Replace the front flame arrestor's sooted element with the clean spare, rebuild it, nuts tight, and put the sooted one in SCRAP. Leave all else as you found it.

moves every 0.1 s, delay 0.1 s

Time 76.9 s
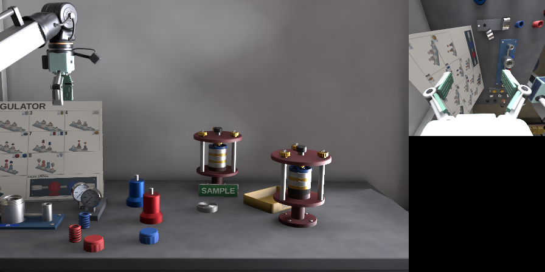C510 R407534575501600501502501400096e396488555

hold
R500499500
R500495500e500495500
R500490500e500490500
R500485500e500485500
R500480500e500480500
R500476500e500476500
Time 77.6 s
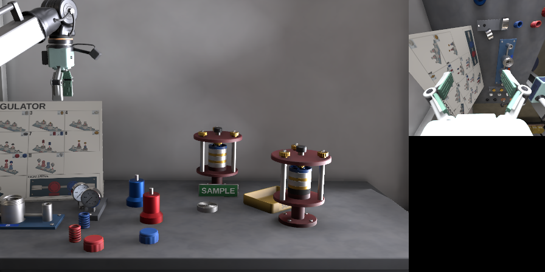C510 R407530575501600501502501400096e396485555

R500471500e500471500
R500468500e500468500
R500468500e500468500
R500469500e500469500
R500470500e500470500
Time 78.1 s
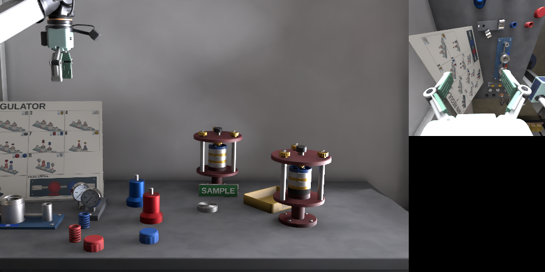C510 R407518575501600501502501400096e396473555

R500471500e500471500
R500472500e500472500
R500472500e500472500
R500472500e500472500
R500471500e500471500
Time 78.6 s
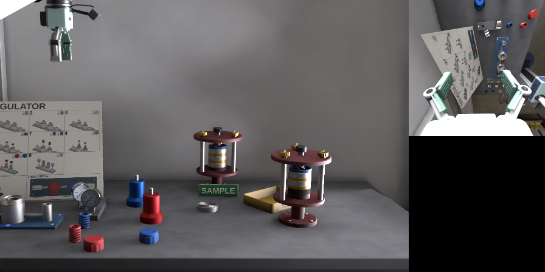C510 R407505575501600501502501400096e396460555

R500472500e500472500
R500473500e500473500
R500475500e500475500
R500476500e500476500
R500475500e500475500
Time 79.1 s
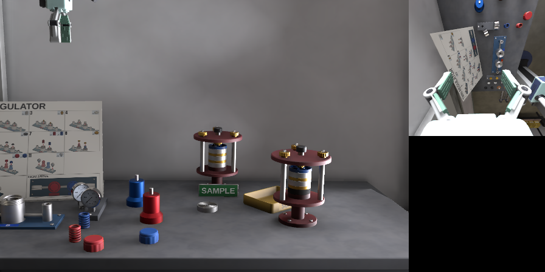C510 R407493575501600501502501400096e396448555

R500474500e500474500
R500474500e500474500
R500474500e500474500
R500474500e500474500
R500474500e500474500
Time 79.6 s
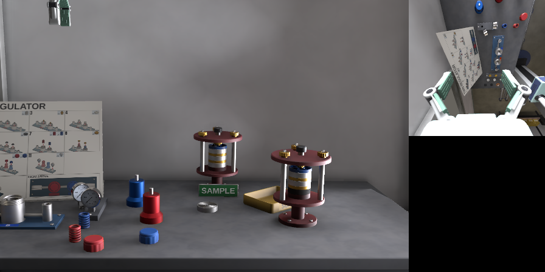C510 R407482575501600501502501400096e396437555

R500473500e500473500
R500473500e500473500
R500473500e500473500
R500476500e500475500
R500480500e500479500
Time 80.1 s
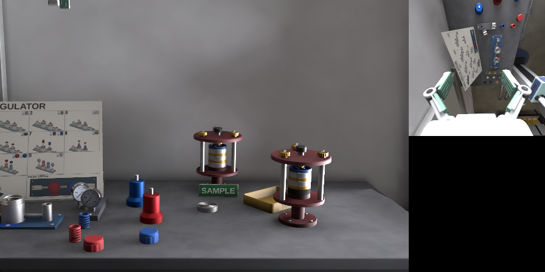C510 R407471575501600501502501400096e396426555

R500485500
R500490500e500490500
hold
hold
hold
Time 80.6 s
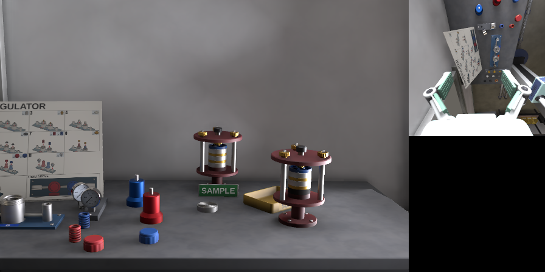C510 R407466575501600501502501400096e396420555

hold
B501500500
B506500500
B515500500
B524500500
B532500500
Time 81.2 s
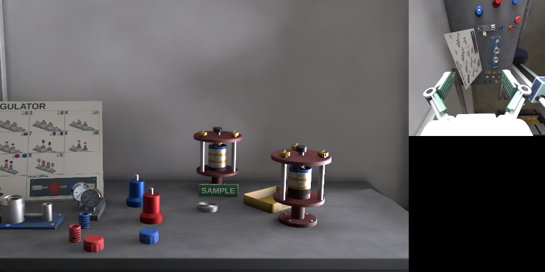C510 R411465575501600501502501400096e399419555

B539500500
B546500500
B553501500
B558501500
B562500500
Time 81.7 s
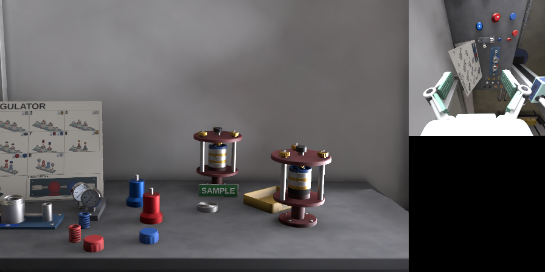C510 R432465576501600501502501400096e421419555

B565500500
B568500500
B570500500
B570500500
B569501500
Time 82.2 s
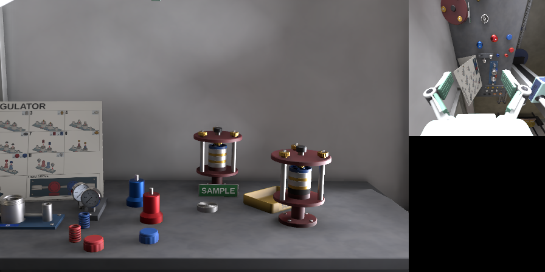C510 R469465577501600501502501400096e458419556

B567501500
B564500500
B560500500
B555500500
B550500500
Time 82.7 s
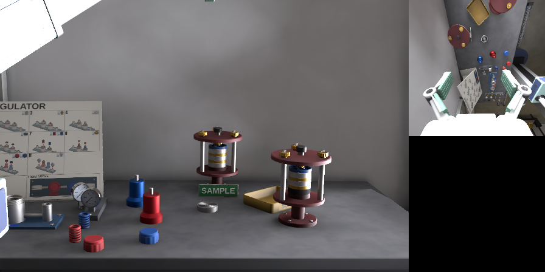C510 R508465578500600501502501400096e494419557

B543500500
B536500500
B528500500
B519500500
B511500500
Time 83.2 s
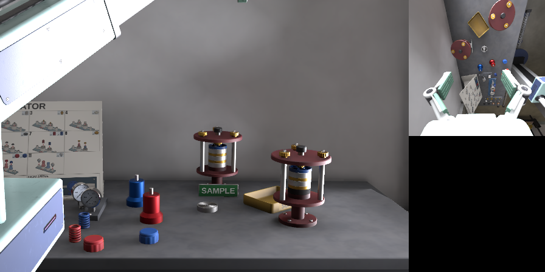C510 R529466578500600501502501400096e516419558

hold
hold
hold
hold
hold
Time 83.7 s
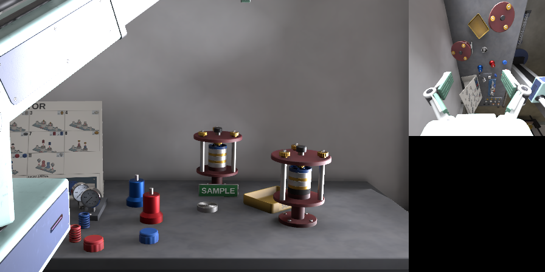C510 R530465578501600501502501400096e519419558

R503506495500496500460
R505514489500492500460
R510525480500486500460
R513533474500481500500
R516538470499478500466
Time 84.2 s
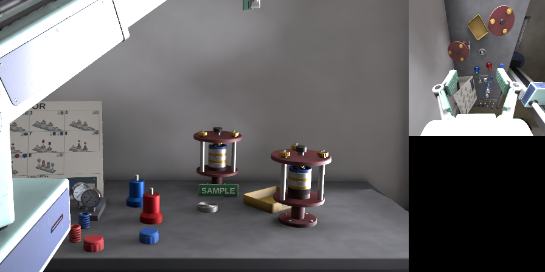C510 R532471574500600501513501401068e520423555

R517540468499477500500
R517540467499477500500
R517540467500476500500
R517541467500476500500
R517540467500476500500
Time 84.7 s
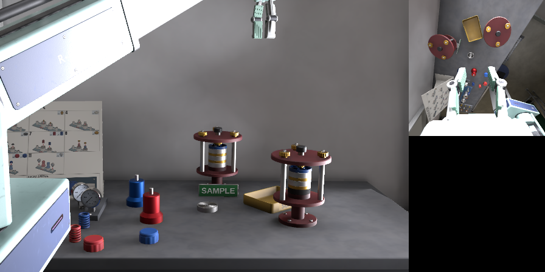C510 R539488560500600500546500411047e526439542

R517541467500476500500
R517540467500476500500
R517540468500476500500
R517541467499476500500
R517541468499476499500
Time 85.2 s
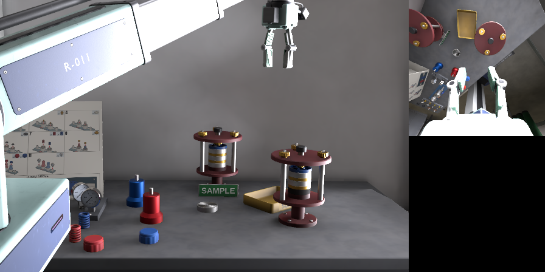C510 R547506546499600501575501433046e532455528

R517540467500477499500
R515537469500478500500
R514534473500480500500
R511526479500484500500
R507518486500489500500
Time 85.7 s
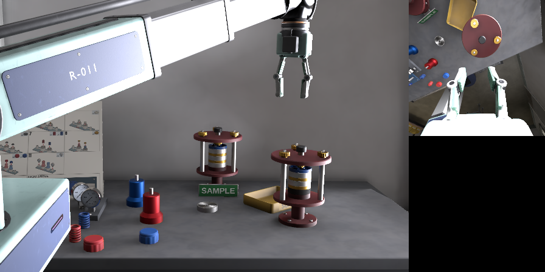C510 R554522533500600500592500461046e538470516

R504510492
hold
hold
hold
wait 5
R498506501500504500500
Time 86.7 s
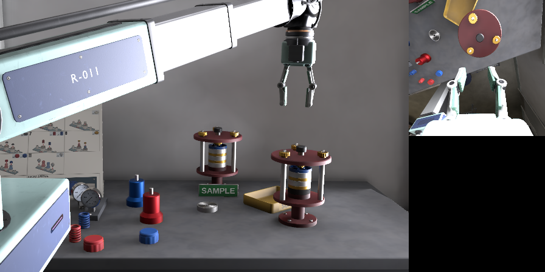C510 R555526530500600500595500468046e539474512

R497513503500510500500
R495520505500515500500
R494524507500519500500
R493527507500520500500
R493529507500521500500
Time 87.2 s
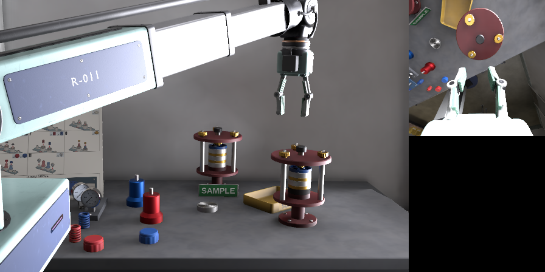C510 R554531532500600500589500454046e538479513

R494531507500519500500
R495531506500516500500
R496526504500510500500
R497518502500506500500
R499510501
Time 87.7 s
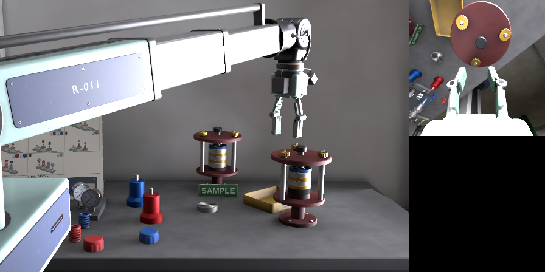C510 R551544535500600500574500433046e535491516

hold
R500502500
R500501500
hold
hold
hold
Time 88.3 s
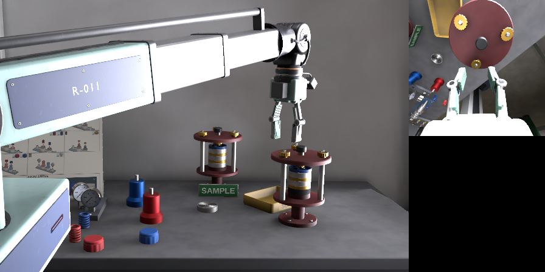C510 R551547535500600500572500431047e535493516

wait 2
R500501500500520500490
R500503500500540500500
R500505500500555500500
R499506500500559500500
R499505500500560500500
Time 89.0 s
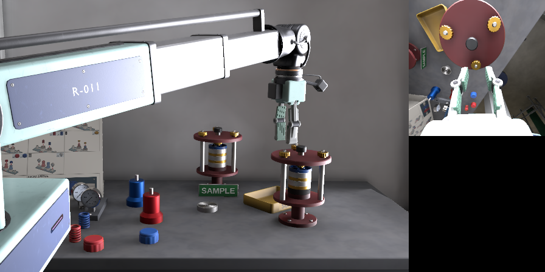C510 R551547535500600500543500410036e535494516

R499505500500561500500
R500505501500561500500
R500505501500561500500
R500505500500561500500
R500505500500561500500
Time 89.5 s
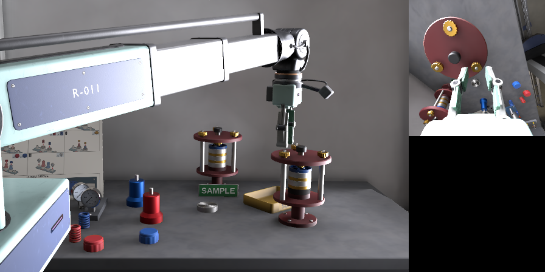C510 R551550535500600500448500415036e535496516

R500505500500561500500
R500505500500561500500
R500505500500561500500
R500505500500560500500
R500505500500559500500
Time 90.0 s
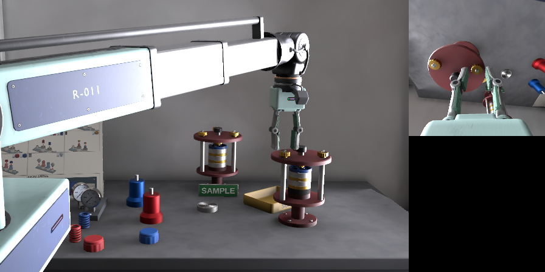C510 R551552535500600500401500488036e535498516

R500506500500555500500
R500508500500539500500
R500509500
R500507500
hold
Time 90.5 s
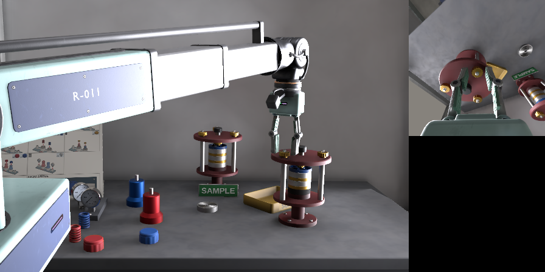C510 R551555535500600500411500546036e535500516

hold
hold
R500500500500498500477
R500500500500493500500
R500500500500474500500
R500500500500453500500
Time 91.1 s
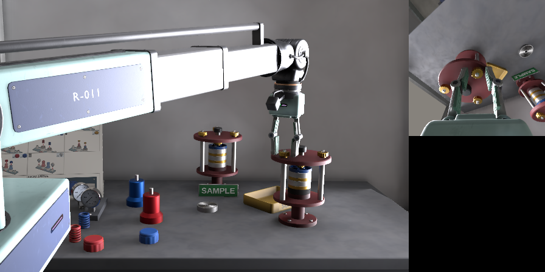C510 R551556535500600500410500544034e535501516

R500500500500438500500
R500500500500432500500
R500500500500430500500
R500500500500429500500
R500500500500429500500
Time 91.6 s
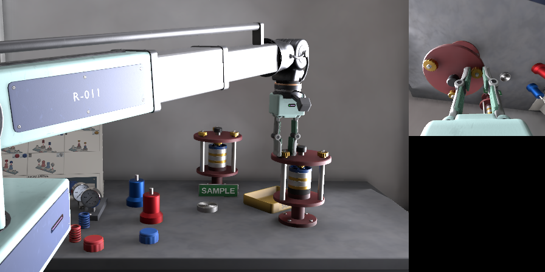C510 R551556535500600500407500463025e535501516

R499500499500430500500
R499500499500430500500
R499500499500430500500
R499500499500429500500
R499500499500429500500
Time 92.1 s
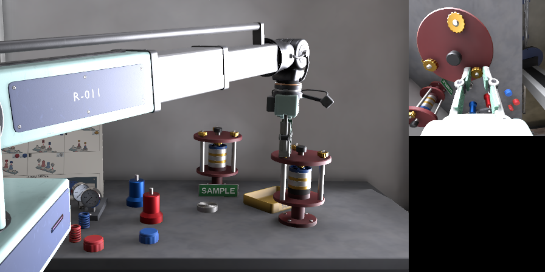C510 R551556535500600500475500403025e535501516

R499500498500430500500
R499500498500430500500
R499500498500430500500
R499500498500430500500
R499500498500430500500
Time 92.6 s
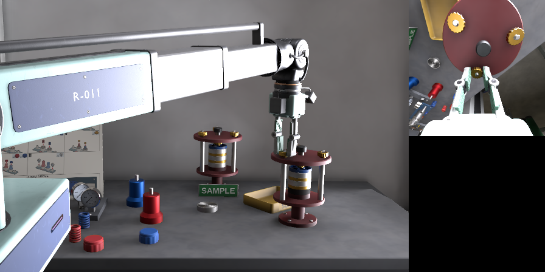C510 R551556536500600500578500437025e535501516

R499500498500429500500
R500500498499429500500
R500500497499430500500
R500500497499430500500
R500500498500430500500
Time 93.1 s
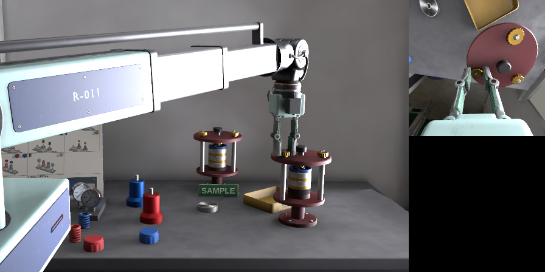C510 R551555536500600500593500536025e535501516

R500500498500430500500
R501500498500430499500
R501500498500430499500
R501500498500429499500
R501500498500429499500
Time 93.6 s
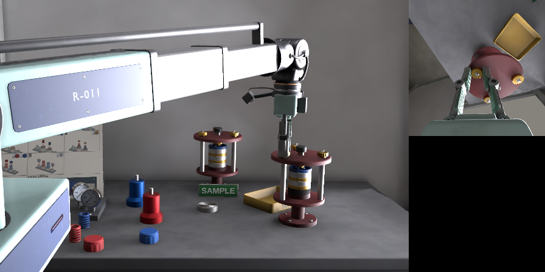C510 R550555535500600500527500596025e535501516

R501500499500433500500
R501500499500453500500
hold
hold
R501500499500498500500
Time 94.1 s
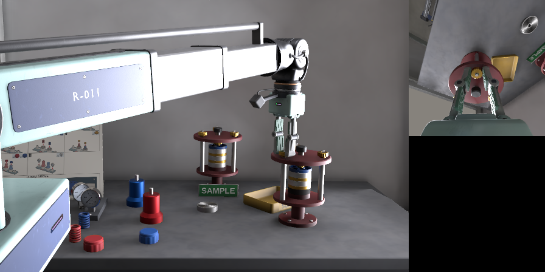C510 R550555535500600500439500580025e535501516

hold
hold
R501500499500502500510
R501500499500508500509
R501500499500527500500
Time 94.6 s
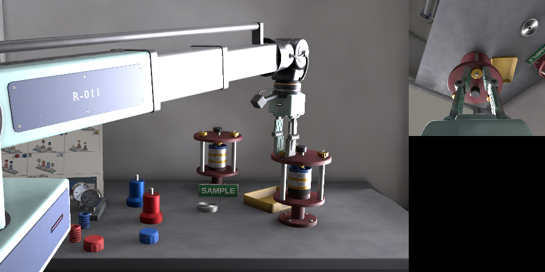C510 R550555535500600500438500578025e535501516

R500500500500547500500
R499500501500562500500
R500500501500568500500
R500500500500570500500
R500500500500570500500
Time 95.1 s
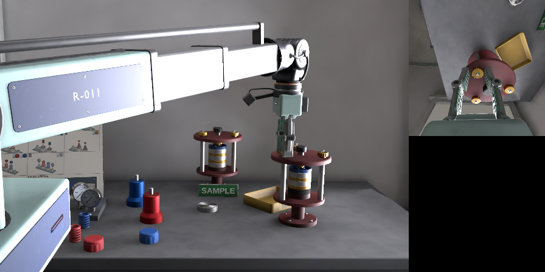C510 R551555535500600500499500600034e535501516

R500500500500570500500
R500500500500570500500
R500500500500571500500
R500500500500571500500
R500500500500570500500
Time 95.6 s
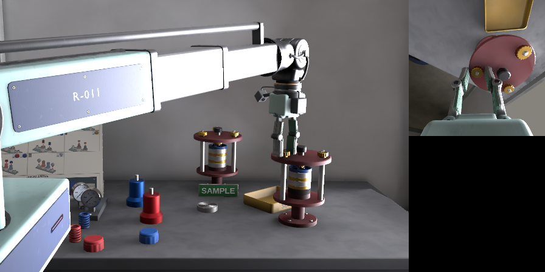C510 R551555535500600500586500551034e535501516

R500500500500570500500
R500500500500570500500
R500500500500570500500
R500500500500570500500
R500500500500571500500
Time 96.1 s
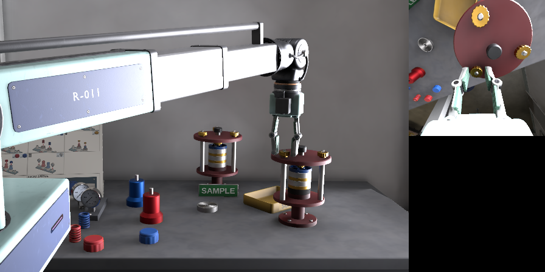C510 R551555535500600500588500452034e534501516

R500500500500571500500
R500500500500570500500
R500500500500570500500
R500500500500570500500
R500500500500570500500
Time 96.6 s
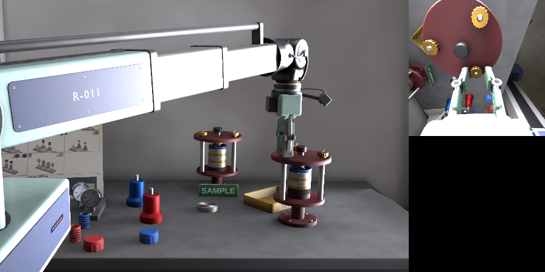C510 R551555535500600500503500400034e535501516

R500500500501570500500
R500500500501571500500
R500500500500571500500
R500500500500570500500
R500500500500570500500
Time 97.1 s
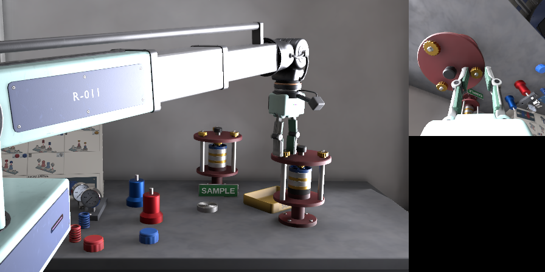C510 R551555535500600500421500439034e535501516

R500500500500570500500
R500500500500567500500
R500500500500547500500
R500500500500525500500
hold
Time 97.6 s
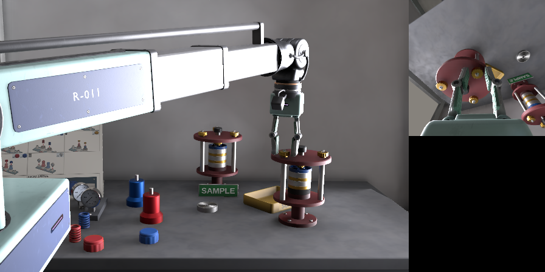C510 R551555535500600500406500535034e535501516

hold
hold
hold
R500500500500498500479
R500500500500493500500
R500500500500473500500
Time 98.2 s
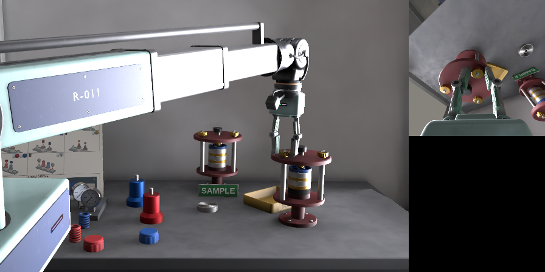C510 R551555535500600500412500547034e535501516

R500500500500453500500
R500500500500438500500
R500500500500432500500
R500500500500430500500
R500500500500430500500
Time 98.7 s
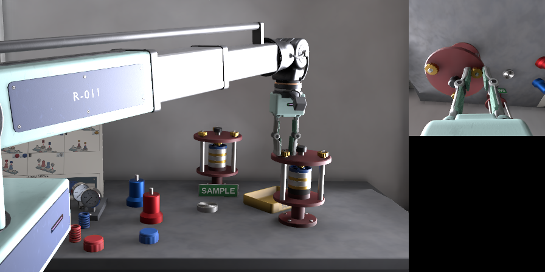C510 R551555535500600500401500483025e535501516

R499500500500430500500
R499500500500430500500
R499500500500429500500
R499500499500429500500
R499500499500429500500
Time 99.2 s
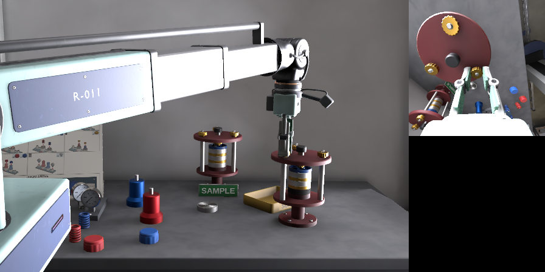C510 R551555535500600500464500407025e535500516

R499500499500430500500
R499500499500430500500
R499500499500430500500
R499500498500429500500
R499500498500429500500
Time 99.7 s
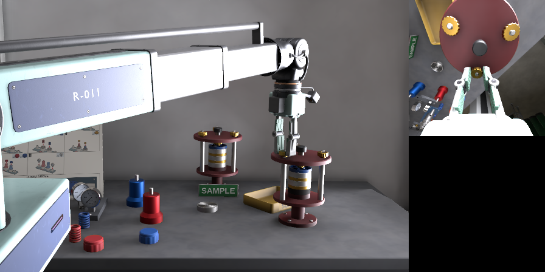C510 R551555535500600500563500422025e535500516

R499500498499430500500
R499500498499430500500
R499500498499430500500
R500500498499429500500
R500500498499430500500
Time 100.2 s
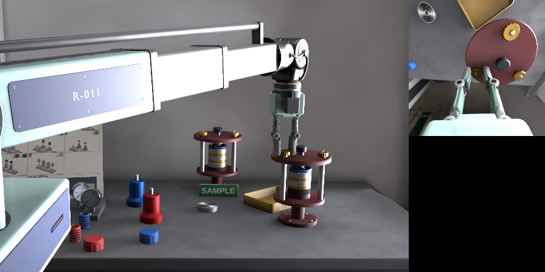C510 R551555536500600501599500515025e535500516

R500500498500430500500
R500500498500430500500
R501500498500429500500
R501500498500429499500
R501500498500430499500
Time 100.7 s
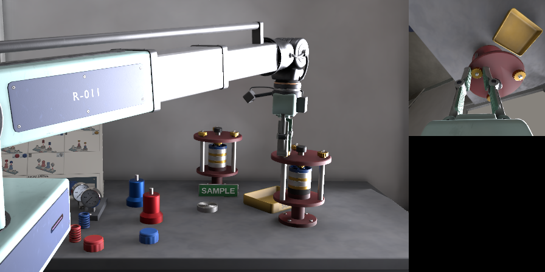C510 R550555535500600500527500596025e535500516

R501500499500430499500
R501500499500434500500
R501500499500453500500
R501500499500475500500
hold
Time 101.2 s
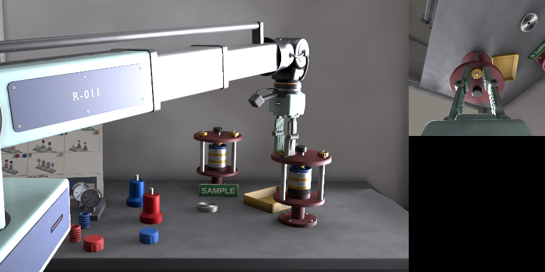C510 R550555535500600500441500581025e535500516

hold
hold
hold
R501500500500502500510
R501500500500508500508
R501500500500527500500
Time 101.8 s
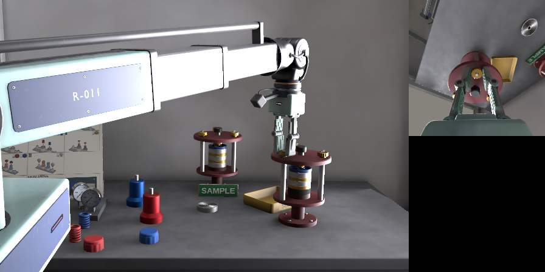C510 R551555535500600500438500579026e535500516

R500500500500548500500
R499500500500562500500
R500500500500568500500
R500500500500570500500
R500500500500570500500
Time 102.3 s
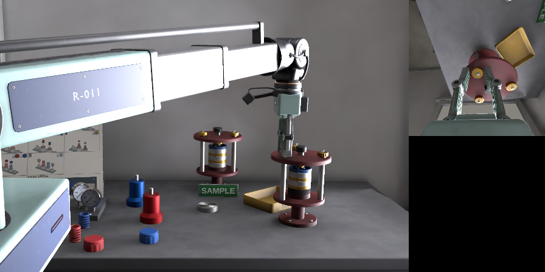C510 R551555535500600500509500600033e535500516

R500500500500570500500
R500500500500570500500
R500500500500571500500
R500500500500571500500
R500500500500570500500
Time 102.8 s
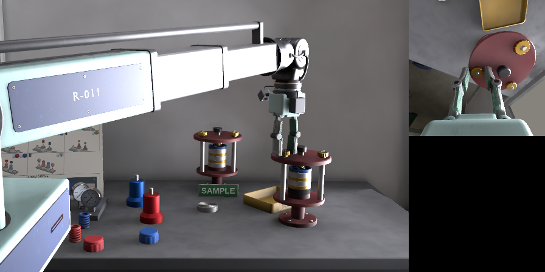C510 R551555535500600500591500542033e535500516

R500500500500570500500
R500500500500570500500
R500500500500570500500
R500500500500570500500
R500500500500571500500
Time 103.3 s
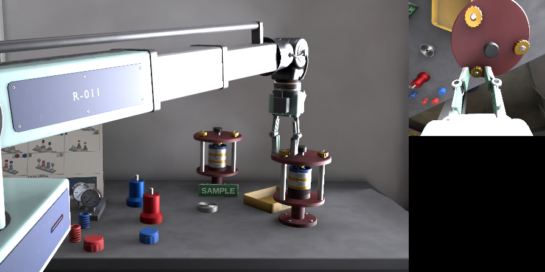C510 R551555535501600500582500443033e534500516

R500500500500571500500
R500500500500571500500
R500500500500570500500
R500500500501570500500
R500500500501570500500
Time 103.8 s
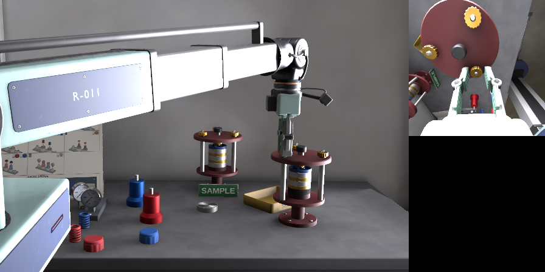C510 R551555535500600499502499400033e534500516

R500500500501570500500
R500500500500570500500
R500500500500571500500
R500500500500571500500
R500500500500570500500
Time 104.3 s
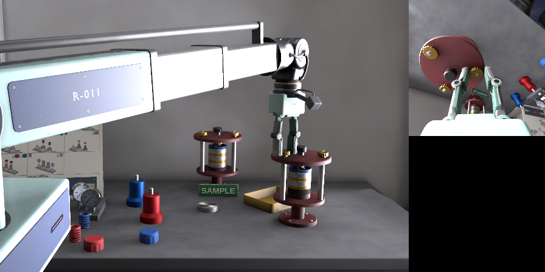C510 R551555535500600500410500457033e535500516

R500500500500570500500
R500500500500566500500
R500500500500547500500
R500500500500525500500
hold
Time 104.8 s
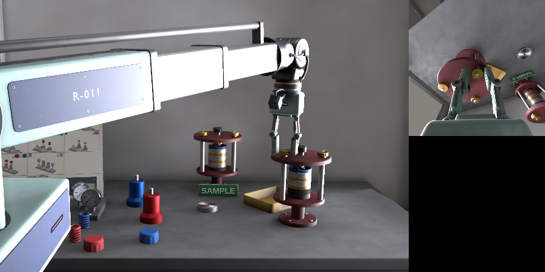C510 R551555535500600500410500544033e535500516

hold
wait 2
R500500500500498500480
R500500500500493500500
R500500500500474500500
R500500500500453500500
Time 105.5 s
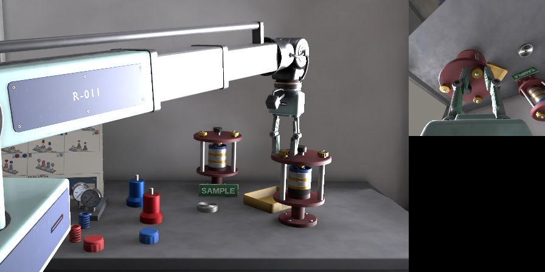C510 R551555535500600500411500545026e535500516

R500500500500438500500
R500500500500432500500
R500500500500430500500
R500500500500429500500
R499500500500429500500
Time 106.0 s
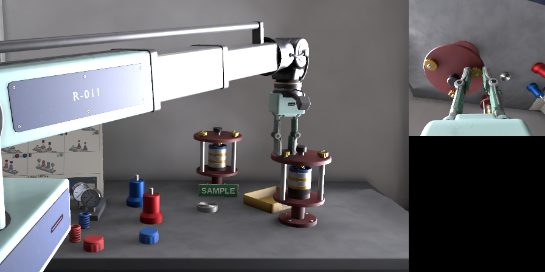C510 R551555535500600500407500464025e535500516

R499500500500430500500
R499500500500430500500
R499499500500430500500
R499499499500429500500
R499499499500429500500
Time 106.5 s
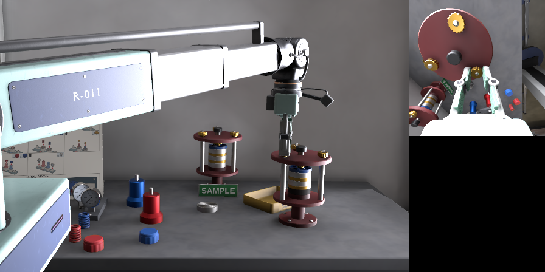C510 R551555535500600500484500401025e535500516

R499499499500429500500
R499499499500430500500
R499499499499430500500
R499499499499430500500
R499499498499429500500
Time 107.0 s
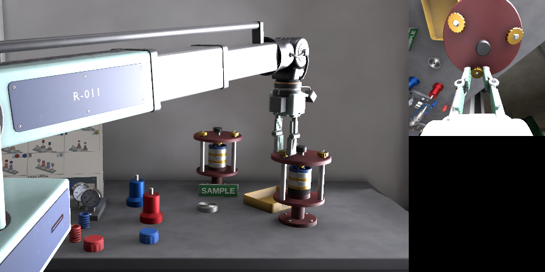C510 R551555535500600500571500429025e535500516

R499499498500429500500
R499499498500430500500
R499499498500430500500
R500499498499430500500
R500499498500429499500
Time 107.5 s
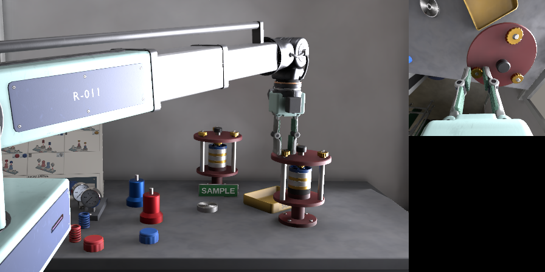C510 R551555536500600501594500535025e535500516

R500498498500429499500
R500498498500430499500
R500498499500430499500
R500498499500430500500
R501498499500430500500
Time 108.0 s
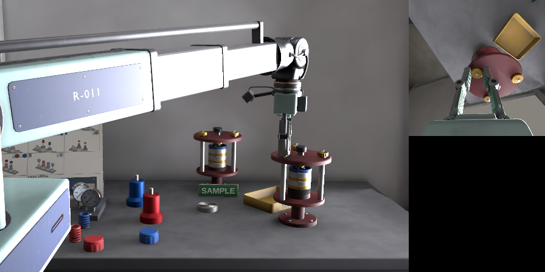C510 R550555535500600500517500599025e535500516

R501498499500433500500
R501498499500452500500
hold
hold
hold
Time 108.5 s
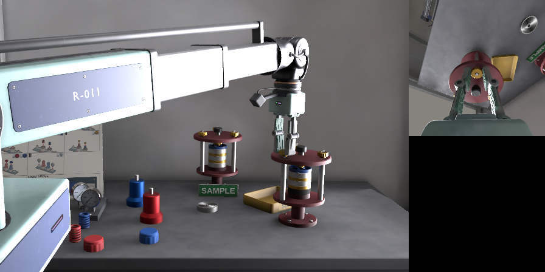C510 R550555535500600500439500579025e535500516

hold
hold
R500500500500500500500
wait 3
R500499500500502500510
R500498500500508500509
R500498500500527500500
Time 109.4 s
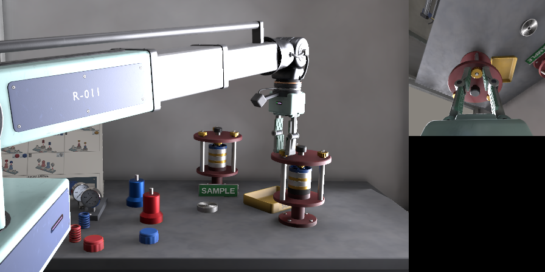C510 R551555535500600500438500578027e535500516

R500500500500547500500
R500500500500562500500
R500501500500568500500
R500500500500570500500
R500500500500570500500
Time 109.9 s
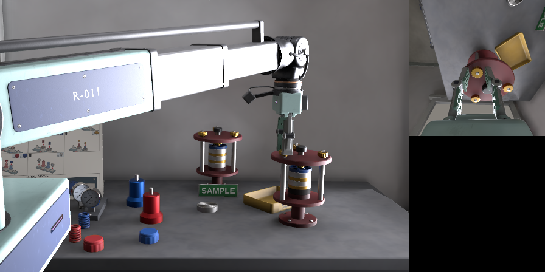C510 R551554535500600500499500600034e535500516

R500500500500570500500
R500500500500570500500
R500500500500571500500
R500500500500571500500
R500501500500571500500
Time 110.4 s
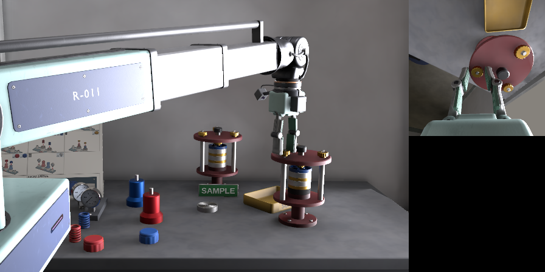C510 R551554535500600500586500551034e535500516

R500501500500570500500
R500501500500570500500
R500500500500570500500
R500500500500570500500
R500500500500570500500
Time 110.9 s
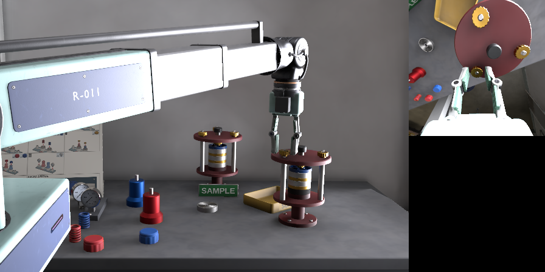C510 R551555535500600500588500452034e534500516

R500500500500571500500
R500500500500571500500
R500500500500570500500
R500500500500570500500
R500500500501570500500
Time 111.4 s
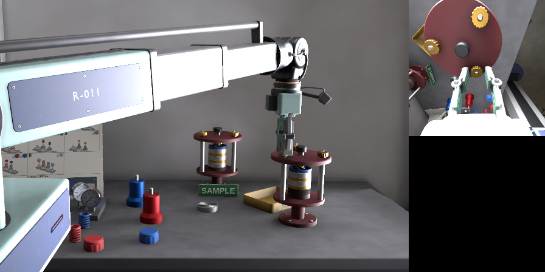C510 R551555535500600500512500401034e534500516

R500500500501571500500
R500500500500571500500
R500500500500570500500
R500501500500570500500
R499501500500570500500
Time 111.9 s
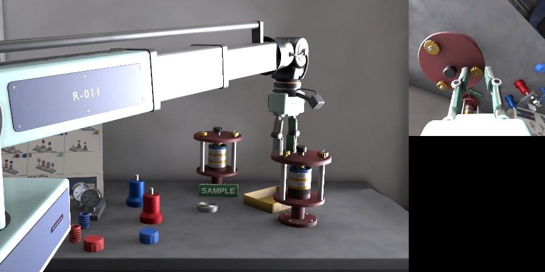C510 R551555535500600500420500439034e535500516

R499500500500570500500
R500500500500567500500
R500500500500547500500
R500500500500525500500
R500500500
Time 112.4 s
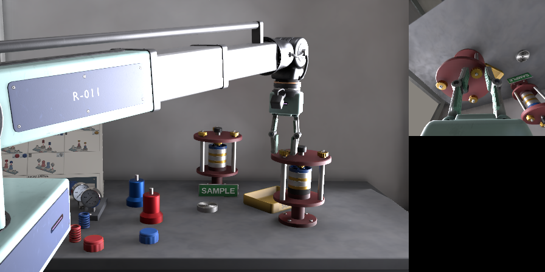C510 R550555535500600500406500535034e535500516

hold
hold
hold
R500500500500498500479
R500500500500493500500
R500500500500474500500
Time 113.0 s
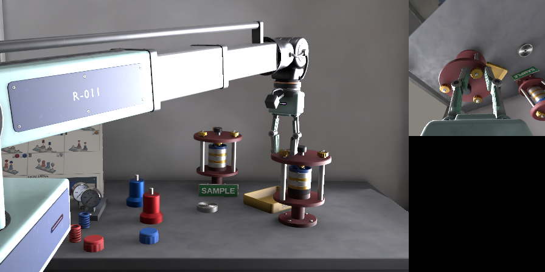C510 R550555535500600500412500547034e535500516

R500500500500453500500
R500500500500438500500
R499500500500432500500
R499500500500430500500
R499500500500429500500
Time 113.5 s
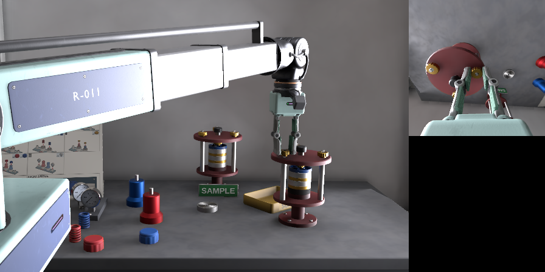C510 R551555535500600500401500484025e535500516

R499500500500429500500
R499499500500429501500
R498499500500430501500
R498499500500430500500
R498499500500430500500
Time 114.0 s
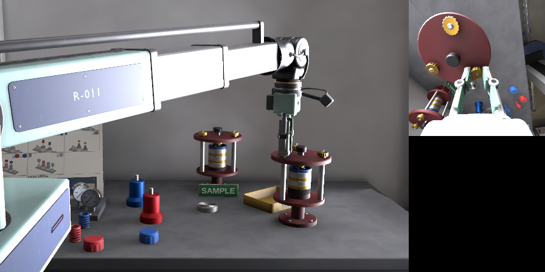C510 R551555535500600500464500407025e535500516

R498499499500429500500
R498499499499429501500
R498499499499429500500
R498499499499430500500
R498499498499430500500
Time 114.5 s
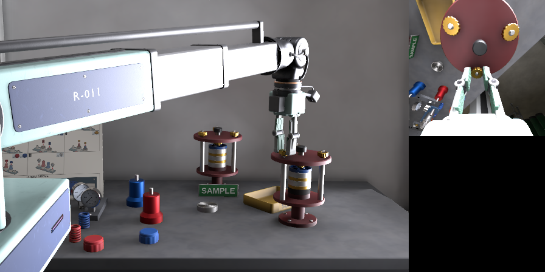C510 R551555536500600500571500429025e535500516

R498499498499430500500
R498499498499429500500
R499499498499429500500
R499499498499429500500
R499498498500430500500
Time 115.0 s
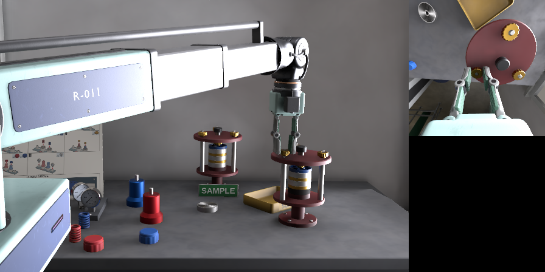C510 R551555536500600500597500526025e535500516

R499498498500430500500
R500498498500430500500
R500498498500429499500
R500498499500429499500
R500498499500430499500
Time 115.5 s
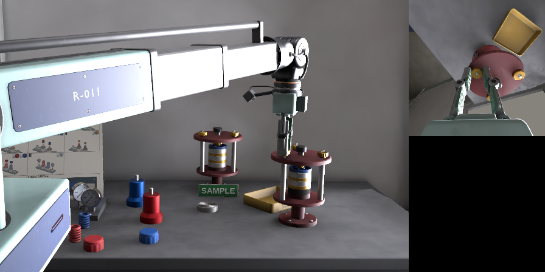C510 R550555535500600500537500593025e535500516

R500498499500430500500
R500498499500434500500
R500498499500453500500
R500498500500475500500
R500498500500491500500
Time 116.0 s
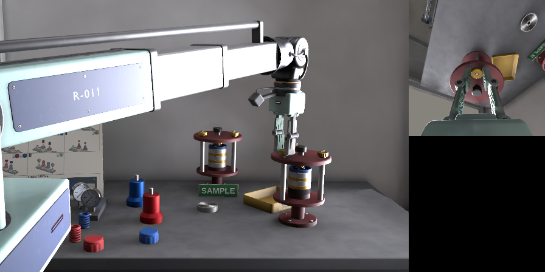C510 R550554535500600500441500581025e534500516

hold
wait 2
R500498500500502500510
R500498500500507500509
R500498500500524500500
R500500500500542500500
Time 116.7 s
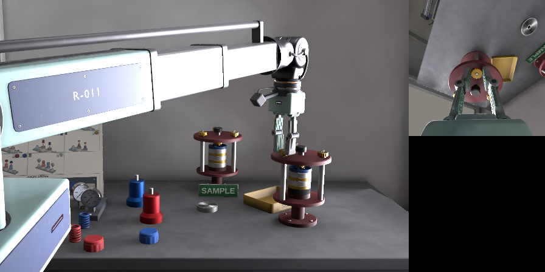C510 R550554535500600500440500580031e535500516

R500501500500556500500
R500501500500561500500
R500500500500563500500
R500501500500563500500
R500501500500563500500
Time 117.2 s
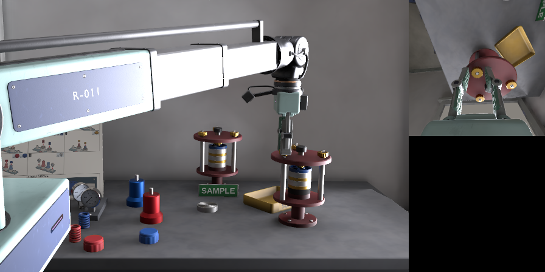C510 R550554535500600500511500599034e535500516

R500501500500563500500
R500500500500563500500
R500500500500563500500
R500500500500563500500
R500500500500563500500
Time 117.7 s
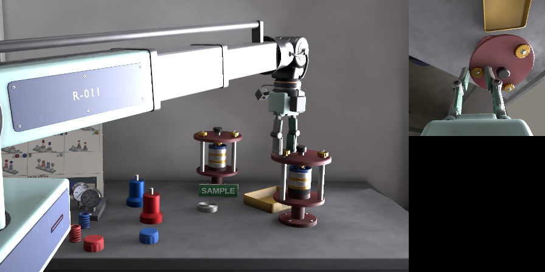C510 R550554535500600500587500550034e534500516

R500500500500563500500
R500501500500563500500
R500501500500563500500
R500501500500560500500
R500500500500543500500
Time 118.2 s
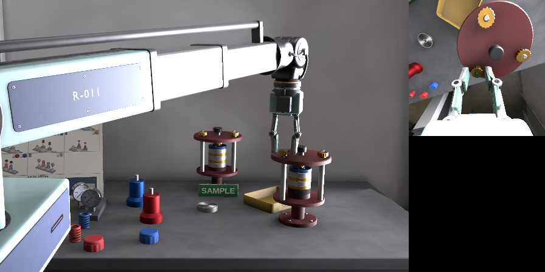C510 R550554535500600500595500469034e534500516

hold
hold
hold
hold
R500500500500498500480
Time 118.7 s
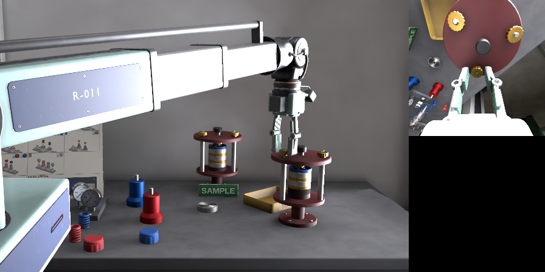C510 R550555535500600500570500429034e534500516

R500500500500493500500
R500500500500476500500
R500500500500457500500
R500500500500444500500
R500499500500439500500
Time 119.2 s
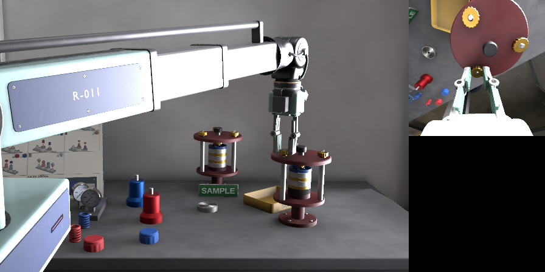C510 R551555535500600500589500455025e534500516

R499499500500438500500
R499499500500437500500
R499499500500437500500
R499499500500436500500
R499499500500437500500
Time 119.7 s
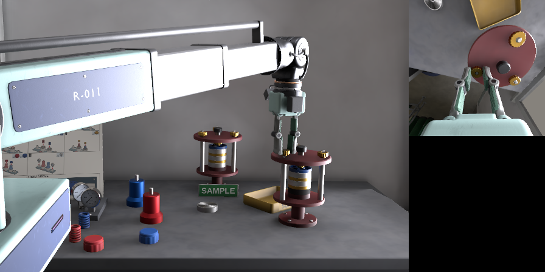C510 R551554535500600500590500544025e535500516

R499499500500437500500
R499499500500437500500
R499499500500437500500
R499499500500437500500
R499499500500437500500
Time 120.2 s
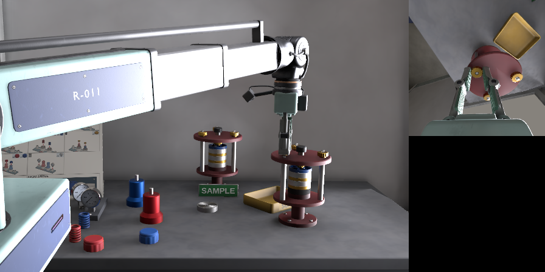C510 R551554535500600500527500596025e535500516

R498499499500436500500
R498499499499440500500
R498499499499457500500
hold
hold
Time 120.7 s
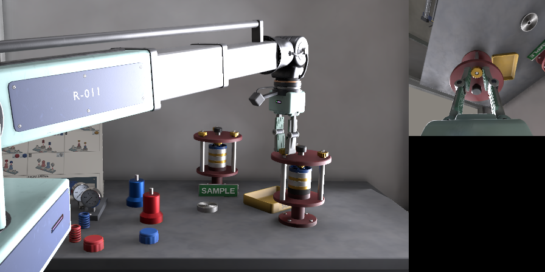C510 R551554535501600500443500582025e534499516

hold
R499499499500500501500
hold
hold
R500500500500500500500
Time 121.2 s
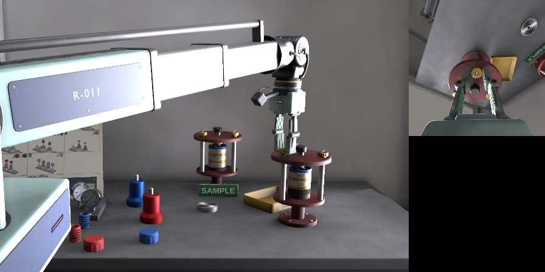C510 R551554535500600500437500578025e535499516

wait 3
R499500499500503500510
R499500499500508500508
R499500499500526500500
R499500500500546500500
R500500500500561500500
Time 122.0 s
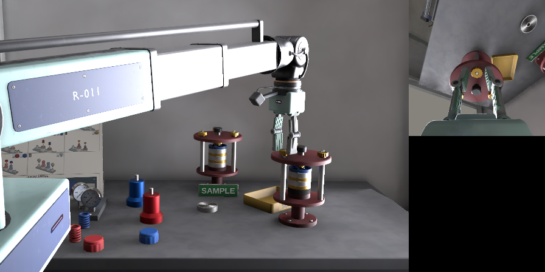C510 R550554535500600500446500584035e534499516

R500500500500566500500
R500500500500568500500
R500501500500568500500
R500501500500569500500
R500501500500569500500
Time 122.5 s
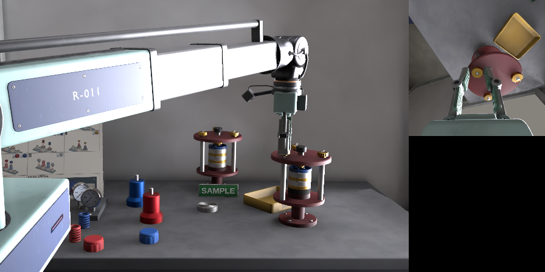C510 R550554535500600500527500596033e534499516

R500500500500569500500
R500500500500568500500
R500500500500568500500
R501500500500568500500
R501501500500569500500
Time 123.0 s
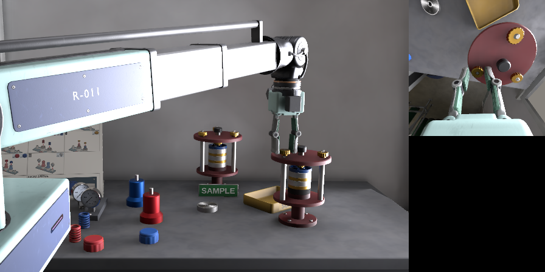C510 R550554535500600500598500518033e534500516

R500501500500565500500
R500501500500546500500
R500500500500524500500
hold
hold
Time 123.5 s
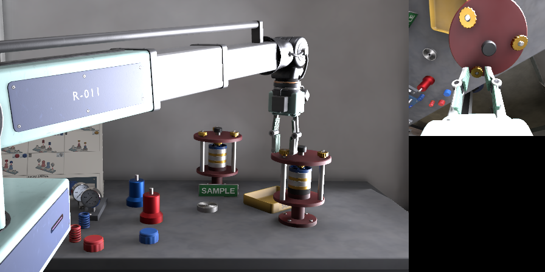C510 R550554535500600500583500444033e534500516

hold
hold
R500500500500498500480
R500500500500493500500
R500500500500474500500
R500500500500454500500
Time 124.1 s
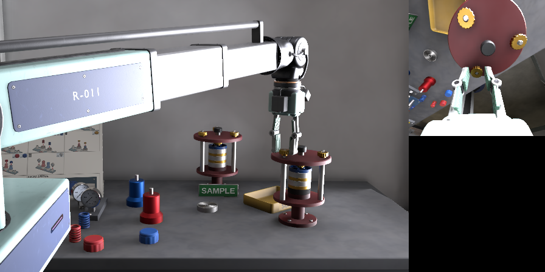C510 R551554535500600500581500442033e534500516

R500499500500440500500
R500499500500434500500
R500499500500432500500
R500499500500431500500
R500499500500432500500
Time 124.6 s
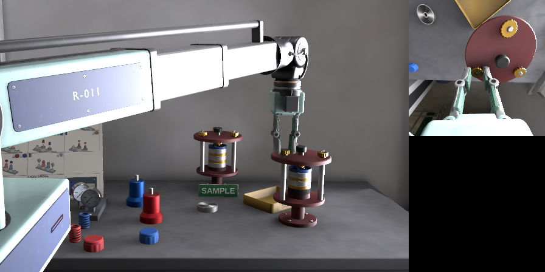C510 R551554535500600500598500521024e534500516

R499499500500432500500
R499500500500432500500
R499500500500431500500
R499499500500431500500
R499499500500431501500
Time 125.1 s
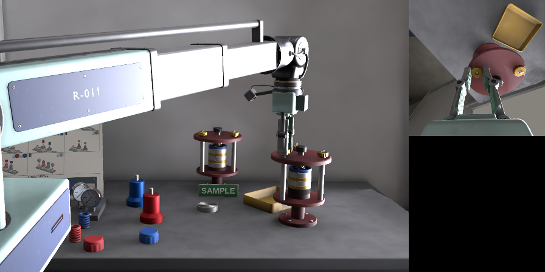C510 R551554535501600500544500590024e534499516

R499499500499432500500
R499499500499435500500
R499499500500454500500
hold
R499500499
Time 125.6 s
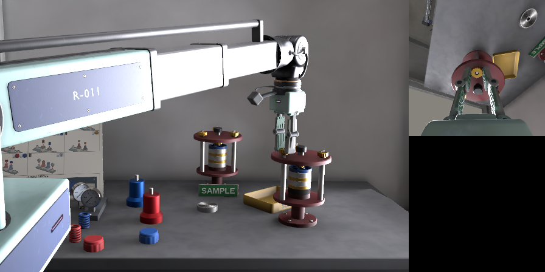C510 R551554535500600500444500583024e534499516

R499500499500498500500
hold
hold
R499490499
R499481498500502501500
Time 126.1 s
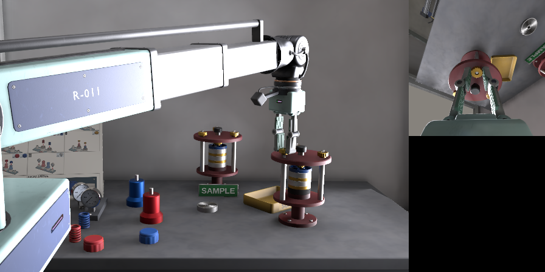C510 R551554535500600500438500578024e534499516

R498477490500511500500
R496479479500522500500
R494486463500533500500
R492491450500542500500
R490497440500548500500
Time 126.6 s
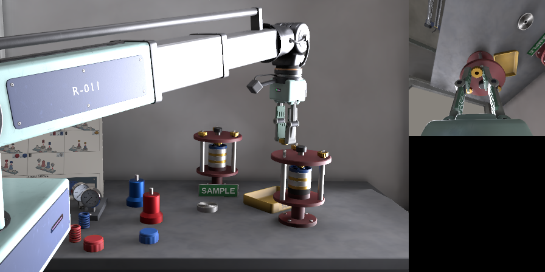C510 R550546529500600500455500589024e533493510

R490504438499552500500
R491519445499555501500
R493533456499558501500
R496548472500557500500
R498558485500554500500
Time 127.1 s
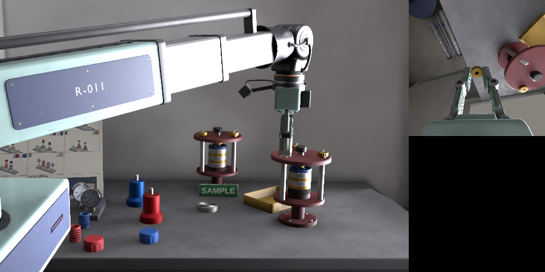C510 R546551505500600500530500595024e529497488

R499564495500551500500
R500565499500550500500
R500564500500548500500
R500561500500545500500
R500553500500540500500
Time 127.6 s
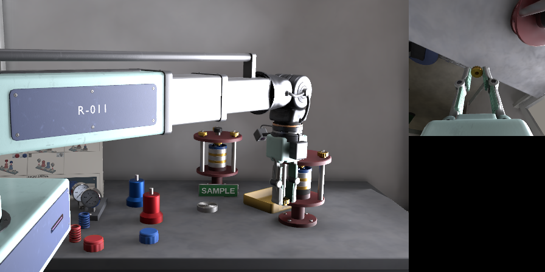C510 R546574502500600500585500553024e528520484

R500544500500533500500
R499532500500522500500
R499523500500513500500
R500516500
R500512500
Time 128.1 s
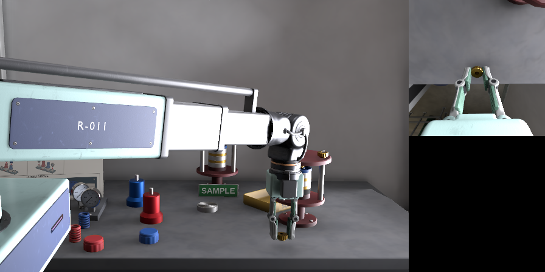C510 R545596502500600500600500504024e528535484

R500507500
R500503500
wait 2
R500501500
R500502500
R500504500
R500506500
R500500500
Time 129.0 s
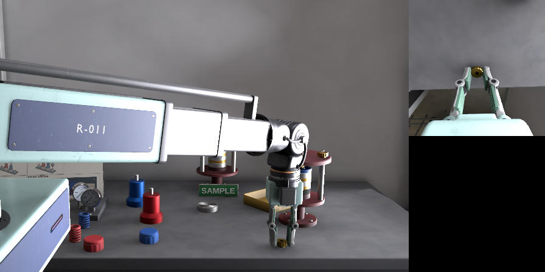C510 R545599502500600500600500503024e528538484

hold
hold
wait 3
R500500500500500500516
hold
hold
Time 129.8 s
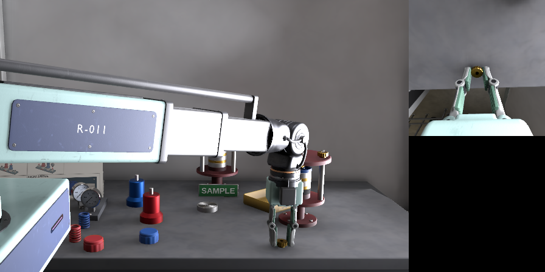C510 R545599502500600500600500503024e528538484

hold
hold
hold
R500496500
R500489500
R500476500500510500500
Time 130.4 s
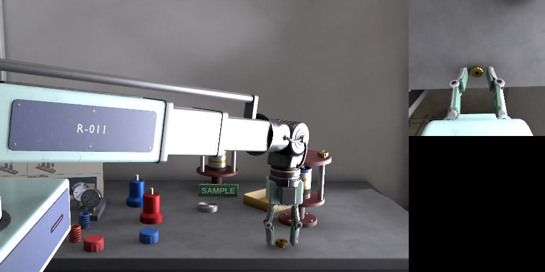C510 R545599502500600500600500503041e528538484

R500463500500528500500
R500452500500545500500
R500447500500556500500
R500444500499561500500
R500444500499562500500
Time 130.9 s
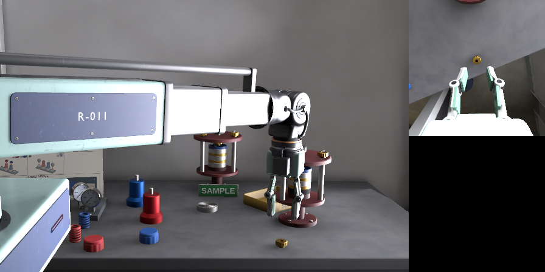C510 R545580502500600500588500452041e527524484

R500444500500562500500
R501445501500563500500
R503448504500563500500
R507454509500563501500
R513462515500563500500
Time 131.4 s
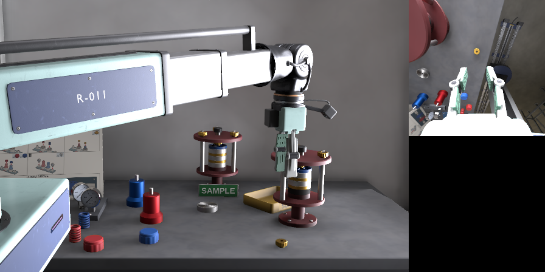C510 R546557502500600500514500401041e528504485

R519470521500563500500
R524478528500562500500
R529486535500562500500
R533492540500562500500
R536495542500563500500
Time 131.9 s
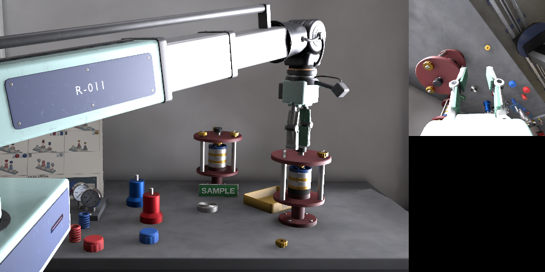C510 R555546513500600500429500429041e536493494

R536497542501563500500
R535499541501563500500
R532504538501562500500
R528511533500562500500
R520518524500552500500
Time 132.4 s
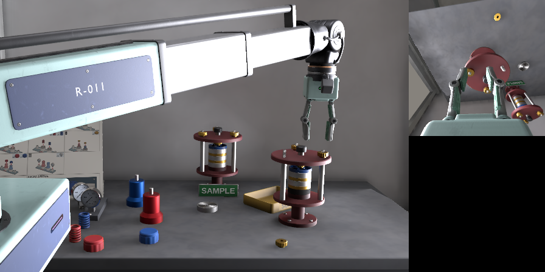C510 R570545531499600500401499514041e551491512

R512525514500536499500
R505526506500520499500
R501521501
R500514500
hold
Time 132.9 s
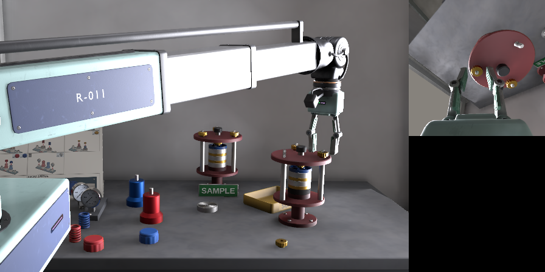C510 R574555536500600500416500554041e556499518

hold
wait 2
R500500500500498500473
R500500500500492500500
R500500500500473500500
R500500500500453500500
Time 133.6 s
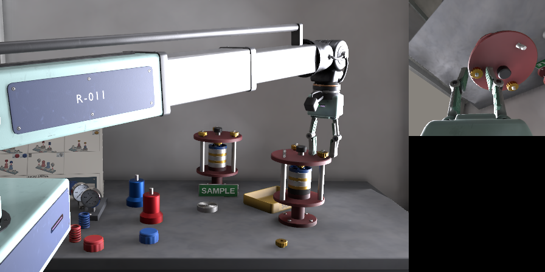C510 R574556536500600500414500552031e556501518

R500500500500438500500
R500500500500432500500
R500500500500430500500
R500500500500430500500
R499500500500430500500
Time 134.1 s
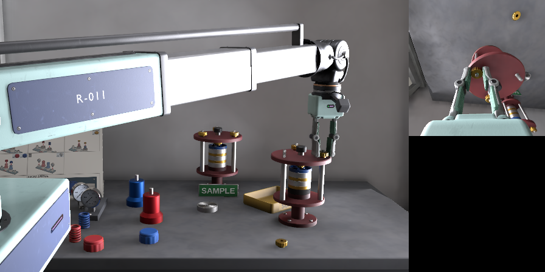C510 R574556536500600500402500481025e556501518

R499500500500430500500
R499500500500429500500
R499500500500429500500
R499500499500429500500
R499500499500430500500
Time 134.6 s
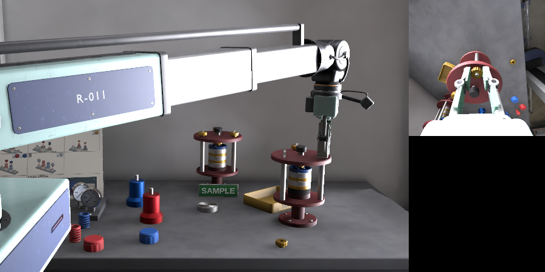C510 R574556536500600500477500403025e557501518

R499500499500430500500
R499500499500430500500
R499500499500430500500
R499500499500429500500
R499500499500429500500
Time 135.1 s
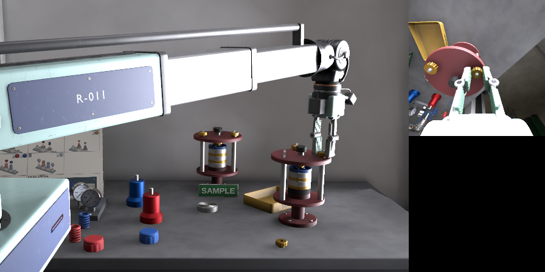C510 R574556536500600500572500431025e557501518

R499500499500429500500
R499500498500430499500
R499500498500430499500
R500500498500430499500
R500500499499430499500
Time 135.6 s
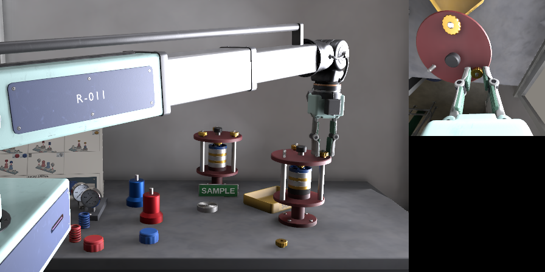C510 R574556536500600500596500528025e557501518

R500500499500430499500
R500500499500430499500
R500500499500429500500
R500500499500429500500
R500500499500429500500
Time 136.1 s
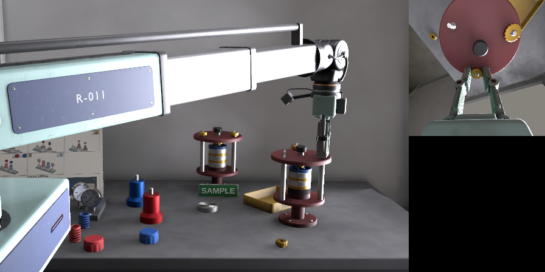C510 R574556536500600500524500597025e556501518

R500500499500434500500
R500500499500453500500
R500500499500475500500
hold
hold
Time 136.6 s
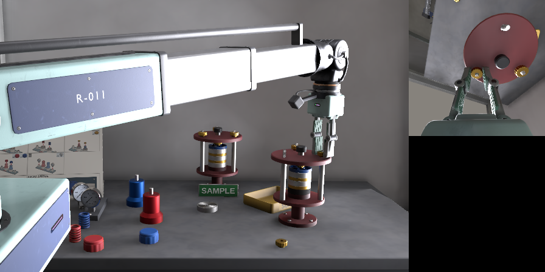C510 R574556536500600500448500585025e556501518

hold
hold
R500500500500502500510
R500500500500508500509
R500500500500527500500
R500500500500548500500
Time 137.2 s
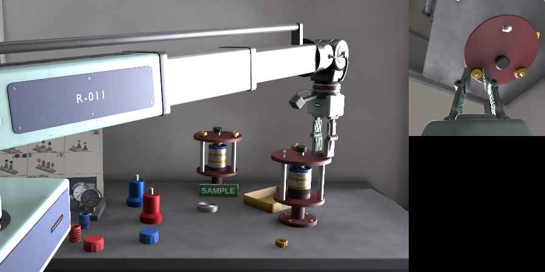C510 R574556536500600500445500583025e556501518

R500500500500562500500
R500500500500568500500
R500500500500570500500
R500500500500570500500
R500500500500570500500
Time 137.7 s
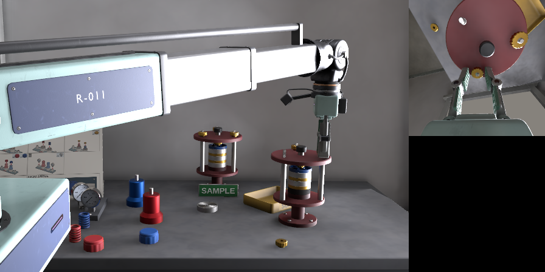C510 R574556536500600500527500596034e556501518

R500500500500570500500
R500500500500571500500
R500500500500571500500
R500500500500571500500
R500500500500570500500
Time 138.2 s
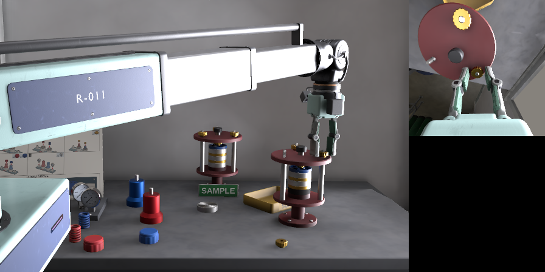C510 R574556536500600500597500525034e556501518

R500500500500570500500
R500500500500570500500
R500500500500570500500
R500500500500570500500
R500500500500571500500
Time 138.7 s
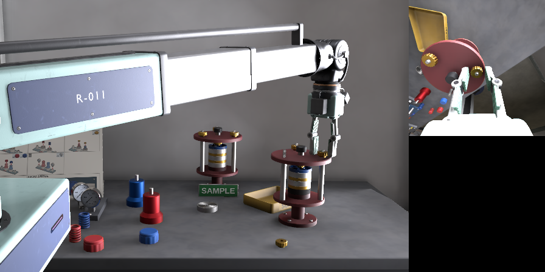C510 R574556536500600500570500429034e556501518

R500500500500571500500
R500500500500571500500
R500500500500570500500
R500500500500570500500
R500500500500570500500
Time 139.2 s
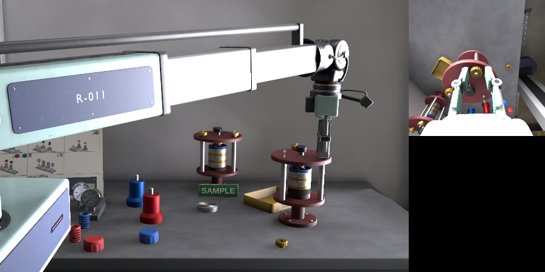C510 R574556536500600500473500404034e556501518

R500500500500570500500
R500500500500570500500
R500500500500571500500
R500500500500571500500
R500500500500570500500
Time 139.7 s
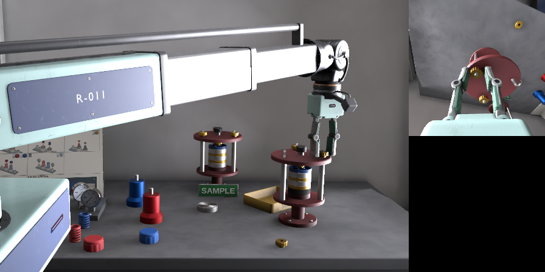C510 R574556536500600500407500464034e557501518

R500500500500566500500
R500500500500547500500
R500500500500525500500
hold
hold
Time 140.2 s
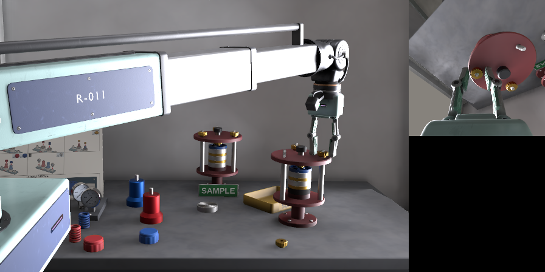C510 R574556536500600500415500553034e557501518

hold
hold
R500500500500498499480
R500500500500493499500
R500500500500474500500
R500500500500453500500
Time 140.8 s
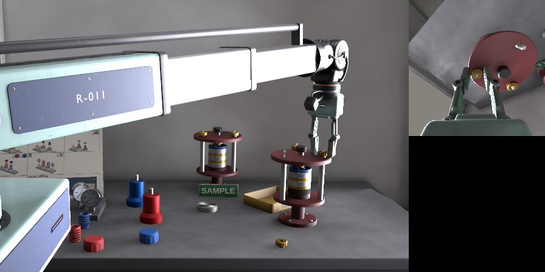C510 R574556536500600500415500552025e556501518

R500500500500438500500
R500500501500432500500
R500500501500430500500
R500500501500429500500
R499500500500429500500
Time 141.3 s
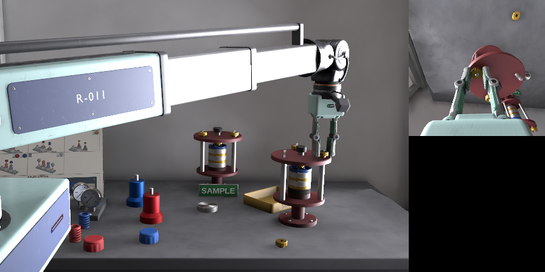C510 R574556536500600500404500471025e557501518

R499500500500430500500
R499500500500430500500
R499500500500430500500
R499500500500429500500
R499500500499429500500
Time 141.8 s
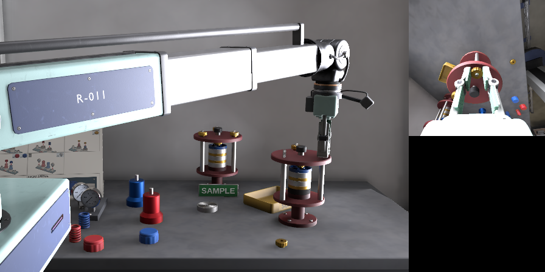C510 R574556536500600500476500403025e557501518

R498500500499430500500
R498500499499430500500
R499500499499430500500
R499500499499429500500
R499500499499429500500
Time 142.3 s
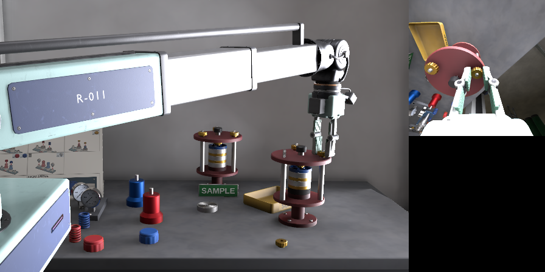C510 R574556536500600500572500431025e557501518

R499500499499429500500
R499500498500430500500
R499500498500430500500
R500500498500430499500
R500500499500430499500
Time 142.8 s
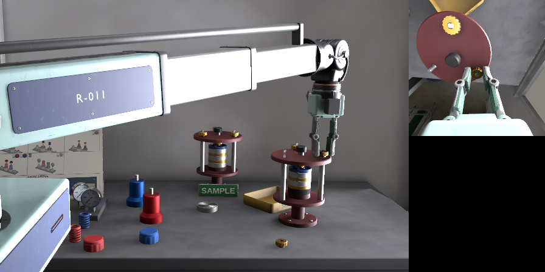C510 R574556536500600500596500528025e557501519

R500500499500430499500
R500500499500429499500
R500500499500429499500
R501500499500429500500
R501500499500430500500
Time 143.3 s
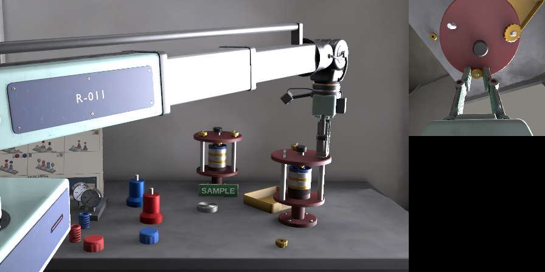C510 R574555536500600500535500594025e556501518

R501500499500434500500
R501500500500453500500
R501500500500475500500
hold
hold
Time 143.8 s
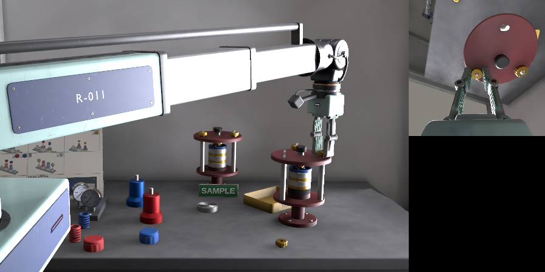C510 R574555536500600500446500584025e556501518

hold
hold
R501500500500502500510
R501500500500508500509
R501500500500527500500
R500500500500548500500
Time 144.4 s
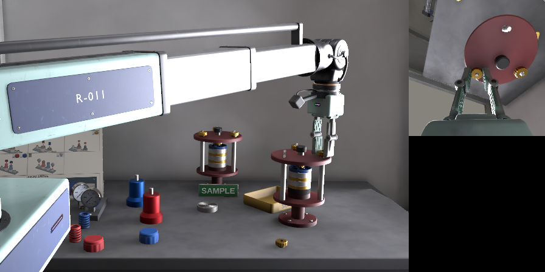C510 R574555536500600500445500584025e556501518

R499500500500562500500
R499500500500568500500
R500500500500570500500
R500500500500570500500
R500500500500570500500
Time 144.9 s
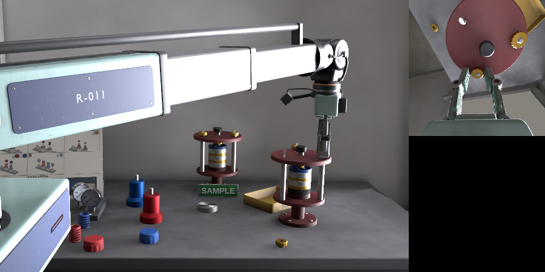C510 R574555536500600500517500598034e556501518

R500500500500570500500
R500500500500571500500
R500500500500571500500
R500500500500570500500
R500500500500570500500
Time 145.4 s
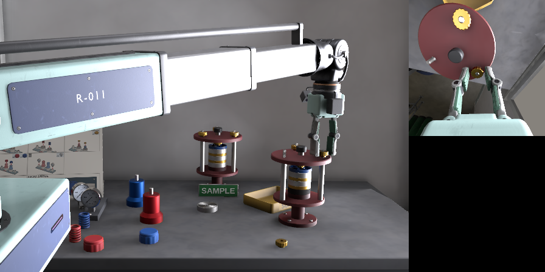C510 R574555536500600500597500524034e556501518

R500500500500570500500
R500500500500571500500
R500500500500571500500
R500500500500570500500
R500500500500570500500
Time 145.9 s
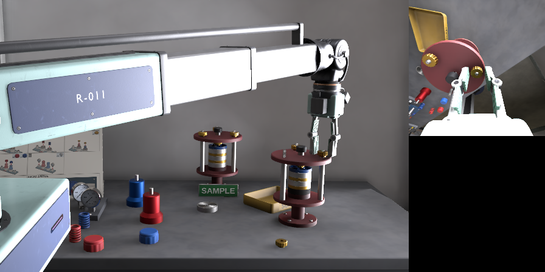C510 R574555536500600500570500428034e557501518

R500500500500570500500
R500500500500570500500
R500500500500570500500
R500500500500570500500
R500500500500571500500
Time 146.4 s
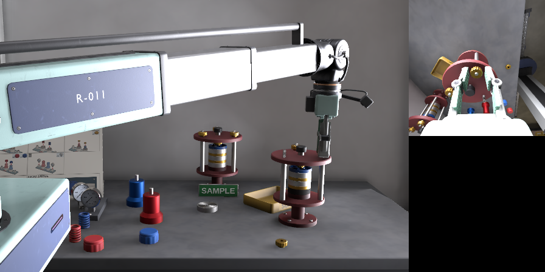C510 R574555536500600500474500403034e557501518

R500500500500571500500
R500500500500571500500
R500500500500570500500
R500500500500570500500
R500500500500570500500
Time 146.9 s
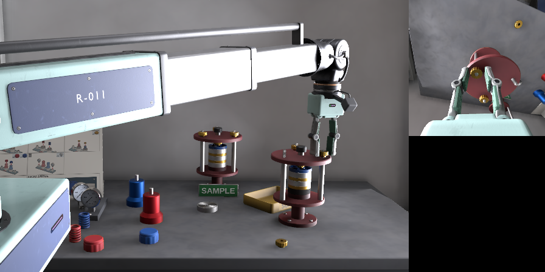C510 R574555536500600500406500465034e557501518

R500500500500566500500
R500500500500547500500
R500500500500525500500
hold
hold
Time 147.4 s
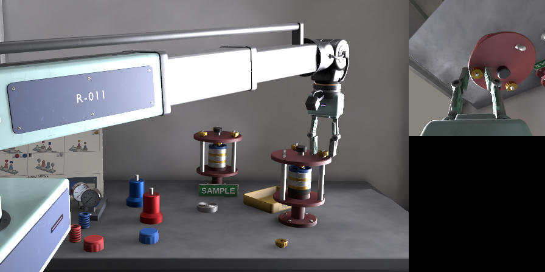C510 R574555536500600500415500553034e557501518

hold
hold
R500500500500498500480
R500500500500493500500
R500500500500474500500
R500499500500453500500
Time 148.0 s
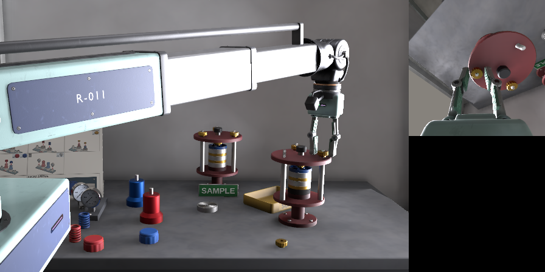C510 R574555536500600500413500550028e557501518

R500499500500438500500
R500499500500432500500
R499499500500430500500
R499499500500429500500
R499499500500429500500
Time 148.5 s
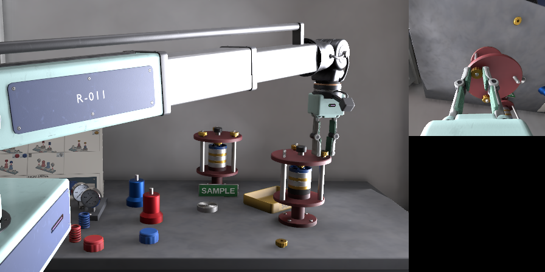C510 R574555536500600500408500462025e557500518

R499499500500430500500
R499499500500430500500
R499499500500430500500
R498499500500429500500
R498499500500429500500
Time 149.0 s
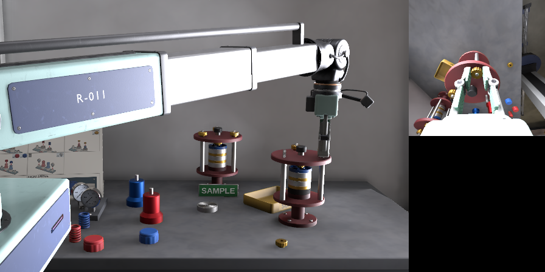C510 R574555536500600500487500401025e557500518

R498499499500429500500
R498499499500430501500
R498499499500430501500
R499498499500430500500
R499498499500429500500
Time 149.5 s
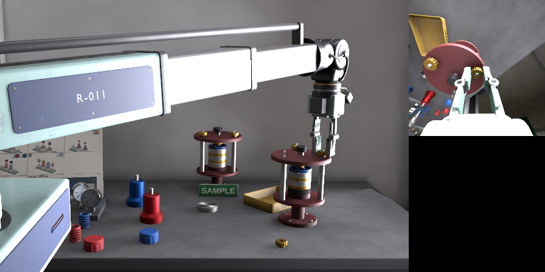C510 R574555536500600500572500431025e557500519

R499498499499429500500
R499498499499430500500
R499498499499430500500
R499498499500430500500
R500498499500429500500
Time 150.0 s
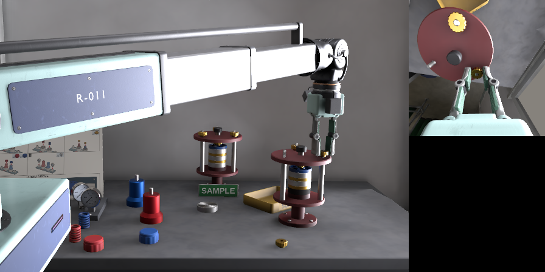C510 R574555536500600500593500537025e556500519

R500498499500429500500
R500498499500430500500
R500498499500430500500
R500498499500430500500
R500498499500429500500
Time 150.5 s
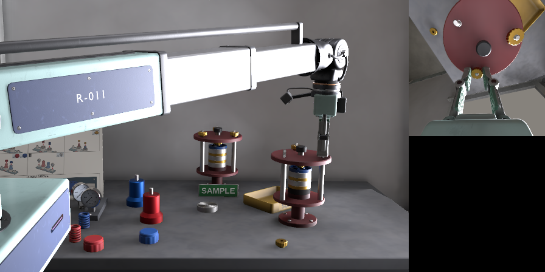C510 R574555536500600500515500599025e556500518

R500498500500433500500
R500498500500453500500
R500498500500475500500
hold
hold
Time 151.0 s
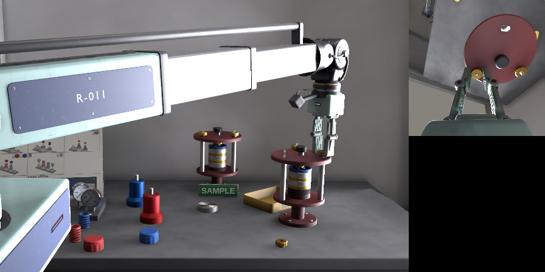C510 R574555536500600500445500584025e556500518

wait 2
R500498500500502500510
R500498500500507500509
R500498500500527500500
R500499500500547500500
R500501500500562500500
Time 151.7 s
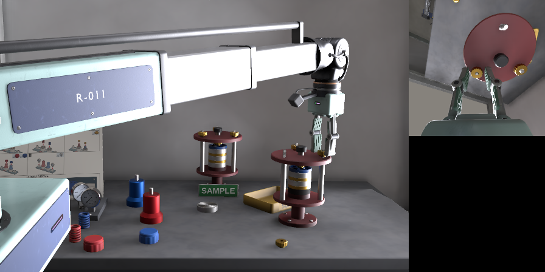C510 R574554536500600501454499589034e556500518

R500501500500568500500
R500500500500570500500
R500500500500570500500
R500500500499570500500
R500500500500570500500
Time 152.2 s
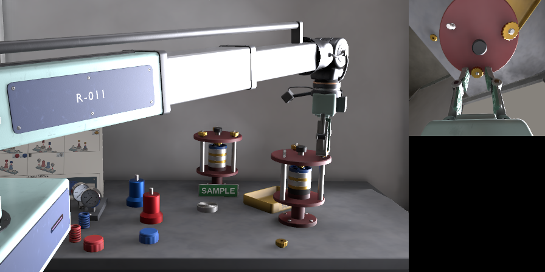C510 R574555536500600500547499588034e556500518

R500500500500570500500
R500500500500571500500
R500500500500571500500
R500501500500571500500
R500501500500570500500
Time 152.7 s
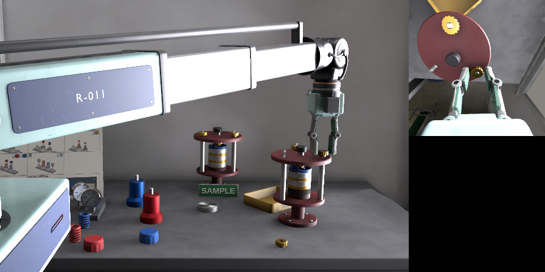C510 R574555536500600500600500504034e556500518

R500500500500570500500
R500500500500570500500
R500500500500570500500
R500500500500570500500
R500500500501570500500
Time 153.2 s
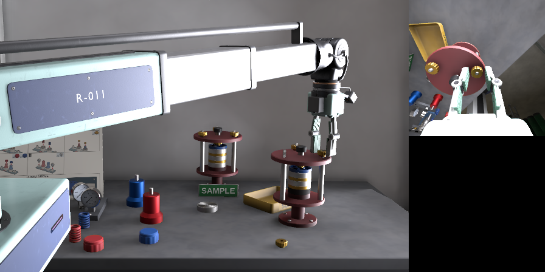C510 R574555536500600499562499422034e556500519

R500500500501570500500
R500500500500571500500
R500500500500571500500
R500500500500570500500
R500500500500570500500
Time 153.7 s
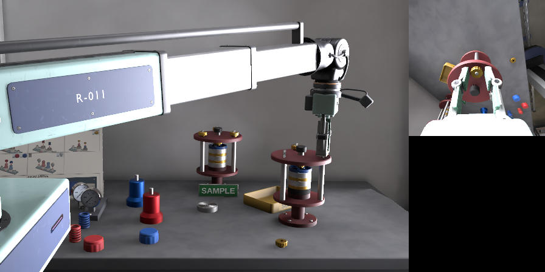C510 R574555536500600500454500411034e557500518

R500500500500570500500
R500501500500570500500
R500501500500570500500
R500500500500571500500
R500500500500567500500
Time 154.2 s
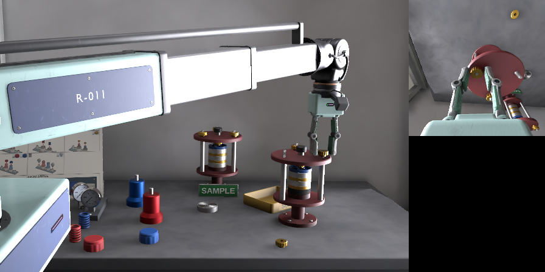C510 R574555536500600500401500484034e557500518

R500500500500547500500
R500500500500525500500
hold
hold
hold
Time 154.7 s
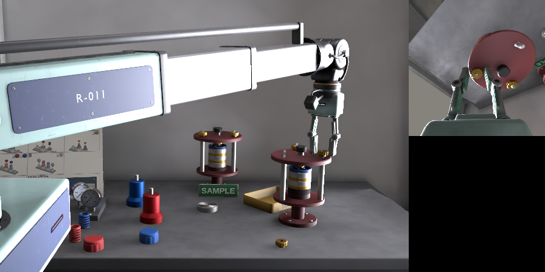C510 R574555536500600500416500554034e557500518

hold
R500500500500498500480
R500500500500492500500
R500500500500473500500
R500500500500453500500
R499500500500438500500
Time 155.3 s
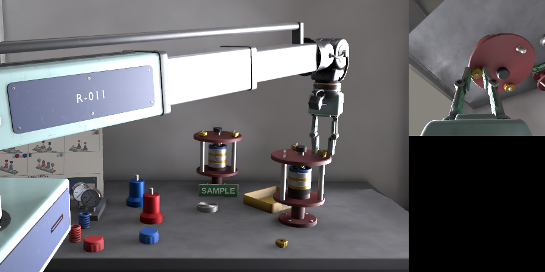C510 R574555536500600500408500539025e557500518

R499500500500432500500
R499500500500430500500
R499500500500430500500
R499499500500430500500
R499499500500429500500
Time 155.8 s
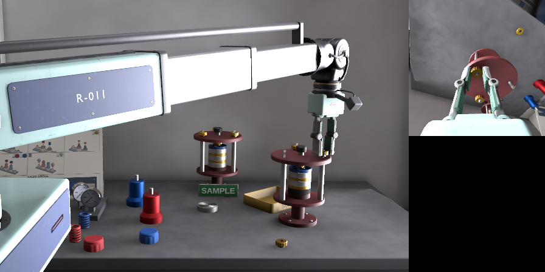C510 R574555536500600500418500443024e557500518

R499499500500429500500
R499499500500429500500
R499499499500430500500
R499499499500430500500
R499499499500430500500
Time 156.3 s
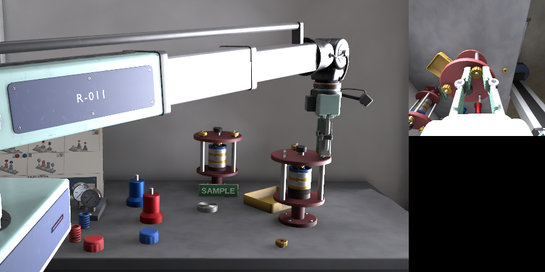C510 R574555536500600500508500400024e557500518

R499499499500429500500
R499499499500429500500
R499499499499430500500
R499499499499430500500
R499499499499430500500
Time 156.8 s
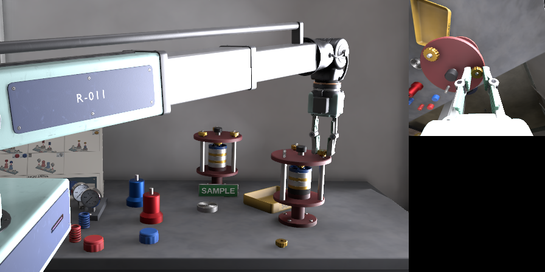C510 R574555536500600500590500457024e556500518

R499499499500429500500
R499498499500429500500
R499498499500430500500
R499498499500430500500
R500498499500430500500
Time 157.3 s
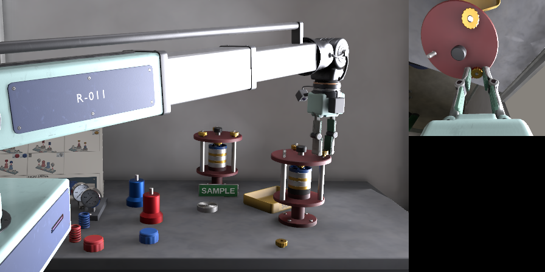C510 R574555536500600500588500547024e556500518

R500498499500429500500
R500498499500429500500
R500498499500429499500
R499498500500430499500
R499498500500434500500
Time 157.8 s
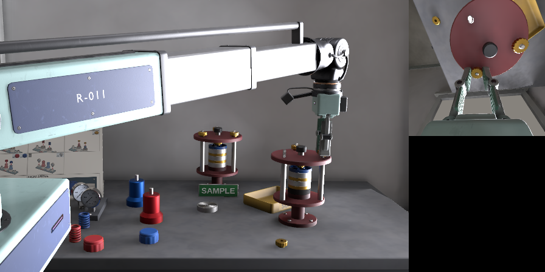C510 R574555536500600500503500600024e556500518

R500498500500453500500
R500498500500475500500
hold
hold
hold
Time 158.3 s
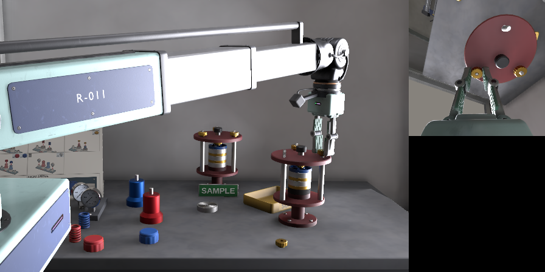C510 R574555536500600500445500583024e556500518

hold
R500498500500502500510
R500498500500507500509
R500498500500526500500
R500500499500547500500
R500501500500562500500
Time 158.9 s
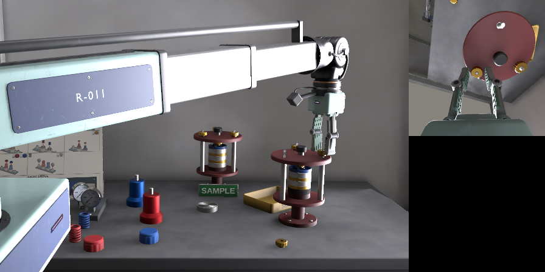C510 R574554536500600500460500591033e556499518

R499501499500568500500
R499501500500570500500
R500501500500570500500
R500500500500570500500
R500500500500570500500
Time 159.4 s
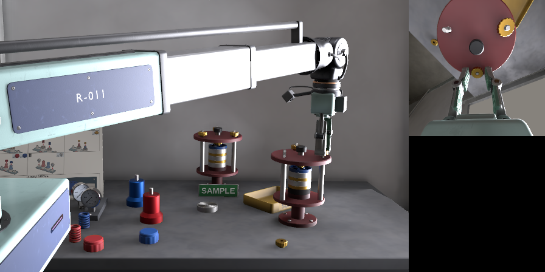C510 R574554536500600500555500583033e556500518

R500500500500571500500
R500500500500571500500
R500500500500570500500
R500500500500570500500
R500500500500570500500
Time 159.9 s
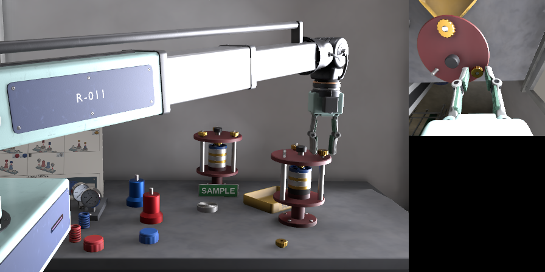C510 R574554536500600500600500504033e556500518

R500500500500570500500
R500500500500570500500
R500501500500571500500
R500501500500571500500
R500500500500571500500
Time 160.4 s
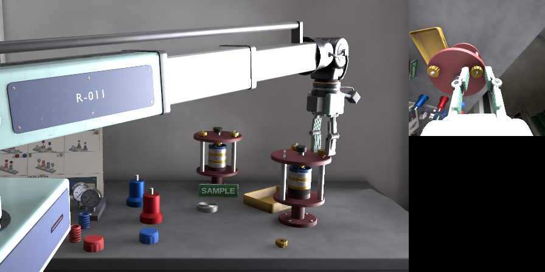C510 R574555536500600499554500416033e556500518

R500500500500570500500
R500500500501570500500
R500500500501570500500
R500500500500570500500
R500500500500570500500
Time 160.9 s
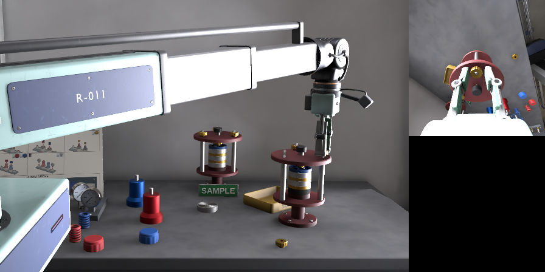C510 R574555536500600500446500416033e557500518

R500500500500570500500
R500500500500571500500
R500500500500571500500
R500500500500570500500
R500501500500566500500
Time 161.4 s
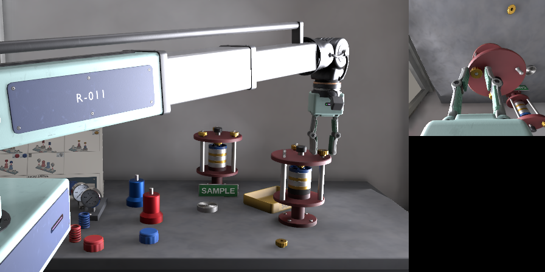C510 R574555536500600500400500505033e556500518

R500500500500547500500
R500500500500525500500
R500500500500509500500
hold
hold
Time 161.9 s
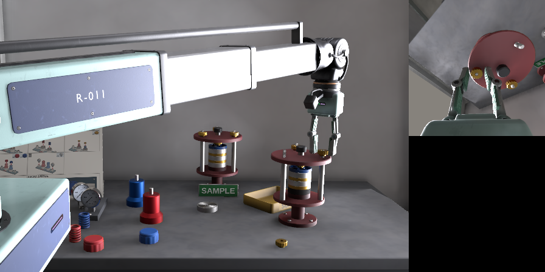C510 R574555536500600500416500554033e556500518

hold
R500500500500498500480
R500500500500492500500
R500500500500473500500
R500500500500453500500
R500500500500438500500
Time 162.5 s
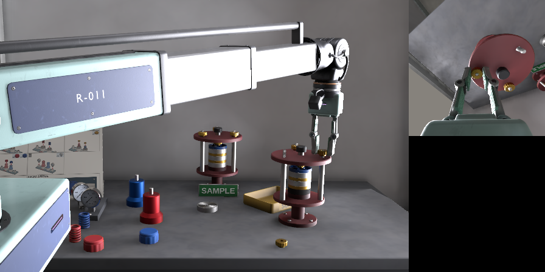C510 R574555536500600500408500538024e556500518

R500499500500432500500
R499499500500430500500
R499499500500430500500
R499499500500430500500
R499499500500430500500
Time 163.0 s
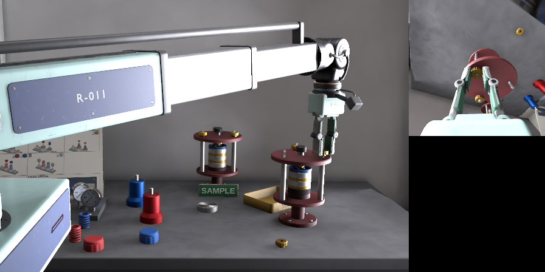C510 R574555536500600500418500443024e557500518

R499499500500429500500
R499499500500429500500
R499499500500429500500
R499499500500430500500
R499500500499430500500
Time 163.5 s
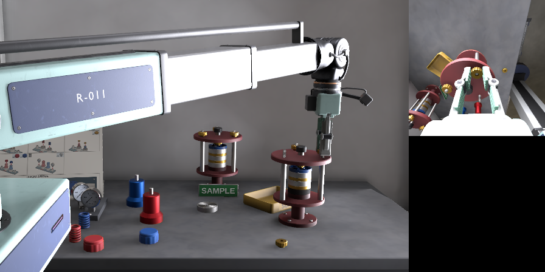C510 R574555536500600500508500400024e557500518

R499500499499430500500
R499500499499430500500
R499499499500430500500
R499499499500429500500
R499499499499429500500
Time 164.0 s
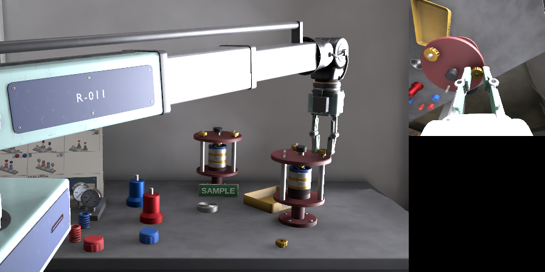C510 R574554536500600500590500457024e556500518

R499499499499430500500
R499499499499430500500
R500499499500430500500
R500500499500430500500
R500500499500430500500
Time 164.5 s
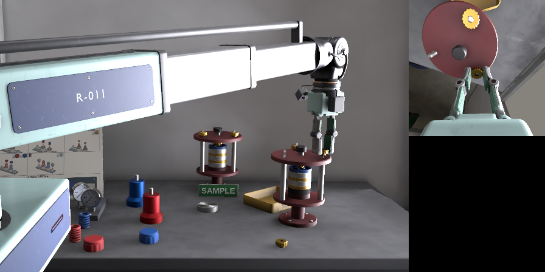C510 R574554536500600500588500547024e556499518

R500500499500429500500
R500499500499429500500
R500499500500430500500
R500499500500430500500
R500500500500434500500
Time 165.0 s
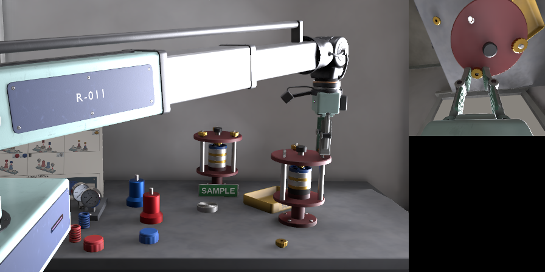C510 R574554536500600500493500600024e556499518

R500500500500453500500
R500500500500475500500
hold
hold
hold
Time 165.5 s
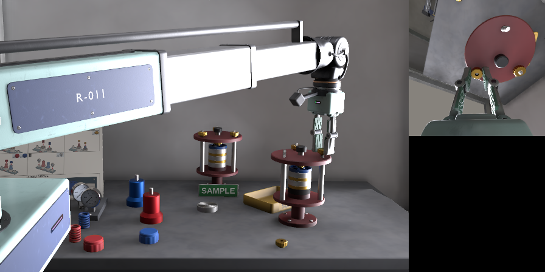C510 R574554536500600500445500583024e556499518

hold
R500490500
R500481498500501500500
R503477491500510500500
R506480480500520500500
R511486465500532500500
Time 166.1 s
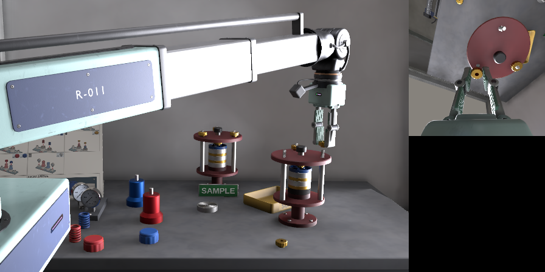C510 R574548534500600500450500586024e557495517

R515492451500540500500
R518498442500545500500
R519504439500549500500
R517518445499553500500
R513533455499556500500
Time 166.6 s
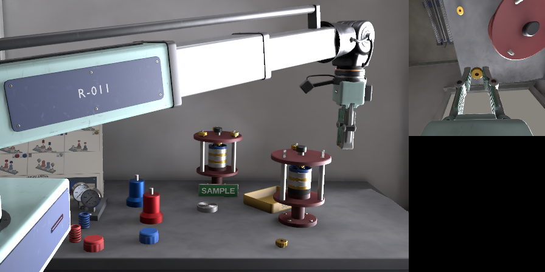C510 R581547513500600501510499600024e562492499

R509549471499555500500
R505558485500553500500
R502564495500550500500
R500566499500548500500
R500565500500546500500
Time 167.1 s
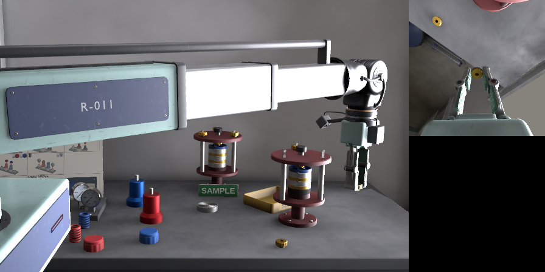C510 R584569503500600500578500563024e564510488

R500562500500543500500
R500554500500538500500
R500545500500532500500
R500533500500522500500
R500523500500513500500
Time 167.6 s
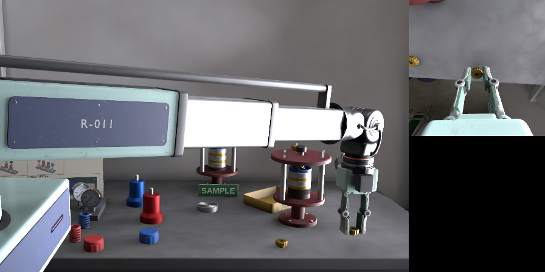C510 R584593503500600500599500510024e565532488

R500516500
R500511500
R500507500
hold
hold
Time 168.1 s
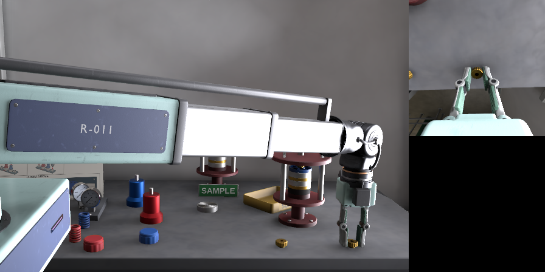C510 R584599503500600500600500503024e565539488

R500501500500500500516
hold
hold
hold
R500499500
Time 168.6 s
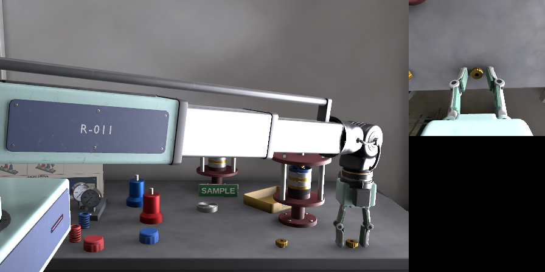C510 R584599503500600500600500502041e565539488

R500492500
R500483500500503500500
R500468500500516500500
R500455500500532500500
R500443500500546500500
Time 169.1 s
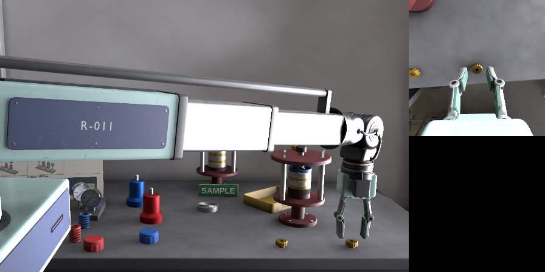C510 R585592503500600500600500492041e565535488

R499438499500555500500
R500435500500560500500
R500435500500562500500
R499437503500562500500
R497442507500562500500
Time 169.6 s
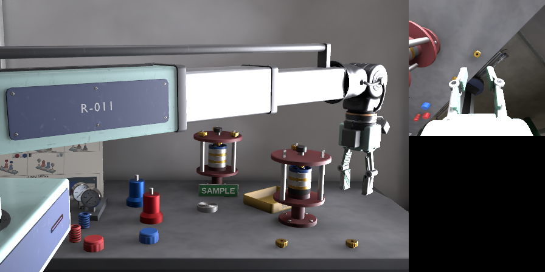C510 R584568503500600500569500427041e564512488

R493451516500562500500
R489460525500563501500
R484473537500563501500
R481482547500562500500
R477491554500562500500
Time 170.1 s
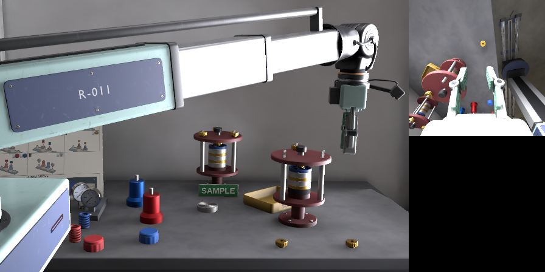C510 R580547512500600500474500403041e562494495

R476495558500562500500
R475496560500563500500
R475497561500563500500
R475498560501563500500
R476501557501562500500
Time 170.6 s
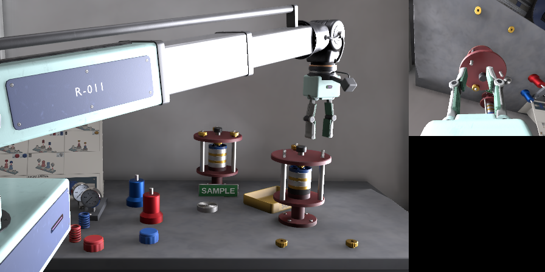C510 R570545537500600500407500463041e553491517

R479508549501560500500
R483515540500556500500
R489523525500542500500
R494526513500525500500
R498523504501511500500
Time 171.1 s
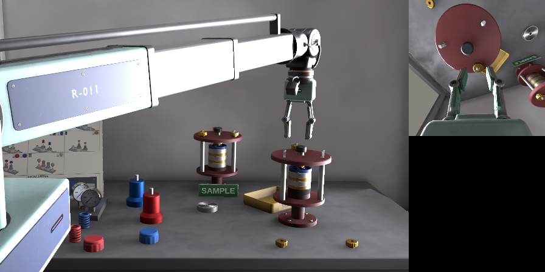C510 R562550555500600500408500539041e546495536

R499518501501504500500
R500511500
hold
hold
hold
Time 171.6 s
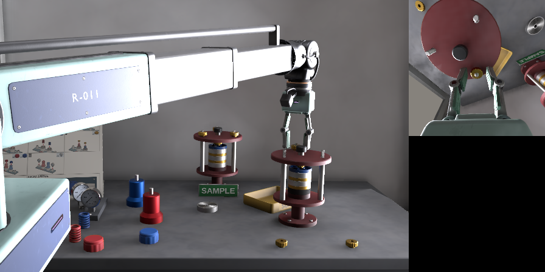C510 R562556556500600500411500545041e546501536

R500500500500498500473
R500500500500493500500
R500500500500474500500
R500499500500453500500
R500499500500438500500
R500499500500432500500
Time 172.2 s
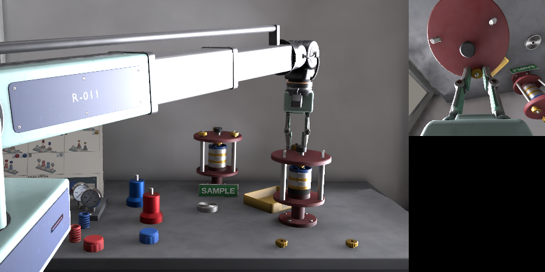C510 R562556556500600500401500511025e546501536

R500499500500430500500
R499500500500429500500
R499500500500429500500
R499500500500430500500
R499500500500430500500
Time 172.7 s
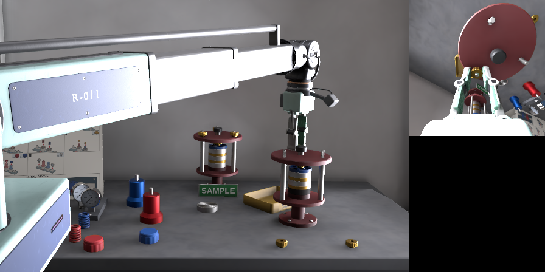C510 R562556556500600500432500427025e546501536

R499499499500430500500
R499499499500429500500
R499499499500429500500
R499499499500430500500
R499499499500430500500
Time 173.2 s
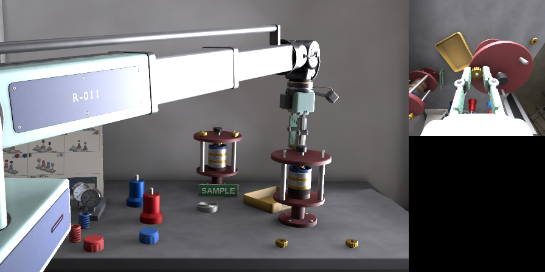C510 R562556556500600500539500408025e546501537

R499499499500430500500
R499500499500429500500
R499500499500429500500
R499500499500430500500
R499500499500430500500
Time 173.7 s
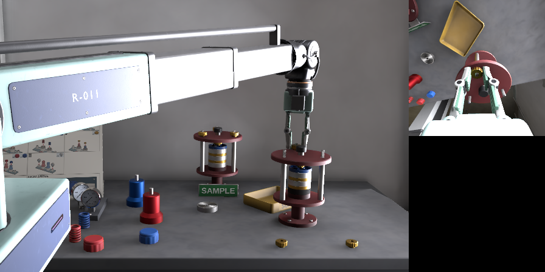C510 R562556556500600500599500487025e546501537

R499500499500430500500
R500499499500429500500
R500499499500430500500
R500499499500430500500
R500499499500430500500
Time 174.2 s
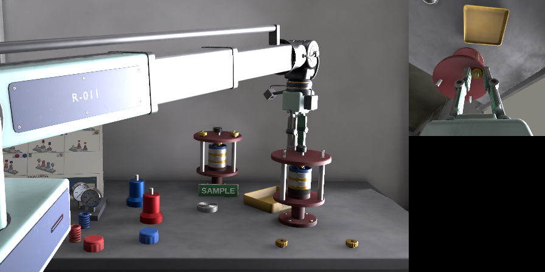C510 R562556556500600500569500572025e546501537

R500500499500429500500
R500500499500429500500
R500500499500430500500
R500500499500434500500
R500500499500453500500
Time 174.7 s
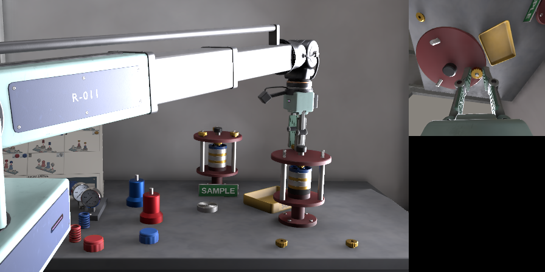C510 R562556556500600500463500593025e546501537

R500500499500475500500
R500500500500491500500
hold
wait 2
R500500499500502500510
R500500499500507500509
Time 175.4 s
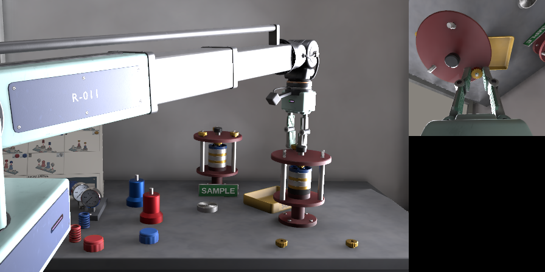C510 R562556556500600500436500577025e546501536

R500500499500527500500
R500500500500547500500
R500500501500562500500
R500500501500568500500
R500500500500570500500
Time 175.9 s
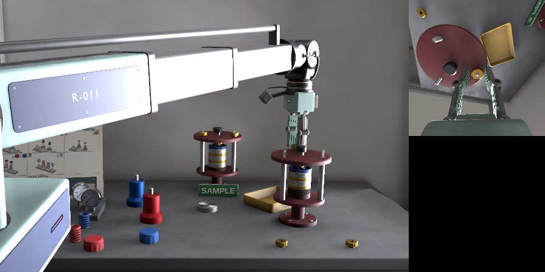C510 R562556556500600500476500597034e546501536

R500500500500570500500
R500500500500570500500
R500500500500570500500
R500500500500571500500
R500500500500571500500
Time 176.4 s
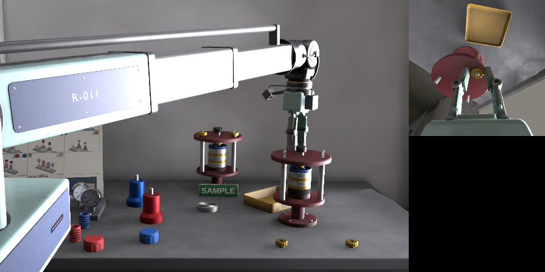C510 R562556556500600500572500570034e546501537

R500500500500570500500
R500500500500570500500
R500500500500570500500
R500500500500571500500
R500500500500571500500
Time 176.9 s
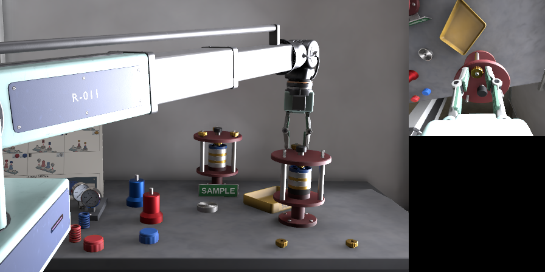C510 R562556556500600500596500473034e546501536

R500500500500570500500
R500500500500570500500
R500500500500570500500
R500500500500570500500
R500499500500570500500
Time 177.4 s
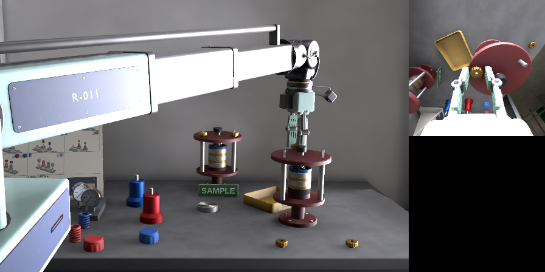C510 R562556556500600500525500403034e546501536

R500499500500570500500
R500500500500571500500
R500500500500571500500
R500500500500570500500
R500500500500570500500
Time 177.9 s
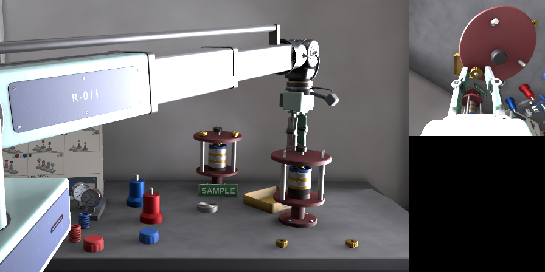C510 R562556556500600500429500430034e546501536

R500500500500570500500
R500500500500571500500
R500500500500567500500
R500500500500547500500
R500500500500525500500
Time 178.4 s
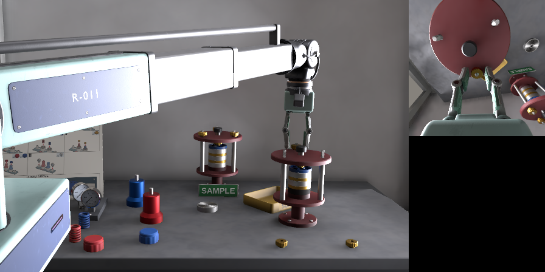C510 R562556556500600500403500525034e546501536

hold
hold
hold
hold
R500500500500498499480
R500500500500492500500
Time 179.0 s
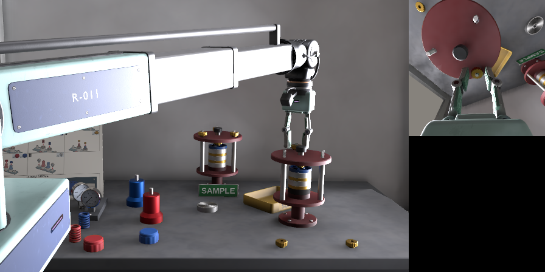C510 R562556556500600500411500545034e546501536

R500500500500473500500
R500500500500453500500
R500500500500438500500
R500500500500432500500
R500500500500430500500
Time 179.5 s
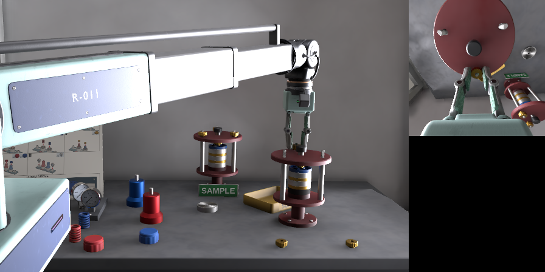C510 R562556556500600500400500502025e546501536

R499500500500430500500
R499500500500430500500
R499500500500429500500
R499500500500429500500
R499500500500429500500
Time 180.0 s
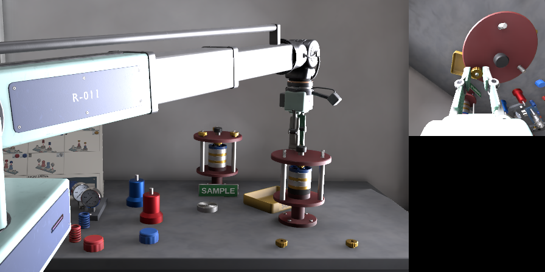C510 R562556556500600500457500410025e546501536

R499500499500430500500
R499500499500430500500
R499500499500430500500
R498500499500429500500
R499500499500429500500
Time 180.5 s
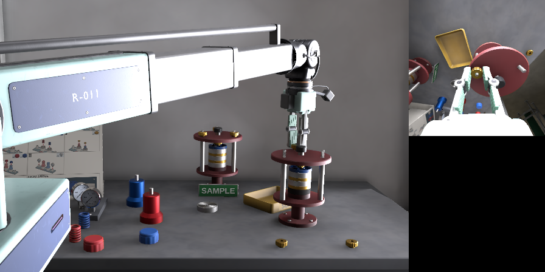C510 R562555556500600500556500417025e546500537

R499500499500429500500
R499500499500430500500
R499500498499430500500
R499500498499430500500
R499500498499429500500
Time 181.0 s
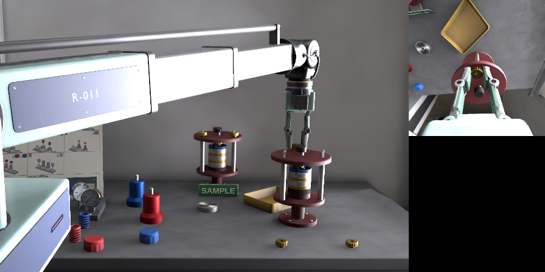C510 R562555556500600500600500507025e546500537

R500500498500429500500
R500500498500430500500
R500500498500430500500
R500500499500430499500
R500500499500429499500
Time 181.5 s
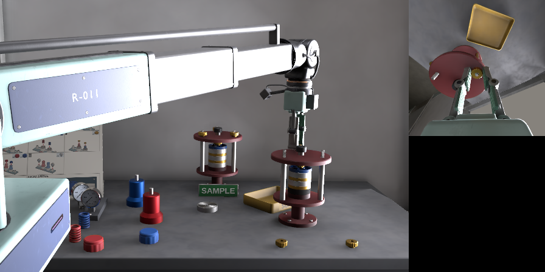C510 R562555556500600500544500590025e546500537

R500500499500429499500
R500500499500430500500
R501500499500434500500
R501500499500453500500
R500500500500475500500
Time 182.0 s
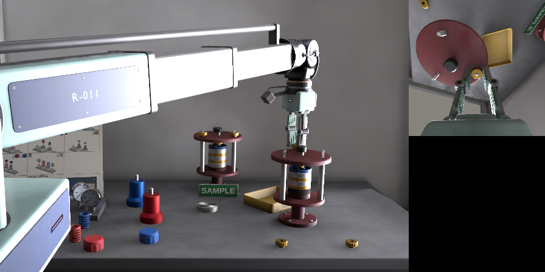C510 R562555556500600500447500585025e546500536

R500500500500491500500
hold
hold
hold
R500500500500502500510
R500500500500507500509
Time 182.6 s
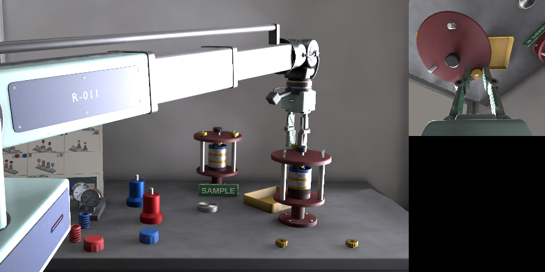C510 R562555556500600500436500577025e546500536

R500500500500527500500
R500500500500547500500
R500500500500562500500
R500500500500568500500
R500500500500570500500
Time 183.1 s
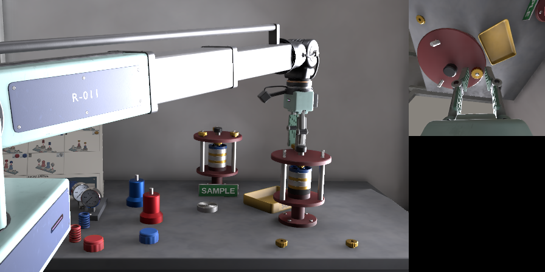C510 R562555556500600500476500597034e546500536

R500500500500570500500
R500500500500570500500
R500500500500570500500
R500500500500571500500
R500500500500571500500
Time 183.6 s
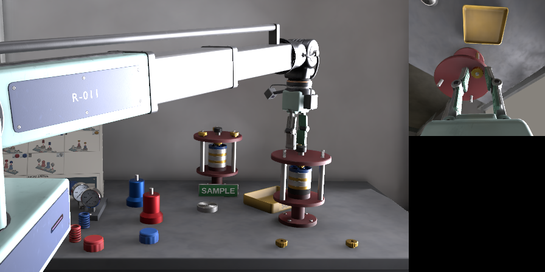C510 R562555556500600500571500570034e546500536

R500500500500570500500
R500500500500570500500
R500500500500570500500
R500500500500570500500
R500500500500570500500
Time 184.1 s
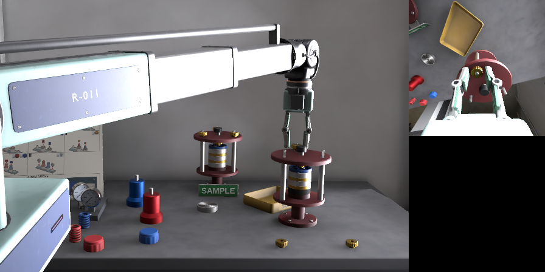C510 R562555556500600500593500463034e546500536

R500500500500571500500
R500500500500571500500
R500500500500571500500
R500500500500570500500
R500500500500570500500
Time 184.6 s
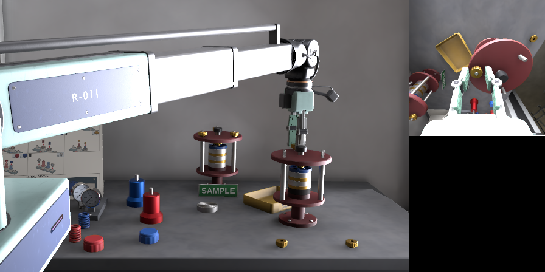C510 R562555556500600500525500403034e546500537

R500500500501570500500
R500500500501570500500
R500500500500570500500
R500500500500570500500
R500500500500571500500
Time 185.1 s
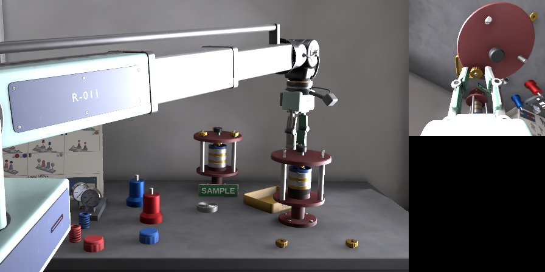C510 R562555556500600500422500437034e546500536

R500500500500571500500
R500500500500571500500
R500500500500566500500
R500500500500547500500
R500500500500525500500
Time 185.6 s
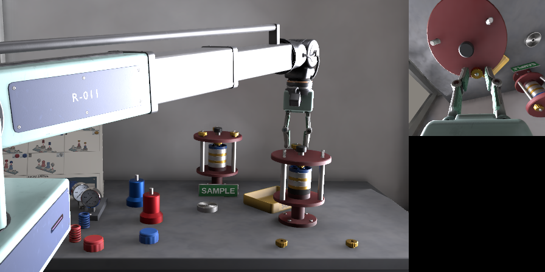C510 R562555556500600500403500525034e546500536

hold
hold
hold
hold
R500500500500498500480
R500500500500492500500
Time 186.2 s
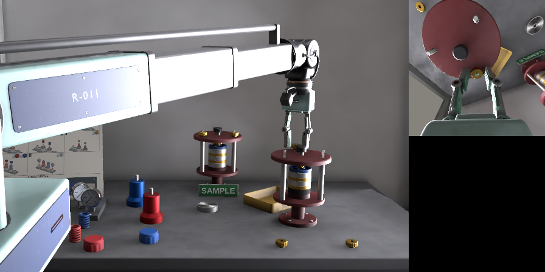C510 R562555556500600500411500545034e546500536

R500500500500473500500
R500500500500453500500
R500500500500438500500
R500499500500432500500
R500499500500430500500
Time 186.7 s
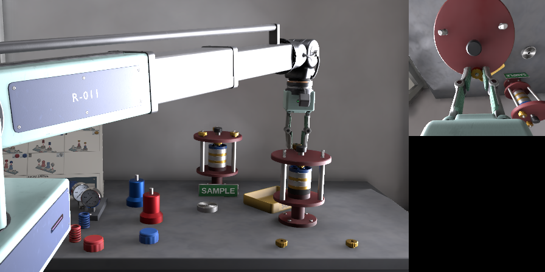C510 R562555556500600500400500491025e546500536

R499499500500430500500
R499499500500430500500
R499499500500429500500
R499499500500429500500
R499499500500429500500
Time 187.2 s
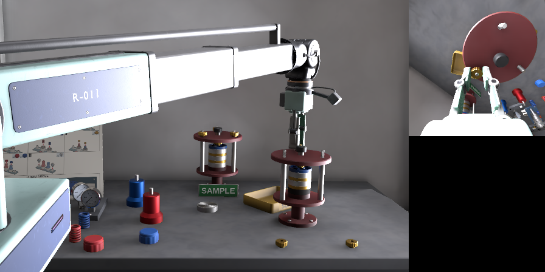C510 R562555556500600500457500410025e546500536

R499499499500430500500
R499499499500430500500
R499499499500430500500
R499499499500429500500
R499499499500429500500
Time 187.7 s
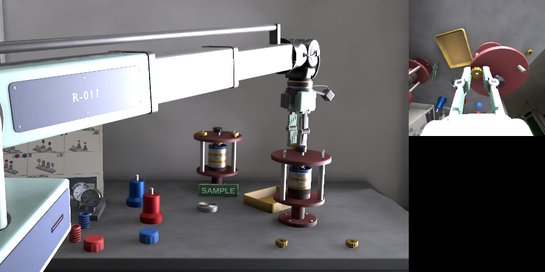C510 R562555556500600500556500417025e546500536

R499499499500430500500
R499498499500430500500
R499498498500430500500
R499498498500429500500
R499498498500429500500
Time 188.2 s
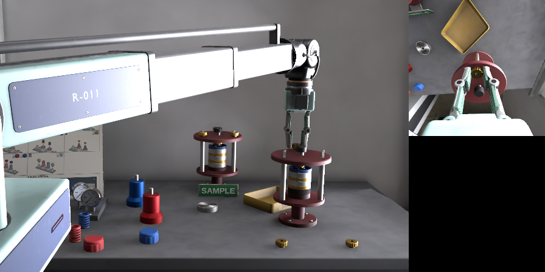C510 R562555556500600500600500507025e546500537

R500498498500430500500
R500498498500430500500
R500498499500430500500
R500498499500429499500
R500498499500429499500
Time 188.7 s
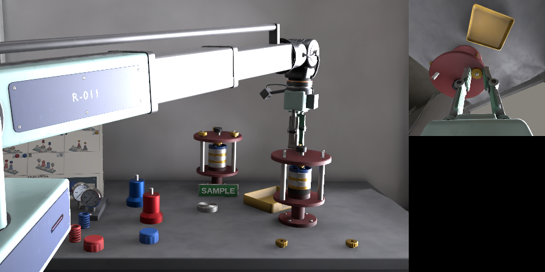C510 R562555556500600500544500590025e546500537

R500498499500430499500
R500498499500430500500
R500498499500433500500
R500498499500452500500
hold
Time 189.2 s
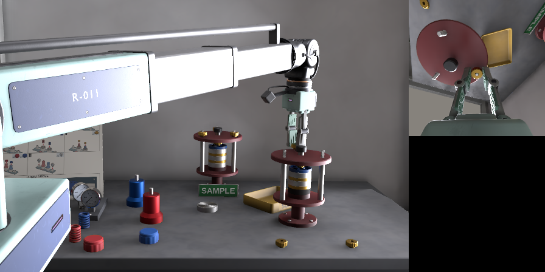C510 R562555556500600500447500585025e546500536

hold
R500498500
hold
hold
R500498500500502500510
R500498500500507500509
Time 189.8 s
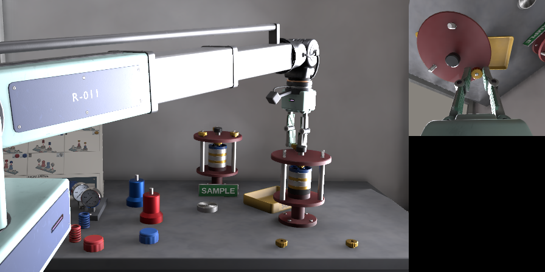C510 R562555556500600500436500577025e546500536

R500498500500526500500
R500500500500547500500
R500501500500562500500
R500501500500568500500
R500500500500570500500
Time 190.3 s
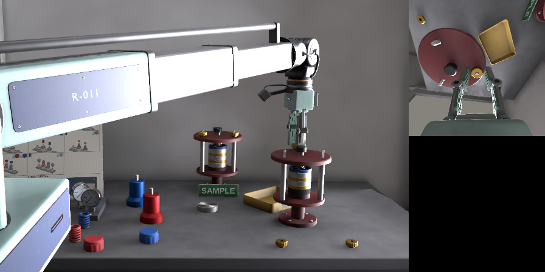C510 R562555556500600500486500599034e546500536

R500500500500570500500
R500500500500570500500
R500500500500570500500
R500501500500571500500
R500500500500571500500
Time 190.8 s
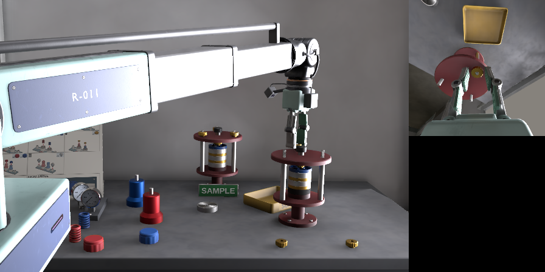C510 R562555556500600500578500562034e546500536

R500500500500570500500
R500500500500570500500
R500500500500570500500
R500500500500571500500
R500500500500571500500
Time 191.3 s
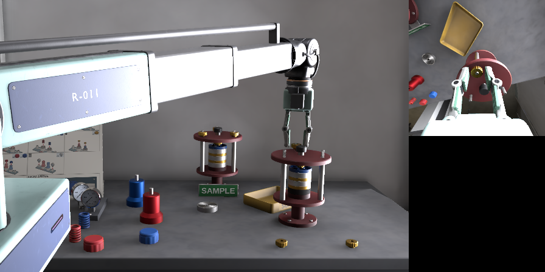C510 R562555556500600500593500464034e546500536

R500500500500570500500
R500501500500570500500
R500501500500570500500
R500500500500570500500
R500500500501570500500
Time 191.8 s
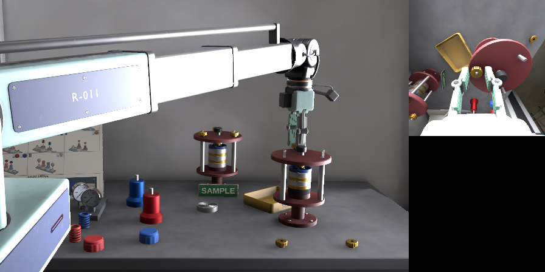C510 R562555556500600500515500401034e546500537

R500500500501570500500
R500500500500571500500
R500500500500571500500
R500500500500570500500
R500500500500570500500
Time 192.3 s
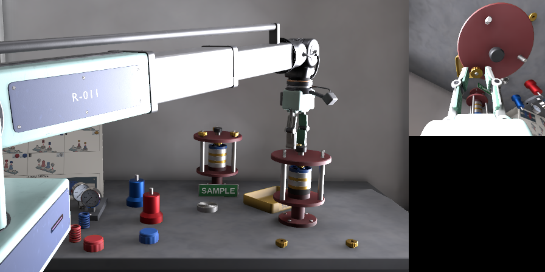C510 R562555556500600500429500429034e546500536

R500500500500570500500
R500501500500571500500
R500501500500567500500
R500500500500547500500
R500500500500525500500
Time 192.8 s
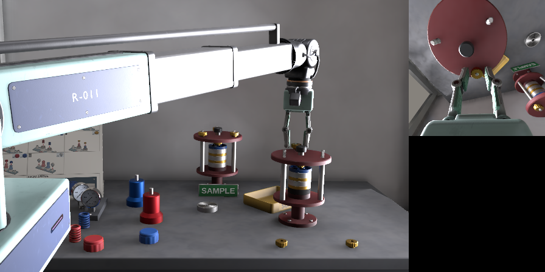C510 R562555556500600500406500533034e546500536

hold
hold
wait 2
R500500500500498500480
R500500500500492500500
R500500500500473500500
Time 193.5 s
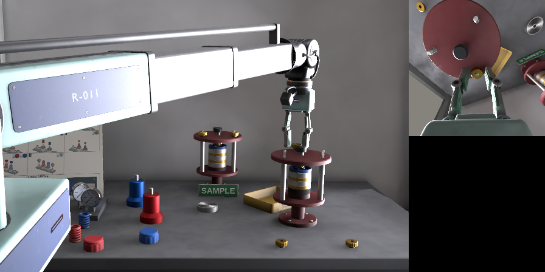C510 R562555556500600500411500545034e546500536

R500499500500453500500
R500499500500438500500
R500499500500432500500
R500499500500430500500
R499499500500430500500
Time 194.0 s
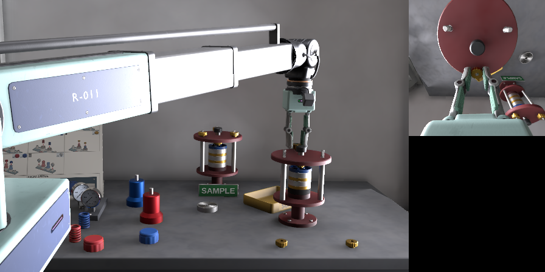C510 R562555556500600500402500481025e546500536

R499499500500430500500
R499499500500429500500
R499499500500429500500
R499499500500429500500
R499499499500430500500
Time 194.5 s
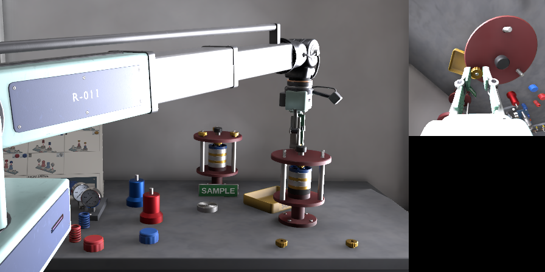C510 R562555556500600500467500406025e546500536

R499499499500430500500
R499499499500430500500
R499498499500429500500
R499498499500429500500
R499498499499430500500
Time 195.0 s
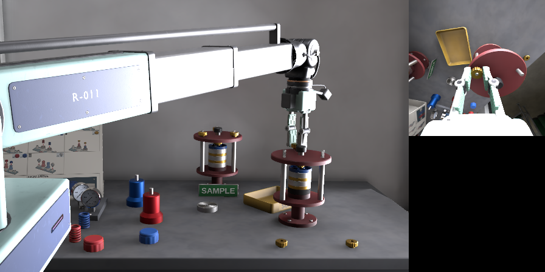C510 R562555556500600500556500417025e546500536

R499498499499430500500
R499498499499430500500
R499498498500429500500
R499498498500429500500
R500498498500430500500
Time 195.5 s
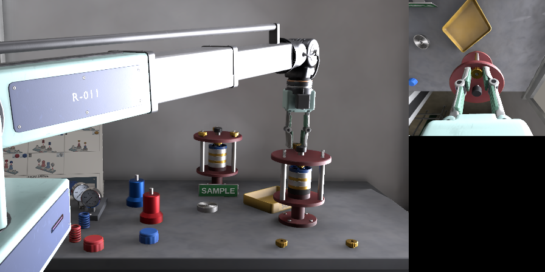C510 R562555556500600500598500518025e546500537

R500498499500430500500
R500498499500430500500
R500498499500429500500
R500498499500429499500
R500498499500430499500
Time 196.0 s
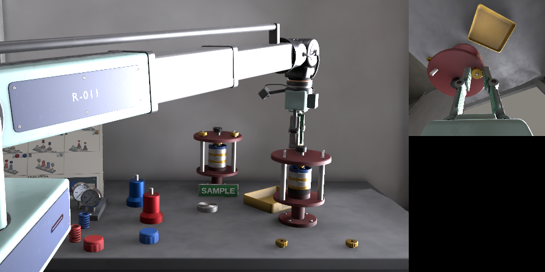C510 R562555556500600500534500594025e546500537

R500497499500430500500
R500497499500434500500
R500497499500453500500
R500497500500475500500
hold
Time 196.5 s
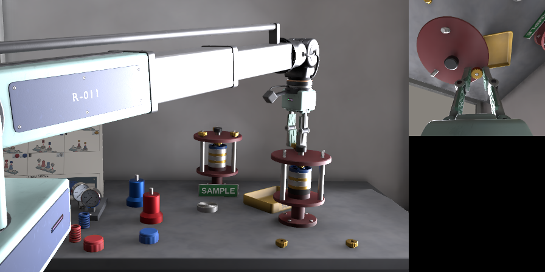C510 R562555556500600500442500582025e546500536

hold
hold
hold
R500500500
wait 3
R500499500500502500510
R500498500500507500509
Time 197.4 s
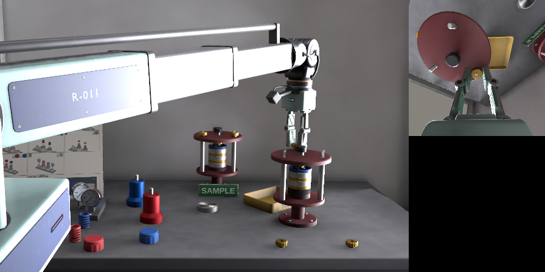C510 R562555556500600500436500577025e546500536

R500498500500526500500
R500499500500547500500
R500500500500562500500
R500500500500568500500
R500500500500570500500
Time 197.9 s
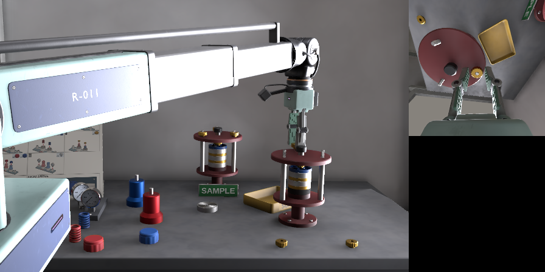C510 R562554556500600500486500599034e546499536

R500500500500570500500
R500500500500570500500
R500500500500570500500
R500500500500570500500
R500501500500570500500
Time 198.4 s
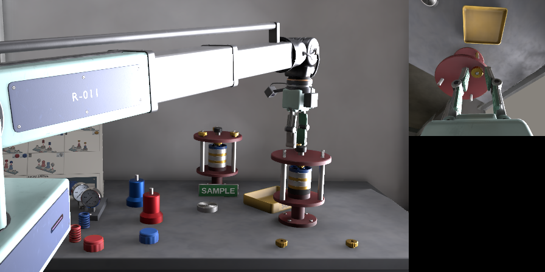C510 R562554556500600500578500562034e546499536

R500501500500570500500
R500501500500571500500
R500500500500571500500
R500500500500570500500
R500500500500570501500
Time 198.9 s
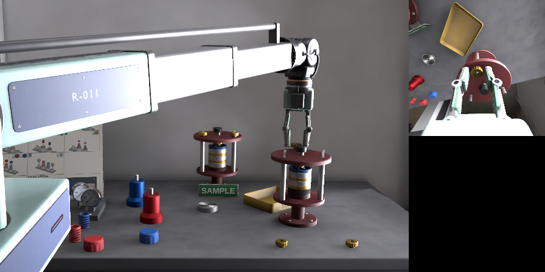C510 R562555556500600500593500463034e546500537

R500500500500570501500
R500500500500571500500
R500500500500570500500
R500500500500570500500
R500500500500570500500
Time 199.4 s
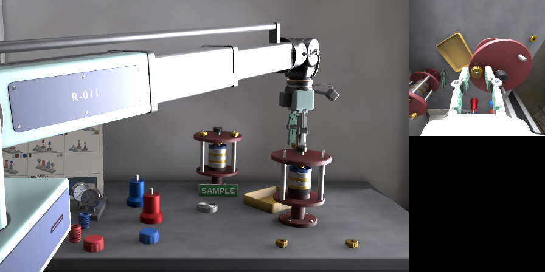C510 R562555556500600500515500401034e546500537

R500500500500571500500
R500500500500571500500
R500500500500570500500
R500500500500570500500
R500500500500570500500
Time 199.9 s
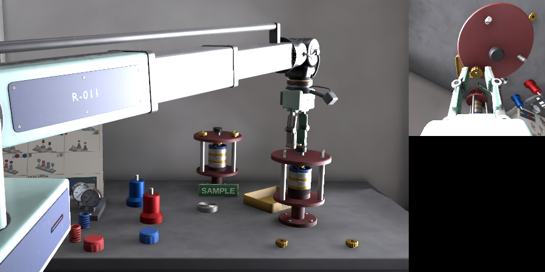C510 R562555556500600500422500437034e546500536

R500500500500570500500
R500501500500570500500
R500501500500567500500
R500500500500547500500
R500500500500525500500
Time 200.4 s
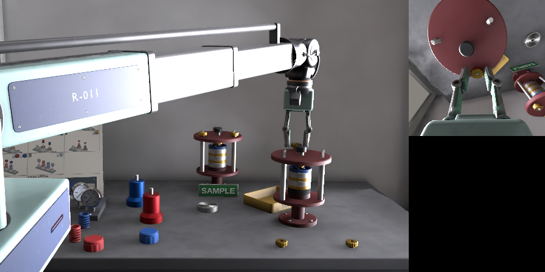C510 R562555556500600500405500533034e546500536

hold
hold
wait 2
R500500500500498500480
R500500500500493500500
R500500500500474500500
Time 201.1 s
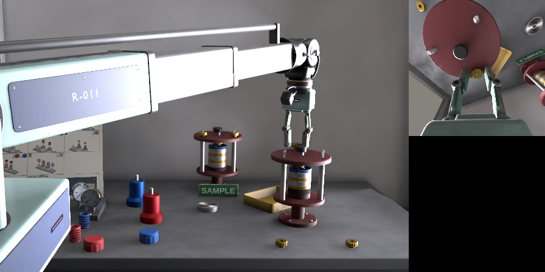C510 R562555556500600500411500545034e546500536

R500499500500453500500
R500499500500438500500
R500499500500432500500
R499499500500430500500
R499499500500429500500
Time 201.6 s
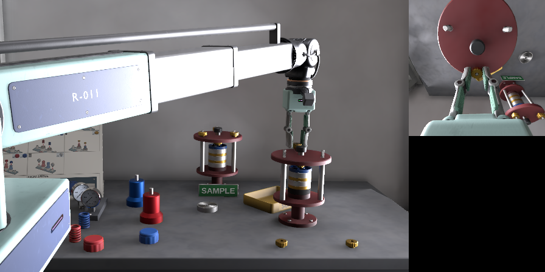C510 R562555556500600500402500481024e546500536

R499499500500429500500
R499499500500430500500
R499499499500430500500
R500499499500430500500
R500499499500430500500
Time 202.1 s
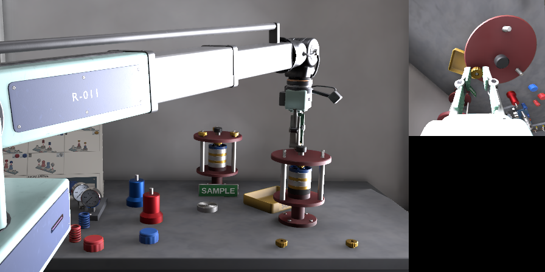C510 R562555556500600500467500406024e546500536

R499499500500430500500
R499500500500430500500
R499500500500429500500
R499500499499429500500
R500499499499430500500
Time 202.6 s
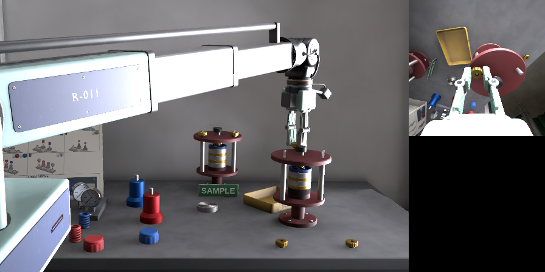C510 R562554556500600500565500424024e546500536

R500499499499430500500
R500499499500430500500
R499500499500430500500
R499500500500430500500
R500500500499430500500
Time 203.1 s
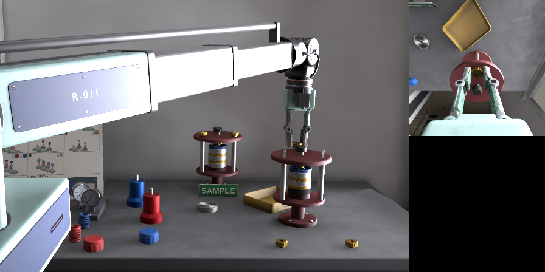C510 R562554556500600500598500517024e546499536

R500499499500429500500
R500499499500429500500
R500499500500430500500
R500499500500430500500
R500499500500430500500
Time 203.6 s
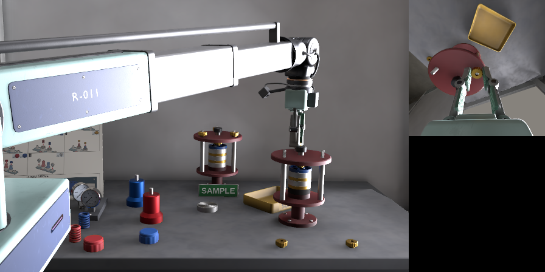C510 R562554556500600500534500594024e546499536

R500500500500430500500
R500500500500433500500
R500500500500453500500
R500500500500475500500
hold
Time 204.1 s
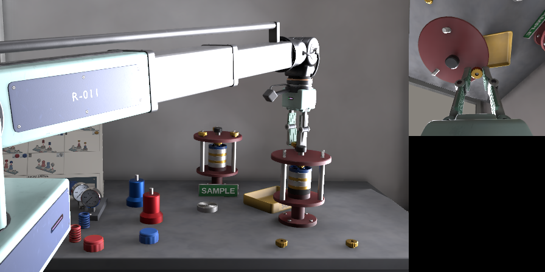C510 R562554556500600500447500585024e546499536

hold
hold
hold
R500490500
R500480498500502500500
R500472489500512500500
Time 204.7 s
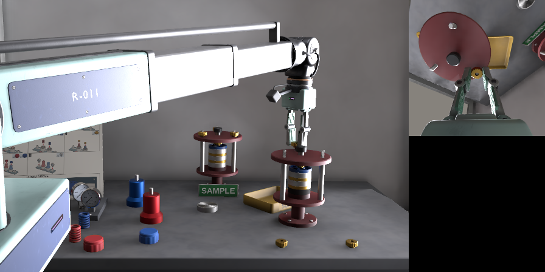C510 R562554556500600500436500577024e546499536

R501472476500523500500
R503480458500534500500
R503489443500540500500
R504497433500542500500
R504500430500542500500
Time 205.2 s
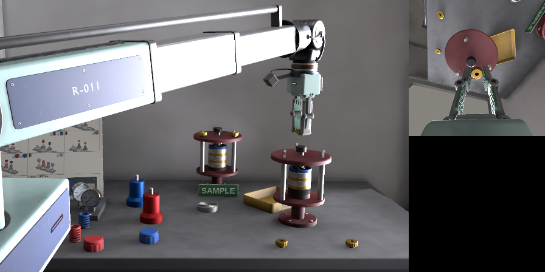C510 R562544546500600500461500592024e546490525

R504502429500541500500
R504504430499542500500
R503513433499544500500
R503524440499547500500
R503542455500549500500
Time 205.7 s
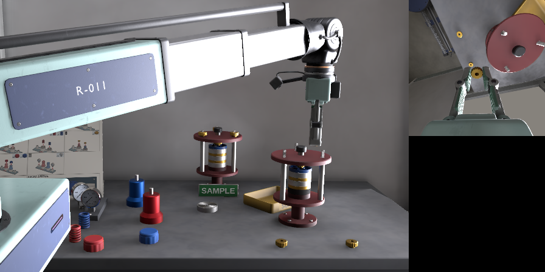C510 R564545516500600500522500598024e546492497

R502556472500548500500
R501566486500546500500
R500569495499543500500
R500569498500542500500
R500568500500540500500
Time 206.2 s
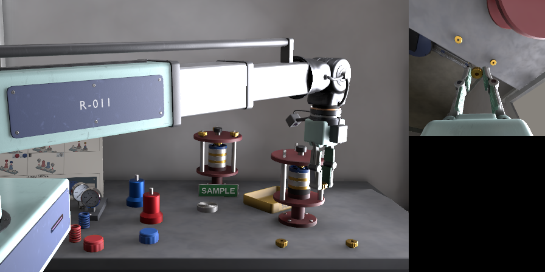C510 R565569501500600500584500555024e546512485

R500561500500536500500
R500552500500530500500
R500538500500521500500
R500527500500513500500
R500518500
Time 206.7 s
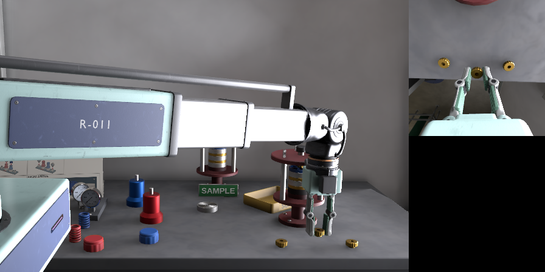C510 R565594501500600500600500508024e546534485

R500514500
hold
hold
hold
R500501500500500500516
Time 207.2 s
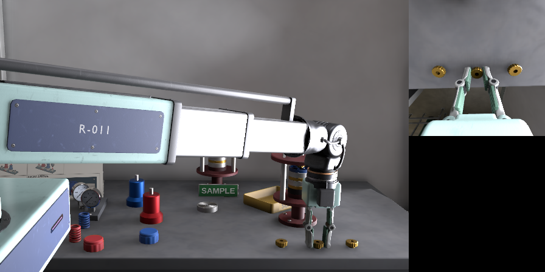C510 R565599501500600500600500503024e546539485

hold
hold
hold
R500498500
R500491500
R500482500
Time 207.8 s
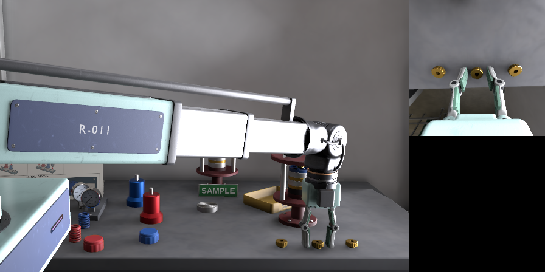C510 R565599501500600500600500503041e546539485

R500466500
R500453500
R500442500
R500436500
R500433500
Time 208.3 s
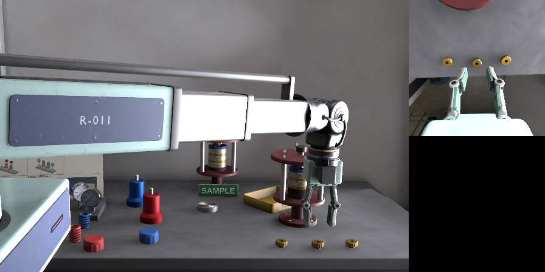C510 R565587501500600500600500503041e546526485

R500432501
R499434506
R499437515
R498448531
R497461547
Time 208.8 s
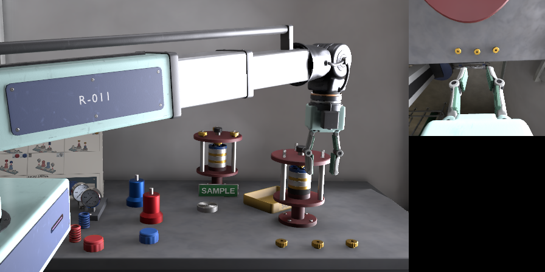C510 R565558502500600500600500503041e546501487

R496477559
R495488565
R495495566
R495501564
R496510553
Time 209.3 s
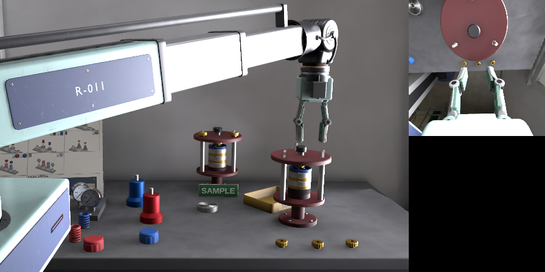C510 R563545526500600499600500503041e546491509

R497518539
R499522522
R500523510
R500518503
R500514500
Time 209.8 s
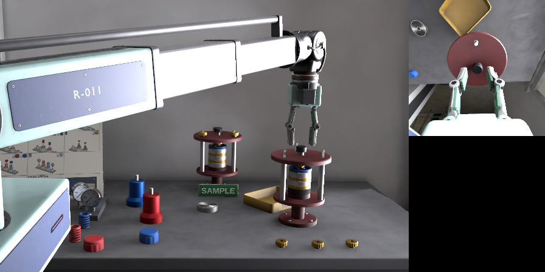C510 R562552542500600499600500503041e546497524

hold
R500504500
hold
hold
R500500500500500500472
hold
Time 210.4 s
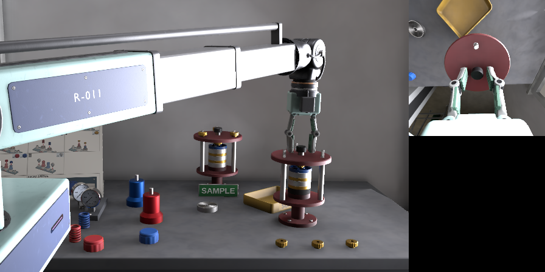C510 R562555542500600500600500503041e546500524

hold
hold
hold
hold
R500498500
R500491500
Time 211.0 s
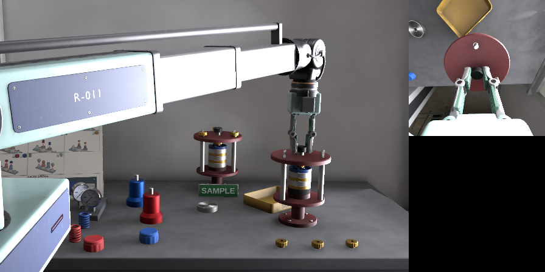C510 R562555542500600500600500503024e546500524

R500482500
R500475500
R502472499
R510474496
R521479491
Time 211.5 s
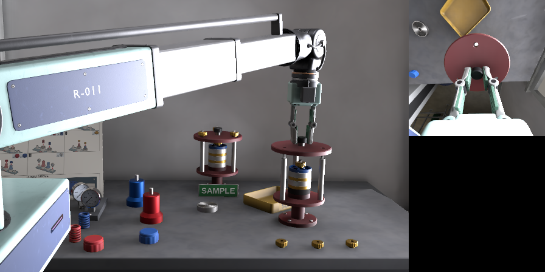C510 R562548542500600500600500503024e546494524

R538487484
R552492479
R561495475
R565497474
R566498473
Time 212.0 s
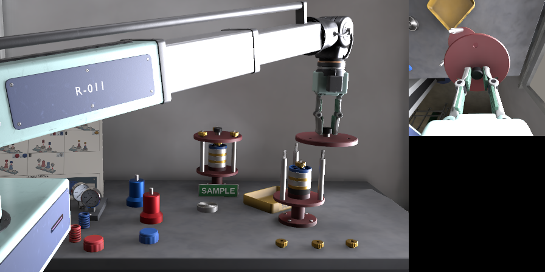C510 R576542537499600500600501503024e561489519

R565500473500500499500
R562509474
R556522477
R542540483
R526555490
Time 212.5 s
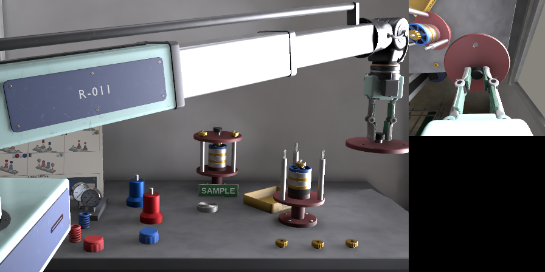C510 R606545525500600500600500503024e586491510

R512565495
R504569498
R501569499
R500567500
R499560500
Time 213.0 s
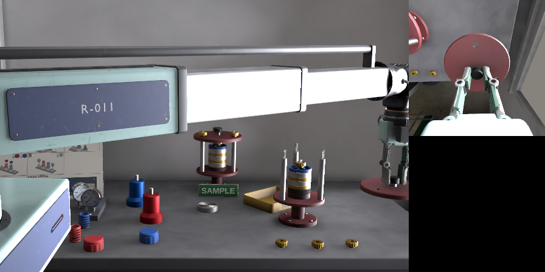C510 R613572522500600500600500503024e593515508

R499551500
R499537500
R500526500
R500518500
R500512500
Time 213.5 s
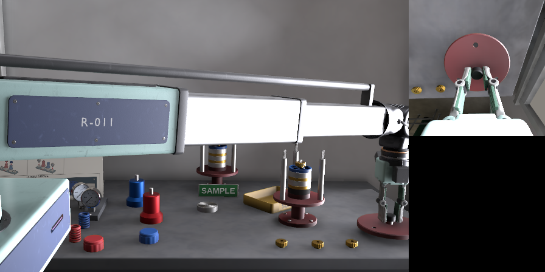C510 R613593522500600500600500503024e592534508

R500507500
hold
hold
R500502500500500500516
hold
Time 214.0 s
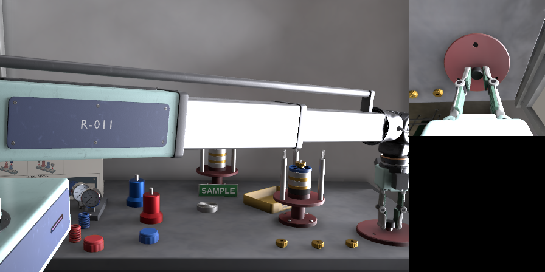C510 R613596522500600500600500503024e593536508

hold
R500500500
R500498499
R500491500
R500482500500503500500
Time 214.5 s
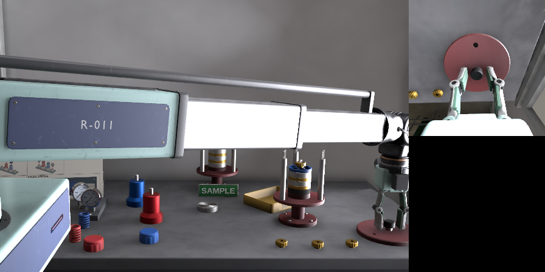C510 R613596522500600500600500503040e593537508

R500467500500515500500
R500455500500530500500
R500446500500545500500
R500442500500555500500
R498441500500561500500
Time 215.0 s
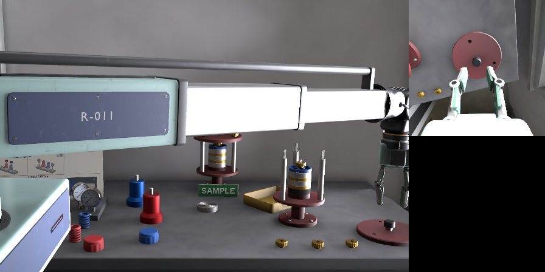C510 R613579522500600500594500466040e593524508

R496443501500563500500
R490449504500564500500
R483455507500564500500
R473464511500564500500
R464471515500564500500
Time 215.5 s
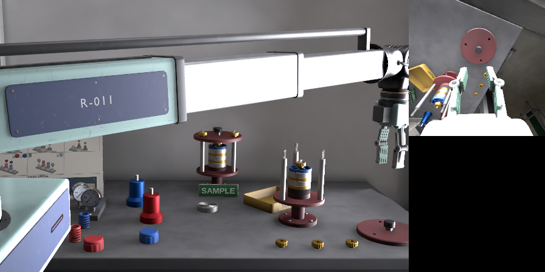C510 R609557524500600500528500404040e590503508

R456478518500564500500
R451483520500564500500
R447486522501564500500
R446487522501564500500
R445487522501564500500
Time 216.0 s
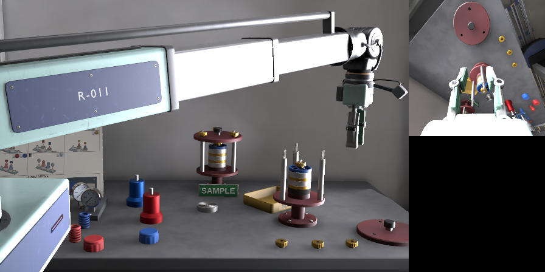C510 R589548532500600500439500421040e572494514

R446488521500564501500
R450493520500564501500
R455500519500564501500
R464512515500564500500
R474524511500560500500
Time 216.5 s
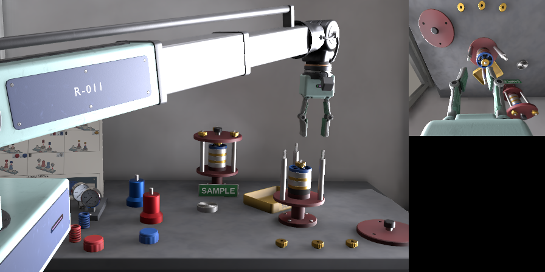C510 R569545539500600500400500494040e552491521

R485533506500542500500
R494537502500522500500
R499534500
R500529500
R500522500
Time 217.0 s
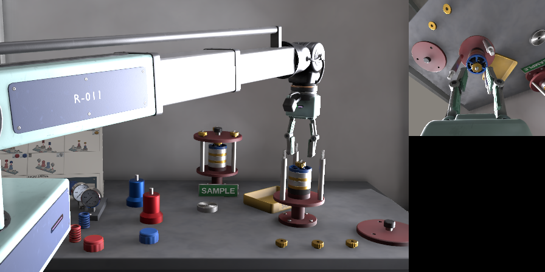C510 R562559542500600500412500548040e545502524

R500516500
R500509500
hold
hold
R500500500
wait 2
R500500500500498500474
R500500500500493500500
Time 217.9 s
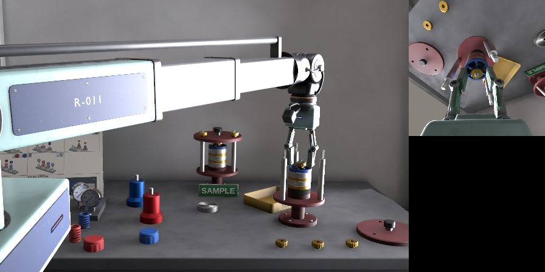C510 R562564542500600500412500548040e545508524

R500500500500474500500
R500500500500453500500
R500500500500438500500
R500500500500432500500
R500500500500430500500
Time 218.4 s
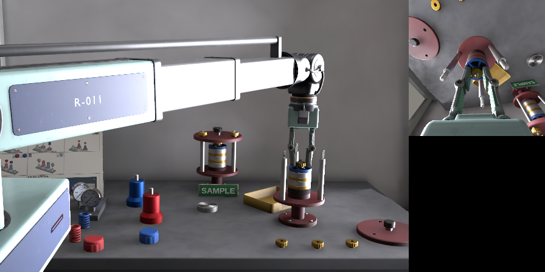C510 R562564542500600500400500505025e545508524

R499500500500430500500
R499500500500430500500
R499500500500430500500
R499500500500429500500
R499500500500429500500
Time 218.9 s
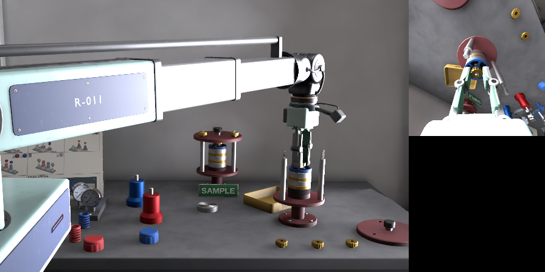C510 R562564542500600500436500423025e546508523

R499500500500429500500
R499500500499430500500
R499500499499430500500
R499500499499430500500
R499500499499430500500
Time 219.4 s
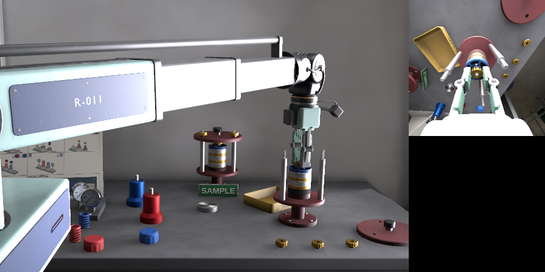C510 R562564542500600500535500406025e546508523

R499500499499430500500
R499500499499430500500
R499500499499429500500
R499500499500429500500
R499500499500429499500
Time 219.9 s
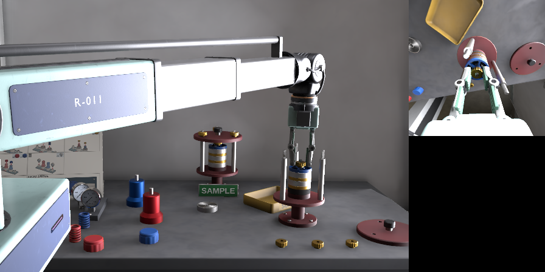C510 R562564543500600500600500493025e546508524

R499500499500430499500
R500500499500430499500
R500500499500430499500
R500500499500430499500
R500500499500430500500
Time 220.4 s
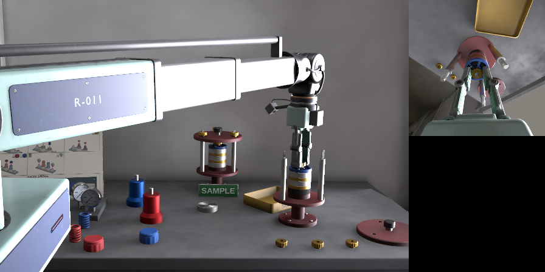C510 R562564542500600500557500582025e546508524

R500500499500430500500
R500500499500429500500
R500500499500433500500
R500500500500453500500
R500500500500475500500
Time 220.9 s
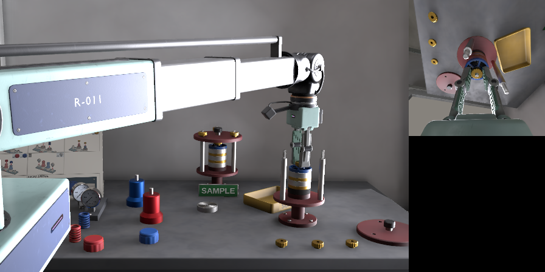C510 R562564542500600500458500591025e546508524

hold
hold
hold
hold
R500500500500502500510
R500500500500507500509
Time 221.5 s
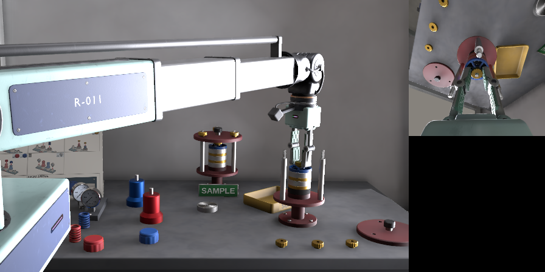C510 R562564542500600500439500580025e546508524

R500500500500527500500
R500500500500547500500
R500500500500562500500
R500500500500568500500
R500500500500570500500
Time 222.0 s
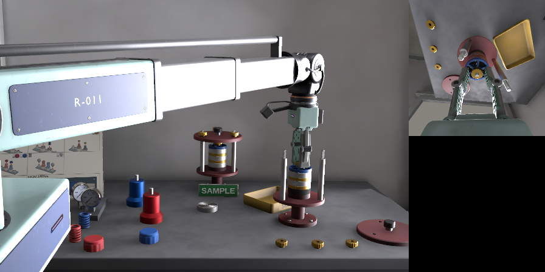C510 R562564542500600500480500598034e546508524

R500500500500570500500
R500500500500570500500
R500500500500570500500
R500500500500571500500
R500500500500571500500
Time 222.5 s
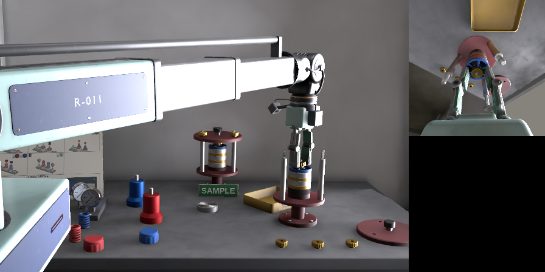C510 R562564542500600500574500567034e546508524

R500500500500570500500
R500500500500570500500
R500500500500570500500
R500500500500571500500
R500500500500571500500
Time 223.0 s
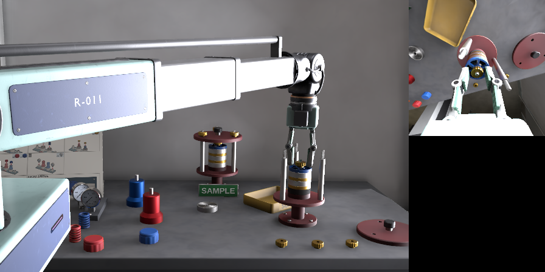C510 R562564542500600500595500469034e546508523

R500500500500570500500
R500500500500570500500
R500500500500570500500
R500500500500570500500
R500500500500570500500
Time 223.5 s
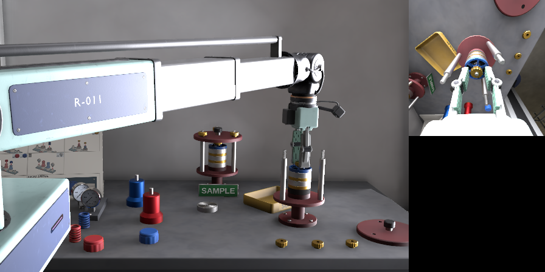C510 R562564542500600500511500401034e545508524

R500500500500570500500
R500500500500571500500
R500500500500571500500
R500500500500571500500
R500500500500570500500
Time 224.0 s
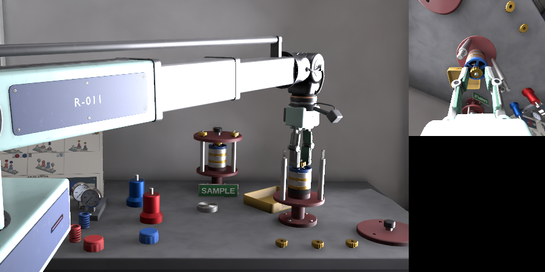C510 R562564542500600500426500433034e546508524

R500500500500570500500
R500500500500570500500
R500500500500566500500
R500500500500547500500
R500500500500525500500
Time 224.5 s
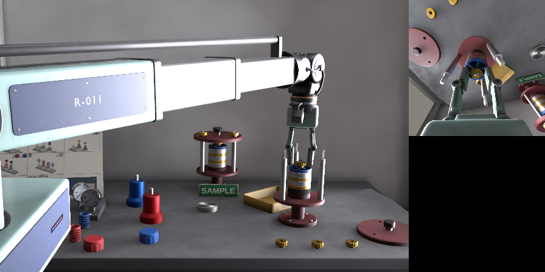C510 R562564542500600500407500537034e546508524

hold
hold
hold
hold
R500500500500498500480
R500500500500493500500
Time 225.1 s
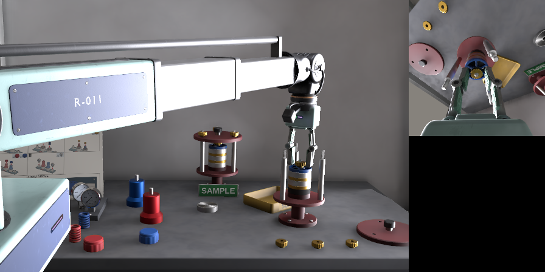C510 R562564542500600500413500549034e546508524

R500500500500474500500
R500500500500453500500
R500500500500438500500
R500500500500432500500
R500500500500430500500
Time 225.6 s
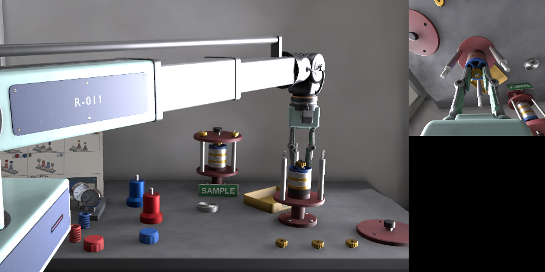C510 R562564542500600500400500506025e546508524

R499500500500429500500
R499500500500429500500
R499500500500430500500
R499500500500430500500
R499500500500430500500
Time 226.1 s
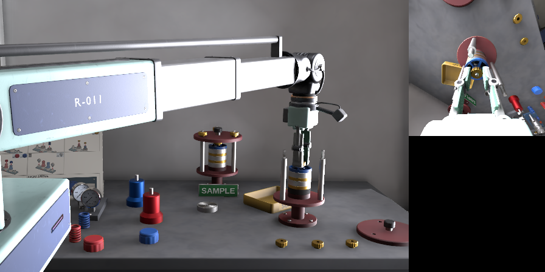C510 R562564542500600500444500417025e546508524

R499500500500429500500
R499500500500429500500
R498500499500429500500
R498500499500430500500
R499500499500430500500
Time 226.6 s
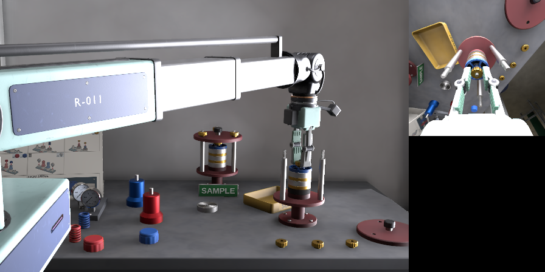C510 R562563542500600500553500415025e546508524

R499500499499430500500
R499500499499429500500
R499500499499429500500
R499500499499430500500
R499500499499430500500
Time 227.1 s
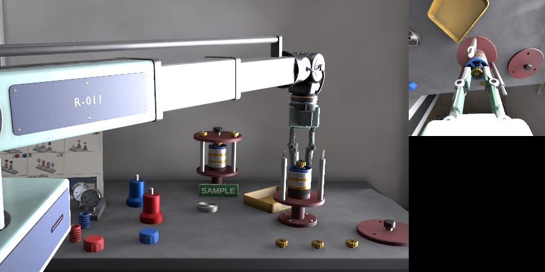C510 R562563543500600500600500493025e546508524

R499500499500430500500
R500500499500429500500
R500500499500429500500
R500500499500430500500
R500500499500430500500
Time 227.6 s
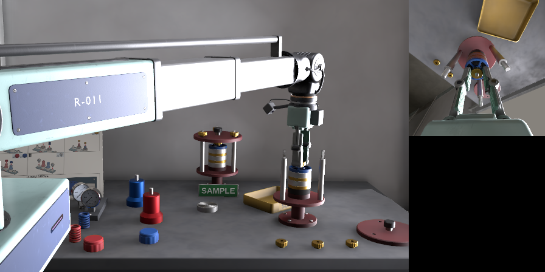C510 R562563542500600500548500588025e546508524

R500500499500430500500
R500500499500429500500
R500500499500433500500
R500500500500453500500
R500500500500475500500
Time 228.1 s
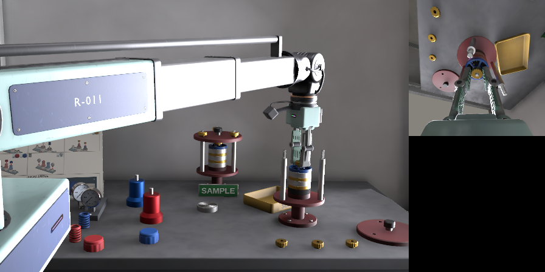C510 R562563542500600500451500587025e546508524

hold
hold
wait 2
R500500500500502500510
R500500500500507500509
R500500500500527500500
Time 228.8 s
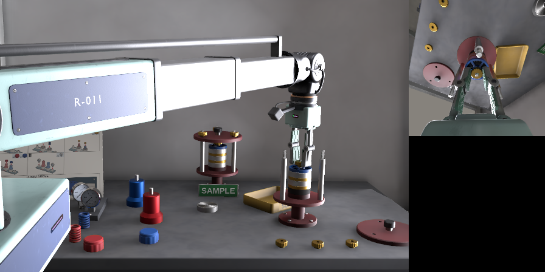C510 R562563542500600500440500580025e546508524

R500500500500547500500
R500500500500562500500
R500500500500568500500
R500500500500570500500
R500500500500570500500
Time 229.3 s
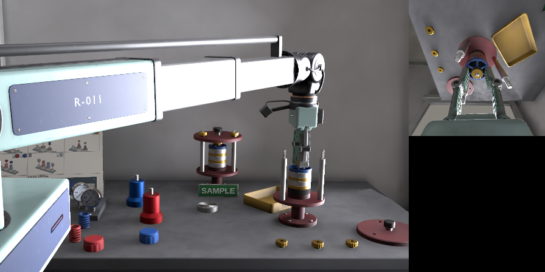C510 R562563542500600500501500600034e546508524

R500500500500570500500
R500500500500570500500
R500500500500571500500
R500500500500571500500
R500500500500571500500
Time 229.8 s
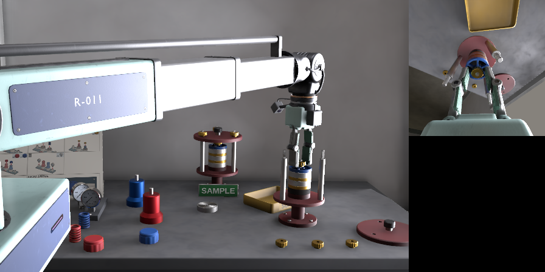C510 R562563542500600500587500550034e546508523

R500500500500570500500
R500500500500570500500
R500500500500570500500
R500500500500570500500
R500500500500570500500
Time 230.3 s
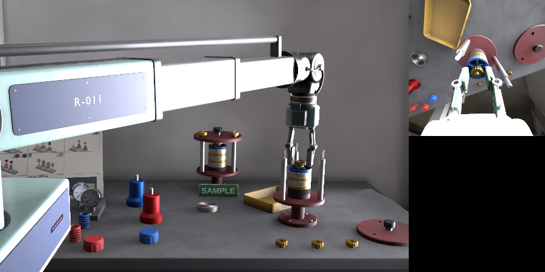C510 R562563542500600500587500450034e545508523

R500500500500570500500
R500500500500571500500
R500500500500571500500
R500500500500570500500
R500500500501570500500
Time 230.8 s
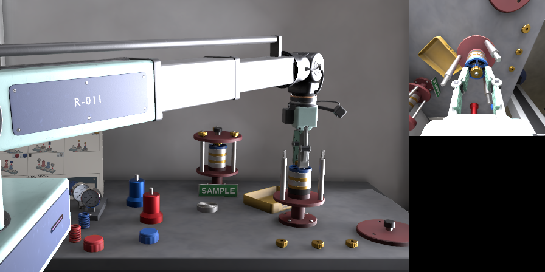C510 R562563542500600500500500400034e545508524

R500500500501570500500
R500500500500571500500
R500500500500570500500
R500500500500570500500
R500500500500570500500
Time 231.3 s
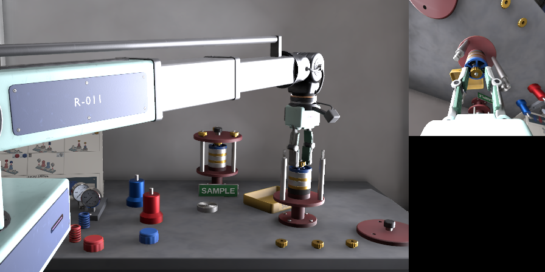C510 R562563542500600500414500449034e545508524

R500500500500571500500
R500500500500567500500
R500500500500547500500
R500500500500525500500
hold
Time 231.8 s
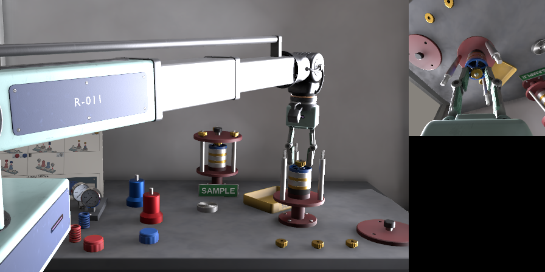C510 R562563542500600500409500542034e546508524

hold
hold
hold
R500500500500498500480
R500500500500492500500
R500500500500473500500
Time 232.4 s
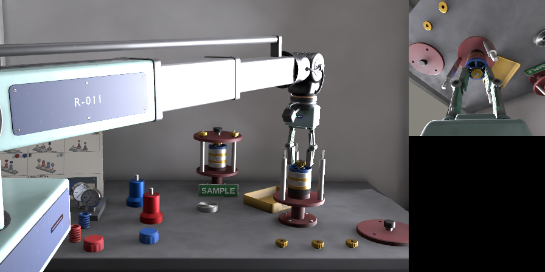C510 R562563542500600500412500548034e546508524

R500499500500453500500
R500499500500438500500
R500499500500432500500
R500499500500430500500
R499499500500430500500
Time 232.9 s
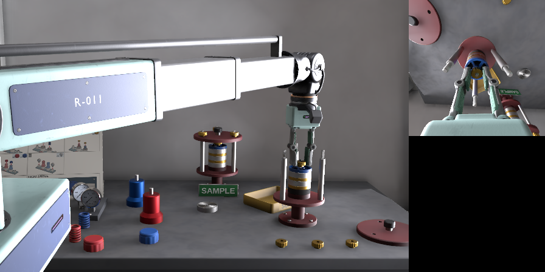C510 R562563542500600500403500475025e546507524

R499499500500430500500
R499499500500429500500
R499499500500429500500
R499499500500429500500
R499499500500430500500
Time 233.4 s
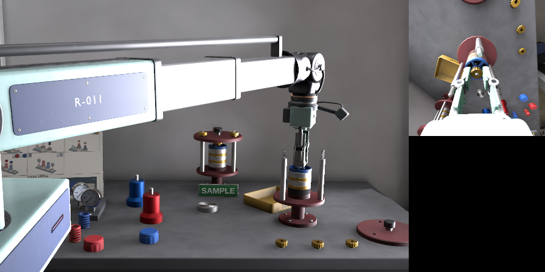C510 R562563542500600500473500404025e546507523

R499499500500430500500
R498499499500430500500
R498498499499429500500
R499498499499429500500
R499498499499429500500
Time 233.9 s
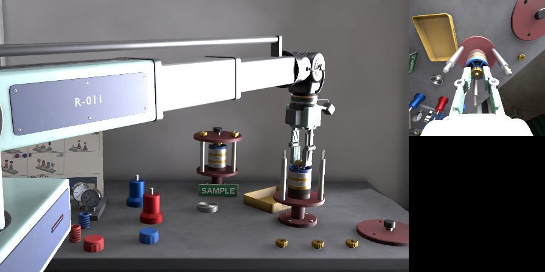C510 R562563543500600500561500421025e546507523

R499498499499430500500
R499498499499430500500
R499498499500430500500
R499498499500429500500
R499498499500429500500
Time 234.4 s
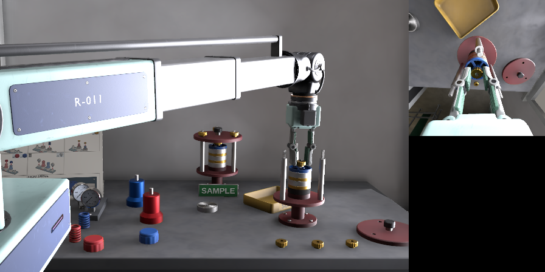C510 R562563543500600500597500524025e546507524

R500498499500429500500
R500498499500430500500
R500498499500430500500
R500498499500430499500
R500498499500430499500
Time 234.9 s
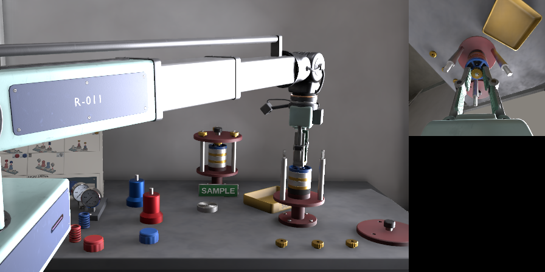C510 R562563542500600500528500596025e546507524

R500498499500429500500
R500497499500433500500
R500497500500453500500
R500498500500475500500
hold
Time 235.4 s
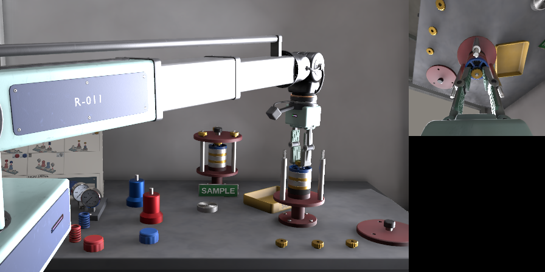C510 R562563542500600500446500584025e545507523

hold
hold
hold
R500498500500502500510
R500498500500507500509
R500498500500527500500
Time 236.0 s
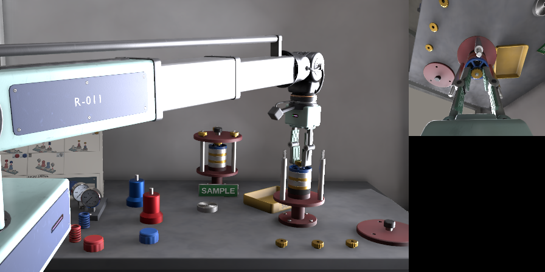C510 R562563542500600500440500580026e545507524

R500500500500547500500
R500501500500562500500
R500500500500568500500
R500500500500570500500
R500500500500570500500
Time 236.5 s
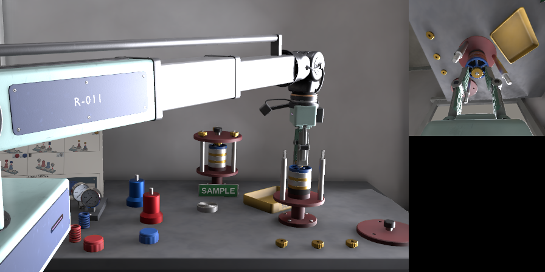C510 R562563542500600500511500599034e546507524

R500500500500570500500
R500500500500570500500
R500501500500571500500
R500501500500571500500
R500501500500570500500
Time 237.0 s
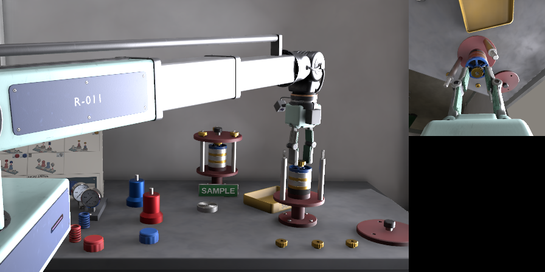C510 R562563542500600500587500550034e546507524

R500500500500570500500
R500500500500570500500
R500500500500571500500
R500500500500571500500
R500500500500570500500
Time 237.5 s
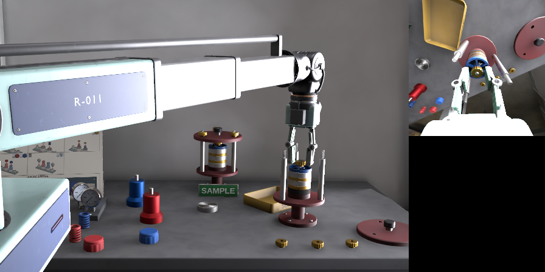C510 R562563542500600500581500441034e546507524

R500500500500570500500
R500500500500570500500
R500500500500570500500
R500500500500570500500
R500500500500571500500
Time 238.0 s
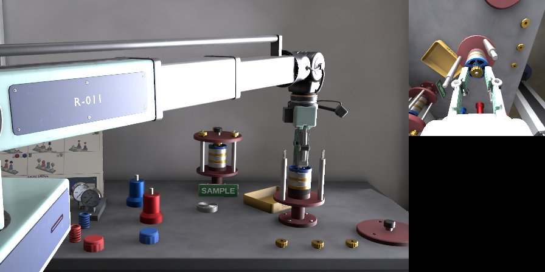C510 R562563542500600500491500400034e546507524

R500500500500571500500
R500500500500570500500
R500500500500570500500
R500500500500570500500
R500501500500571500500
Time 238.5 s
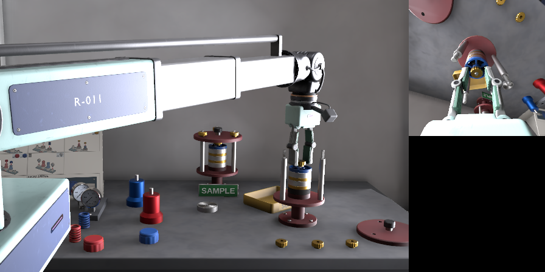C510 R562563542500600500409500458034e546507524

R500501500500570500500
R500500500500567500500
R500500500500547500500
R500500500500525500500
hold
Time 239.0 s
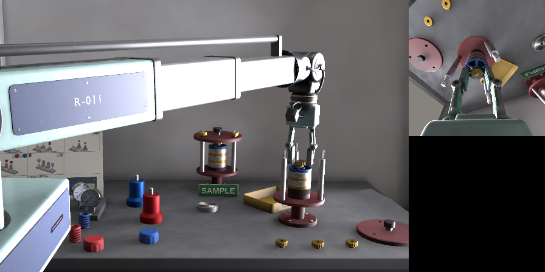C510 R562563542500600500409500542034e546507524

hold
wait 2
R500500500500498500480
R500500500500493500500
R500500499500474500500
R500499500500453500500
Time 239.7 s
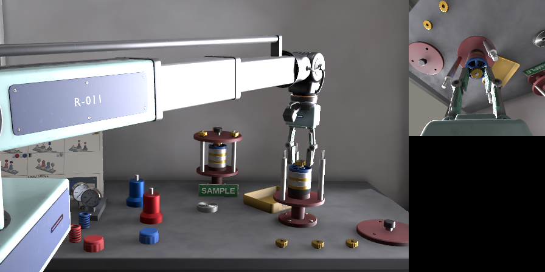C510 R562563542500600500412500548034e546507524

R500499500500438500500
R499499500500432500500
R499499500500430500500
R499499500500429500500
R499499500500429500500
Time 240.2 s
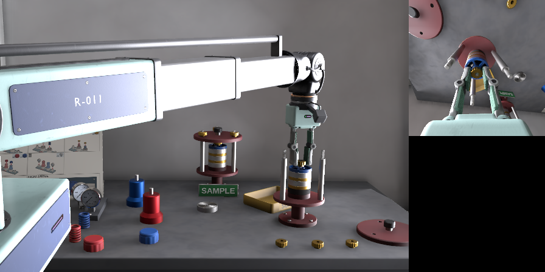C510 R562563542500600500406500465025e546507524

R499499500500430500500
R499499500500430500500
R499499500500430500500
R499499500500429500500
R499499499500429500500
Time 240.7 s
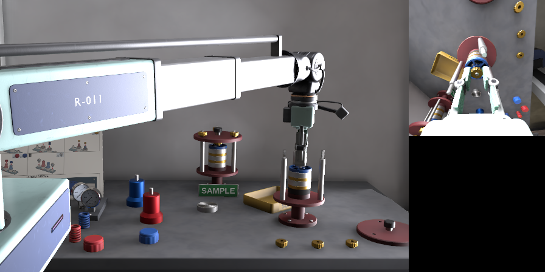C510 R562563542500600500472500404025e546507524

R499499499500429500500
R499499499500430500500
R499498499500430500500
R499498499500430500500
R499498499500430500500
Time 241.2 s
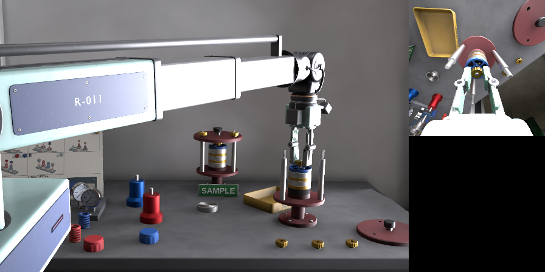C510 R562563542500600500576500435025e546507524

R499498499499429500500
R499498499499429500500
R499498499500429500500
R499498499500430500500
R500498499500430500500
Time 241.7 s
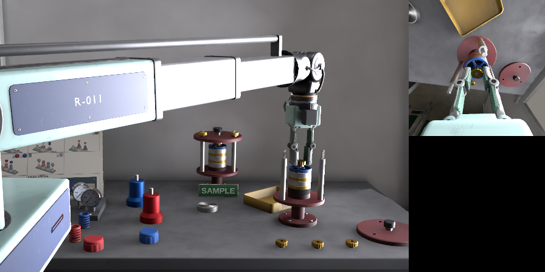C510 R562563542500600500594500534025e546507524

R500498499500430500500
R500498499500430500500
R500498499500430500500
R500498499500429500500
R500498499500429500500
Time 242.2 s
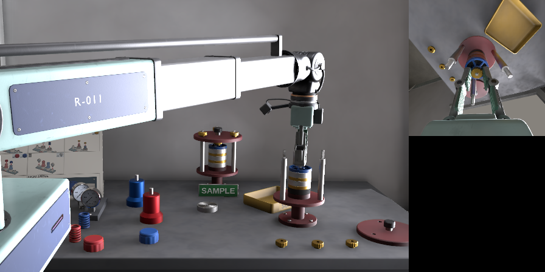C510 R562563542500600500519500598025e546507524

R500497499500433500500
R500497500500453500500
R500498500500475500500
hold
hold
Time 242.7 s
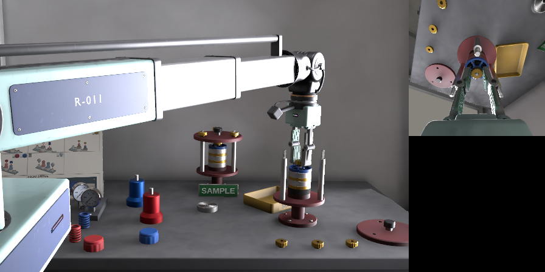C510 R562563542500600500441500581025e546507524

hold
hold
R500498500500502500510
R500498500500508500509
R500498500500527500500
R500498499500547500500
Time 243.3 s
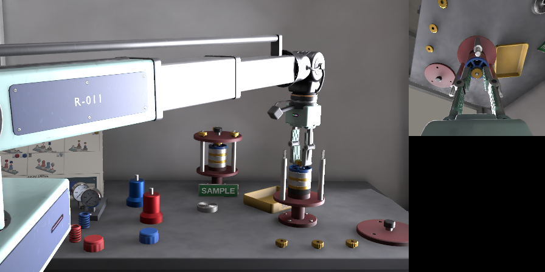C510 R562562542500600500444500583032e546507524

R500500500500562500500
R500501500500568500500
R499500500500570500500
R499501500500570500500
R500500500500570500500
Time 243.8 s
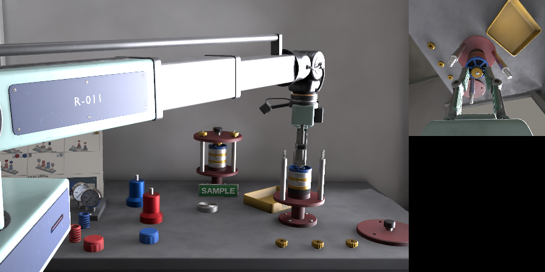C510 R562562542500600500532500595034e546507524

R500500500500570500500
R500500500500570500500
R500500500500570500500
R500500500500570500500
R500501500500571500500
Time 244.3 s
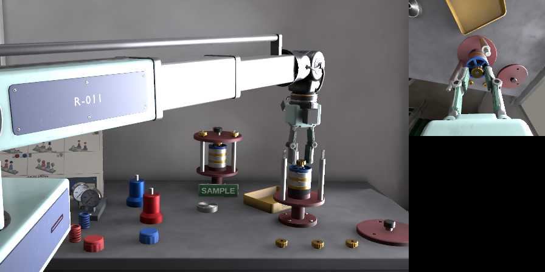C510 R562562542500600500598500521034e546507524

R500501500500571500500
R500500500500570500500
R500500500500570500500
R500500500500570500500
R500500500500570500500
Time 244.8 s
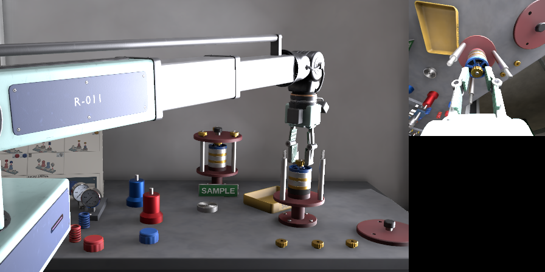C510 R562562542500600500575500433034e546507524

R500500500500570500500
R500500500500571500500
R500500500500571500500
R500500500500570500500
R500500500500570500500
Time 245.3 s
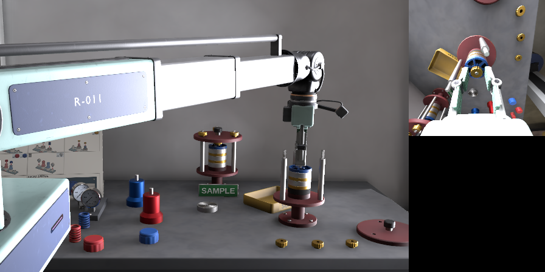C510 R562563542500600500470500405034e546507524

R500500500501570500500
R500501500501570500500
R500501500500570500500
R500500500500571500500
R500500500500571500500
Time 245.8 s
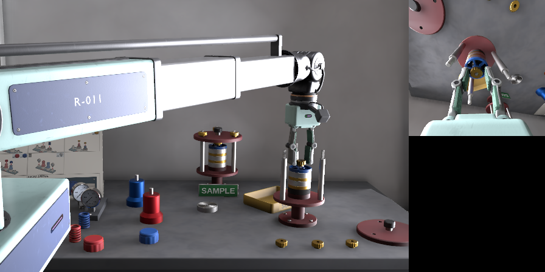C510 R562563542500600500405500468034e546507523

R500500500500567500500
R500500500500547500500
R500500500500525500500
hold
hold
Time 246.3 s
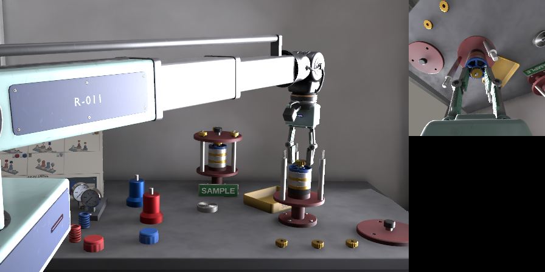C510 R562563542500600500412500547034e546507524

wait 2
R500500500500498500480
R500500500500492500500
R500500500500473500500
R500500500500453500500
R500500500500438500500
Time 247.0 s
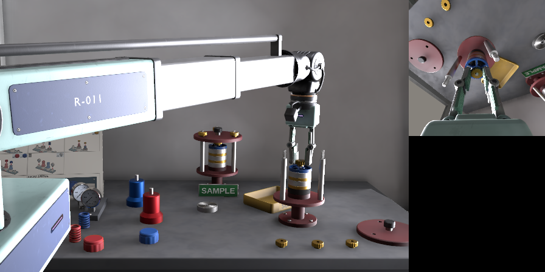C510 R562563542500600500408500539025e546507523

R500500500500432500500
R500500500500430500500
R499500500500430500500
R499500500500430500500
R499499500500430500500
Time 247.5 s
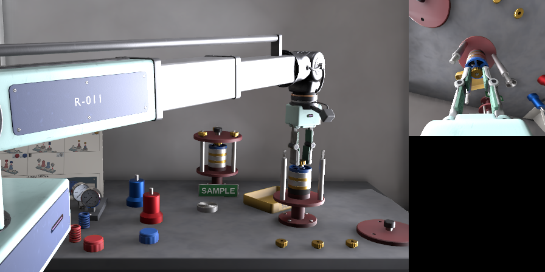C510 R562563542500600500415500447025e546507523

R499499500500429500500
R499499500500429500500
R499499500500429500500
R499499500500430500500
R499499500500430500500
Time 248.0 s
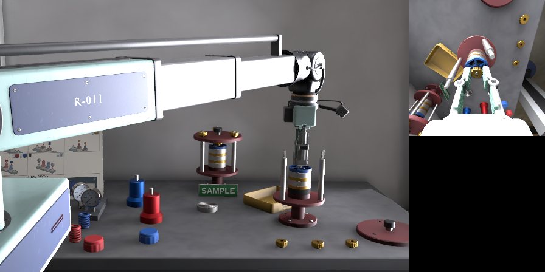C510 R562563542500600500493500400024e546507523

R499499499499430500500
R499499499499430500500
R499500499499430500500
R499500499500430500500
R499499499500429500500
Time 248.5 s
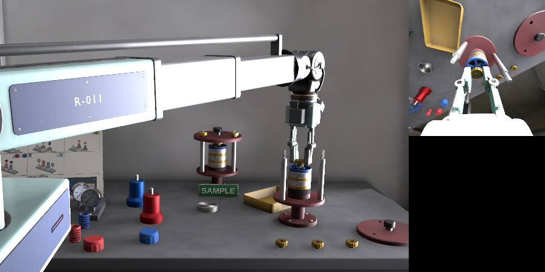C510 R562562542500600500588500453024e546507524

R499499499500429500500
R500499499499430500500
R500499499499430500500
R500499499499430500500
R500500499500430500500
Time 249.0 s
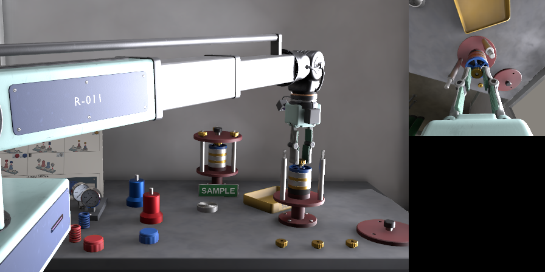C510 R562562542500600500590500543024e546506524

R500500499500430500500
R500500500500429500500
R500499500500429500500
R500499500500430500500
R500499500500434500500
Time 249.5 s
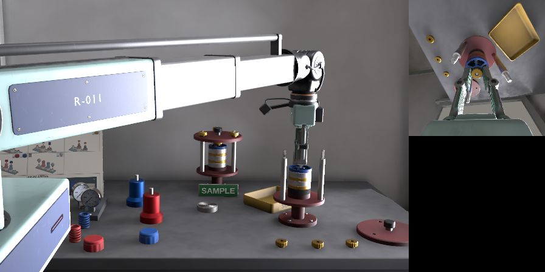C510 R562562542500600500498500600024e546506524

R500500500500453500500
R500500500500475500500
R500500500500491500500
hold
hold
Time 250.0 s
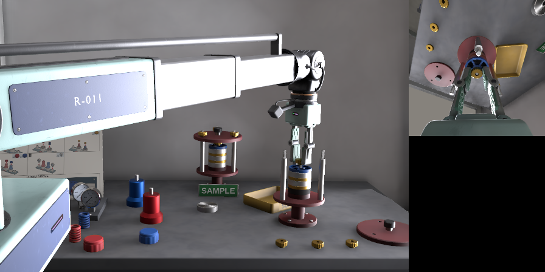C510 R562562542500600500440500580024e546506524

hold
R500490500
R500479500
R500468500
R499464499500502500500
R495463495500510500500
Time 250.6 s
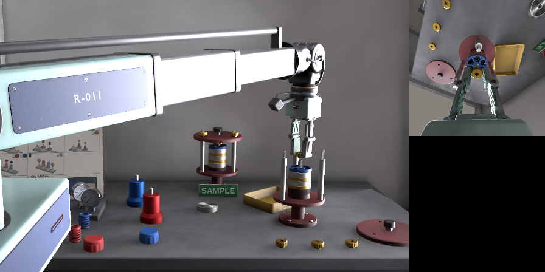C510 R562556542500600500439500580024e546501524

R489466488500519500500
R477477475500528500500
R467491464500533500500
R459504456500535500500
R456511453500534500500
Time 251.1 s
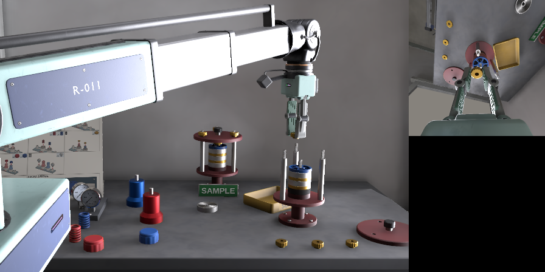C510 R556544535500600500465500594024e539491517

R455514452500533500500
R455516452500532500500
R456519452500533501500
R458525455500535501500
R465537462499537501500
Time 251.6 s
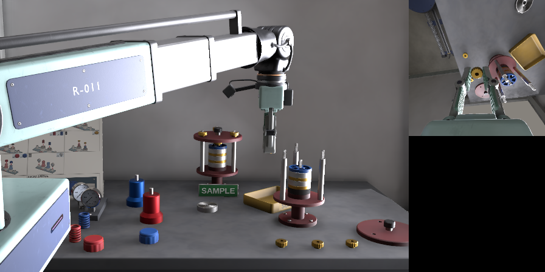C510 R537550515501600500514500599024e520497496

R473548470499538500500
R484558482499537500500
R492563491500535500500
R497565497500533500500
R499563499500531500500
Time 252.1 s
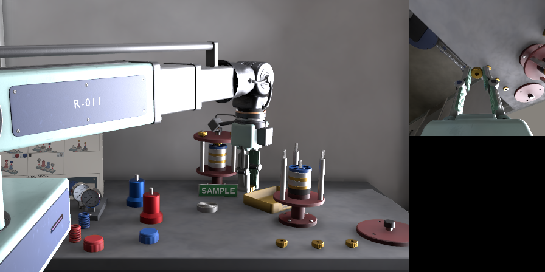C510 R526571503500600500563500577024e510514484

R499556500500527500500
R500547500500523500500
R500535500500516500500
R500524500500509500500
R500517500500504500500
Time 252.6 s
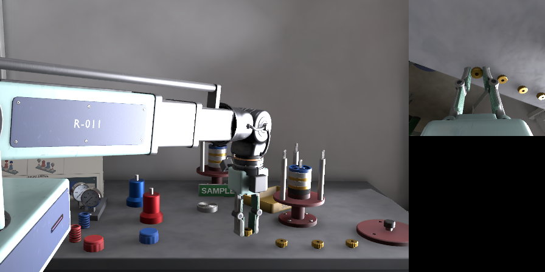C510 R526594502500600499588501548024e510534484

R500512500
hold
hold
hold
R500502500500500500540
R500502500500500500540
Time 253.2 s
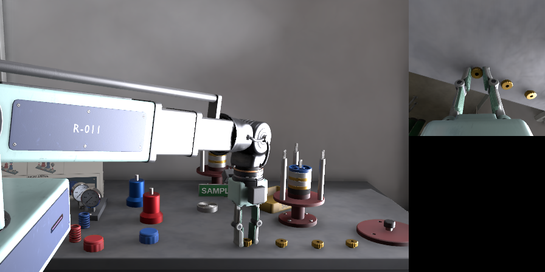C510 R526599502500600500589500545024e510538484

R500502500500500500540
R500501500500500500540
R500499500500500500530
hold
R500500500
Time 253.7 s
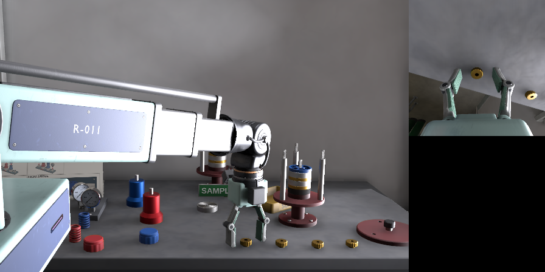C510 R526599502500600500590500545065e510538484

hold
R500495500
R500487500
R500472500500501500500
R500456500500504500500
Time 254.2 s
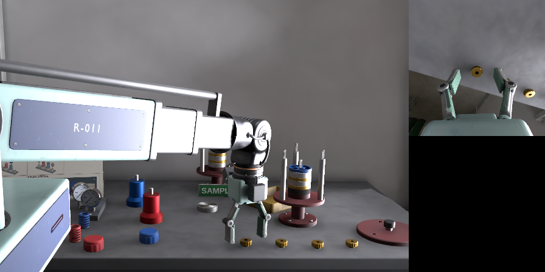C510 R526597502500600500590500545070e510537484

R500443500500506500500
R500435500500508500500
R503432503500509500500
R508432509500510500500
R518438519500510500500
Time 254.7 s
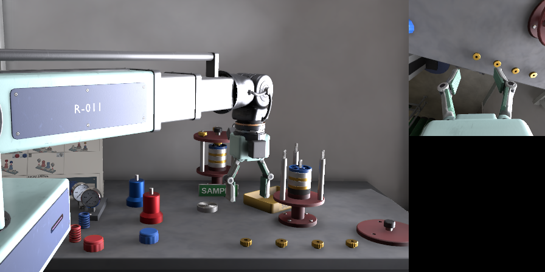C510 R526574503500600500593500537070e510517484

R528449531500510500500
R538460540500510500500
R543470547500509500500
R546475550500509500500
R547478551500509500500
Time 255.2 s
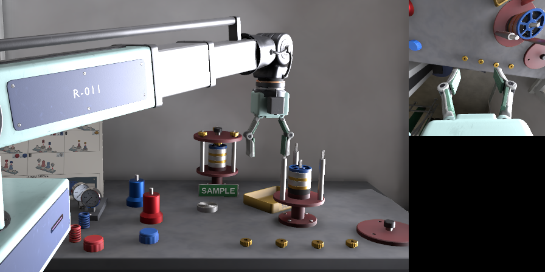C510 R540552518500600500598500521070e522499497

R546481550500509500500
R545485548500509500500
R539496542500509500500
R531511533500509500500
R520526521501507500500
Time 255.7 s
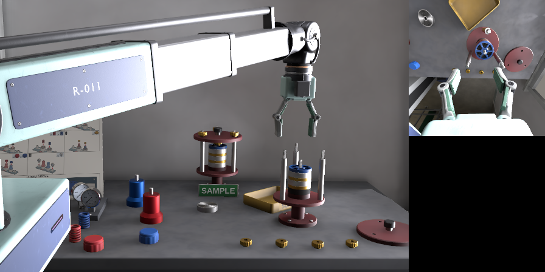C510 R558546538500600499600501508070e541492518

R510535511
R503538504
R501539501
R500539500
R500539499
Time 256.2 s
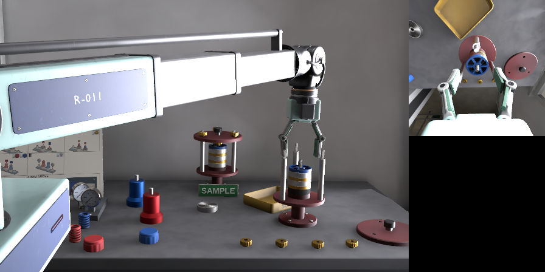C510 R562561542499600500600501503070e546504524

R500536499
R500532500
R500525500
R500518500
R500512500
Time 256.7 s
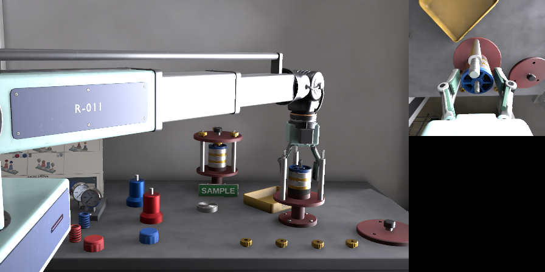C510 R562574542500600500600500503070e546517523

hold
R500502500
hold
hold
R500500500500500500474
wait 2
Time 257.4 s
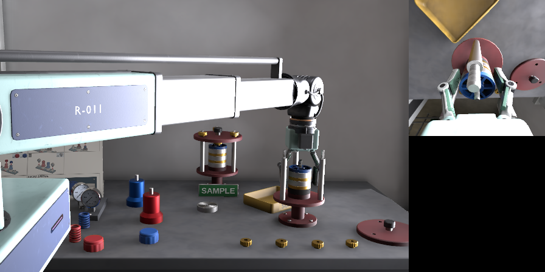C510 R562577542500600500600500503070e546520523

hold
hold
hold
R500495500
R500486500
R500473500
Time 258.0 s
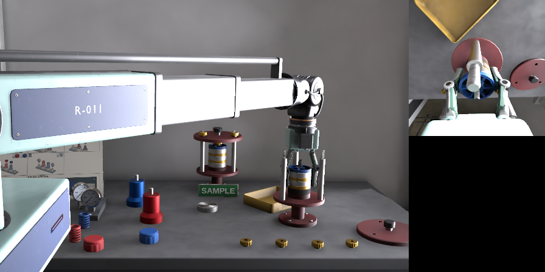C510 R562577542500600500600500503055e546520523

R500462500
R500455500
R500452500
R499453500
R500457500
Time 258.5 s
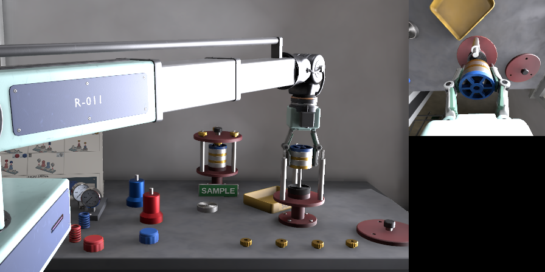C510 R562562542500600500600500503055e546506523

R495464498
R487472495
R473481491
R458488486
R447493483
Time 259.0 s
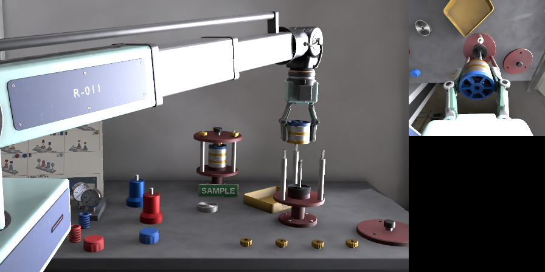C510 R558548541500600500600500503055e542494522

R440496480
R439500480
R439505480500501500500
R446516482
R456531485
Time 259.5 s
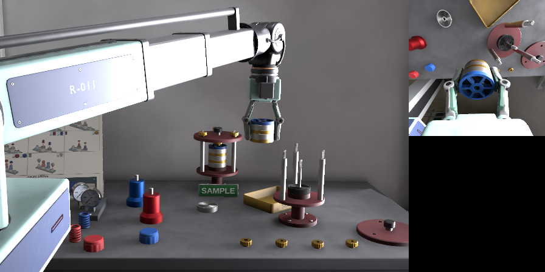C510 R534547533500600500600500503055e519493513

R470546490
R484556495
R493561498
R498563499
R500563500
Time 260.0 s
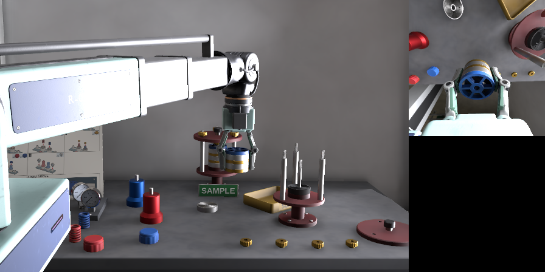C510 R521566529500600500600500502055e507510508

R500560500
R500554500
R500545499
R500534499
R500523499
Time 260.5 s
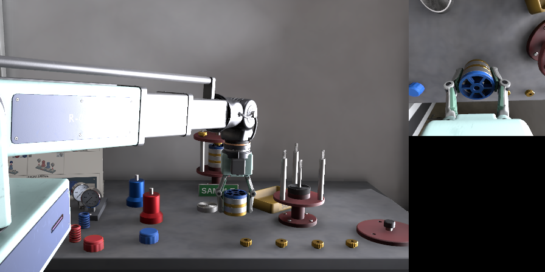C510 R521590529500600500600500502055e507532508

R500516500
R500511500
R500508500
hold
hold
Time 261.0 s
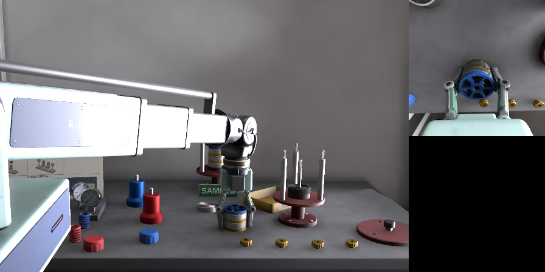C510 R521600529500600500600500502055e508539508

R500499500
hold
hold
hold
R500500500500500500515
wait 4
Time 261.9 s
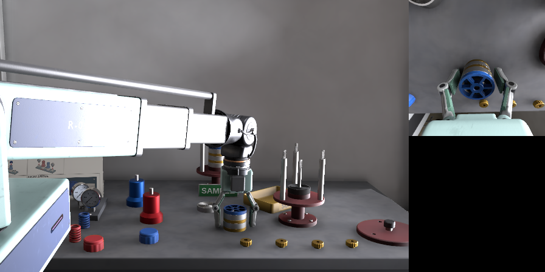C510 R521600529500600500600500502071e508539508

R500494500
R500487500
R500471500
R500456500
R500443500
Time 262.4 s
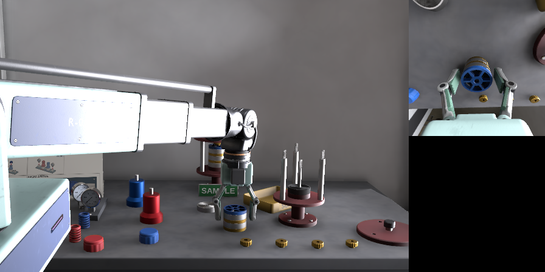C510 R521594529500600500600500502070e508536508

R500436500
R500433500
R500432500
R504433501
R509435503
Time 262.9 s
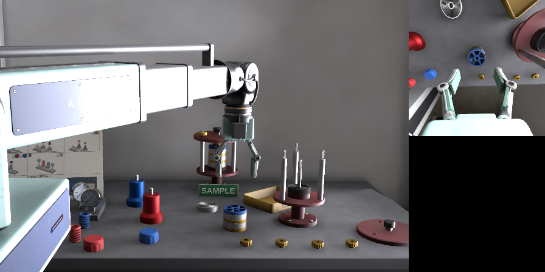C510 R521566529500600500600500502070e507513508

R524444508501500500500
R539456513
R553473518
R561486520
R564494521
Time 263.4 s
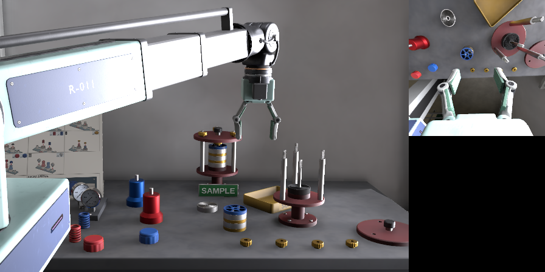C510 R535546533500600501600500502070e518493512

R564499521501500500500
R557506519
R547514515
R530525510
R515535505
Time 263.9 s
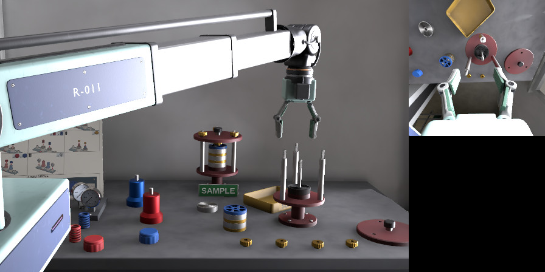C510 R560548541499600502600501502070e542493521

R506541502
R502544500
R500544500
R499544499
R500541500
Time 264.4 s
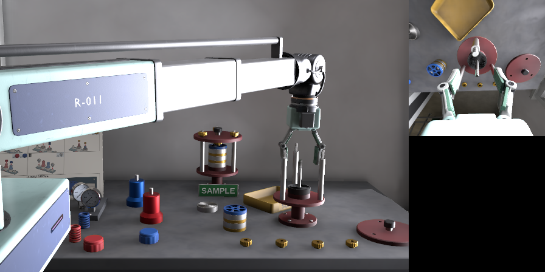C510 R562566542500600502600500502070e546508523

R500538500
R500529500
R500521500
R500512500
hold
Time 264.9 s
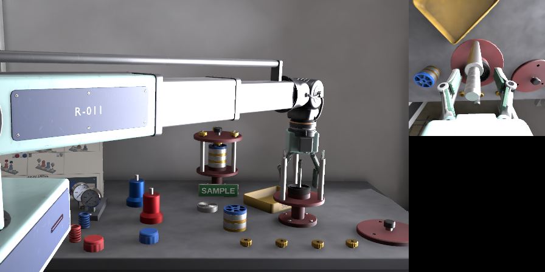C510 R562579542500600502600500502070e546521522

hold
hold
R500500500500500500474
hold
hold
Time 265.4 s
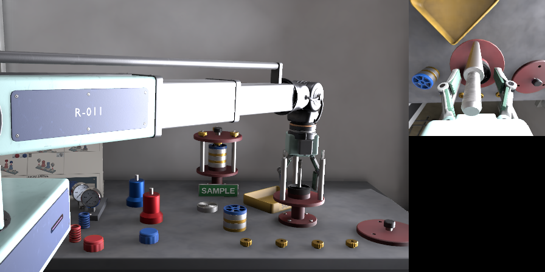C510 R562580542500600502600500502070e546523522

hold
hold
R500494500
R500485500
R499473500
R499462499
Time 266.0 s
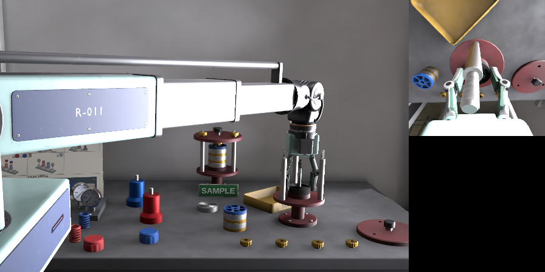C510 R562580542500600502600500502055e546522522

R499457500
R499451500
R499451500
R499452499
R500456500
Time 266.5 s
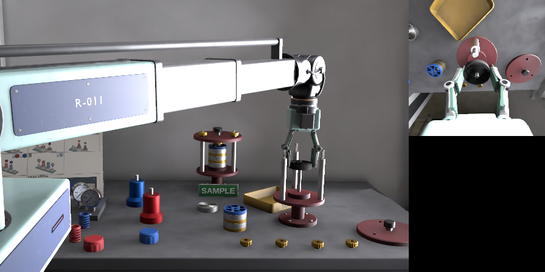C510 R562563542500600502600500502055e546507522

R499461500
R498475509500501500500
R494483519500503500500
R489488535500505500500
R484492549500506500500
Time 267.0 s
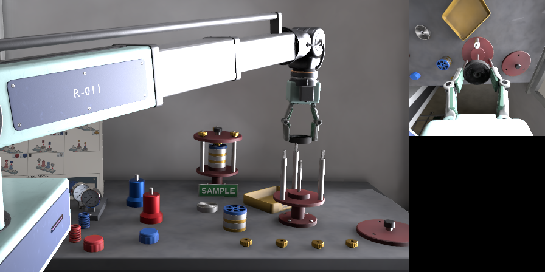C510 R561549544500600502600500502055e545494525

R481501557500507500500
R481512558500508500500
R485529547501509500500
R489545533501509500500
R494557518501509500500
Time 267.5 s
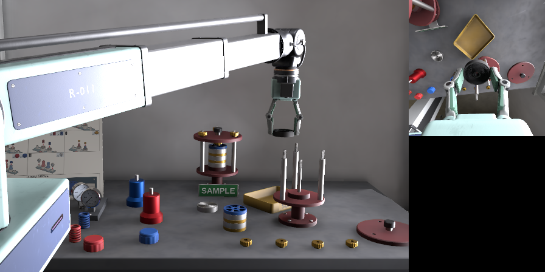C510 R554550567500600502600500490055e539496545

R497561508500508500500
R499557502500507500500
R500549500500505500500
R500537499500504500500
R500526500
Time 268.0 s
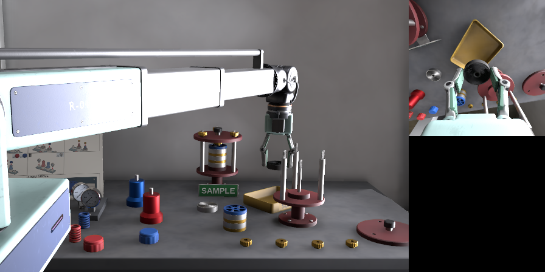C510 R552572571500600502598500480055e538517549

R500514500
hold
hold
hold
R499506502500499500500
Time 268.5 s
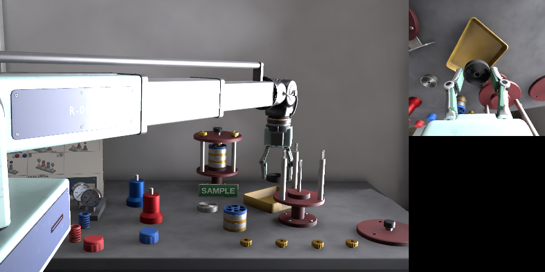C510 R552581571500600502597500477055e538523550

R499512505500497500500
R499523509500494500500
R500530511501493500500
R500532509
R500530505500497500500
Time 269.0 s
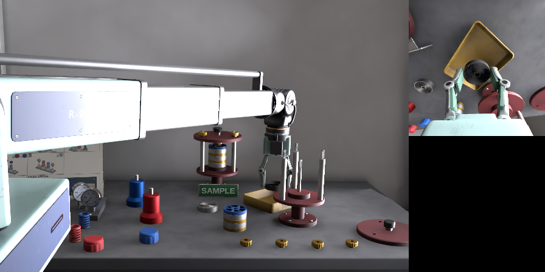C510 R552588574500600502598500482055e538529552

R500523502
R500516500
R500512500
R500509500
R500506500
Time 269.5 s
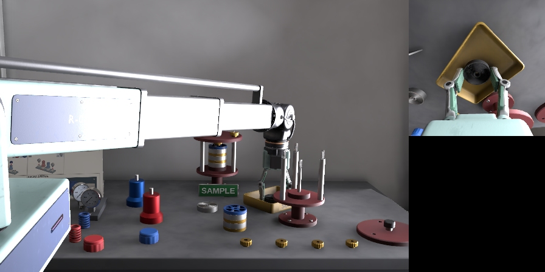C510 R552598575500600502599500485055e538538553

hold
hold
R500501500500500500515
hold
hold
hold
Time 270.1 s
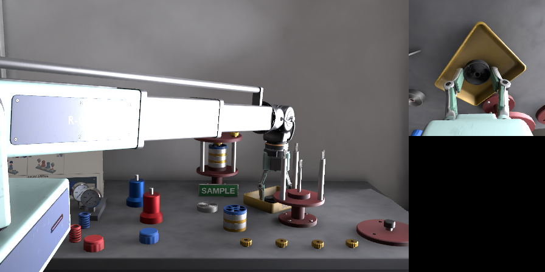C510 R552599575500600502599500485061e538539553

hold
hold
R500495500
R500487500
R500478500
R500471500
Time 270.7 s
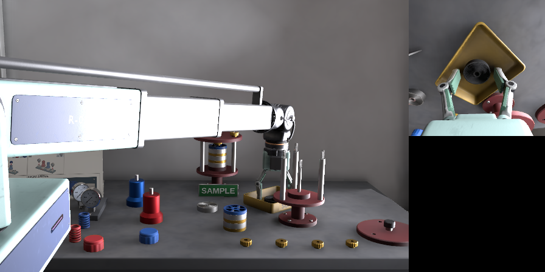C510 R552598575500600502599500485070e538538553

R494471498500499500500
R484476496500498500500
R468484492500497500500
R452492489500495500500
R440497486500494500500
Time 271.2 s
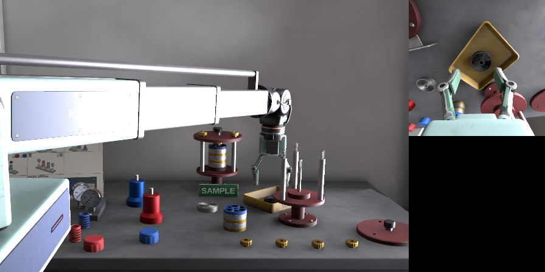C510 R549587574500600502599500486070e534528552

R433499484500494500500
R432501483500494500500
R433502483500494500500
R438506485500494500500
R447511487500495500500
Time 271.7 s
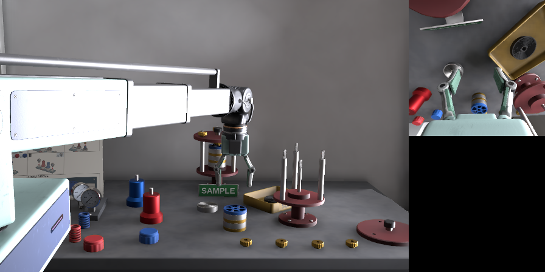C510 R520586567501600503600500496070e508528544

R461514491500495501500
R476515495
R489512498
R496508499500499500500
hold
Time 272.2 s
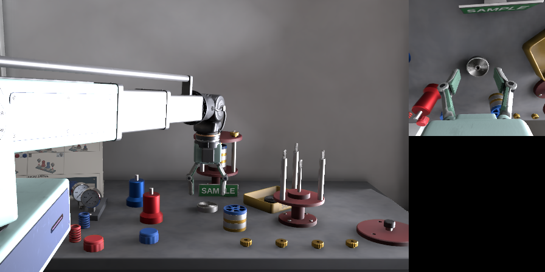C510 R504591563500600503600500502070e494532539

hold
hold
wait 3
R502505498
R504509497
R504515497
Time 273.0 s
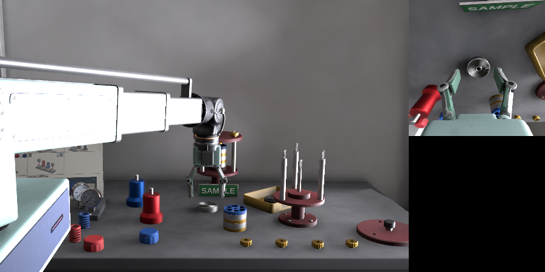C510 R504593563500600503600500502070e494533539

R502517498
R501515499
R500512499
hold
R500503500
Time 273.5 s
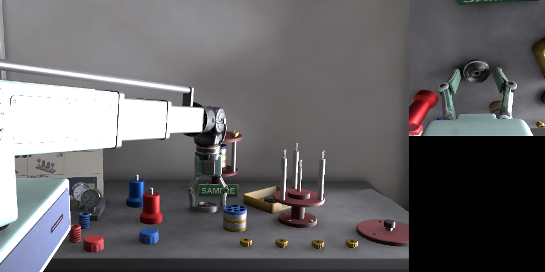C510 R505599562500600503600500502070e495539538

hold
hold
R500500500500500500474
hold
hold
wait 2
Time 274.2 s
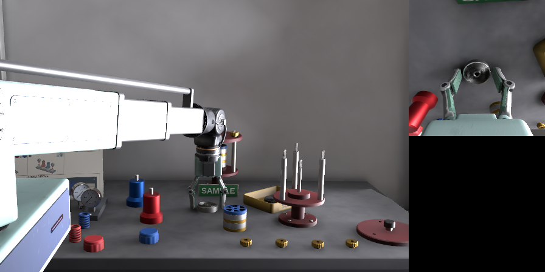C510 R505600562500600503600500502057e495539538

hold
R500496500
R500488500
R500474500
R500459500
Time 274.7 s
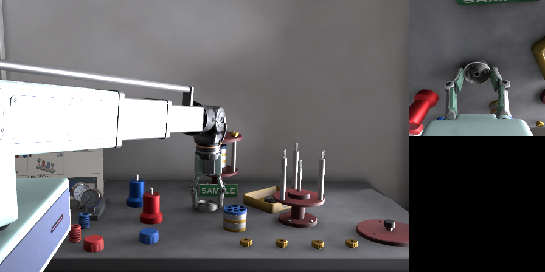C510 R505598562500600503600500502055e495538538

R504447499
R511441496
R523443492
R537450487
R547458483
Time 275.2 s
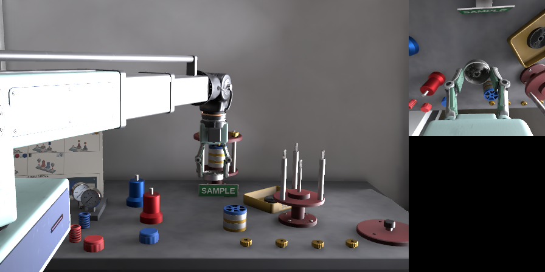C510 R510575560500600503600500502055e497520537

R552462481
R554463481
R554464481
R554464481
R554464481
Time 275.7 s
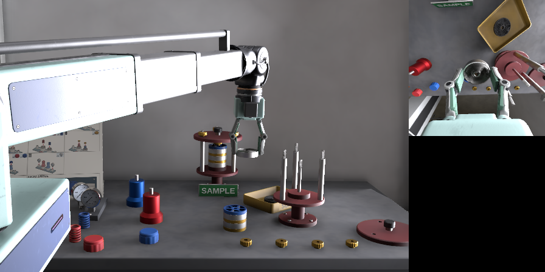C510 R532558553500600503600500502055e517505531

R553464481
R552465481
R548470482
R542478485
R532494489
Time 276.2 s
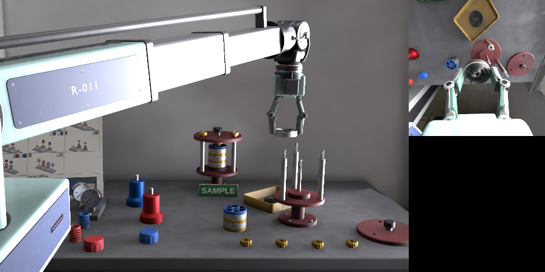C510 R554544545500600503600500502055e537491525

R522513493
R512529496
R505538498
R501536499
R500528500
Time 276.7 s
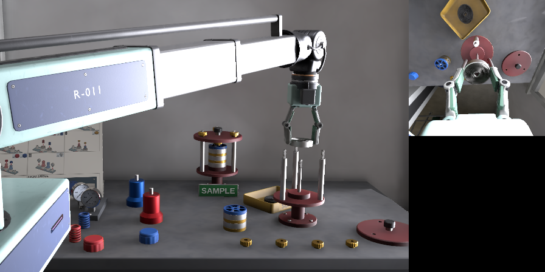C510 R562552542500600503600500502055e546496522

R500518500
R500509500
hold
hold
hold
R500503500
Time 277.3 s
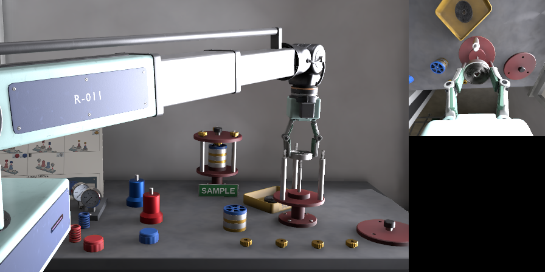C510 R562558542500600503600500502055e545503522

R500506500
R500510500
R500512500
R500517500
R500521500
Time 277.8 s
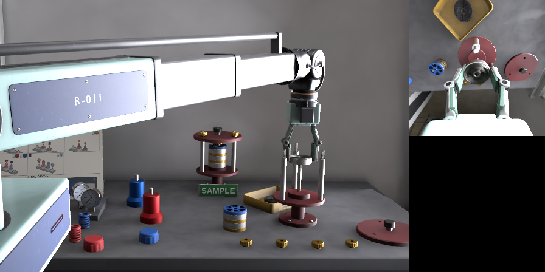C510 R562562542500600503600500502055e545506522

R500523500
R500524500
R500525500
R500525500
R500523500
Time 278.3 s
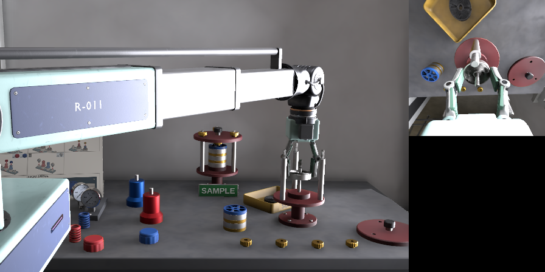C510 R562572542500600503600500502055e545514522

R500522500
R500518500
R500514500
hold
R500504500
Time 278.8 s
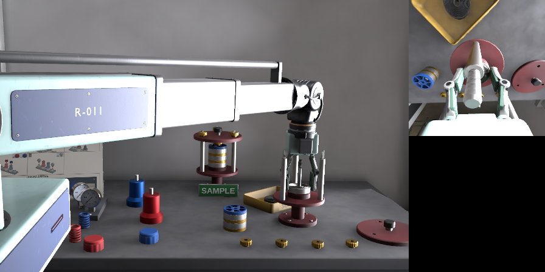C510 R562580542500600503600500502055e545522522

hold
hold
R500500500
hold
hold
hold
R500500500500500500515
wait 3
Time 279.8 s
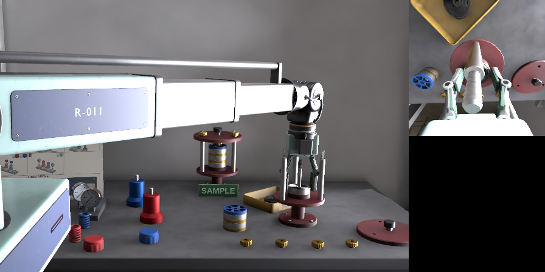C510 R562580542500600503600500502066e545523522

R500498500
R500493500
R500484500
R500471500
R500458500
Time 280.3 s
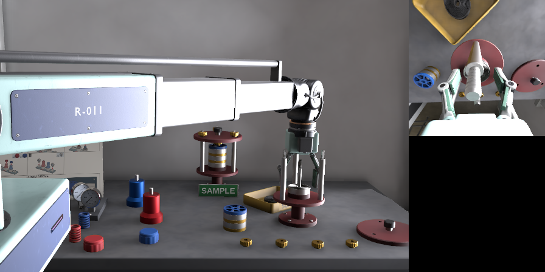C510 R562578542500600503600500502070e545521522

R500448500
R500445500
R500447500
R496452499
R487461496
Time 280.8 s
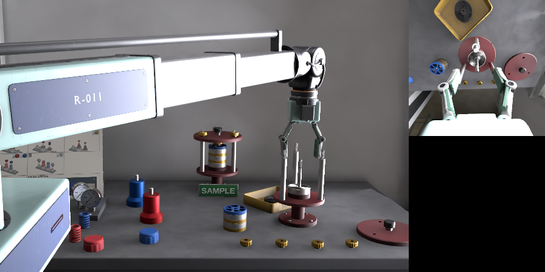C510 R562557542500600503600500502070e545502522

R474471491
R457483485499500501500
R445493482
R437500480
R436505479499500500500
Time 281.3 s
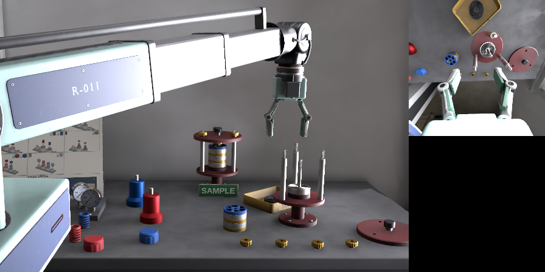C510 R549546538500600502600500502070e534492518

R438513479
R446525482
R459541486
R473554491499500500500
R486562496
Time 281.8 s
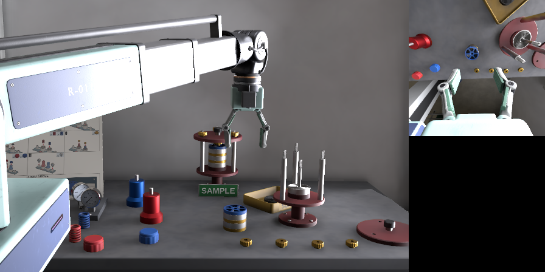C510 R526551530500600501600500502070e511499509

R494562499
R499555499
R500544499
R500531499
R500520500
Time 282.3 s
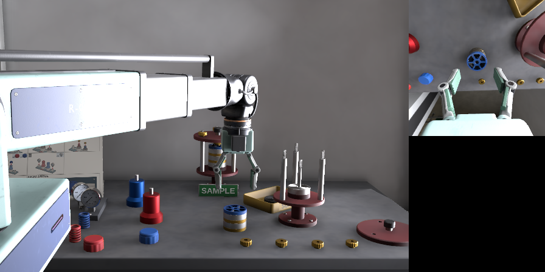C510 R521578529500600500600500502070e507520508

R500511500
hold
R500501500499500500500
hold
hold
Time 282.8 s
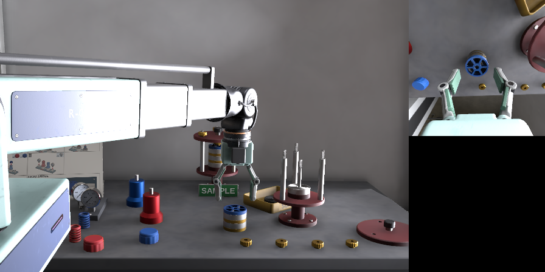C510 R521583529500600500600500502070e507525508

hold
hold
R500506500
R501514500
R501525500
R501532500
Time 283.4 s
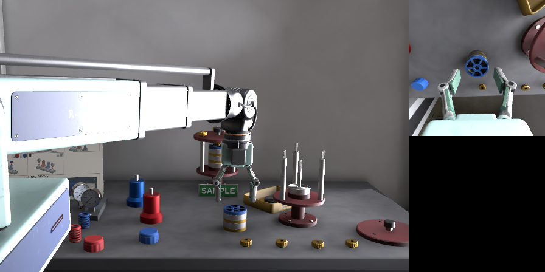C510 R521585529500600500600500502070e507526508

R500533500
R500529500
R500522500
R500516500
hold
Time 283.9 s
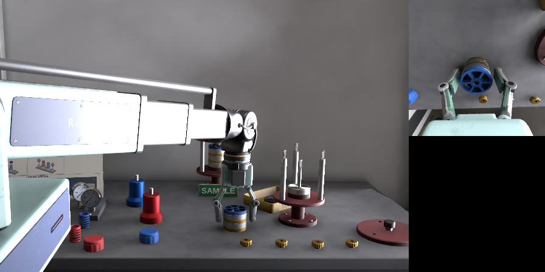C510 R522597529500600500600500502070e508537508

hold
hold
hold
R500500500501500500474
hold
hold
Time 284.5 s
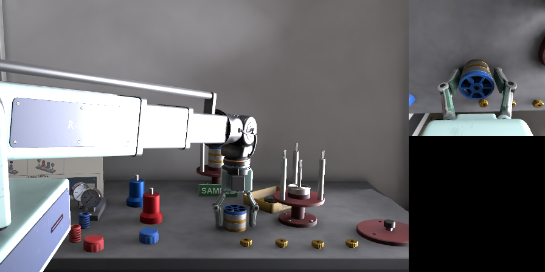C510 R522600529500600500600500502070e508539508

hold
hold
hold
R500496500
R500489500
R500475500
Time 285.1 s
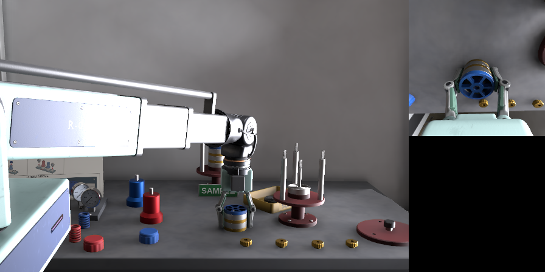C510 R522599529500600500600500502055e508539508

R500458500
R500444500
R499437500
R499434499
R500433499
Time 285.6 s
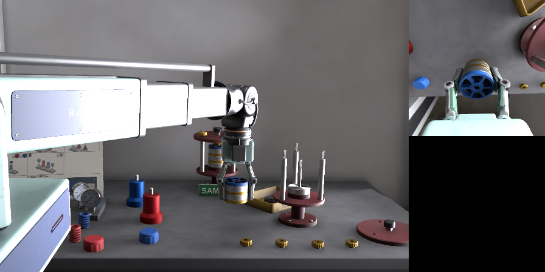C510 R522582529500600501600500502055e507524508

R503433501
R508434503
R519441507
R535453511
R549468516
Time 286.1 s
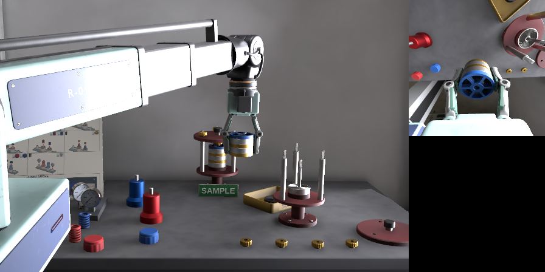C510 R525552530500600501600500502055e510500509

R558482519
R562491521
R562496521500500500500
R558502519
R549509516
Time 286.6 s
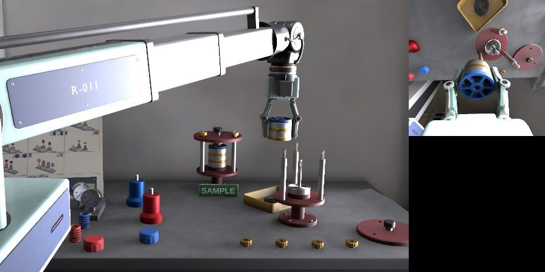C510 R550546538499600500600501502055e532492518

R536518511
R520527506
R508529502
R502524500
R500516500
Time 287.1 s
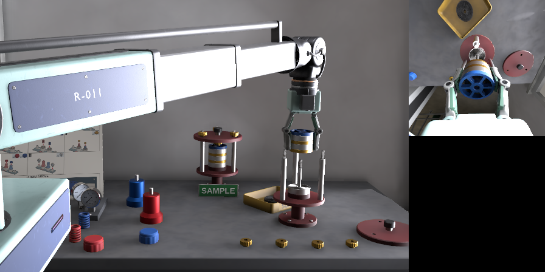C510 R562554542500600500600500502055e546499523

hold
hold
hold
hold
R500503500
R500506500
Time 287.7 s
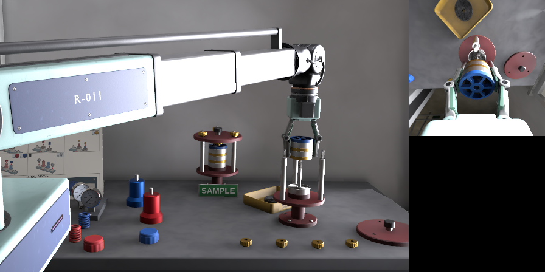C510 R562558542500600500600500502055e546503523

R500510500
R500512500
R499517500
R500521499
R500524500
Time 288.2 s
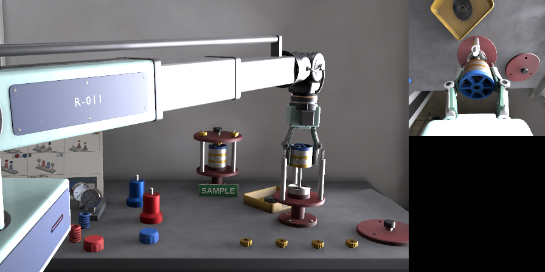C510 R562564542500600500600500502055e546507523

R500525500
R500525500
R500522500
R500518500
R499514500
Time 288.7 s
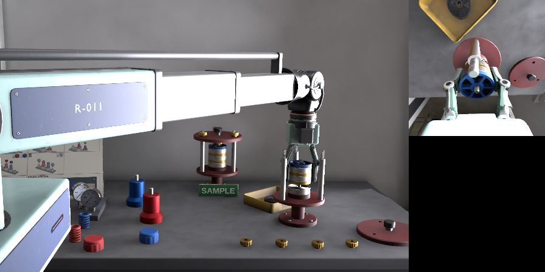C510 R562575542500600500600500502055e546517523

hold
hold
R500502500
hold
hold
R500499500
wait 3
R500500500500500500515
hold
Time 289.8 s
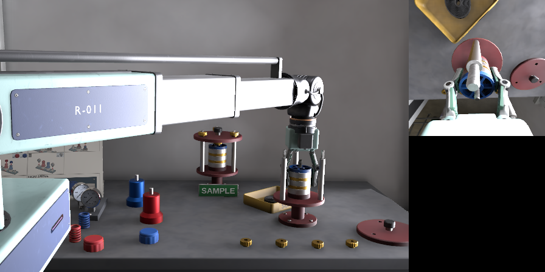C510 R562577542500600500600500502055e546520523

hold
hold
R500498500
R500491500
R500479500
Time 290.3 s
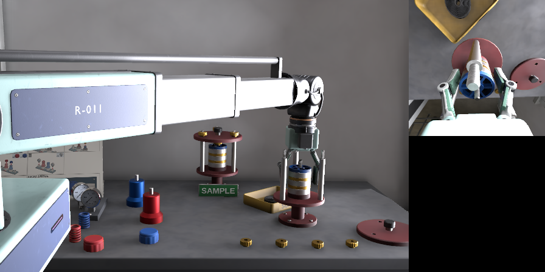C510 R562577542500600500600500502070e546520523

R500461500
R499447500
R499438500
R498438498499499500500
R494446492499498500500
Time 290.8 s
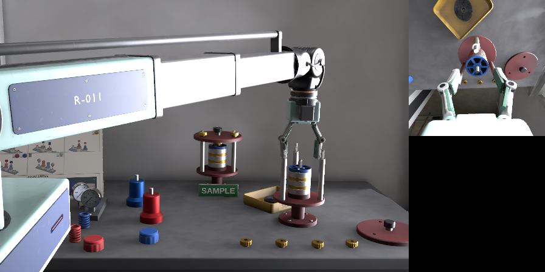C510 R562557542500600501600500502070e546505523

R486462484500497500500
R474483471500494500500
R464501461500492500500
R458513454500491500500
R455519451500491500500
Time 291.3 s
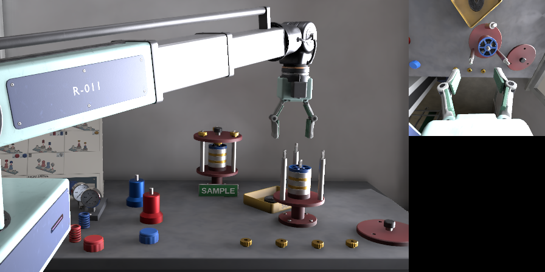C510 R553547532500600500599500510070e538492515

R455522450500490500500
R455523450500490501500
R456525451500490501500
R459531455500490500500
R467542464499489500500
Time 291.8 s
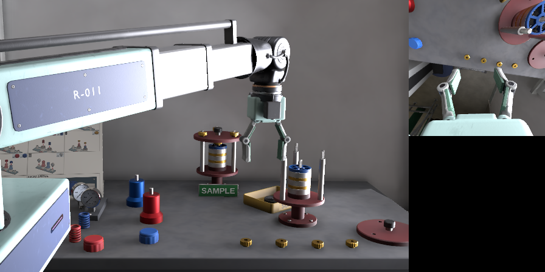C510 R534556510500600501597500524070e519501494

R477554475499489500500
R488562487500489500500
R495563495500490500500
R499557499500492500500
R500547500500494500500
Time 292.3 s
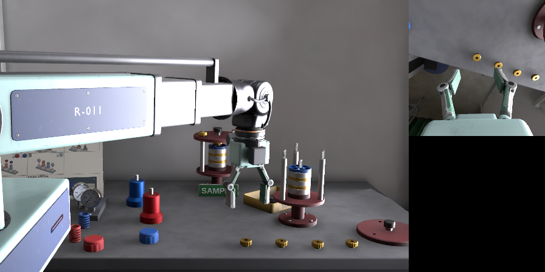C510 R526578502500600500592500538070e510520483

R500534500500495500500
R500522500
R500511500
hold
R500501500
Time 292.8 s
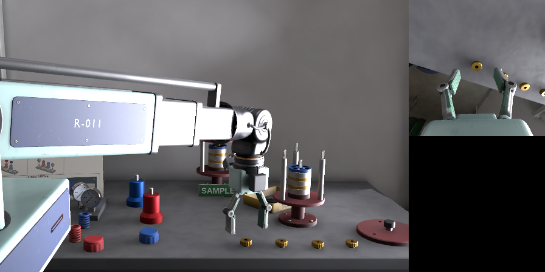C510 R526592502500600500590500544070e510532483

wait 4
R500508500500500500470
R500515500
R500519500
R500516500
R500510500
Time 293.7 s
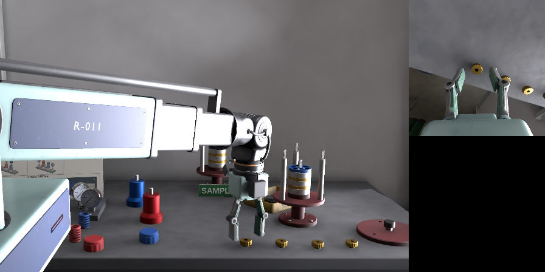C510 R526596502500600500590500544041e510536483

hold
hold
hold
R500500500500500500473
hold
hold
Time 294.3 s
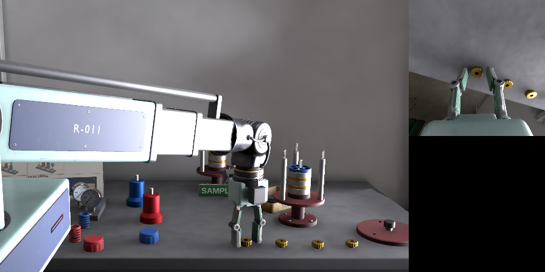C510 R526599502500600500590500544040e510538483

hold
hold
hold
R500499500
R500493500500498500500
R500483500500495500500
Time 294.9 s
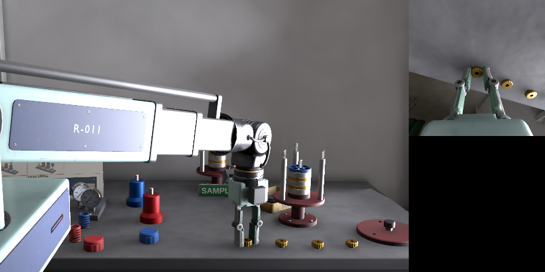C510 R526599502500600500590500544024e510538483

R500468500500488500500
R500455500500481500500
R500444500500475500500
R500439500500471500500
R501436501500469500500
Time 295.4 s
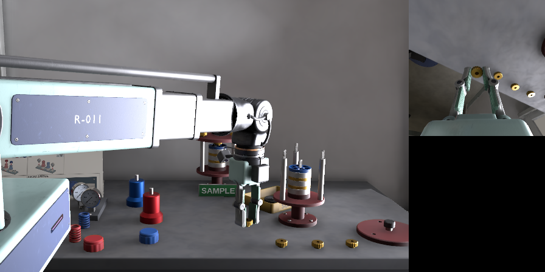C510 R526587502500600500582500558024e510526483

R504436504500467500500
R511440512500465500500
R519446521500464500500
R529457532499464500500
R536468540499465500500
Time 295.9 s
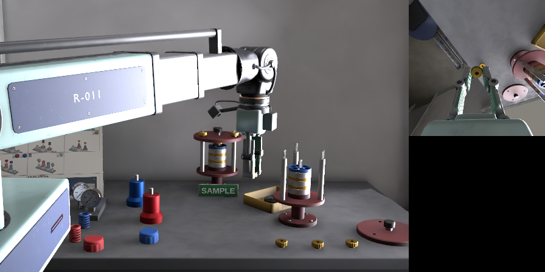C510 R529558505500600500541500591024e513504487

R541477545500467500500
R543481547500468500500
R543483547500469500500
R543484547500469500500
R541488545500468500500
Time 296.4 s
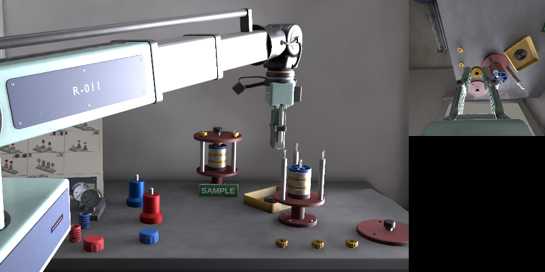C510 R546547524500600499492501600024e530494506

R539494542501467500500
R531508534501467500500
R522521525501470500500
R512530514500480500500
R505531506500490499500
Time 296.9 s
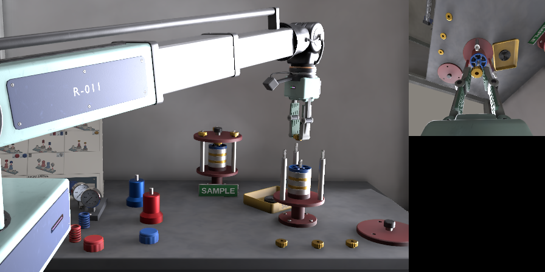C510 R560546540500600500451500587024e545493522

R501525501
R500518500
R500510500
hold
R500501500
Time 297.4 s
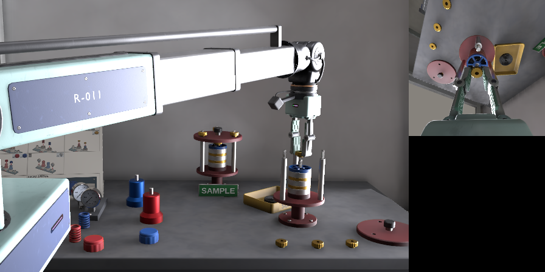C510 R562557542500600500440500580024e545502524

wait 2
R500501500
R500503500
R500506500
R500507500
R500507500
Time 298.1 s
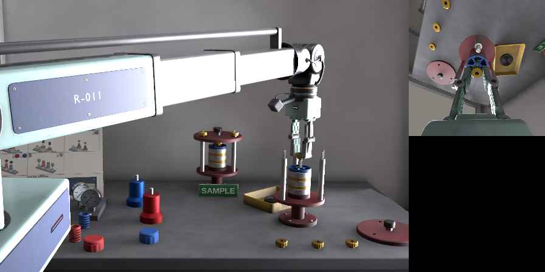C510 R562558542500600500440501580024e545503524

R500507499
R499509499500500501500
R499509499
R499507499
R499505499
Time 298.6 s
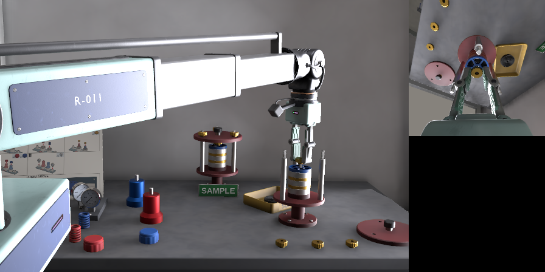C510 R562562542500600500440500580024e546506524

hold
hold
R499501499500521500500
R499502499500543500500
R498502499500560500500
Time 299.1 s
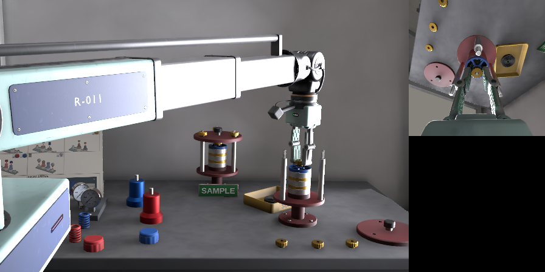C510 R562563542500600500444500583024e546507524

R498502499500565501500
R498502499500566501500
R499502499500566501500
R499502499500567501500
R499502500500567501500
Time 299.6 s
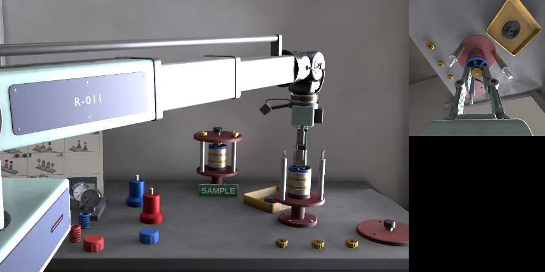C510 R562563542501600500522500597024e546507524

R499502500500567501500
R499502500500566500500
R499502500500566500500
R499501500500567500500
R499501500500567500500
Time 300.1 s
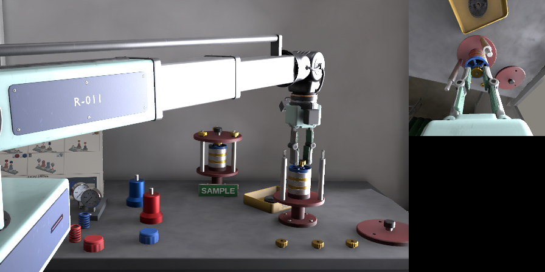C510 R562563542500600500593500536024e546507524

R499501500500567500500
R499502500500566500500
R499502500500566500500
R500502500500567500500
R500502500500567500500
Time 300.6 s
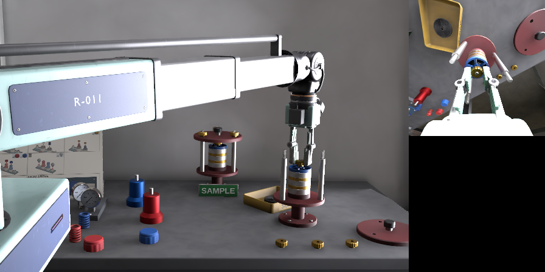C510 R562563542500600500582500443024e546507524

R500502500500567500500
R500501500500567500500
R500501500500567500500
R500501499500566500500
R500501499500566500500
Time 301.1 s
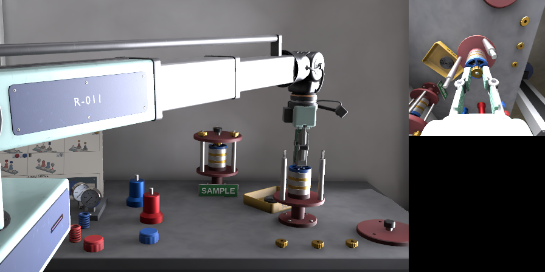C510 R562563542500600500488500401024e546507524

R500502499500567500500
R500502499500567500500
R500502499500567500500
R500501499500567500500
R499501499500567500500
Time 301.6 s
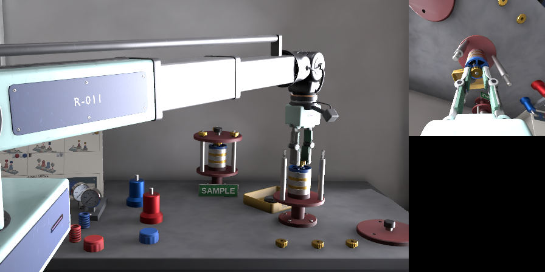C510 R562563543500600500416500446024e546507524

R499501499500566500500
R499501499500563500500
R499501499500545500500
hold
hold
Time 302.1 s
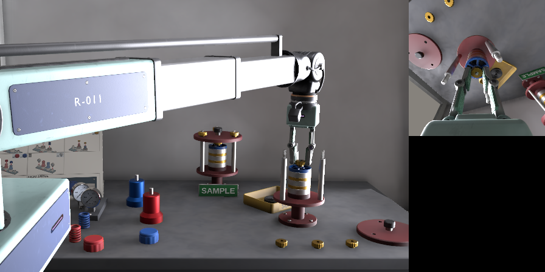C510 R562563543500600500407500537024e546507524

hold
hold
R500500500
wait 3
R499501499500498500510
R499501499500493500509
R499501499500474500500
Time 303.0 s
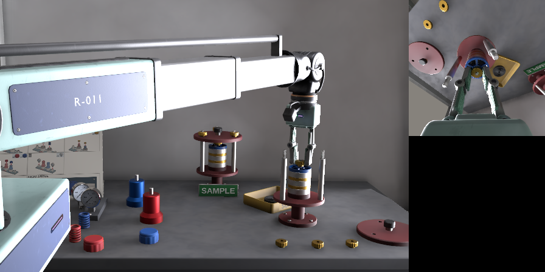C510 R562563543500600500412500548024e546507524

R499501499500453500500
R500500500500438500500
R500500500500432500500
R500500500500431500500
R500500500500430500500
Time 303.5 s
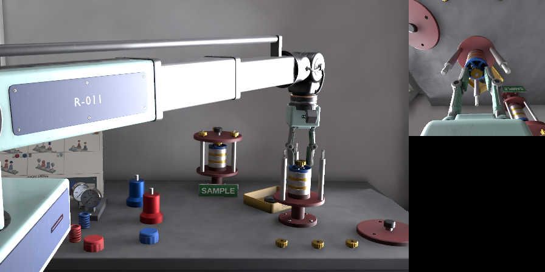C510 R562563542500600500401500485034e546507523

R500500500500430500500
R500500500500430500500
R500500500500430500500
R500500500500430500500
R500500500500430500500
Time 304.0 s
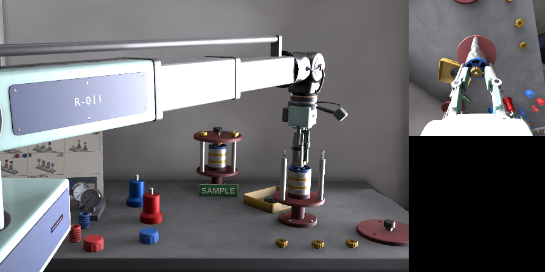C510 R562563542500600500453500412034e546507523

R500500500500430500500
R500500500500430500500
R500500500500429500500
R500500500500429500500
R500499500500430500500
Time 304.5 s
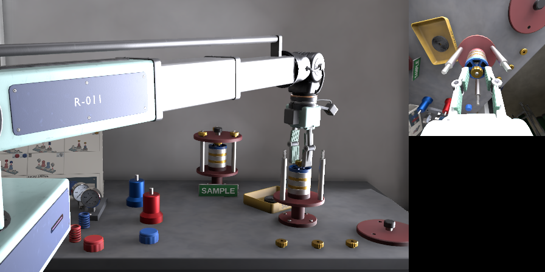C510 R562563542500600500561500421034e546507524

R500499500500430500500
R500500500500430500500
R500500500500430500500
R500500500500430500500
R500500500500430500500
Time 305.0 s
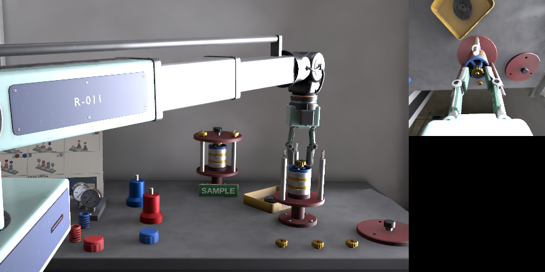C510 R562563542500600500599500513034e546507524

R500500500500430500500
R500500500500430500500
R501500500500429500500
R501500500500429500500
R500500500500430500500
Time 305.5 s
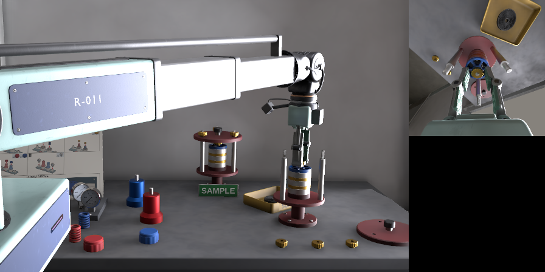C510 R562563542500600500539500592034e546507524

R500500500500430500500
R500500500500434500500
R500500500500453500500
R500500500500475500500
hold
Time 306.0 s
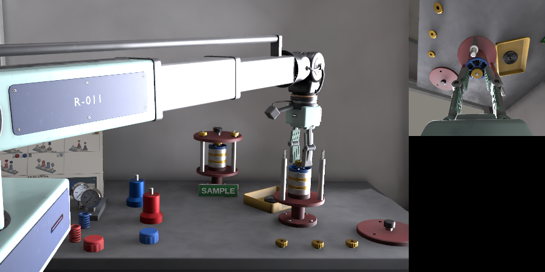C510 R562563542500600500446500584034e546507524

hold
hold
hold
R500500500500502500480
R500500500500507500500
R500500500500526500500
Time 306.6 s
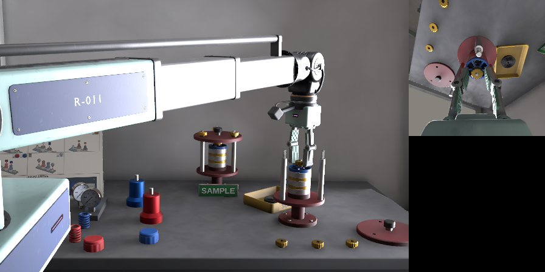C510 R562563542500600500440500580034e546507524

R500500500500547500500
R500500500500562500500
R500500500500568500500
R500500500500570500500
R500500500500571500500
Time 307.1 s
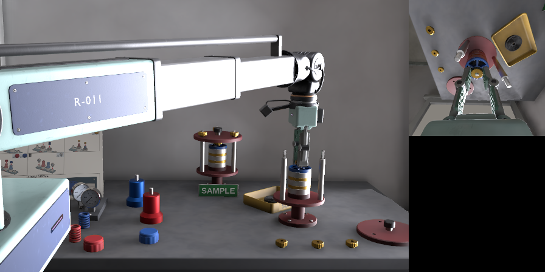C510 R562563542500600500501500600024e546507524

R500500500500571500500
R500500499500570500500
R500500499500570500500
R500500499500570500500
R500500499500570500500
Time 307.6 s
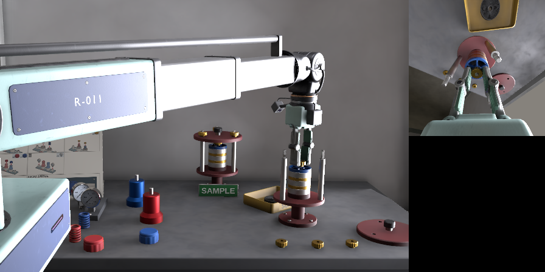C510 R562563543500600500581500558024e546507524

R500500499500570500500
R500500499500571500500
R499500499500571500500
R499500499500571500500
R499500499500570500500
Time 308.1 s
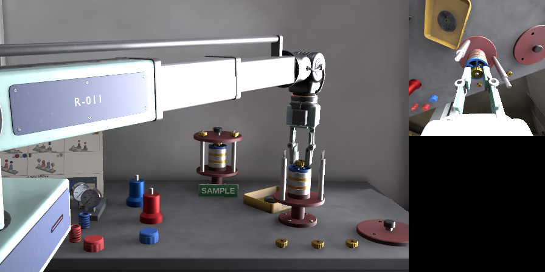C510 R562563543500600500591500459024e546507524

R499500499500570500500
R499500499500570500500
R499500499500570500500
R499500500500570500500
R499500500500570500500
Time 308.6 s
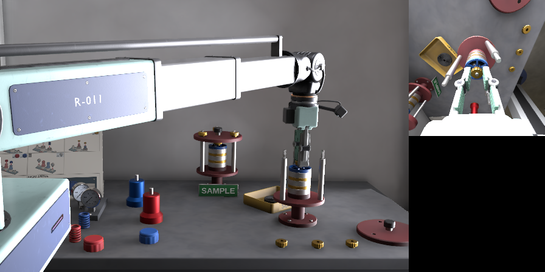C510 R562563542500600500500500400024e546507523

R499500500500571500500
R499500500500571500500
R499500500500570500500
R499500500500570501500
R499500500500570501500
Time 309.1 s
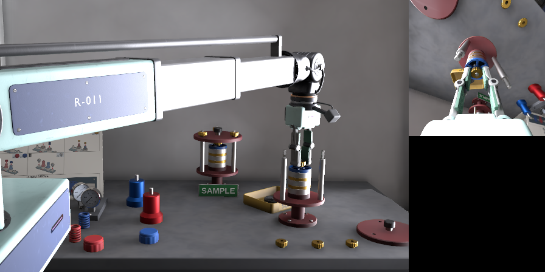C510 R562563542500600500414500449024e545507523

R499500500500570500500
R500500500500567500500
R500500500500548500500
hold
hold
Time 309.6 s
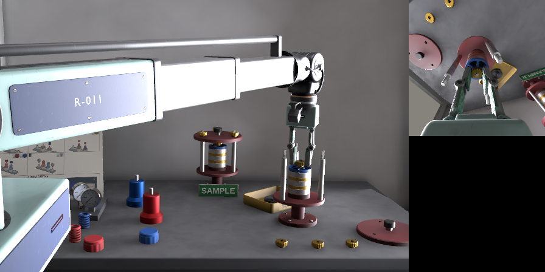C510 R562563542500600500409500542024e545507524

hold
hold
hold
R500500500500498500510
R500500500500493500509
R500500500500474500500
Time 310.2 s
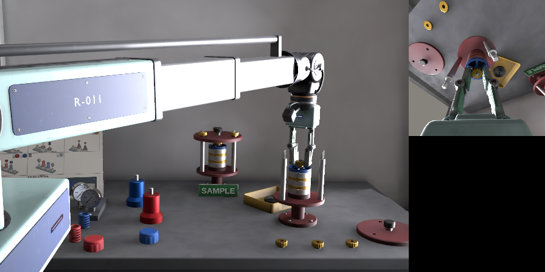C510 R562563542500600500412500548025e545507524

R500500500500453500500
R500500500500438500500
R500500500500432500500
R500500500500430500500
R500500500500430500500
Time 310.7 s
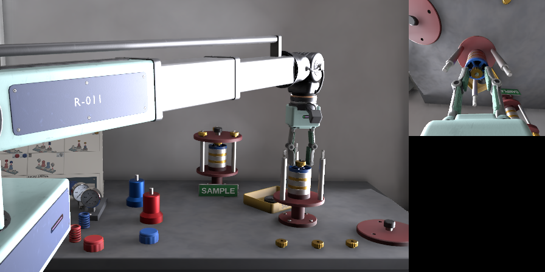C510 R562563542500600500403500475034e545507524

R500500500500430500500
R500500500500430500500
R500500500500429500500
R500500500499429500500
R500500500499429500500
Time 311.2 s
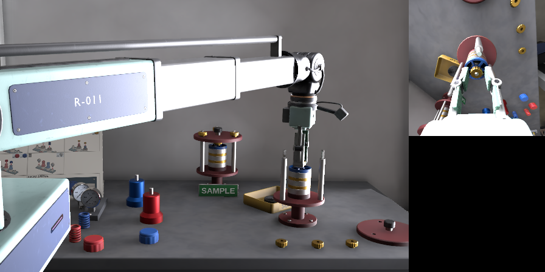C510 R562563542500600500473500404034e545507523

R500500500500430500500
R500500500500430500500
R500500500500430500500
R500500500500430500500
R500500500500430500500
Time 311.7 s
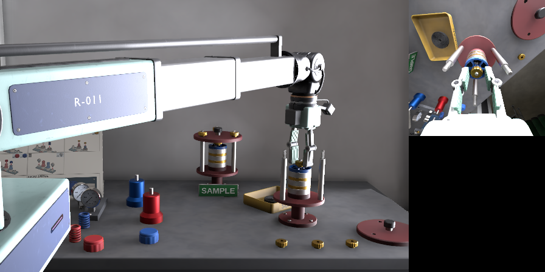C510 R562563542500600500561500421034e546507523

R500500500500430500500
R500500500500429500500
R500500500500429500500
R500500500500430500500
R500500500500430500500
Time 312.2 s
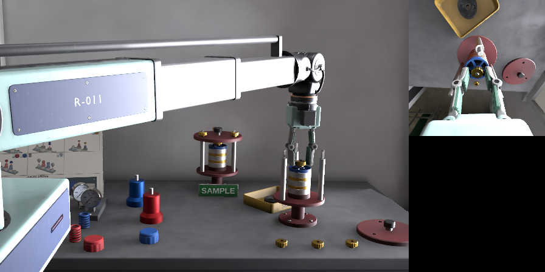C510 R562563542500600500597500524034e546507523

R500500500500430500500
R500500500500429500500
R500500500500430500500
R500500500500430499500
R500500500500430500500
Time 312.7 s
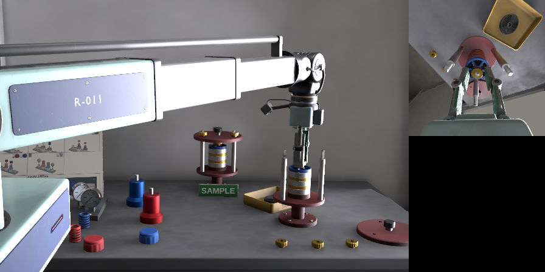C510 R562563542500600500529500596034e546507524

R500500500500429500500
R500500500500433500500
R500500500500453500500
R500500500500475500500
hold
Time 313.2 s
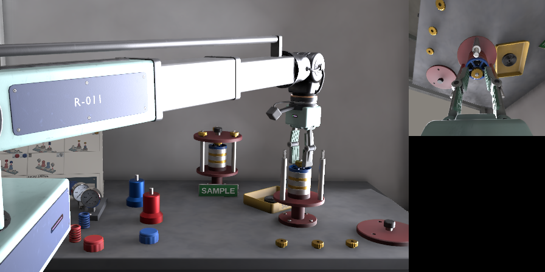C510 R562563542500600500443500582034e546507524

hold
hold
hold
R500500500500502500480
R500500500500508500500
R500500500500527500500
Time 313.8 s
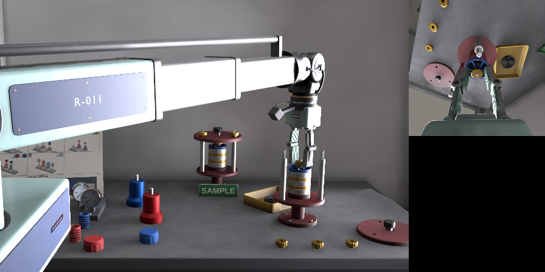C510 R562563542500600500440500580033e546507524

R500500500500547500500
R500500500500562500500
R500500500500568500500
R500500500500570500500
R500500500500570500500
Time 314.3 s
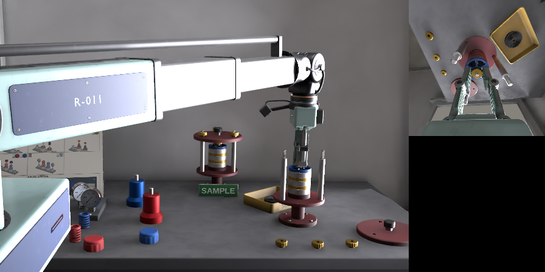C510 R562563542500600500511500599025e546507524

R500500500500570500500
R500500499500571500500
R500500499500571500500
R500500499500571500500
R500500499500570500500
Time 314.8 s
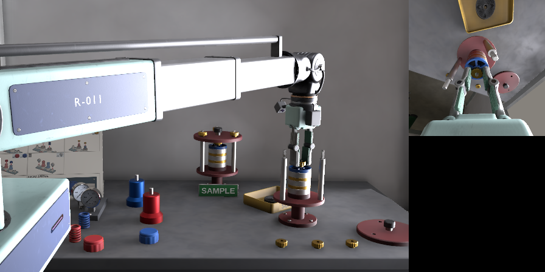C510 R562563543500600500592500540025e546508524

R500500499500570500500
R500500499500570500500
R499500499500571500500
R499500499500571500500
R499500499500570500500
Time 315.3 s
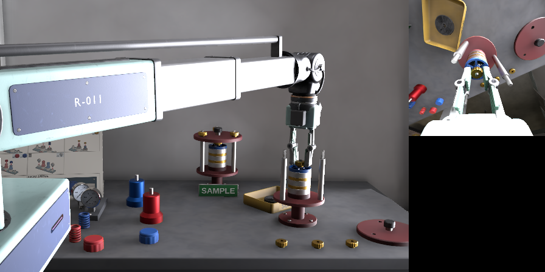C510 R562563542500600500581500441025e546508524

R499500499500570500500
R499500499500570500500
R499500499500571500500
R499500500500571500500
R499500500500570500500
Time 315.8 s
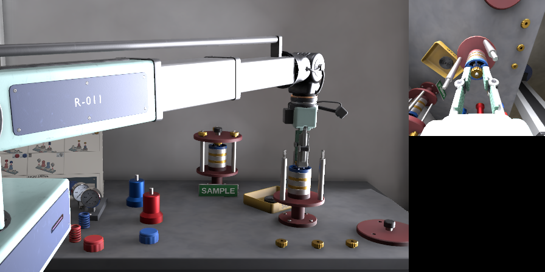C510 R562563542500600500490500401025e546508524

R499500500500570500500
R499500500500570500500
R499500500500571500500
R499500500500571500500
R499500500500570500500
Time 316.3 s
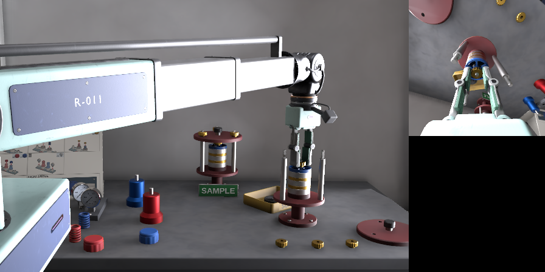C510 R562563542500600500414500449025e546508524

R499500500501570500500
R500500500501566500500
R500500500500548500500
hold
R500500500500509500500
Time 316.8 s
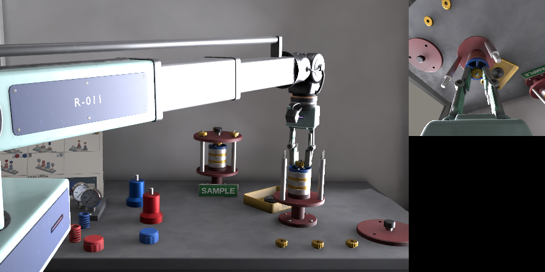C510 R562564542500600500411500546025e546508524

hold
hold
hold
R500500500500498500510
R500500500500493500509
R500500500500473500500
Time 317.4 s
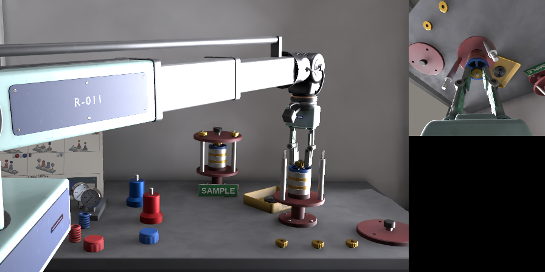C510 R562564542500600500412500548028e546508524

R500500500500453500500
R500500500500438500500
R500500500500432500500
R500500500500430500500
R500500500500430500500
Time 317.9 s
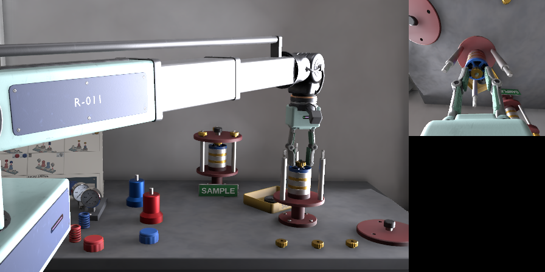C510 R562564542500600500403500475034e546508524

R500500500500430500500
R500500500500430500500
R500500500500429500500
R500500500500429500500
R500500500500429500500
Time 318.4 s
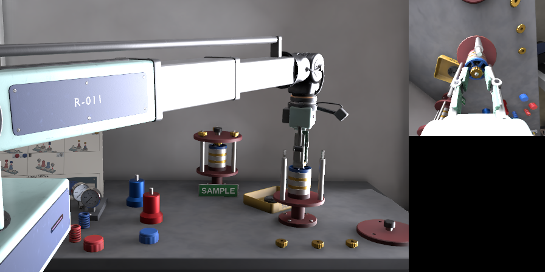C510 R562564542500600500463500407034e545508523

R500500500500430500500
R500500500500430500500
R500500500500430500500
R500500500500430500500
R500500500500430500500
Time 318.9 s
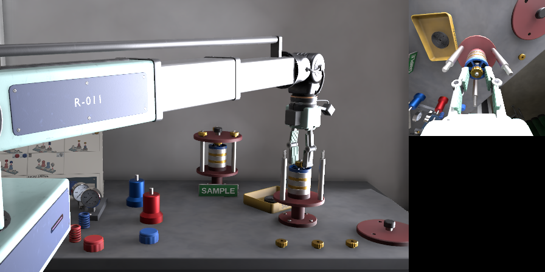C510 R562564542500600500561500421034e546508523

R500500500500430500500
R500500500500429500500
R500500500500429500500
R500500500500429499500
R500500500500430499500
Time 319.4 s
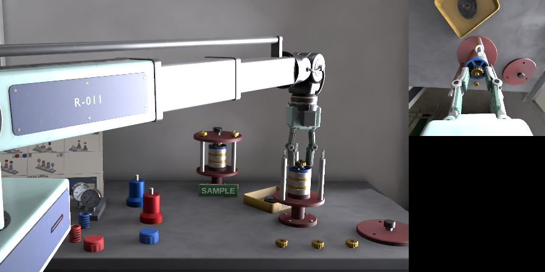C510 R562564542500600500599500513034e546508523

R500500500500430500500
R500500500500430500500
R500500500500430500500
R500500500500430500500
R500500500500430500500
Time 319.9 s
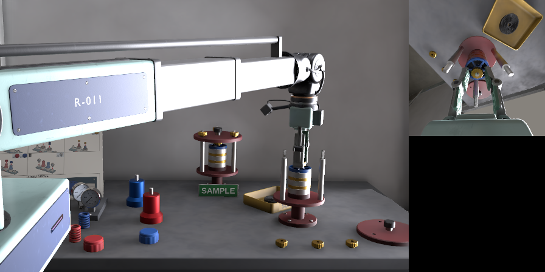C510 R562564542500600500529500596034e546508523

R500500500500429500500
R500500500500433500500
R500500500500453500500
R500500500500475500500
hold
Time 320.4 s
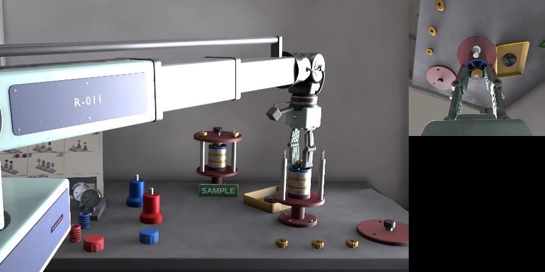C510 R562564542500600500443500582034e546508524

hold
hold
hold
R500500500500502500480
R500500500500508500500
R500500500500527500500
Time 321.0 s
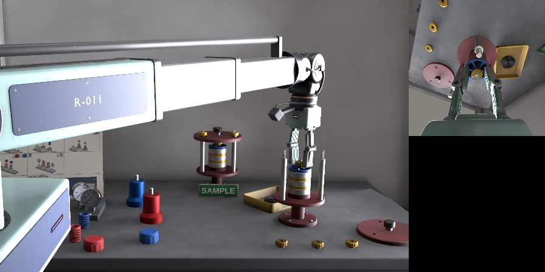C510 R562564542500600500440500580034e546508524

R500500500500547500500
R500500500500562500500
R500500500500568500500
R500500500500570500500
R500500500500570500500
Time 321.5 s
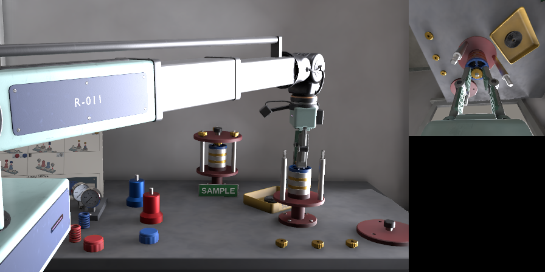C510 R562564542500600500511500599025e546508524

R500500500500570500500
R500500499500570500500
R500500499500571500500
R500500499500571500500
R500500499500571500500
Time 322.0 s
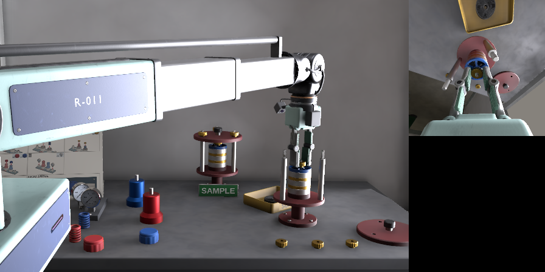C510 R562564543500600500592500540025e546508524

R500500499500570500500
R500500499500570500500
R499500499500570500500
R499500499500571500500
R499500499500571500500
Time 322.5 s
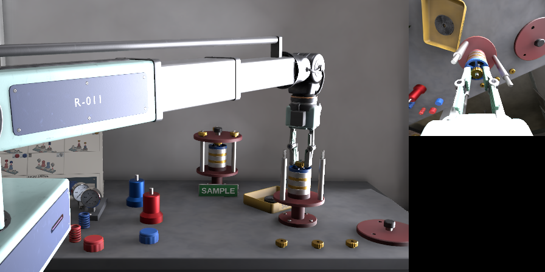C510 R562564543500600500587500450025e546508524

R499500499500570500500
R499500499500570500500
R499500499500570500500
R499500499500571500500
R499500500500571500500
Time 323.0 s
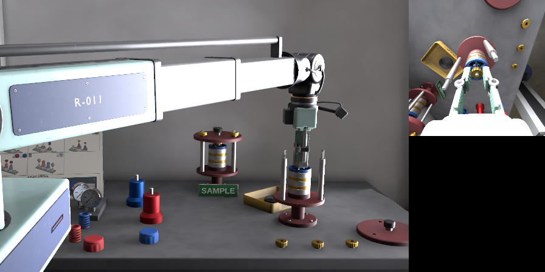C510 R562564542500600500501500400025e546508524

R499500500500571500500
R499500500500570500500
R499500500501570500500
R499500500501570500500
R499500500501570500500
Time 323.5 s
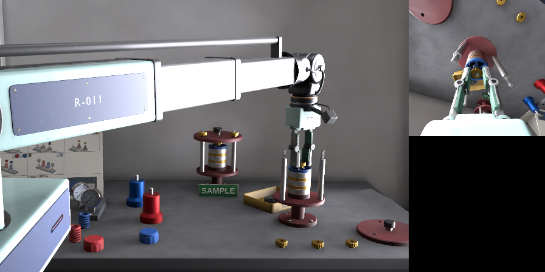C510 R562564542500600500409500459025e546508524

R499500500500570500500
R499500500500567500500
R500500500500548500500
hold
hold
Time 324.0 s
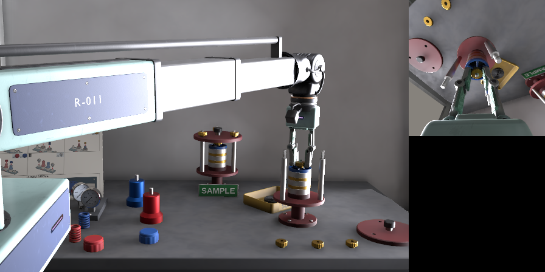C510 R562564542500600500411500546025e546508524

hold
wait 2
R500500500500498500510
R500500500500493500509
R500500500500474500500
R500500500500453500500
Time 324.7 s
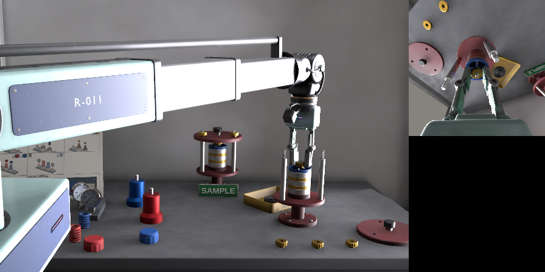C510 R562564542500600500411500547026e546508524

R500500500500438500500
R500500500500432500500
R500500500500430500500
R500500500500430500500
R500500500500430500500
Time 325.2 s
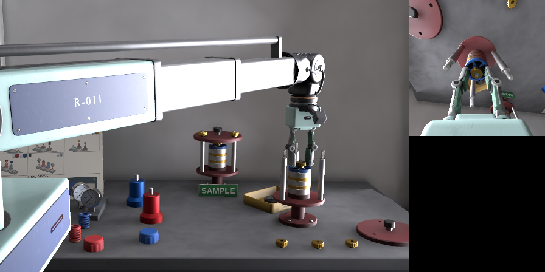C510 R562564542500600500406500465034e546508524

R500500500500430500500
R500500500500430500500
R500500500500430500500
R500500501500429500500
R500500501500429500500
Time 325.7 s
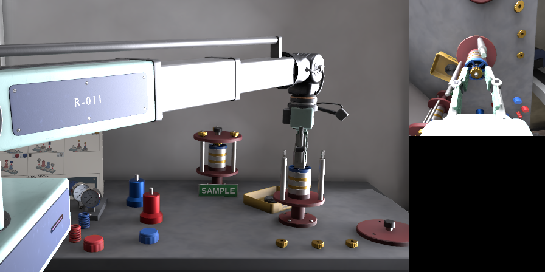C510 R562564542500600500472500404034e546508523

R500500500500429500500
R500500500500430500500
R500500500500430500500
R500500500500430500500
R500500500500430500500
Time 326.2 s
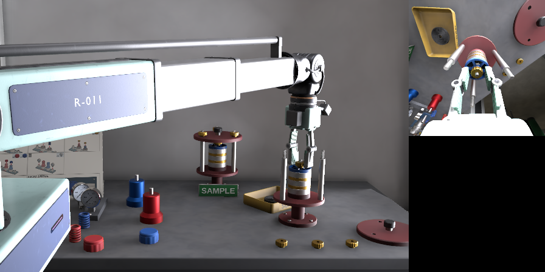C510 R562564542500600500576500435034e546508523

R500500500500430500500
R500500500500430500500
R500500500500430500500
R500500500500429500500
R500500500500429500500
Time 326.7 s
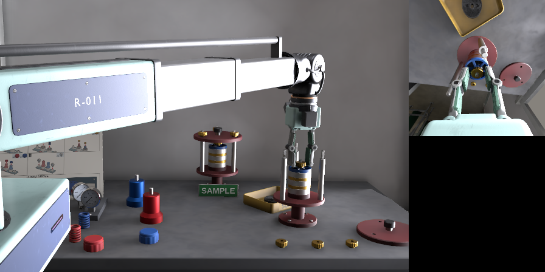C510 R562564542500600500597500523034e546508523

R500500500500430500500
R500500500500430500500
R500500500500430500500
R500500500500430500500
R500500500500430500500
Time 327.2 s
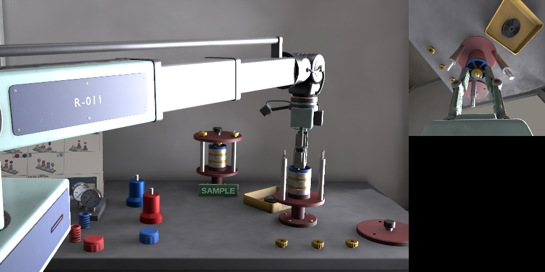C510 R562564542500600500529500596034e546508524

R500500500500433500500
R500500500500452500500
hold
hold
hold
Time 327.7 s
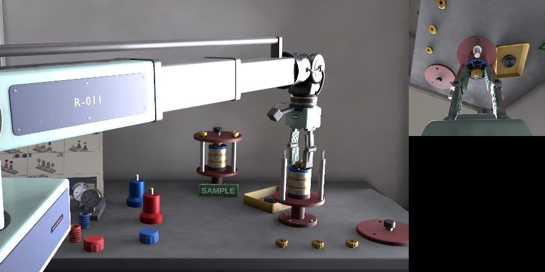C510 R562564542500600500443500582034e546508524

hold
hold
R500500500500502500480
R500500500500507500500
R500500500500525500500
R500500500500545500500
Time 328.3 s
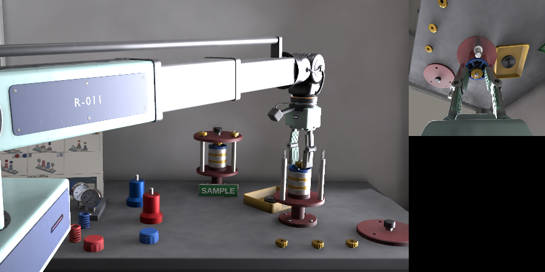C510 R562564542500600500442500581034e546508524

R500500500500559500500
R500500500500565500500
R500500500500567500500
R500500500500567500500
R500500500500567499500
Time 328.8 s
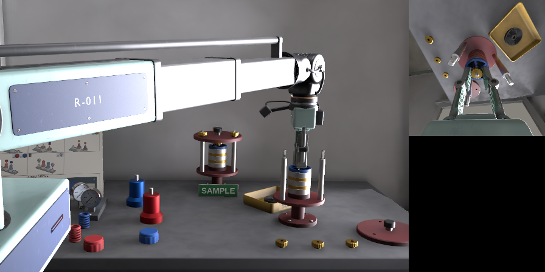C510 R562564542500600500518500598025e546508524

R500500500500567499500
R500500499500567500500
R500500499500565500500
R500500499500553500500
R500500500500500500500
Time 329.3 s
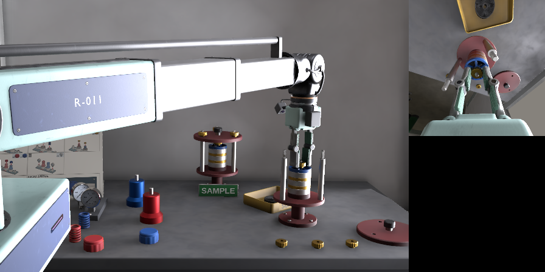C510 R562564542500600500592500540025e546508524

hold
hold
hold
hold
R500500500500500500500
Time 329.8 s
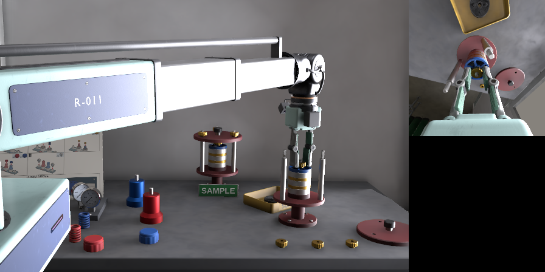C510 R562564542500600500592500539024e546508524

R500500500500510500500
R500500500500520500500
R500500500500529500500
R500500500500533500500
R500500500500534500500
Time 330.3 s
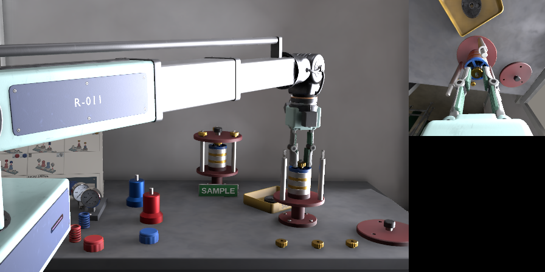C510 R562564542500600500598500518024e546508524

R500500500500534500500
R500500500500534500500
R500500500500532500500
R500500500500522500500
R500500500500512500500
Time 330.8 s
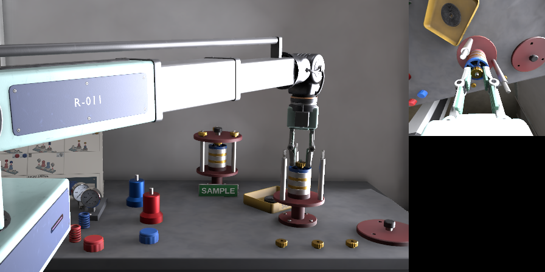C510 R562564542500600500596500471025e546508524

hold
hold
hold
R500500500500501500516
hold
hold
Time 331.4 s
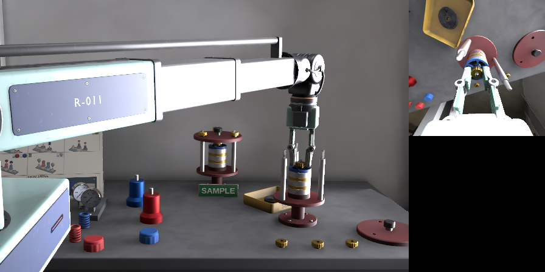C510 R562564542500600500594500465025e546508524

hold
R500498500
R500491500
R500481500
R500468500
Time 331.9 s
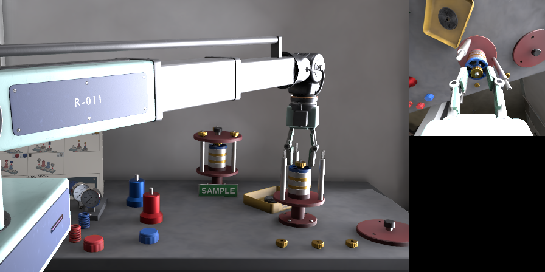C510 R562563542500600500594500465041e546507524

R501459499
R509460496500497500500
R521467492500495500500
R537480485500493500500
R551490480500492500500
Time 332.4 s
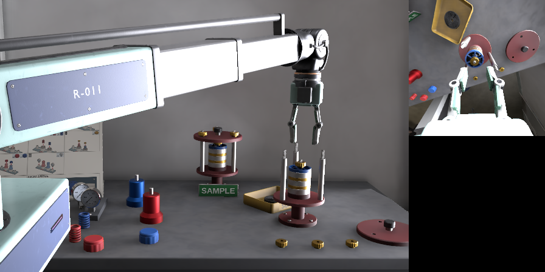C510 R564550542500600500594500466041e548494523

R559498476500492500500
R562502475500492500500
R563504475500492500500
R563506475500492500500
R561512475500491500500
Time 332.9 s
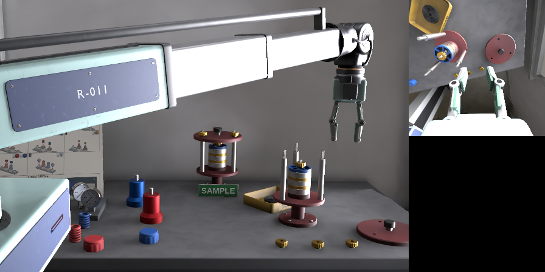C510 R589546532500600500598500479041e571492515

R556521477500491500500
R544537482500490499500
R530551488500491499500
R516561493500491499500
R507562497500492500500
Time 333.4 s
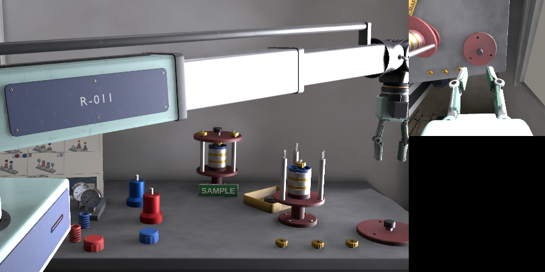C510 R611558523500600500600500492041e591503508

R502556499500493500500
R500548500500494500500
R500535500500496499500
R500524500500497499500
R500513500
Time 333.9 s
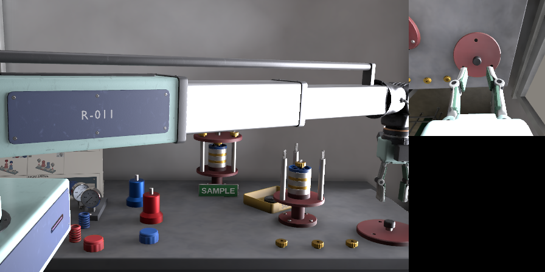C510 R613579522500600500600500502041e593523508

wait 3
R500500500
hold
hold
R500507500
R500515500500501501500
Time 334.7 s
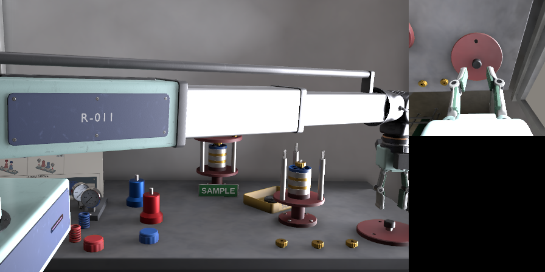C510 R613584522500600500600500504041e592526508

R500524500
R500528500
R500525500
R500519500
R500510500
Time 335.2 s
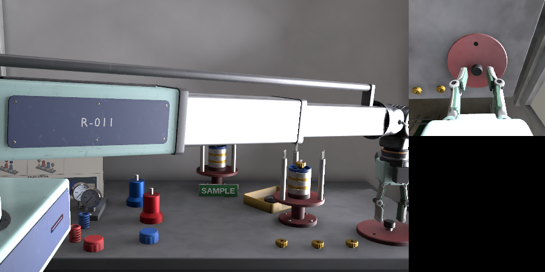C510 R613592522499600500600501503041e593534508

hold
hold
hold
R500500500500500500472
hold
hold
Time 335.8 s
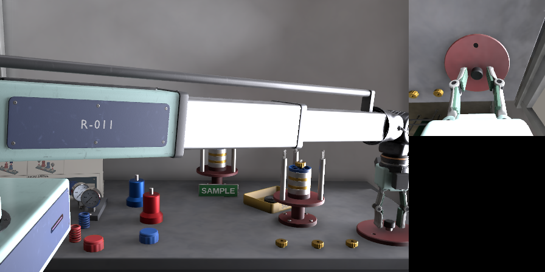C510 R613596522500600500600500503041e593536508

hold
hold
hold
R500499500
R500492500
R500482500
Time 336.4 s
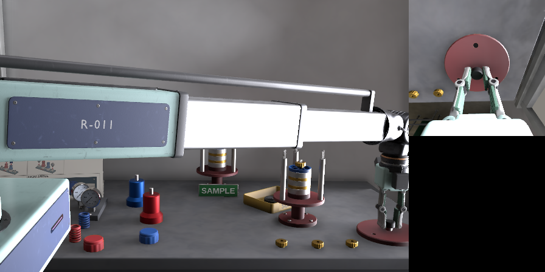C510 R613595522500600500600500503024e593536508

R500466500
R500452499
R500441500
R499435499
R499433500
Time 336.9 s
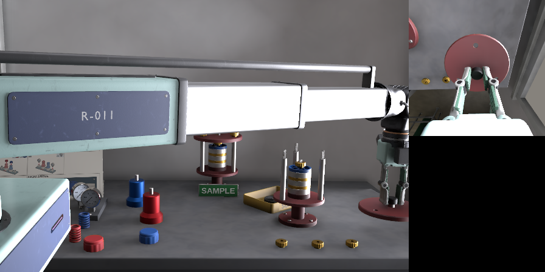C510 R613578522500600500600500503024e593523507

R499432500
R495434502
R488437505
R473447511
R459460517
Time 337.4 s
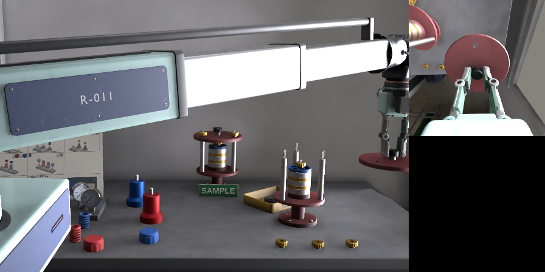C510 R610550523500600500600500503024e591498508

R447476522
R441487524
R438494524
R438496524500500500500
R438498524
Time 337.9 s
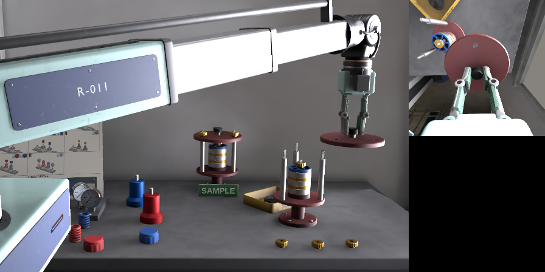C510 R587541533500600500600500503024e571488515

R441500524
R449505521
R459509517
R473513511
R485513506500500500500
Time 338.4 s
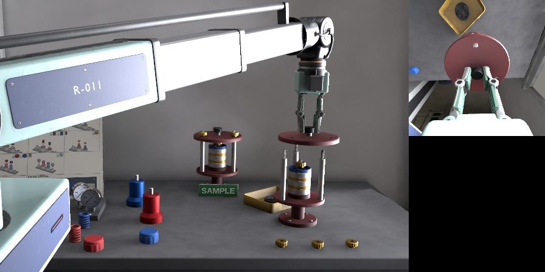C510 R566543541500600500600500503024e549489522

R494509502
hold
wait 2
R500500500
R500502500
R500504501
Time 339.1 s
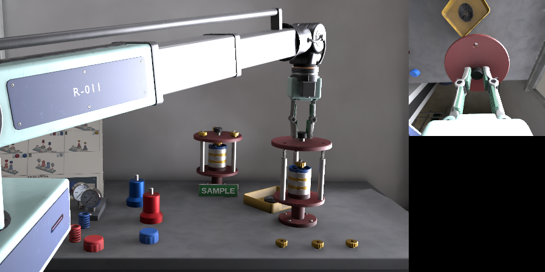C510 R562546542500600500600500503024e546492524

R500506501
R500507501
R500507500
R500506500
R500506499
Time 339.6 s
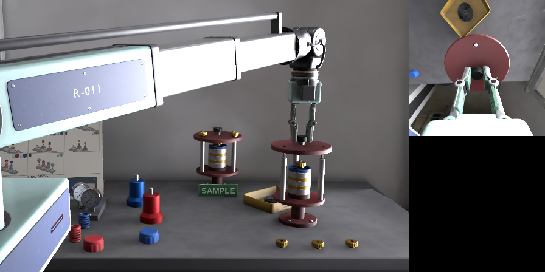C510 R562549543500600500600500503024e546495524

R500506500
R500507500
R500507500
R499507500
R499506500
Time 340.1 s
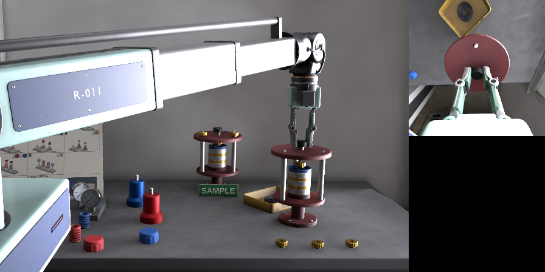C510 R562552543500600500600500503024e546497524

R500506500
R500507500
R500507500
R500505500
hold
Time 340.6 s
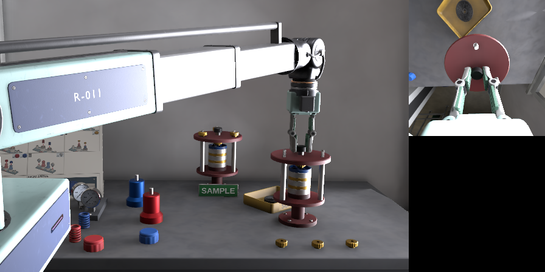C510 R562555543500600500600500503024e546500524

hold
R500500500
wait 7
R500500500500500500516
hold
hold
hold
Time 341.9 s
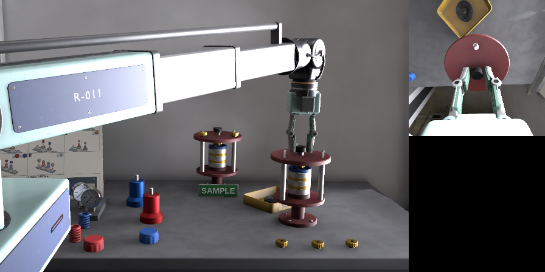C510 R562555543500600500600500503040e546500524

R500499500
R500491500
R499481499
R497473493
R494471485
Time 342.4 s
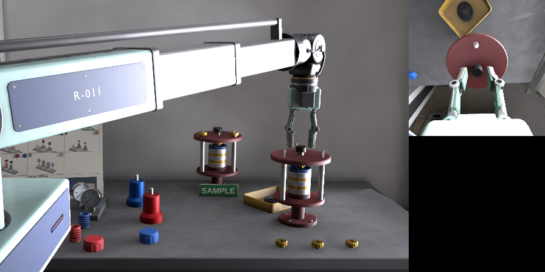C510 R562551542500600500600500503040e546498524

R488479471
R483490457
R478500447
R476504442
R475505441
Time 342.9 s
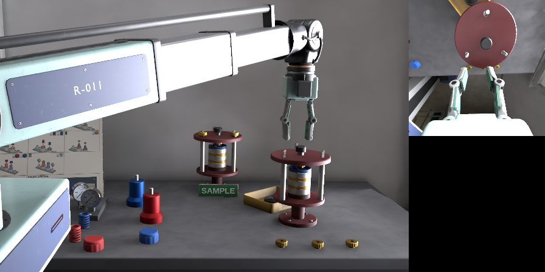C510 R556545527500600500600500503040e540492511

R476506441
R479511447
R482519456
R488533471
R493547484
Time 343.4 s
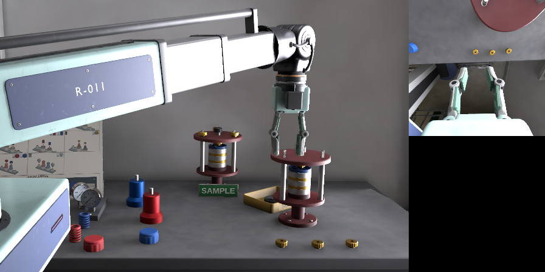C510 R546550504500600501600500503040e529496488

R497558494
R499563498
R500563500
R500561500
R500553500
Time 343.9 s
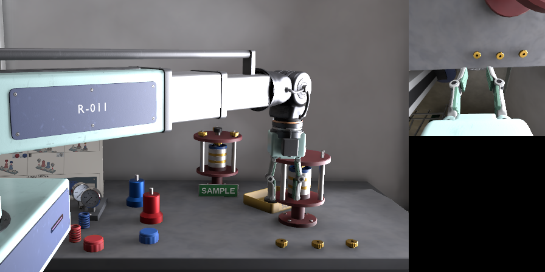C510 R545575501500600500600500503040e527516484

R500545500
R500533500
R500523500
R500512500
R500505500
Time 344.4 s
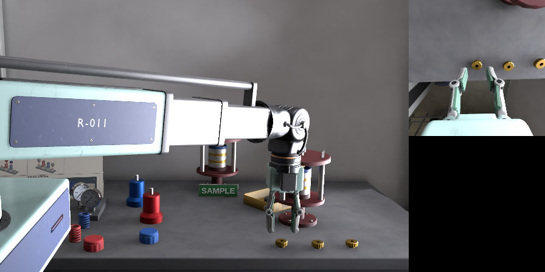C510 R545592501500600500600500503040e528531484

hold
hold
R500500500
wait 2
R500508500
R500515501
R500519501
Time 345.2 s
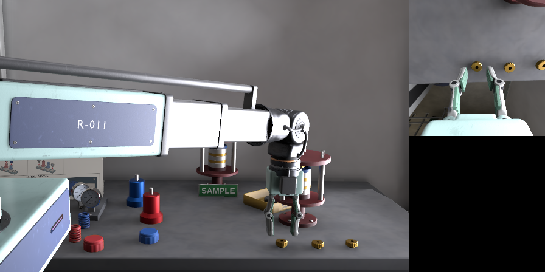C510 R545594501500600500600500503040e528533484

R500517501
R500511500
hold
hold
hold
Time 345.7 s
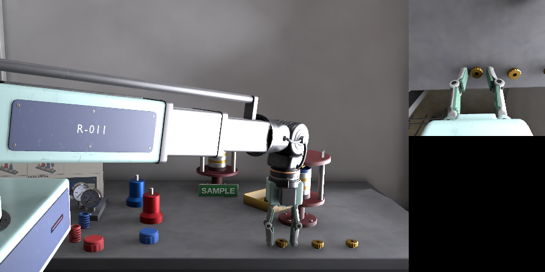C510 R545599502500600500600500503040e528538485

R500500500500500500473
hold
hold
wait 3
R500499500
R500493500500498500500
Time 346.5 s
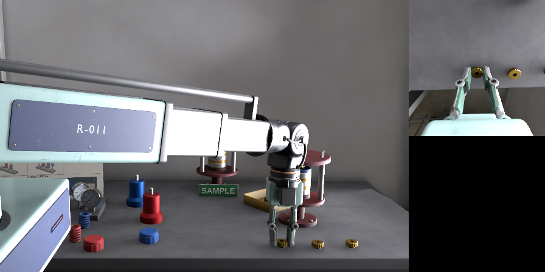C510 R545599502500600500600500503024e528538484

R500484500500493500500
R500469500500483500500
R500456500500472500500
R500445500500462500500
R500439500500457500500
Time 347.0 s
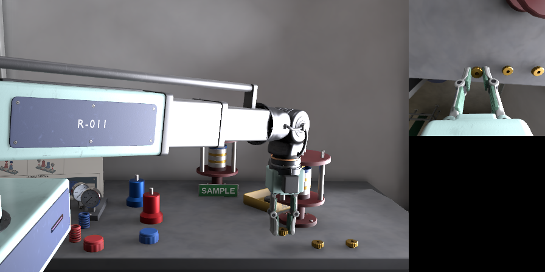C510 R546590502500600500598500520024e528531484

R500436500500454500500
R500436501499453500500
R501437506499451500500
R502440513500448500500
R504448527500445500500
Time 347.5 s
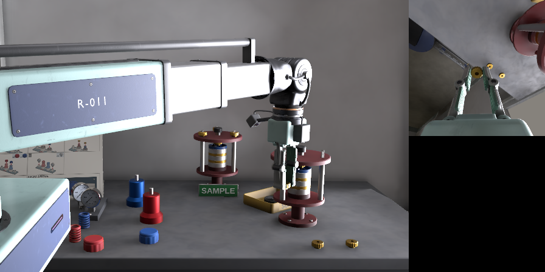C510 R546563502500600500564500577024e528508485

R506458540500444500500
R509470552500446500500
R510481558500449500500
R509491557500452500500
R508499552500455500500
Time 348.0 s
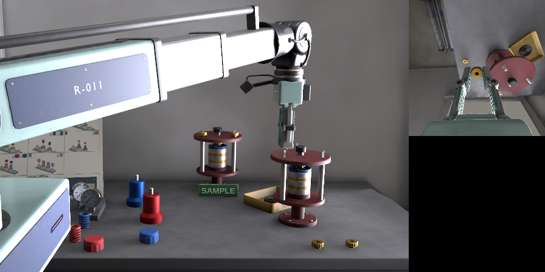C510 R548546519500600500490500599024e531493501

R506508539500462500500
R504513525501469500500
R502513512501480500500
R500509505
hold
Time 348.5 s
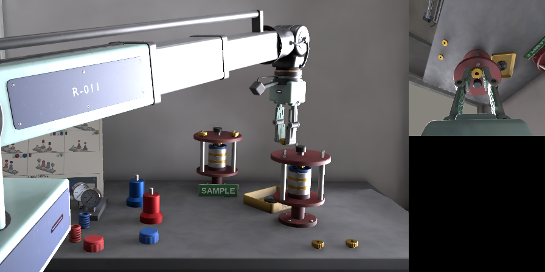C510 R551548535500600500440500580024e534495516

hold
hold
hold
R501502500
R501505500
R501507500
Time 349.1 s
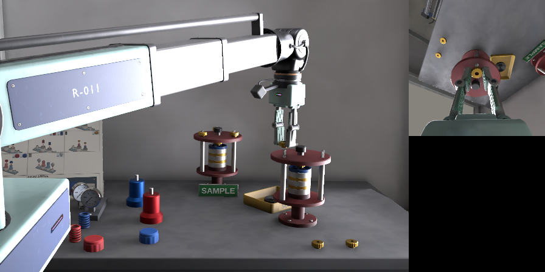C510 R551550535500600500438500578024e534496516

R500507500
R500507500
R500507500
R500507500
R500507500
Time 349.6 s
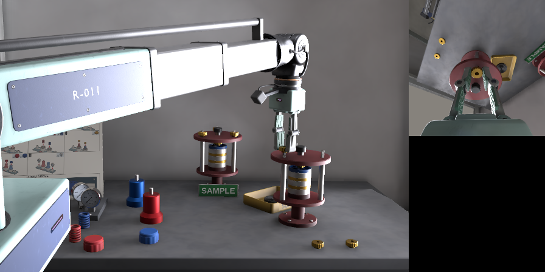C510 R551553535500600500438500578024e535498516

R500506500
hold
hold
R500501499500522500500
R500501499500544500500
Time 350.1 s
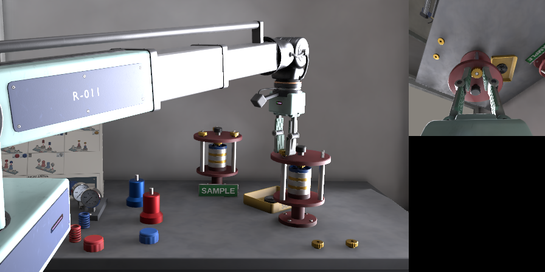C510 R551555535500600500439500579024e535500516

R500501499500560500500
R500501499500565500500
R500501499500566500500
R499501499500566500500
R500501500500566501500
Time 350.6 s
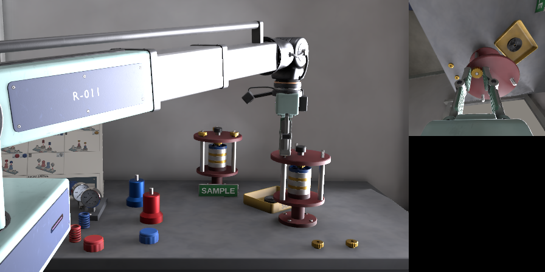C510 R551555535501600500521500598024e535500516

R500501500500566501500
R500501500500566501500
R500501500500566500500
R500501500500566500500
R500501500500566500500
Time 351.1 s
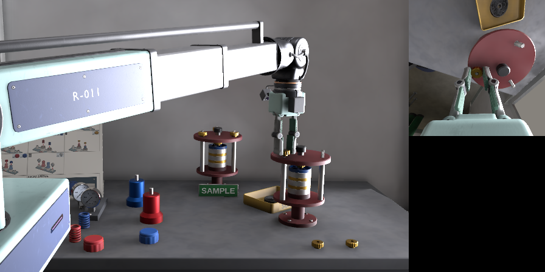C510 R551555535500600500593500537024e535500516

R500501500500566500500
R500501500500566500500
R500501500500566500500
R500501500500566500500
R500501500500566500500
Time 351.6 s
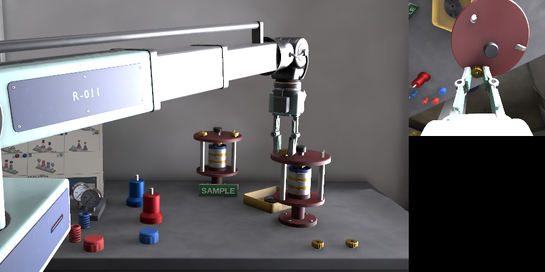C510 R551555535500600500588500452024e535500516

R500501500500566500500
R500501500500566500500
R500501500500566500500
R500501500500566500500
R500501499500566500500
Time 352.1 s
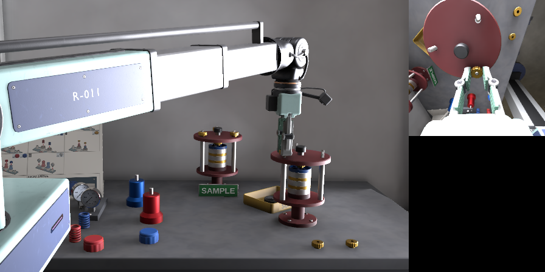C510 R551555535500600500499500400024e535500516

R500501499500566500500
R500501499500566500500
R500501499500566500500
R500501499500566500500
R500501499500566500500
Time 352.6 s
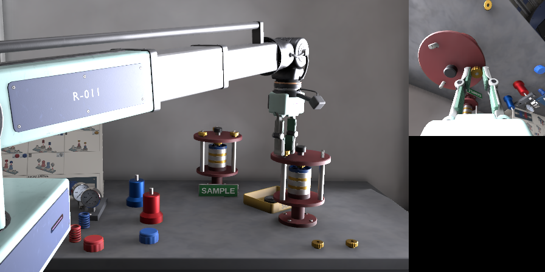C510 R551555535500600500422500437024e535500516

R500501499500566500500
R500501499500566500500
R500501499500563500500
R500501499500545500500
hold
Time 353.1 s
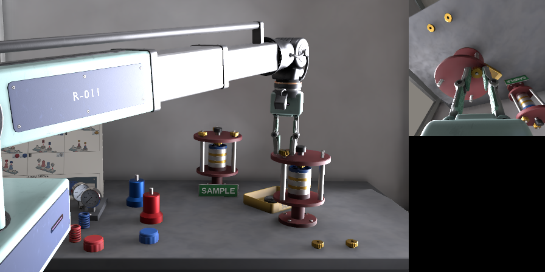C510 R551555535500600500407500536024e535500516

hold
hold
hold
R500500500
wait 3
R500501499500498500510
R500501499500493500509
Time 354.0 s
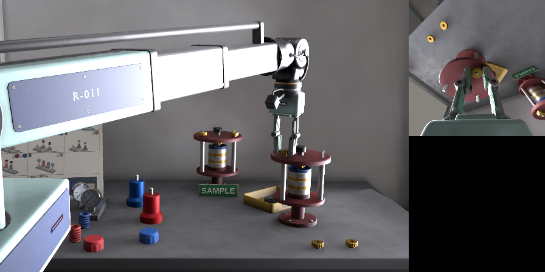C510 R551555535500600500412500547024e535500516

R500501499500473500500
R500501499500453500500
R500500500500438500500
R500500500500432500500
R500500500500430499500
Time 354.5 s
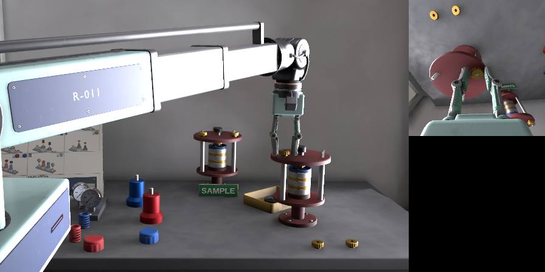C510 R551555535500600500400500494033e535501516

R500500500500429500500
R500500501500430500500
R500500501500430500500
R500500500500430500500
R500500500500429500500
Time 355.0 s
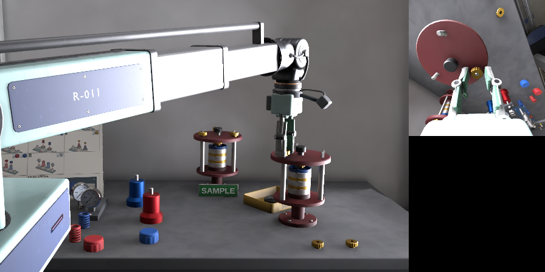C510 R551555535500600500446500416033e535501516

R500500500500429500500
R500500500500430500500
R500500500500430500500
R500500500500430500500
R500500500500429500500
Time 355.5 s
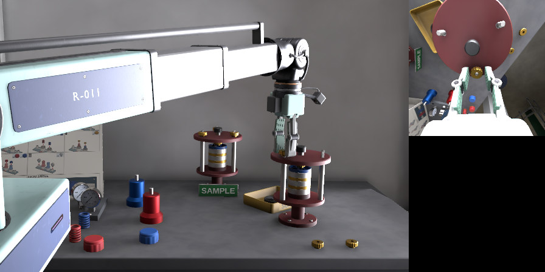C510 R551555535500600500554500416033e535501516

R500500500500430500500
R500499500500430500500
R500499500500430500500
R500500500500429500500
R500500500500429500500
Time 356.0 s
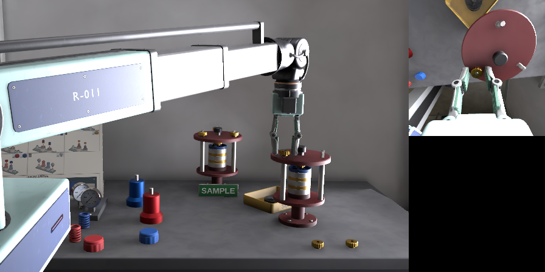C510 R551555535500600500600500505033e535500516

R500500500500430500500
R500500500500430500500
R500500500500430500500
R500500500500429500500
R500500500500430500500
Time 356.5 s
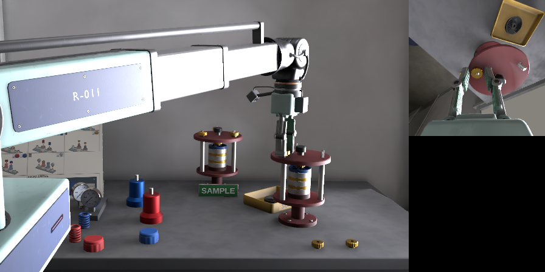C510 R551555535500600500555500583033e535500516

R500500500500430500500
R500500500500430500500
R500500500500433500500
R500500500501452500500
hold
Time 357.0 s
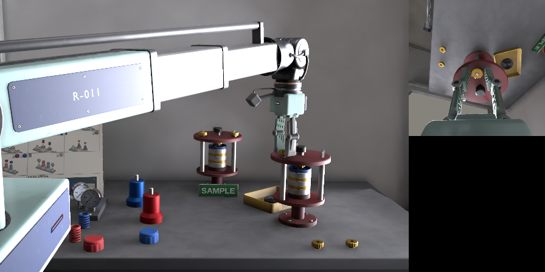C510 R551555535500600500449500586033e535500516

hold
R500500500500498500500
hold
hold
R500500500500502500480
R500500500500508500500
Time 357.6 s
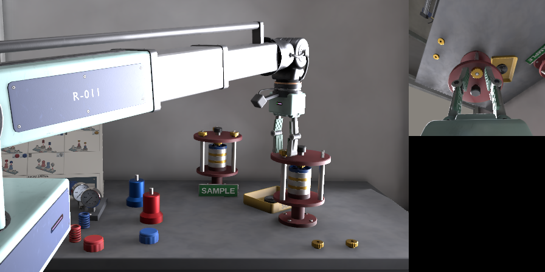C510 R551555535500600500438500578033e535500516

R500500500500527500500
R500500500500547500500
R500500500500562500500
R500500500500568500500
R500500500500570500500
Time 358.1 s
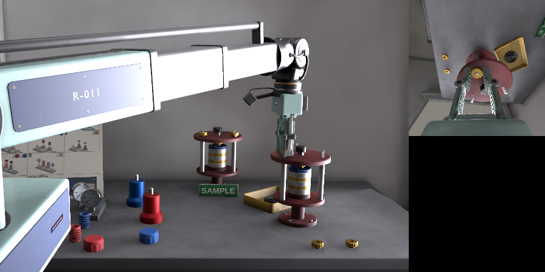C510 R551555535500600500479500598025e535500516

R500500500500570500500
R500500500500570500500
R500500500500570500500
R500500500500571500500
R500500500500571500500
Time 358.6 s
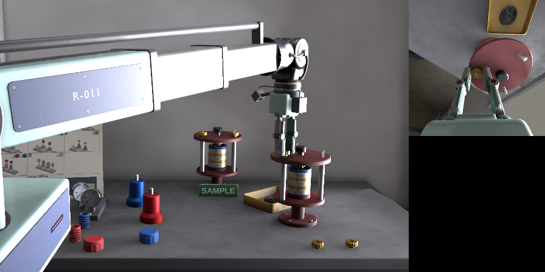C510 R551555535500600500580500560025e535500516

R500500500500571500500
R500500500500570500500
R500500500500570500500
R500500500500570500500
R500500500500571500500
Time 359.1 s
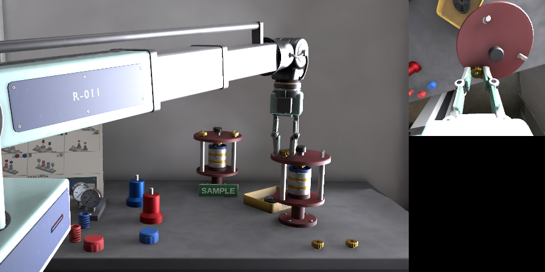C510 R551555535500600500592500461025e535500516

R500500500500571500500
R500500500500570500500
R500500500500570500500
R500500500500570500500
R500500500500571500500
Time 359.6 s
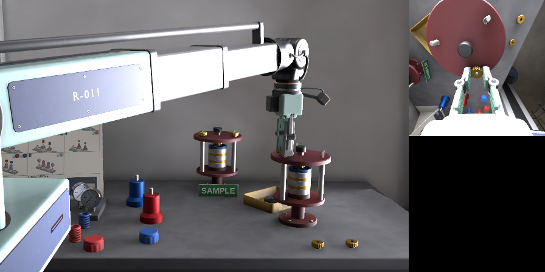C510 R551555535500600500513500401025e535500517

R500500500500571500500
R500500500500571500500
R500500500500570500500
R500500500500570500500
R500500500500570500500
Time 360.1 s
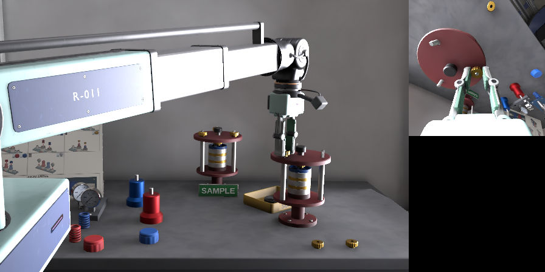C510 R551555535500600500421500439025e535500516

R500500500500570500500
R500500500500571500500
R500500500500567500500
R500500500500547500500
R500500500500525500500
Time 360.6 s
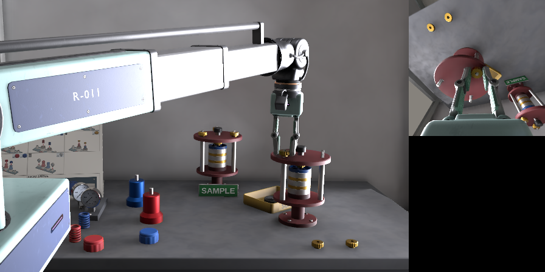C510 R551555535500600500406500535025e535501516

hold
hold
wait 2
R500500500500498500510
R500500500500493500509
R500500500500473500500
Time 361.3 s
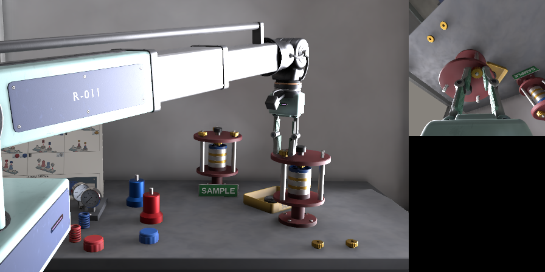C510 R551555535500600500412500547025e535501516

R500500500500453500500
R500500500500438500500
R500500500500432500500
R500500500500430500500
R500500500500430500500
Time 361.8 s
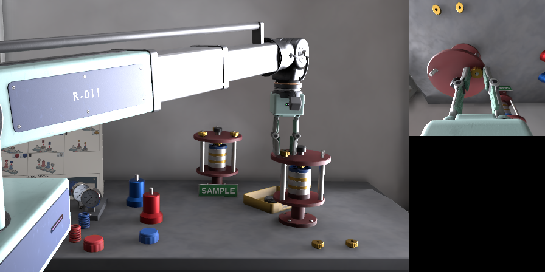C510 R551555535500600500401500484034e535501516

R500500500500430500500
R500500500500429500500
R500500500500429500500
R500500500500429500500
R500500500500430500500
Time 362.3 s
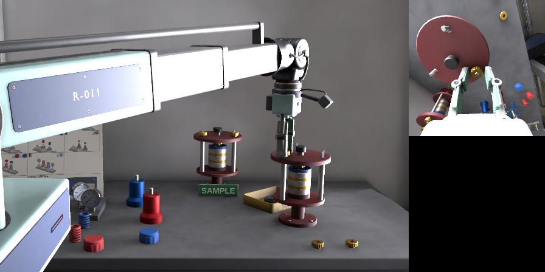C510 R551555535500600500455500411034e535501516

R500500500500430500500
R500500500500430500500
R500500500500430500500
R500500500500430500500
R500500500500430500500
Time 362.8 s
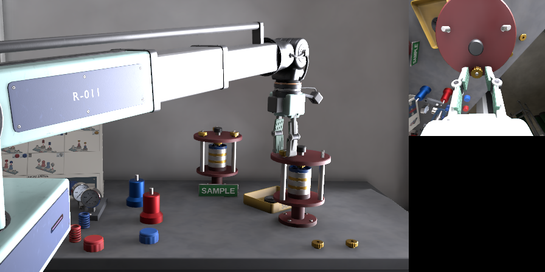C510 R551555535500600500563500422034e535501516

R500500500500429500500
R500500500500429500500
R500500500500429500500
R500500500500430500500
R500500500500430500500
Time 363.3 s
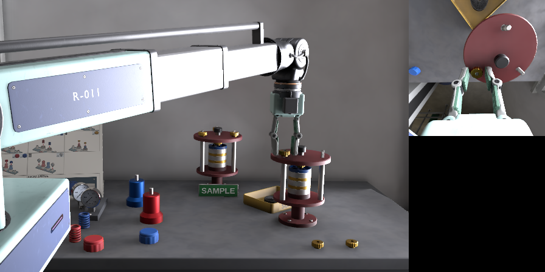C510 R551555535500600500600500505034e535501516

R500500500500430500500
R500500500500430500500
R500500500500430500500
R500500500500430500500
R500500500500429500500
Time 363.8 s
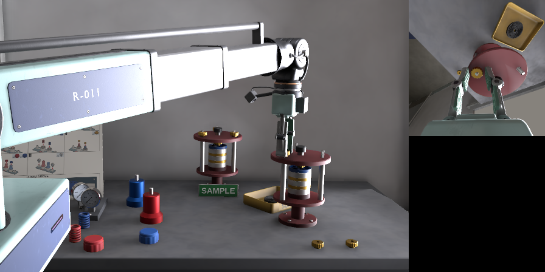C510 R551555535500600500546500589034e535500516

R500500500500429500500
R500500500500433500500
R500500500500453500500
R500500500500475500500
hold
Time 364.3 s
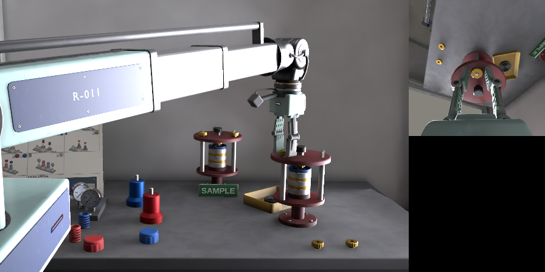C510 R551555535500600500444500583034e535500516

hold
hold
hold
R500500500500502500480
R500500500500508500500
R500500500500527500500
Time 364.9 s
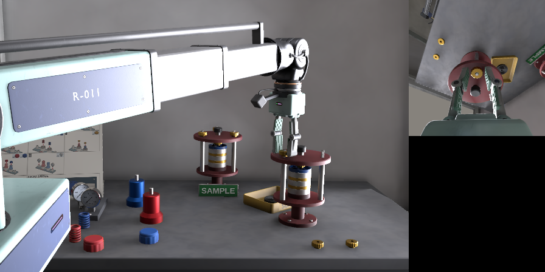C510 R551555535500600500438500578033e535500516

R500500500500547500500
R500500500500562500500
R500500500500568500500
R500500500500570500500
R500500500500570500500
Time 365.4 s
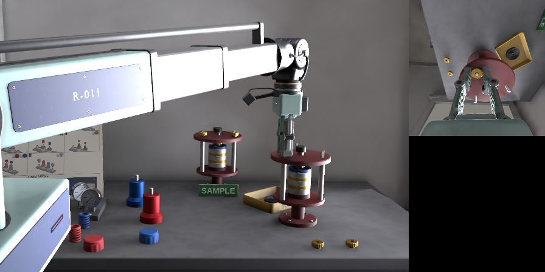C510 R551555535500600500499500600025e535501516

R500500500500570500500
R500500500500571500500
R500500500500571500500
R500500500500571500500
R500500500500570500500
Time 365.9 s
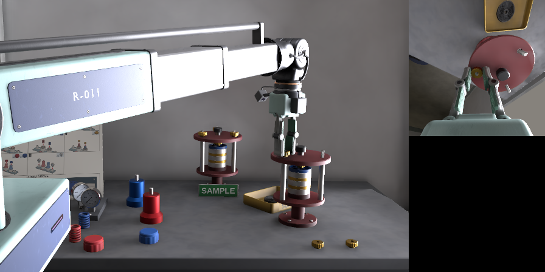C510 R551555535500600500586500551025e535501516

R500500500500570500500
R500500500500570500500
R500500500500570500500
R500500500500571500500
R500500500500571500500
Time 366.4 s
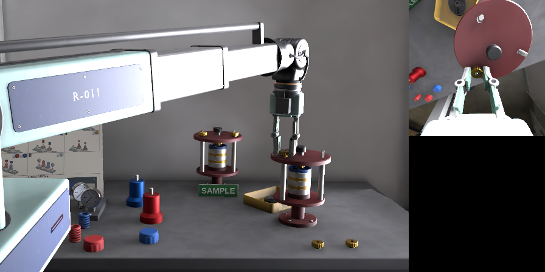C510 R551555535500600500588500452025e535501516

R500500500500571500500
R500500500500570500500
R500500500500570500500
R500500500500570500500
R500500500500571500500
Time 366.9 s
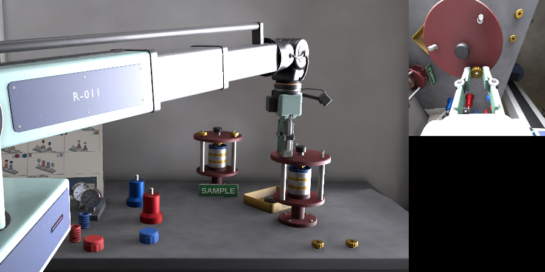C510 R551555535500600500513500401025e535501516

R500500500500571500500
R500500500500570500500
R500500500500570500500
R500500500500570500500
R500500500500571500500
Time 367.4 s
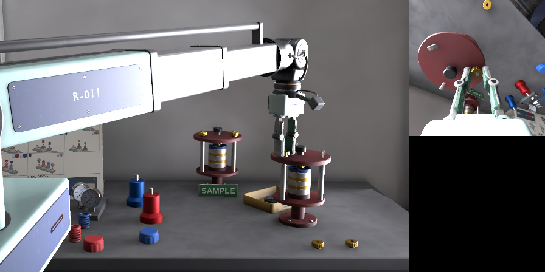C510 R551555535500600500421500439025e535501516

R500500500500571500500
R500500500500567500500
R500500500500547500500
R500500500500525500500
hold
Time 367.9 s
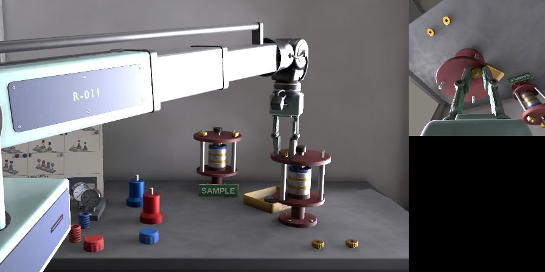C510 R551555535500600500409500541025e535501516

hold
hold
hold
R500500500500498500510
R500500500500493500509
R500500500500473500500
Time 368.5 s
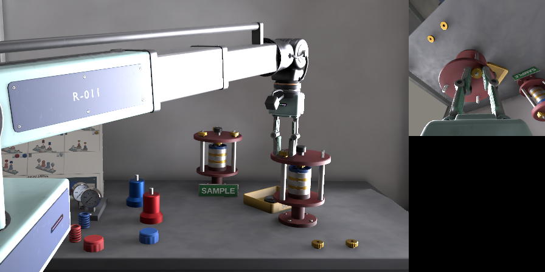C510 R551555535500600500411500546027e535501516

R500500500500453500500
R500500500500438500500
R500500500500432500500
R500500500500430500500
R500500500500430501500
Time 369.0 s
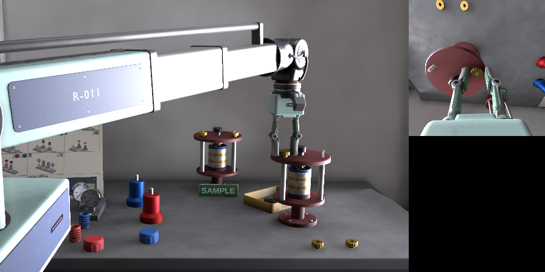C510 R551555535500600500401500484034e534501516

R500500500500430501500
R500500500500429500500
R500500500500429500500
R500500500500429500500
R500500500500430500500
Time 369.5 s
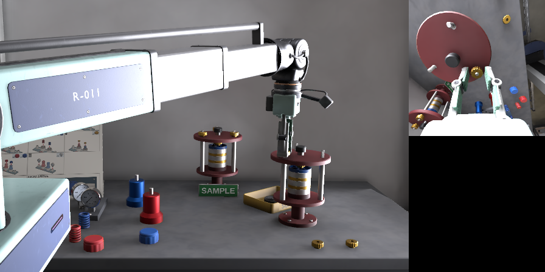C510 R551555535500600500475500403034e535501516

R500500500500430500500
R500500500500430500500
R500500500500430500500
R500500500500430500500
R500500500500429500500
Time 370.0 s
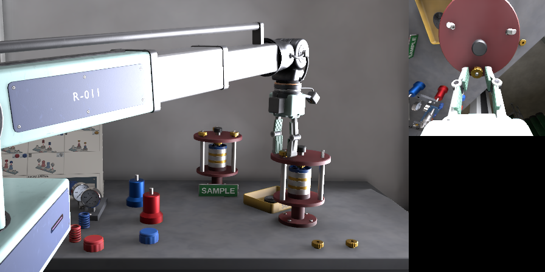C510 R551555535500600500571500429034e535501516

R500500500500429500500
R500500500500429500500
R500500500500430500500
R500500500500430500500
R500500500500430500500
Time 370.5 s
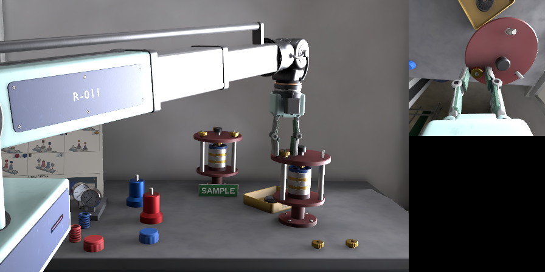C510 R551555535500600500597500526034e535501516

R500500500500430500500
R500500500500430500500
R500500500500430500500
R500500500500429500500
R500500500500429500500
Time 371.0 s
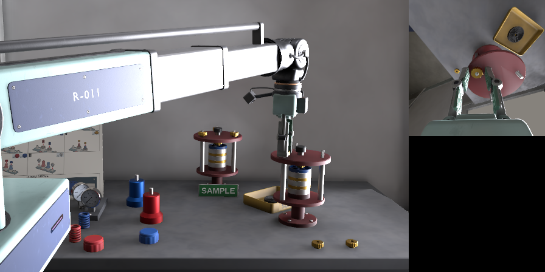C510 R551555535500600500527500596034e535501517

R500500500500429500500
R500500500501434500500
R500500500501453500500
R500500500500475500500
hold
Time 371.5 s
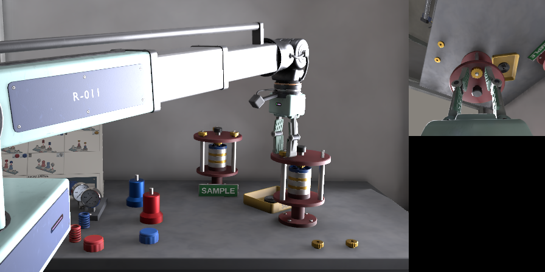C510 R551555535500600500444500583034e535501516

R500500500
hold
hold
R500500500500502500480
R500500500500508500500
R500500500500527500500
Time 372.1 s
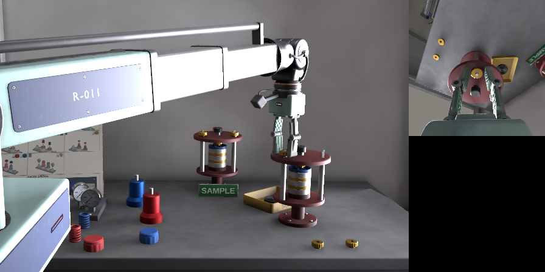C510 R551555535500600500439500579034e535501516

R500500500500547500500
R500500500500562500500
R500500500500568500500
R500500500500570500500
R500500500500570500500
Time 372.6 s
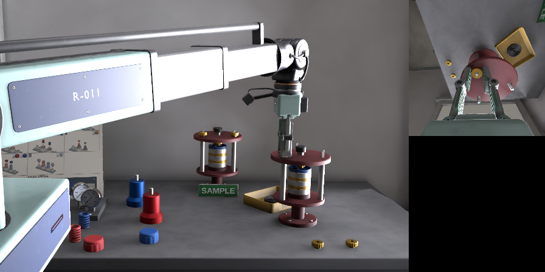C510 R551555535500600500509500600024e535501516

R500500500500570500500
R500500500500570500500
R500500500500571500500
R500500500500571500500
R500500500500571500500
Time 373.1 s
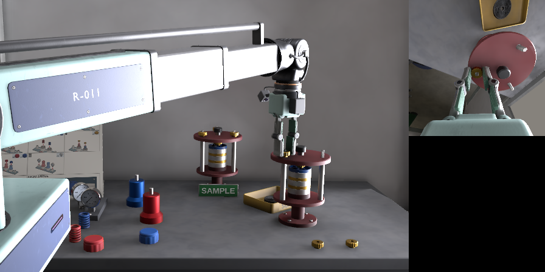C510 R551556535500600500591500542024e535501516

R500500500500570500500
R500500500500570500500
R500500500500570500500
R500500500500571500500
R500500500500571500500
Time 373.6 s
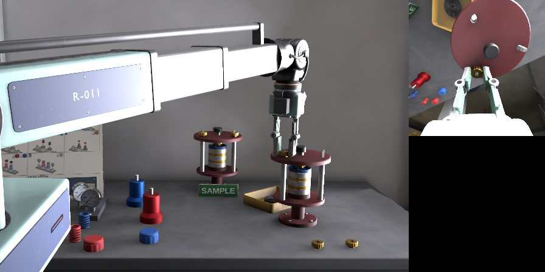C510 R551556535500600500582500443024e535501516

R500500500500571500500
R500500500500570500500
R500500500500570500500
R500500500500570500500
R500500500500571500500
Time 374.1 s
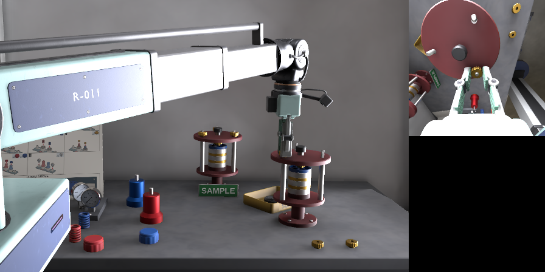C510 R551556535500600500492500400024e535501516

R500500500500571500500
R500500500500570500500
R500500500500570500500
R500500500500570500500
R500500500500571500500
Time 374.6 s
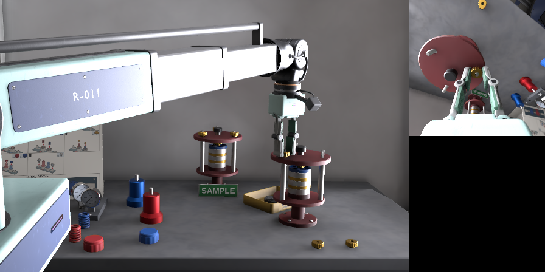C510 R551556535500600500410500456024e535501516

R500500500500571500500
R500500500500567500500
R500500500500547500500
R500500500500525500500
hold
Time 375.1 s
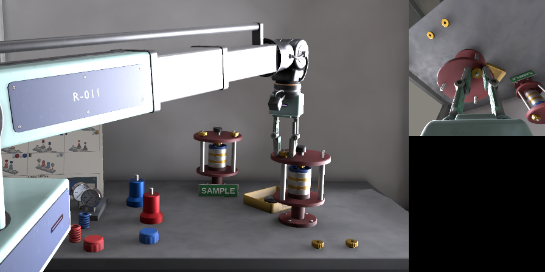C510 R551556535500600500410500544024e535501516

hold
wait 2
R500500500500498500510
R500500500500493500509
R500500500500473500500
R500500500500453500500
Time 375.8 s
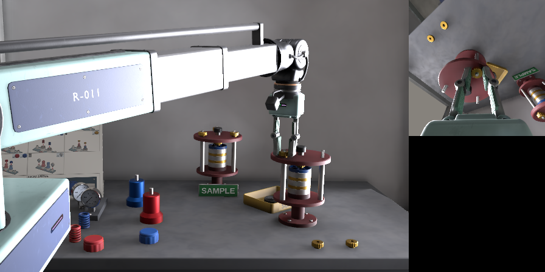C510 R551556535500600500411500546024e535501516

R500500500500438500500
R500500500500432500500
R500500500500430500500
R500500500500430500500
R500500500500430500500
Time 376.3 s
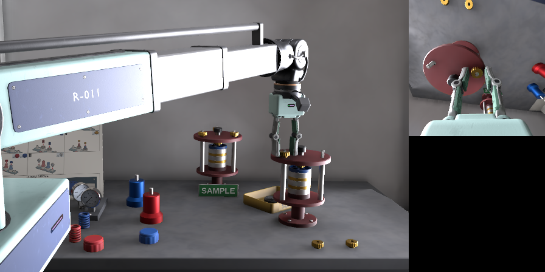C510 R551556535500600500407500464034e535501516

R500500500500429500500
R500500500500429500500
R500500500500429500500
R500500500500430500500
R500500500500430500500
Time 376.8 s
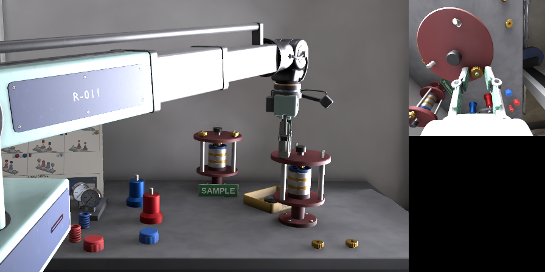C510 R551556535500600500485500401034e535501516

R500500500500430500500
R500500500499430500500
R500500500499430500500
R500500500500429500500
R500500500500429500500
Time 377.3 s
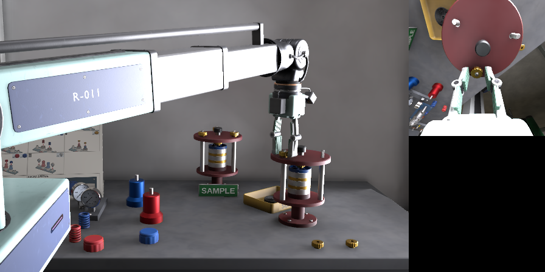C510 R551556535500600500578500437034e535501516

R500500499500430500500
R500500500500430500500
R500500500500430500500
R500500500500429500500
R500500500500429500500
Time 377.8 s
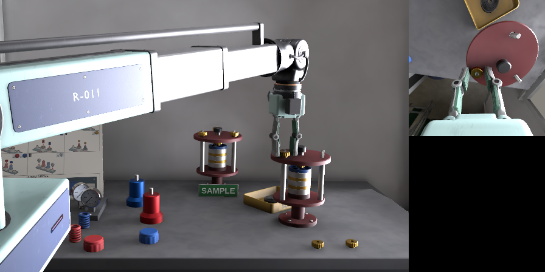C510 R551556535500600500594500535034e535501516

R500500500500430500500
R500500500500430500500
R500500500500430500500
R500500500500429500500
R500500500500430500500
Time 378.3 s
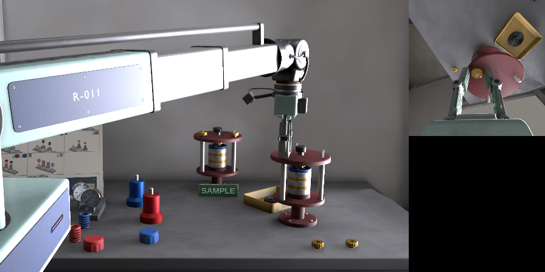C510 R551556535500600500527500596034e535501516

R500500500500433500500
R500500500500453500500
R500500500500475500500
hold
hold
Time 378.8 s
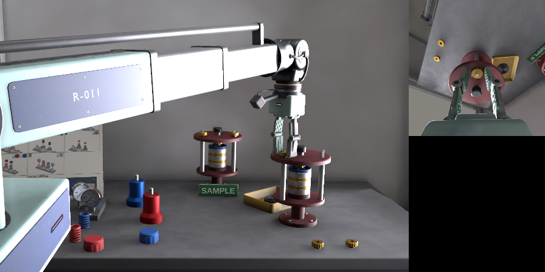C510 R551556535500600500439500579034e535501516

hold
hold
R500500500500502500480
R500500500500507500500
R500500500500525500500
R500500500500545500500
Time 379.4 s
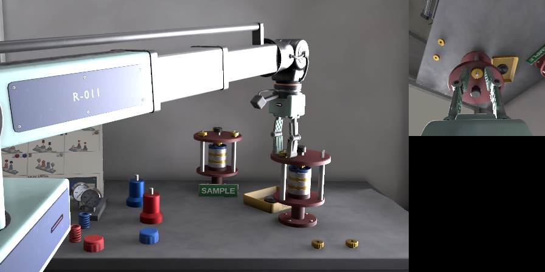C510 R551556535500600500439500579033e535501516

R500500500500559500500
R500500500500564500500
R500500500500566500500
R500500500500566500500
R500500500500566500500
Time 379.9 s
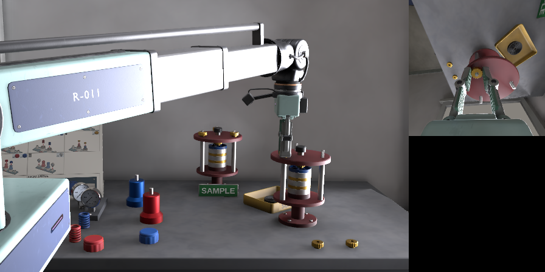C510 R551556535500600500505500600024e535501516

R500500500500566500500
R500500500500566500500
R500500500500567500500
R500500500500567500500
R500500500500566500500
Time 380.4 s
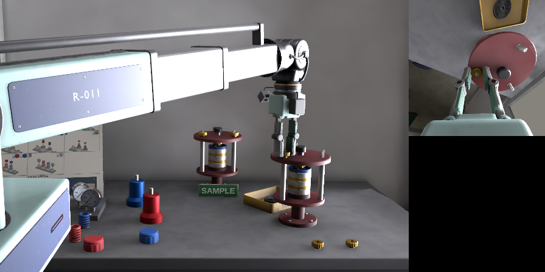C510 R551556535500600500586500552024e535501516

R500500500500566500500
R500500500500498500500
hold
hold
hold
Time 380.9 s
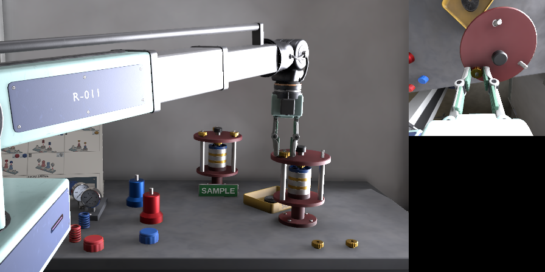C510 R551556535500600500599500487025e535501516

hold
R500500500500509500500
R500500500500520500500
R500500500500529500500
R500500500500533500500
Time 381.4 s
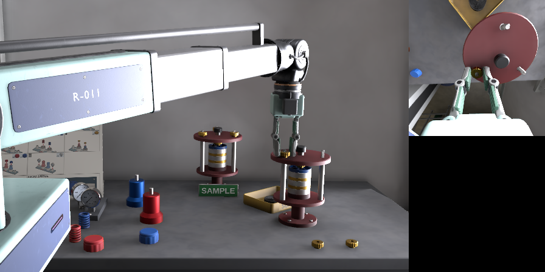C510 R551556535500600500600500502025e535501516

R500500500500534500500
R500500500500534500500
R500500500500533500500
R500500500500531500500
R500500500500522500500
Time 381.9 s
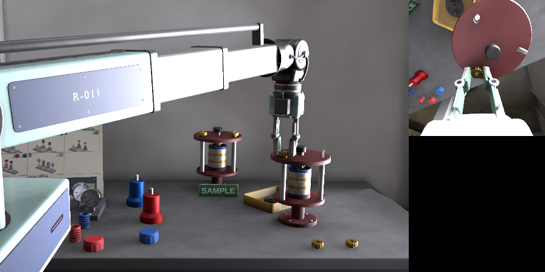C510 R551556535500600500590500456025e535501516

hold
hold
hold
hold
R500500500500502500515
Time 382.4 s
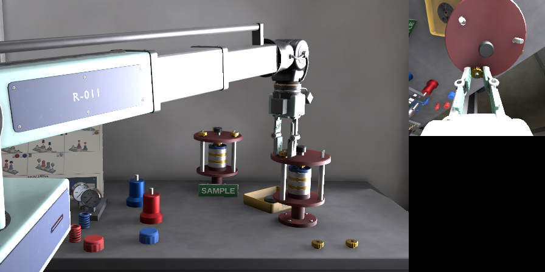C510 R551556535500600500578500437025e535501516

hold
hold
hold
R500493500500500500500
R500482500
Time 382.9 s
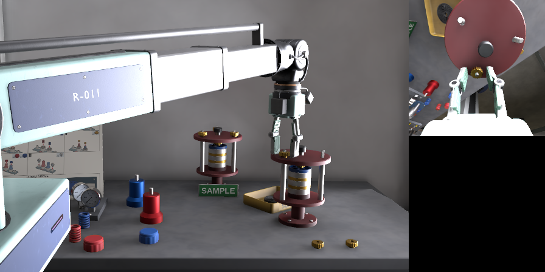C510 R551556535500600500577500436040e535501516

R504473496500497500500
R511471489500493500500
R523476478500489500500
R534486466500486500500
R544496457500485500500
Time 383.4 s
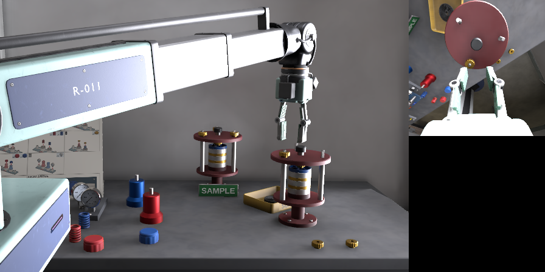C510 R555546531500600500582500443040e538493514

R548502452500485500500
R549506452500485500500
R549510452500484500500
R544521457499483500500
R537536464499482499500
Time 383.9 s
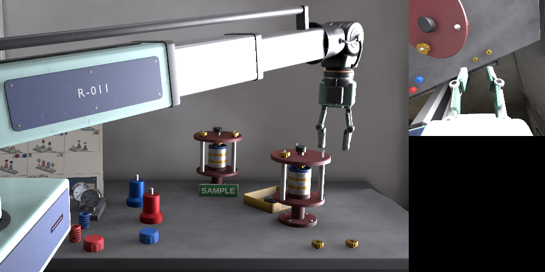C510 R576547511500600501593501463040e555493497

R525551475499482499500
R514560486500483499500
R506566494500484500500
R501567498500485500500
R500563499500486500500
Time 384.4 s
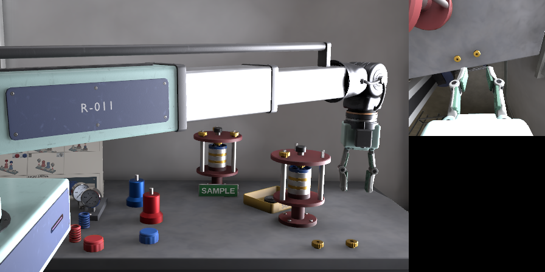C510 R585568503500600500599500486040e565511488

R500555500500488500500
R500543500500491500500
R500530500500494500500
R500518500500496500500
R500509500
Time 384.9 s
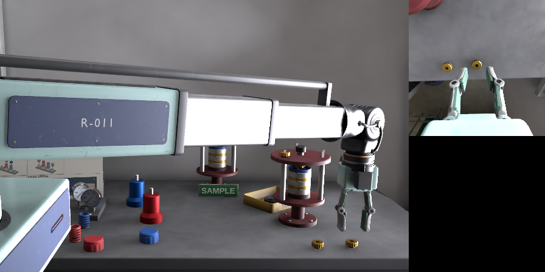C510 R585591502500600500600500503040e565531488

hold
hold
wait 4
R500508500500501499500
R500515500
R500519500500501500500
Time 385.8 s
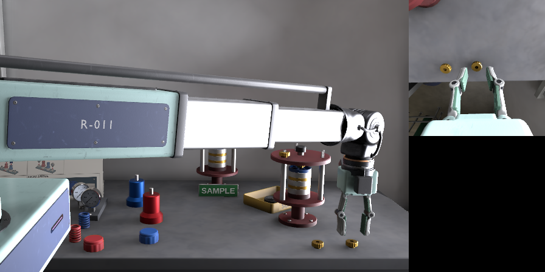C510 R585593502500600500600500504040e565533488

R500516500
R500510500
hold
hold
hold
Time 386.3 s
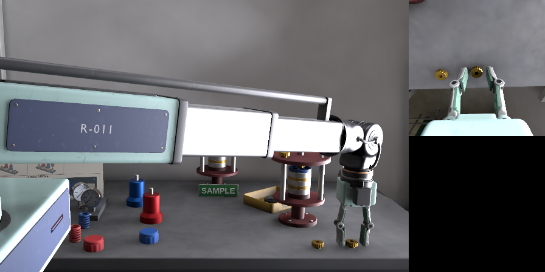C510 R585599502500600500600500503040e565539488

R500500500500500500474
hold
hold
hold
hold
hold
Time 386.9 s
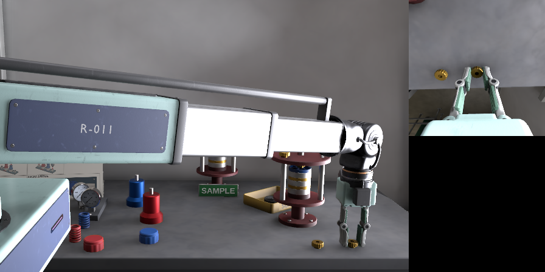C510 R585599502500600500600500503024e565539488

R500499500
R500493500500498500500
R500483500500494500500
R500468500500483500500
R500455500500472500500
R500444500500463500500
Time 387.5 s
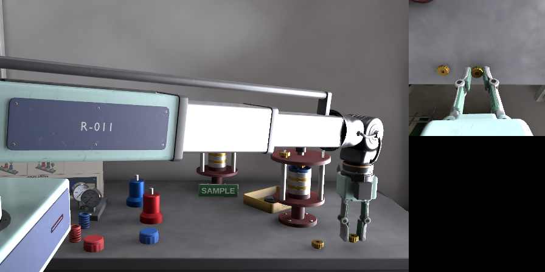C510 R585594502500600500599500511024e565534488

R500439500500459500500
R500436500500457500500
R499435501500455500500
R498436506500452500500
R495440514500449500500
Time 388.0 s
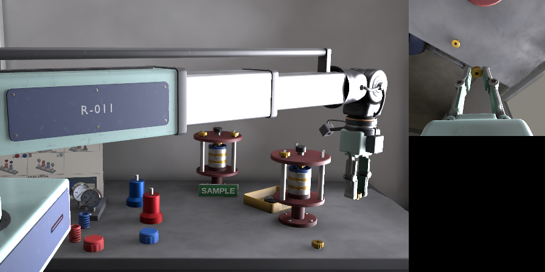C510 R585568502500600500576500565024e564512488

R491449529500447500500
R487460542500447500500
R484472553500449500500
R482482557500452500500
R482492555500454500500
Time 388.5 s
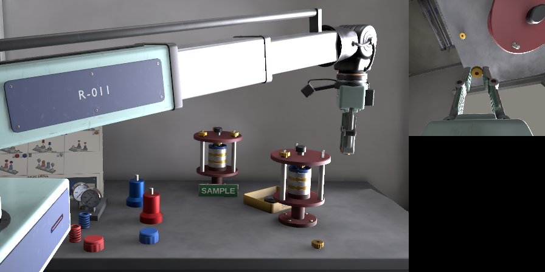C510 R581547515500600500510500599024e561493499

R484499550500457500500
R488507538500463500500
R493513525500470500500
R496513513501481500500
R499509505
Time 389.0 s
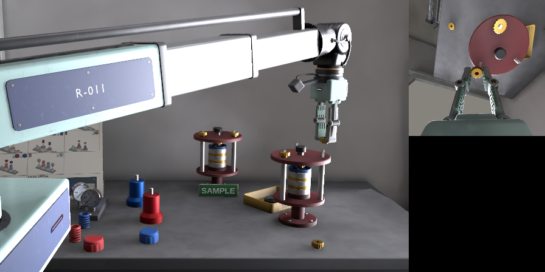C510 R574547535500600500452501588024e557493517

R499504501
hold
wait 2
R501500500
R501502500
R501505500
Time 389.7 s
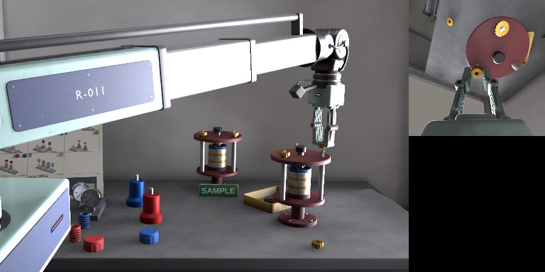C510 R574550536500600501445500583024e556495518

R500507500
R500507500
R500507500
R500507500
R500508500
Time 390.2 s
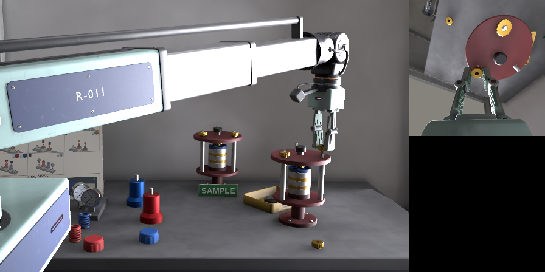C510 R574552536500600501445500583024e556497518

R500508499
R500507499
hold
hold
R499502499499521501500
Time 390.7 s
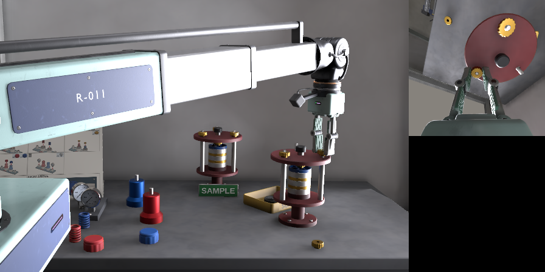C510 R574555536500600501445500583024e556500518

R499502499499543501500
R499502499499559501500
R499502499500565501500
R499502500500566500500
R499502500500567500500
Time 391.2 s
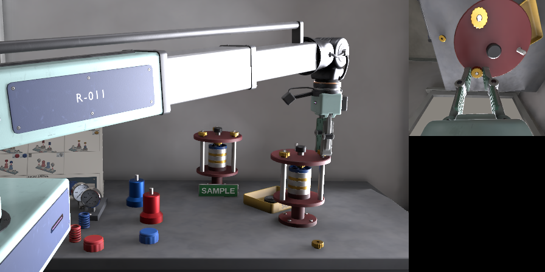C510 R574555536500600500499500600024e557500518

R499502500500567501500
R499502500500567501500
R499502500500566501500
R499502500500566500500
R499502500500567500500
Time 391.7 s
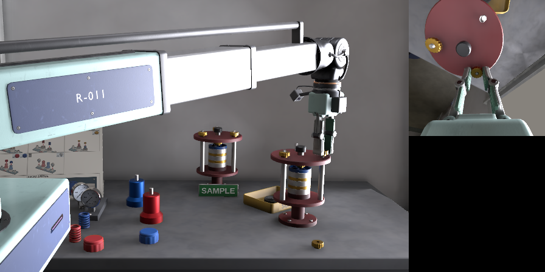C510 R574555536500600500577500564024e557500518

R499502500500567500500
R500502500500567500500
R500502500500566500500
R500502500500566500500
R500502500500567500500
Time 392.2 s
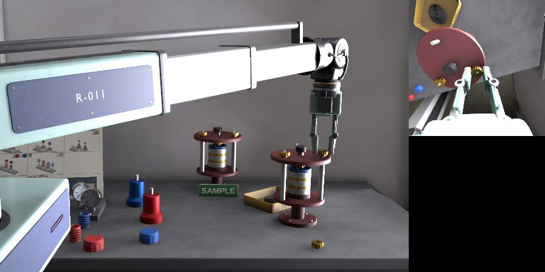C510 R574555536500600500593500463024e556500518

R500502500501567500500
R500502500501567500500
R500502500500567500500
R500502500500567500500
R500502500500566500500
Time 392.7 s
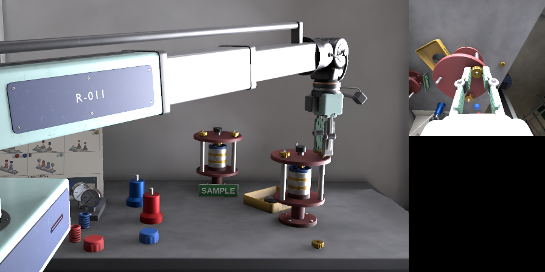C510 R574555536500600500521500402024e556500518

R500502500500566500500
R500502499501567500500
R500502499501567500500
R500502499500567500500
R500502499500566500500
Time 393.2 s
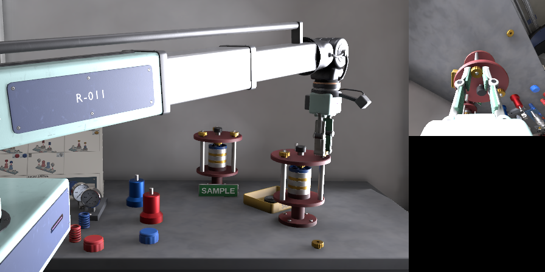C510 R574555536500600500438500421024e556500518

R500502499500567500500
R500502499500567500500
R500502499500567500500
R499502499500563500500
R499502499500545500500
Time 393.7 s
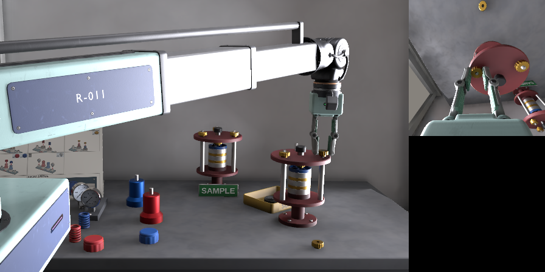C510 R574555536500600500402500517024e557500518

hold
hold
hold
hold
R500500500
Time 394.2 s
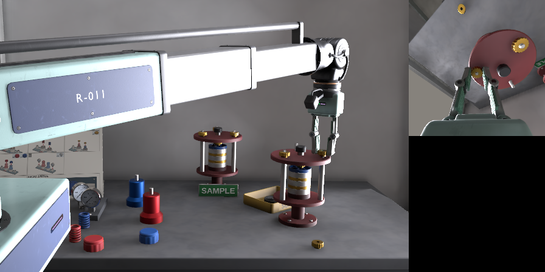C510 R574555536500600500416500554024e557500518

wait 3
R500501500500498500510
R499502499500493500509
R499502499500474500500
R500501500500453500500
R500500500500438500500
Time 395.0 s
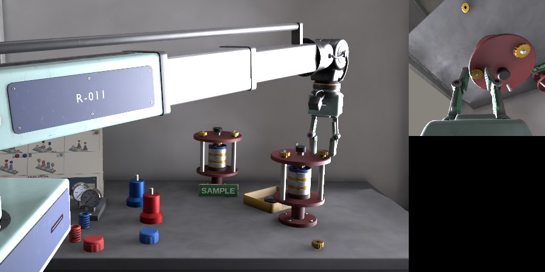C510 R574555536500600500408500538034e556500518

R500500500500432500500
R500500500500431500500
R500500500500430500500
R500500500500430500500
R500500500500430500500
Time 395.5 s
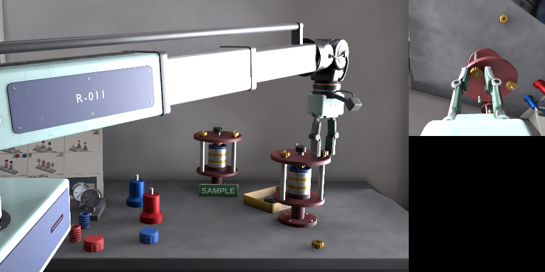C510 R574555536500600500418500443033e556500518

R500499500500430500500
R500499500500430500500
R500499500500430500500
R500500500500430500500
R500500500500430500500
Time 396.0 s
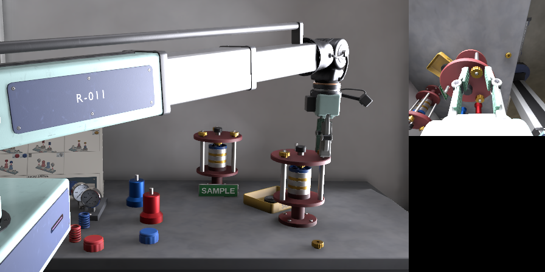C510 R574555536500600500497500400033e556500518

R500500500500429500500
R500500500500429500500
R500500500500430500500
R500500500500430500500
R500500500500430500500
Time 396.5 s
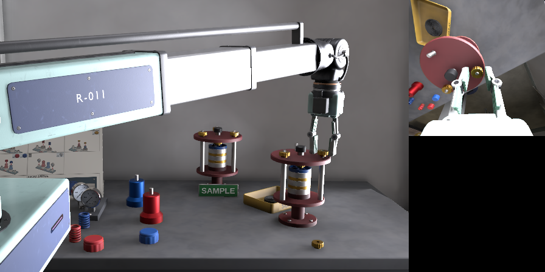C510 R574555536500600500590500456033e557500518

R500500500500430500500
R500500500500430500500
R500500500500430500500
R500500500500430500500
R500500500500429500500
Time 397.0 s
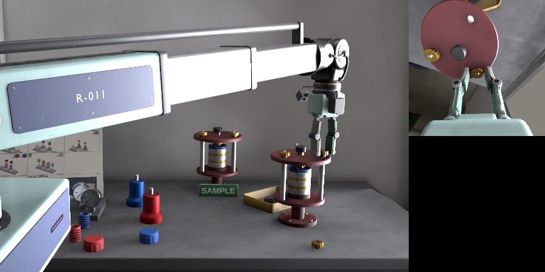C510 R574555536500600500583500555033e557500518

R500499500500429500500
R500499500500430500500
R500499500501430500500
R500500500501430500500
R500500500500433500500
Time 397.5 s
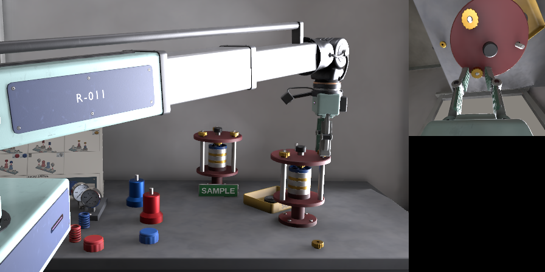C510 R574555536500600500494500600033e557500518

R500500500500453500500
R500500500500475500500
hold
hold
hold
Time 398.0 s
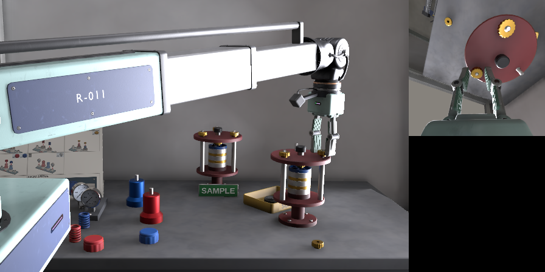C510 R574555536500600500445500583034e557500518

hold
R500500500500502500480
R500500500500508500500
R500500500500527500500
R500500500500547500500
R500500500500562500500
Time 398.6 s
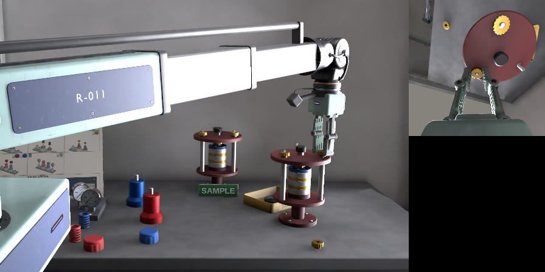C510 R574555536500600500454500589025e557500518

R500500500500568500500
R500500500500570500500
R500500500500570500500
R500500500500570500500
R500500500500570500500
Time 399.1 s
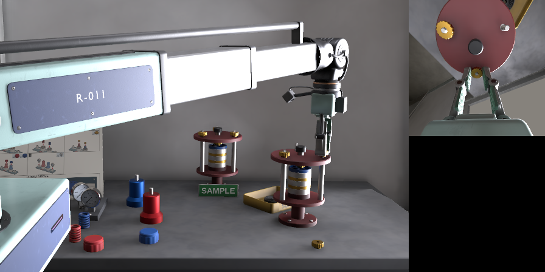C510 R574555536500600500556500583024e556500518

R500500499500570500500
R500500499500571500500
R500500499500571500500
R500500499500571500500
R500500499500570500500
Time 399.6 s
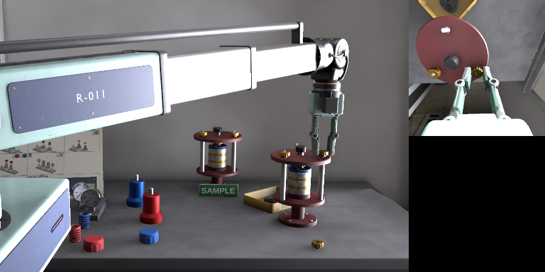C510 R574555536500600500600500504024e556500518

R500500499500570500500
R499500499500570500500
R499500499500570500500
R499500499500570500500
R499500499500571500500
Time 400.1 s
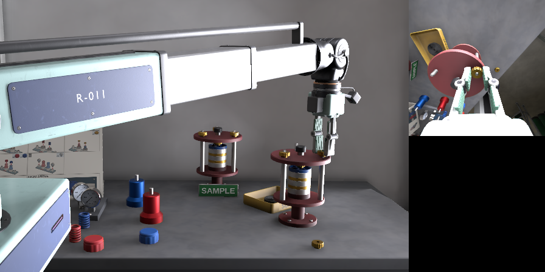C510 R574555536500600500545500411024e557500518

R499500500500571500500
R499500500500571500500
R499500500500570500500
R499500500500570500500
R499500500500570500500
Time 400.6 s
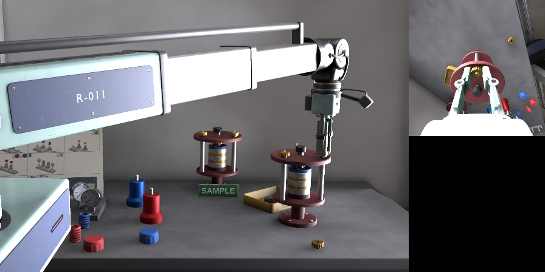C510 R574555536500600500445500416024e557500518

R499500500500570500500
R499500500500570500500
R499500501500570500500
R500500501500571500500
R500500501500567500500
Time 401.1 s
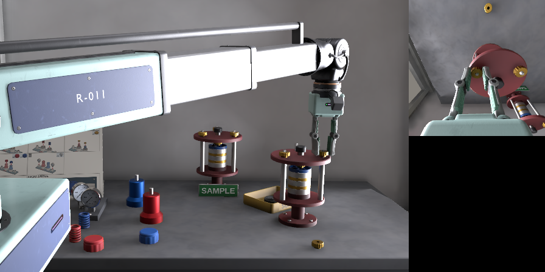C510 R574555536500600500400500505024e557500518

R500500501500548500500
hold
hold
hold
hold
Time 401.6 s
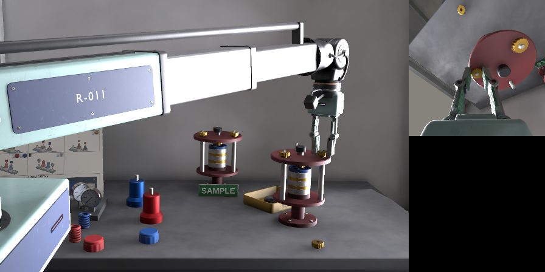C510 R574555536500600500416500554024e557500518

hold
R500500501500498500510
R500500501500492500509
R500500500500473500500
R500500499500453500500
R500500499500438500500
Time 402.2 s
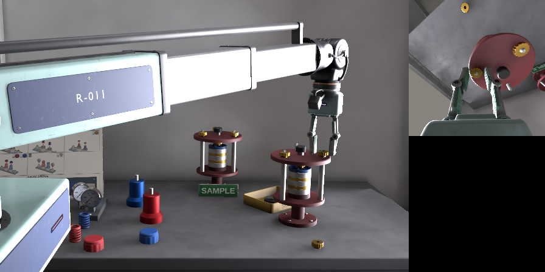C510 R574555536500600500408500539033e556500519

R500500500500432500500
R500500500500430500500
R500500500500430500500
R500500500500430500500
R500500500500430500500
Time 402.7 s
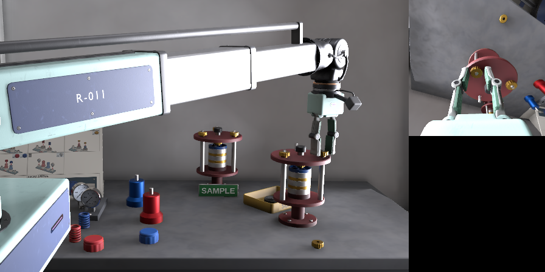C510 R574555536500600500418500443033e556500518

R500500500500429500500
R500500500500429500500
R500500500500429500500
R501500500500430500500
R501500500500430500500
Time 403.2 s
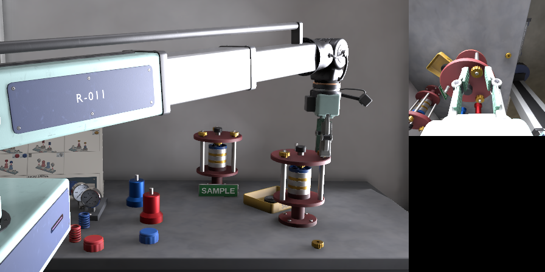C510 R574555536500600500508500400033e556500518

R500500500500430500500
R500500500500430500500
R500500500500430500500
R500500500500429500500
R500500500500429500500
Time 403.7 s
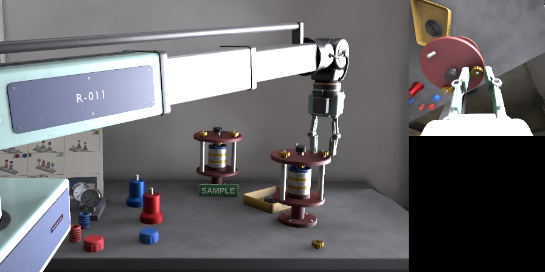C510 R574555536500600500590500456033e557500518

R500500500500429500500
R500500500500430500500
R500500500500430499500
R500500500500430499500
R500500500500430500500
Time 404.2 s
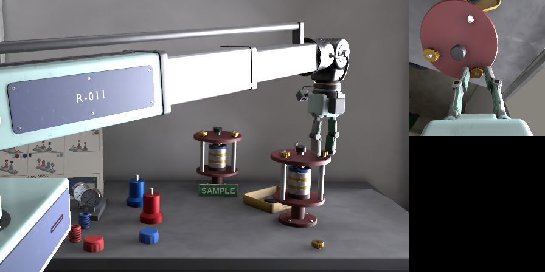C510 R574555536500600500583500556033e557500518

R500500500500430500500
R500500500500430500500
R500500500500429500500
R500500500500429500500
R500500500500433500500
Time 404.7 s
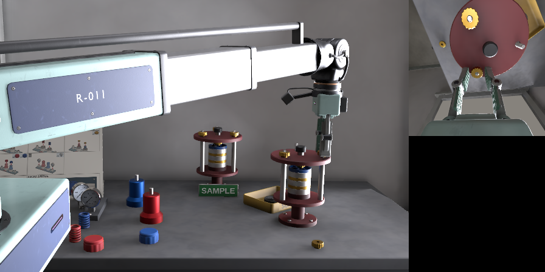C510 R574555536500600500504500600033e557500518

R500500500500453500500
R500500500500475500500
hold
hold
hold
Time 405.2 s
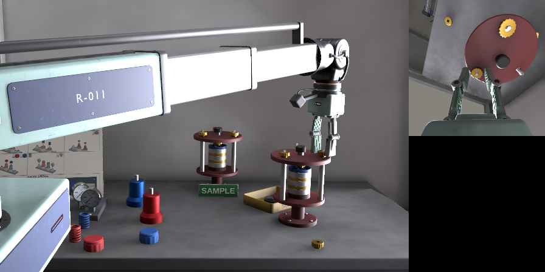C510 R574555536500600500444500583033e557500518

hold
R500500500500502500480
R500500500500508500500
R500500500500527500500
R500500500500547500500
R500500500500562500500
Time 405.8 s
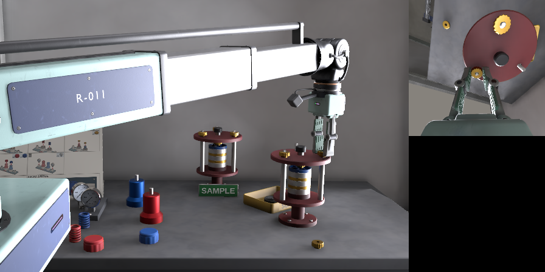C510 R574555536500600500454500589025e557500518

R500500500500568500500
R500500500500570500500
R500500500500570500500
R500500500500570500500
R500500500500571500500
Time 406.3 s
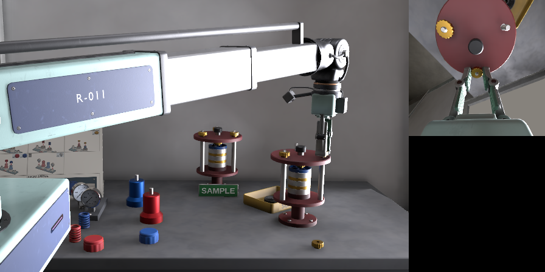C510 R574555536500600500556500583025e557500518

R500500500500571500500
R500500500500571500500
R500500500500570500500
R500500500500570500500
R500500500500570500500
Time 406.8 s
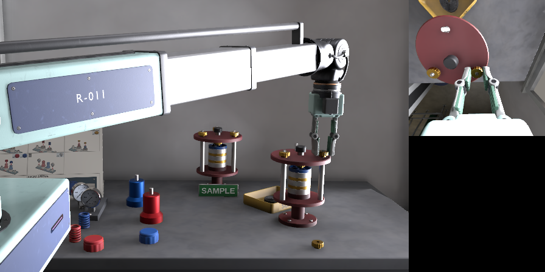C510 R574555536500600500600500504025e557500518

R500500500500571500500
R500500500500571500500
R500500500500570500500
R500500500500570500500
R500500500500570500500
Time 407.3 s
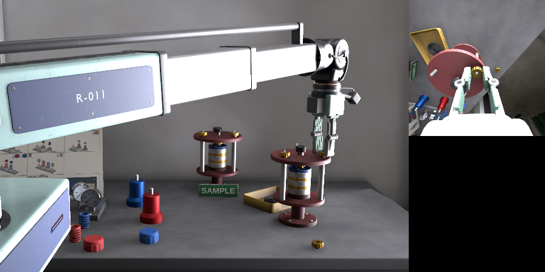C510 R574555536500600500554500416025e556500518

R500500500500571500500
R500500500500571500500
R500500500500571500500
R500500500500570500500
R500500500500570500500
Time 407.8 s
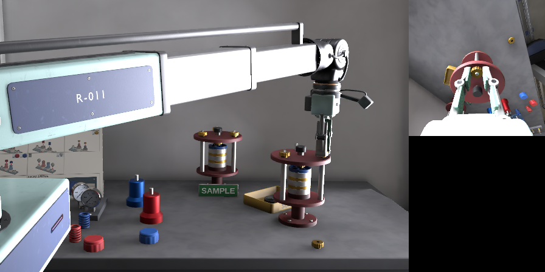C510 R574555536500600500445500416025e556500518

R500500500500570500500
R500500500500571500500
R500500500500571500500
R500500500500571500500
R500500500500566500500
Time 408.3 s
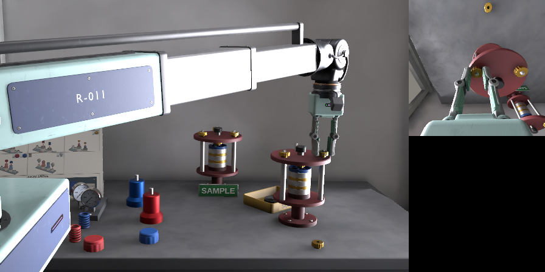C510 R574555536500600500400500505025e557500518

R500500500500547500500
R500500500500525500500
hold
hold
hold
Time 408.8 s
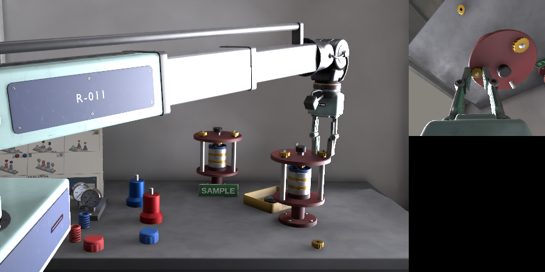C510 R574555536500600500416500554025e557500518

hold
R500500500500498500510
R500500500500493500509
R500500500500473500500
R500500500500453500500
R500500500500438500500
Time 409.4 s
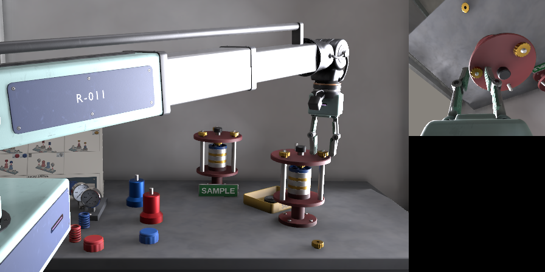C510 R574555536500600500408500539034e557500518

R500500500500432500500
R500500500500430500500
R500500500500430500500
R500500500500430500500
R500500500500430500500
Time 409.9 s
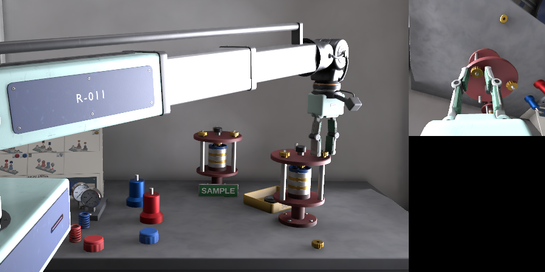C510 R574555536500600500418500443034e556500518

R500500500500429500500
R500500500500429500500
R500500500500429500500
R500500500500430500500
R500500500500430500500
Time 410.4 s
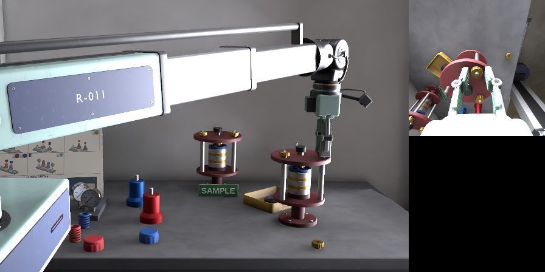C510 R574555536500600500508500400034e556500518

R500500500500430500500
R500500500500430500500
R500500500500430500500
R500500500500430500500
R500500500500429500500
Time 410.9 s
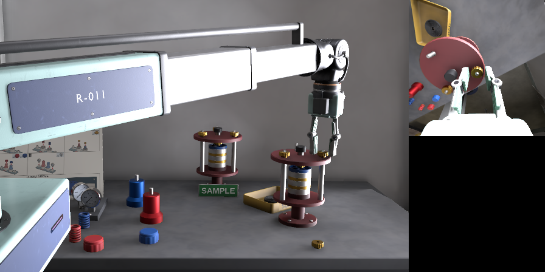C510 R574555536500600501585500447034e557500518

R500500500500429500500
R500500500500429499500
R500500500500430499500
R500500500500430500500
R500500500500430500500
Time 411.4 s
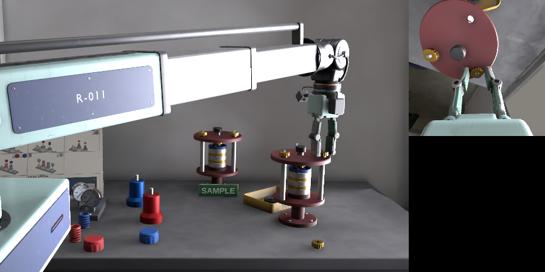C510 R574555536500600500583500556034e557500518

R500500500500430500500
R500500499500430500500
R500500500500430500500
R500500500500429500500
R500500500500433500500
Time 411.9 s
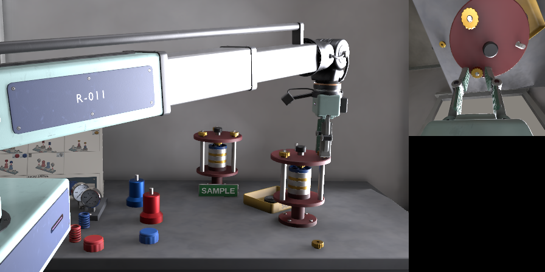C510 R574555536500600500494500600034e557500518

R500500500500453500500
R500500500500475500500
hold
hold
hold
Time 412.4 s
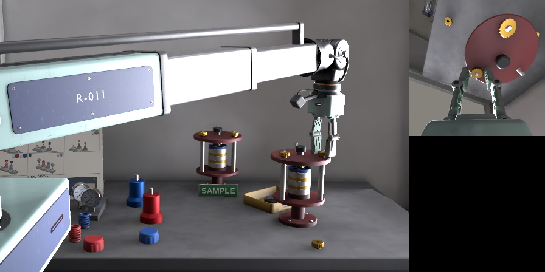C510 R574555536500600500444500583034e557500518

hold
R500500500500502500480
R500500500500508500500
R500500500500527500500
R500500500500547500500
R500500500500562500500
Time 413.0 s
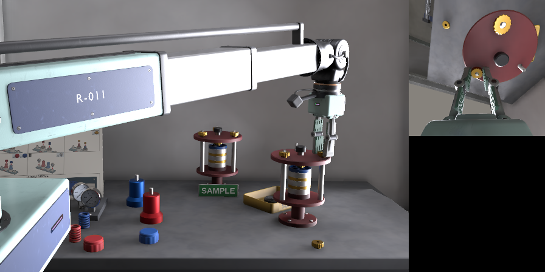C510 R574555536500600500460500592025e557500518

R500500500500568500500
R500500500500570500500
R500500500500570500500
R500500500500570500500
R500500500500570500500
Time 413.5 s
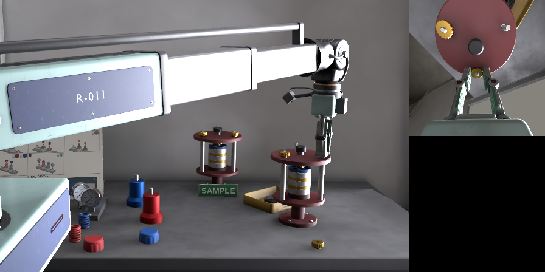C510 R574555536500600500556500583025e557500518

R500500500500571500500
R500500499500571500500
R500500499500571500500
R500500499500570500500
R500500499500570500500
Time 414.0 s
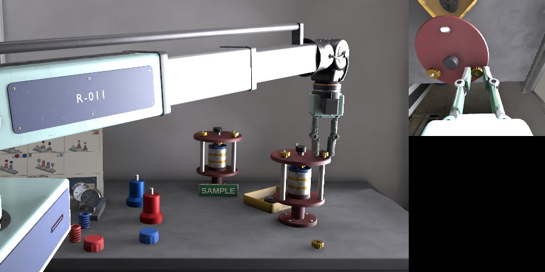C510 R574555536500600500600500493025e556501518

R500500500500570500500
R500500500500571500500
R500500499500571500500
R500500499500571500500
R500500499500570500500
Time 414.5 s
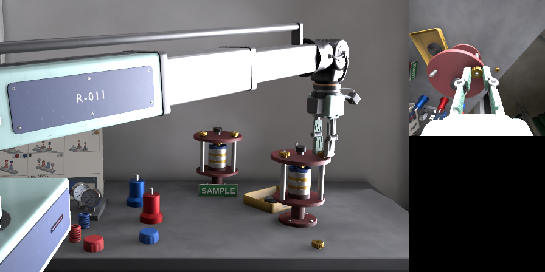C510 R574556536500600500545500410025e556501518

R500500500500570500500
R500500500500570500500
R500500500500571500500
R500500500500571500500
R500500500500570500500
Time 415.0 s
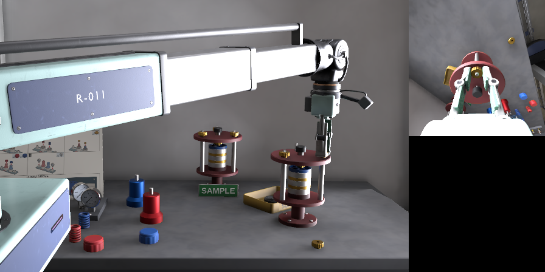C510 R574556536500600500454500411025e556501518

R500500500500570500500
R500500500500570500500
R500500500500571500500
R500500500500571500500
R500500500500567500500
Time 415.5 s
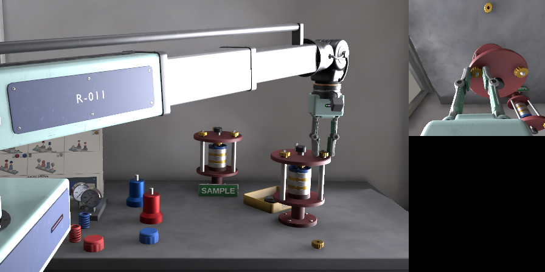C510 R574556536500600500400500505025e557501519

R500500500500547500500
R500500500500525500500
hold
hold
hold
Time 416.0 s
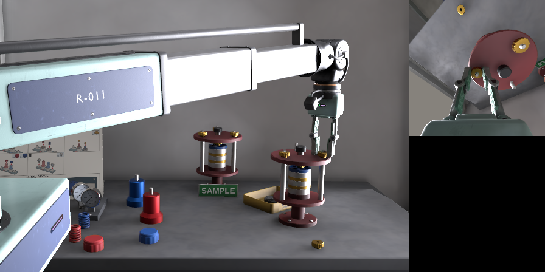C510 R574556536500600500416500554025e557501519

hold
R500500500500498500510
R500500500500493500509
R500500500500476500500
R500500500500457500500
R500500500500443500500
R500500500500438500500
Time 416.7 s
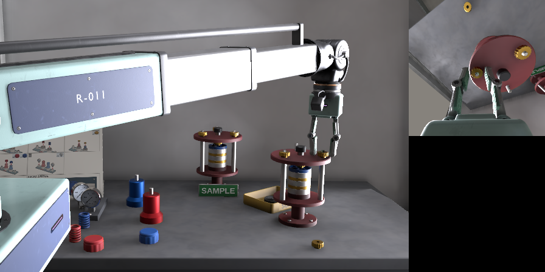C510 R574556536500600500406500533034e557501519

R500500500500437500500
R500500500500437500500
R500500500500437500500
R500500500500436500500
R500500500500436500500
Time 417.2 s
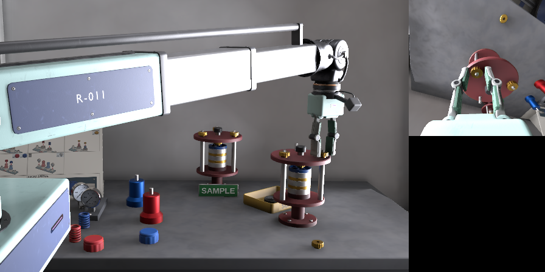C510 R574556536500600500417500445034e556501518

R500500500500436500500
R500500500500437500500
R500500500500437500500
R500500500500437500500
R500500500500436500500
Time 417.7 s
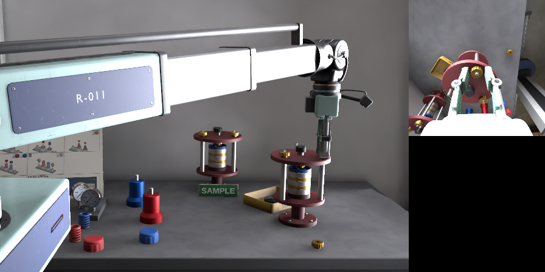C510 R574556536500600500487500401034e556501518

R500500500500436500500
R500500500500436500500
R500500500500437500500
R500500500500440500500
R500500500499458500500
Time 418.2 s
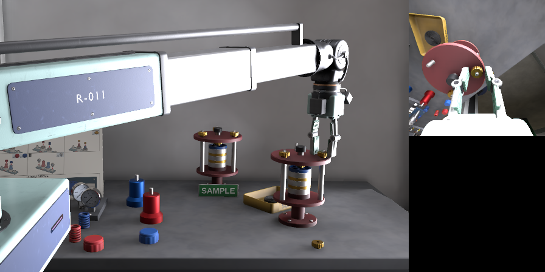C510 R574556536500600501579500438034e556501518

R500500500499477500500
hold
R500500500500498500500
hold
hold
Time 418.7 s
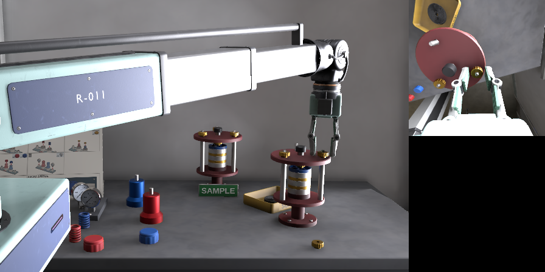C510 R574556536500600500596500472034e556501518

R500500500500502500480
R500500500500507500500
R500500500500523500500
R500500500500541500500
R500500500500554500500
R500500500500559500500
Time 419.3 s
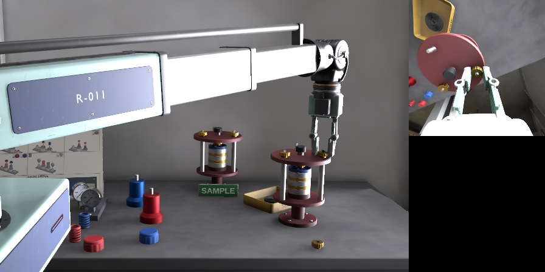C510 R574556536500600500587500451025e556501518

R500500500500560500500
R500500500500559500500
R500500500500551500500
R500500500500542500500
R500500500500536500500
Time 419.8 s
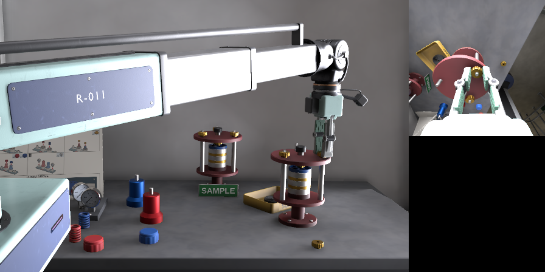C510 R574556536500600500520500402025e557501518

R500500500500534500500
R500500500500533500500
R500500500500532500500
R500500500500490500500
hold
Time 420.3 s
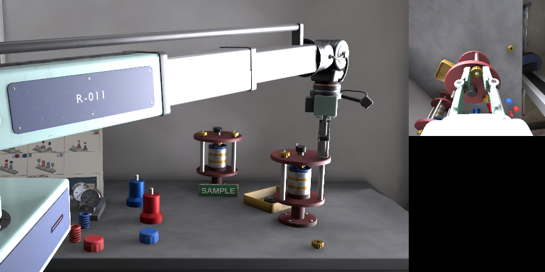C510 R574556536500600500471500404025e557501518

hold
hold
hold
R500500500500510500500
R500500500500521500500
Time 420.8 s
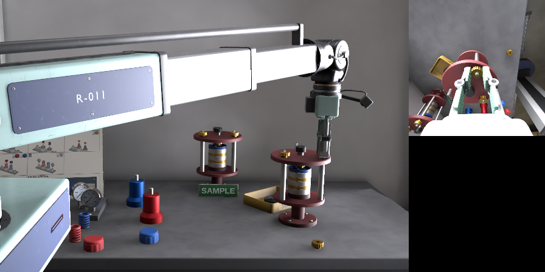C510 R574556536500600500488500401024e557501518

R500500500500530500500
R500500500500534500500
R500500500500534500500
R500500500500534500500
R500500500500533500500
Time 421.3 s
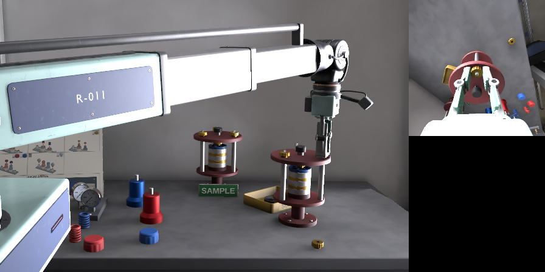C510 R574556536500600500457500410025e557501518

R500500500500531500500
R500500500500522500500
R500500500500513500500
hold
hold
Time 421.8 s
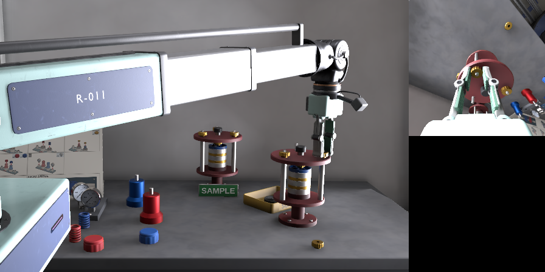C510 R574556536500600500424500435025e557501518

hold
R500500500500501500515
hold
hold
hold
hold
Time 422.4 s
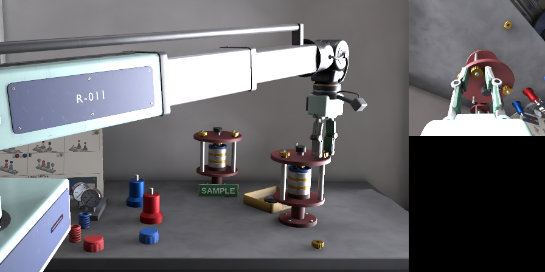C510 R574556536500600500423500437040e557501518

hold
R500498500
R500488500
R500477498500498500500
R498471491500485500500
R495472480500470500500
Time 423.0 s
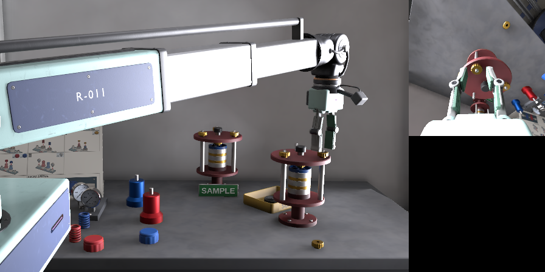C510 R574551536500600500423500436040e557498518

R490479464500456500500
R487487450500449500500
R485496441500446500500
R484503439500445500500
R485514444500443500500
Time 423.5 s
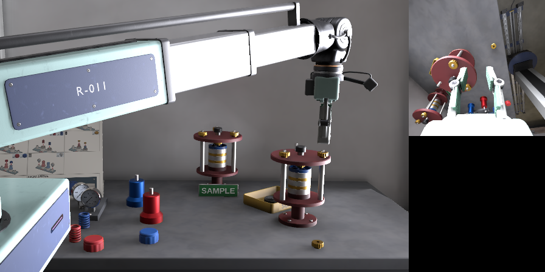C510 R570544518500600500480500402040e552491503

R487526453500441500500
R492540467499440500500
R495552480499441500500
R498560490499443500500
R499563496500446500500
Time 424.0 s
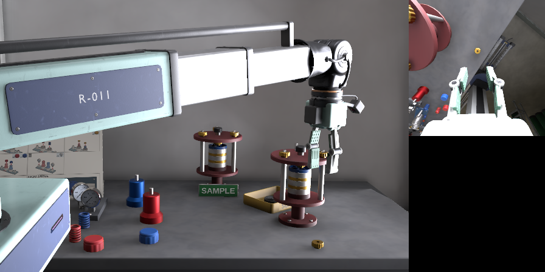C510 R565559501500600500562500421040e546502486

R500563499500448500500
R500561500500451500500
R500553500500457500500
R500544500500464500500
R500532500500473500500
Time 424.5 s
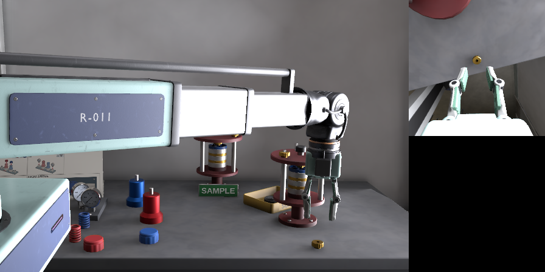C510 R565585501500600500598500482040e546525485

R500522500500482500500
R500511500500490500500
R500505500
hold
hold
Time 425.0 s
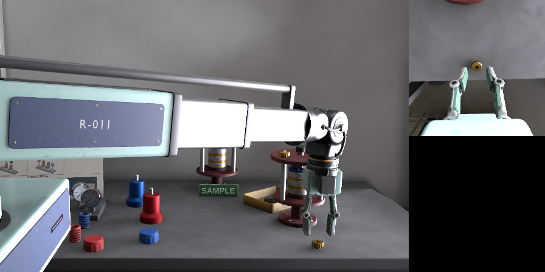C510 R565592501500600500600500503040e546533485

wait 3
R500508500
R500515500
R500519500
R500517500
R500511500
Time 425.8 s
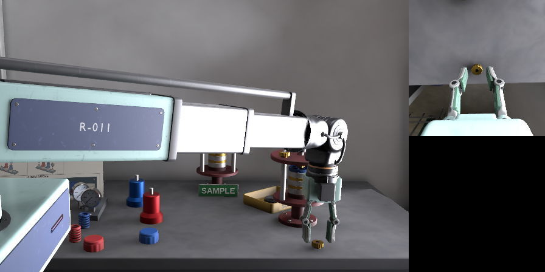C510 R565597501500600500600500503040e546536485

hold
hold
hold
R500500500500501499474
hold
hold
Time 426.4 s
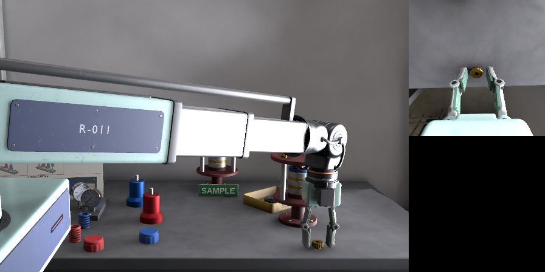C510 R565599501500600500600500503039e546539485

hold
hold
hold
R500498500500499500500
R500491500500497500500
R500480500500493500500
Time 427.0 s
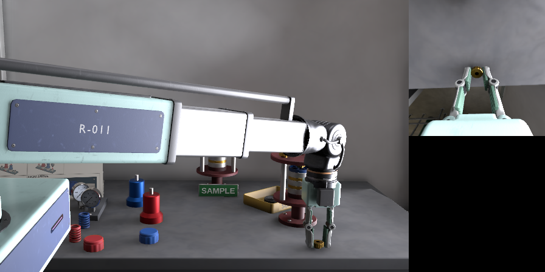C510 R565599501500600500600500503024e546538485

R500463500500483500500
R500449499500473501500
R500437500500465501500
R500432500500461500500
R500429500500459500500
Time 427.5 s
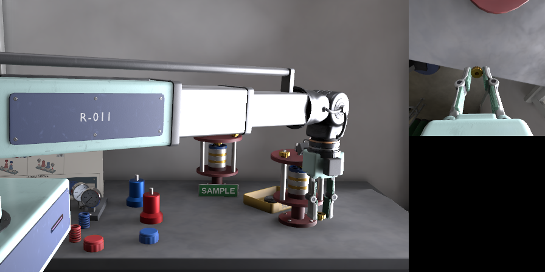C510 R565583501500600500595500530024e546524485

R500429502500458500500
R499432511500455500500
R498439523500452500500
R497453541500451500500
R497469556500452500500
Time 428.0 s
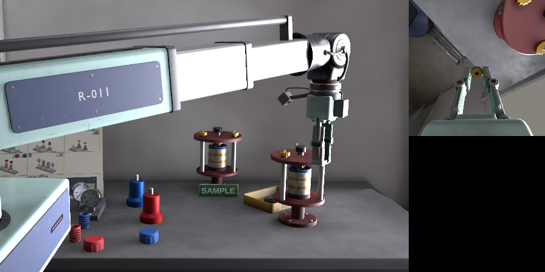C510 R565551505500600500552500586024e546499488

R497483567500454501500
R496491571500456500500
R496495572500458500500
R495497571501459500500
R496500567501459500500
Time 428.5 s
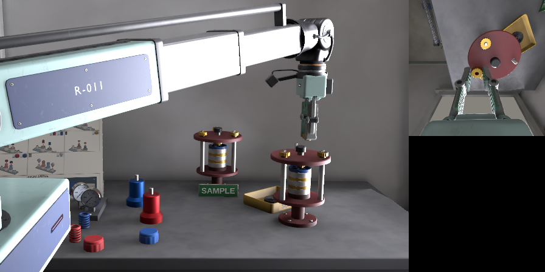C510 R563544534500600500487500599024e546491513

R496504560500461500500
R497511546500466500500
R498517531500472500500
R499516515501482500500
R500510505
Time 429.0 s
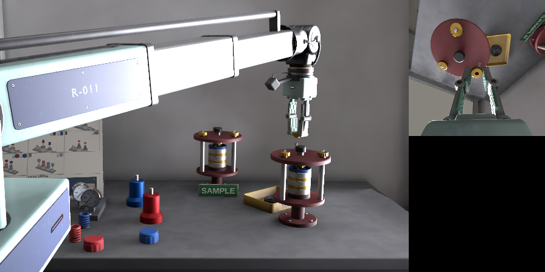C510 R562548555500600500440500580024e546493535

R500504501
R500501500
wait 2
R500500500
R500502500
R500505500
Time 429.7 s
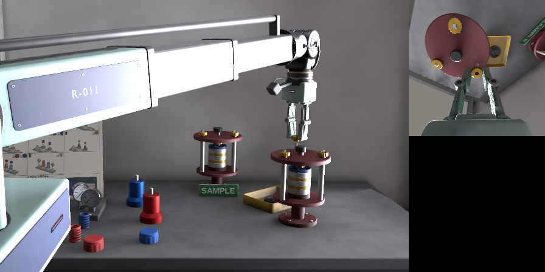C510 R562550556500600500436500577024e546495536

R500507500
R500507500
R500507500
R500507500
R500508500
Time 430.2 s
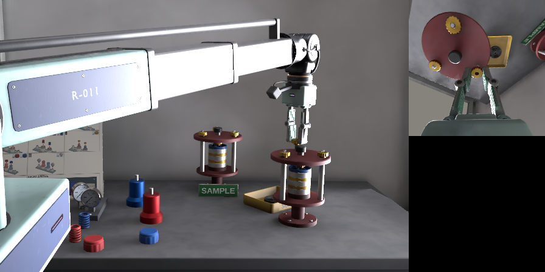C510 R562552556500600501436500577024e546497536

R500507500
R500506500
R500504500
hold
hold
R500502499499522500500
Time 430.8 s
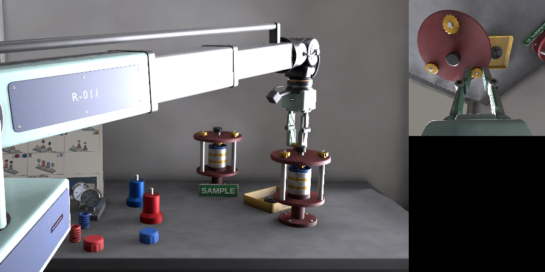C510 R562555556500600501436500577024e546500536

R500502499499544500500
R499502499500560501500
R499502499500565500500
R499502500500566501500
R499502500500566501500
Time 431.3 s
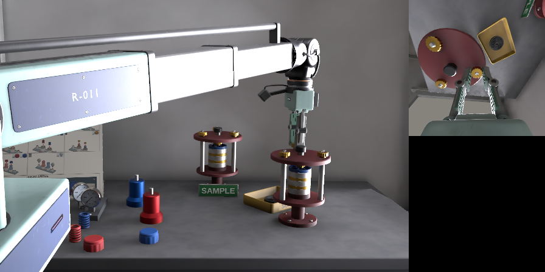C510 R562555556500600501490499599024e546500536

R500502500500566501500
R500502500500567500500
R500502500500567500500
R500502500500567500500
R500502500500567500500
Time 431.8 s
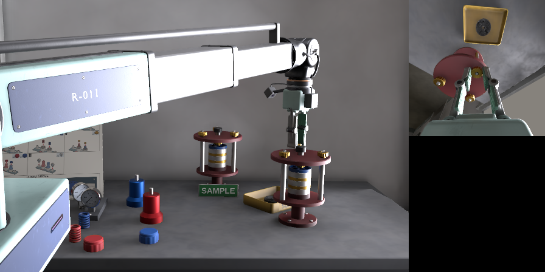C510 R562555556500600500570500572024e546500536

R500502500500567500500
R500502500500566500500
R500502500500566500500
R500502500500567500500
R500502500500567500500
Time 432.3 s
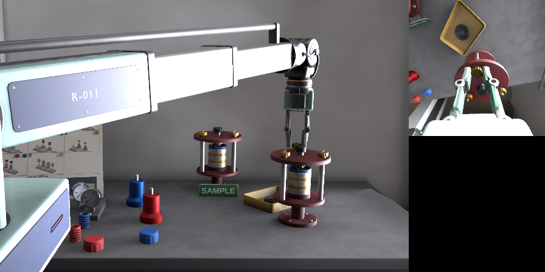C510 R562555556500600500598500482024e546500536

R500502500500567500500
R500502500500567500500
R500502500500567500500
R500502500500566500500
R500502500500566500500
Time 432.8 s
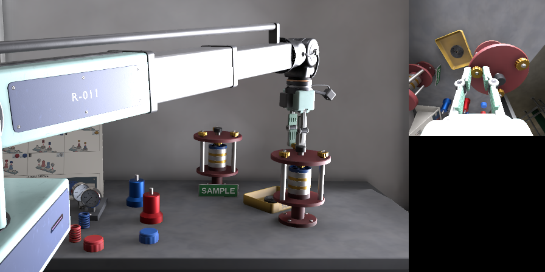C510 R562555556500600500530500405024e546500537

R500502500500567500500
R500502499500567500500
R500502499500567500500
R500502499500567500500
R500502499500567500500
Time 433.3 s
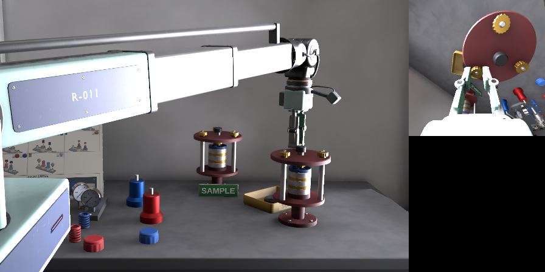C510 R562555556500600500438500421024e546500537

R500502499500567500500
R500502499500566500500
R500502499500566500500
R500502499500563500500
R500502499500545500500
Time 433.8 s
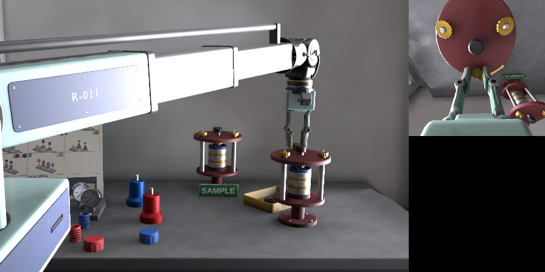C510 R562555556500600500400500507024e546500537

R500502499500525500500
hold
hold
hold
hold
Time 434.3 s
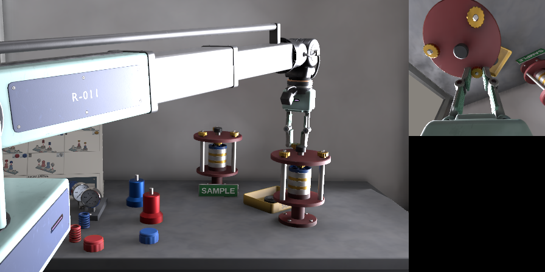C510 R562555556500600500411500546024e546500537

R500500500
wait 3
R500501500500498500510
R500502499500492500509
R500502499500473500500
R500501499500453500500
R500500500500438500500
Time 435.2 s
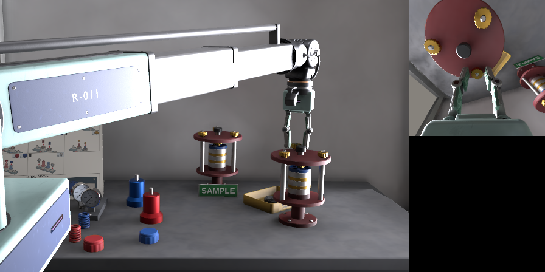C510 R562555556500600500404500529034e546500536

R500499500500432500500
R500500501500430500500
R500500500500430500500
R500500500500430500500
R500500500500430500500
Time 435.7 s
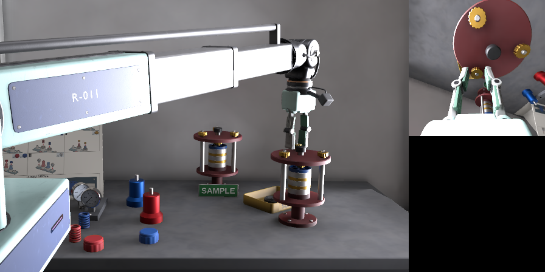C510 R562555556500600500418500443034e546500537

R500499500500429500500
R500499500500429500500
R500500500500429500500
R500500500500430500500
R500500500500430500500
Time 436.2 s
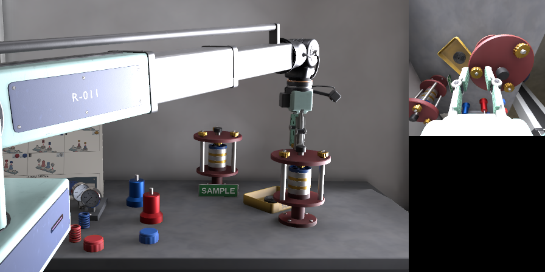C510 R562555556500600500518500402034e546500537

R500500500500430500500
R500500500500430500500
R500500500500430500500
R500500500500429500500
R500500500500429500500
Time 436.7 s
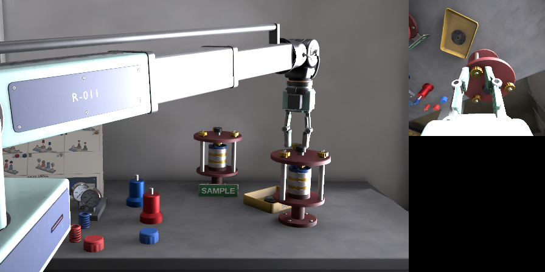C510 R562555556500600500594500466034e546500536

R500500500500430500500
R500500500500430500500
R500499500500430500500
R500499500500429500500
R500500500500429500500
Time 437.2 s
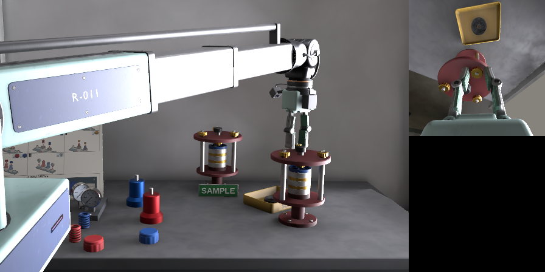C510 R562555556500600500577500564034e546500536

R500500500500430500500
R500500500500430500500
R500500500500430500500
R500500500500430500500
R500500500500433500500
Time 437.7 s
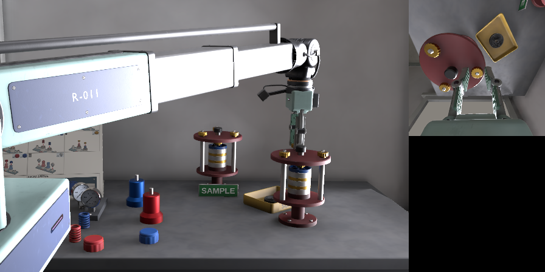C510 R562555556500600500483500599034e546500536

R500500500500453500500
R500500500500475500500
hold
hold
hold
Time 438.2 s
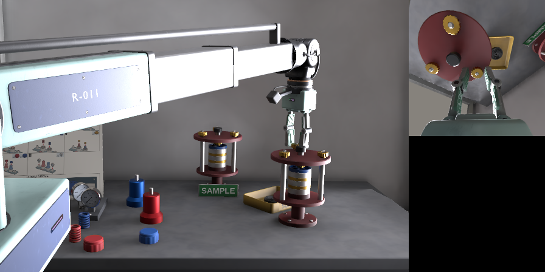C510 R562555556500600500436500577033e546500537

hold
R500500500500502500480
R500500500500507500500
R500500500500526500500
R500500500500547500500
R500500500500562500500
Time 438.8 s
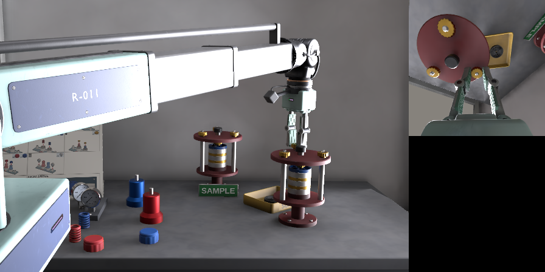C510 R562555556500600500450500587025e546500537

R500500500500568500500
R500500500500570500500
R500500500500571500500
R500500500500571500500
R500500500500570500500
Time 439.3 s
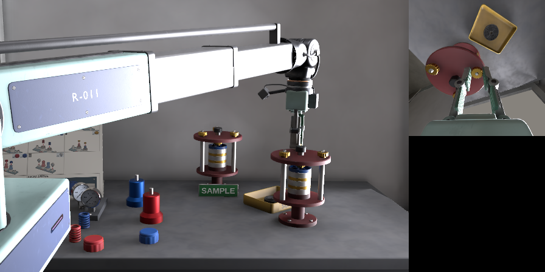C510 R562555556500600500547500588025e546500536

R500500500500570500500
R500500500500570500500
R500500500500571500500
R500500500500571500500
R500500500500570500500
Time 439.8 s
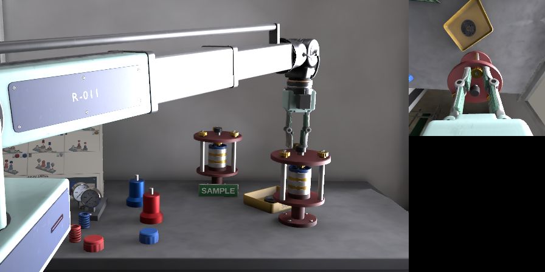C510 R562555556500600500599500515025e546500536

R500500500500570500500
R500500500500570500500
R500500500500571500500
R500500500500571500500
R500500500500570500500
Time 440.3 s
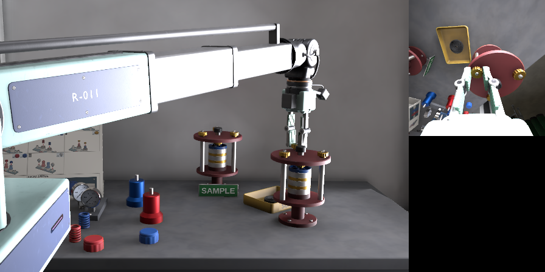C510 R562555556500600500562500422025e546500536

R500500500500570500500
R500500500500570500500
R500500500500571500500
R500500500500571500500
R500500500500571500500
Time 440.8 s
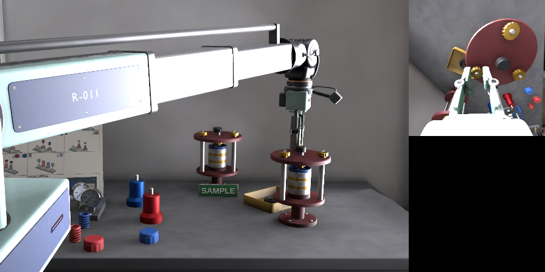C510 R562555556500600500454500411025e546500537

R500500500500570500500
R500500500500570500500
R500500500500570500500
R500500500500570500500
R500500500500567500500
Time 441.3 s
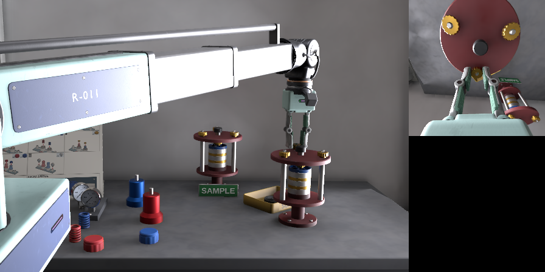C510 R562555556500600500400500494025e546500537

R500500500500548500500
hold
hold
hold
hold
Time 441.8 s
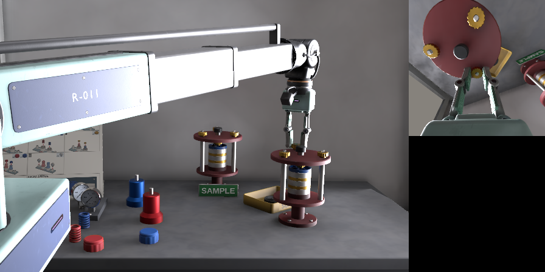C510 R562555556500600500411500545025e546500537

hold
R500500500500498500510
R500500500500493500509
R500500500500474500500
R500500500500453500500
R500500500500438500500
R500500500500432500500
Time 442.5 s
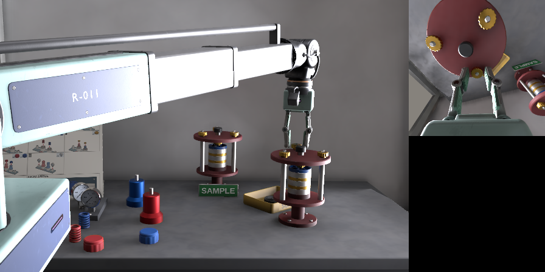C510 R562555556500600500402500521034e546500537

R500500500500430500500
R500500500500430500500
R500500500500430500500
R500500500500430500500
R500500500500429500500
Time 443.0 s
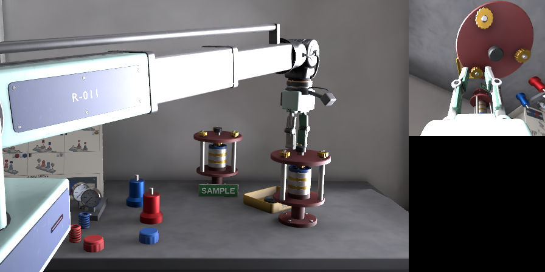C510 R562555556500600500431500427034e546500537

R500500500500429500500
R500500500500430500500
R500500500500430500500
R500500500500430500500
R500500500500430500500
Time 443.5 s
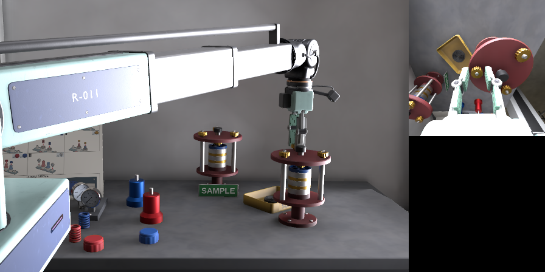C510 R562555556500600500528500404034e546500536

R500500500500430500500
R500500500500429500500
R500500500500429500500
R500500500500430500500
R500500500500430500500
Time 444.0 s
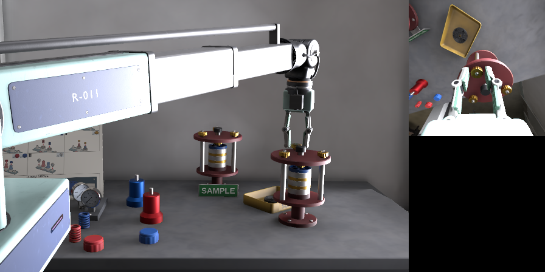C510 R562555556500600500597500476034e546500536

R500500500500430500500
R500500500500430500500
R500500500500430499500
R500500500500429499500
R500500500500429500500
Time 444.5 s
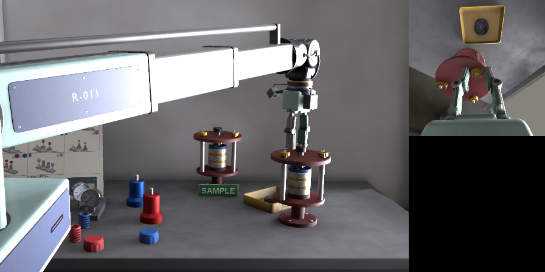C510 R562555556499600500577500564034e546500536

R500500500500430500500
R500500500500430500500
R500500500500430500500
R500500500500433500500
R500500500500453500500
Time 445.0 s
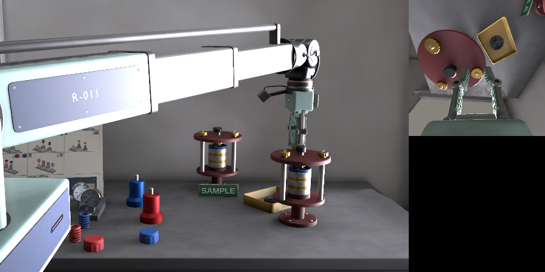C510 R562555556500600500473500596034e546500536

R500500500500475500500
hold
hold
hold
hold
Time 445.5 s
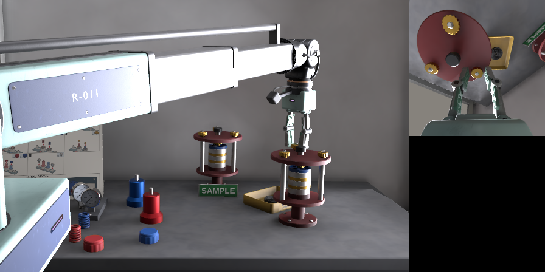C510 R562555556500600500436500577034e546500537

R500500500500502500480
R500500500500507500500
R500500500500526500500
R500500500500547500500
R500500500500562500500
R500500500500568500500
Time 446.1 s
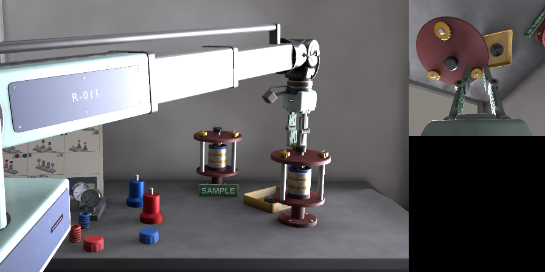C510 R562555556500600500458500591025e546500537

R500500500500570500500
R500500500500571500500
R500500500500571500500
R500500500500570500500
R500500500500570500500
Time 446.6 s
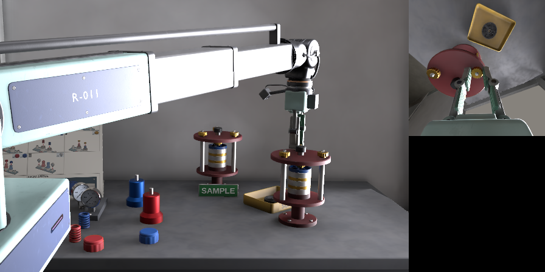C510 R562555556500600500556500583025e546500536

R500500500500570500500
R500500500500571500500
R500500500500571500500
R500500500500571500500
R500500500500570500500
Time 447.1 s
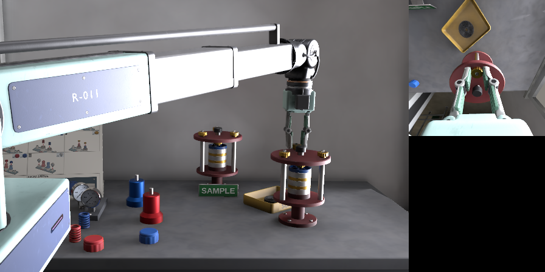C510 R562555556500600500600500493025e546500536

R500500500500570500500
R500500500500570500500
R500500500500570500500
R500500500500571500500
R500500500500571500500
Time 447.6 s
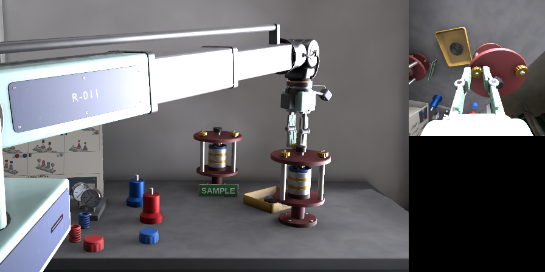C510 R562555556500600500545500411025e546500537

R500500500500571500500
R500500500500570500500
R500500500500570500500
R500500500500570500500
R500500500500570500500
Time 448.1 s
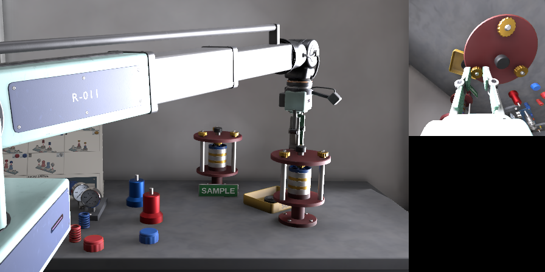C510 R562555556500600500445500416025e546500537

R500500500500571500500
R500500500500571500500
R500500500500571500500
R500500500500566500500
R500500500500547500500
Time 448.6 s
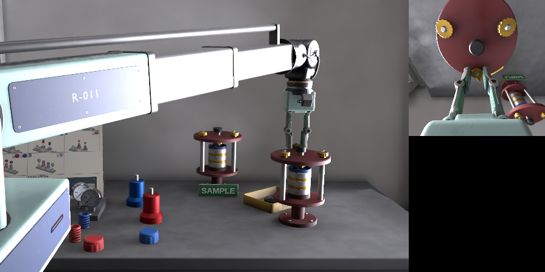C510 R562555556500600500400500505025e546500537

R500500500500525500500
hold
hold
hold
hold
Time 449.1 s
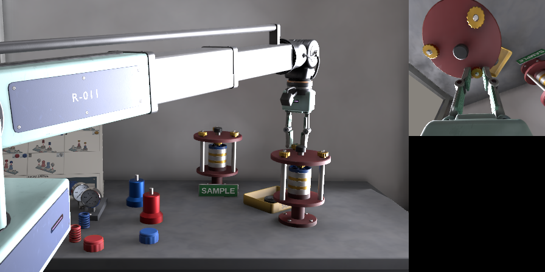C510 R562555556500600500411500545025e546501537

R500500500500498500510
R500500500500493500509
R500500500500473500500
R500500500500453500500
R500500500500438500500
R500500500500432500500
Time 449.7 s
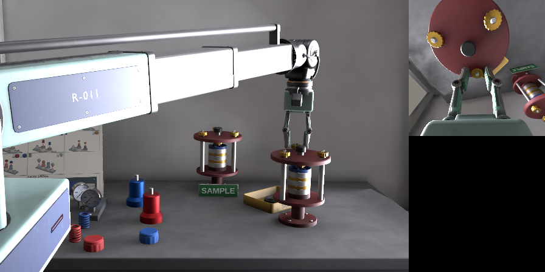C510 R562555556500600500401500512034e546501537

R500500500500430500500
R500500500500430500500
R500500500500430500500
R500500500500430500500
R500500500500429500500
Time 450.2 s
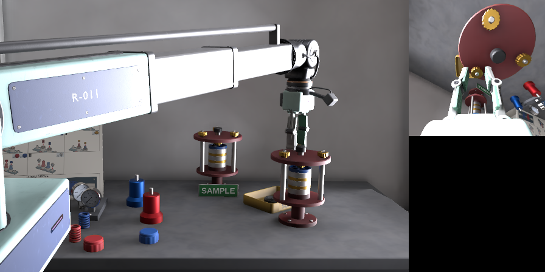C510 R562555556500600500439500421034e546501537

R500500500500429500500
R500500500500429500500
R500500500500430500500
R500500500500430500500
R500500500500430500500
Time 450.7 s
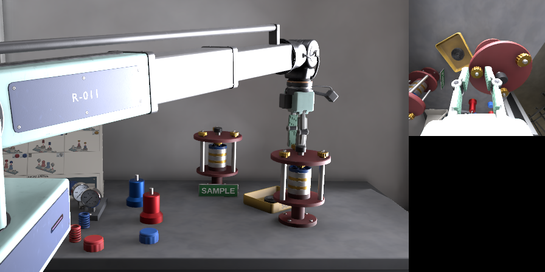C510 R562556556500600500538500408034e546501536

R500500500500430500500
R500500500500430500500
R500500500500430500500
R500500500500429500500
R500500500500429500500
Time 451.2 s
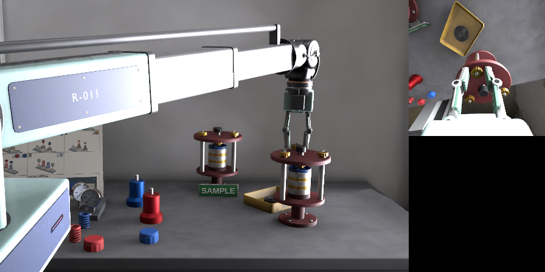C510 R562556556500600500599500486034e546501536

R500500500500429500500
R500500500500430500500
R500500500500430500500
R500500500500430500500
R500500500500430500500
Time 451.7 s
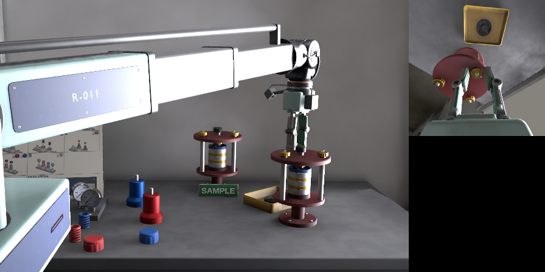C510 R562556556499600500562500579034e546501537

R500500500500430500500
R500500500500429500500
R500500500500429500500
R500500500501433500500
R500500500501453500500
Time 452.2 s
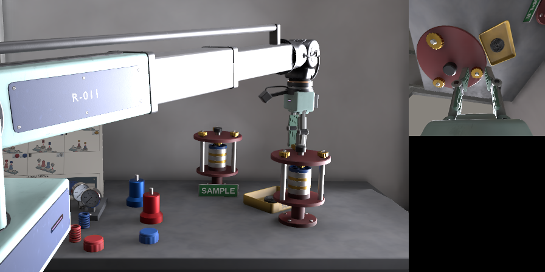C510 R562556556500600500463500593034e546501537

R500499500500475500500
hold
R500500500
hold
hold
R500500500500502500480
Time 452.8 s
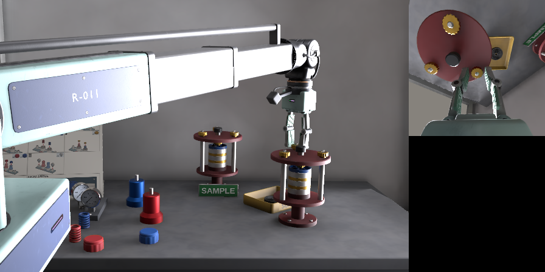C510 R562555556500600500436500577034e546500537

R500500500500508500500
R500500500500527500500
R500500500500547500500
R500500500500562500500
R500500500500568500500
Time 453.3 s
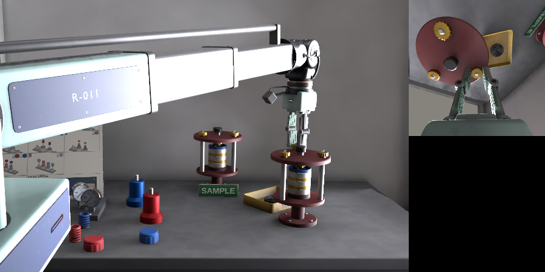C510 R562555556500600500458500591025e546501537

R500500500500570500500
R500500500500570500500
R500500500500571500500
R500500500500571500500
R500500500500571500500
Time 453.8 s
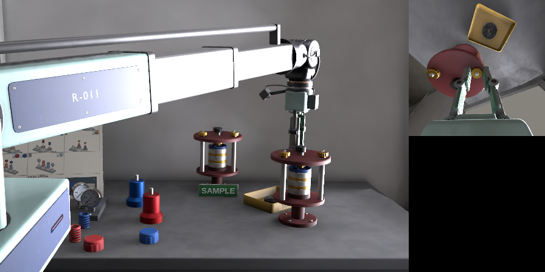C510 R562556556500600500547500588025e546501536

R500500500500570500500
R500500500500570500500
R500500500500570500500
R500500500500571500500
R500500500500571500500
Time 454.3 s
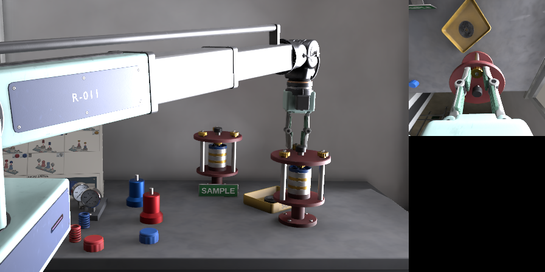C510 R562556556500600500600500494025e546501536

R500500500500570500500
R500500500500570500500
R500500500500570500500
R500500500500571500500
R500500500500571500500
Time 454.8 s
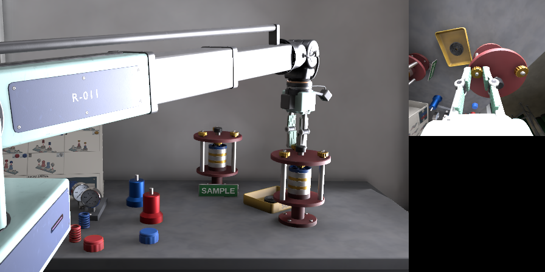C510 R562556556500600500545500411025e546501536

R500500500500571500500
R500500500500570500500
R500500500500570500500
R500500500500570500500
R500500500500571500500
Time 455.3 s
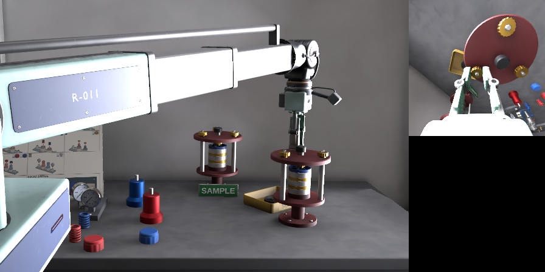C510 R562556556500600500454500411025e546501537

R500500500500571500500
R500500500500571500500
R500500500500570500500
R500500500500566500500
R500500500500547500500
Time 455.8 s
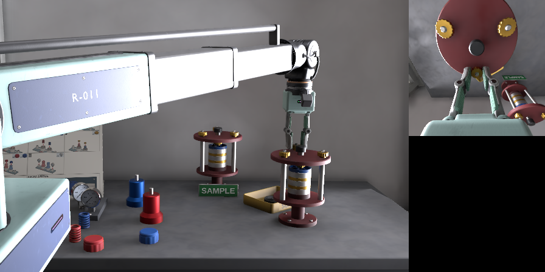C510 R562556556500600500400500506025e546501537

R500500500500525500500
hold
hold
hold
hold
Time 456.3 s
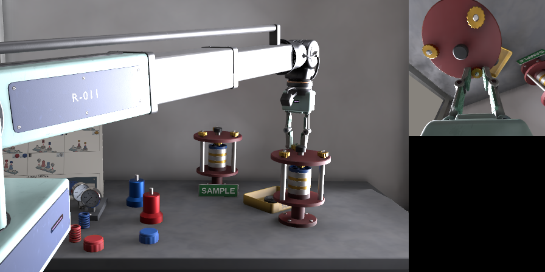C510 R562556556500600500411500545025e546501537

R500500500500498500510
R500500500500493500509
R500500500500476500500
R500500500500457500500
R500500500500444500500
R500500500500439500500
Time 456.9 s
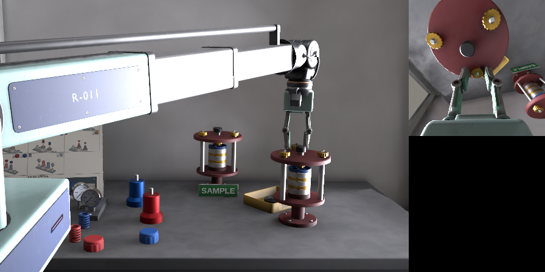C510 R562556556500600500401500515034e546501537

R500500500500437500500
R500500500500437500500
R500500500500437500500
R500500500500437500500
R500500500500436500500
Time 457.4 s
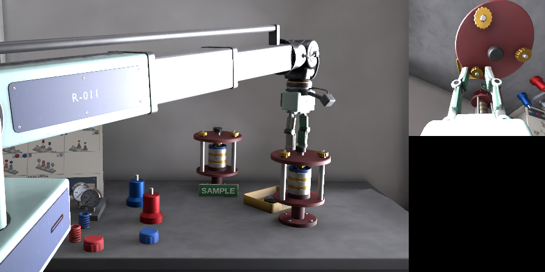C510 R562556556500600500423500437034e546501537

R500500500500436500500
R500500500500437500500
R500500500500437500500
R500500500500437500500
R500500500500437500500
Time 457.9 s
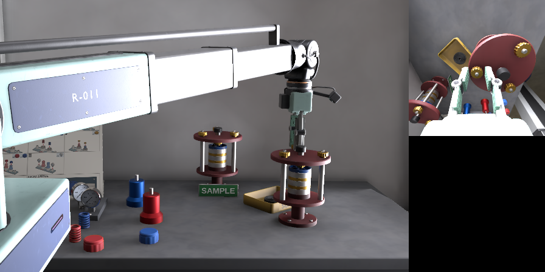C510 R562556556500600500506500400034e546501536

R500500500500437500500
R500500500500436500500
R500500500500436500500
R500500500500440500500
R500500500500458500500
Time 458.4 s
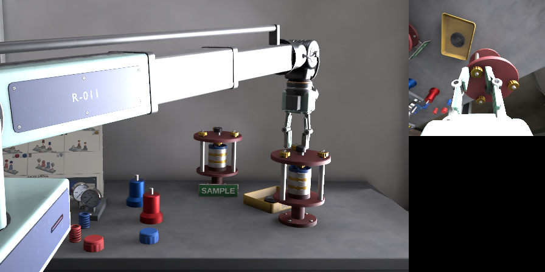C510 R562556556500600501589500454034e546501536

R500500500500478500500
hold
hold
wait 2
R500500500500502500480
R500500500500506500500
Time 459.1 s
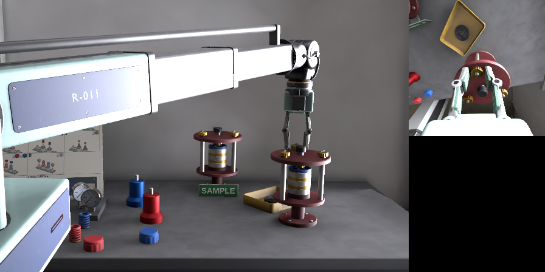C510 R562556556500600501598500480034e546501536

R500500500500523500500
R500500500500540500500
R500500500500553500500
R500500500500558500500
R500500500500560500500
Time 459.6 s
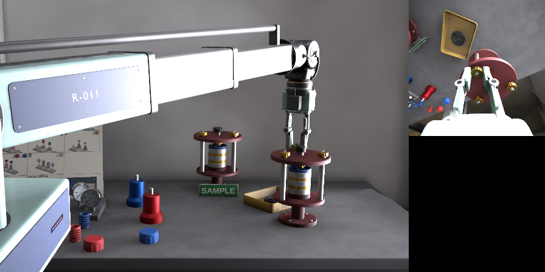C510 R562556556500600501583500445025e546501536

R500500500500558500500
R500500500500551500500
R500500500500542500500
R500500500500536500500
R500500500500533500500
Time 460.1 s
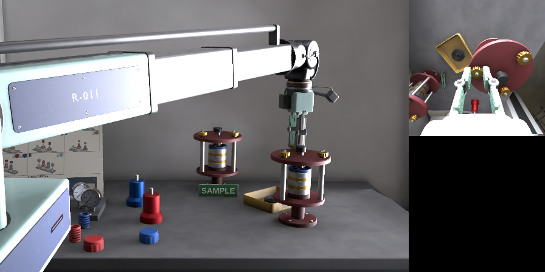C510 R562556556500600500519500402025e546501536

R500500500500533500500
R500500500500532500500
R500500500500500500500
hold
hold
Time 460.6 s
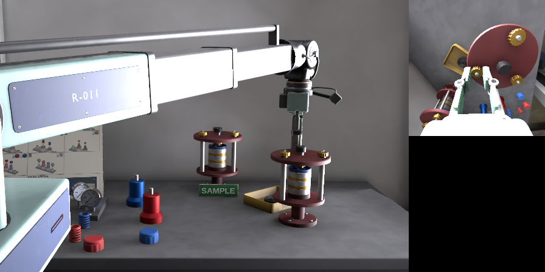C510 R562556556501600500478500402025e546501536

hold
hold
R500500500500500500500
R500500500500509500500
R500500500500520500500
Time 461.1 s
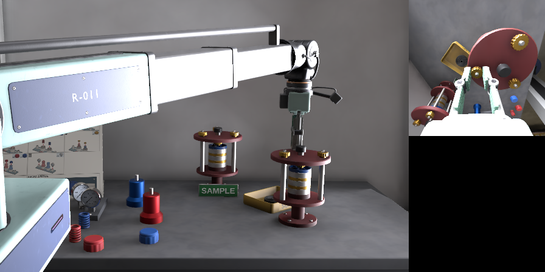C510 R562556556501600500488500401024e546501536

R500500500500529500500
R500500500500533500500
R500500500500534500500
R500500500500534500500
R500500500500533500500
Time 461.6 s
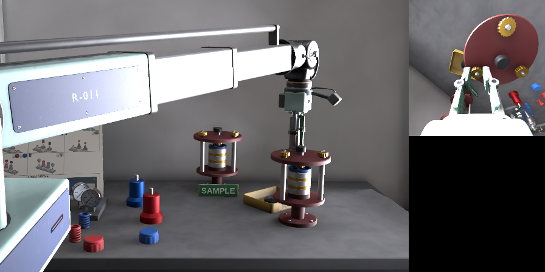C510 R562556556500600500450500414025e546501537

R500500500500531500500
R500500500500522500500
R500500500500513500500
hold
hold
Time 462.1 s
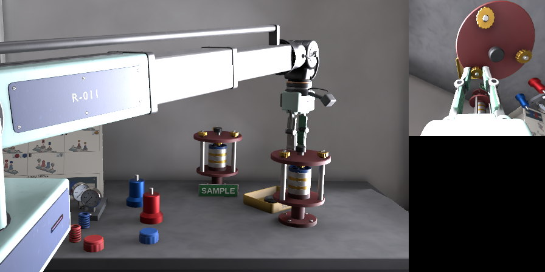C510 R562556556500600500425500434025e546501537

hold
R500500500500501500515
hold
hold
hold
R500498500
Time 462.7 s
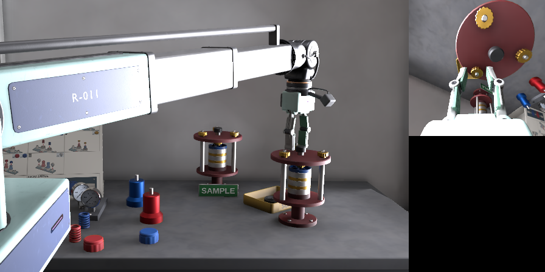C510 R562556556500600500424500435040e546501537

R500492500
R500482500500498500500
R500469498500487500500
R500459496500474500500
R500457488500458501500
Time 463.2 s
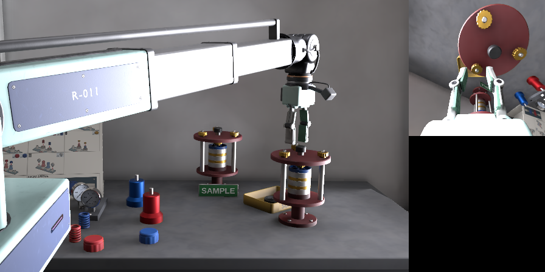C510 R562551556500600500426500432040e546496537

R500458480500446501500
R501465469500439500500
R501470460500436500500
R501474453500436500500
R501476452500436500500
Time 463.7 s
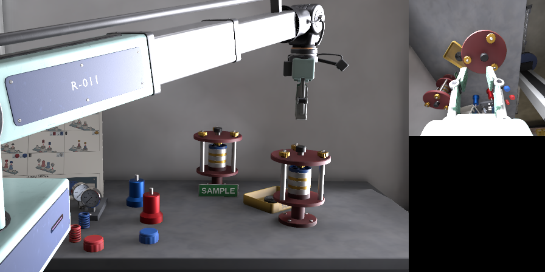C510 R562534546500600500493500400040e546481528

R501478454500441500500
R501480459500447500500
R500485468499459500500
R500490478499471500500
R500495489499484500500
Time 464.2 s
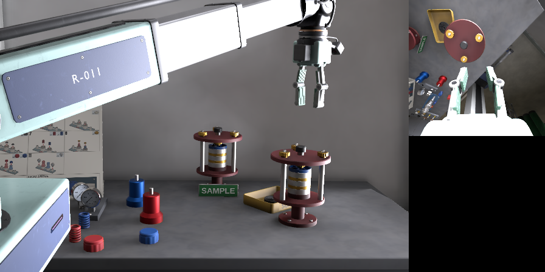C510 R563525527500600501569500428040e546474510

R500498495
R500499499500498500500
R500500500
R500500500
hold
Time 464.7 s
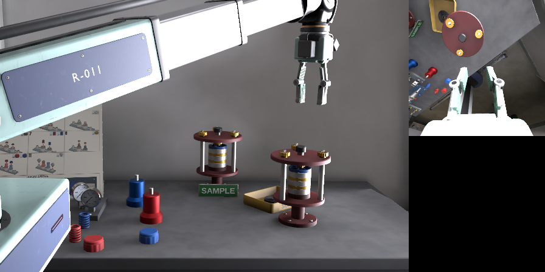C510 R562523525500600500579500439040e545472507

hold
hold
hold
hold
hold
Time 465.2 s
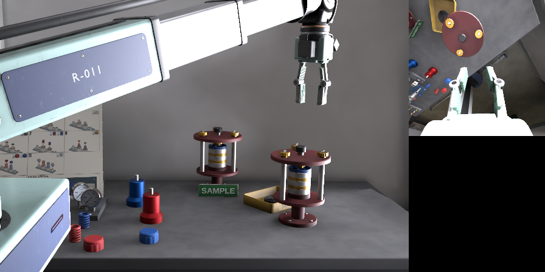C510 R563523525500600500579500439040e545472507

done
